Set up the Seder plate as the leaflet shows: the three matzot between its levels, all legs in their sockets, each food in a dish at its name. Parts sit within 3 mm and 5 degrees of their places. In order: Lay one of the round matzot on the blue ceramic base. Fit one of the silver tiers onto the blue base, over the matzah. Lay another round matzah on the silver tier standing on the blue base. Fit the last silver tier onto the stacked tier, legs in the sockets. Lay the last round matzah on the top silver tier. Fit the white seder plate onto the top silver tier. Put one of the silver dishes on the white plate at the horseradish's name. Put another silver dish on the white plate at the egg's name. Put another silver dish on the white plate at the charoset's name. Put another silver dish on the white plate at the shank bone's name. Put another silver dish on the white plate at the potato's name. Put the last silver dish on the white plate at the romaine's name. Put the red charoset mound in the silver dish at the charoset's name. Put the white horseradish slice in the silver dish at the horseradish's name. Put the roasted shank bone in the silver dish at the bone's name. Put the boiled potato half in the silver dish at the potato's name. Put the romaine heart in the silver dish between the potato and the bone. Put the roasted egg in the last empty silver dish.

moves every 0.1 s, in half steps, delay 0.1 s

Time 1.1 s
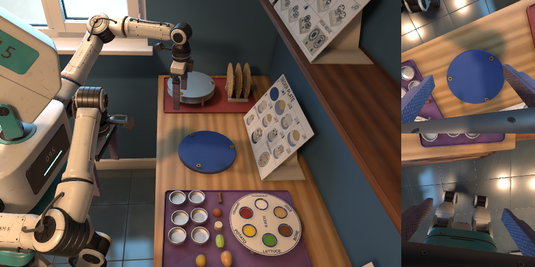C542 R444684408500600500484500401128e442647339 L493688513500600500516500599128e420629532

hold
R500494500 L500494500
R500480500e500480500 L500480500e500482500
R500464500e500464500 L500464500e500464500
R500458500e500458500 L500458500e500456500
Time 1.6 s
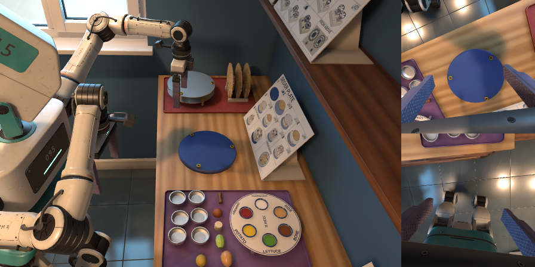C542 R444679408500600500484500401128e442643339 L493684513500600500516500599128e420625532

R500464500e502462499 L500464500e501460502
R500478500e502474499 L500478500e501474502
hold
hold
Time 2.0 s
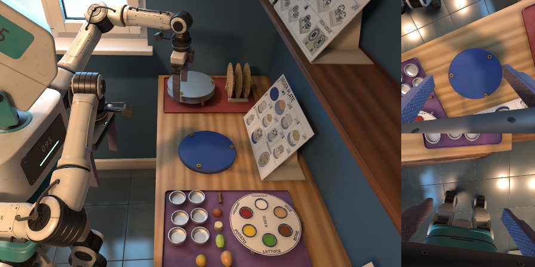C542 R444674408500600500484500401128e442637339 L493679513500600500516500599128e421619533

hold
hold
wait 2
L499498498499502498500
L497496495498508496500
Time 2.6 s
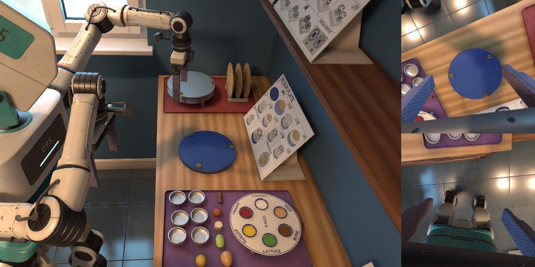C542 R444674408500600500484500401128e442637339 L493679513500600500517500599128e420619533

L498494490496514497500
L496494486496518495500
L495492480494524492500
L492486475492530488500
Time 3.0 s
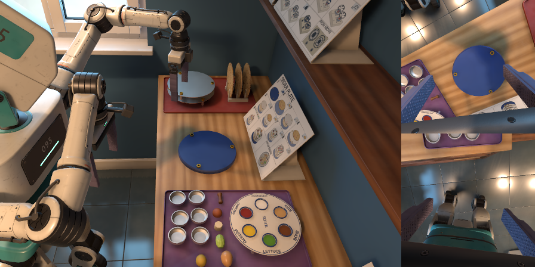C542 R444674408500600500484500401128e442637339 L492678511504600497528502596128e418621535

L491484471493536486500
L488482466494542483500e473516522
L486476460492548479500e471518523
L483472455492554475500e470526525
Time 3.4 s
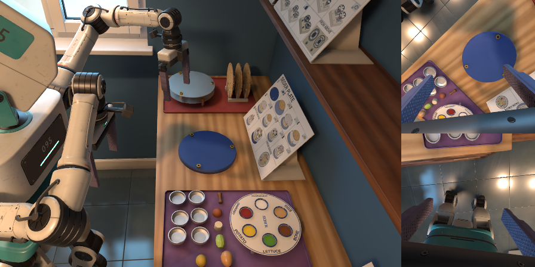C542 R444674408500600500484500401128e442637339 L490674503514598489555501583128e412625540

L481470451495558471500e471534527
L480466448499560465500e475540527
L480464448501564460500e475544527
L491470453505562454500e477550526
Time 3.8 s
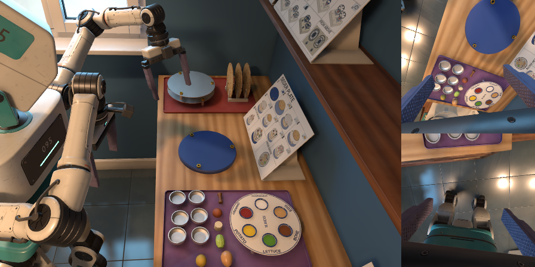C542 R444674408500600500484500401128e442637339 L486666492530593478585485551128e406633546

L520484473509552449500e485558525
L560502500510534451500e494560520
L585520521511514457500e501552515
L591532532511504462500e503550512
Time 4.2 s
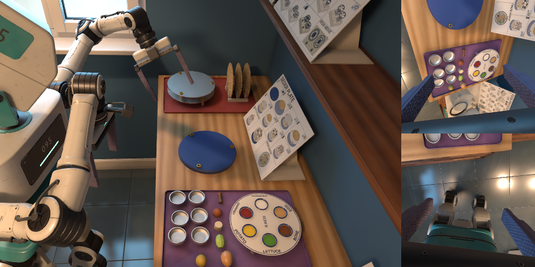C542 R444674408500600500484500401128e442637339 L493664489554579470584450519128e404645551

L589536533512504464500e504548509
L585538526514508465500e508548507
L579538513518510463500e512544503
L574536498520514462500
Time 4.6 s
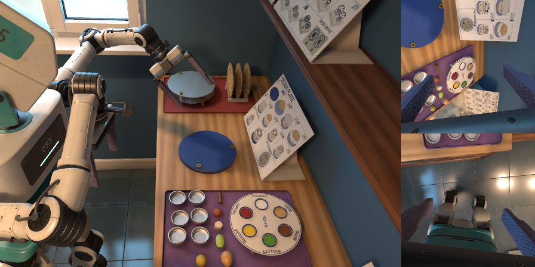C542 R444674408500600500484500401128e442637339 L512672495572564474568427508128e406656552

L567536482524520462500
L555534463526524461500e521548497
Re500496500 L544532444525528459500e520534495
L531528421527534459500e522534496
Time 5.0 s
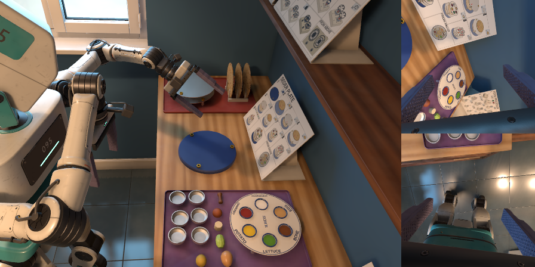C542 R444674408500600500484500401128e442637339 L526680489584546471543411484128e410666552

L517520401527538454500e530540488
L507502393524540449500e526532490
L504462401516540444500e526516490
L501414422506538442500e521504492
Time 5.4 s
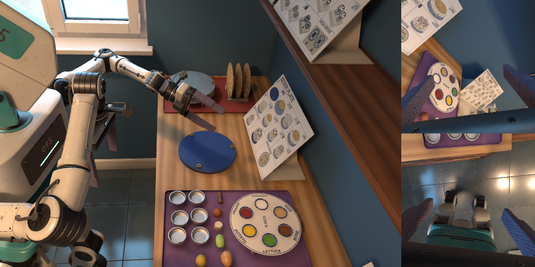C542 R444674408500600500484500401128e442637339 L529681467585522452500409459128e417673549

L492392446500534445500e515494495
L478396462498536450500e510486498
L463416464504540458500e506484499
L449446462514542465500e508484498
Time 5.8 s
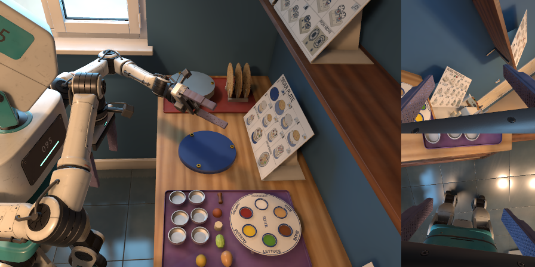C542 R444674408500600500484500401128e442637339 L526659455571490430453419464128e419671548

L432482446527548467500
L412514422536554468500
L396546397545558463500e542490482
L381566384551560458500e552486475
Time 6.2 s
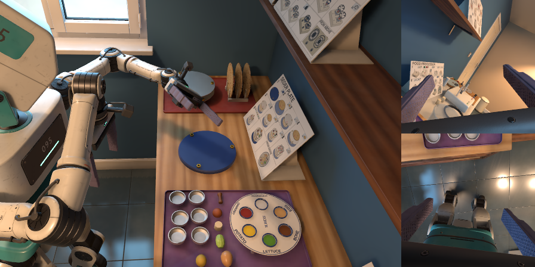C542 R444674408500600500484500401128e442637339 L509658441537495407423442472128e425668546

L373576390553564453500e563480466
L376590411552564451500e563478461
Re500500500 L387596439552562451500e556470460
L403600468553558453500e550464461
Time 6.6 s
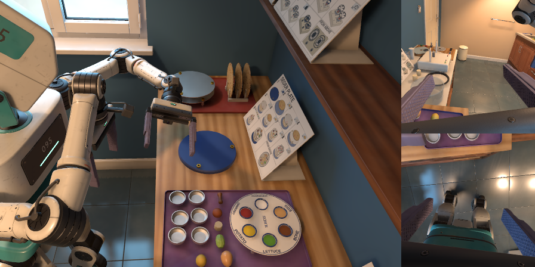C542 R444674408500600500484500401128e442637339 L483676419495528404402481500128e438664538

L424598494551556454500e545454459
L445594515550552456500e538450460
L464584532550546461500e531454463
L479574545549542463500e527454463
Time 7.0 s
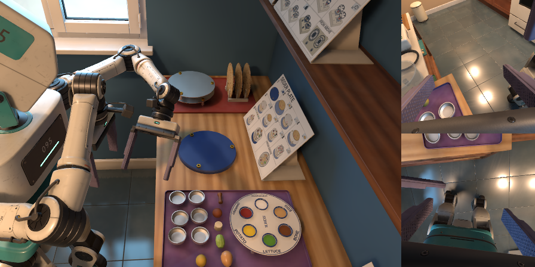C542 R444674408500600500484500401128e442637339 L468695418477562425406506534128e445656532

L494564554547538464500e520452464
L508550558545534468500e515452466
L515536559542530471500e510454471
L520526557538524473500e509460472
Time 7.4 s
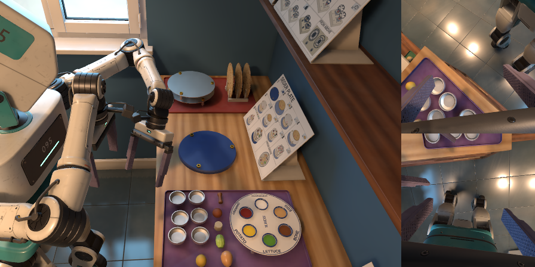C542 R444674408500600500484500401128e442637339 L467710430481591463425511565128e450644523

L523518553535520477500e506464475
R500500500 L525510548531518481500e503468479
L524504542525514484500e500472482
L518500533521510488500e500478487
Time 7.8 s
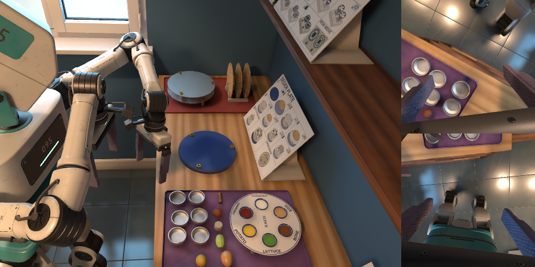C542 R444674408500600500484500401128e442637339 L472713442494599489438505578128e450637519

L512500525515508490500e501484488
L510498517510506493500
L506500508
L504500503502500499500
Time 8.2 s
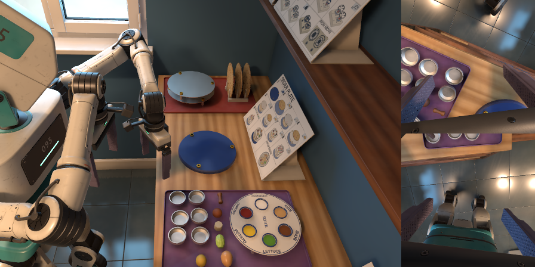C542 R444674408500600500484500401128e442637339 L475713447500600499442500582128e450635517

L500500500
hold
hold
B500500501
B500500505
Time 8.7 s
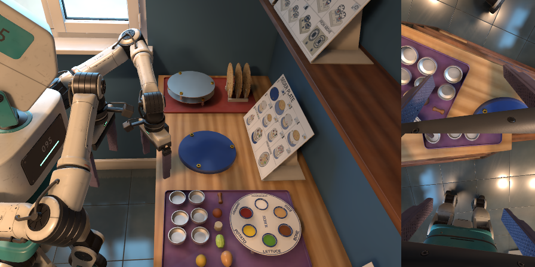C542 R444674408500600500484500401128e442637339 L475713447500600500442500581128e450635517

B500500512
B500500520
B500500527
B500500534
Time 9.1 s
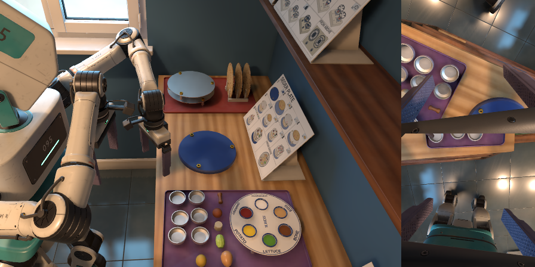C542 R445674411500600500488500401128e446637343 L474713452500600500438500579128e445635522

L499500503 B500500541
R501500502 B500500547
B500500552
B500500558
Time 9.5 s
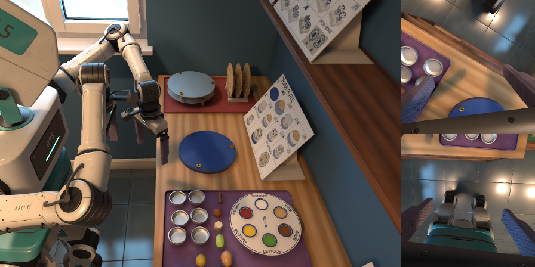C542 R445674421500600500501500400128e456637355 L468713465500600500429500570128e429635532

B500500563
R498500501 B500500567
B500500571
B500500575
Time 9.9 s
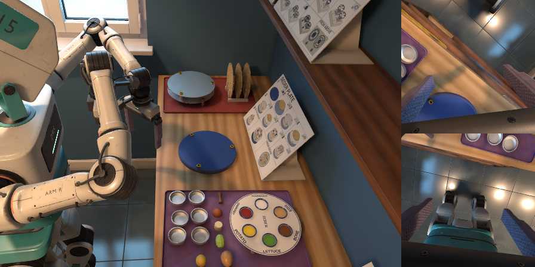C542 R443674436500600500521500402128e467637374 L457713484500600500416500554128e405635542

B500500578
B500500580
B500500582
L498500501 B500500583
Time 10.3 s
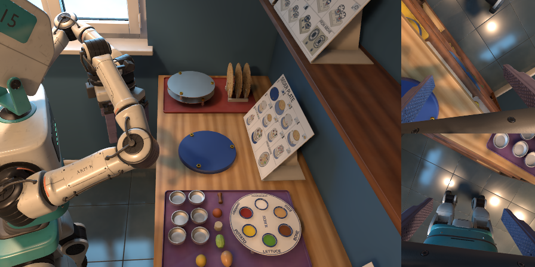C542 R437674454500600500544500410128e475637399 L439713503500600500406500533128e374635547

B500500582
B500500582
B500500581
B500500580
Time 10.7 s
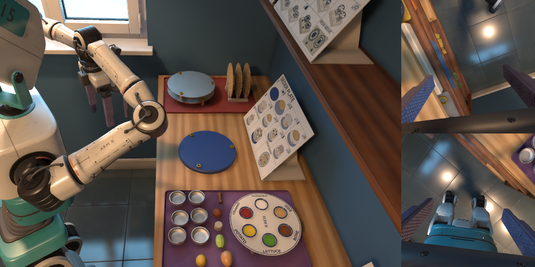C542 R426674470500600500565500424128e477637427 L415713518500600500400500508128e341635544

B500500577
B500500574
B500500570
L502500499 B500500567
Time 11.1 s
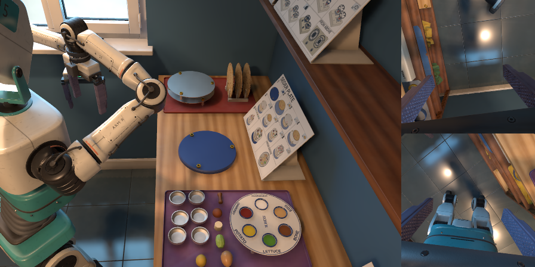C542 R412674481500600500581500441128e472637451 L391713526500600500401500484128e314635534

B500500562
B500500557
B500500551
B500500545
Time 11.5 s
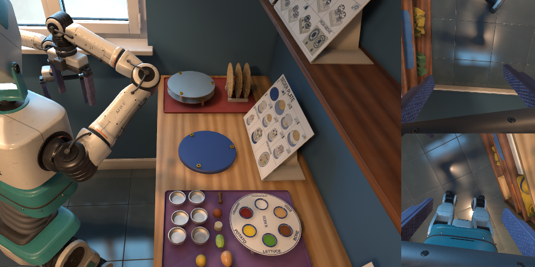C542 R400674488500600500590500457128e465637469 L371713529500600500406500466128e294635523

B500500539
B500500532
B500500525
L503500501 B500500518
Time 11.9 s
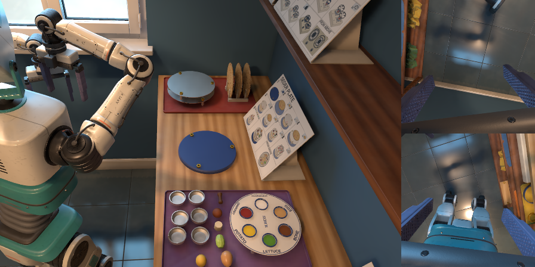C542 R393674491500600500594500467128e460637477 L359713528500600500410500457128e286635516

R502500499 B500500511
hold
B506500501
B515500500
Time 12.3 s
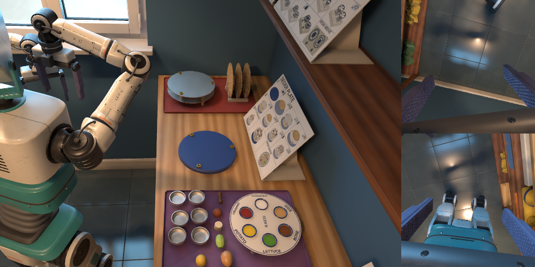C542 R390674492500600500596500470128e458637481 L356713528500600500411500454128e283635514

B525500500
B535500500
B543500500
B550500500
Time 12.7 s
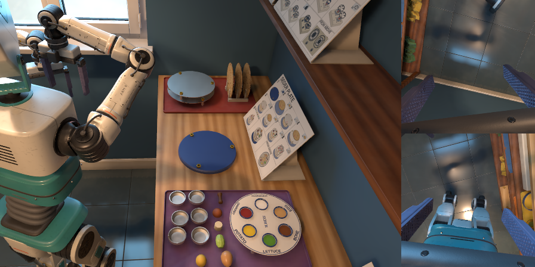C542 R394674504500600500596500470128e463637495 L359713540500600500411500454128e287635527

B557500500
B562500501
B565500501
R501500502 B566500500
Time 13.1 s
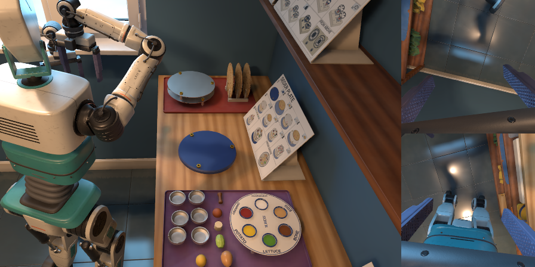C542 R401674528500600500596500471128e471637520 L367713564500600500412500453128e295635553

B567500500
B566500500
B564500500
B560500500
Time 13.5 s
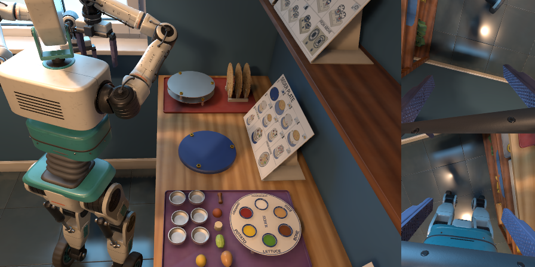C542 R410674557500600500596500471128e479637548 L376713593500600500412500453128e304635581

B555500500
B548500500
B540500500
B532500500
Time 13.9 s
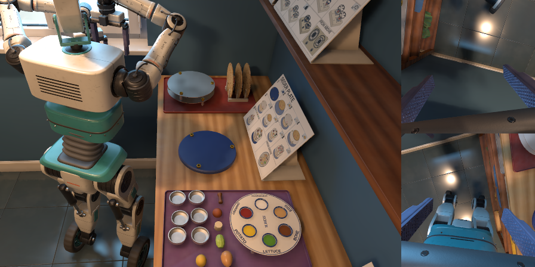C542 R417674579500600500596500471128e486637569 L382713615500600500412500453128e310635602

B523500500
B513500500
hold
B499500495
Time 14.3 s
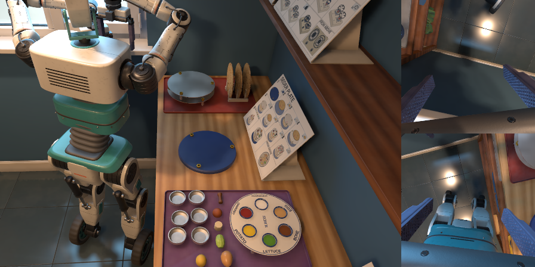C542 R420674588500600499596500471128e488637575 L385713623500600500412500453128e312635608

B499500488
B500500481
B501500474
L503500501 B501500467
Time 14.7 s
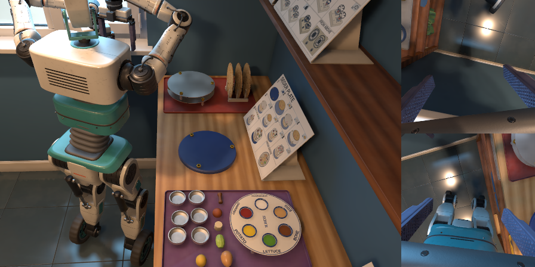C542 R423674586500600500594500467128e491637570 L389713623500600500410500457128e317635612

B500500460
R502500499 B500500454
B500500449
B500500444
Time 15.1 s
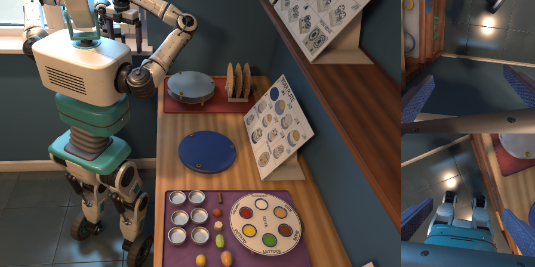C542 R432674582500600500589500455128e498637557 L404713623500600500405500469128e332635623

B500500438
B500500434
L502500499 B500500430
B500500426
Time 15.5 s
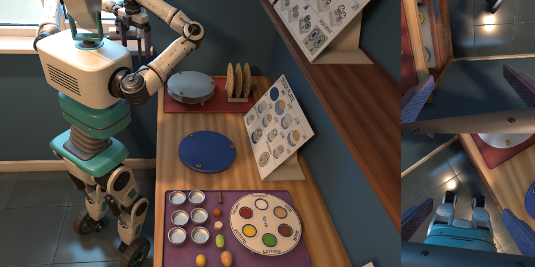C542 R444674574500600500579500438128e504637536 L425713620500600500401500488128e355635634

B500500423
B500500421
B500500419
B500500418
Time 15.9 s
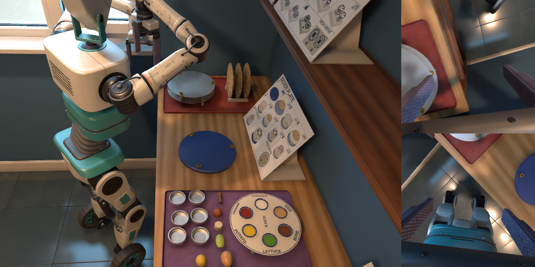C542 R458674562500600500562500421128e507637510 L450713611500600500401500512128e385635641

R501500497 B500500417
B500500417
R500500500 B500500418
B500500419
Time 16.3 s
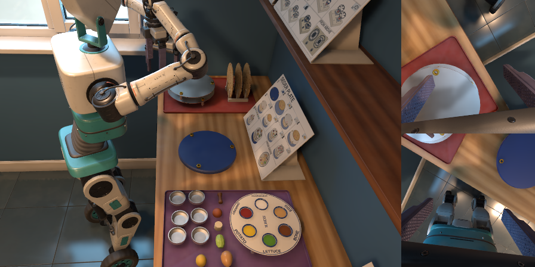C542 R468674545500600500540500408128e502637482 L473713595500600500407500537128e418635640

B500500420
B500500423
B500500427
B500500430
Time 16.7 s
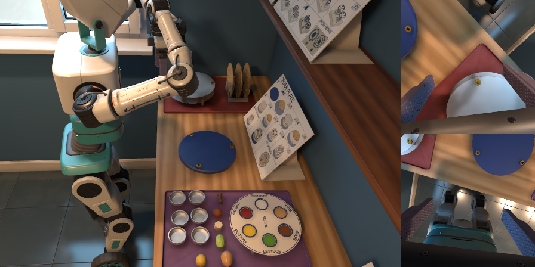C542 R473674527500600500517500401128e492637459 L490713574500600500419500558128e447635631

B500500434
B500500438
B500500443
B500500449
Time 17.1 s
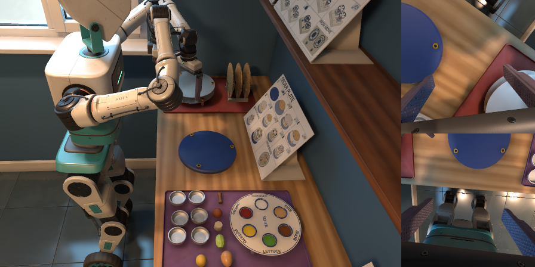C542 R475674514500600500499500400128e483637445 L499713557500600500430500571128e464635623

B500500455
B500500461
L499500503 B500500467
B500500474
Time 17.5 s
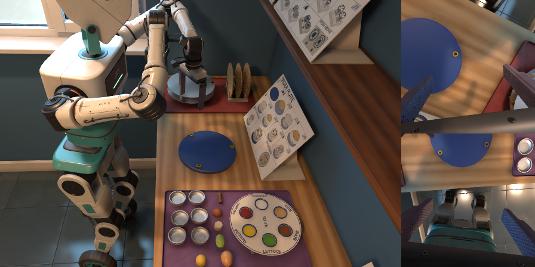C542 R474674503500600500485500401128e472637434 L504713543500600500441500581128e479635612

R499500503 B500500481
B500500488
R501500502
hold
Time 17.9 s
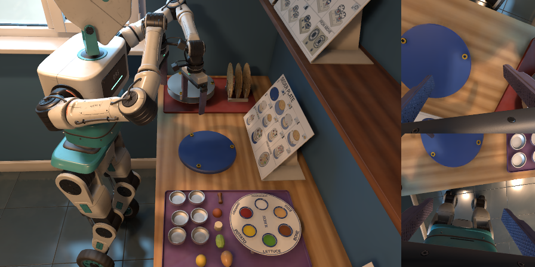C542 R473674498500600500479500402128e467637430 L506713536500600500446500584128e485635607

hold
hold
hold
L506500508502496499460
L513498518502492499460
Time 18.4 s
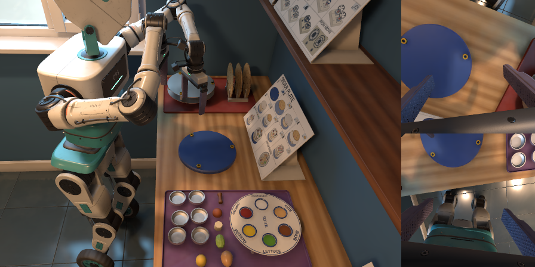C542 R473674499500600500479500402128e467637430 L506713536500600500446500584128e485635608

L523496534504488498460
L532494549505482497460
L544492565508474494460
L554490576510470493460
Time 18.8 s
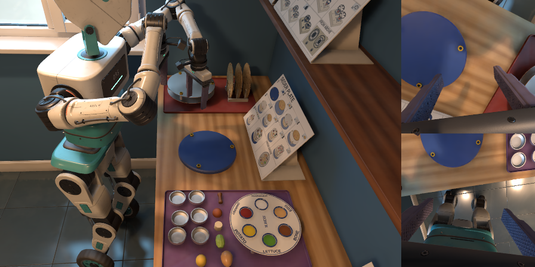C542 R473674499500600500479500402128e467637430 L512712545501600503436498577076e482636613

L556490580511468495460e483498521
L556490582511468495460e485496516
L555488583511468495474
L555488583511466495500
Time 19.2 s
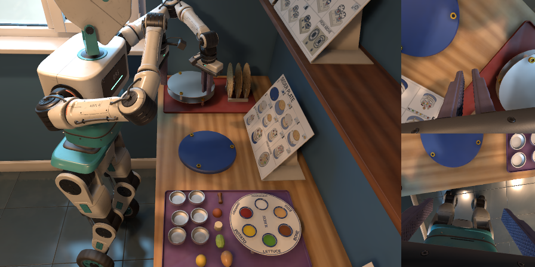C542 R473674499500600500479500402128e467637430 L524710563504599511420496559000e479636617

L555490583512466492500
L555490583512468492500
L556490582511468495500e501498497
L555490583511468495528e505494491
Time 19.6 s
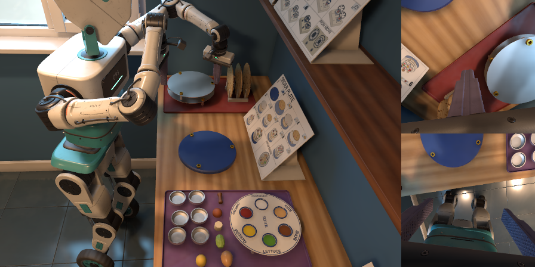C542 R473674499500600500479500402128e467637430 L536707581504598520407496537000e478637618

L555488583512468492500
L555488583512468492500
L553490579511468495500
L550492574511470495500
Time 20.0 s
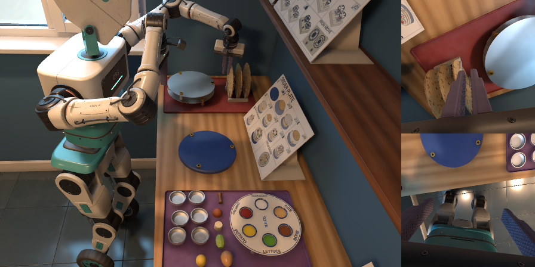C542 R473674499500600500479500402128e467637430 L548705600501596528401498512028e481638615

L543498564510476493500
L534506553508482494500
L519516535505490496500e512520497
L509522520e505520506
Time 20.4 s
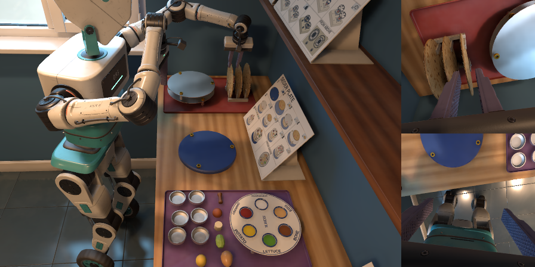C542 R473674499500600500479500402128e467637430 L556705613499594534400501494028e485641611

L502516510502500499500
hold
hold
hold
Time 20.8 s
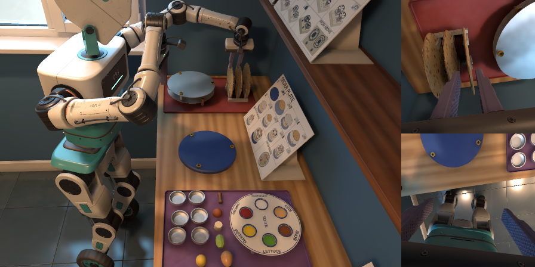C542 R473674499500600500479500402128e467637430 L556708615499594534400501494028e485642612

L498510505500498500500
L497524512500496500500
L497538517
L499544516
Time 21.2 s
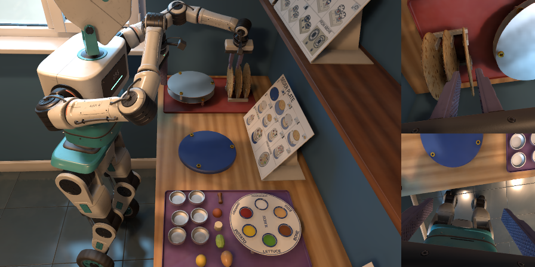C542 R473674499500600500479500402128e467637430 L556711616498594534400501492028e485644613

L500538513
L501528511
L500516504
hold
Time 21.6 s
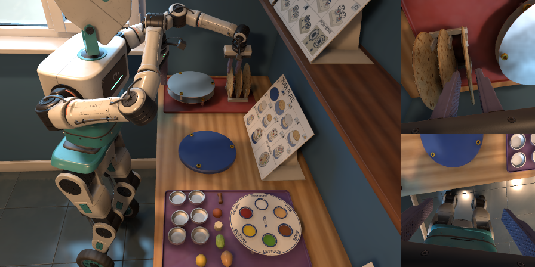C542 R473674499500600500479500402128e467637430 L556719619498594534400501492028e485647614

L500500500
hold
L500500500499500498478
L500500500
hold
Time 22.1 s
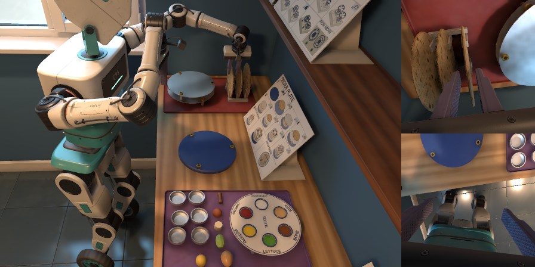C542 R473674499500600500479500402128e467637430 L556719619499594534400502492027e484647615

hold
hold
hold
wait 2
L500486500
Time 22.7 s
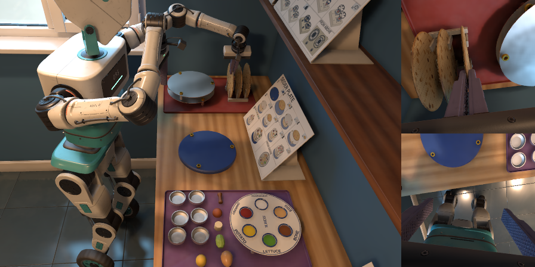C542 R473674499500600500479500402128e467637430 L556719619499594534400502492003e484647615

L500468500
L500448500
L499432498
L495426498499498503500
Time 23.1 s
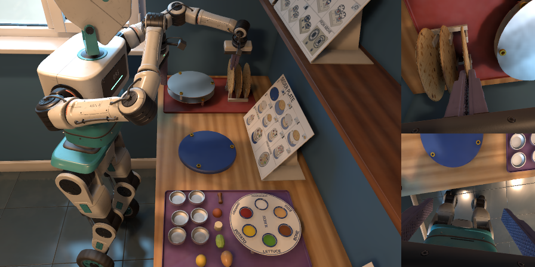C542 R473674499500600500479500402128e467637430 L556709619499594534400502492003e484643614

L483430497495496504500
L454442491491492509500
L430456482485486516500
L438476463480482518500
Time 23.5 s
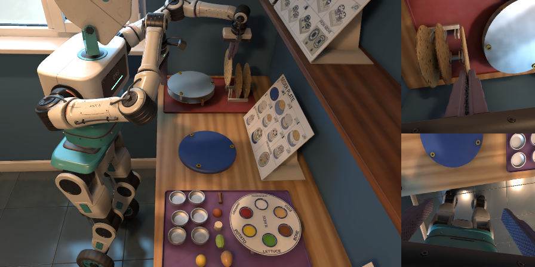C542 R473674499500600500479500402128e467637430 L547696617491596527401494486003e480639616

L459494442480478518500
L479510428480476518500e525502468
L491518420480476518500
L496522418480476518500
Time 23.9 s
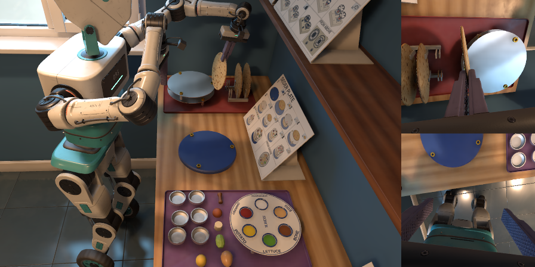C542 R473674499500600500479500402128e467637430 L541697602475596509407478472003e485639611

L496524418477476517500
L495526420479476517500
L494526421479476517500
L493526419478476515500
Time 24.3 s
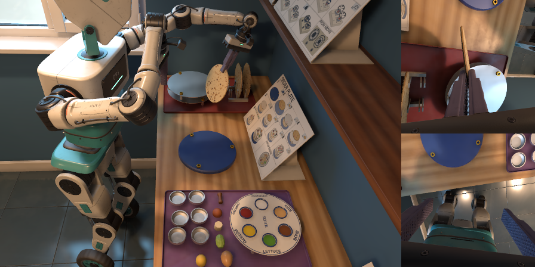C542 R473674499500600500479500402128e467637430 L540702584463592487417461461003e491645603

L493526419480474514500
L491526420483472515500
L488526419483472515500
L487526417484470512500e498516514
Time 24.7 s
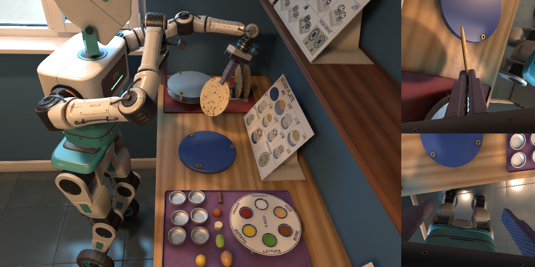C542 R473674499500600500479500402128e467637430 L538708566457584467431446451003e493652602

L485526416485468511500
L483526417485468511500
L483528417485470511500
L483528417487470510500
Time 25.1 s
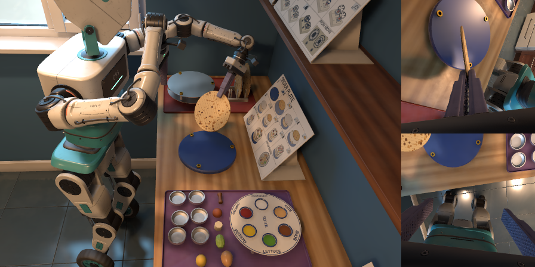C542 R473674499500600500479500402128e467637430 L535714547460576449449435443003e491656607

L483526417487468510500
L482524420485468511500
L482526424487472510500
L482526433490476507500e494508512
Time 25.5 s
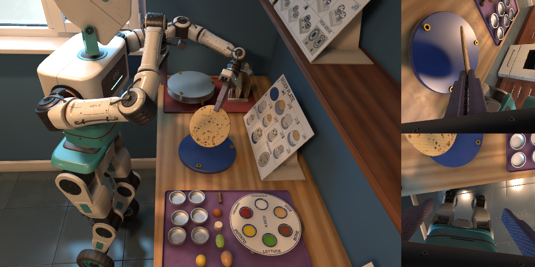C542 R473674499500600500479500402128e467637430 L531720530467567434469426440003e489660612

L482522442494482505500e494508510
L487516458495488503500e499508503
L490514474496492502500e499506503
L495506489
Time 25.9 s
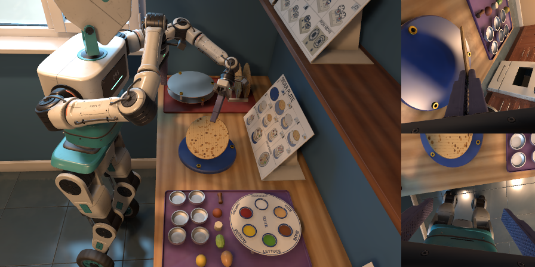C542 R473674499500600500479500402128e467637430 L528724520472564428477423440003e488661612

L499502498
hold
hold
L502510499
L504520498
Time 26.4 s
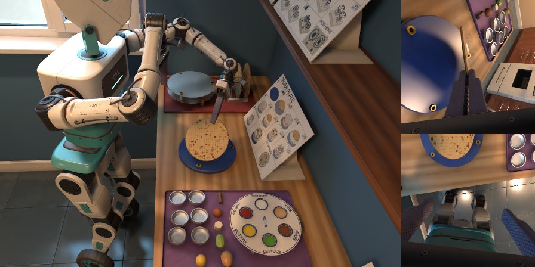C542 R473674499500600500479500402128e467637430 L528724520473564428478423440003e488662612

L504522500502498499500
L503518501502498499538
L500510500
hold
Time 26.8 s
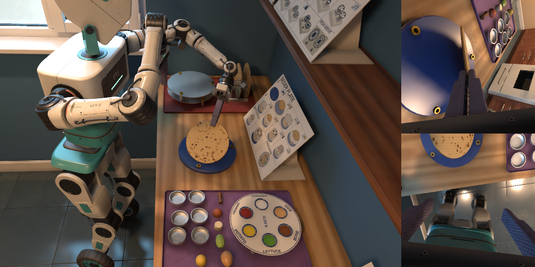C542 R473674499500600500479500402128e467637430 L528729519474564428478424439005e489664612

L500500500
hold
hold
L500502500
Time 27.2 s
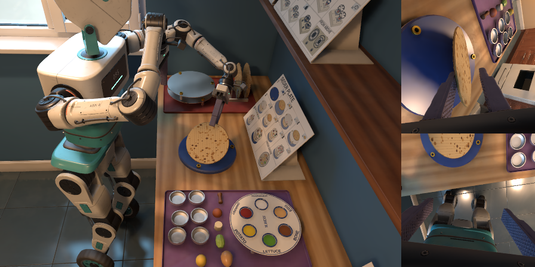C542 R473674499500600500479500402128e467637430 L528729519474564428478423440041e489664612

L503512505498500501500
L506524513
L507538519496500502500
L508548521
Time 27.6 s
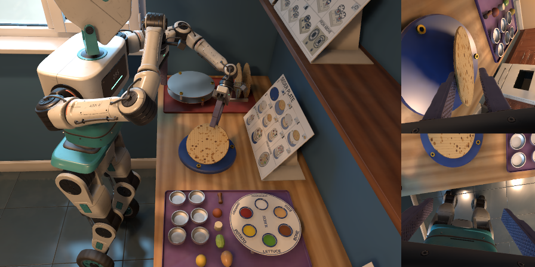C542 R473674499500600500479500402128e467637430 L529734522473563427478422441041e489667612

L507552519496500502500
L505550515496500500500
L504544514
L505536511
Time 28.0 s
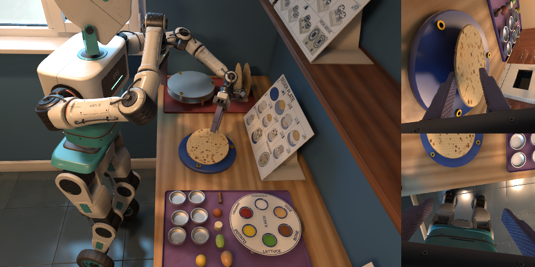C542 R473674499500600500479500402128e467637430 L530744525473561426479421443041e489672611

L505526511504500498500
L505518515510500498500
L508510521515500495500
L508506523517500494500
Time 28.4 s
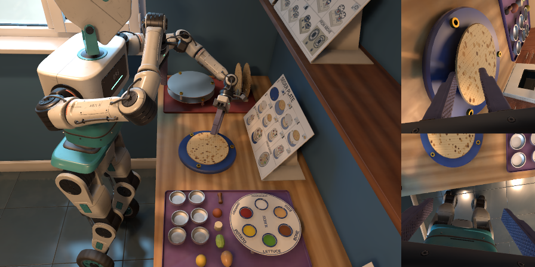C542 R473674499500600500479500402128e467637430 L531749528474565429478424439041e489675610

L508504521517500494500
L507502514513500494500
L503502507
hold
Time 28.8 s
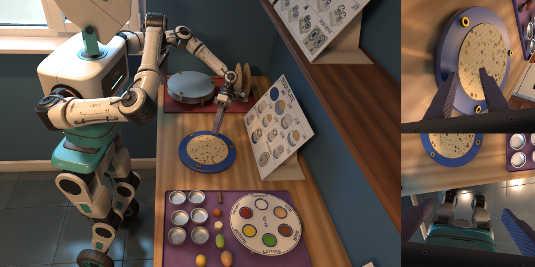C542 R473674499500600500479500402128e467637430 L533749532477573436474432432041e489670610

hold
hold
R504504500500504500500 L500486500
R509512500500510500500e495494494 L500470500503498501500
R518522500500518500500e489484490 L507458501507492501500e499464507
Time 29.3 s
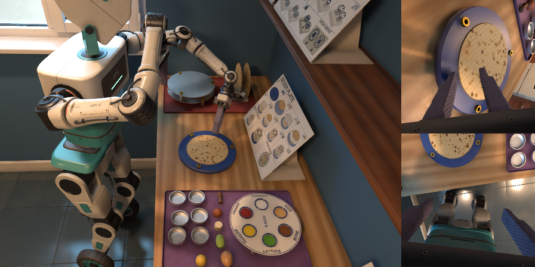C542 R474675499500600500477500403128e467636429 L533748532477573436475432431041e489669611

R527530501500528500460e488480488 L515456504513486500497
R537542503500538500460e487478491 L522466505520482500500
R548554504500546500460e494488496 L527482505524478500500
R557564504502556499460 L529490504525476501500
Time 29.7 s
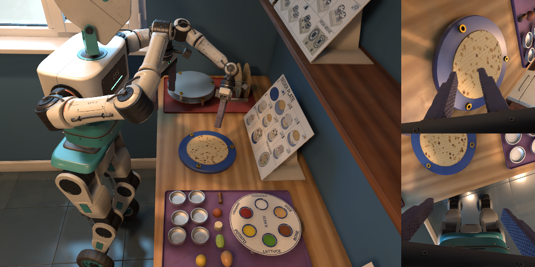C542 R480683499499600500454499411105e465633428 L537740533484580443483440421038e489659611

R564572505501564497460 L529490504525474501500
R568578503499566498460 L527492505526474503500
R568578503500568500460 L528490507527474501500
R568580503501568497500 L528488509527476501500e512472465
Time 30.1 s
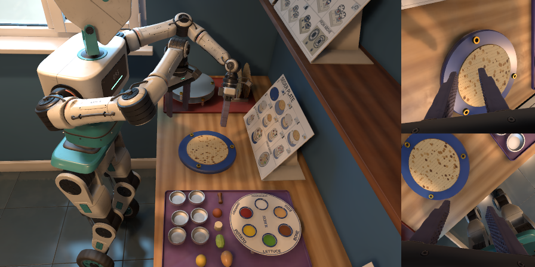C542 R494699500499600499418499443045e468639431 L543738534492590457501457410038e492651605

R569580505501568497500 L528488507527476501500e512482465
R567578506501568497500 L528488507525474501500
R564574505499566498500e518546529 L526488508525474501500e513482456
R559568503499558498500 L526488508527476501500e513490456
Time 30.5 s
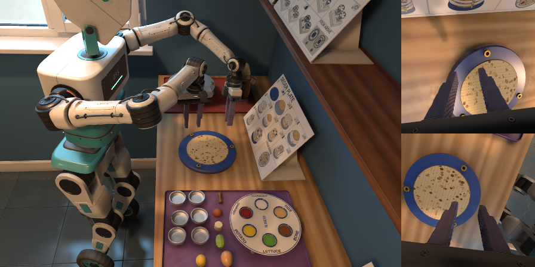C542 R509717501499600500400499492038e472648437 L549735536498597474519475405038e494647596

R551560505501550497500 L526488508527476501500
R540548505501542497500 L523488507524476500500
R530536503501532497500 L520488506522478500500
R522524500501522497500 L516490506516484501500e508506465
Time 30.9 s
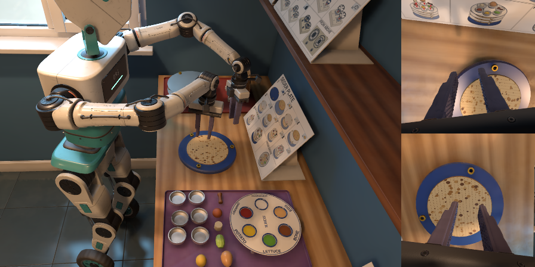C542 R520729502499600500404499528038e474654443 L554732538500600493537493407038e497645585

R514514502502512499500 L508496503511490499500e506512484
R506506504500504500500 L504500503
L500500500
hold
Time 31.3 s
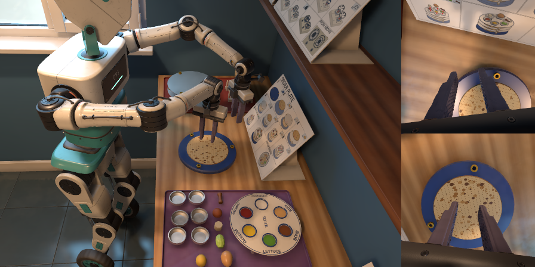C542 R522732502500600500406500535038e475656445 L556731538500600500543500410038e498646583

hold
B500500501
B500500506
R500500500 B500500515
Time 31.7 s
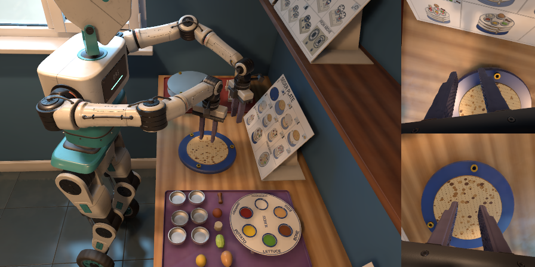C542 R522732503500600500406500535038e475656445 L556731539500600500543500410038e497646584

B500500527
L501500502 B500500538
R499500503 B500500547
L499500503 B500500556
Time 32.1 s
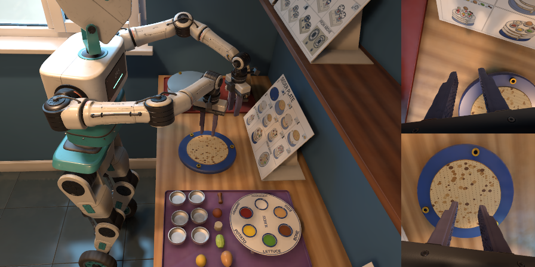C542 R523732516500600500403500524038e482656454 L552731556500600500553500415038e489646594

R501500502 L499500503 B500500563
B500500569
R499500503 B500500573
B500500576
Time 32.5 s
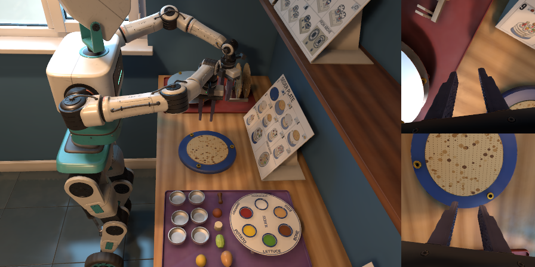C542 R519732542500600500400500504038e493656473 L540731588500600500569500428038e470646612

L498500501 B500500578
B500500577
B500500575
B500500571
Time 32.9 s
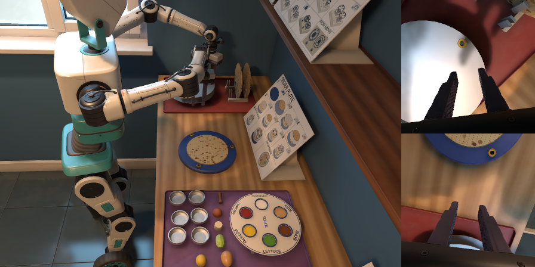C542 R509732570500600499402500480038e499656496 L518731619501600500584499446038e445646626

B500500566
L502500499 B500500559
B500500551
B500500542
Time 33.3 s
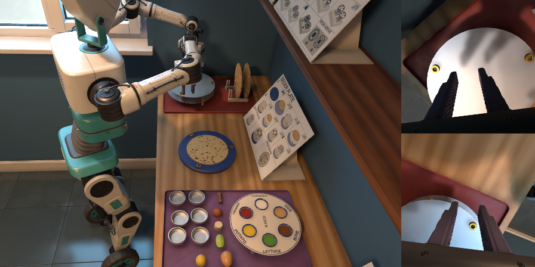C542 R497732590500600499407500462038e501656515 L497731639501600500593499462038e424646633

R501500497 L501500497 B500500532
B500500522
R504500498 B500500510
L504500498
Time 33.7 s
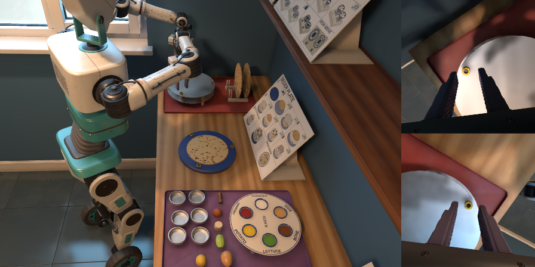C542 R491732596500600500410500456038e501656522 L488731646501600500595499469038e415646634

hold
hold
hold
R496508502 L496508502
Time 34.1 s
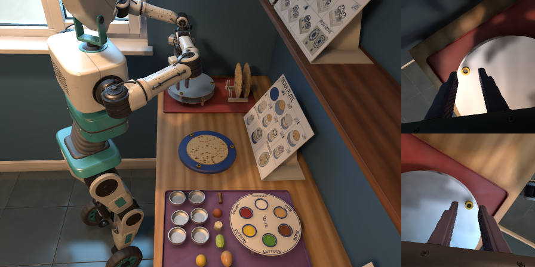C542 R492732596500600500410500456038e501656522 L489731645500600500595500469038e416646634

R496518502 L494518501
R496530502 L492530502
R498536501 L494536501
R498532501 L498534501
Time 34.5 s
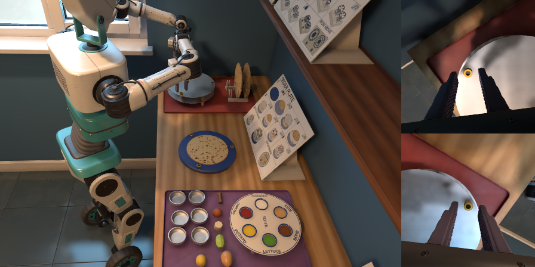C542 R491737596500600500410500456038e501659523 L487737645500600500595500469038e416649635

R500522500 L500524500
R500512500 L500512500
hold
R500500500
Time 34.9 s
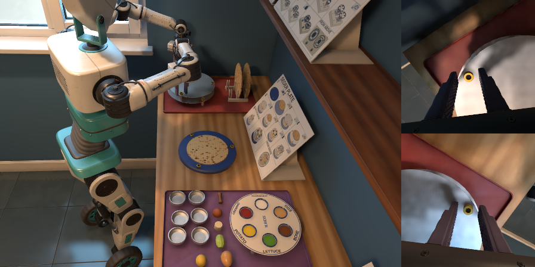C542 R491740596500600500410500456038e500661523 L487741645500600500595500469038e416651635

R500500500500500500462 L500500500500498500462
R500500500
L500500500500500500500
hold
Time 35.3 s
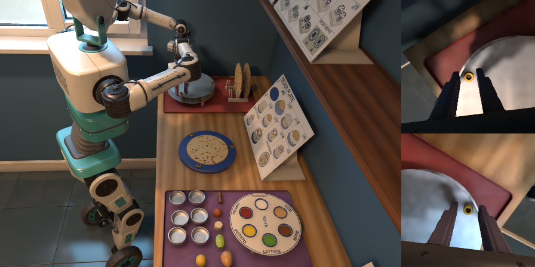C542 R491741596500600500410500456017e500661523 L487741645500600500595500470016e416651635

hold
hold
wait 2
R500484500 L500486500
R499468498500498500500 L497470499
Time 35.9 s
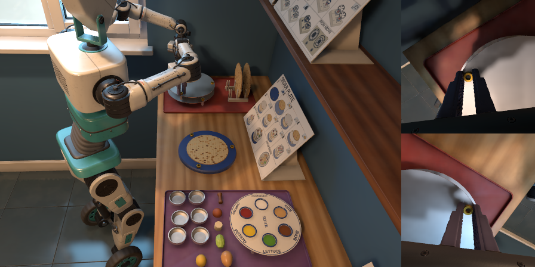C542 R491740596500600499410499456016e500660523 L487740645500600500595500470016e416650635

R503458492502490499500 L486456489500490500500
R503458483502480499500 L470456479500480500500
R504474476500472500500 L456474468500472500500
R503490474500466500500 L446492461500466500500e447484523
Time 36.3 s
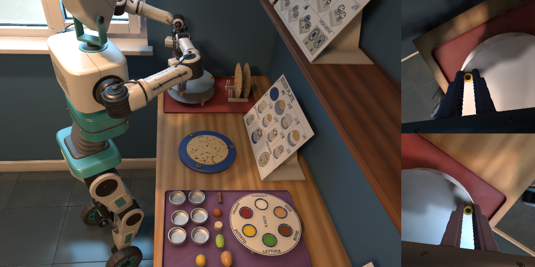C542 R491732593500600500417500444017e503656519 L481732641500600501599500483016e409643637

R506498475500464500500 L445498455499464498500
R507500477499464498500 L447500454497464499500
R507502477499464498500 L450500451498464501500
R508502480500464500500 L452500450498464501500e462502514
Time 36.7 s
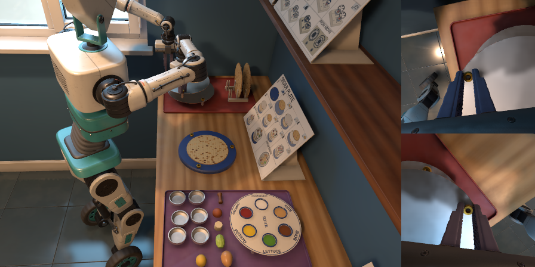C542 R493732588500600500437500423017e507656514 L469732631500600501599500511016e399640640

R508502483500464500500 L454500449498462501500
R507500488499464498500 L455502448497462499500
R506500490499466498500 L458500449497464499500
R506502490500466500500 L462500447498464501500
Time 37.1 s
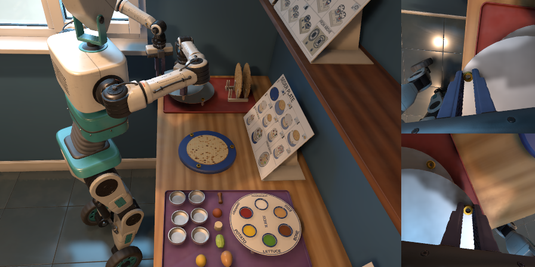C542 R494733585500600499461499408017e508656512 L460733620501600500592499539016e392639642

R506502495502468499500 L465500450500466500500
R505502497501472497500 L471500456500470500500
R502500499499480498500 L478500468498478501500
R502500499500488500500 L489500481498488501500
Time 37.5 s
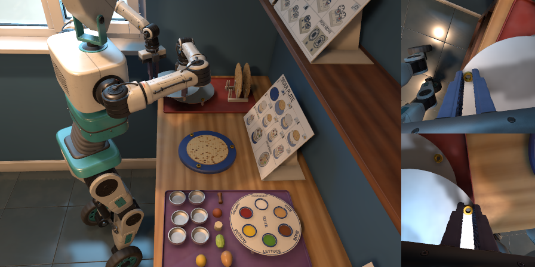C542 R495733584500600500482500402017e509657511 L454733610500600500581500558016e391637642

L496500491500494500500
hold
hold
hold
B500500497
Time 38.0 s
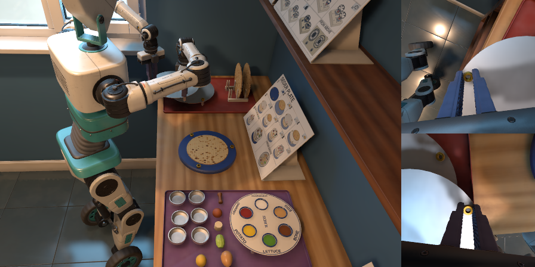C542 R495733584500600500485499401017e509657511 L453733609500600500580500560016e391637642

B500500490
B500500480
R502498499 B500500470
B500500460
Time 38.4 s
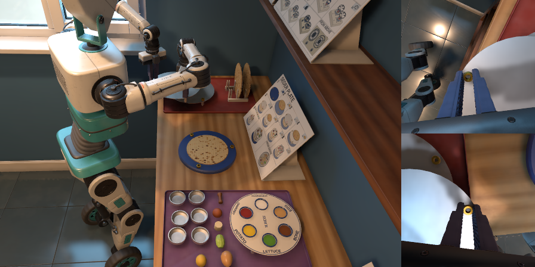C542 R498733580500600499480499402017e509657504 L457733607500600500582500557016e399637642

B500500450
R502498499 L499498498 B500500442
R501498497 B500500436
R501498497 B500500431
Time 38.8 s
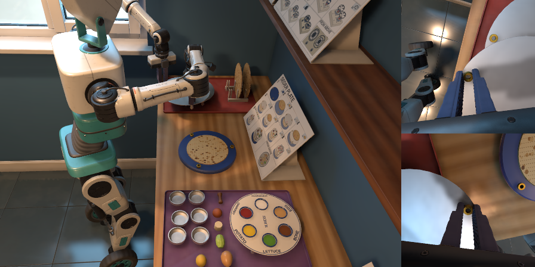C542 R508733563500600500465500406017e506657485 L471733596500600500590500543016e421637640

L500498500500500500500 B500500426
B500500423
B500500422
B500500422
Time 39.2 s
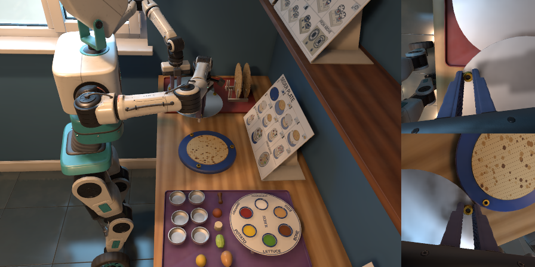C542 R515733540499600500447499415017e499657467 L486733580500600500597500524016e442637634

B500500424
B500500427
B500500431
B500500437
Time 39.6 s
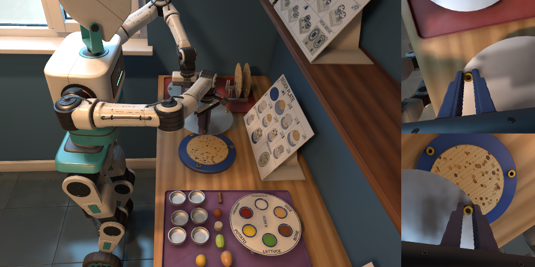C542 R518733512499600500429500430017e486657445 L499733558500600500600500501016e469637620

B500500444
B500500452
B500500461
R501498502 B500500471
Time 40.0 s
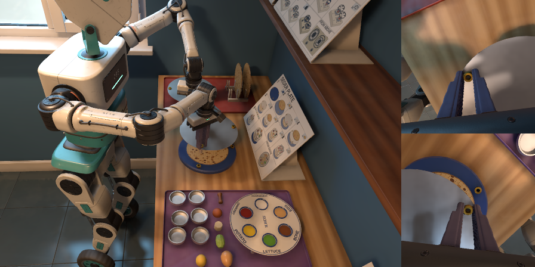C542 R516733491499600500417500444017e472657431 L505733539500600500599500483016e487637606

L499500503 B500500481
B500500491
R501498502 L499498503
L499498503
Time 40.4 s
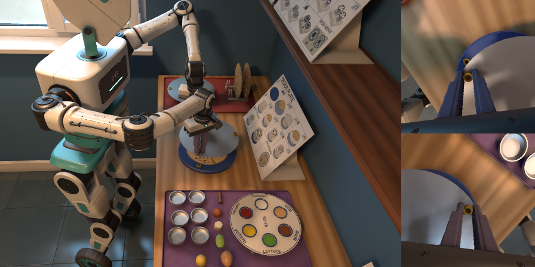C542 R514733484499600500414500449017e467657426 L507733532500600500597500477016e492637601

hold
hold
R501510502 L498510501
R502522504499500498500 L499522503499498498500
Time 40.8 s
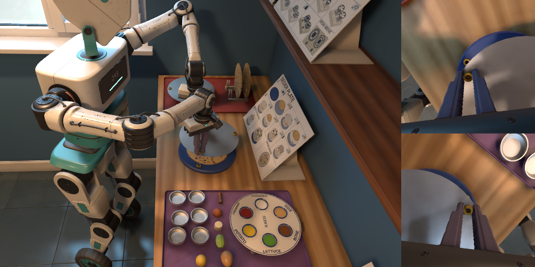C542 R514733484499600500414500449017e467657427 L507733533500600500597500477016e492637601

R503532505499498498500 L497534504
R502536504 L497538504499498498500
R502530504501500497500 L499532503
R503520501501500497500 L501522502e505518502
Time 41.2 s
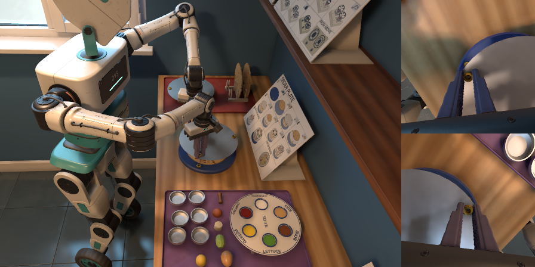C542 R515741485500600500415500447017e468661428 L506741534500600499598500479016e494641600

R501516502 L498516501e504522505
R501514502 L498514501e504520505
R500512500 L500512500
R499508498 L499510498
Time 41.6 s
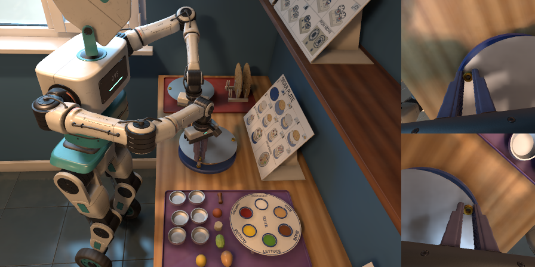C542 R515745485500600500415500447017e468663428 L506745534501600500598499479016e495645601

R501504497499500498500
L499500498
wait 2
R501498497500500500520 L499500498500498500520
hold
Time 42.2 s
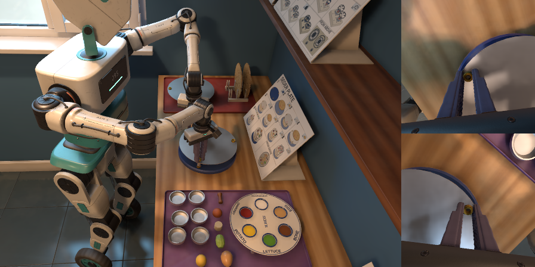C542 R515746485501600500415500447017e468664428 L506746534501600500598499479016e495645601

hold
hold
hold
R498500501
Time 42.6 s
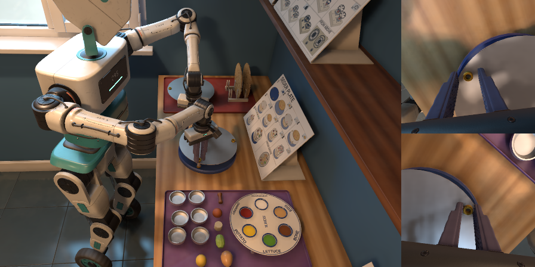C542 R515745485501600500415500447037e468664428 L506746534501600500598499479036e495645600

R499494503 L501492502
R500482500 L501478502
R494466492 L510460511
R483452479 L523448529504498498500
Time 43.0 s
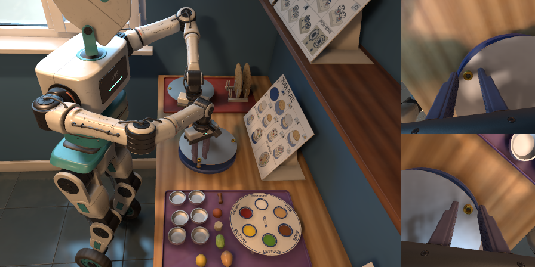C542 R515744485501600500415501447037e468663428 L506744534501600500598499480036e495645601

R469450462 L540448552508494498500
R457458441 L556456571511492499500
R449466429 L564462583513492500464
R444470425 L565464586515492499500
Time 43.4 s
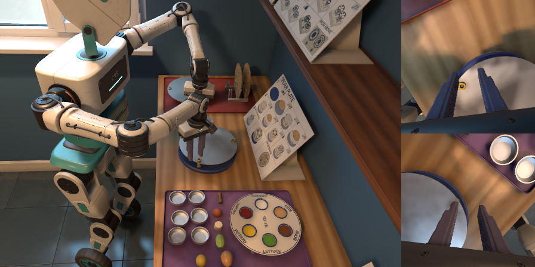C542 R509734477501600500415501447037e463657417 L515733544502600504599499483036e490642609

R442470424 L567464586515490499500e487504519
R442470424 L567464586515490499500e493506512
R443470423 L567464586517492499500
R443470423 L568464587516492497500
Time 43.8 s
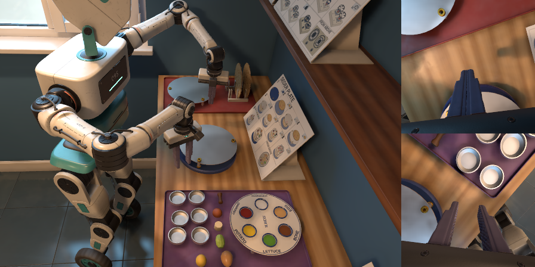C542 R495726458502600500415501447037e447652396 L531724566500599516600501491000e486642614

R445470426 L565464586514492498500
R448474432e429486454 L565464586514490498500
R458478445e442490466 L567464586516490497528
R470486461 L567464586516492497500
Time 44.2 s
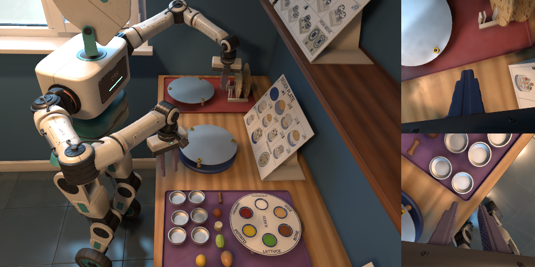C542 R485720444502600500415502447037e434651387 L543717582500597524600501497000e486642614

R483492479 L567464586516492497500
R494498492499500503500 L568464587516492497500
L563470581514492498500
L556478571513494498500
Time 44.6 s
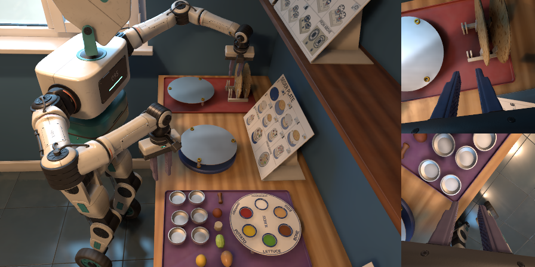C542 R481718438501600500415501447037e428651384 L559708604499594535600500505028e491641606

L539494555511496499500
L522512536
L510518522
L506510508503500496500
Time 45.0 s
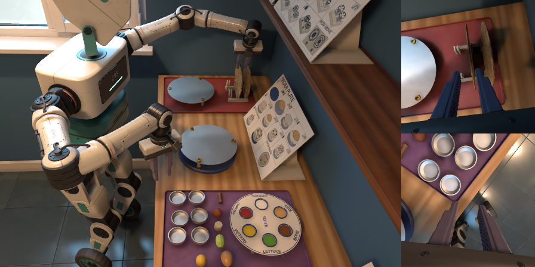C542 R481718438500600500415500447037e429651384 L566708614497592540600500507028e494644602

hold
hold
L500500500500500500500
hold
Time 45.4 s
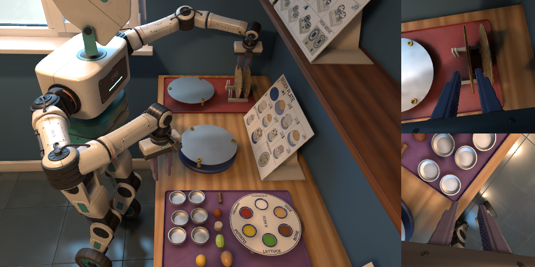C542 R481718438500600500415500447037e429651384 L566709615498591541600499508028e494644602

hold
L503512505
L505524511500502500500
L505536515
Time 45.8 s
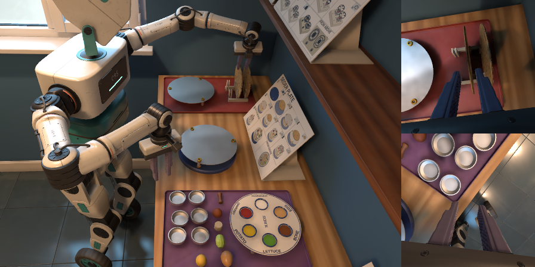C542 R481718438500600500415500447037e429651384 L567710615498591541600499507028e494645602

L502542519
L500538518
L500528513
L501514506
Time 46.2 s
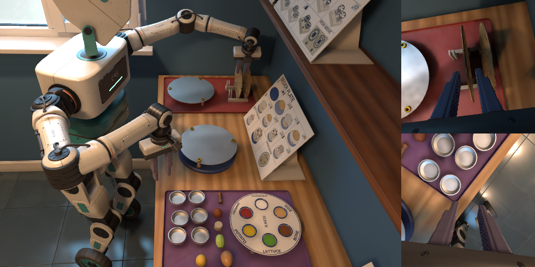C542 R481718438500600500415500447037e429651384 L567718619498591541600499507028e494649604

hold
hold
L500500500500500500478
hold
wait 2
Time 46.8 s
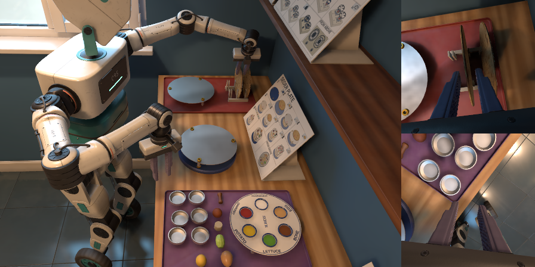C542 R481718438500600500415500447037e429651384 L567720620498591541600499507028e494649604

hold
hold
hold
hold
L500484500
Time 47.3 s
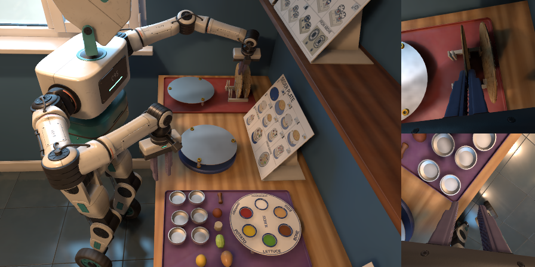C542 R481718438500600500415500447037e429651384 L567720620498591541600499507003e494649604

L500468500
L499446498
L497432499
L490428498
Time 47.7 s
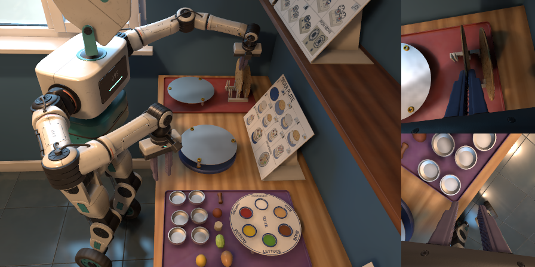C542 R481718438500600500415500447037e429651384 L567711620499591541600499507003e494646604

L476436496499502498500
L448460494496504497500
L424484489494504496500
L412494486493504494500
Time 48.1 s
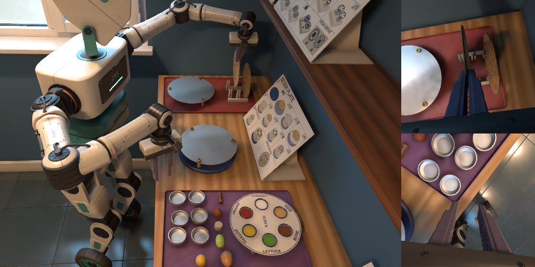C542 R481718438500600500415500447037e429651384 L557699618502592538600496504003e484640615

L404496484493506494500
L409498472489510492500
L427500457483518488500
L448502447479522488500
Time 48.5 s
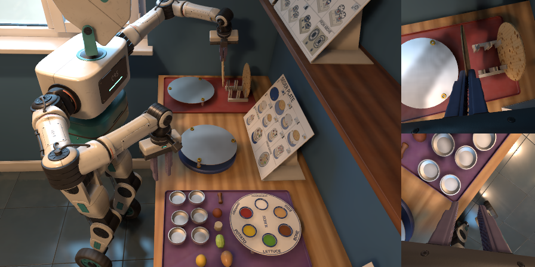C542 R481718438500600500415500447037e429651384 L538699612513594530599487495003e467646632

L466506443479524488500
L478508440479526488500
L481506441479526488500
L482508442478526486500
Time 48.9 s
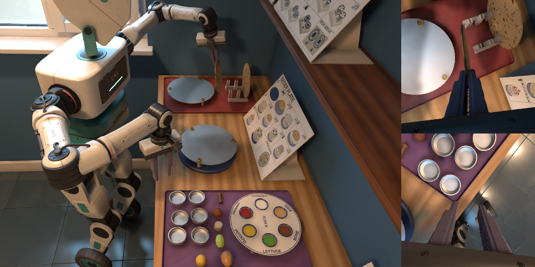C542 R481718438500600500415500447037e429651384 L533700600526596514595477481003e460653637

L482508442478526486500
L482510444478526486500
L484510443478526486500
L484510443478526486500
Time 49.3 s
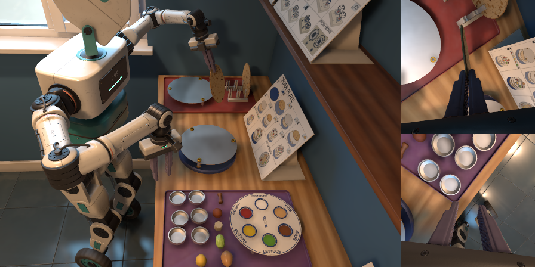C542 R481718438500600500415500447037e429651384 L529702588537592492587462468003e453662642

L487510444479526483500e462546509
L489512443480528485500e468544506
L490512441481528487500e477534502
L491512440484530490500e484520503
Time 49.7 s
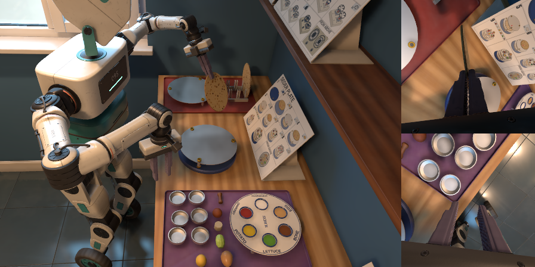C542 R481718438500600500415500447037e429651384 L526704573544584468572446457003e444673644

L494512441487534491500
L496510440489536492500
L498510439490534494500
L498510439490534494500
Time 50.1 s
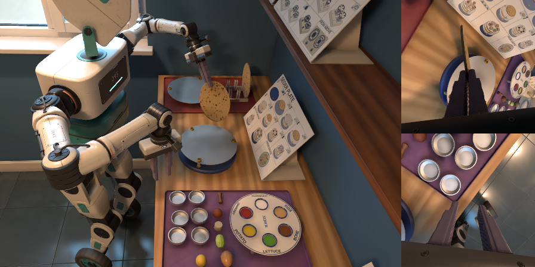C542 R481718438500600500415500447037e429651384 L525706562539578452558438447003e444672644

L500508440491534491500
L501510437491534491500
L501510437490534494500
L501510437490536494500
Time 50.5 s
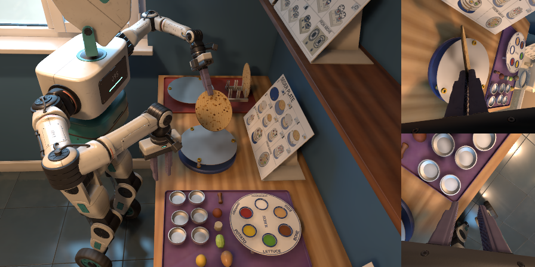C542 R481718438500600500415500447037e429651384 L525709548529573438539432438003e450666642

L502510435490536494500
L502508435489534492500e556472473
L502510435491534491500
R500500500 L499514436492532493500
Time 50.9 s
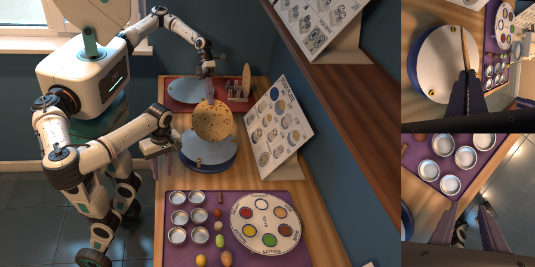C542 R481718438500600500415500447037e429651384 L526711532512566426515425435003e465657635

L497514437495526494500
L494516450498518496500
L494512468499512498500
L494506483499506498500
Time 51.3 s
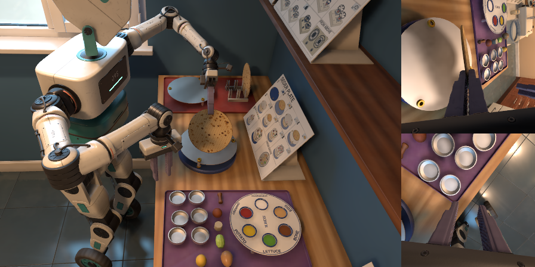C542 R481718438500600500415500447037e429651384 L525714521503565424504424436003e474655629

hold
hold
L500500500
hold
L500506500
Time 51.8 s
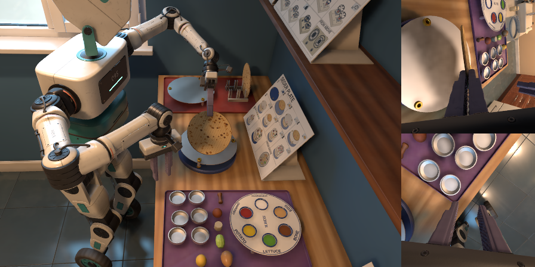C542 R481718438500600500415500447037e429651384 L524715520502564423502423436003e476655628

L503516501
L503520501
L500518500500500500538
L499514498
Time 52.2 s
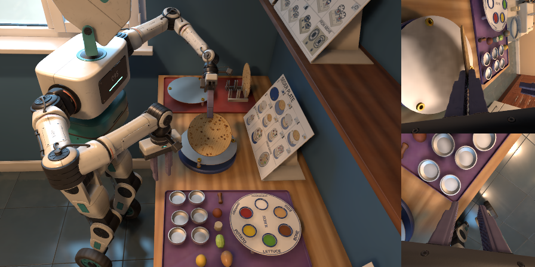C542 R481718438500600500415500447037e429651384 L525718520502564423502423436003e476656628

L500506500
hold
hold
hold
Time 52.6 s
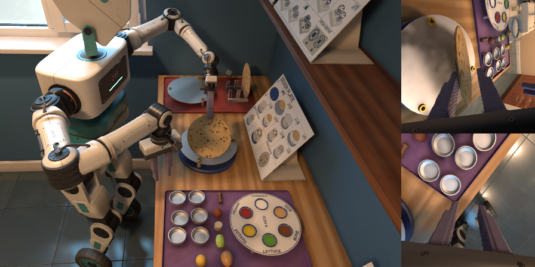C542 R481718438500600500415500447037e429651384 L525719520502564423502423436042e477657628

hold
L500508504
L501520511498500501500
L500534518
L500544522496500500500
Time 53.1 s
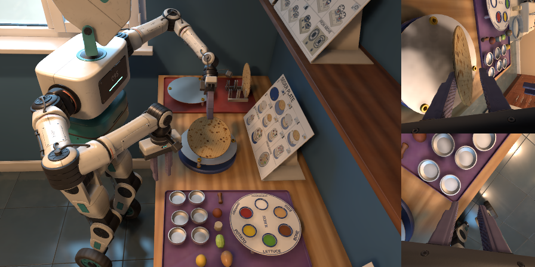C542 R481718438500600500415500447037e429651384 L525722522502564423502423436041e476659628

L500550522
L499552521496500500500
L500546513
L501540511497500499500
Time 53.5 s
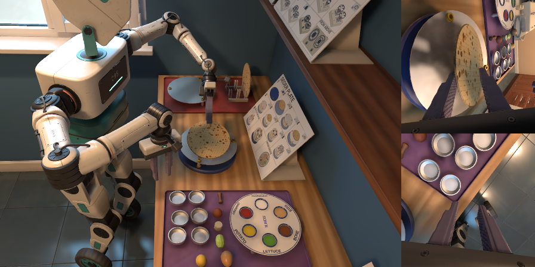C542 R481718438500600500415500447037e429651384 L524732526502562421502421438041e475663629

L499530512502500499500
L499520516509500500500
L501512521513500500500
Re500500500 L500508524518500500500e502476499
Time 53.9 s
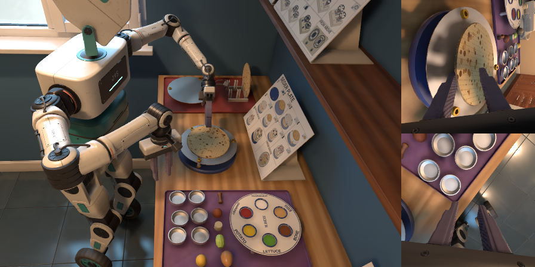C542 R481718438500600500415500447037e429651384 L524739529502563422502422437041e475665629

L500504522518500500500e500476500
L500500518515500499500e498484501
L499502512510500502500e500496500
L500502504504500500500
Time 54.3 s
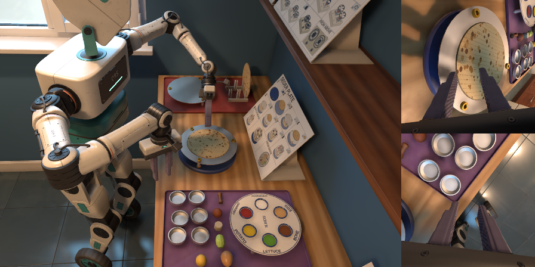C542 R481718438500600500415500447037e429651384 L524740534502572431502431428041e475661629

hold
hold
R503500501 L500496500
R511504504500502500500 L500486500
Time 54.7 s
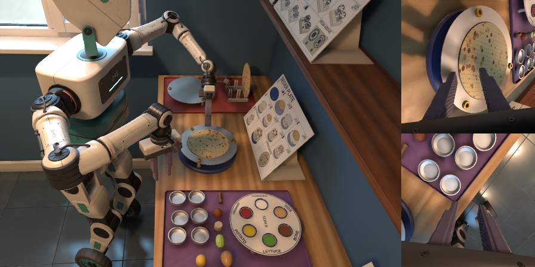C542 R481718438500600500415500447037e429651384 L524740534502573432502432427041e475661629

R520508510500504500500 L500472500501498502500
R540514519500508500500 L502464495505492506500
R559520525500512500500 L504466489510484511496
R573524532500514500500 L506482480518474518500
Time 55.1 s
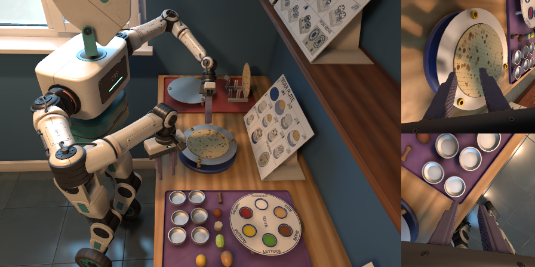C542 R487720441500600500413500451037e437651389 L524734533503575434507434425041e474658629

R582528537500516500500 L508500474525464524500e538476464
R586528537501516497500 L507510468529454528500
R587528539501516497500e561508559 L506512466531448534500
R587528539501516497500 L510508464532444531500e560462416
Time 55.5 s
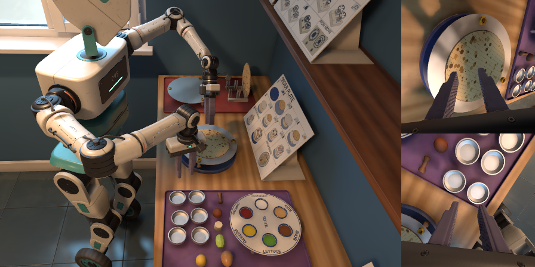C542 R503726448499600500408499460037e448654398 L526734528504585448536450421037e482653622

R586528537499518498500 L508510465533440528500e556468407
R586528537499518498500 L508512465534438521500
R584528538501516497500 L508508465534438515500
R576526535501514497500 L507506468529444510500
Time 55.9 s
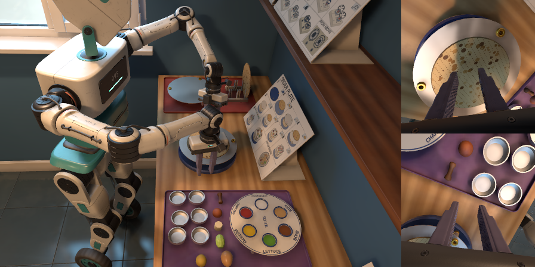C542 R524733458499600500403499474037e464658419 L528736519503597476579483441037e496642596

R567522530498512496500 L505504473527450510500
R551514523498510496500 L503504479521460508500
R530508512501506497500 L501504484516470506500
R515502504 L501502488511480504500
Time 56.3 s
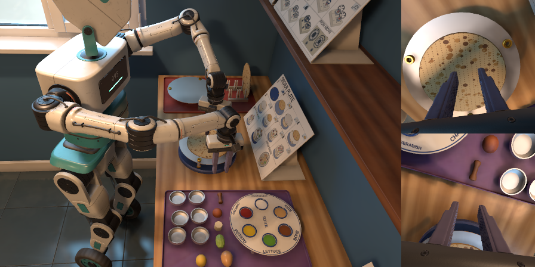C542 R536737464499600500402499483037e469662433 L529737514501600495595498470037e500639578

L501500493507488501500
R501500502499500498500 L501500497503494501500
R500500500
L500500500500500500500
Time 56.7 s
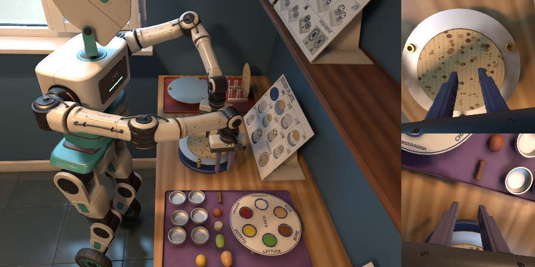C542 R537737464500600500401500483037e469663433 L529737513500600500598500479037e500639575

hold
B500500501
B500500505
B500500514
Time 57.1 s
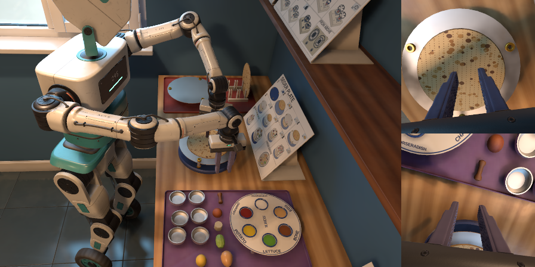C542 R538737464500600500401500483037e470662433 L529737513500600500598500479037e500639575

B500500524
R502500504 L501500502 B500500534
B500500544
R499500503 L499500503 B500500552
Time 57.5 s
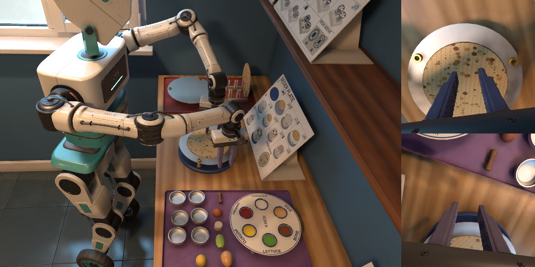C542 R541737474500600500403500476037e475663438 L529737522500600500599500485037e496639582

L499500503 B500500559
B500500565
R501500502 B500500571
B500500575
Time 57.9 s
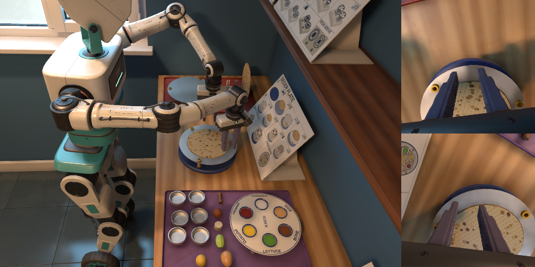C542 R546737504500600500410500457037e490663459 L524737548500600500600500506037e477639603

B500500577
L498500501 B500500579
B500500579
B500500578
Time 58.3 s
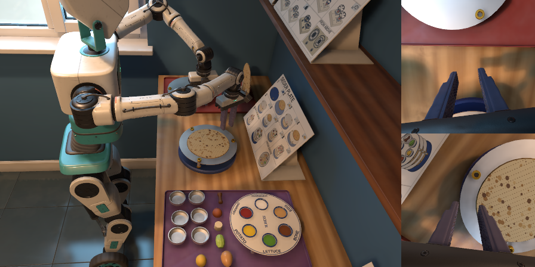C542 R545737535500600500421500439037e498663476 L514737574500600500596500526037e460639616

L500500500 B500500575
B500500572
B500500567
B500500561
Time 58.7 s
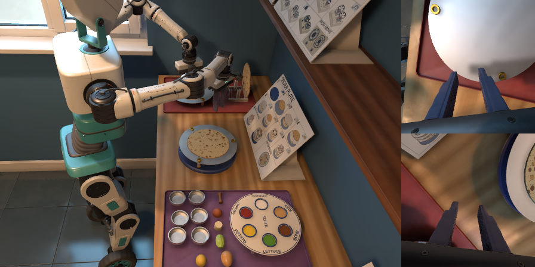C542 R536737568500600500437500423037e504663500 L497737599500600500588500548037e434639627

L502500499 B500500553
B500500545
R502500499 B500500537
B500500527
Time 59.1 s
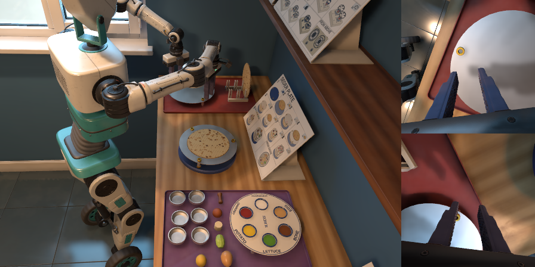C542 R523737592500600500452500412037e505663521 L480737616500600500578500563037e412639632

R501500497 L502500499 B500500517
R503500496 L503500496 B500500507
hold
L500500500
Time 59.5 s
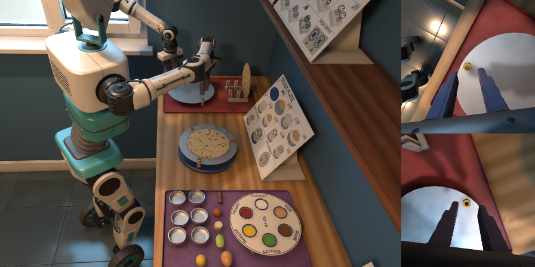C542 R520737597500600500456500410037e505663524 L476737619500600500575500566037e409639632

hold
hold
R495512504 L496512502500498500500
R493528508500498500500 L494528505
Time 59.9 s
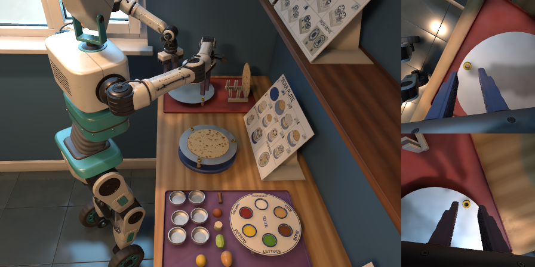C542 R520737597500600500456500410037e505663524 L476737619500600500575500566037e409639632

R494542507 L494542505
R499546503 L497548504
R500542500 L500542500
R501532502 L500530500
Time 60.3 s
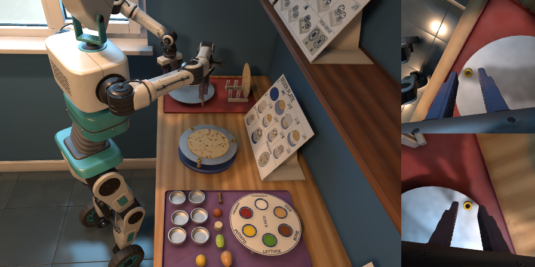C542 R519746598500600500456500410037e503668526 L475747620500600500574500567037e410644633

R500518500 L500516500
L500506500
hold
R500500500500500500464 L500500500500500500462
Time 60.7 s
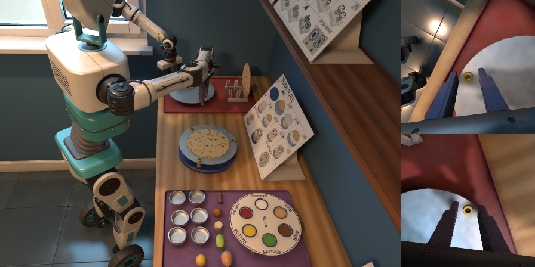C542 R519750598500600500456500410037e503669526 L475750620500600500574500567037e411645633

hold
hold
hold
hold
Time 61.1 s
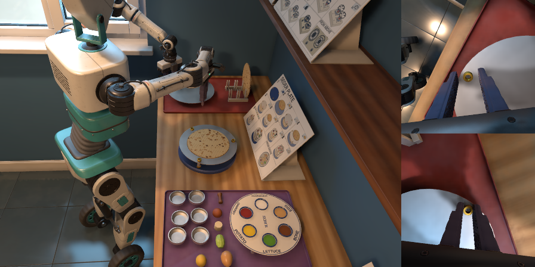C542 R519750598500600500456500410018e503669526 L475750620500600500574500567018e411645633

hold
hold
hold
R500484500 L500484500
R497466499 L497466499
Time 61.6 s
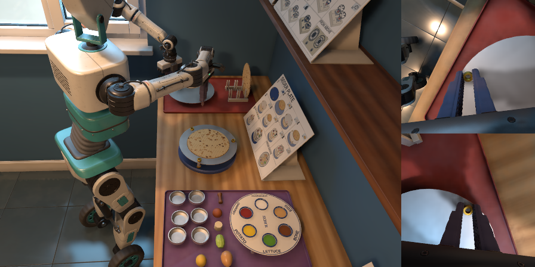C542 R519749598500600500456500410018e503669526 L475749620500600499574501567016e410645633

R485446487502502499500 L487446491502502499500
R468436471502506499500 L473436480502506499500
R450440455500510500500 L459440469500508500500
R439452445498510501500 L446452461500510500500
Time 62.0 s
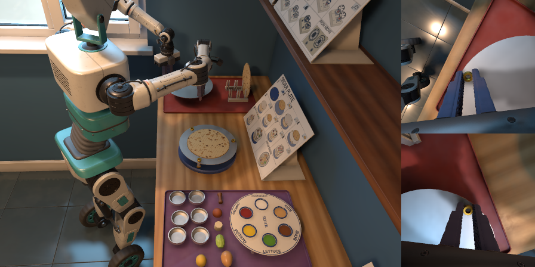C542 R513737593501600500453501412018e510661518 L469737616500600500577500564016e404637634

R433460443501510502500 L444462460500512500500
R437464446501510502500 L447464463500512500500
R452472459499508503500 L460472472501508502500
R469482473498506501500 L476482482501506502500
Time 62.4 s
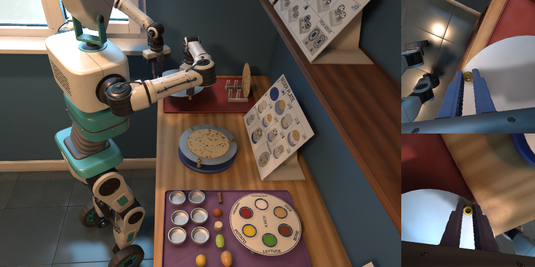C542 R500729581501600501446501416018e515655508 L458729608500600500581499558016e395630634

R485492487 L489494492
hold
L500498500500500500500
hold
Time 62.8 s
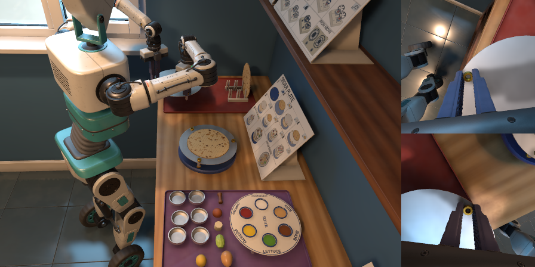C542 R498728580500600500445500416018e515654507 L457728607500600500582500557016e395630634

hold
L500500500 B500500499
B500500494
B500500485
B500500474
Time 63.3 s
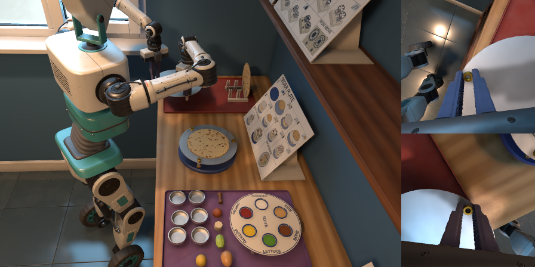C542 R499728579500600500444500417018e515654506 L458728606500600500583500556016e395630635

R501498497 L502498499 B500500463
B500500453
R501498497 L502498499 B500500445
B500500438
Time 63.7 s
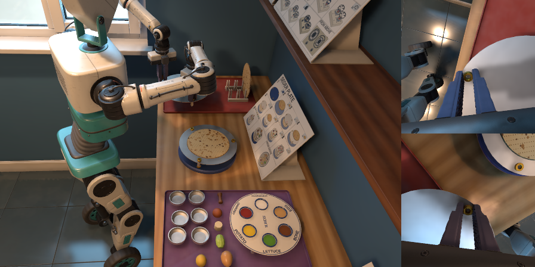C542 R506728566500600500434500425018e514654493 L469728598500600500589500545016e408630634

B500500432
B500500427
L502498499 B500500423
B500500422
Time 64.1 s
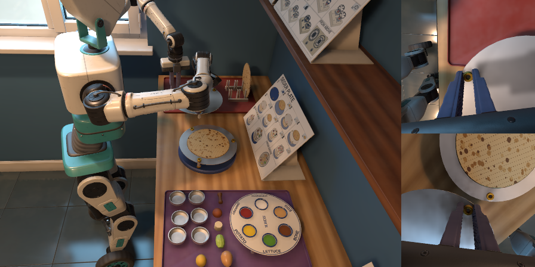C542 R516728538500600500418500443018e504654464 L488728578500600500598500522016e440630627

R499498498 B500500422
B500500424
B500500427
B500500432
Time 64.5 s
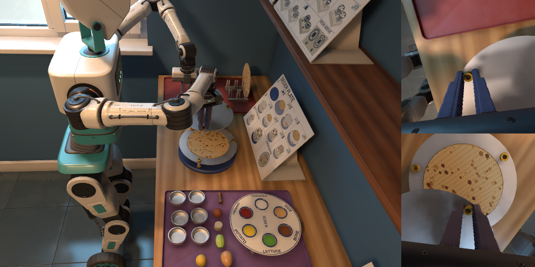C542 R518728513500600500408500461018e494654445 L499728558499600500600501501016e460630618

B500500438
B500500445
L499498503 B500500454
R499500503 B500500464
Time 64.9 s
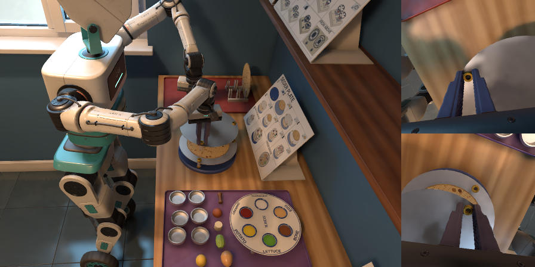C542 R516728489500600500402500480018e476654425 L506728537500600500598501481016e482630601

B500500474
R501498502 B500500484
R501498502 L501498502
L501498502499498498500
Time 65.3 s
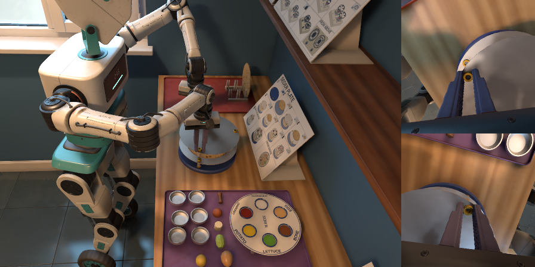C542 R514728483500600500401500485018e471654422 L507728532499600500597501476016e486630597

hold
L500498500
hold
hold
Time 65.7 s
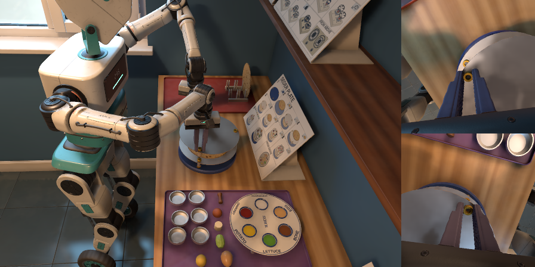C542 R514728483500600500401500485018e471654422 L507728532500600500597500477016e486630597

R500508504499498498500 L498510505499498498500
R502518508 L497520508498496496500
R502522510499498498500 L497524508
R501520506499498498500 L498522505499498498500
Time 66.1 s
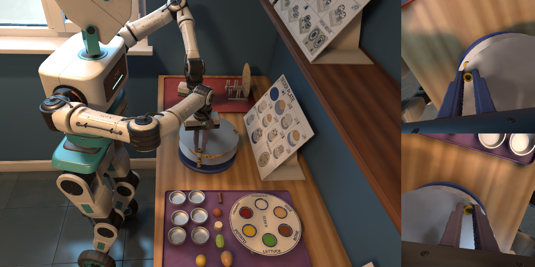C542 R515732485501600499401501483018e472655423 L506732533501600499598499478016e486631598

R499518503 L497518504
R501516502 L499516503
R500512500 L500512500
R500508500 L500508500
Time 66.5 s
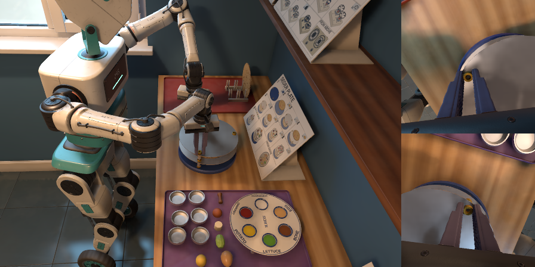C542 R515735485501600499401501483018e472657424 L506736534501600499598499479016e487633598

R500504500 L500504500
hold
hold
R500500500500500500518 L500502500500500500520
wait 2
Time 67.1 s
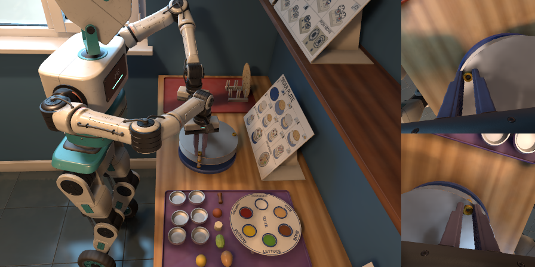C542 R515736485501600499401501483018e472658424 L506736534501600500598499479016e487633598

hold
hold
hold
R500494500 L498494501
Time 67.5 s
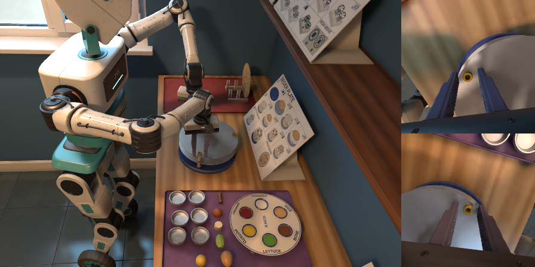C542 R515736485501600499401501483036e472658424 L506737534501600499598499479036e487633598

R500482500 L498482501
R494468492 L502466510500496500500
R485456478 L507456530500492500500
R472456460 L514462553500484500500
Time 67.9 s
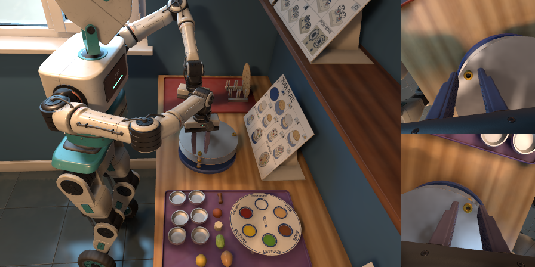C542 R514732485501600499401501483036e472656423 L506733535501600500598499480036e486632599

R457466443 L519478577501476502500e466512569
R449476429 L524490593501470502464e465542585
R446480424 L527494598500470500500e461550585
R446480424500500504500 L525496599500470500500e456546576
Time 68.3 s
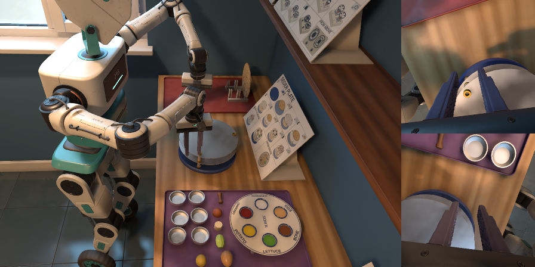C542 R504724470502600500401502483036e461651405 L511727553501600499600499500036e476638619

R446482424 L525494599503470501500e458542562
R449484425 L525494599503470501500e458536551
R452484432 L524494597503470501500e458538547
R461486445 L523494591502472499500
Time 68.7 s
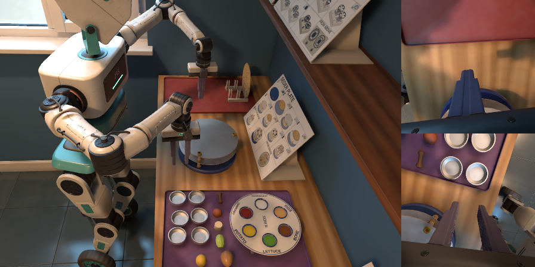C542 R493720454501600500401501483036e447651392 L516725575500600499597500522000e466647632

R474492464 L522496578502476499500
R486498480501500502500 L517496559503482501500
L511498537503488501500
R499500498 L507498519502492499500
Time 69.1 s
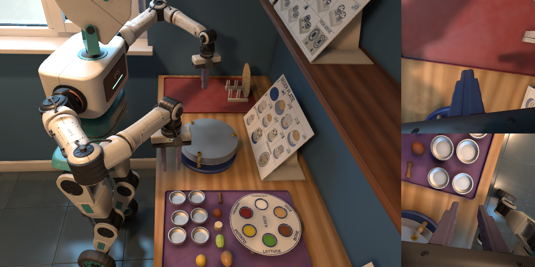C542 R488718447501600500401501483036e441651388 L520725590500600500592500538000e461650636

L502500508
L501500502500500500500
hold
hold
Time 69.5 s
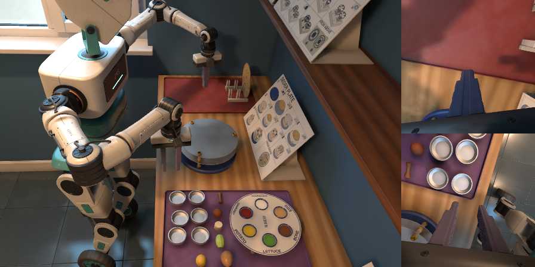C542 R488718447500600500401500483036e442651388 L521724592500600500592500540000e460650636

B500500496
B500500483
B500500466
R498500496 B500500451
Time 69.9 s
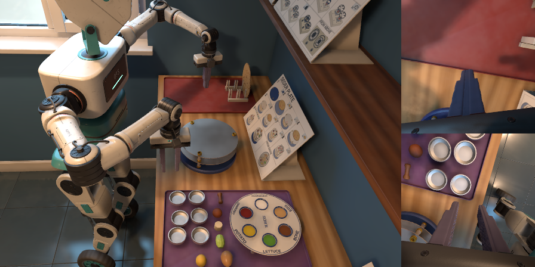C542 R486718444500600500401500486036e435651386 L523725588500600500593500537000e467650633

L500498496 B500500441
B500500436
B500500437
B500500443
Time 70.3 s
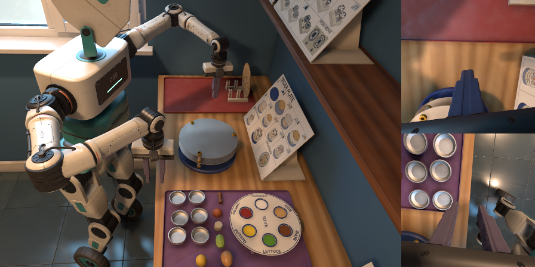C542 R471718429500600500400500505036e410651381 L534724563500600500598500519000e488650618

B500500455
B500500471
R501500502 L501502502 B500500488
L500502504
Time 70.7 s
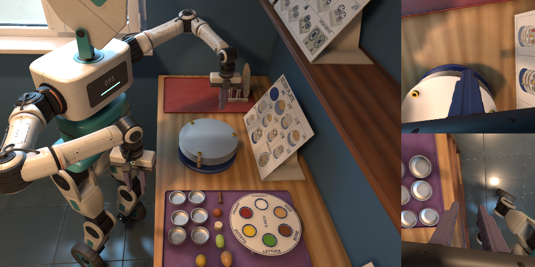C542 R461718421500600500401500517036e397651380 L539724546500600500600500507000e498650608

hold
hold
R500500500
hold
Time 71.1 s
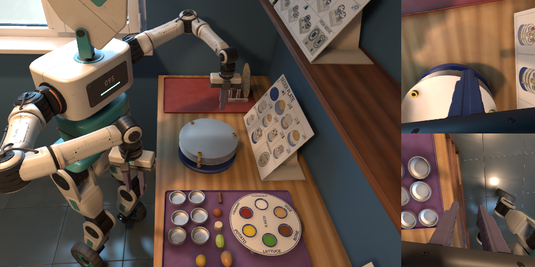C542 R461718421500600500401500516036e398651381 L539724547500600500600500508000e497650609

hold
L505498511503500501500
L513494523504500500500
L527488543509500500500
L537482560513500500500
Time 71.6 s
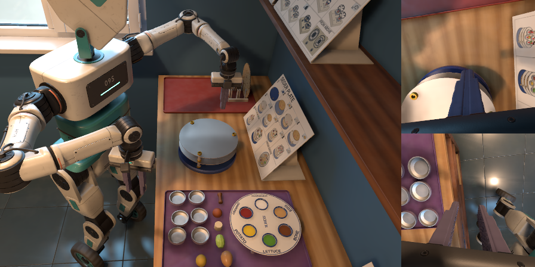C542 R461718421500600500401500516036e398651381 L541724550500600502600500508000e497650609

L547478575518500500500
L551476584520500500500
L552474586520500500500
L553474588521500501500e507482486
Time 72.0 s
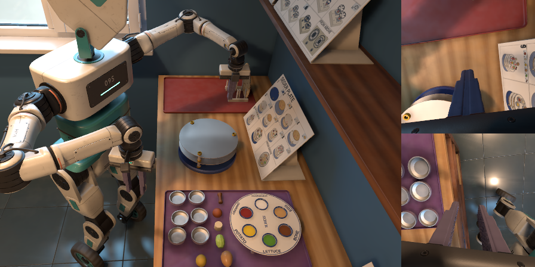C542 R461718421500600500401500516036e398651381 L552719568499599515600500508000e497650609

L554474590521500501500
L555472587520500500528
L553474588521500499500
L553474588522500500500
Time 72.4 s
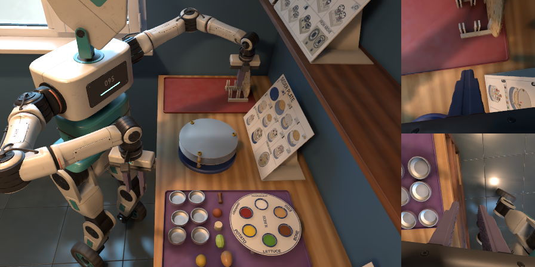C542 R461718421500600500401500516036e398651381 L563713587498596529600500508000e500647605

L552474586522500500500
L550476582520500500500
L544486574517500499500
L534498562514502498500
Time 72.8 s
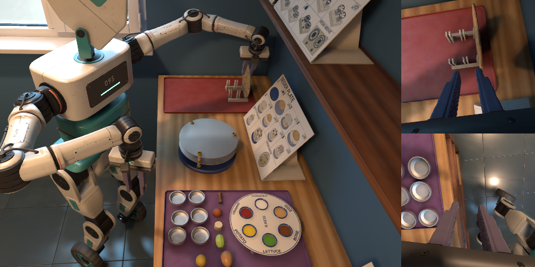C542 R461718421500600500401500516036e398651381 L574707606497591542600500508028e504646598

L521510543510502498500
L509518524
L503514512502500499500
L502504504
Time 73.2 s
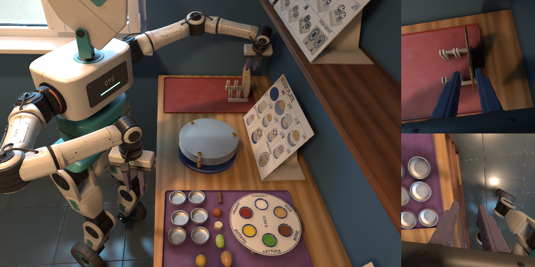C542 R461718421500600500401500516036e398651381 L577710614497588547600499508028e505648597

hold
hold
L504512505
L508524512
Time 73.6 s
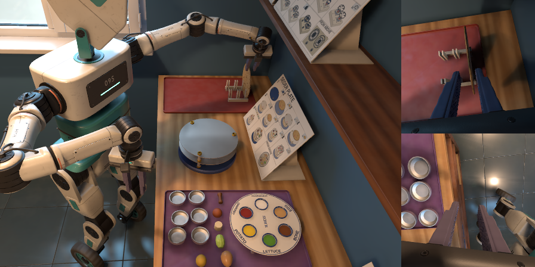C542 R461718421500600500401500516036e398651381 L578710614498588547600499508028e506648596

L506534517e507524501
L503538521e502532510
L499536521e499522512
L500528513
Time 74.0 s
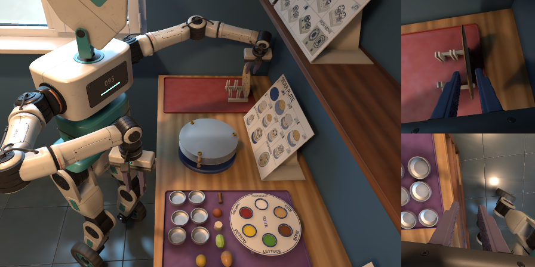C542 R461718421500600500401500516036e398651381 L579716617497588547600499508028e506653597

L499514507
L499504503
hold
L502500499500500500478
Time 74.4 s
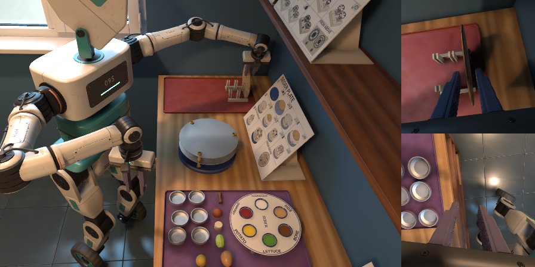C542 R461718421500600500401500516036e398651381 L578720619497588547600499508028e506654598

hold
L500500500
hold
hold
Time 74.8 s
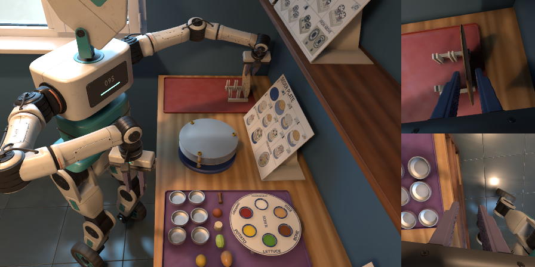C542 R461718421500600500401500516036e398651381 L578720619497588547600499508018e506654598

hold
hold
hold
L500486500
L500468500
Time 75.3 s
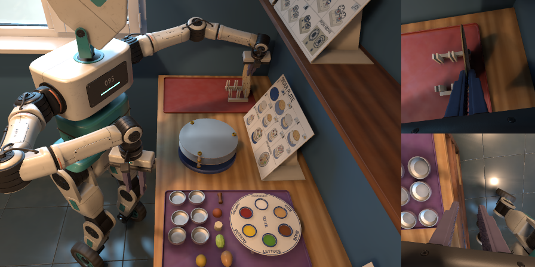C542 R461718421500600500401500516036e398651381 L578720619497588547600499508003e506654598

L499448498
L499432498
L491428500499500498500
L478436500496502497500
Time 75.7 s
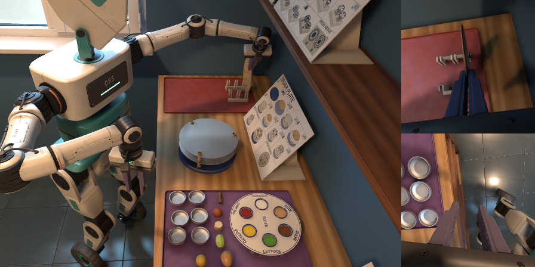C542 R461718421500600500401500516036e398651381 L578708619498588547600498508003e505649598

L456460501493506494500
L439482498489510492500
L425494496488512488500
L411496494485514487500
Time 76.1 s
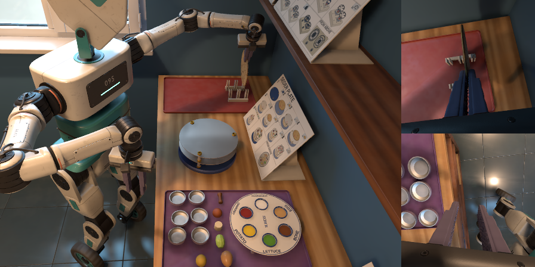C542 R461718421500600500401500516036e398651381 L568700619506591541600493502003e491652617

L407496495483514488500
L415498498484514490500
L425500496485512492500
L425502491485514492500e435562526
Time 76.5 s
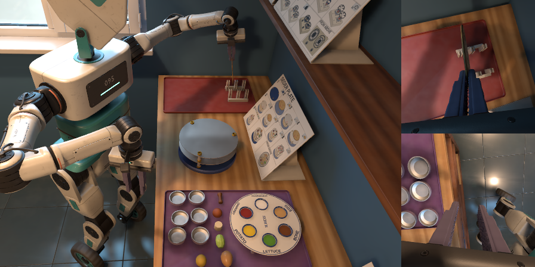C542 R461718421500600500401500516036e398651381 L549699618520594529598481492003e474670629

L420500485483518488500e420554527
L429500472481520487500e422540522
L453500452481524489500e437518517
L472500436481528489500e450508511
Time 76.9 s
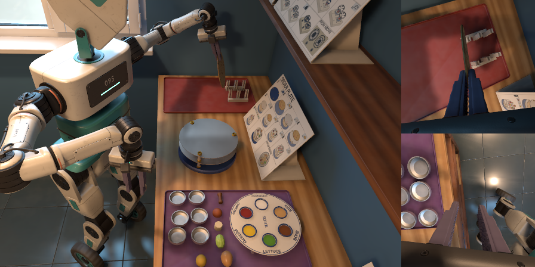C542 R461718421500600500401500516036e398651381 L534699612533593513594470482003e457680634

L481502432480530490500e455504508
L484502433480530490500e455498508
L485504432480528490500e457500507
L486504429481530489500
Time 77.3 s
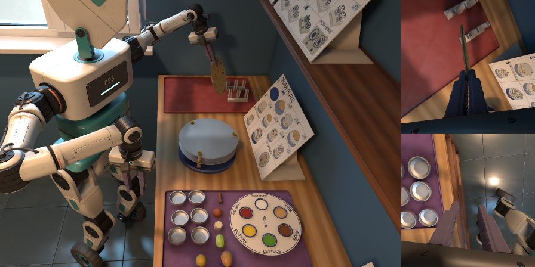C542 R461718421500600500401500516036e398651380 L530699600541591495586460469003e450680635

L487504431481530487500
L488504433479530488500
L490504432480530490500e481530493
L492506431482530491500e490526494
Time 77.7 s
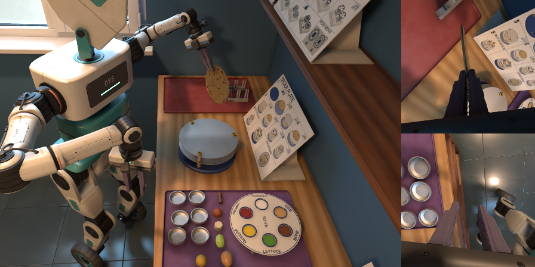C542 R461718421500600500401500516036e398651381 L527700583545584470572445457003e442686635

L493506430484530490500e497520493
L494504427487532491500e507510497
L496502427489534492500e519502498
L499502428492536493500e530496499
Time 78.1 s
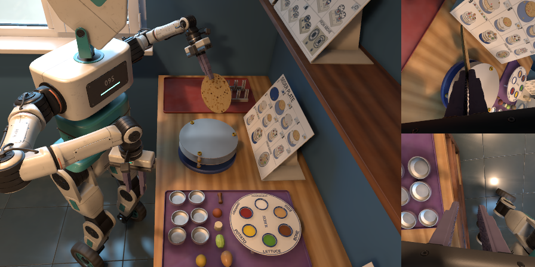C542 R461718421500600500401500516036e398651381 L525701567541576451556436448003e443688634

L501502427493536494500e536492501
L501504427491534495500e539488499
L501502427490534494500e541482498
L501502427492534493500e548478495
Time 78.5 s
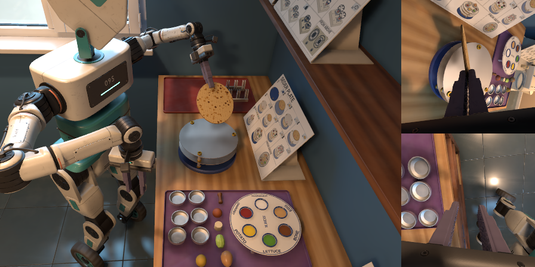C542 R461718421500600500401500516036e398651381 L526702551529571436538430439003e452685634

L502502424492534493500
L503502423492534493500
L502502426493534494500
L498506430494530496500
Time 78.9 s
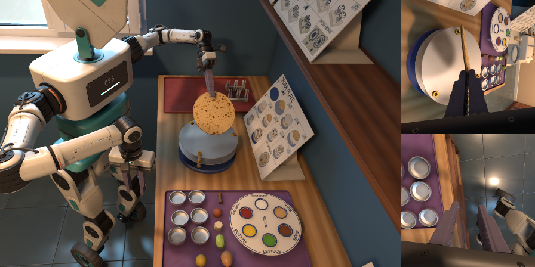C542 R461718421500600500401500516036e398651381 L526702536516567428519426436003e462679633

L492514437496524495500
L490514451498518496500
L491512467499512498500
L493508481499506498500
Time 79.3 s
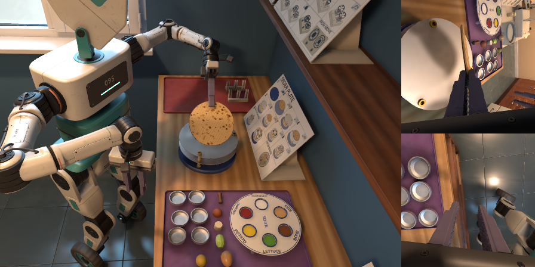C542 R461718421500600500401500516036e398651381 L525705521503565424504424435003e475669629

hold
hold
hold
hold
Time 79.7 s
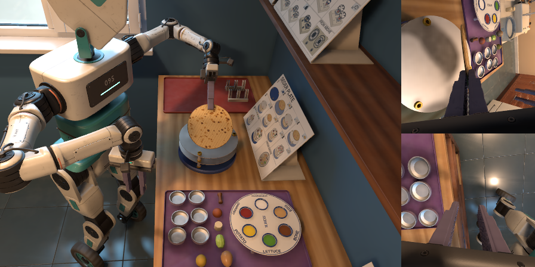C542 R461718421500600500401500516036e398651381 L524706520502565424502424435003e475669629

L501508502
L501518502
L501520502
L501518502500500500538
hold
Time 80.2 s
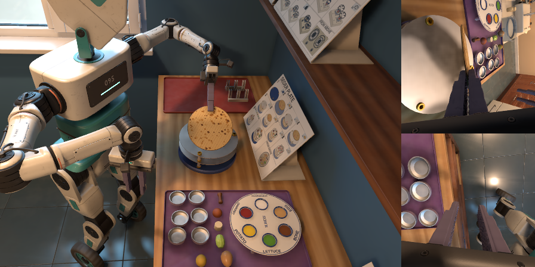C542 R461718421500600500401500516036e398651381 L524709520502565424502424436003e474669629

hold
L500500500
hold
hold
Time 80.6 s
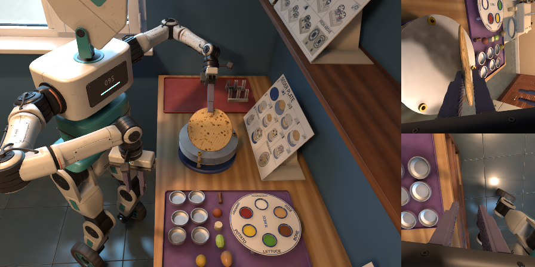C542 R461718421500600500401500516036e398651381 L524710520502565424502424435027e474669629

L498502501
L499512507497500499500
L500526513
L500538520497500499500
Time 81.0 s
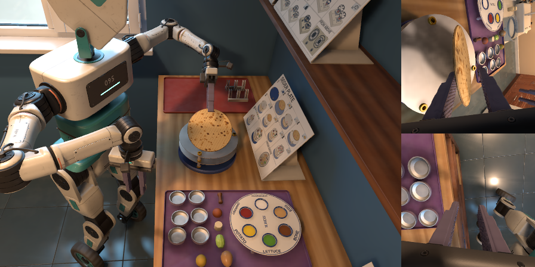C542 R461718421500600500401500516036e398651381 L524712521502564423502423436041e473670630

L500548522496500502500e481500511
L499552521496500502500
L500550518497500499500
L500542513497500499500
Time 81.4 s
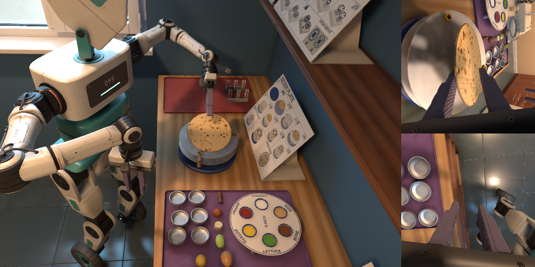C542 R461718421500600500401500516036e398651381 L524722526502562421502421438041e469671631

L499536512e501488502
L500526513504500500500
L499518516511500499500
L500508520515500499500
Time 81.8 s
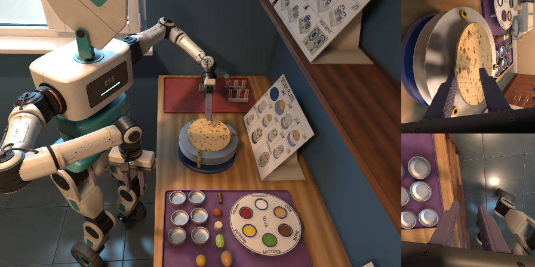C542 R461718421500600500401500516036e398651381 L524729529502563422502422437041e469669631

L500504524519500502500
L500504522516500501500
L499504516513500500500
L500502509
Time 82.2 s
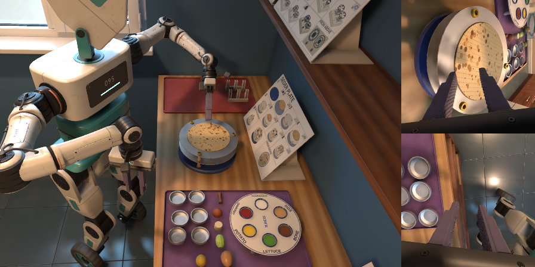C542 R461718421500600500401500516036e398651381 L524730533502572430502430428041e469669632

hold
hold
R510496502 L500486500
R521492503500502500500 L500472500502500499500
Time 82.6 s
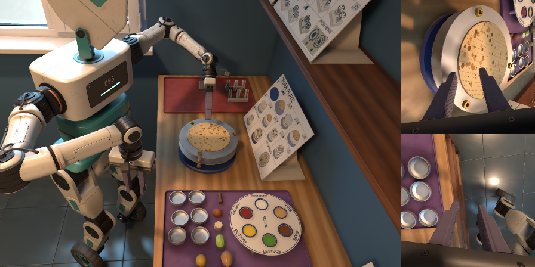C542 R461718421500600500401500516036e398651381 L524730534502573432502432427041e469669632

R540484505500504500500 L495462503509500500500
R556478507500506500540 L491460504516500501500
R570472509500508500540 L486472507525500501500
R578470510500508500540 L483486510531502501500
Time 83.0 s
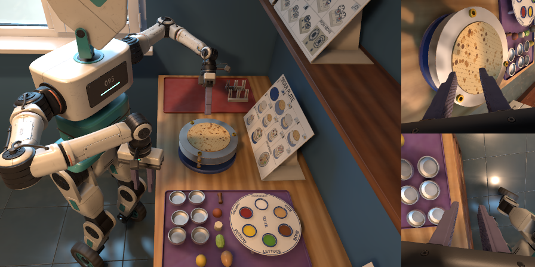C542 R469715422500600500402500519036e405649383 L523723535502577437502437423041e469668631

R573472510499508498540 L481494511534502502500
R564476509499508498540 L482496513534500502500
R547482506499504498540 L480496514536500501500
R528488502499502498540 L479494512536500501500
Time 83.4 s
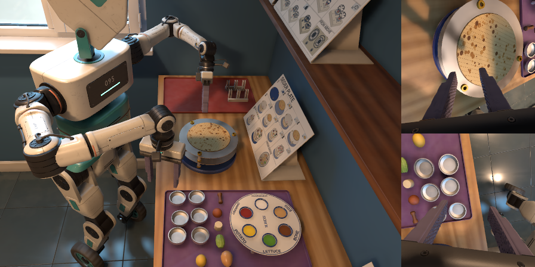C542 R486708425499600500403499526086e420646391 L518721538501592461503461408041e479664627

R513494500499502498525 L479494512534500502500
L479494512534500502500
L484492512531500501500
L485492511529500500500
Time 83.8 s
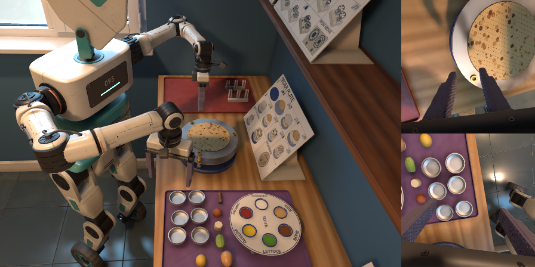C542 R489707425500600500404500526116e422646392 L514719540500599486503486401041e489660619

L489494510522500500500
L492498506513500500500
L495500503505500502500
L498500501
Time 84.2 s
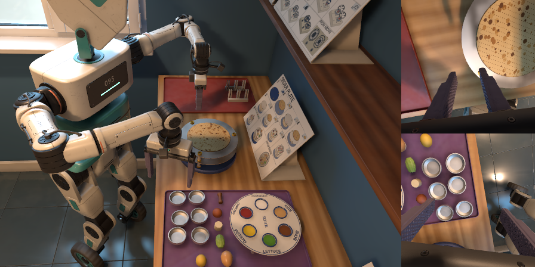C542 R489707425500600500404500527122e421646392 L512718542501600499503499400041e493658615

hold
hold
hold
B500500495
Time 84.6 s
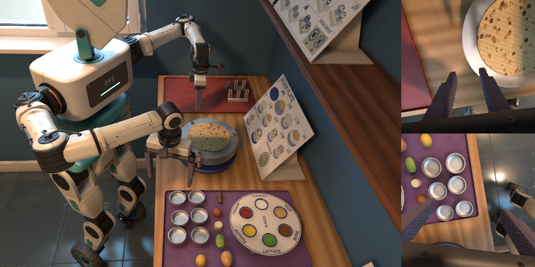C542 R489707425500600500404500526122e421646392 L512718542500600500503500400041e494658615

B500500487
B500500477
R499500498 L499500498 B500500468
B500500459
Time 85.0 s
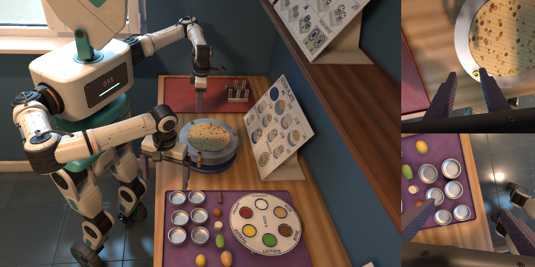C542 R483707419500600500405500533122e414646391 L513718535500600500497500400041e500658608

R499500498 L501500497 B500500451
B500500443
B500500437
R497500499 L499500498500502500500 B500500431
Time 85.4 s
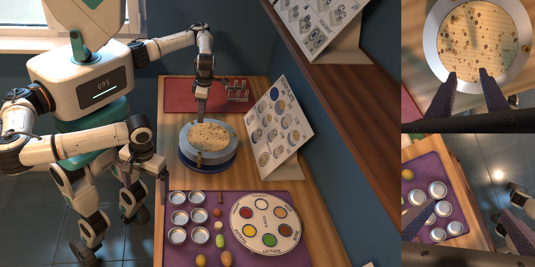C542 R466707406500600500412500548122e392646390 L515718515500600500480500402041e515658589

B500500427
B500500424
B500500422
B500500420
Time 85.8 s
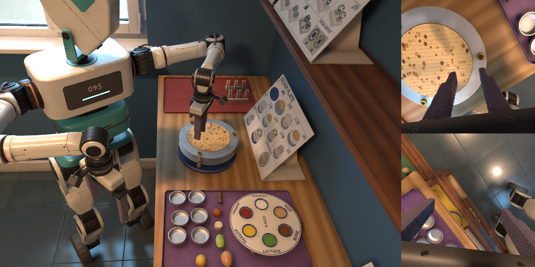C542 R439707394500600500426500567122e364646395 L512718487499600500457500410041e529658560

B500500420
B500500422
B500500424
B500500428
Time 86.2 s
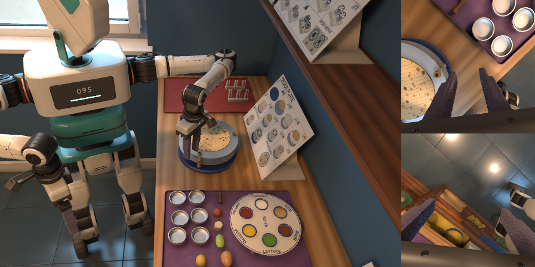C542 R409707387500600500444500583122e336646406 L503718461500600500437500423041e537658528

B500500432
B500500438
B500500445
L501500502 B500500452
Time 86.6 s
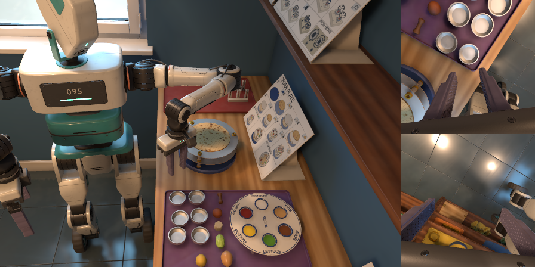C542 R384707388500600500461500592122e317646420 L490718442500600500423500436041e537658501

R502500499 B500500460
B500500469
R503500501 B500500478
L503500501 B500500487
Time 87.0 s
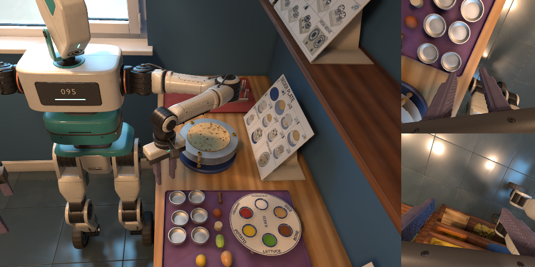C542 R372707390500600500471500596122e308646429 L483718433500600500417500444041e535658487

R503500501 L503500501500498500500 B503500496
R502500499 B513500500
B529500501
L500502496 B543500500
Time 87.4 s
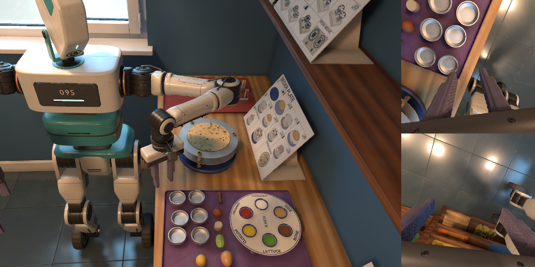C542 R372707385500600499471501596122e308646424 L483718428500600500417500444041e535658481

B549500500
B547500500
B538500500
B523500500
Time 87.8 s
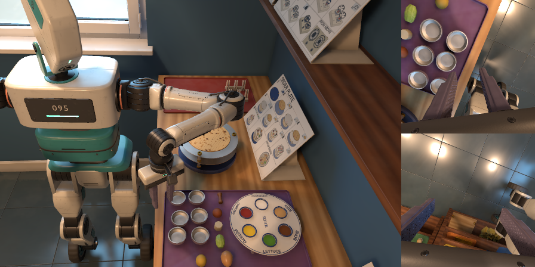C542 R373708364500600500471500596122e309646404 L484718407500600501417500444041e536658461

B507500501
B499500504
B498500510
B499500516
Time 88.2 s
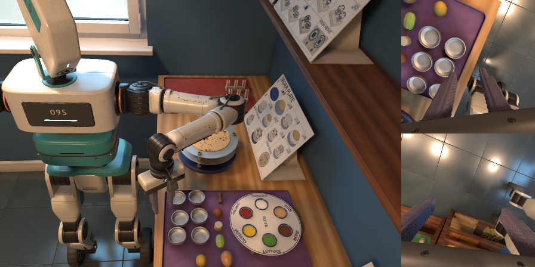C542 R374707362500600500470500595122e310646401 L485718407500600500418500443041e536658461

B500500522
B501500528
B501500534
R502500499 B500500539
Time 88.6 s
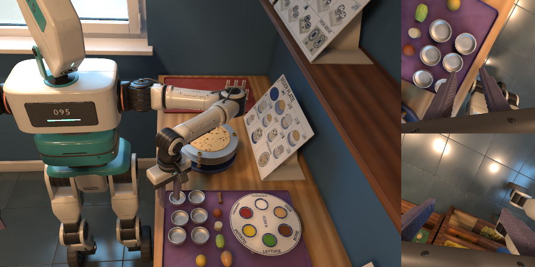C542 R385707360500600500462500593122e318646393 L491718414500600500423500436041e538658472

L501500502 B500500543
B500500548
B500500554
B500500558
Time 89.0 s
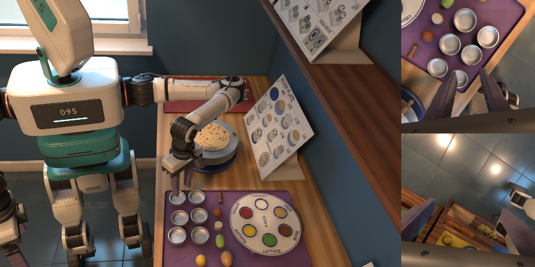C542 R404707359500600500449500586122e332646382 L501718428500600500433500426041e538658493

R503500501 B500500562
B500500566
B500500570
B500500573
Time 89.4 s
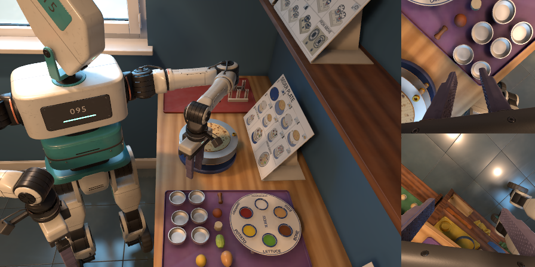C542 R429707363500600500433500574122e355646371 L511718450500600500449500414041e534658521

L501500502 B500500576
B500500578
R500500500500498500500 B500500580
B500500582
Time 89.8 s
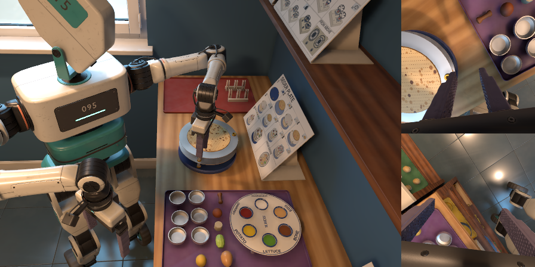C542 R458707373500600500417500555122e384646364 L516718477500600500471500404041e522658552

B500500583
B500500584
B500500584
B500500584
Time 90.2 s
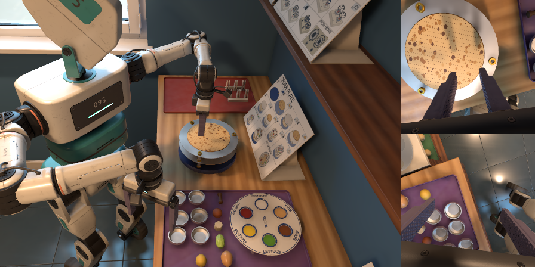C542 R482707389500600500406500535122e408646363 L515718504500600500493500400041e507658574

B500500584
B500500583
B500500582
B500500580
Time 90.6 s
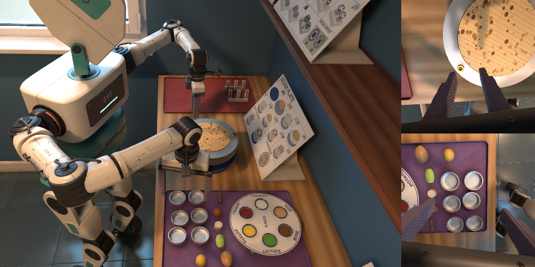C542 R504707413500600500400500510122e439646369 L507718533500600500519500402041e481658599

B500500578
B500500575
B500500573
B500500570
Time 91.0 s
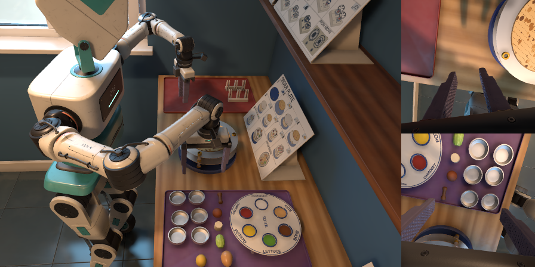C542 R519707443500600500401500483122e471646385 L491718559500600500544500410041e444658618

B500500566
B500500562
B500500558
L502500499 B500500553
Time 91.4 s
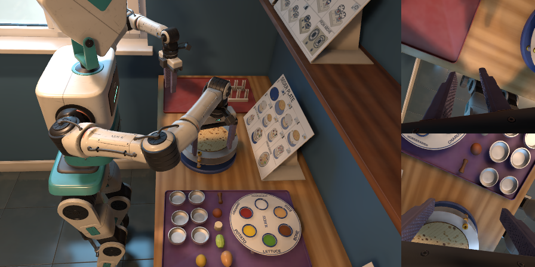C542 R525707467500600500406500465122e490646401 L475718575500600500561500421041e418658624

B500500548
R499500498 B500500544
B500500539
B500500533
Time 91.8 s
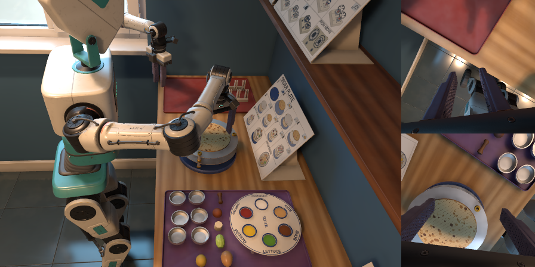C542 R526707484500600500412500452122e500646414 L462718585500600500571500430041e399658625

B500500527
R502500499 B500500522
B500500516
R501500497500502500500 L502500499 B500500510
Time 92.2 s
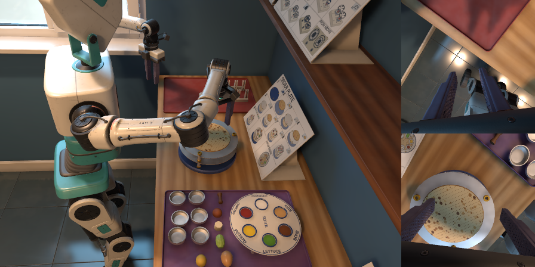C542 R526707493500600500416500446122e505646421 L455718589500600500576500435041e390658625

hold
hold
hold
hold
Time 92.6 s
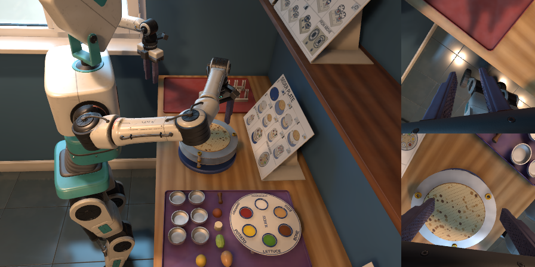C542 R526707493500600500416500446122e505646422 L455718589500600500576500435041e389658624

R506504490
R517512474
R529522453
R540530435
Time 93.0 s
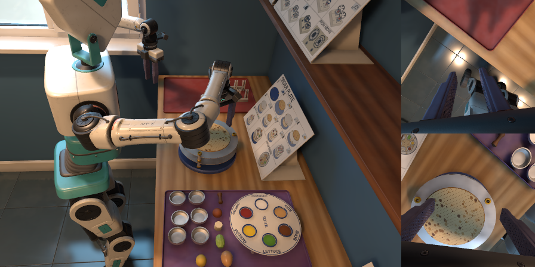C542 R530710488500600500416500446122e505648417 L455718589500600500576500435041e389658624

R548534424
R551536421
R552538418
R552538418
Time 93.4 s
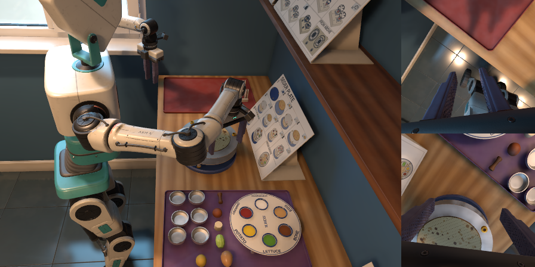C542 R541718471500600500416500446122e503653406 L455718589500600500576500435041e389658624

R552536418
R552536418
R552538418e486512471
R552538418499498498500
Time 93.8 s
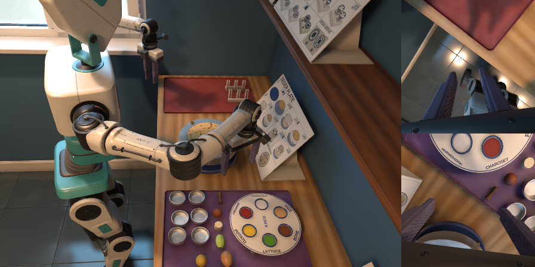C542 R552726453500600500416500446122e500657399 L455718589500600500576500435041e389658624

R552534418
R552536418
R552538418
R553536420500500500500
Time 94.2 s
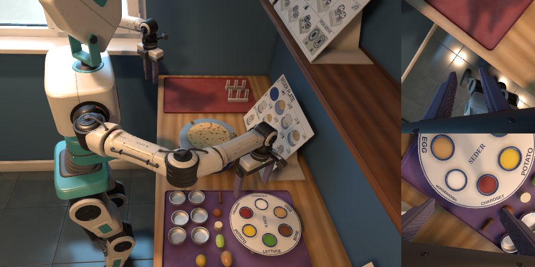C542 R563733437500600500416500445122e499660396 L455718589500600500576500435041e389658624

R550534423
R544532430
R533524449
R521514470
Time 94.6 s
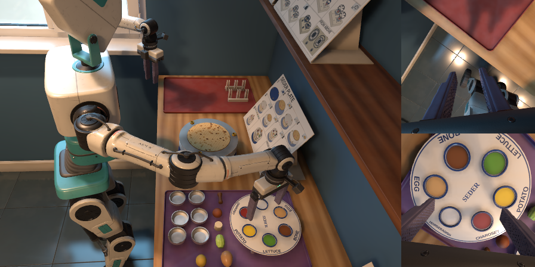C542 R573741420499600501416500445122e501665399 L455718589500600500576500435041e389658624

R510506489
hold
R502500499
hold
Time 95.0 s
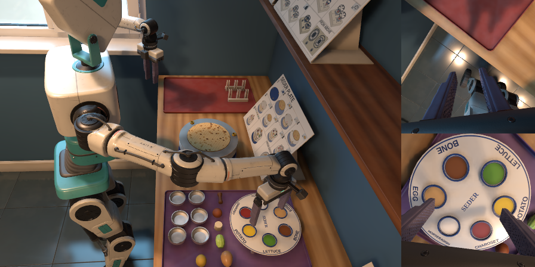C542 R575742418500600500416500445122e502666402 L455718589500600500576500435041e389658624

hold
R501506497
R499514494
R499526494500502500500
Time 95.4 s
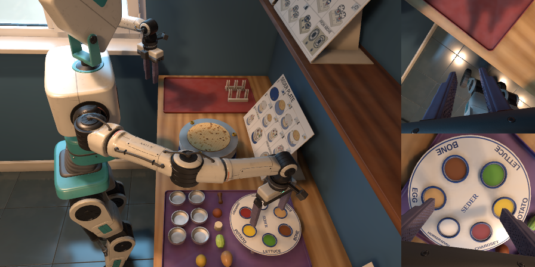C542 R575743417500600500416500445122e502667401 L455718589500600500576500435041e389658624

R500532496
R501528497
R500520500
R498512501
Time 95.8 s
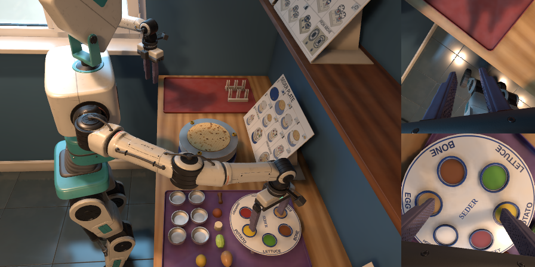C542 R575749416500600500416500446122e502669402 L455718589500600500576500435041e389658624

hold
hold
R502498499500500500468
hold
R500500500
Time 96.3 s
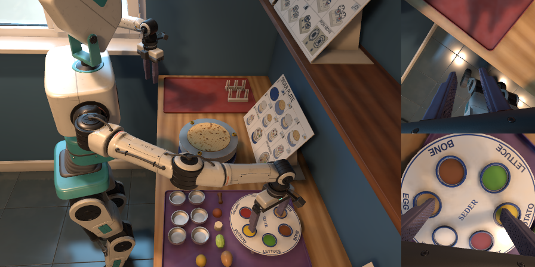C542 R575750416500600500416500446114e502670402 L455718589500600500576500435041e389658624

hold
hold
hold
R502486499
R498470501
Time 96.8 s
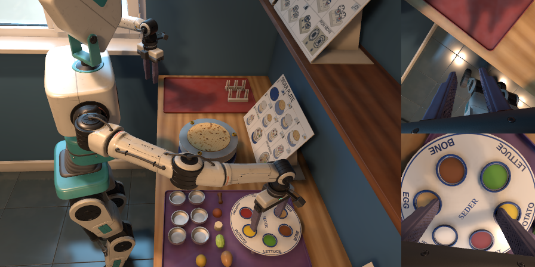C542 R575749416499600500416499446107e502670402 L455718589500600500576500435041e389658624

R488446517
R474430534499498498500
R458434555500496500500
R444448569e482466471
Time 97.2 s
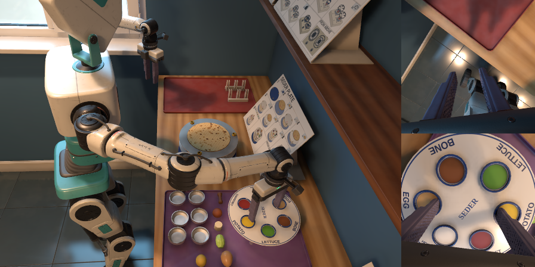C542 R569737423500600499416500445107e499663396 L455718589500600500576500435041e389658624

R438454576503496501500
R439454577
R441458581501496502500
R443462585501496502500
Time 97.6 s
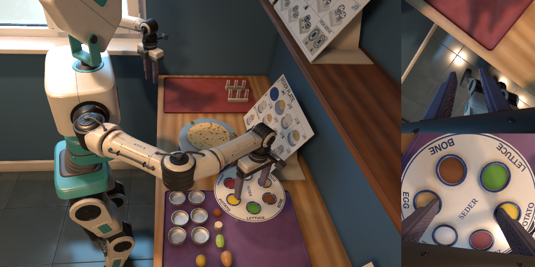C542 R556728440501600500418500443107e497658393 L455718589500600500576500435041e389658624

R444466588501496502500
R448468591500496500500
R451474594500496500500
R454480595501496502500
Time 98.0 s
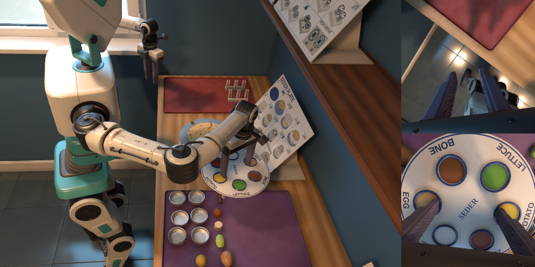C542 R545722459501600499419500441107e500656399 L455718589500600500576500435041e389658624

R457484596503496501500e520482551
R459488597502496499500
R463492599500496500500
R464496601500496500500
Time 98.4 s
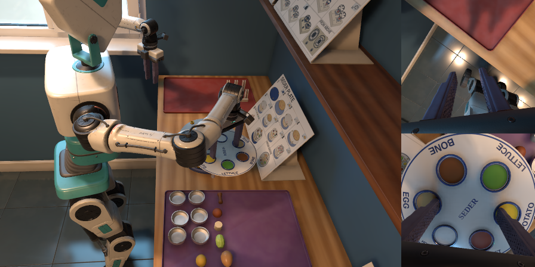C542 R536720481500600499421500439107e505653412 L455718589500600500576500435041e389658624

R466498600502496499500
R465498599502496499500
R467498593500496500500
R470498585500496500500
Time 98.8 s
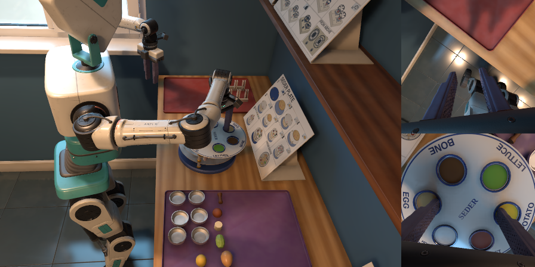C542 R528721502500600499422499437107e508653430 L455718589500600500576500435041e389658624

R479498563
R488498539502498499500
R495496518
R498496505
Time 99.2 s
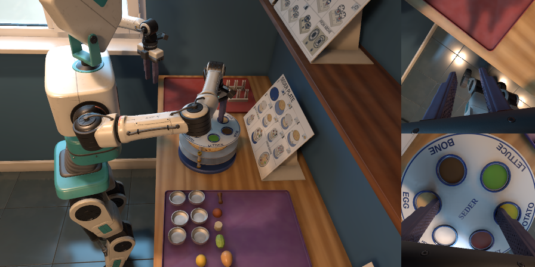C542 R525721512500600499423500436107e507653439 L455718589500600500576500435041e389658624

hold
hold
R499504498501500502500
R498510496
R499512498501500502500
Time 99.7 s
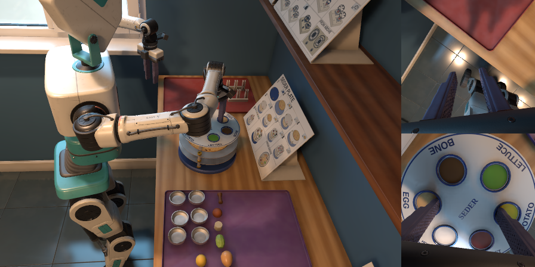C542 R524722512499600500423500436107e508654439 L455718589500600500576500435041e389658624

R500510500
R500510500
R500510500
R499508498
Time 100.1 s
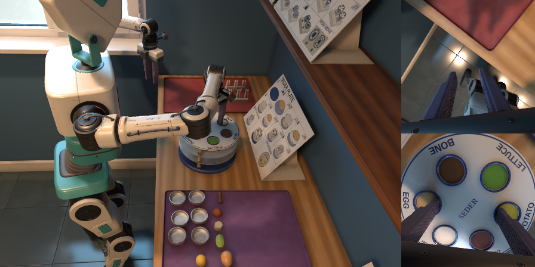C542 R524725512499600500423499436107e508656439 L455718589500600500576500435041e389658624

R499504498
hold
R500498500
hold
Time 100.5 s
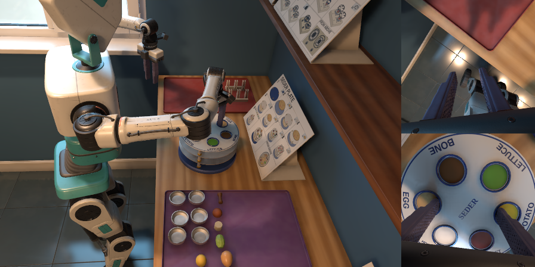C542 R524727512499600500423500436107e508656438 L455718589500600500576500435041e389658624

hold
R500500500501500502515
hold
hold
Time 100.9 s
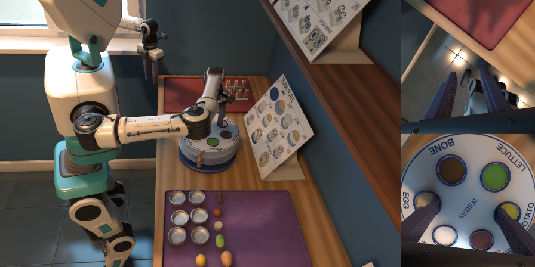C542 R524727512499600500423500436107e508656438 L455718589500600500576500435041e389658624

hold
hold
R506502504
R506494504
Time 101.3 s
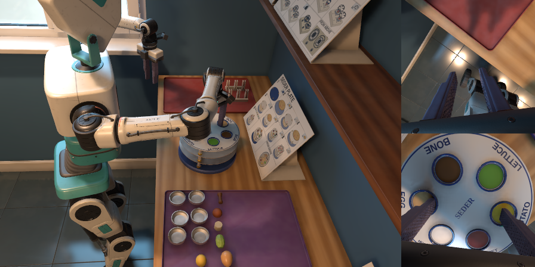C542 R524727511499600500423499436122e508656438 L455718589500600500576500435041e389658624

R503480501
R496468486500498500500
R492464460500496500500e498474459
R488472433500494500460
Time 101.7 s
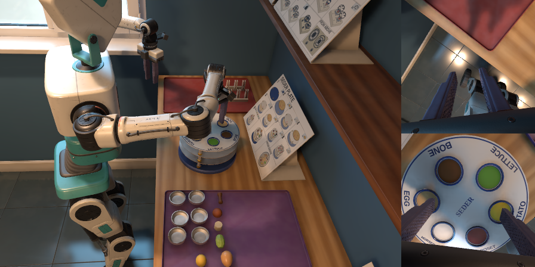C542 R524721508499600500424499435122e508653434 L455718589500600500576500435041e389658625

R484490410500492500460
R481504398500492500460
R482508396500492500500
R482508396498492501464
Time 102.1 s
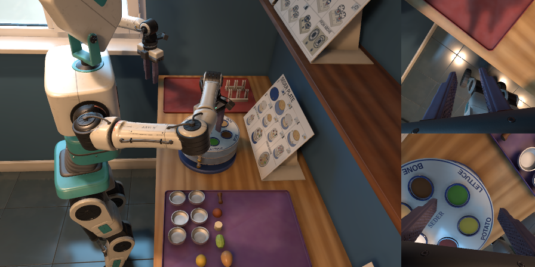C542 R521720490500600501428501431103e506652418 L455718589500600500576500435041e389658624

R482508396496490502500
R482516396496490502500
R481528398498490501500
R483546408498492501500
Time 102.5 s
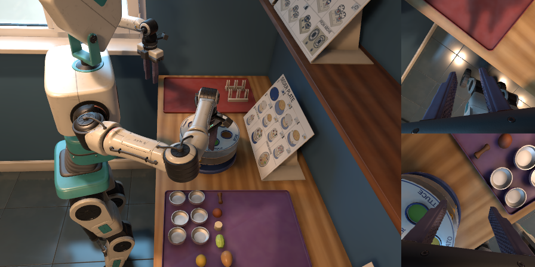C542 R516724464500600501434501425078e496656391 L455718589500600500576500435041e389658625

R487564422498492501500e457526436
R489576434498490501500e460522448
R490576443498492501500
R492562455498494501500
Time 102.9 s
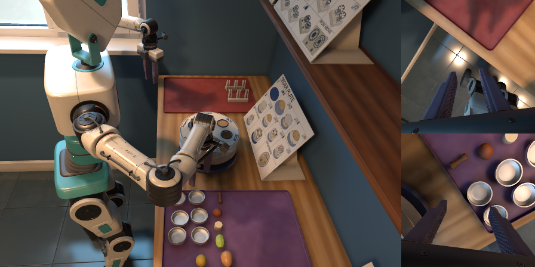C542 R514739449500600500439500421078e487662379 L455718589500600500576500435041e389658624

R495544471499496498500
R498526486
R499508494
hold
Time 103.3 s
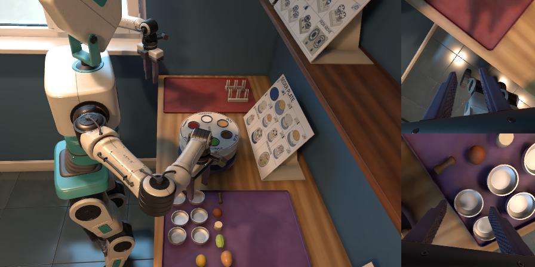C542 R513746445500600500440500420078e484664377 L455718589500600500576500435041e389658624

hold
hold
R500510500
R497524499501498502500
R497536499
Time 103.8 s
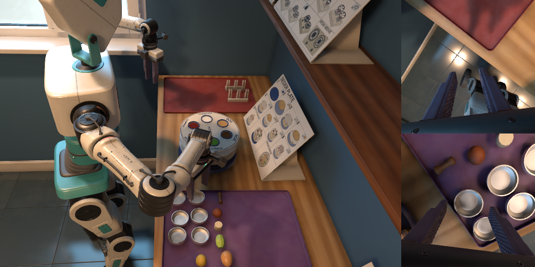C542 R513746445501600500440500420078e484664377 L455718589500600500576500435041e389658624

R500540500500500500500
R500536500
R500528500
R500514500
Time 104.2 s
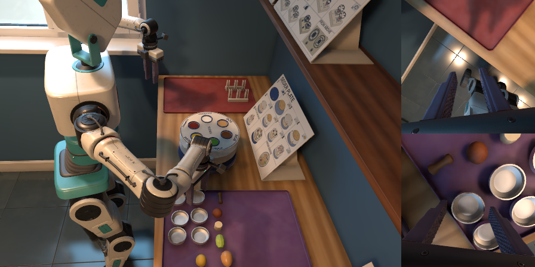C542 R513755445500600500440500420078e486667378 L455718589500600500576500435041e389658624

hold
hold
R500500500500500500480
hold
hold
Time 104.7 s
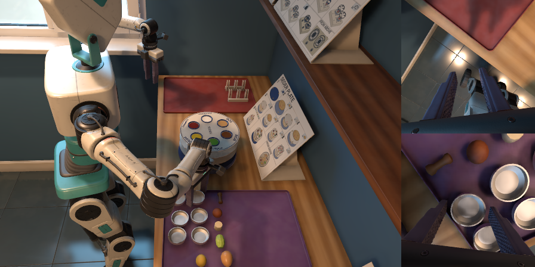C542 R513756445500600500440500420076e486667378 L455718589500600500576500435041e389658624

hold
hold
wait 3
R500484500
R501466502
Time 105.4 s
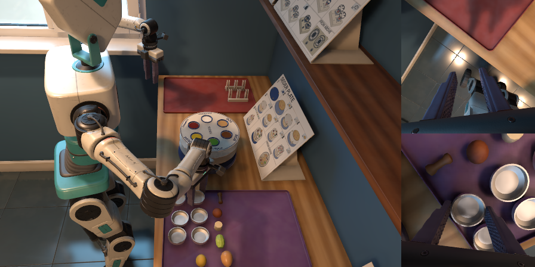C542 R513756445500600500440500420063e486667378 L455718589500600500576500435041e389658624

R502442508
R503426521
R504416540e523468525
R505414557
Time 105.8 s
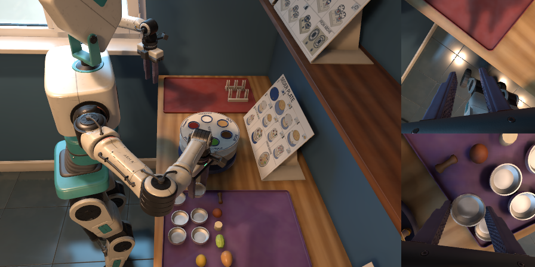C542 R513742448500600500440500420063e487662380 L455718589500600500576500435041e389658624

R508416567
R508420574
R509432584
R509446593
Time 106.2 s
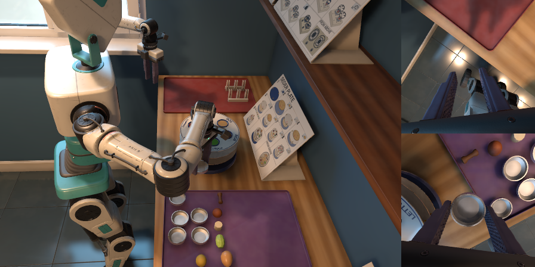C542 R515724463500600500440500420063e497655393 L455718589500600500576500435041e389658624

R510466601
R511482608e537480597
R512492609e530482601
R512494609
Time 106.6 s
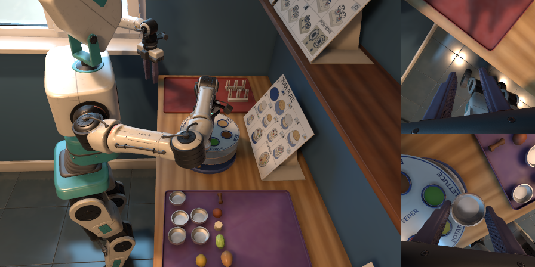C542 R517717486499600499440499420063e505650415 L455718589500600500576500435041e389658624

R513496611
R513496611
R512496609
R513496607
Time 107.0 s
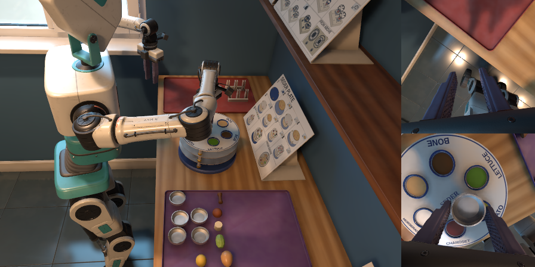C542 R519716510499600499440499420063e507650440 L455718589500600500576500435041e389658624

R512502596
R510510577
R507522543
R505530515
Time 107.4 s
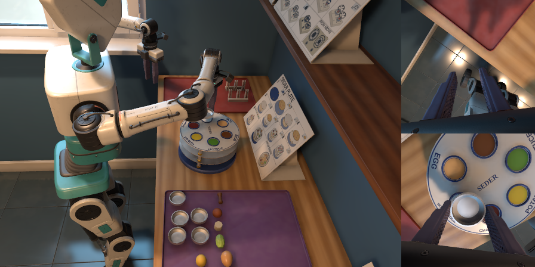C542 R521717529499600499440499420063e504652457 L455718589500600500576500435041e389658624

R503522501
hold
R502500499
hold
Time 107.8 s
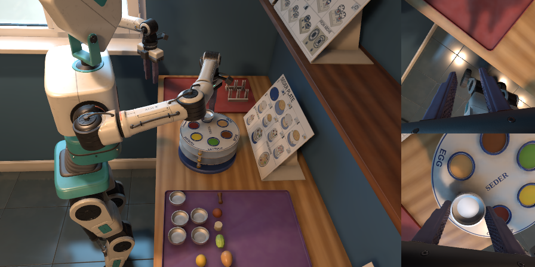C542 R521721530500600500440500420063e504653457 L455718589500600500576500435041e389658624

hold
R503506501
R505512502
R504516503
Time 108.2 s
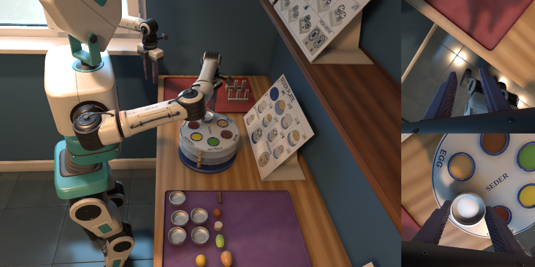C542 R522722530500600500440500420063e504654457 L455718589500600500576500435041e389658624

R501514502
R500508500
hold
hold
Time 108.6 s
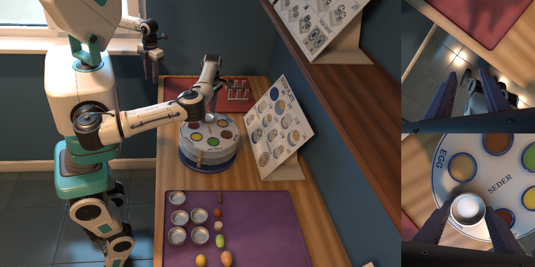C542 R522724530500600500440500420063e504655458 L455718589500600500576500435041e389658624

R500500500500500500511
hold
hold
hold
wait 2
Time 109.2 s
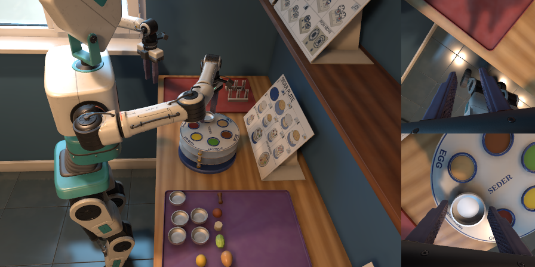C542 R522724530500600500440500420074e504655458 L455718589500600500576500435041e389658624

R500498500
R500486500
R498474496
R491466476
R482464449500500500504
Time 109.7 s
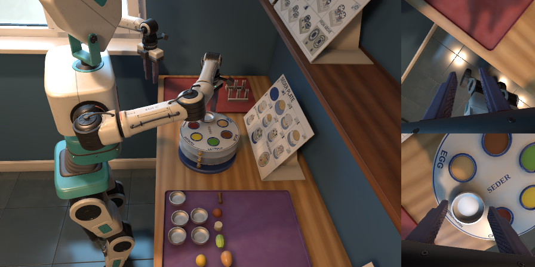C542 R522720530500600500441500420074e504653455 L455718589500600500576500435041e389658624

R477480423
R472498407
R471508401e508496399
R469510402e499494401
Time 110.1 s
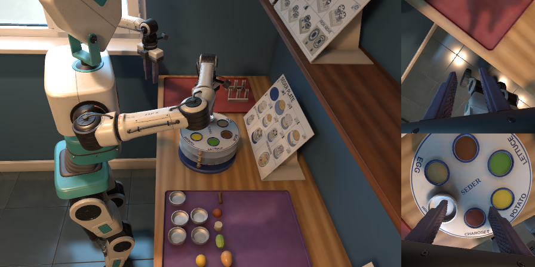C542 R516717512501600501441501420078e507650434 L455718589500600500576500435041e389658624

R468512400
R468512400
R469512402
R469512402
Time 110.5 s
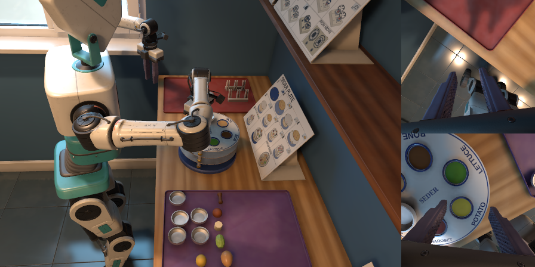C542 R510719493501600501441501420078e506651418 L455718589500600500576500435041e389658625

R469518402
R470528404
R472540407
R472552414
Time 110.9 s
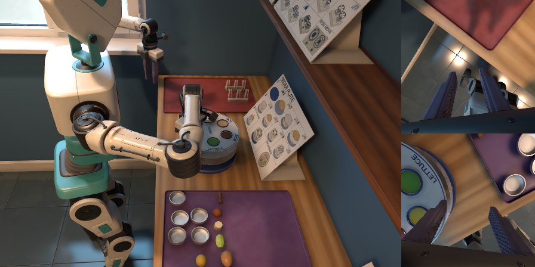C542 R503724470501600501440501420078e496656392 L455718589500600500576500435041e389658624

R473560420
R476564425
R477562429
R481556436
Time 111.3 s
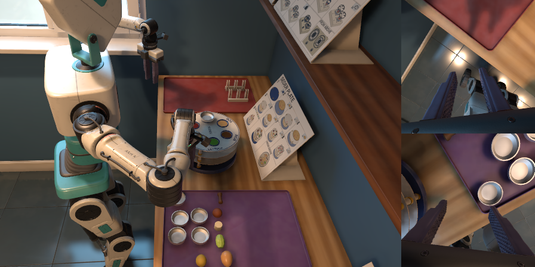C542 R498737452500600501441500420078e484663376 L455718589500600500576500435041e389658625

R484542452
R490526469
R496512486
hold
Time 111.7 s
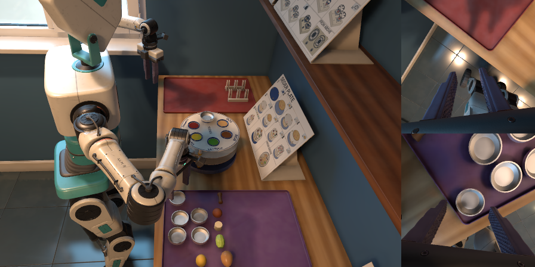C542 R495745443500600500441500420078e477665371 L455718589500600500576500435041e389658624

hold
R500510500
R499522498
R499536498e507502506
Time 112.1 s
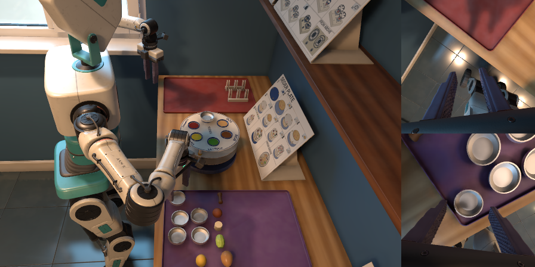C542 R495747443500600500441500420078e478666371 L455718589500600500576500435041e389658624

R500542500
R500536500
R497526499
R500514500
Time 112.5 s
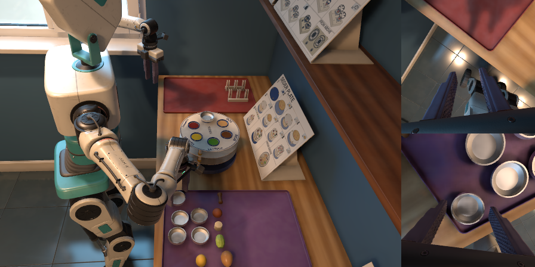C542 R494755443500600500440500420078e479667372 L455718589500600500576500435041e389658624

hold
hold
R500500500500500500480
hold
hold
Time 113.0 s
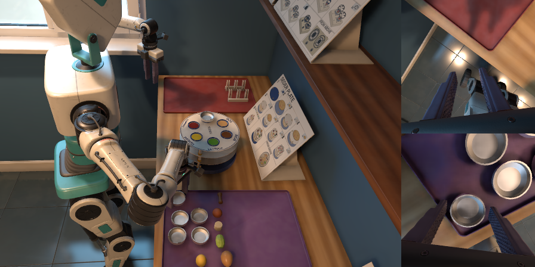C542 R494756443500600500440500420078e479667372 L455718589500600500576500435041e389658624

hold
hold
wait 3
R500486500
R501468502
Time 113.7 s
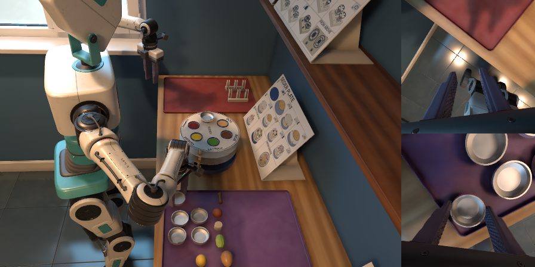C542 R494756443500600500440500420062e479667372 L455718589500600500576500435041e389658624

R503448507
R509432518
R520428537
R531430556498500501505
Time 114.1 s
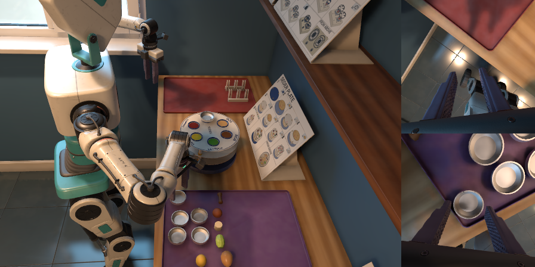C542 R496743445500600500440500420059e481664374 L455718589500600500576500435041e389658624

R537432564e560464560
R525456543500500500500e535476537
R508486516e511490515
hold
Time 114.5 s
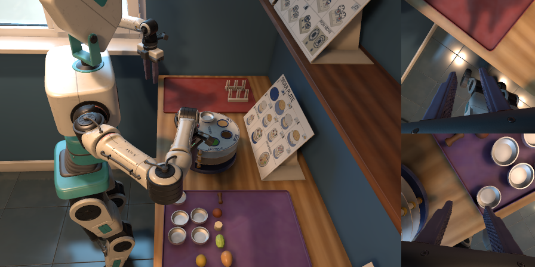C542 R502732456500600499440499420058e490659383 L455718589500600500576500435041e389658625

hold
R500502500500500500520
R497506495
R491514486
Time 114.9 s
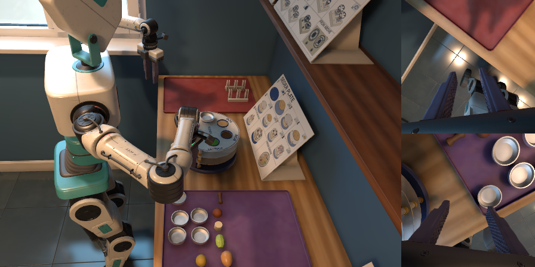C542 R502732456500600499440499420078e489659382 L455718589500600500576500435041e389658624

R485528474
R480540463
R478544457
R477544460
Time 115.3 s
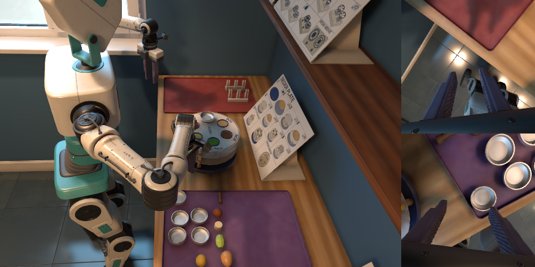C542 R499738451500600499440500420078e485661378 L455718589500600500576500435041e389658624

R484532470
R491520480
R496508491
R496502497500500500500
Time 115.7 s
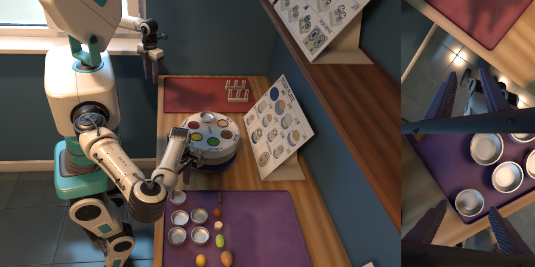C542 R495745444500600500440500420078e479664372 L455718589500600500576500435041e389658624

hold
R500500500
R502502499
R500512500
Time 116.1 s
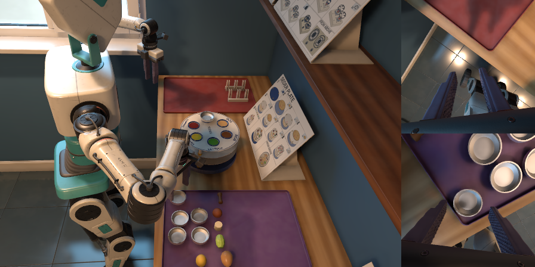C542 R495746444500600500440500420078e479665372 L455718589500600500576500435041e389658624

R500522500
R501534502
R500540500
R500536500
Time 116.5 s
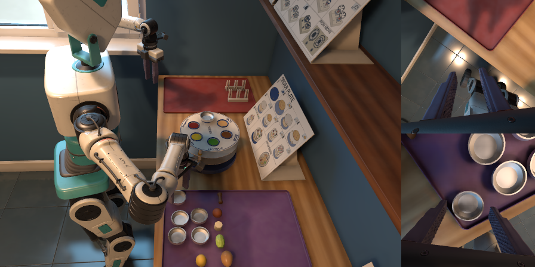C542 R495753444500600500440500420078e480666373 L455718589500600500576500435041e389658624

R500528500
R500514500
R500504500
hold
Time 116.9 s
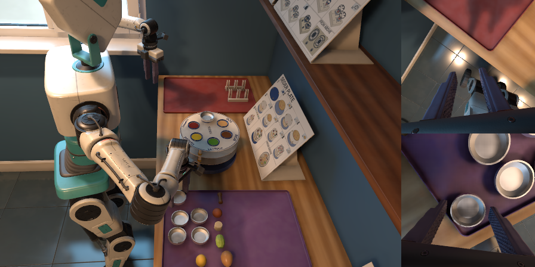C542 R495756444500600500440500420078e480668373 L455718589500600500576500435041e389658624

R500500500500500500480
hold
hold
hold
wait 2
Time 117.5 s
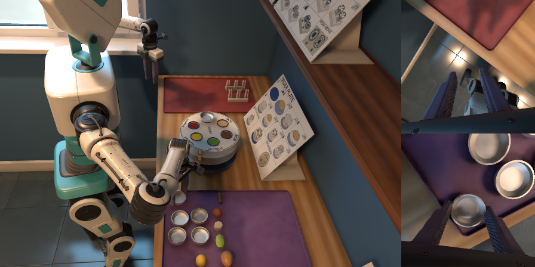C542 R495756444500600500440500420061e480668373 L455718589500600500576500435041e389658624

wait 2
R500486500
R501470502
R506450513
R515436526e518476516 Le502500499
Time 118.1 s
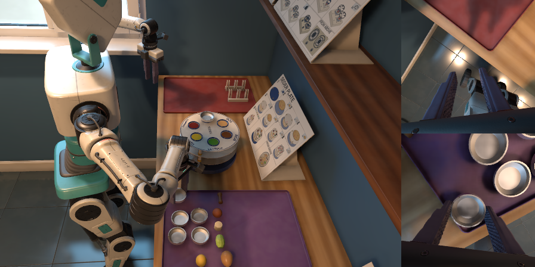C542 R495750445500600500440500420061e480666373 L455718589500600500576500435041e389658624

R526428545e539470535
R534428557e549470548
R534428563e550466554
R535430565
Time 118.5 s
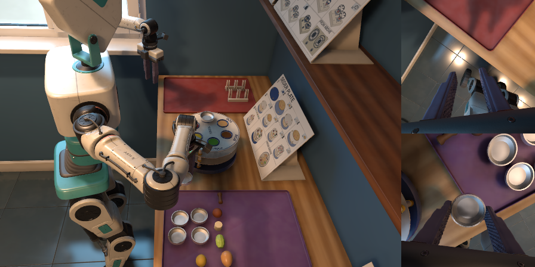C542 R502734456500600499440499420061e490659383 L455718589500600500576500435041e389658624

R538434566
R540438570
R543448577502500499500
R546462582
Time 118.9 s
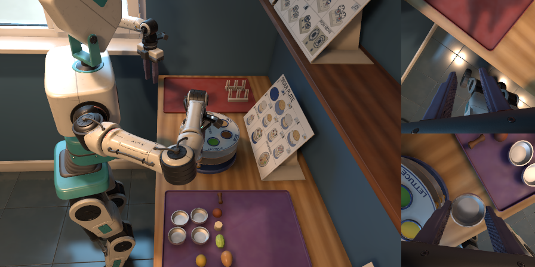C542 R511721472500600500440499420061e499653398 L455718589500600500576500435041e389658624

R549476585
R550486587
R551492589
R551494589
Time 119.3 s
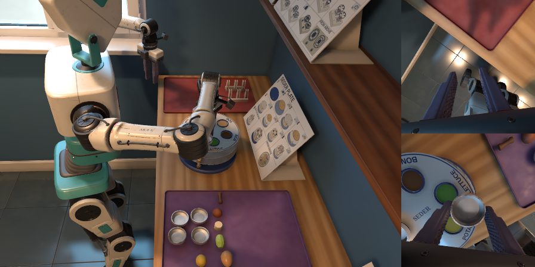C542 R521717491499600499440499420061e506651418 L455718589500600500576500435041e389658624

R551494589e511494592
R551494589e504494598
R551496589
R552500586
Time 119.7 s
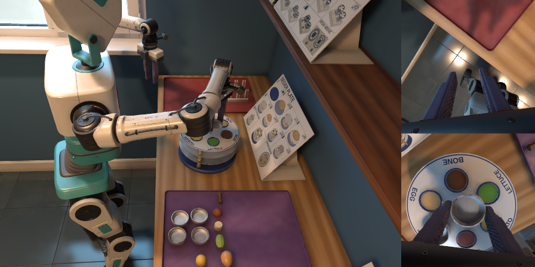C542 R530715508499600500440499420061e507650435 L455718589500600500576500435041e389658624

R547508575
R537518560
R523526534
R510530511
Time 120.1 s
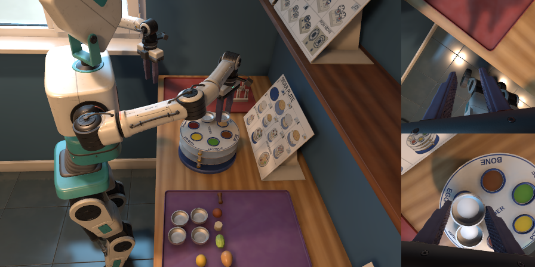C542 R539718524499600500440499420061e503653458 L455718589500600500576500435041e389658624

R504520498
R503506496
hold
hold
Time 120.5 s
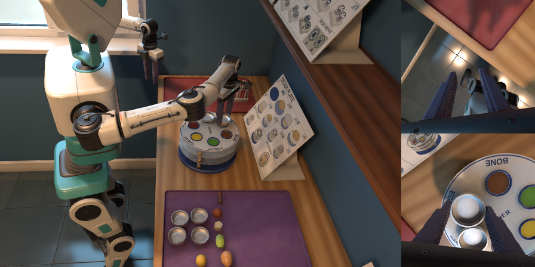C542 R539721524500600500440500420061e504655458 L455718589500600500576500435041e389658624

R500508500
R500516500498500501500
R500518500
R500514500
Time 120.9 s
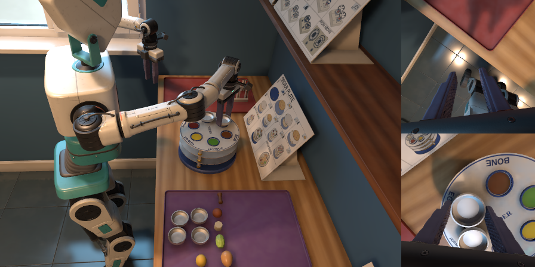C542 R539724524500600499440499420061e504656459 L455718589500600500576500435041e389658624

R500508500
hold
hold
R500500500500500500513
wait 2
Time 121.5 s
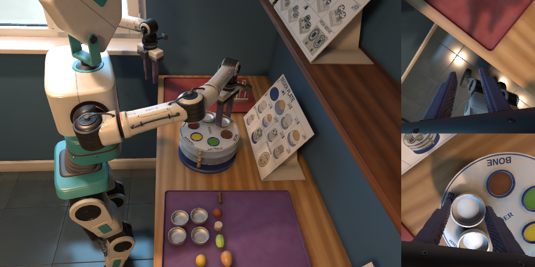C542 R539724524500600499440500420061e504656458 L455718589500600500576500435041e389658624

hold
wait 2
R500498500
R500486500
R497470495
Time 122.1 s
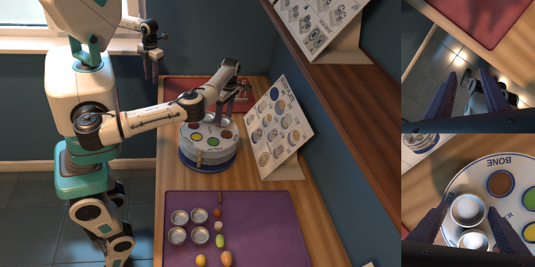C542 R539724524500600499440499420074e504656458 L455718589500600500576500435041e389658624

R492462469
R485466436500500500504
R480482410
R475500397501498502500
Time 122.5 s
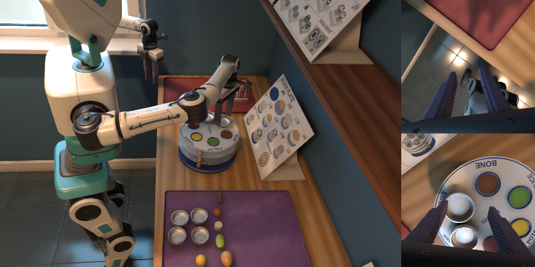C542 R537717515501600500440500420074e507651443 L455718589500600500576500435041e389658624

R475508392
R475510390
R473512391498498501500e484498392
R473516391
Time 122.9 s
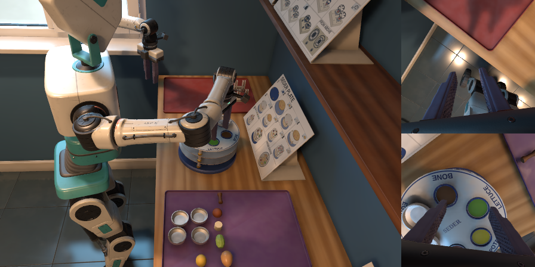C542 R532718491501600501441501419078e506652417 L455718589500600500576500435041e389658624

R474518393499498503500
R474520393
R474528395
R475538397498498501500
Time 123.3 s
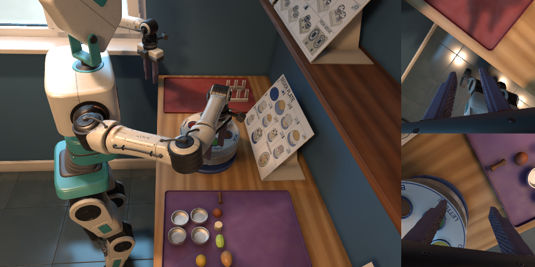C542 R526722468501600501442501418078e498655394 L455718589500600500576500435041e389658624

R475546401
R475552406499498503500
R478554406
R478554406498498501500
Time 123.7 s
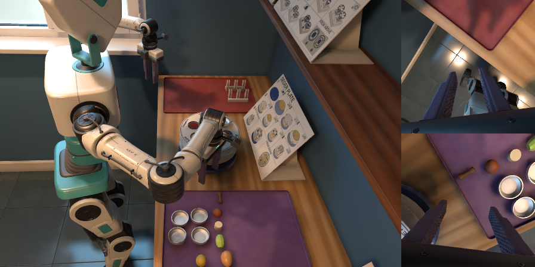C542 R521733446500600501444501417078e485661377 L455718589500600500576500435041e389658624

R478552411
R481548418
R484536439
R490522460
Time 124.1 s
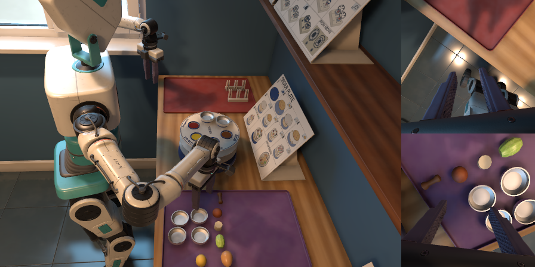C542 R517744427500600500444500417078e472665367 L455718589500600500576500435041e389658624

R496510482
hold
hold
R499510498500498500500
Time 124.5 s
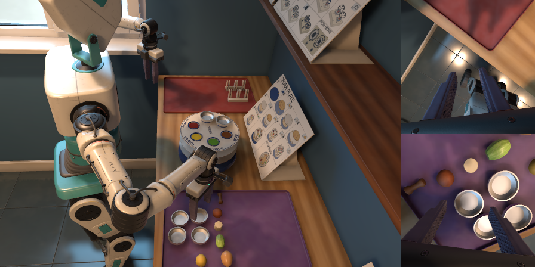C542 R516746424500600500444500417078e470665366 L455718589500600500576500435041e389658624

R499524498
R499536498
R499540498
R500536500
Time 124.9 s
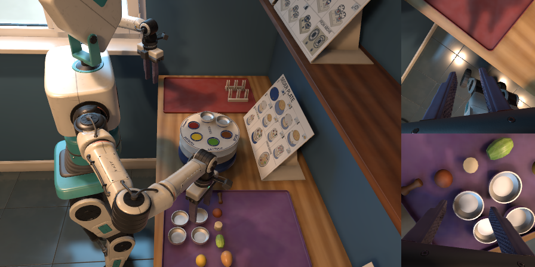C542 R516751424500600500445500416078e471666366 L455718589500600500576500435041e389658624

R500528500
R500514500
hold
hold
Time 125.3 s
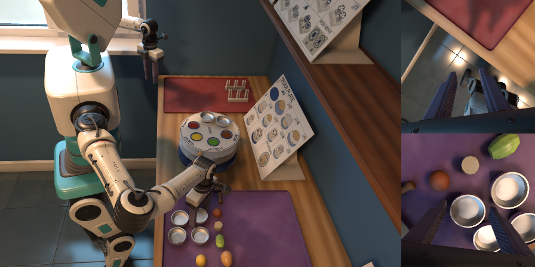C542 R516756424500600500445500416078e471667367 L455718589500600500576500435041e389658624

R500500500500500500480
hold
hold
hold
hold
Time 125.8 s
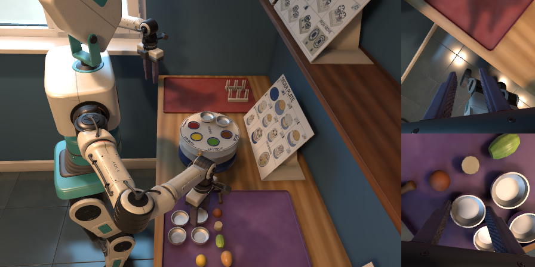C542 R516756424500600500445500417063e471667367 L455718589500600500576500435041e389658624

hold
R500500500500500500495
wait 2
R500486500
R499468503
R499448512500498500500
R498436523498496501500e509484505 Le500502500
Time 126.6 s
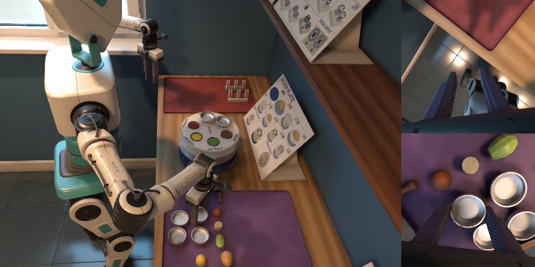C542 R515752424500600500445500416063e471666366 L455718589500600500576500435041e389658624

R496436548498492501500e527480520
R496440575500486500500
R495446587500484500500
R494448589501484502500
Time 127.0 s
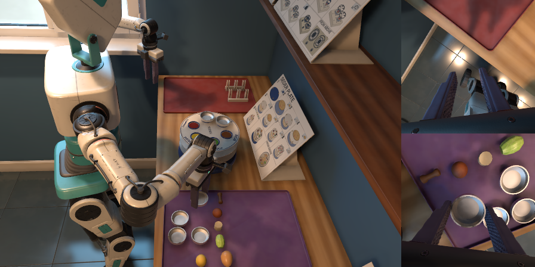C542 R515738437501600500452500412063e480662373 L455718589500600500576500435041e389658625

R492448590501482502500
R493448592500482500500e559472563
R493450592500484500500e555466569
R494452594502484499500
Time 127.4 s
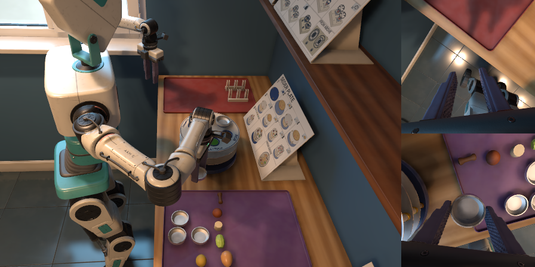C542 R513726456500600499464499407063e493656387 L455718589500600500576500435041e389659625

R494460596503482501500
R493470598501482502500
R492480601500484500500
R492488604502484499500e531482594
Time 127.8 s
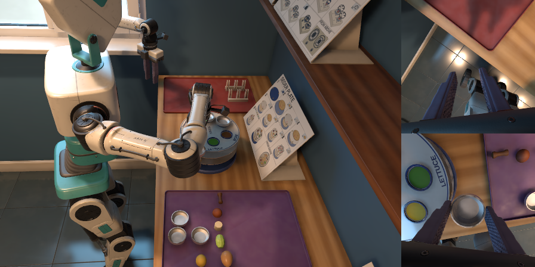C542 R511718478499600499476499403063e503651407 L455718589500600500576500435041e389659625

R492492605502482499500
R492494605502482499500
R492494604502484499500
R494494600502484499500
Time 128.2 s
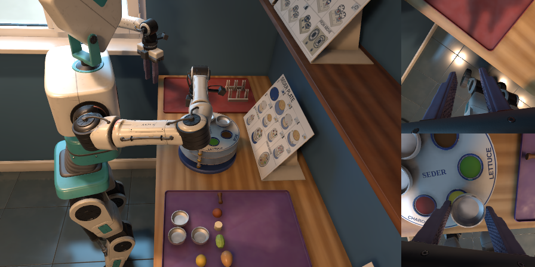C542 R509717501499600499489499401063e507649429 L455718589500600500576500435041e389658625

R495502587502486499500
R495512569504488498500
R498522538
R502526513
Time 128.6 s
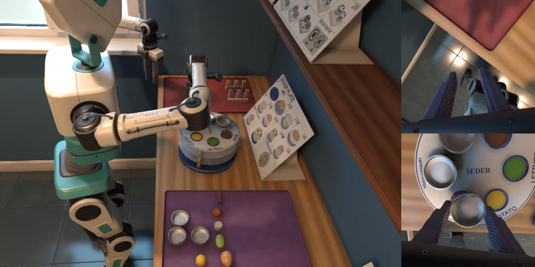C542 R508718518500600500499500400063e507651443 L455718589500600500576500435041e389658625

R502518499500500500500
hold
R500500500
hold
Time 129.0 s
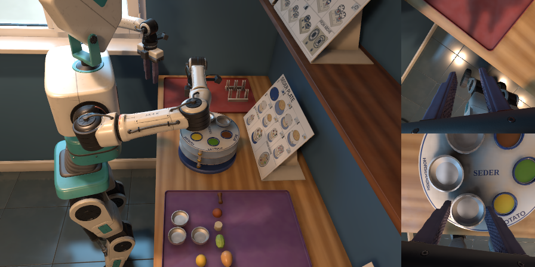C542 R508721519500600500499500400063e507652444 L455718589500600500576500435041e389659625

R500500500
R500506500
R500514500502500499500
R500516500
R502514499
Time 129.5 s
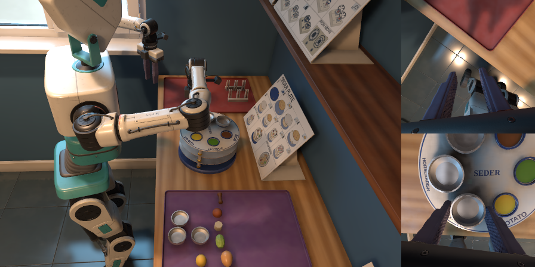C542 R508723519500600500499500400063e507653443 L455718589500600500576500435041e389659625

hold
R500502500
hold
hold
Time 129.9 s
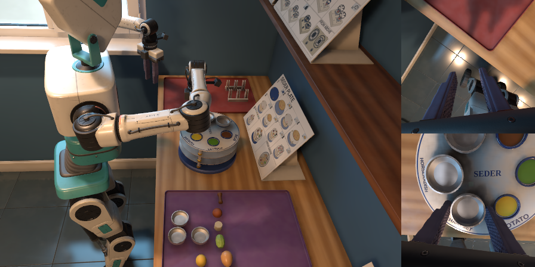C542 R508724519500600500499500400063e507654443 L455718589500600500576500435041e389659625

R500500500500500500511
hold
hold
hold
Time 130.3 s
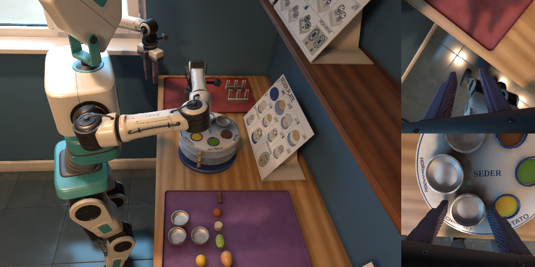C542 R508724519500600500499500400074e507654443 L455718589500600500576500435041e389659625

R500492500
R500478500
R499466485500504500500
R496464458500512500500e499472461
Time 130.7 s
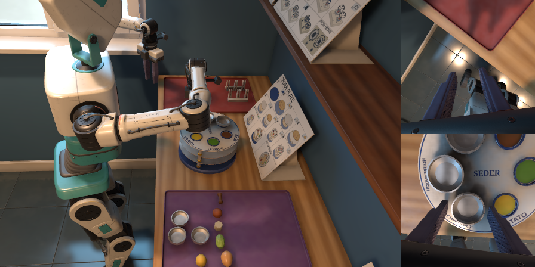C542 R508720518500600500498500400074e507652442 L455718589500600500576500435041e389659625

R492474426500520500504
R490492405498526501500
R490506394499530503500
R488512391499530503500
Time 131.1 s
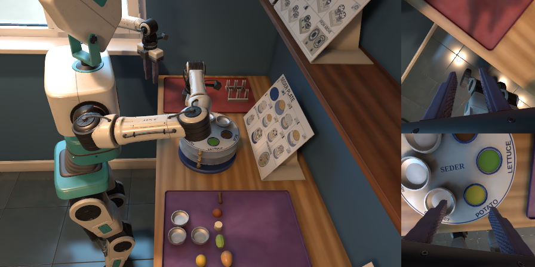C542 R506717498501600501479501402078e506649423 L455718589500600500576500435041e389658625

R488516391498530501500
R488518391498530501500
R489524392498530501500
R490532394498530501500e453518401
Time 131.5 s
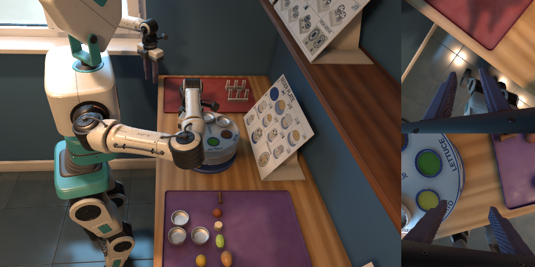C542 R504721475501600501458501409078e500653399 L455718589500600500576500435041e389658625

R489538397499530503500e445520407
R490542399498530501500
R489546401498530501500
R489546401498530501500
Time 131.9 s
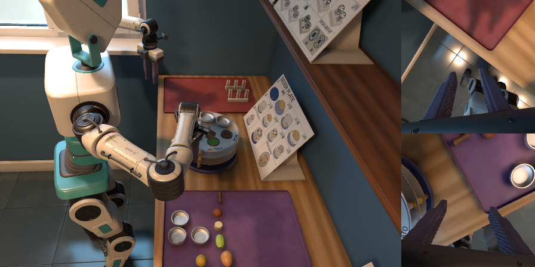C542 R502730452500600501438501421078e486659378 L455718589500600500576500435041e389659625

R490546400498530501500
R489546401498530501500
R489544408498528501500
R492540418498524501500
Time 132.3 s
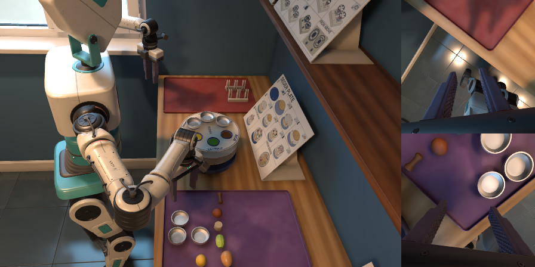C542 R499741431500600501422500437078e466665364 L455718589500600500576500435041e389659625

R493532435497520499500
R496520458497514499500
R498510477
R500504491500502500500
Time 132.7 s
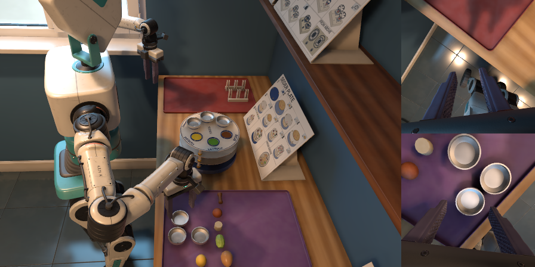C542 R498746421500600500416500446078e456666360 L455718589500600500576500435041e389659625

hold
hold
R500510500
R499522498
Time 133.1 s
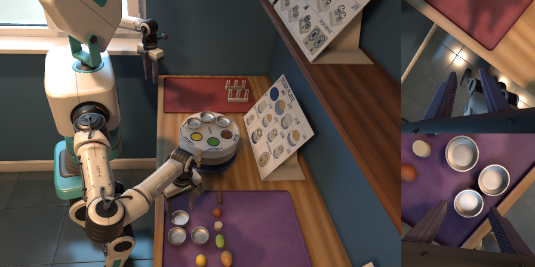C542 R498746420500600500416500446078e456666359 L455718589500600500576500435041e389659625

R499534498
R499540498
R497536499
R498528501
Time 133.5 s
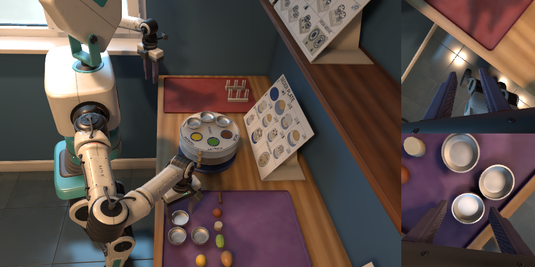C542 R498754420500600500416500446078e458666360 L455718589500600500576500435041e389659625

R500514500
R500504500
hold
R500500500500500500480
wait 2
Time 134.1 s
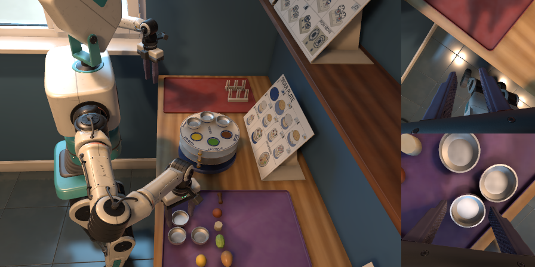C542 R498756420500600500416500446078e458667360 L455718589500600500576500435041e389659625

hold
hold
hold
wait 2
R500486500
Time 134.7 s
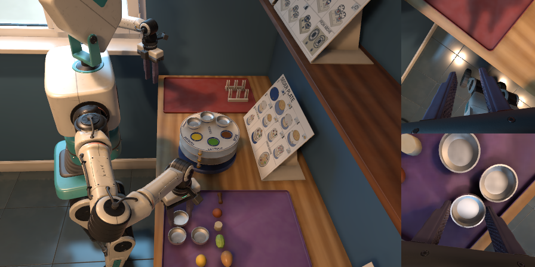C542 R498756420500600500416500446063e458667360 L455718589500600500576500435041e389659625

R501468502
R505448511
R513436523
R526438545
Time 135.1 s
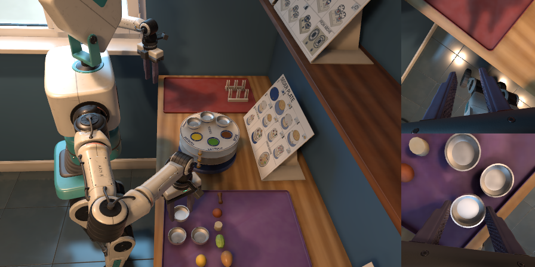C542 R499746422500600500416500446063e459666360 L455718589500600500576500435041e389659625

R536446567e580484537
R542450580e592474549 Le499494498
R544452583
R544452583
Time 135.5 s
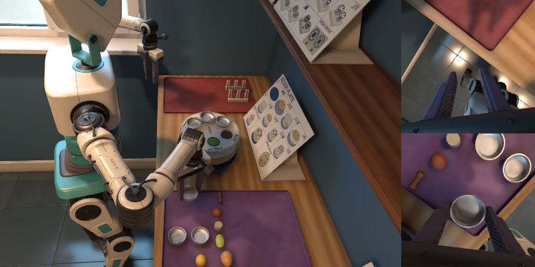C542 R507736437500600499416499446063e473663367 L455718589500600500576500435041e389658624

R541452582
R543452581
R544452583
R546458587
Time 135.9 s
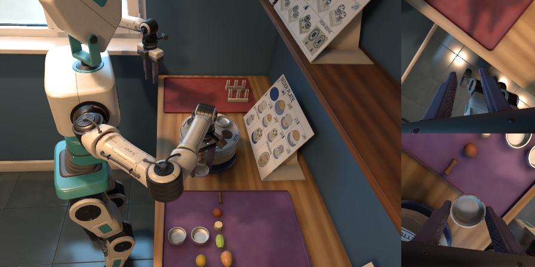C542 R517724457499600499416499446063e493655387 L455718589500600500576500435041e389658624

R546466587
R546474589e543476586
R547482590
R550488591
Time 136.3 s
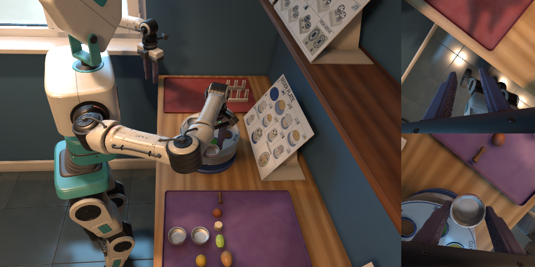C542 R526718474499600499416499446063e501652401 L455718589500600500576500435041e389658624

R551492593
R551494593
R547496590
R541502578
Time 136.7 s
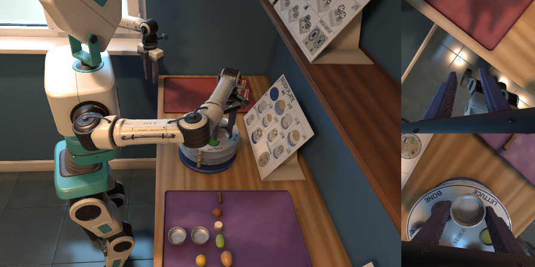C542 R537716495499600499416499446063e507650424 L455718589500600500576500435041e389658624

R534510562
R521522534
R509528509
R504518498
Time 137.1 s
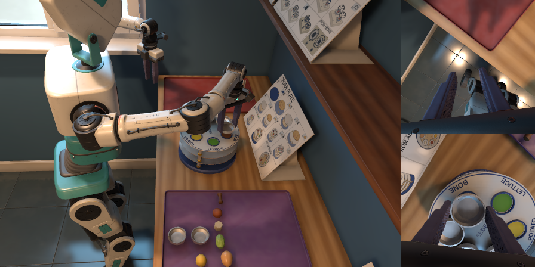C542 R542720506500600500416500446063e507653440 L455718589500600500576500435041e389658624

hold
hold
R501508497
R502516495
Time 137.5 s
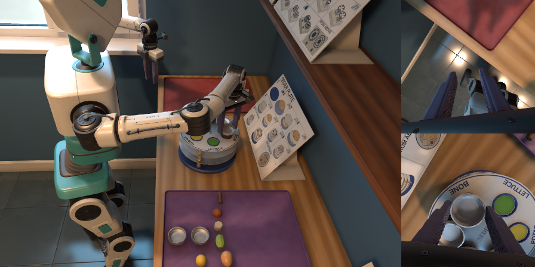C542 R543721506500600500416500446063e507654439 L455718589500600500576500435041e389658624

R501518497
R500516500
R500510500
hold
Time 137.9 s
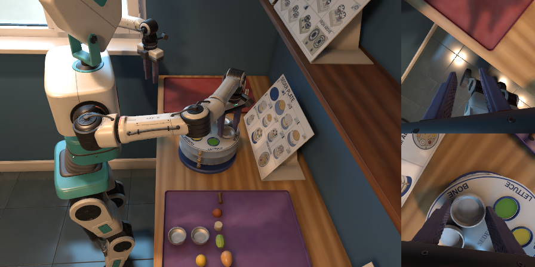C542 R543724506500600500416500446063e508655439 L455718589500600500576500435041e389658624

hold
R500502500500500500511
hold
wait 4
R500492500
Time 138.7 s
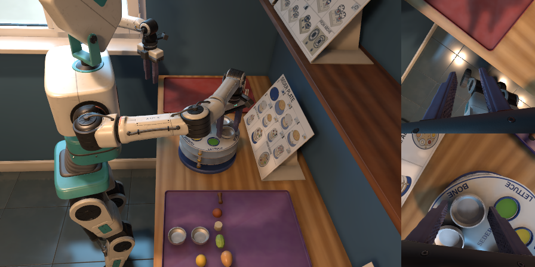C542 R543725506500600500416500446074e508655439 L455718589500600500576500435041e389658624

R500480500
R498468486
R492462464500498500500
R483470437500496500504
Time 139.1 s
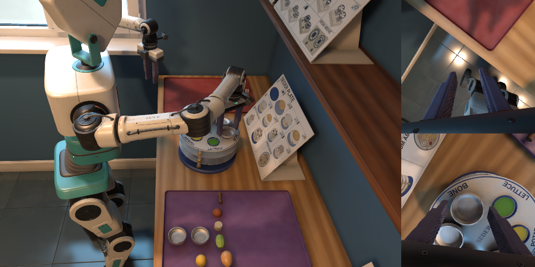C542 R542720503500600500416500446074e508652435 L455718589500600500576500435041e389658624

R478490415500494500500
R475504406500492500500e487494402
R474512404499492503500
R473518402499494503500
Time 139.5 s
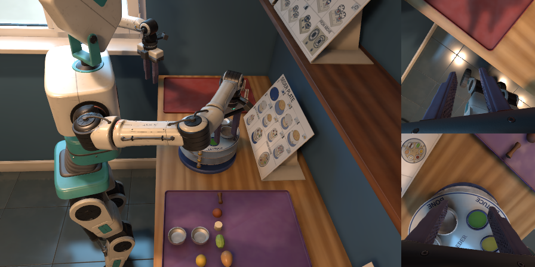C542 R537718485501600500419501442078e505651414 L455718589500600500576500435041e389658624

R475522401499494503500
R474526404499492503500
R475530406498492501500
R476534407498494501500
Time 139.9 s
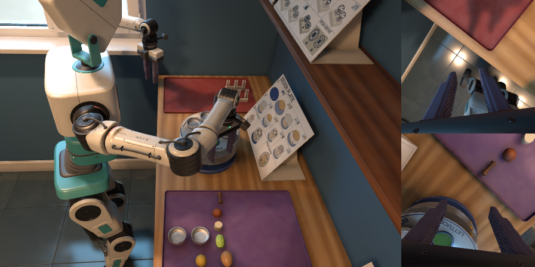C542 R532723464500600500422500438078e497655394 L455718589500600500576500435041e389658624

R476534407498494501500
R476536407498494501500
R476536407498494501500
R474534408501492502500
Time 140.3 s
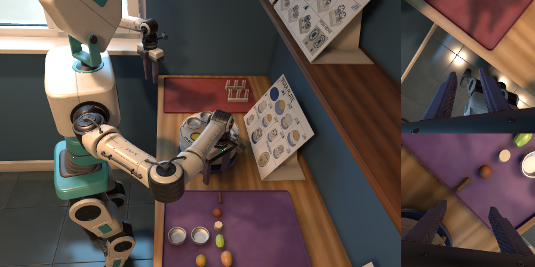C542 R527731443500600500425500434078e485660377 L455718589500600500576500435041e389658624

R476534407501492502500
R476536407498494501500
R477536409498494501500
R476534412498494501500
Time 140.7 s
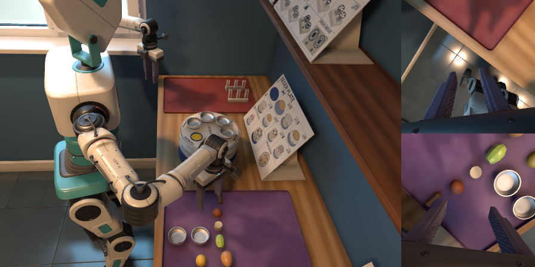C542 R522739423500600500429500430078e470664366 L455718589500600500576500435041e389658624

R478532415498494501500
R484526433500494500500
R488516455
R493508477
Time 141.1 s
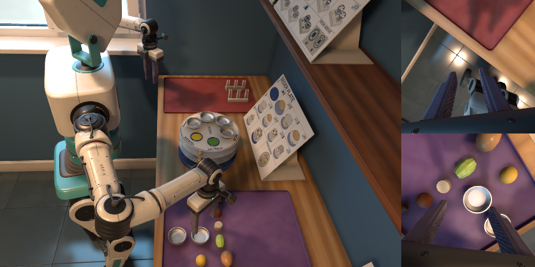C542 R517745406500600500432500427078e458666360 L455718589500600500576500435041e389658624

R498504492
hold
R500500500
hold
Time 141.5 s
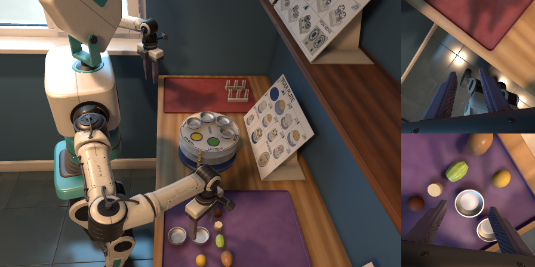C542 R517746404500600500432500427078e457666360 L455718589500600500576500435041e389658624

R499506498
R497516499
R496528497500498500500
R499538498
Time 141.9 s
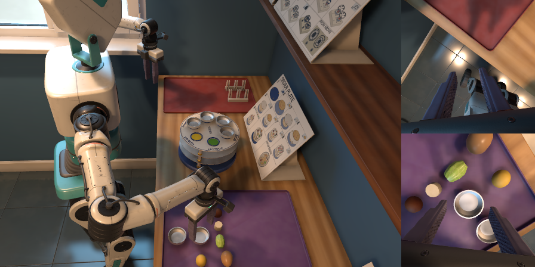C542 R516749404500600500432500426078e458666360 L455718589500600500576500435041e389658624

R500540500
R500534500
R500520500
R500508500
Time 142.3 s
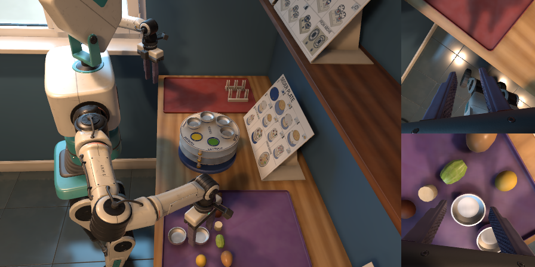C542 R516756404500600500433500426078e459666361 L455718589500600500576500435041e389658624

hold
hold
R500500500500500500480
hold
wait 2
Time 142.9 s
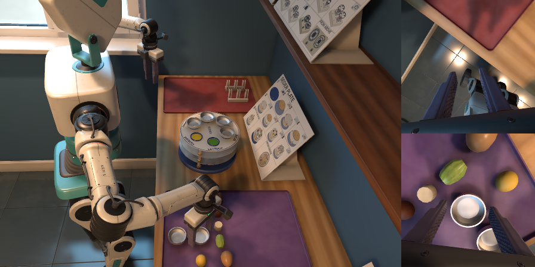C542 R516756404500600500433500426063e459666361 L455718589500600500576500435041e389658624

hold
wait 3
R500486500
R501468502
R501448511
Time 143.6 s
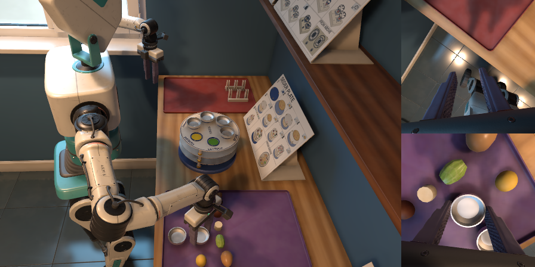C542 R517754404500600500433500426061e458666360 L455718589500600500576500435041e389658624

R499438525
R496442553
R496452580
R495458593e559486527 Le499500498
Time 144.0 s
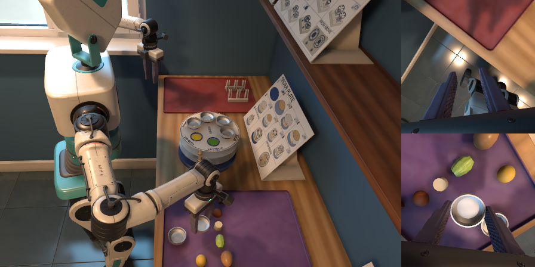C542 R516742412500600500433500426061e463665362 L455718589500600500576500435041e389658624

R496460595500500500500e563480534
R496460595
R493462596
R495460597
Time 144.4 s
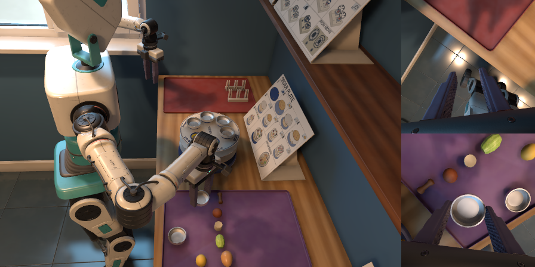C542 R515733433500600499432500426061e478661371 L455718589500600500576500435041e389658624

R495460597
R495462597e562470566
R494462596
R495464597
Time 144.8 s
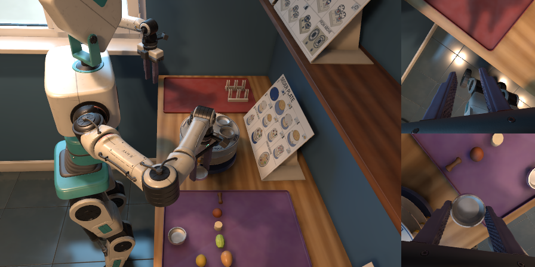C542 R514724455500600499432499426061e492655386 L455718589500600500576500435041e389659624

R494468600
R494476600
R495482602
R493488603
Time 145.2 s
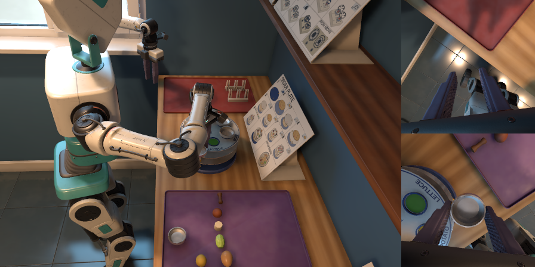C542 R512718477500600499432499426061e502650406 L455718589500600500576500435041e389659624

R495490602e526484592
R495498588e518488584
R498508570e512500567
R499522540e506508537
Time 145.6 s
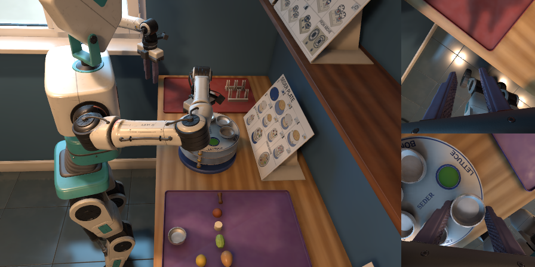C542 R511716495500600499432499426061e506648421 L455718589500600500576500435041e389658624

R500526513
R500518500
hold
hold
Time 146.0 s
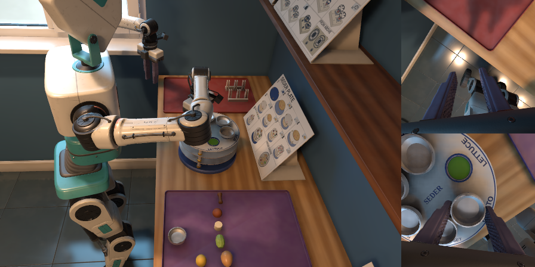C542 R511721501500600500432500426061e507650426 L455718589500600500576500435041e389658624

R500506500
R501514497
R501516497
R502514499
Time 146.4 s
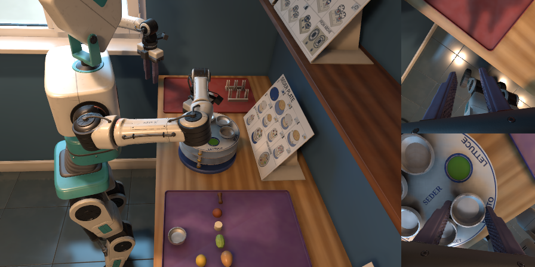C542 R511723500500600500433500426061e507651425 L455718589500600500576500435041e389658624

R500508500
hold
hold
R500500500500500500513
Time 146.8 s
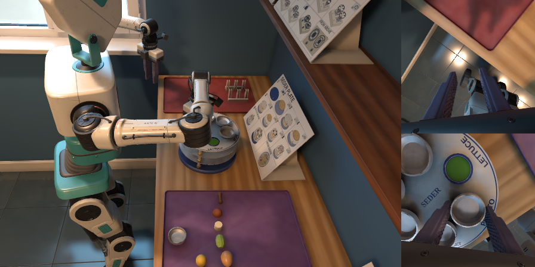C542 R511724500500600500432500426061e507652426 L455718589500600500576500435041e389658624

hold
hold
hold
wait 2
R500492500
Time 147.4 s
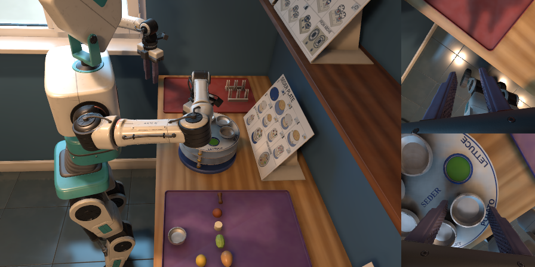C542 R511724500500600500432500426074e507652426 L455718589500600500576500435041e389658624

R500480500
R497468484
R493462457
R489472430500500500504
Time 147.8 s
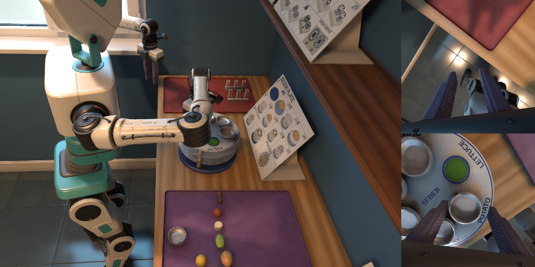C542 R510719498500600500433500426074e507650424 L455718589500600500576500435041e389658624

R488494408
R485510399
R484520397
R485528399e456518403
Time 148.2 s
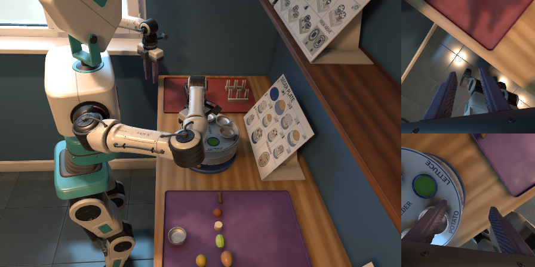C542 R507719475500600501433501426078e500652400 L455718589500600500576500435041e389658624

R486532400e449520407
R484534401e442524415
R484538401
R485536403
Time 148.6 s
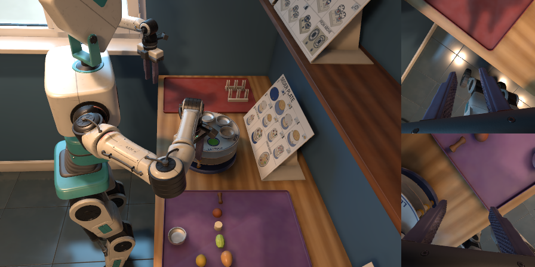C542 R504727453500600501433501426078e487657379 L455718589500600500576500435041e389659624

R486536400
R486538400
R485536403
R485536403
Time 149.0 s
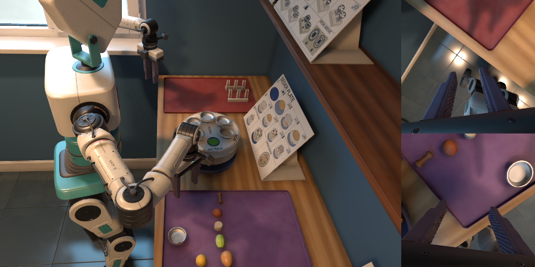C542 R501735431500600501433500426078e467664364 L455718589500600500576500435041e389659624

R486536400
R486536405
R486534409
R489528426
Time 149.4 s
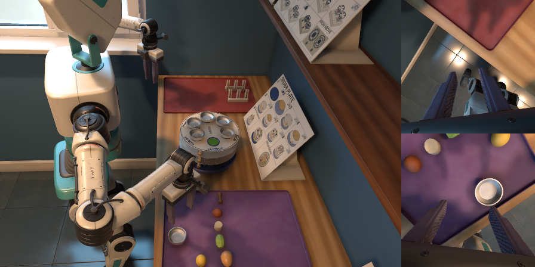C542 R498743410500600501433500426078e446667357 L455718589500600500576500435041e389659624

R493518448
R498510472
hold
R499500498
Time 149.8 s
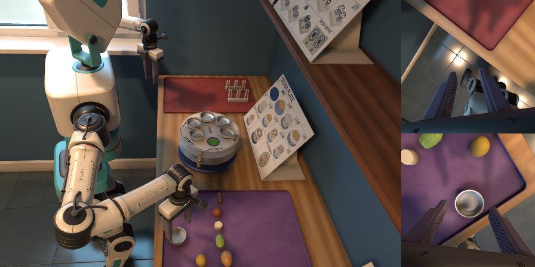C542 R497745403500600500433500426078e439667356 L455718589500600500576500435041e389659624

hold
hold
R498510501
R496524500
R497536499
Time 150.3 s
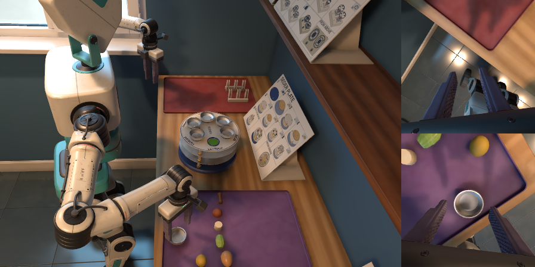C542 R497748403500600500433500426078e440667356 L455718589500600500576500435041e389659624

R499540498e505504502
R499536498
R500526500
R500514500
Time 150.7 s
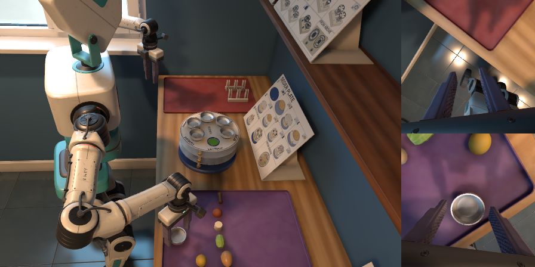C542 R496755403500600500432500426078e441667356 L455718589500600500576500435041e389658624

hold
hold
R500500500500500500480
hold
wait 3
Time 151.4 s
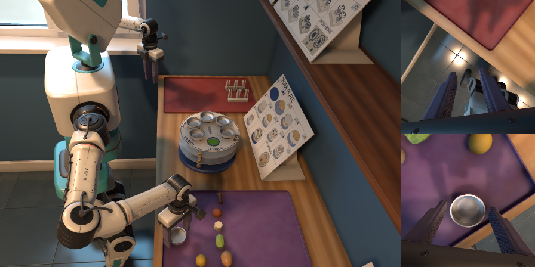C542 R496756403500600500432500426062e442667356 L455718589500600500576500435041e389658624

hold
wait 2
R500486500
R502472504
R505456520500496500500
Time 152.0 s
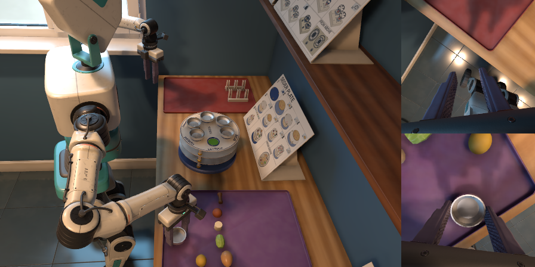C542 R496754403500600500432500426062e441667356 L455718589500600500576500435041e389658624

R514448540500492500500
R523450562500486500500
R529456579500482500500
R532460587500482500500
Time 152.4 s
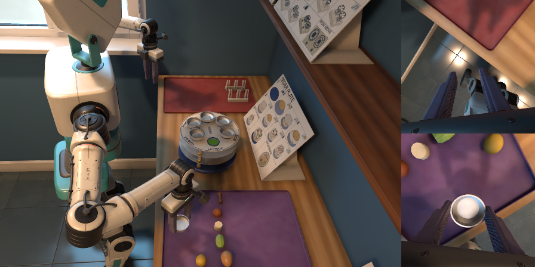C542 R500744413500600500439500421062e453666358 L455718589500600500576500435041e389658624

R531460589500482500500
R531460589500480500500e593478547
R531460589501480502500e592470554
R531460589503482501500
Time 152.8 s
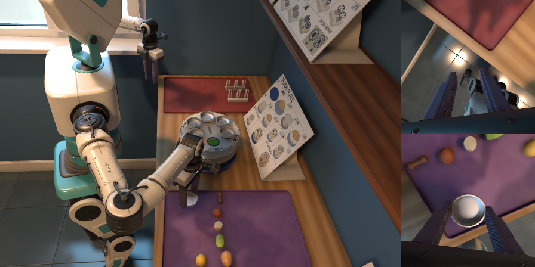C542 R507735433500600499451499413062e475662369 L455718589500600500576500435041e389658624

R530460587502480499500
R530460587502480499500
R533460588502482499500
R534462590500482500500
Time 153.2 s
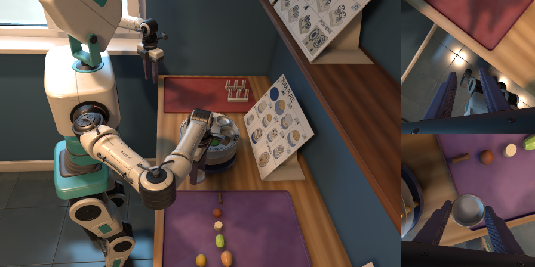C542 R513727450500600499463499407062e487657380 L455718589500600500576500435041e389658624

R531462589500480500500e553468583
R532466591502480499500
R533472593501480497500
R533480593502480499500
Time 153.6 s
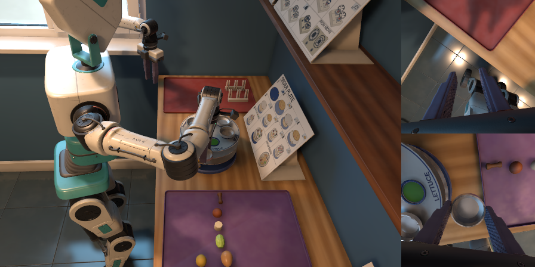C542 R521718472499600499478499402062e501651403 L455718589500600500576500435041e389658624

R532488591502482499500
R530502581502484499500
R524514564501486497500
R514524535
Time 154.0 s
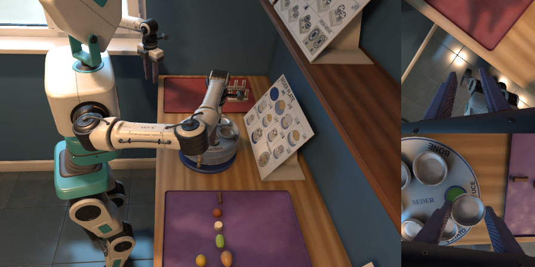C542 R527717491499600499492499400062e506651421 L455718589500600500576500435041e389658624

R505526511
R502518499
hold
hold
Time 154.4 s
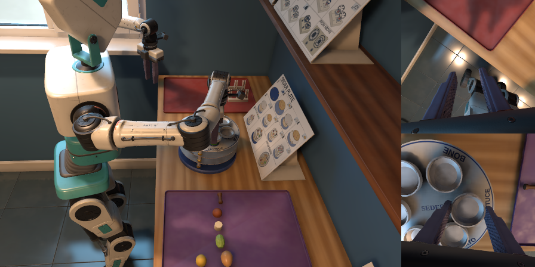C542 R528721494500600500494500400062e507652422 L455718589500600500576500435041e389658624

hold
R500506500
R500512500
R500514500
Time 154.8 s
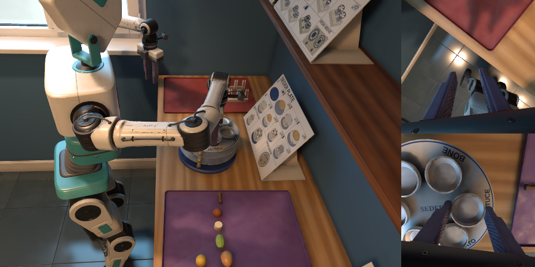C542 R528722494500600500493500400062e507653422 L455718589500600500576500435041e389658624

R500510500
R499506498
hold
hold
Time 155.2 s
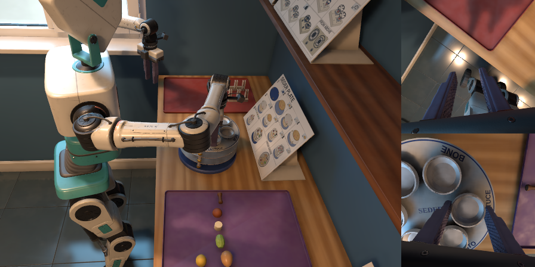C542 R528724494500600500493500400062e507654422 L455718589500600500576500435041e389658624

R500500500
R500502500500500500513
hold
R500500500
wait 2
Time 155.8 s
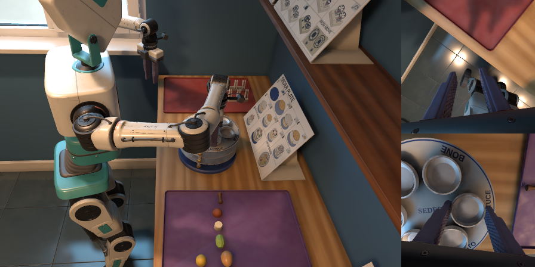C542 R528724494500600500493500400073e507654422 L455718589500600500576500435041e389658624

hold
R500498500
R500486500
R500472496
R502464477500506500500
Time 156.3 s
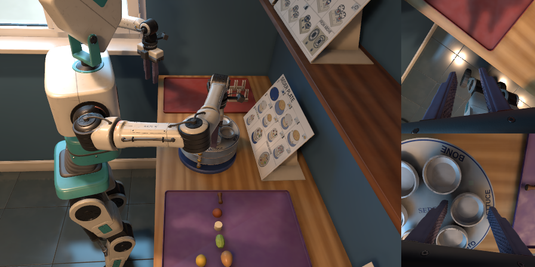C542 R528722494500600500493500400075e507653422 L455718589500600500576500435041e389658624

R502464453500512500466
R504482425501520502500e483486435
R506502406501526502500
R506518400500528500500
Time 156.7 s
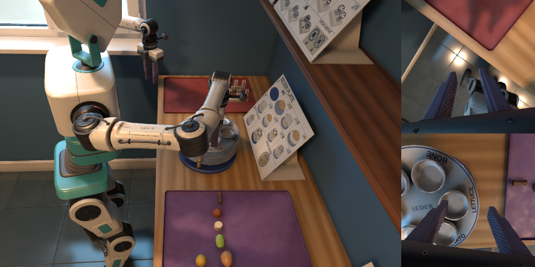C542 R529717481500600500482500402053e503650408 L455718589500600500576500435041e389658624

R504528401500526500500
R505536403498526501500
R506542406498528501500
R506546409498528501500
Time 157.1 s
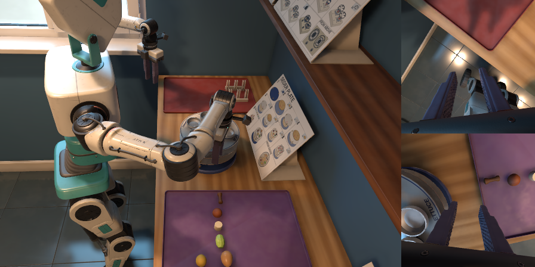C542 R530723460500600500462500407041e495655391 L455718589500600500576500435041e389658624

R505546407498526501500
R505546407500526500500
R506546409500528500500
R505546407498528501500
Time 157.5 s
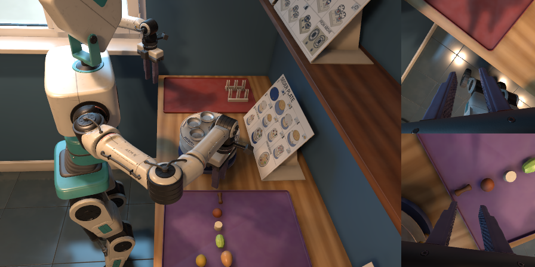C542 R532732442500600500446500416041e488660381 L455718589500600500576500435041e389658624

R506544411499526498500
R504540419499524498500
R503532432500520500500
R504522452498514501500
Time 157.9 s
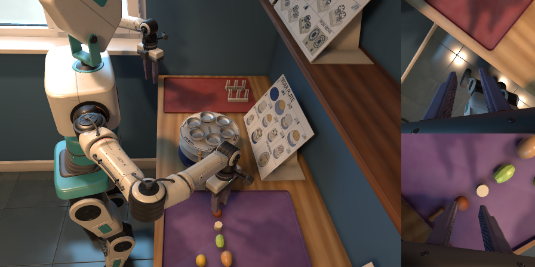C542 R533743421500600500429500430041e477664370 L455718589500600500576500435041e389658624

R502514471498508501500
R500508487
hold
hold
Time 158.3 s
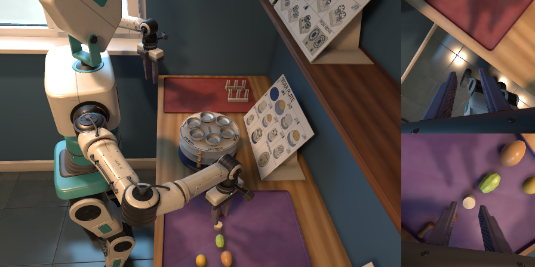C542 R533746415500600500425499434041e475665369 L455718589500600500576500435041e389658624

hold
hold
R499510498
R499522498e502498499
R499534498e504500500
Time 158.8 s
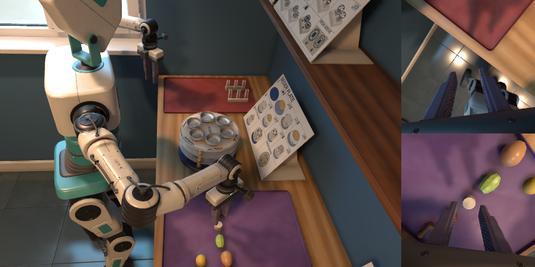C542 R533746415500600499425499434041e475665369 L455718589500600500576500435041e389658624

R500538500e505502502
R500536500
R502526499501502497500
R499514498
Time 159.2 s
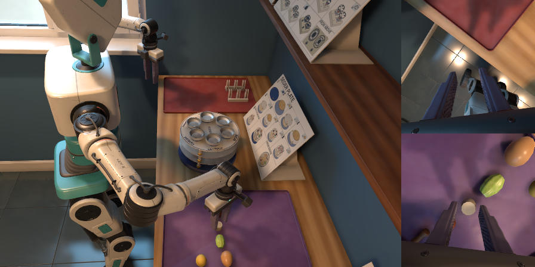C542 R533755415500600500425500434041e477666370 L455718589500600500576500435041e389658624

R499504498500500500500
R500500500
R501500502500500500497
R500500500500500500496
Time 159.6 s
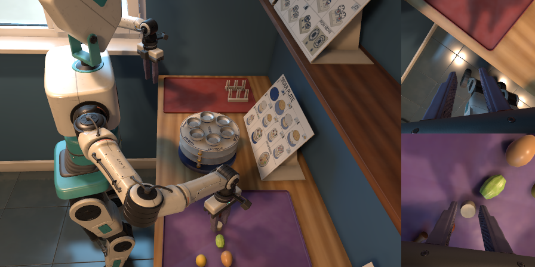C542 R533756415500600500425500434041e477666370 L455718589500600500576500435041e389658624

R500500500
R500500500500500500497
hold
R500500500500500500497
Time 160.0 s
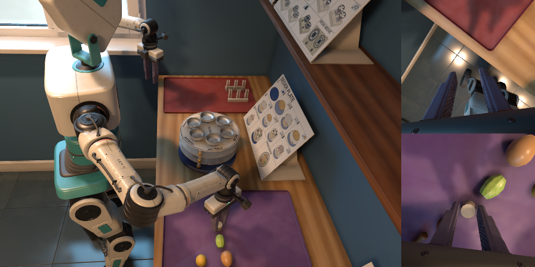C542 R533756415500600500425500434034e477666370 L455718589500600500576500435041e389658624

hold
R500500500500500500497
hold
R500500500500500500497
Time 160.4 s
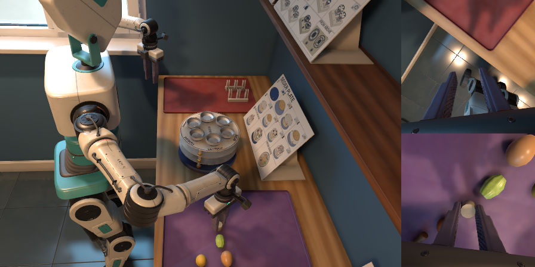C542 R533756415500600500425500434028e477666370 L455718589500600500576500435041e389658624

hold
hold
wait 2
R500484500500500500497
R499468503500500500496
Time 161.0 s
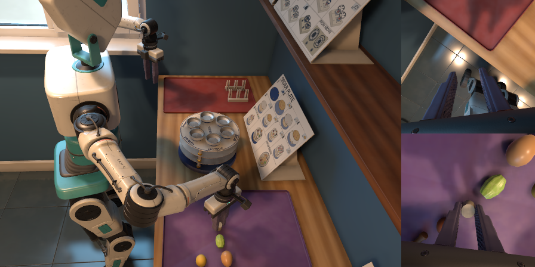C542 R533756414500600500425500434025e476665370 L455718589500600500576500435041e389658624

R498448514
R498436529
R495438555500500500497
R493446579
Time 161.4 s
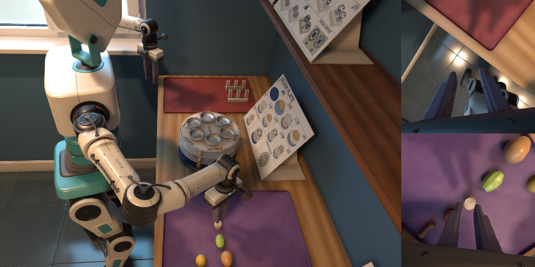C542 R533744419501600500425500434018e478663371 L455718589500600500576500435041e389658624

R492454586500500500497
R494474554
R499492516501500502497
hold
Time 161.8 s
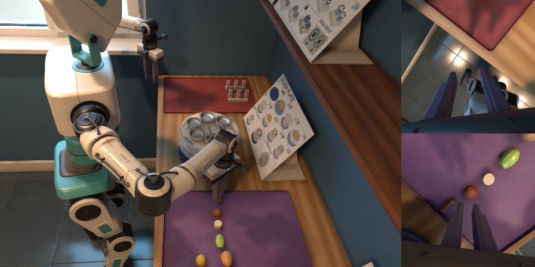C542 R531736433501600500425500434012e483662376 L455718589500600500576500435041e389658624

R501502497500500500497
R500502500
R500500500500500500497
hold
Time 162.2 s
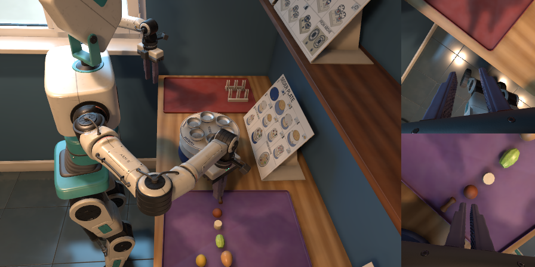C542 R531736433500600500425500434001e483662376 L455718589500600500576500435041e389658624

R500500500500500500539
R500502496
R500508487
R503518470
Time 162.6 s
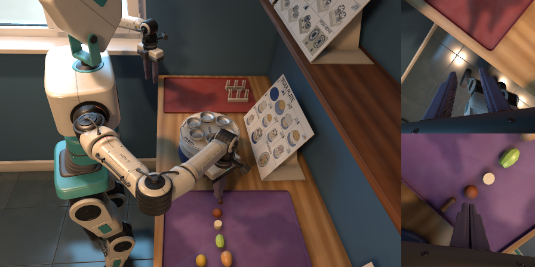C542 R531736432500600500425500434020e482662375 L455718589500600500576500435041e389658624

R505526454
R505530445
R504532443
R504526452
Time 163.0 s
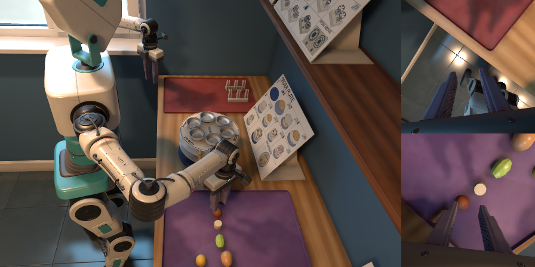C542 R532742422500600500425500434040e477664371 L455718589500600500576500435041e389658624

R502518468
R501510484
R499502494500500500500
hold
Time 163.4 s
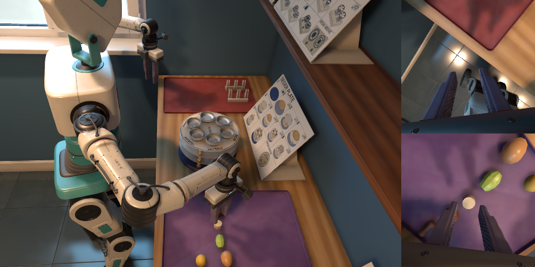C542 R533746416500600500425500434040e475665369 L455718589500600500576500435041e389658624

hold
R501502502
R501510502
R500522500
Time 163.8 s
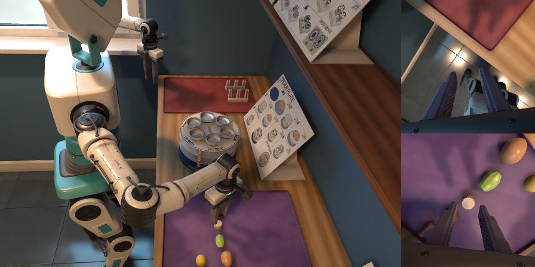C542 R533746416500600500425500434040e475665369 L455718589500600500576500435041e389658624

R497534499
R497540499
R500534500
R503526501
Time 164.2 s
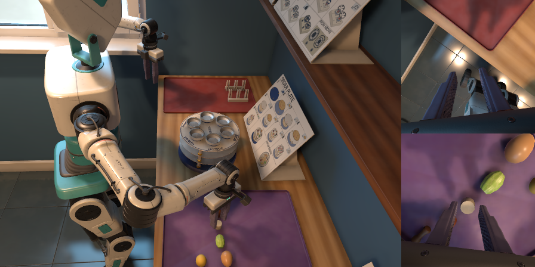C542 R532754416500600500425500434040e476666370 L455718589500600500576500435041e389658624

R500514500
hold
hold
R500500500500500500497
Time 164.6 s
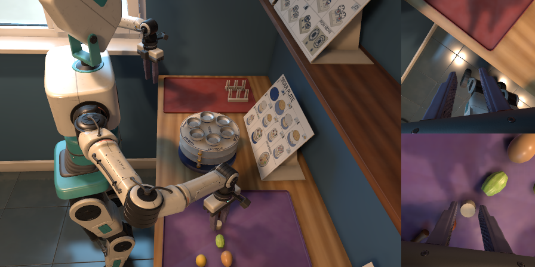C542 R532756416500600500425500434040e477667370 L455718589500600500576500435041e389658624

R500500500500500500496
hold
hold
R500500500500500500497
hold
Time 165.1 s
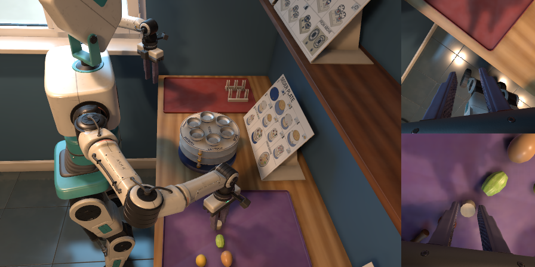C542 R532756416500600500425500434033e477667370 L455718589500600500576500435041e389658624

R500500500500500500497
hold
R500500500500500500497
hold
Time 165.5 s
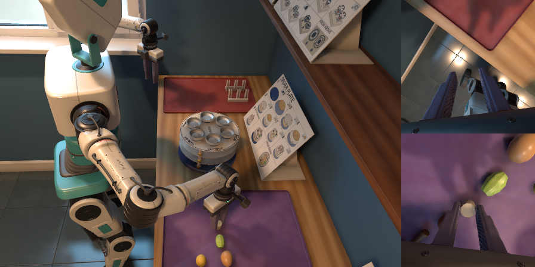C542 R532756416500600500425500434027e477667370 L455718589500600500576500435041e389658624

hold
R500500500500500500497
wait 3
R500484500
R501468502
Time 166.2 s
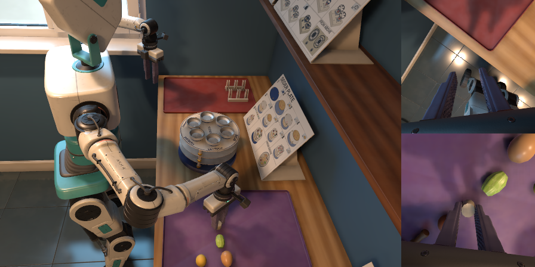C542 R532756416500600500425500434025e476667370 L455718589500600500576500435041e389658624

R500448513500500500497
R498438528500500500496
R497438555500500500509e521482517 Le502500499
R493446579e539482530
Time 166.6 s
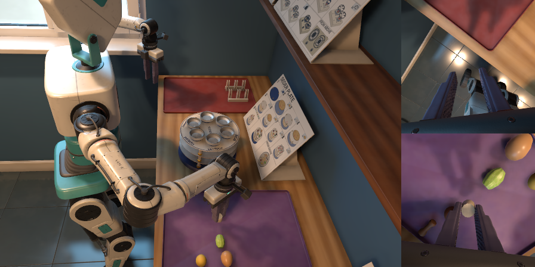C542 R532744420501600500425501434024e478664371 L455718589500600500576500435041e389658624

R492450590498500501497e544480537
R492454595
R492454595501500502500
R492454595
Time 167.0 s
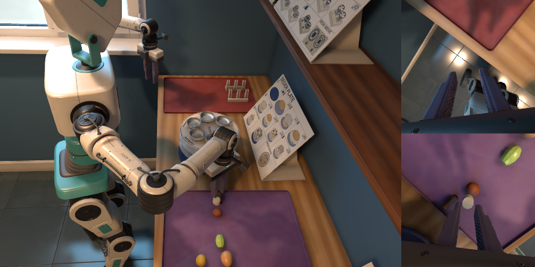C542 R530733440500600499425500434022e488660381 L455718589500600500576500435041e389658624

R494462576502500499497
R496482537
R499496507500500500497
hold
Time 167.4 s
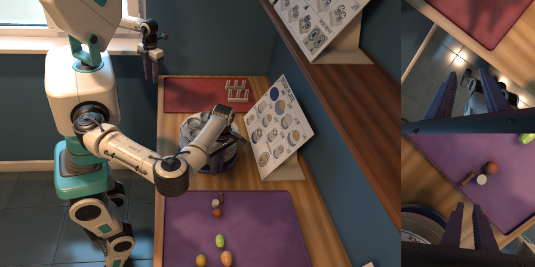C542 R529726453500600500425500434014e493658387 L455718589500600500576500435041e389658624

R502500499501500502497
hold
R500500500502498499497
hold
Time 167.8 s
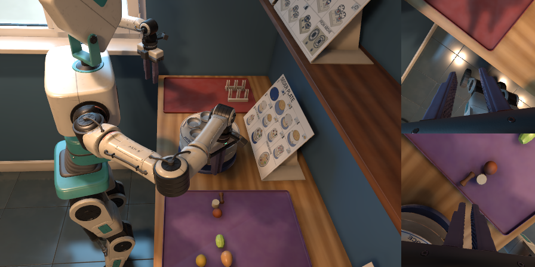C542 R529726453500600500425499434011e493658387 L455718589500600500576500435041e389658624

R500500500500500500497
hold
hold
R501504493
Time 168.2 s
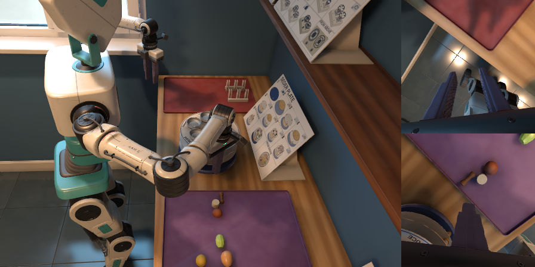C542 R529726453500600500425500434000e493658387 L455718589500600500576500435041e389658624

R502510486500502500500
R505524473500506500500
R507536459500508500540
R509546445500512500540
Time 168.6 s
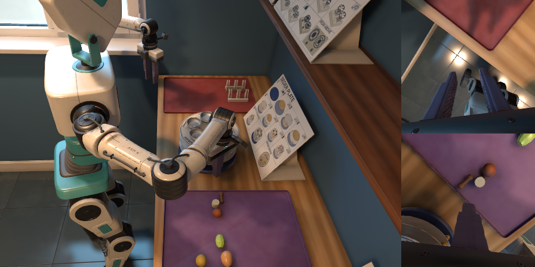C542 R530730448500600500423500436000e490660383 L455718589500600500576500435041e389658624

R509554436500514500540
R509552436500512500539
R509546445499510498500
R507534459499508498500
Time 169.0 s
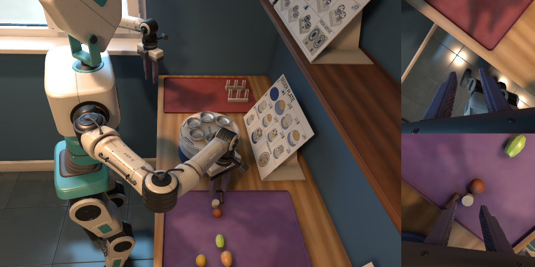C542 R532741435500600500418500443050e485664377 L455718589500600500576500435041e389658624

R505522473500506500500
R502512486
hold
hold
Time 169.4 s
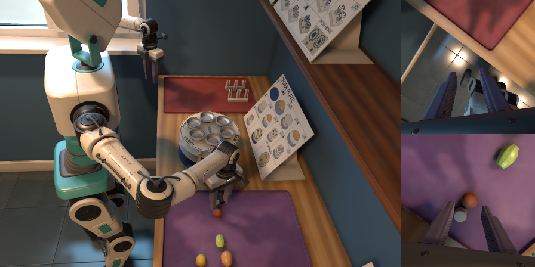C542 R533746430500600500416500446050e483665375 L455718589500600500576500435041e389658624

hold
hold
R499510498
R498524496
R498536496
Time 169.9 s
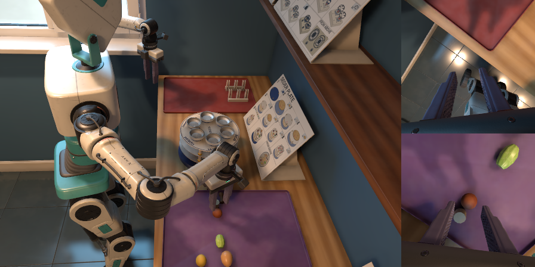C542 R533748430500600500416500446050e483666375 L455718589500600500576500435041e389658624

R499542498
R502536499
R500528500
R500516500
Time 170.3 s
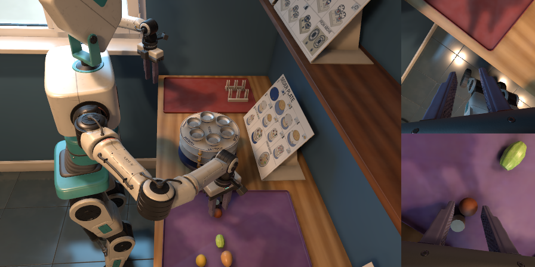C542 R533756429500600500416500446050e484668376 L455718589500600500576500435041e389658624

hold
hold
R500498500499500498497
R500498500499500498496
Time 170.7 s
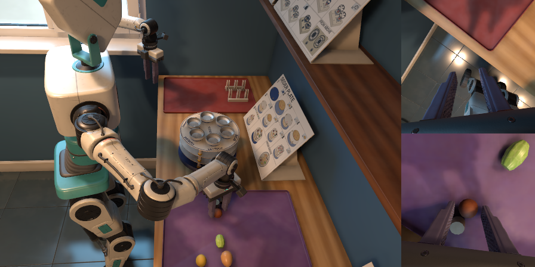C542 R533756429500600500416500446050e484668376 L455718589500600500576500435041e389658624

hold
hold
hold
R500500500501500502497
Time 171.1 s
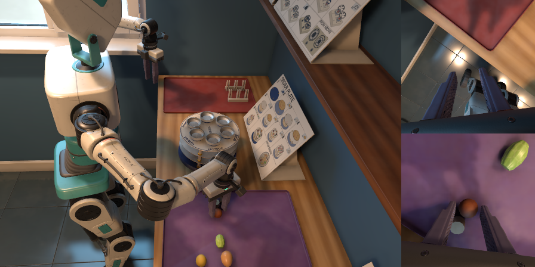C542 R533756429501600500416500446046e484668376 L455718589500600500576500435041e389658624

hold
R500500500500500500497
hold
R500500500500500500497
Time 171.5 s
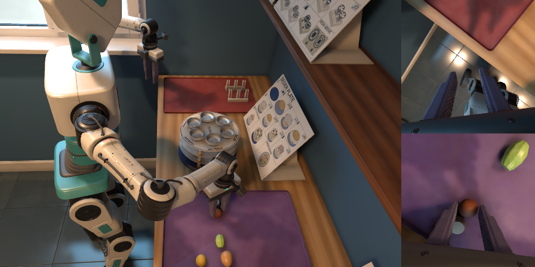C542 R533756429500600500416500446040e484668376 L455718589500600500576500435041e389658624

hold
R500500500500500500497
hold
R500500500500500500497
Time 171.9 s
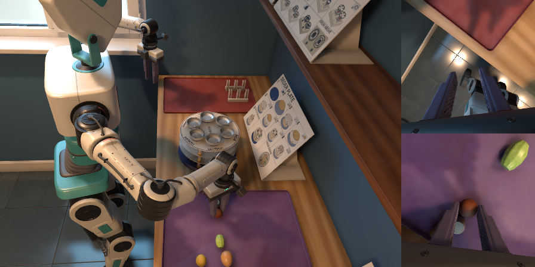C542 R533756429500600500416500446033e484668376 L455718589500600500576500435041e389658624

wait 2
R500494500500500500496
R500486500500500500509
R500482500
R500484500
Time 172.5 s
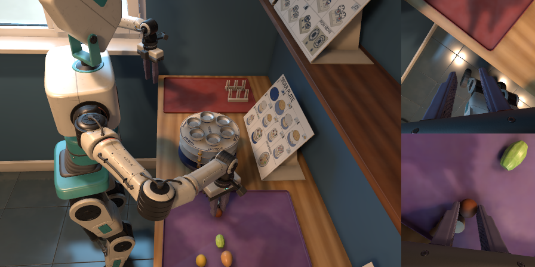C542 R533754429500600500416500446032e483667376 L455718589500600500576500435041e389658624

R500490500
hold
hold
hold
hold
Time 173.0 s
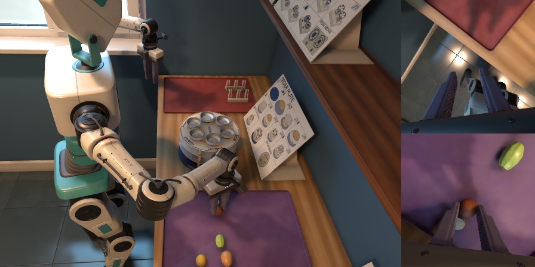C542 R533753429500600500416500446033e483667376 L455718589500600500576500435041e389658624

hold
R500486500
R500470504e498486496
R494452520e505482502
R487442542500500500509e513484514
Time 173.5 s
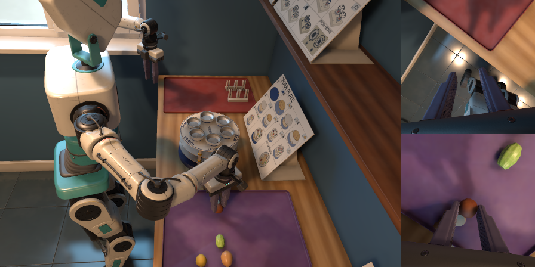C542 R533748430500600500416500446034e483666375 L455718589500600500576500435041e389658624

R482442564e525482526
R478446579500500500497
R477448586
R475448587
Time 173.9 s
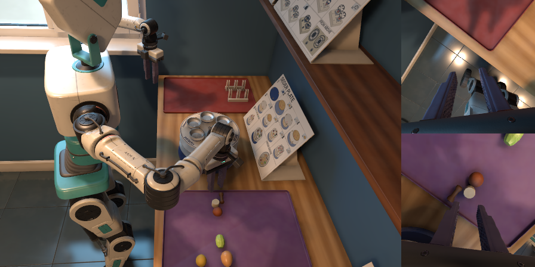C542 R528734447501600500416501447033e490661382 L455718589500600500576500435041e389658624

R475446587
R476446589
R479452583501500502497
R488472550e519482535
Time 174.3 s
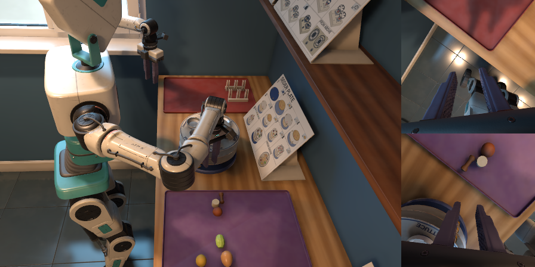C542 R522723466500600500416500446026e498656395 L455718589500600500576500435041e389658624

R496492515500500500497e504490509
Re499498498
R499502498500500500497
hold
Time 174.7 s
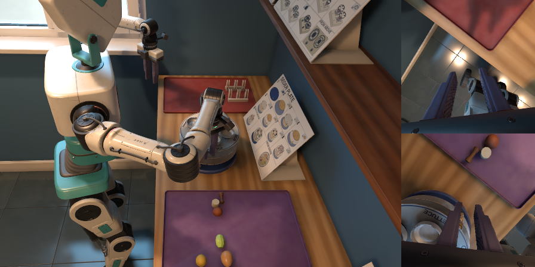C542 R522721468501600500415500447020e499655397 L455718589500600500576500435041e389658624

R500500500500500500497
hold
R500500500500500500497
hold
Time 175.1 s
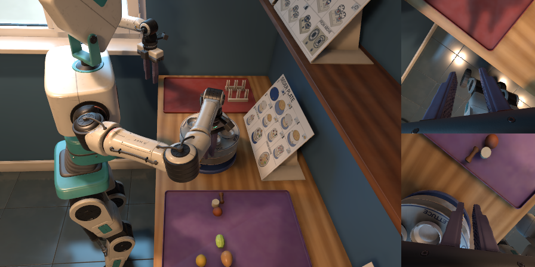C542 R522722468500600500415500447014e499655397 L455718589500600500576500435041e389658624

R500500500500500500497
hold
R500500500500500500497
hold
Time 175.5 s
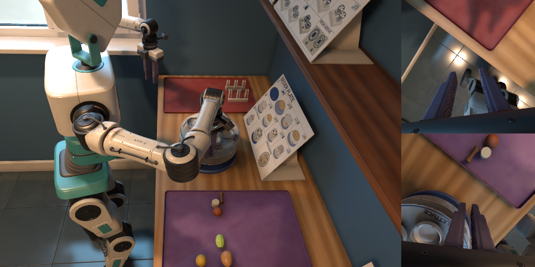C542 R522722468501600500415500447005e499655397 L455718589500600500576500435041e389658624

R500500500500500500497
R502504495
R504510485
R510520469500502500500
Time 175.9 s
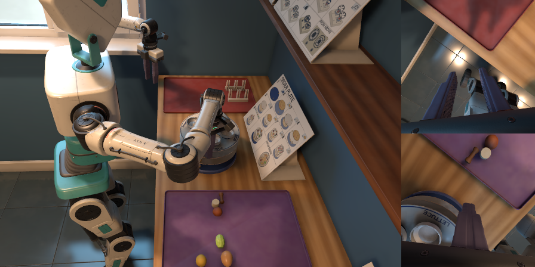C542 R522723467500600500415500447000e498656396 L455718589500600500576500435041e389658624

R516532450500504500500
R520542435500506500540
R522548425500506500540
R523550423500506500540
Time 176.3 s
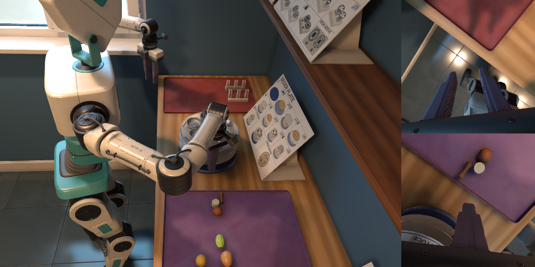C542 R526731454500600500413500450000e493660386 L455718589500600500576500435041e389658624

R525552422500508500540
R524550424500508500540
R522544430500506500523
R517536443
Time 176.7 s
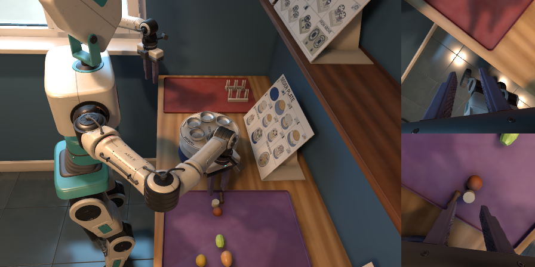C542 R531741439500600500411500454049e487664380 L455718589500600500576500435041e389658624

R511524462500502500500
R506512480
hold
hold
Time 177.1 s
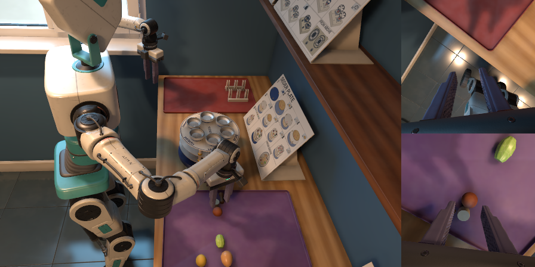C542 R533745432500600501411500455049e484665376 L455718589500600500576500435041e389658624

R500500500
hold
R500506500
R498516496
R498530496499502498500e503498501
R499540498e504502505
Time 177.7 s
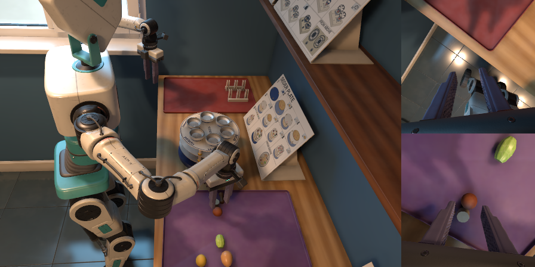C542 R533748431500600500410500456049e484666376 L455718589500600500576500435041e389658624

R500540500
R499534498
R500520500
R500510500
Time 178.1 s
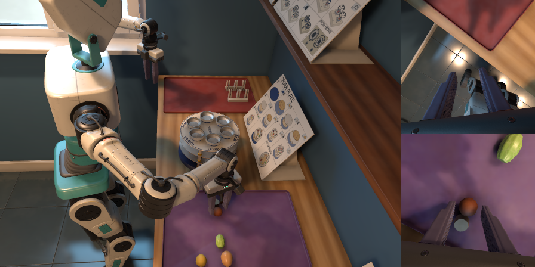C542 R533756431500600500410500456049e485667377 L455718589500600500576500435041e389658624

R500502500
hold
R500498500500500500482
hold
R500500500
hold
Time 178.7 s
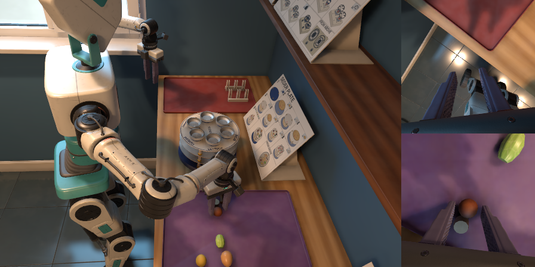C542 R533756431500600500410500456049e485667377 L455718589500600500576500435041e389658624

hold
hold
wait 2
R500492500
R500486500
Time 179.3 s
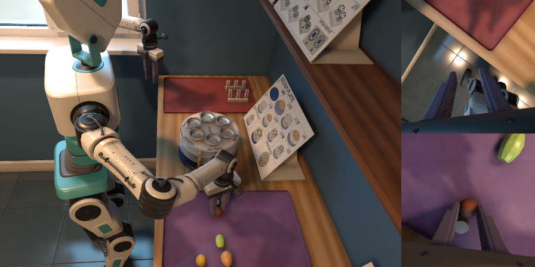C542 R533756431500600500410500456033e485667377 L455718589500600500576500435041e389658624

R500482500
R501484502
R501490502
hold
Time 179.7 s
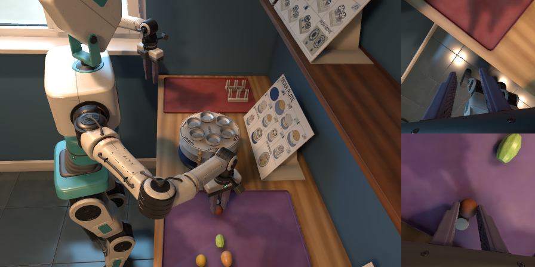C542 R533753431501600500410501456033e484666377 L455718589500600500576500435041e389658624

hold
hold
R500486500
R499470503
R494454520
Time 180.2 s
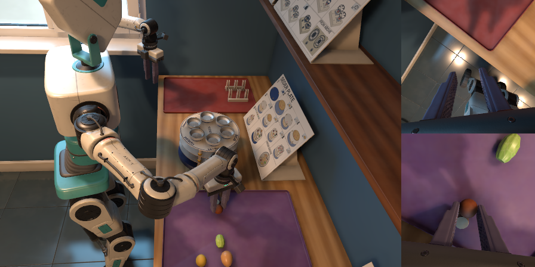C542 R533751431501600500410500456033e484666376 L455718589500600500576500435041e389658624

R487444542
R482440564
R479442576
R478444584
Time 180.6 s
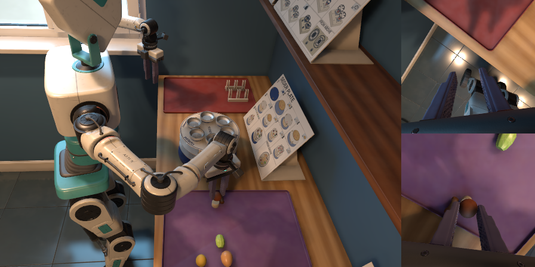C542 R530738442501600500410501456033e488663381 L455718589500600500576500435041e389658624

R476446584e537476546
R478444584e538472553
R476446584e536470558
R476448584
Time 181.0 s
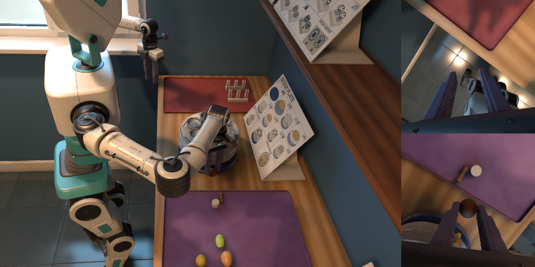C542 R525726460501600500410500456033e497657393 L455718589500600500576500435041e389658624

R476450584
R477456591
R474470594
R473484597
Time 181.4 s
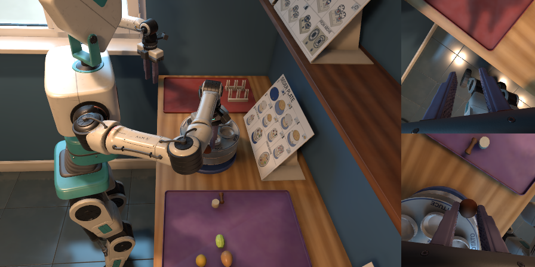C542 R519716480500600500410500456033e504652409 L455718589500600500576500435041e389658624

R474496599
R472504600e515490592
R472508600e509490593
R474510594
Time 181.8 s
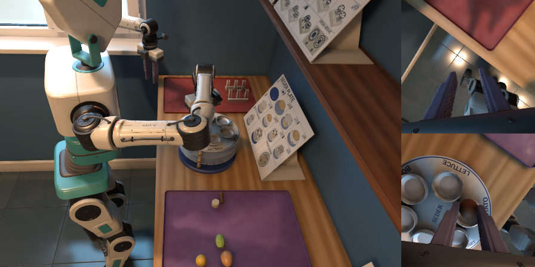C542 R513715501500600499410500456033e507649430 L455718589500600500576500435041e389658624

R478510584
R483508561
R489506538
R495504518
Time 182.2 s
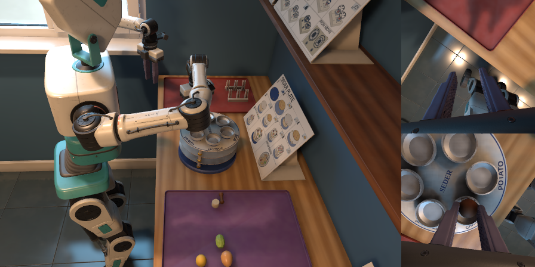C542 R508717517500600499410500456033e506650443 L455718589500600500576500435041e389658624

hold
hold
hold
R500506500
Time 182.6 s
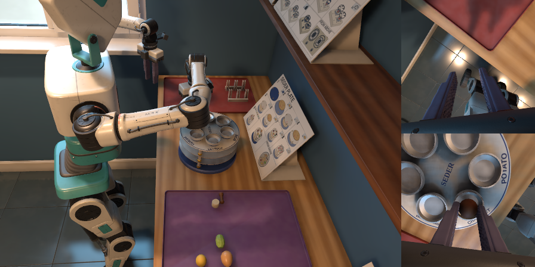C542 R508718519500600500410500456033e506650444 L455718589500600500576500435041e389658624

R500514500500498500500
R499516498
R500514500500500500509
R500508500
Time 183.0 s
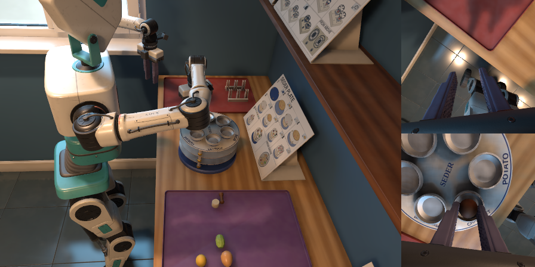C542 R508720519500600500411500455033e507652444 L455718589500600500576500435041e389658624

hold
R500500500
hold
hold
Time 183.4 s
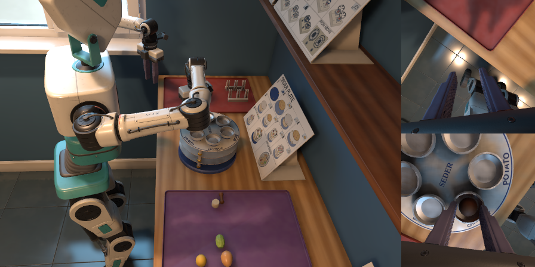C542 R508721519500600500410500456042e507652444 L455718589500600500576500435041e389658624

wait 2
R501486497
R503472492500502500500
R509472472500512500500
R516480446500522500497
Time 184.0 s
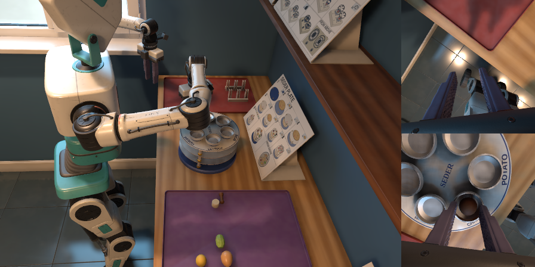C542 R508717517500600500410500457042e507650441 L455718589500600500576500435041e389658624

R521490424500532500500
R524498411500536500500
R525504408500538500500
R525506408498538501500
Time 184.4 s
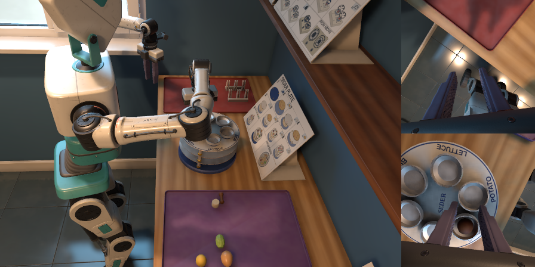C542 R513716500501600501402501480039e506650422 L455718589500600500576500435041e389658624

R527508408498536501500e483504417
R528510409498536501500e478502422
R525518413498538501500
R524528416498538501500
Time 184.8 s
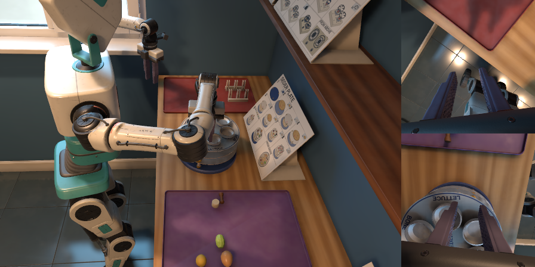C542 R518717483501600500400501505039e503651409 L455718589500600500576500435041e389658624

R523542418500538500500
R520552422500538500500
R522556425500536500500
R523556427498536501500
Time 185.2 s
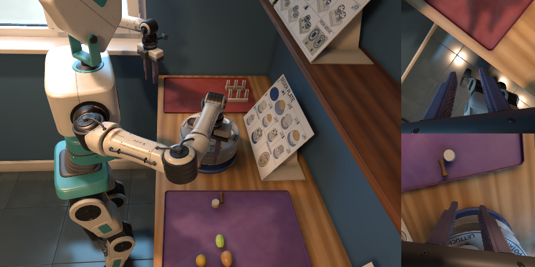C542 R524727462500600500407500537039e496657391 L455718589500600500576500435041e389658624

R521556428498538501500
R519556429500538500500
R518550434499532498500e473512466
R516542446499528498500
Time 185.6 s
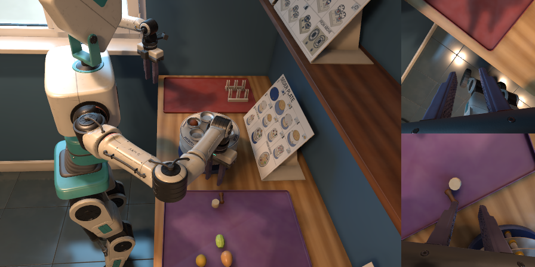C542 R529740447500600500421500562039e490662382 L455718589500600500576500435041e389658624

R513528463500520500500
R507518477500512500500
R504508489
hold
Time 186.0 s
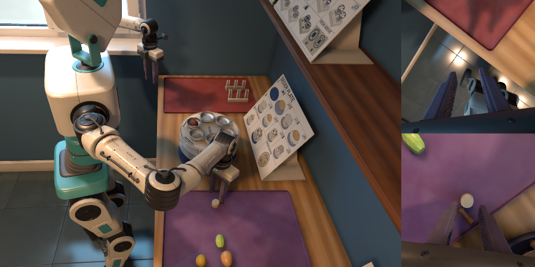C542 R531745439500600500430500572039e487663380 L455718589500600500576500435041e389658624

hold
hold
R498510501
R498522501
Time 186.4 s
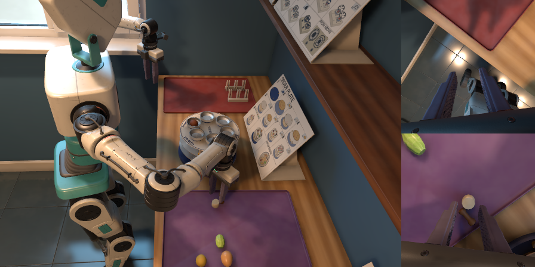C542 R531746439500600500430500572039e487663380 L455718589500600500576500435041e389658624

R500534500
R502540499
R500536500
R500526500
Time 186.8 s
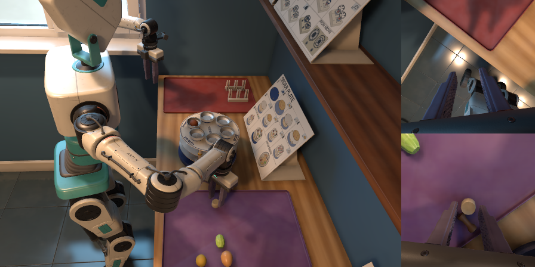C542 R531754439500600500430500571039e488666381 L455718589500600500576500435041e389658624

R500514500
hold
hold
R500500500500500500483
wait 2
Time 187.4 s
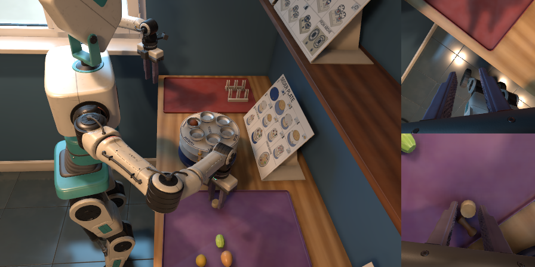C542 R531756439500600500430500571039e489667381 L455718589500600500576500435041e389658624

hold
hold
hold
hold
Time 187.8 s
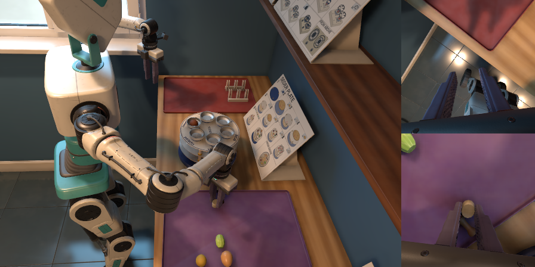C542 R531756439500600500430500571023e489667381 L455718589500600500576500435041e389658624

hold
R500492500
R500484500
R500482500
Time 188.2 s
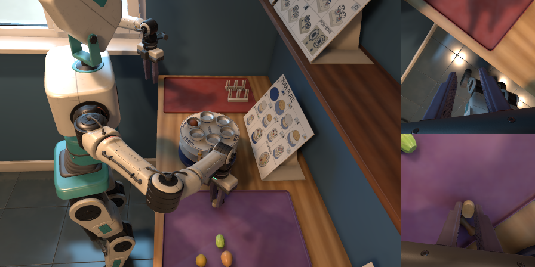C542 R531755439500600500430500571023e489666381 L455718589500600500576500435041e389658624

R500484500
R500490500
hold
hold
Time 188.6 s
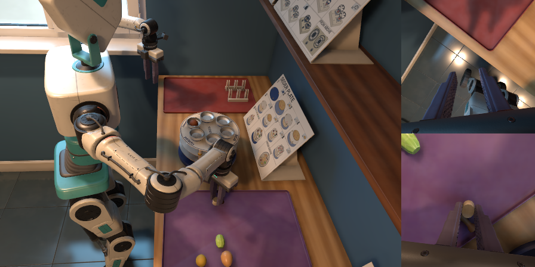C542 R531752439500600500430500571023e488666380 L455718589500600500576500435041e389658624

R499486503
R498470505
R498452523
R496438544e516474519
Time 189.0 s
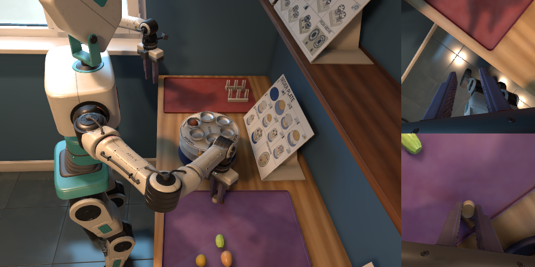C542 R531746441500600500430500572023e488664381 L455718589500600500576500435041e389658624

R495432564
R494432576
R492434581
R492434581
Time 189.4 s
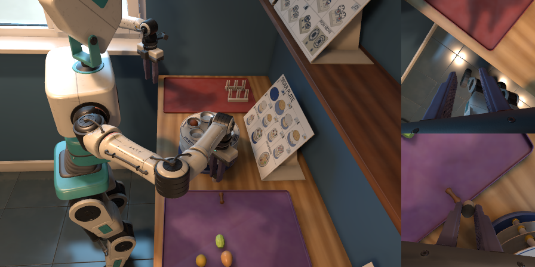C542 R529731457500600500430500571023e495658390 L455718589500600500576500435041e389659624

R492434581
R492436581
R493446588
R492460595
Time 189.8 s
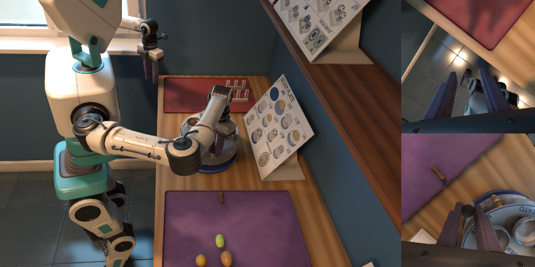C542 R527717475500600500430500572023e502652405 L455718589500600500576500435041e389659624

R490478600
R489492603e521486592
R492502604e516490594
R492504604e509494598
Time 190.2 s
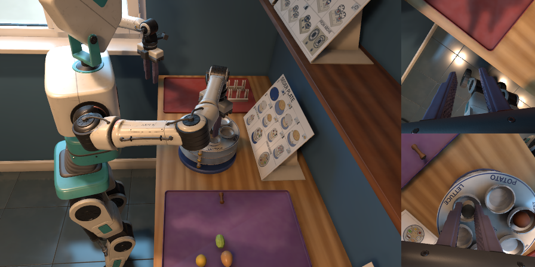C542 R525714498500600499430500571023e507648426 L455718589500600500576500435041e389658624

R490506604
R490506604
R492508599
R494510589
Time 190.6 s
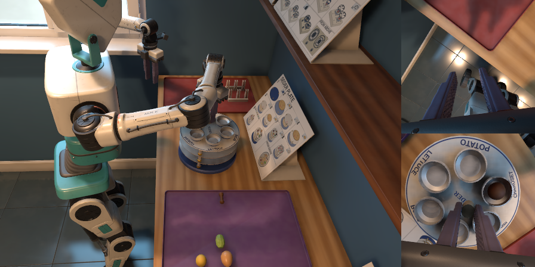C542 R523716520499600499430500571023e505649448 L455718589500600500576500435041e389658624

R494508567
R497506541
R500502520
hold
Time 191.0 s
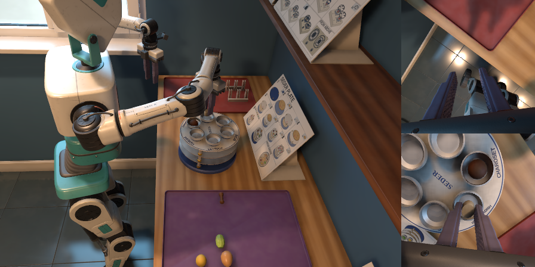C542 R522717531500600499430500571023e503651458 L455718589500600500576500435041e389658624

hold
hold
hold
R499508498
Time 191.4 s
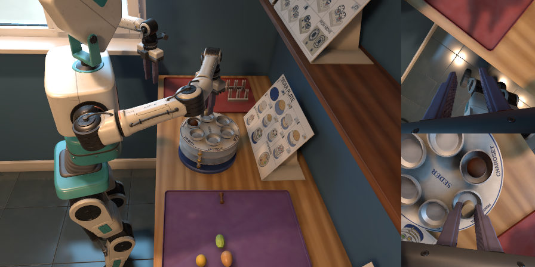C542 R522717531500600500430500571023e503651458 L455718589500600500576500435041e389658624

R498516496
R499520498
R500516500500502500510
R500510500
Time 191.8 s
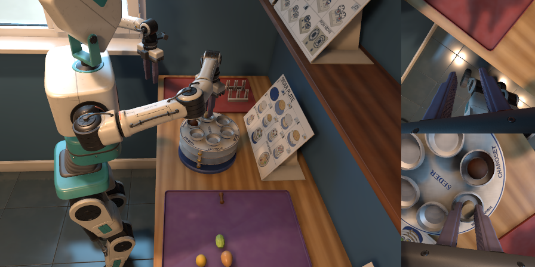C542 R522721530500600500430500572023e503652458 L455718589500600500576500435041e389658624

hold
hold
hold
hold
R499486498500498500500
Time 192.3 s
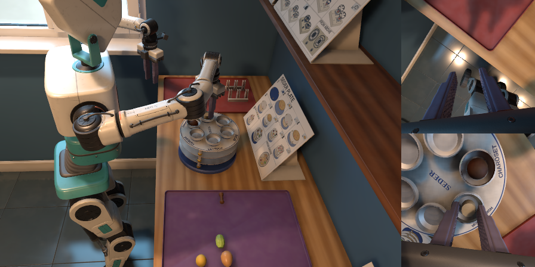C542 R522721530500600500431500572033e503653458 L455718589500600500576500435041e389658624

R500472491
R507470463500492500500
R513478430500482500497
R515492406500476500500
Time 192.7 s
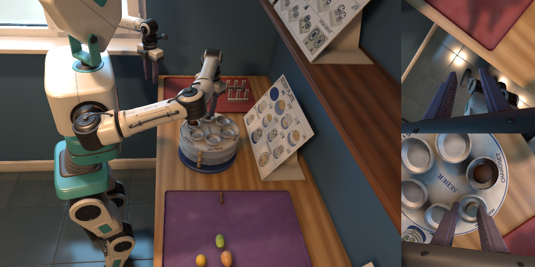C542 R523716522500600500425500567033e505650449 L455718589500600500576500435041e389658624

R517500395498476501500
R517504392498474501500
R517504392498474501500
R519506391498474501500
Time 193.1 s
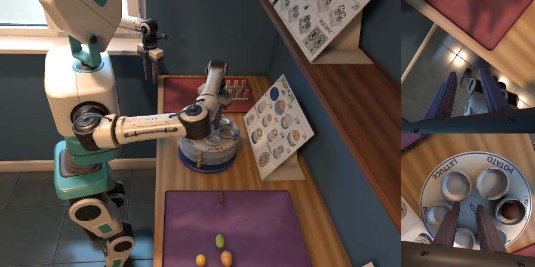C542 R527716499501600500414501551030e507650426 L455718589500600500576500435041e389658624

R519508391498474501500
R517518395499474503500e480510412
R516532399499472503500
R515550406498472501500
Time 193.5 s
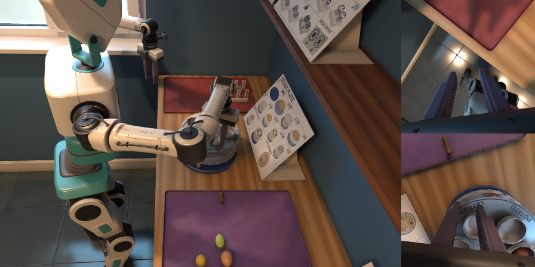C542 R531720476500600501405500532030e503653406 L455718589500600500576500435041e389658624

R514564414498474501500
R514572418498474501500
R513574421498474501500
R512568428500476500500
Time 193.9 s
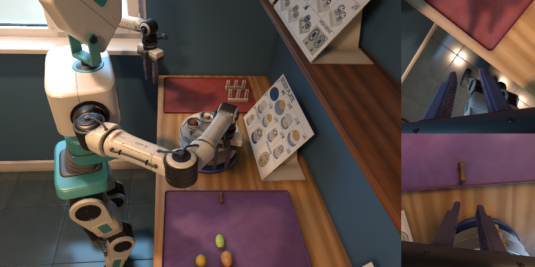C542 R534735458500600500401500512030e497661393 L455718589500600500576500435041e389658624

R512558437499480498500
R507542455499486498500
R504524471500492500500
R503512488500496500500
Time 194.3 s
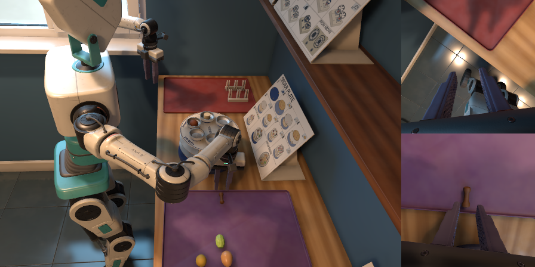C542 R536745447500600500400500501030e493665387 L455718589500600500576500435041e389658624

hold
R500500500
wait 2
R502504499500498500500
R504512498500496500500
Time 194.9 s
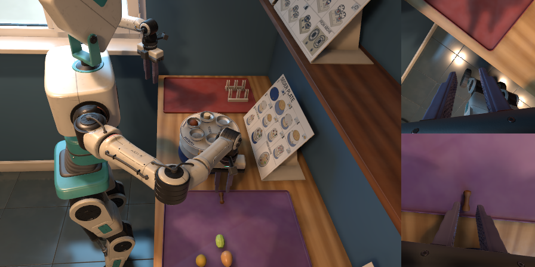C542 R536746447500600500400500500030e493665386 L455718589500600500576500435041e389658624

R505526497500494500500
R505536496e505504506
R501540497500498500500
R500538500
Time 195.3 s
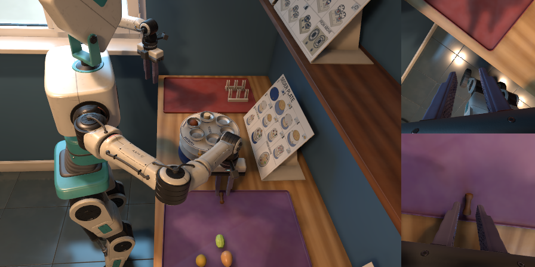C542 R537752446500600500400500497030e494666388 L455718589500600500576500435041e389658624

R500534500
R500524500
R500512500
hold
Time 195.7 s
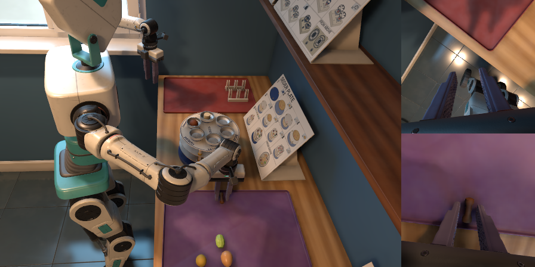C542 R537758446500600500400500496030e494668388 L455718589500600500576500435041e389658624

hold
R500500500500500500483
hold
hold
hold
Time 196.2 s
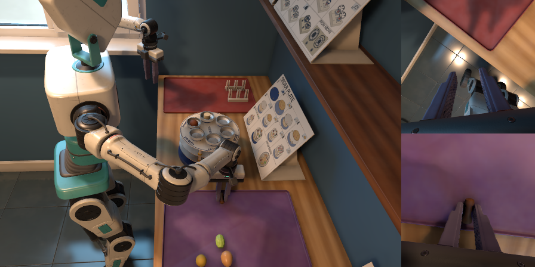C542 R537758446500600500400500496014e494668388 L455718589500600500576500435041e389658624

hold
hold
R500486500
R499472503
R501452515500498500500
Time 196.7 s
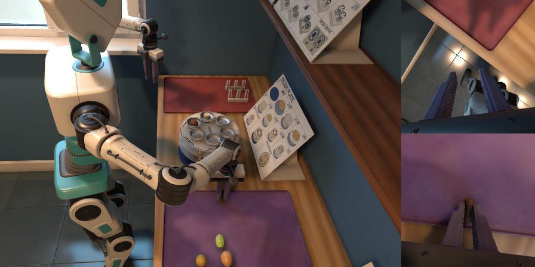C542 R537756446500600500400500496014e494667388 L455718589500600500576500435041e389658624

R503436530
R504428547498496501500
R507426561498496501500
R508428569500496500500
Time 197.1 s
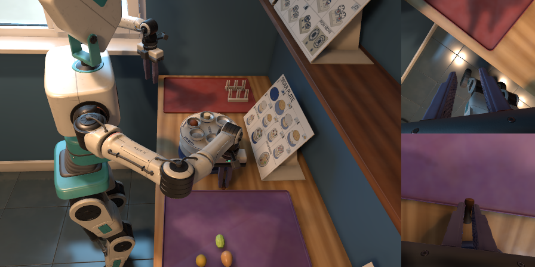C542 R538740456500600500400500494014e498663393 L455718589500600500576500435041e389658624

R507428570500494500500
R505430571500494500500
R506432574500496500500e523462562
R506440579500496500500e522466569
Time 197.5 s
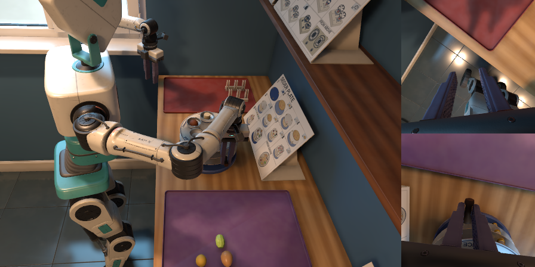C542 R540725471500600500400500490014e503656406 L455718589500600500576500435041e389658624

R507450585500494500500
R508470591500494500500
R510488597500494500500
R509504593500494500500
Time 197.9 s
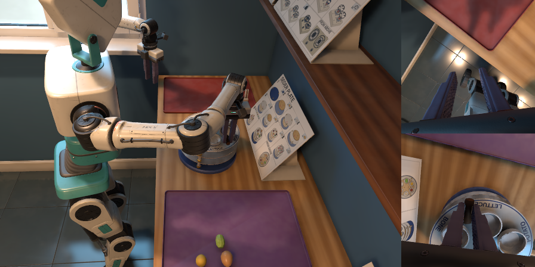C542 R541718489500600499401500486014e506653420 L455718589500600500576500435041e389658624

R508510582
R507510561502498499500
R505506538502498499500
R501502517
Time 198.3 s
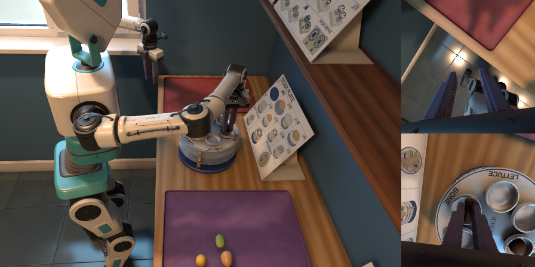C542 R542719505499600499401499484014e508654438 L455718589500600500576500435041e389658624

hold
R500500500501500497500
R502500499
hold
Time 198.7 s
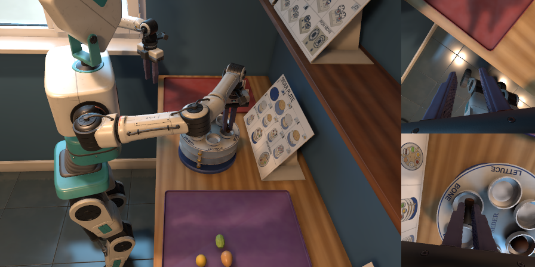C542 R542719506500600500401500483014e507654439 L455718589500600500576500435041e389658624

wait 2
R500510500
R502520499
R502524499
R500522500501500502509
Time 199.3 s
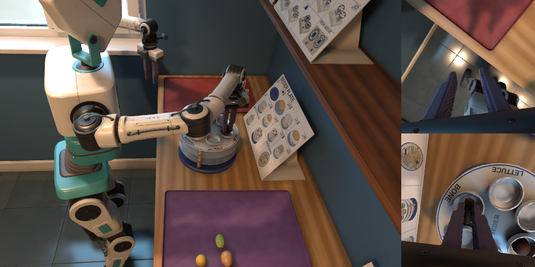C542 R543722506500600500401500483014e508655439 L455718589500600500576500435041e389658624

R497514499
R500506500500500500500
hold
R500500500
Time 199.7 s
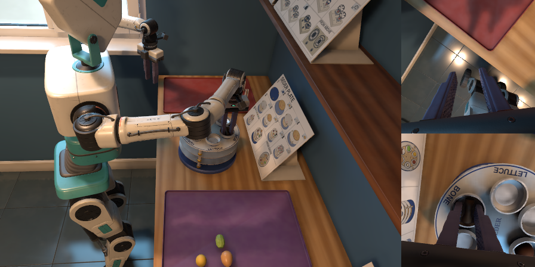C542 R543725506500600500401500483023e508657439 L455718589500600500576500435041e389658624

hold
hold
R500484500
R498468496
R494458474500498500500
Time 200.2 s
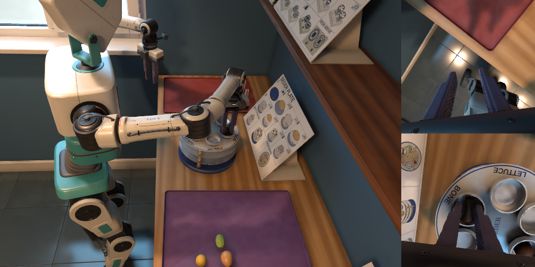C542 R542721505500600500401500483023e508655439 L455718589500600500576500435041e389658624

R489460448500496500524
R484476419500494500500
R480498401500494500500
R479510395500494500500e483502393
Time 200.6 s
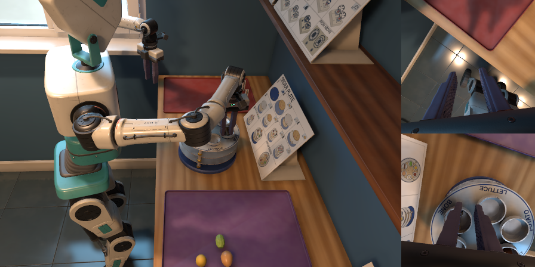C542 R539716489501600500402501479034e507653421 L455718589500600500576500435041e389658624

R478516393499492503500e476506398
R476522394499492503500e470512404
R477528396499494503500e463514407
R478530398498494501500
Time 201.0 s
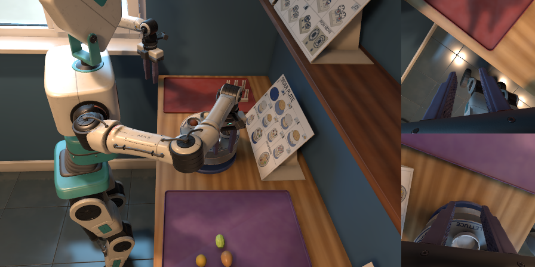C542 R535721466501600501403501474047e500655399 L455718589500600500576500435041e389658624

R478530398498492501500
R478530398498492501500
R478530398499494503500
R478532398499494503500
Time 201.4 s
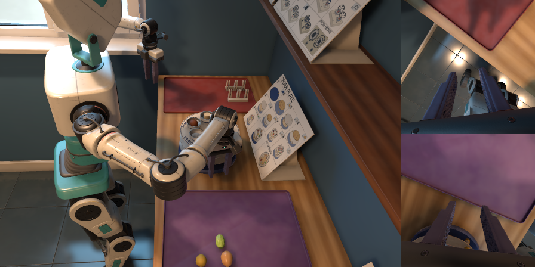C542 R531726446501600500405501469047e491658385 L455718589500600500576500435041e389658624

R478532398498492501500
R481530398498492501500
R479530399498494501500
R478530398498494501500
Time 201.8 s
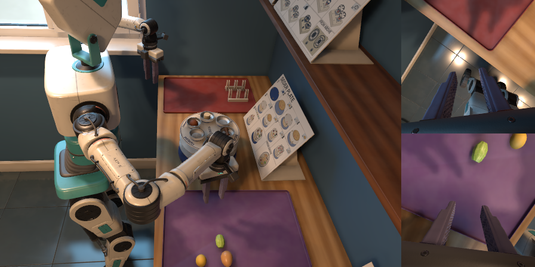C542 R525734421500600500407500464047e472663367 L455718589500600500576500435041e389658624

R478530398500492500500
R481530398500492500500
R479530399498494501500
R479528404498494501500
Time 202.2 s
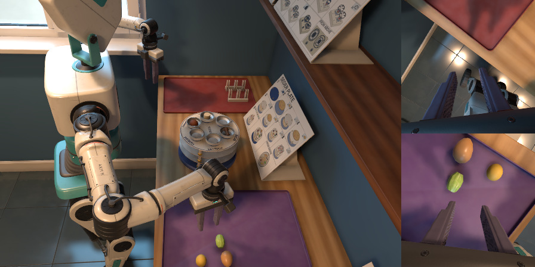C542 R521741398500600500409500458047e457665360 L455718589500600500576500435041e389658624

R482526411498494501500
R486520434e465506492
R491512458500498500500e478506495
R498504481e487504500
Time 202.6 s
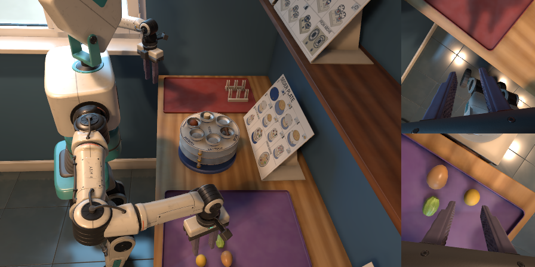C542 R518745384500600500410500456047e449666357 L455718589500600500576500435041e389658624

R500500496
hold
hold
R500502500497504499500
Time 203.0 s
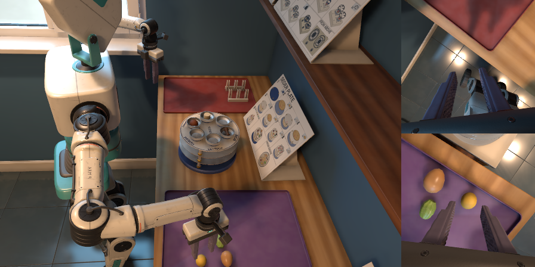C542 R518745383500600500411500455047e448666357 L455718589500600500576500435041e389658624

R500502500499510498500
R500504500500518500500
R500506500500526500500
R500508500500530500500
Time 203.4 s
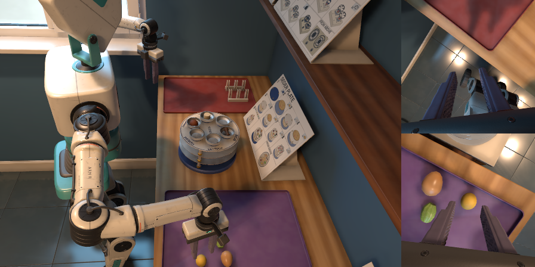C542 R518746383500600499405500467047e448666357 L455718589500600500576500435041e389658624

R497508499500532500500
R497508499500532500500
R499510498500528500500
R500524500500518500500
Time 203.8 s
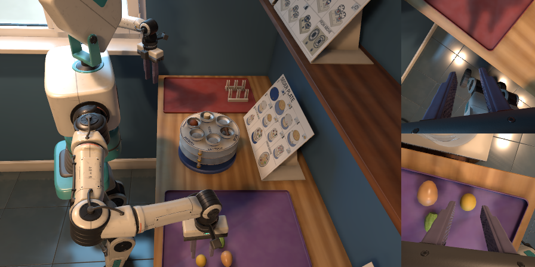C542 R517748382500600499400500490047e448666357 L455718589500600500576500435041e389658624

R500538500500508500500
R500538500
R500528500
R499516498
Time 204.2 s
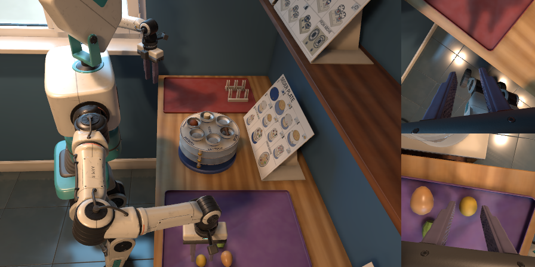C542 R517755382500600499400500494047e450666358 L455718589500600500576500435041e389658624

hold
hold
R501500502500500500482
hold
R500500500
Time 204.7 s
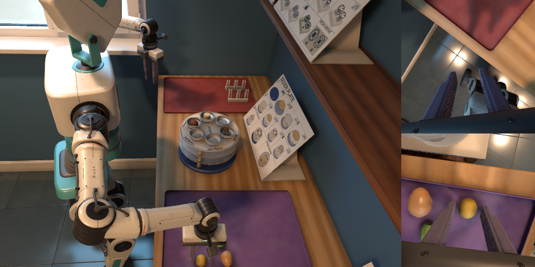C542 R517756382500600499400500494047e450666358 L455718589500600500576500435041e389658624

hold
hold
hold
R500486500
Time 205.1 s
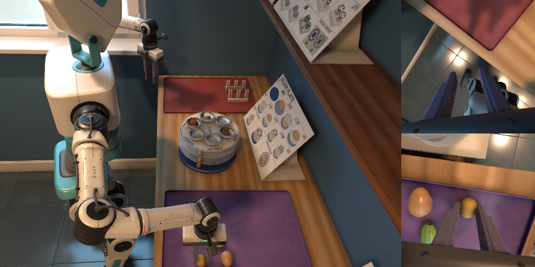C542 R517756382500600499400500494030e450666358 L455718589500600500576500435041e389658624

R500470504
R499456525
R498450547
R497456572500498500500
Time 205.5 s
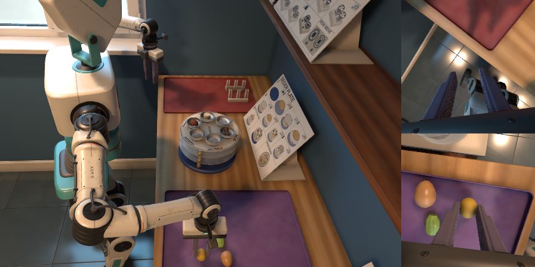C542 R517749386500600499400500494031e449666357 L455718589500600500576500435041e389658624

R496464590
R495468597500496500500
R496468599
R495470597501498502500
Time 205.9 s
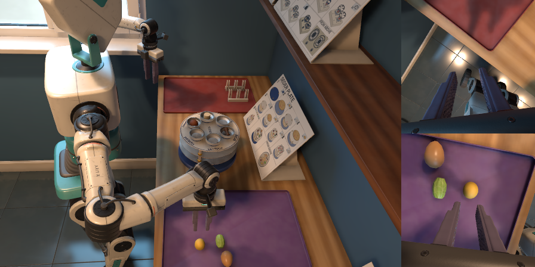C542 R516740408501600499400501492029e459665360 L455718589500600500576500435041e389658624

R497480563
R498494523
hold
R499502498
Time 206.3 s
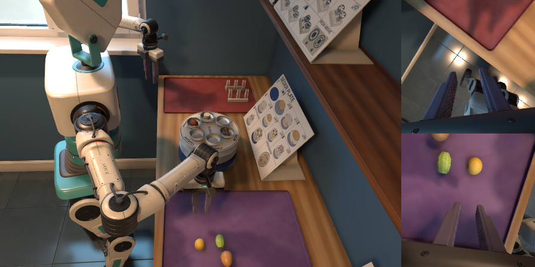C542 R515737417500600499400500491029e464665363 L455718589500600500576500435041e389658624

hold
R499500498500500500518
R499504489
R500510478500502500500
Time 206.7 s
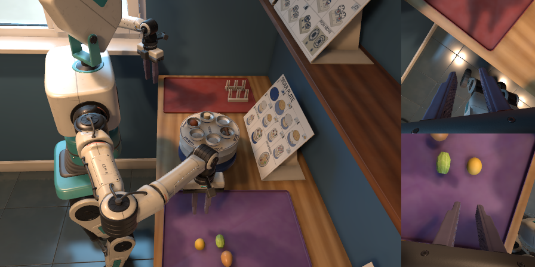C542 R515738416500600499400500491029e463665362 L455718589500600500576500435041e389658624

R502518457500504500500
R503524441500504500500
R504526434502504499500
R502524439502506499500
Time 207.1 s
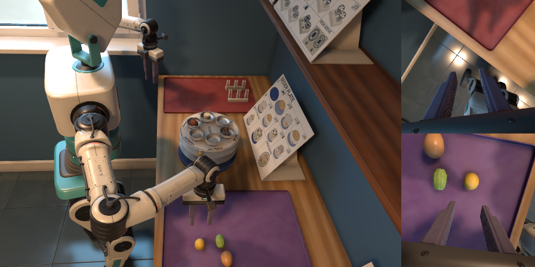C542 R516743404500600500400500494047e456665360 L455718589500600500576500435041e389658624

R501518455
R501512473
R500506487
hold
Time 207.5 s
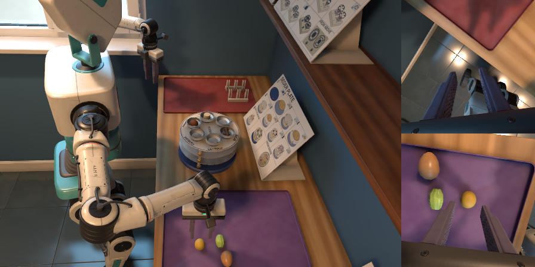C542 R516746397500600500400500496047e453665358 L455718589500600500576500435041e389658624

hold
R501500502500502500500
R500508500500504500500
R502518499500506500500
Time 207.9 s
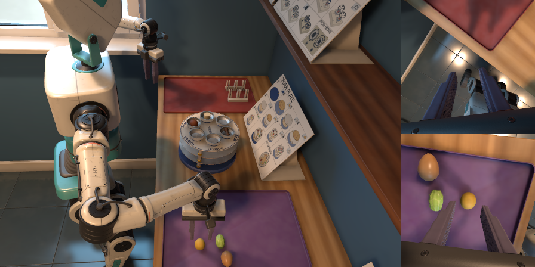C542 R516746397500600500400500498047e453665358 L455718589500600500576500435041e389658624

R502534499500506500500
R499544498500504500500
R499542498
R500532500
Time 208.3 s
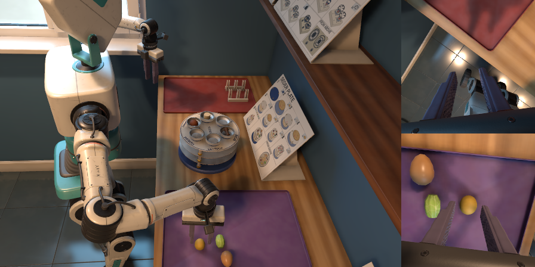C542 R516755397500600500400500501047e455665359 L455718589500600500576500435041e389658624

R501516502
R500506500
hold
R500500500500500500482
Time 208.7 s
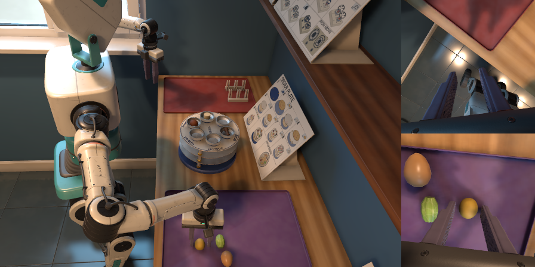C542 R516757397500600500400500501047e456666359 L455718589500600500576500435041e389658624

hold
hold
hold
hold
hold
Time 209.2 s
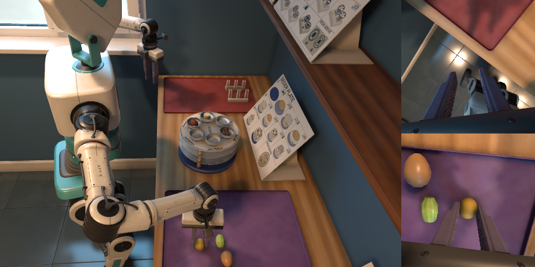C542 R516757397500600500400500501031e456666359 L455718589500600500576500435041e389658624

R500486500
R499470503
R499456521
R498450543500498500500
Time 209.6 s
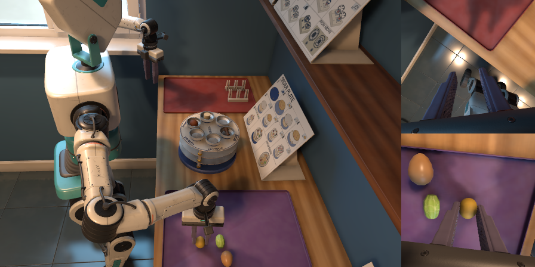C542 R516751399500600500400500501031e455665359 L455718589500600500576500435041e389658624

R498452570498496501500
R497458588498496501500
R496462595500496500500
R496464595500496500500
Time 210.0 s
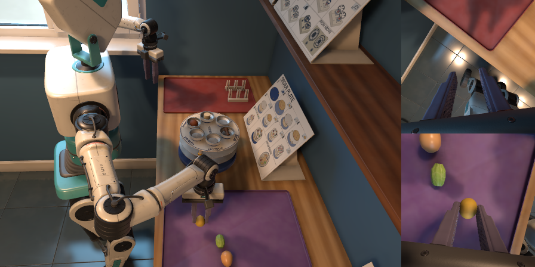C542 R515741417500600499400500498031e464666363 L455718589500600500576500435041e389658624

R496464595501496502500e565494535 Le499500498
R497464597501496502500
R497462597500494500500
R494464596
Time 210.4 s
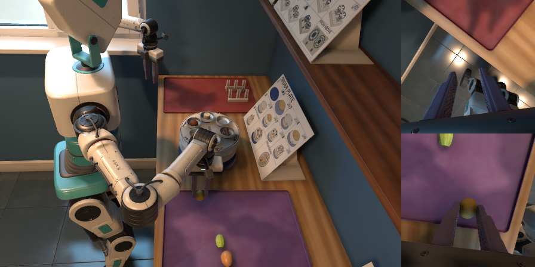C542 R515734435500600499400500495031e475665369 L455718589500600500576500435041e389658624

R494464596502496499500
R497464597502494499500
R497464597501494502500
R497462597501496502500
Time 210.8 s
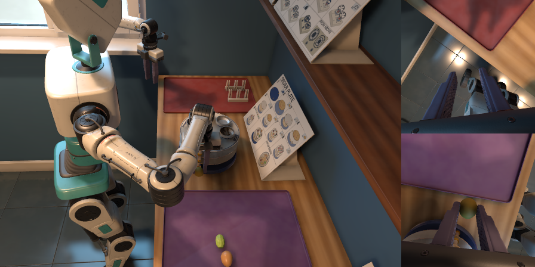C542 R513725459500600499400500490031e493661387 L455718589500600500576500435041e389658624

R494464596502496499500e548478579
R494466596502494499500e542472584
R495470597
R496478599502496499500
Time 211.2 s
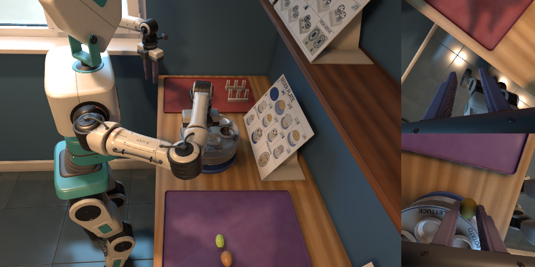C542 R512718480500600499401500487031e503656406 L455718589500600500576500435041e389658624

R499492596502494499500
R496506586
R497510563502498499500
R498508538502498499500
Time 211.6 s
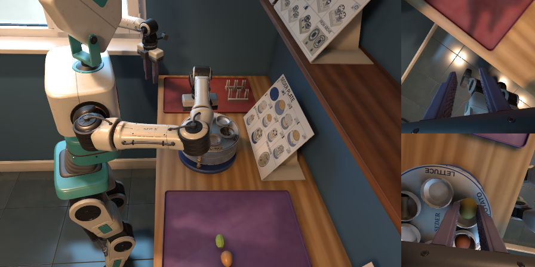C542 R511718499500600499401500484031e507655424 L455718589500600500576500435041e389658624

R499504516
hold
R500500500
hold
hold
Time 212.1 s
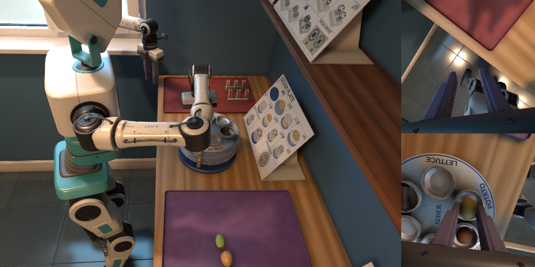C542 R511718501500600500401500484031e508656426 L455718589500600500576500435041e389658624

R499506498
R499512498500498500500
R499514498
R499512498500500500509
R500508500
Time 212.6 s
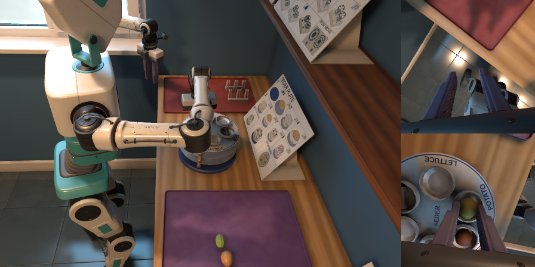C542 R511720500500600500401500483031e508657425 L455718589500600500576500435041e389658624

hold
hold
hold
hold
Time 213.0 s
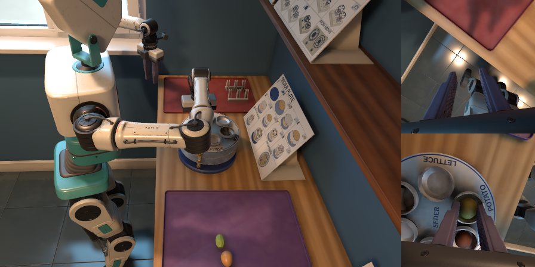C542 R511721500500600500401500483031e508657425 L455718589500600500576500435041e389658624

hold
hold
hold
hold
R499486498
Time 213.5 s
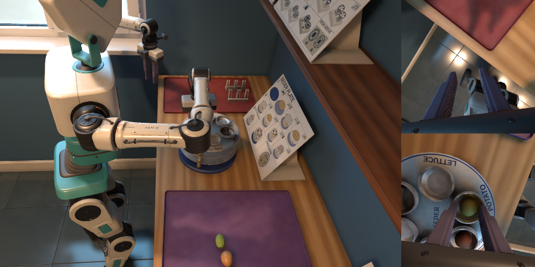C542 R511721500500600500401500483040e508657425 L455718589500600500576500435041e389658624

R503472492
R511470462
R517480428500502500503
R520498406500504500500
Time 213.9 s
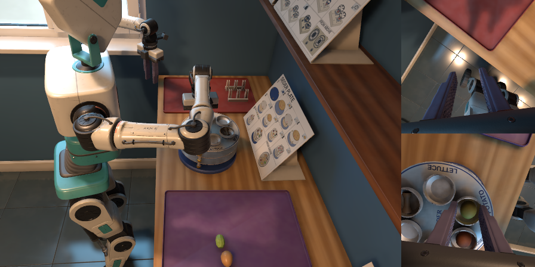C542 R513716492500600500401500484040e506655417 L455718589500600500576500435041e389658624

R521514399500504500500
R523526398e467514407
R523532398498504501500e462512416
R522534401498504501500
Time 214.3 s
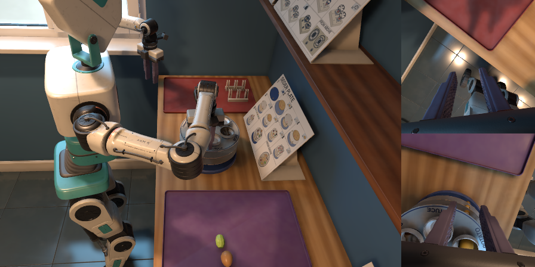C542 R518721470500600501401500487043e499658397 L455718589500600500576500435041e389658624

R522534401498504501500
R522536401498504501500
R522536401500504500500
R522536401500504500500
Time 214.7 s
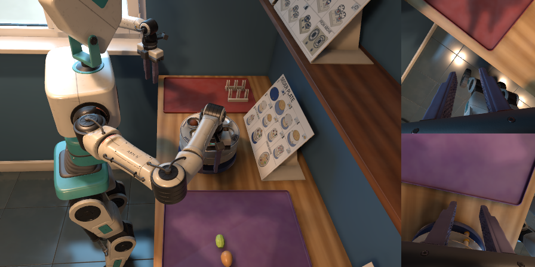C542 R523728448500600501401500489043e489663381 L455718589500600500576500435041e389658624

R524534400
R524534400498504501500e451504457
R524536400
R523536403499504498500
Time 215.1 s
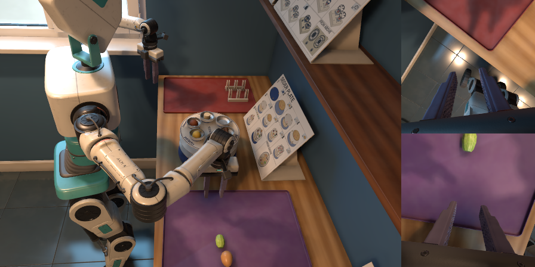C542 R528735429499600500400499492043e480665373 L455718589500600500576500435041e389658624

R522536401499504498500
R522532406497504499500
R520530415
R514522436500502500500
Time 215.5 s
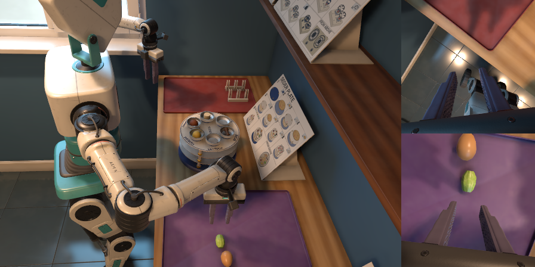C542 R533743408500600500400500494043e471666367 L455718589500600500576500435041e389658624

R510514460
R505506482
hold
R500500500
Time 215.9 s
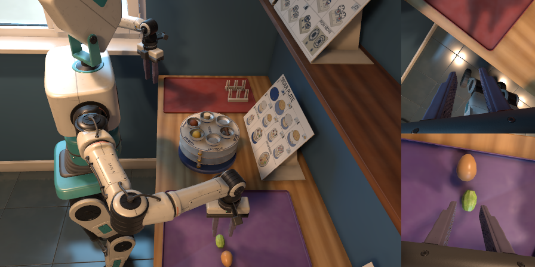C542 R534745400500600500400500495043e469666365 L455718589500600500576500435041e389658624

hold
R500502500
R499512498
R497524495
R498536496
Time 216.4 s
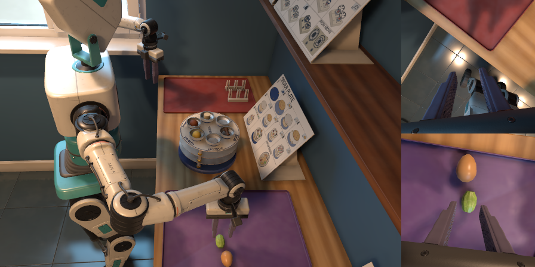C542 R534748400500600500400500495043e469667365 L455718589500600500576500435041e389658624

R499542498
R500540500
R500530500499502498500
R499516498
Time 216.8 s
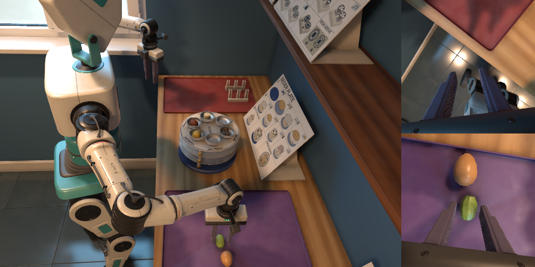C542 R534756400500600500400500496043e470668366 L455718589500600500576500435041e389658624

hold
hold
R500500500500500500484
hold
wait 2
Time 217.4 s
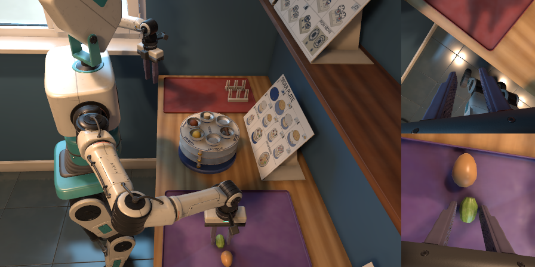C542 R534757399500600500400500496043e470668366 L455718589500600500576500435041e389658624

hold
hold
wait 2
R500484500
R500468504
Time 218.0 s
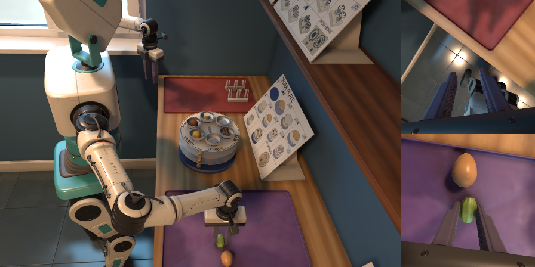C542 R534757399500600500400500496030e470668366 L455718589500600500576500435041e389658624

R500454522500498500500
R499446545
R498450570500498500500
R495454588500496500500e536490520
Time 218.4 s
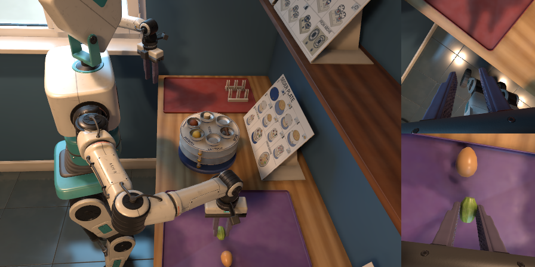C542 R534746406501600500400501495030e472667367 L455718589500600500576500435041e389658624

R494458596e547488529
R495458597501496502500
R495460597501496502500
R495460597500496500500
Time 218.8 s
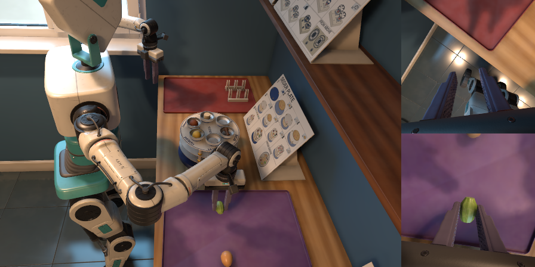C542 R532737427500600500400500492030e482665374 L455718589500600500576500435041e389658624

R494460596500496500500
R494458596
R495458597500496500500
R495460597500496500500e546476564
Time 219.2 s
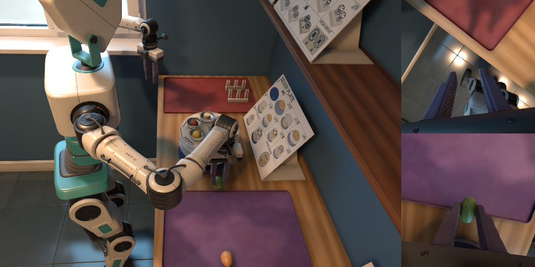C542 R531729446500600499401500490030e490663383 L455718589500600500576500435041e389658624

R495460597503496501500
R495460597
R494468600500496500500
R494478600
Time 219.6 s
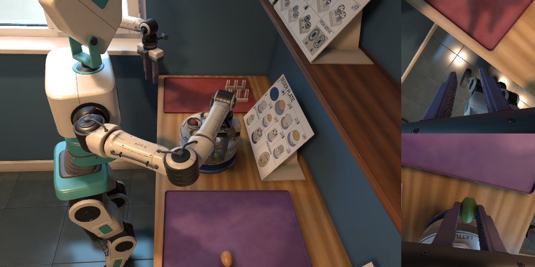C542 R530719470500600500401500487030e502657404 L455718589500600500576500435041e389659624

R495490597502496499500
R496500590502496499500
R496506566
R497506541
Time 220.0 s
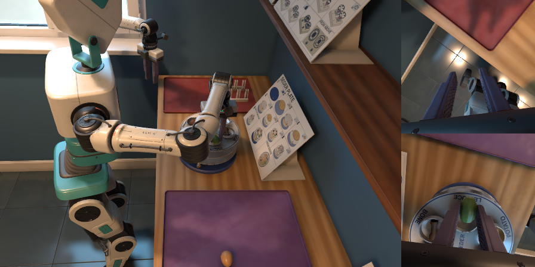C542 R529717491500600499401500484030e507656421 L455718589500600500576500435041e389659624

R500504518
R500500504502498499500
R502500499
hold
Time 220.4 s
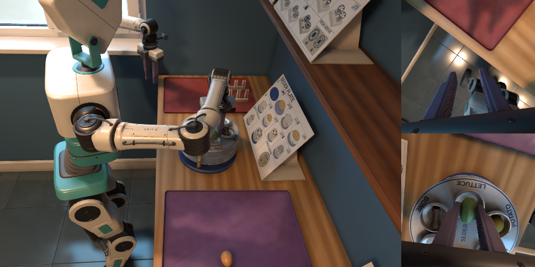C542 R528718494500600500401500483030e507657422 L455718589500600500576500435041e389659624

Re500492500 Le496486502
R500504500500502500500
R497510499500504500500
R497518499500504500500
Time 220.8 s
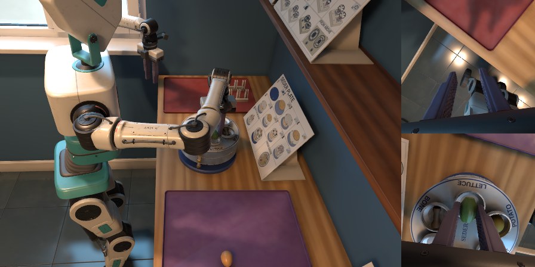C542 R528719494500600500401500484030e507656422 L455718589500600500576500435041e389657624

R500516500500502500507
hold
hold
R500500500
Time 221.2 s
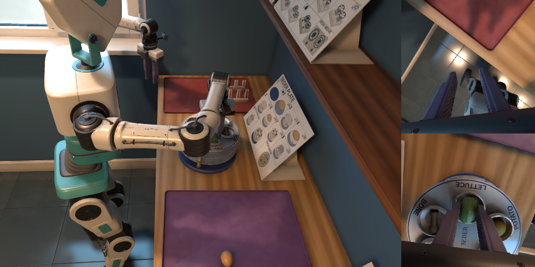C542 R528721494500600500401500486030e507657422 L455718589500600500576500435041e389657624

hold
hold
hold
hold
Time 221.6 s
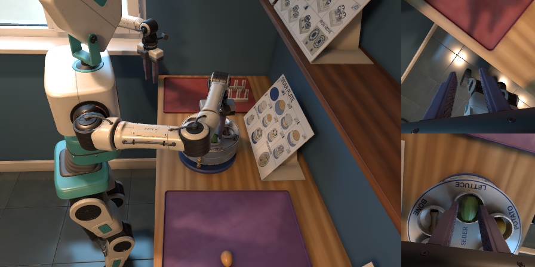C542 R528721494500600500401500485037e507657422 L455718589500600500576500435041e389657624

hold
R502486499
R501474493
R503472463
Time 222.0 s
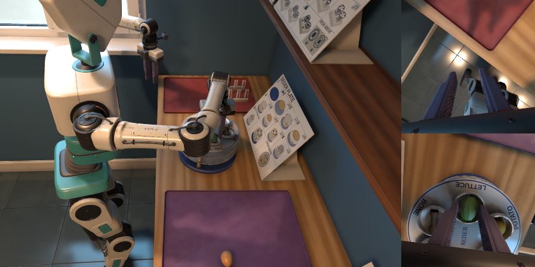C542 R528719494500600500401500486037e507656421 L455718589500600500576500435041e389657624

R506478429500502500514
R507494408
R508508399500502500500
R509520398498504501500
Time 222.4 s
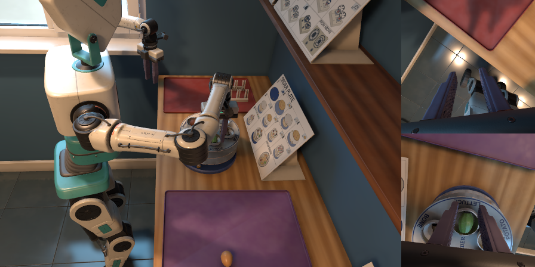C542 R530716478501600500401501487051e503656405 L455718589500600500576500435041e389657624

R510526400
R508530401498502501500
R508530399500502500500
R508530401500504500500
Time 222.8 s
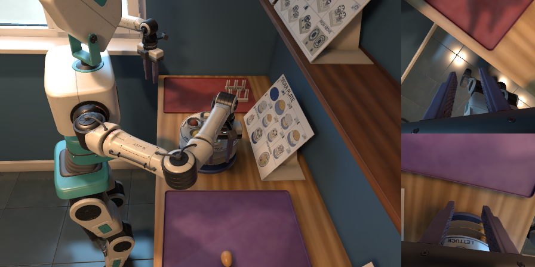C542 R532722456501600500401501489051e494661388 L455718589500600500576500435041e389657624

R508530401e453508443
R508530401498502501500e454506449
R508530401498502501500e450508451
R508530401498504501500
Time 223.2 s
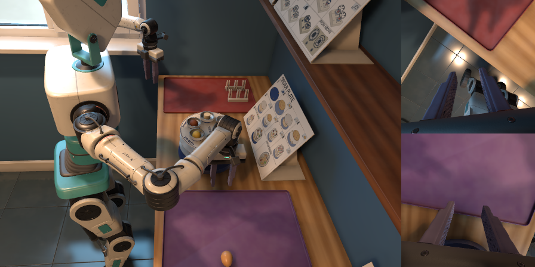C542 R534728436501600500400501490051e486662378 L455718589500600500576500435041e389657624

R510530400
R510530400500502500500
R508530401500502500500
R508530401500504500500
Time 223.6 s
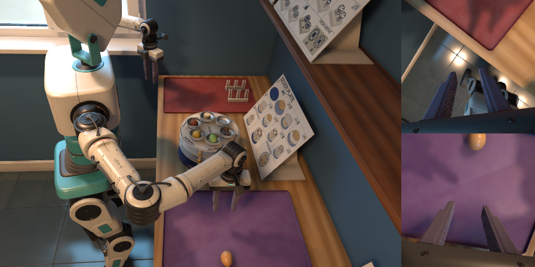C542 R536735412500600500400500493051e473665368 L455718589500600500576500435041e389657624

R509530403
R508528405
R508524414497502499500
R506518437
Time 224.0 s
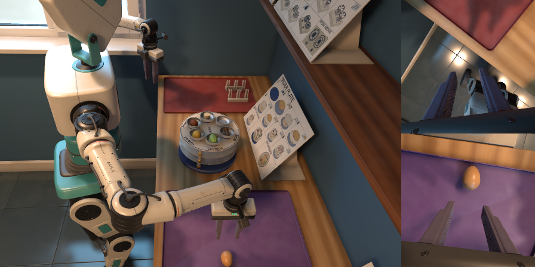C542 R538742390500600500400500494051e468665365 L455718589500600500576500435041e389657624

R504512461499502498500
R500506482
hold
hold
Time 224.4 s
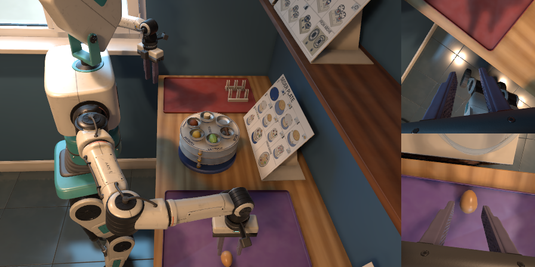C542 R539744383500600500400500495051e466666364 L455718589500600500576500435041e389657624

hold
hold
R500504500500498500500
R500512500500494500500
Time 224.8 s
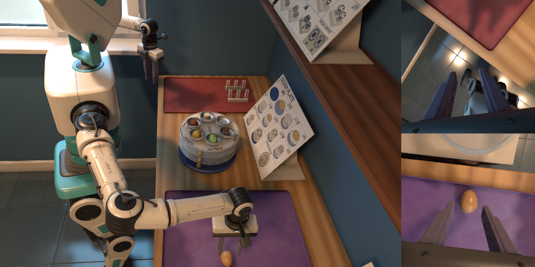C542 R539744383501600500400501495051e466666364 L455718589500600500576500435041e389657624

R499524498501494502500
R499532498501494502500
R499538498500496500500
R499538498
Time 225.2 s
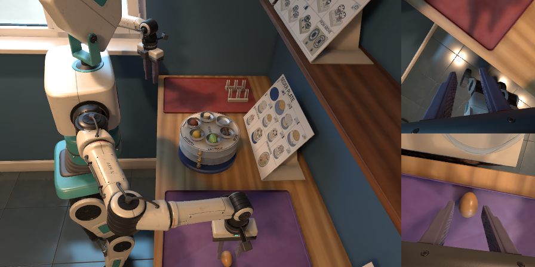C542 R539751383500600500400500491051e468667365 L455718589500600500576500435041e389657624

R500530500
R500522500
R500512500
hold
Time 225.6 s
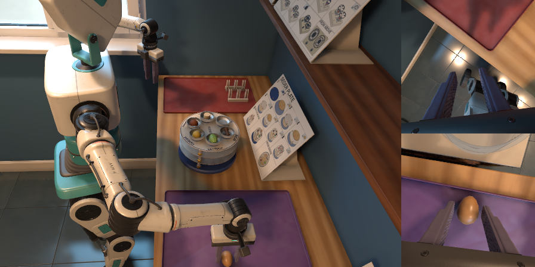C542 R538756383500600500400500491051e468667365 L455718589500600500576500435041e389657624

hold
R500500500500500500486
hold
hold
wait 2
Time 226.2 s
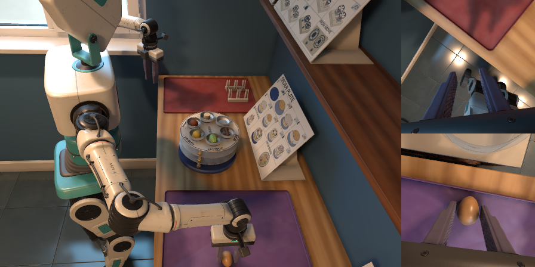C542 R539756383500600500400500491039e469667365 L455718589500600500576500435041e389657624

hold
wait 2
R500486500
R500470504
R500454524
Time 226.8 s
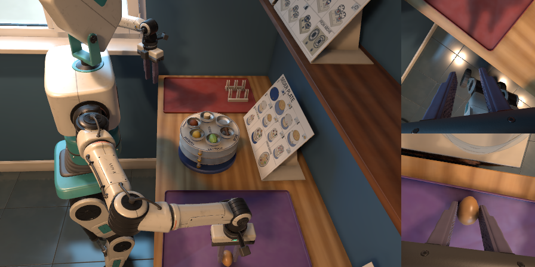C542 R539753383500600500400500491039e468667365 L455718589500600500576500435041e389657624

R500448547
R501452572500498500500
R502460592e529492515
R502464598e539492521
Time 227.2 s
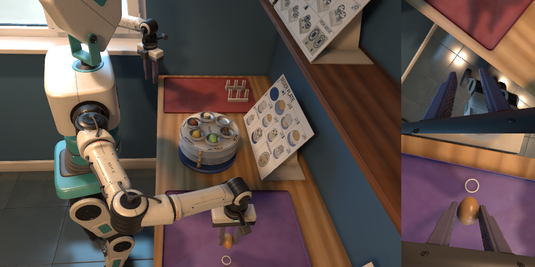C542 R539744395500600500401500490039e469666365 L455718589500600500576500435041e389657624

R501466599500498500500e542492522
R501466599
R501464601501498502500
R501466601501498502500
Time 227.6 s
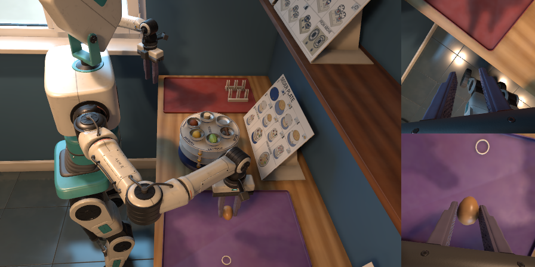C542 R539735420500600500401500488039e480664373 L455718589500600500576500435041e389657624

R501466601
R501464599
R501464599500498500500e548482555
R501466601
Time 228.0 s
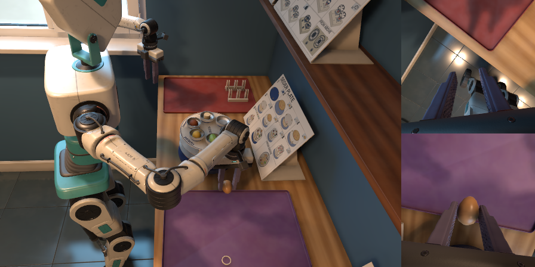C542 R539727442500600499401500488039e491662384 L455718589500600500576500435041e389657624

R501466601502498499500
R501466599502498499500
R501464599
R501464599500498500500
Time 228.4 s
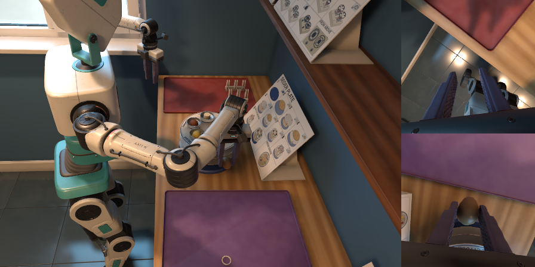C542 R539720464500600500401500486039e501658400 L455718589500600500576500435041e389657624

R501466601
R501470601502498499500
R502476603e520482590
R502486603500498500500e514484595
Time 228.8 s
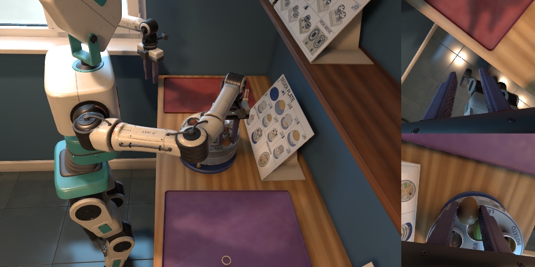C542 R539714484500600500401500485039e506655414 L455718589500600500576500435041e389657624

R501496606e508490600
R501504606502498499500
R503510605
R502516598501498497500
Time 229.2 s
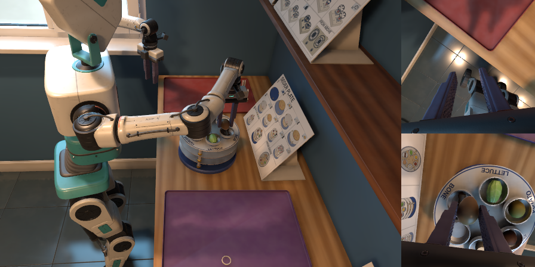C542 R539714510499600500401499484039e507654443 L455718589500600500576500435041e389657624

R501518590501498497500
R502516565
R503512539
R503508516
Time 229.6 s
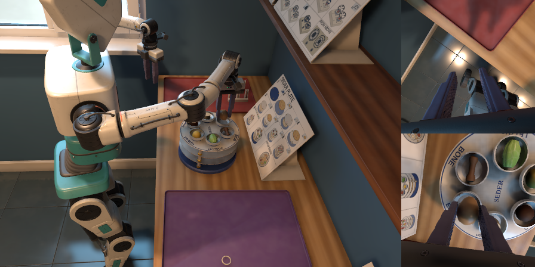C542 R539717525500600499401500483039e503655459 L455718589500600500576500435041e389657624

hold
R501500502
hold
hold
R502500499500502500500
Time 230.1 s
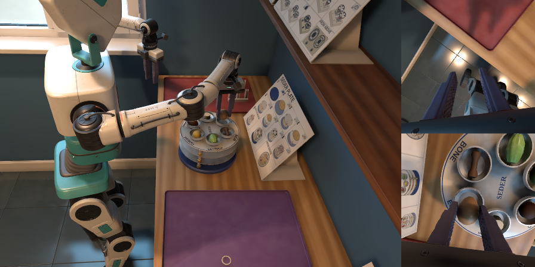C542 R539717525500600500401500483039e503655460 L455718589500600500576500435041e389657624

R502504499500506500500
R500510500500510500500
R499514498500510500500
R501516497500506500500
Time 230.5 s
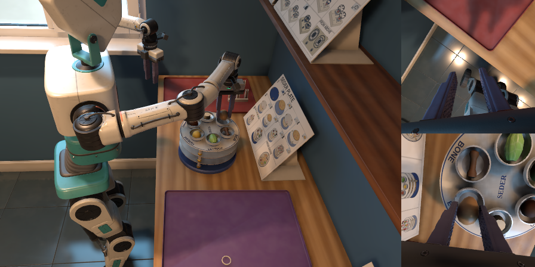C542 R539719525500600500401500489039e503656459 L455718589500600500576500435041e389657624

R502516499500504500507
R500510500
hold
hold
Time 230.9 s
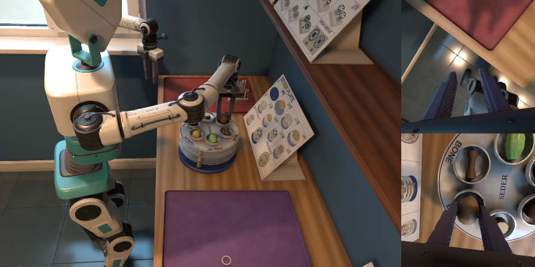C542 R539721525500600500400500491046e504657459 L455718589500600500576500435041e389657624

R500500500
hold
hold
hold
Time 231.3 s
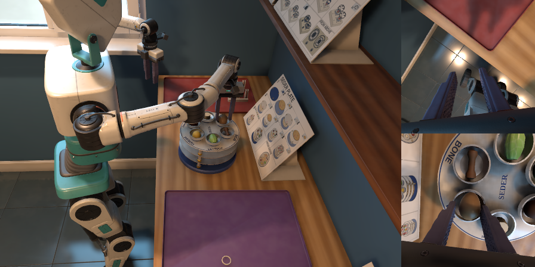C542 R539721525500600500400500491046e504657459 L455718589500600500576500435041e389657624

R500486500
R501470497
R499454483
R496448460500500500524
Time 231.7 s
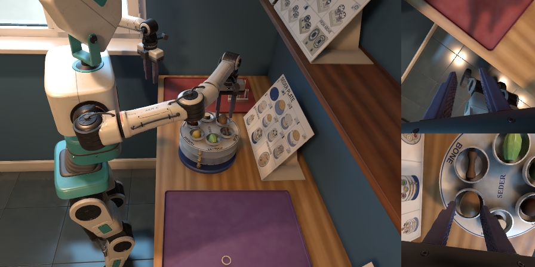C542 R539716524500600500400500491046e504655458 L455718589500600500576500435041e389657624

R498460430
R496480407
R494492394
R493494393
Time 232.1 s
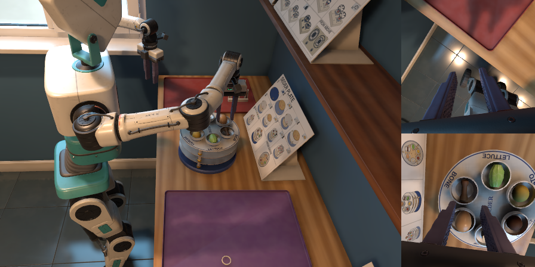C542 R539710505501600500400501491061e507652437 L455718589500600500576500435041e389657624

R493494393
R493494393
R495494392
R496494393
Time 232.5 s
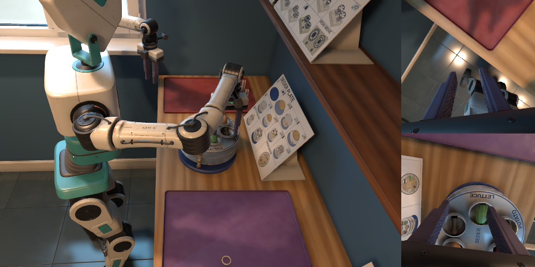C542 R538708482501600501400501491070e505653414 L455718589500600500576500435041e389657624

R494494394
R494494394
R494494399e461498423
R494494408
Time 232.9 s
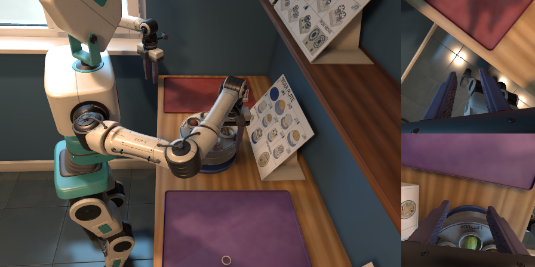C542 R537707459501600501400501491070e498653395 L455718589500600500576500435041e389657624

R497496433
R497498457
R500498480
hold
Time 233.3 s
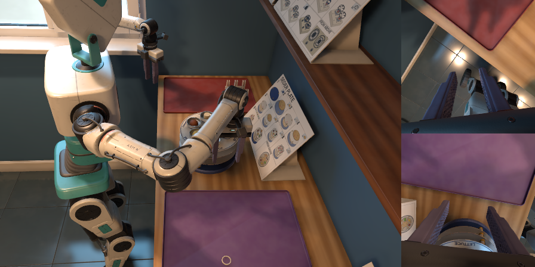C542 R536706448500600500400500491070e493654388 L455718589500600500576500435041e389657624

R500500500
hold
hold
hold
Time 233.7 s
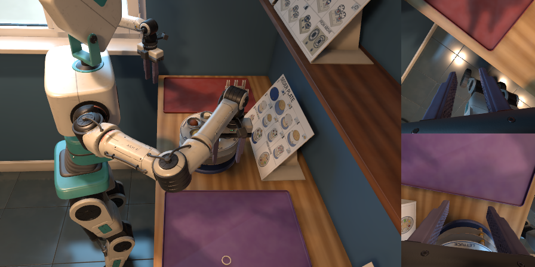C542 R536706448500600500400500491070e493654388 L455718589500600500576500435041e389657624

hold
hold
hold
hold
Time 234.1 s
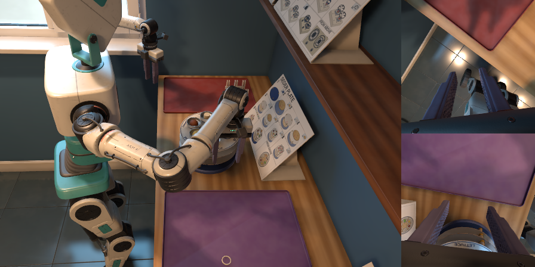C542 R536706448500600500400500491070e493654388 L455718589500600500576500435041e389657624

done
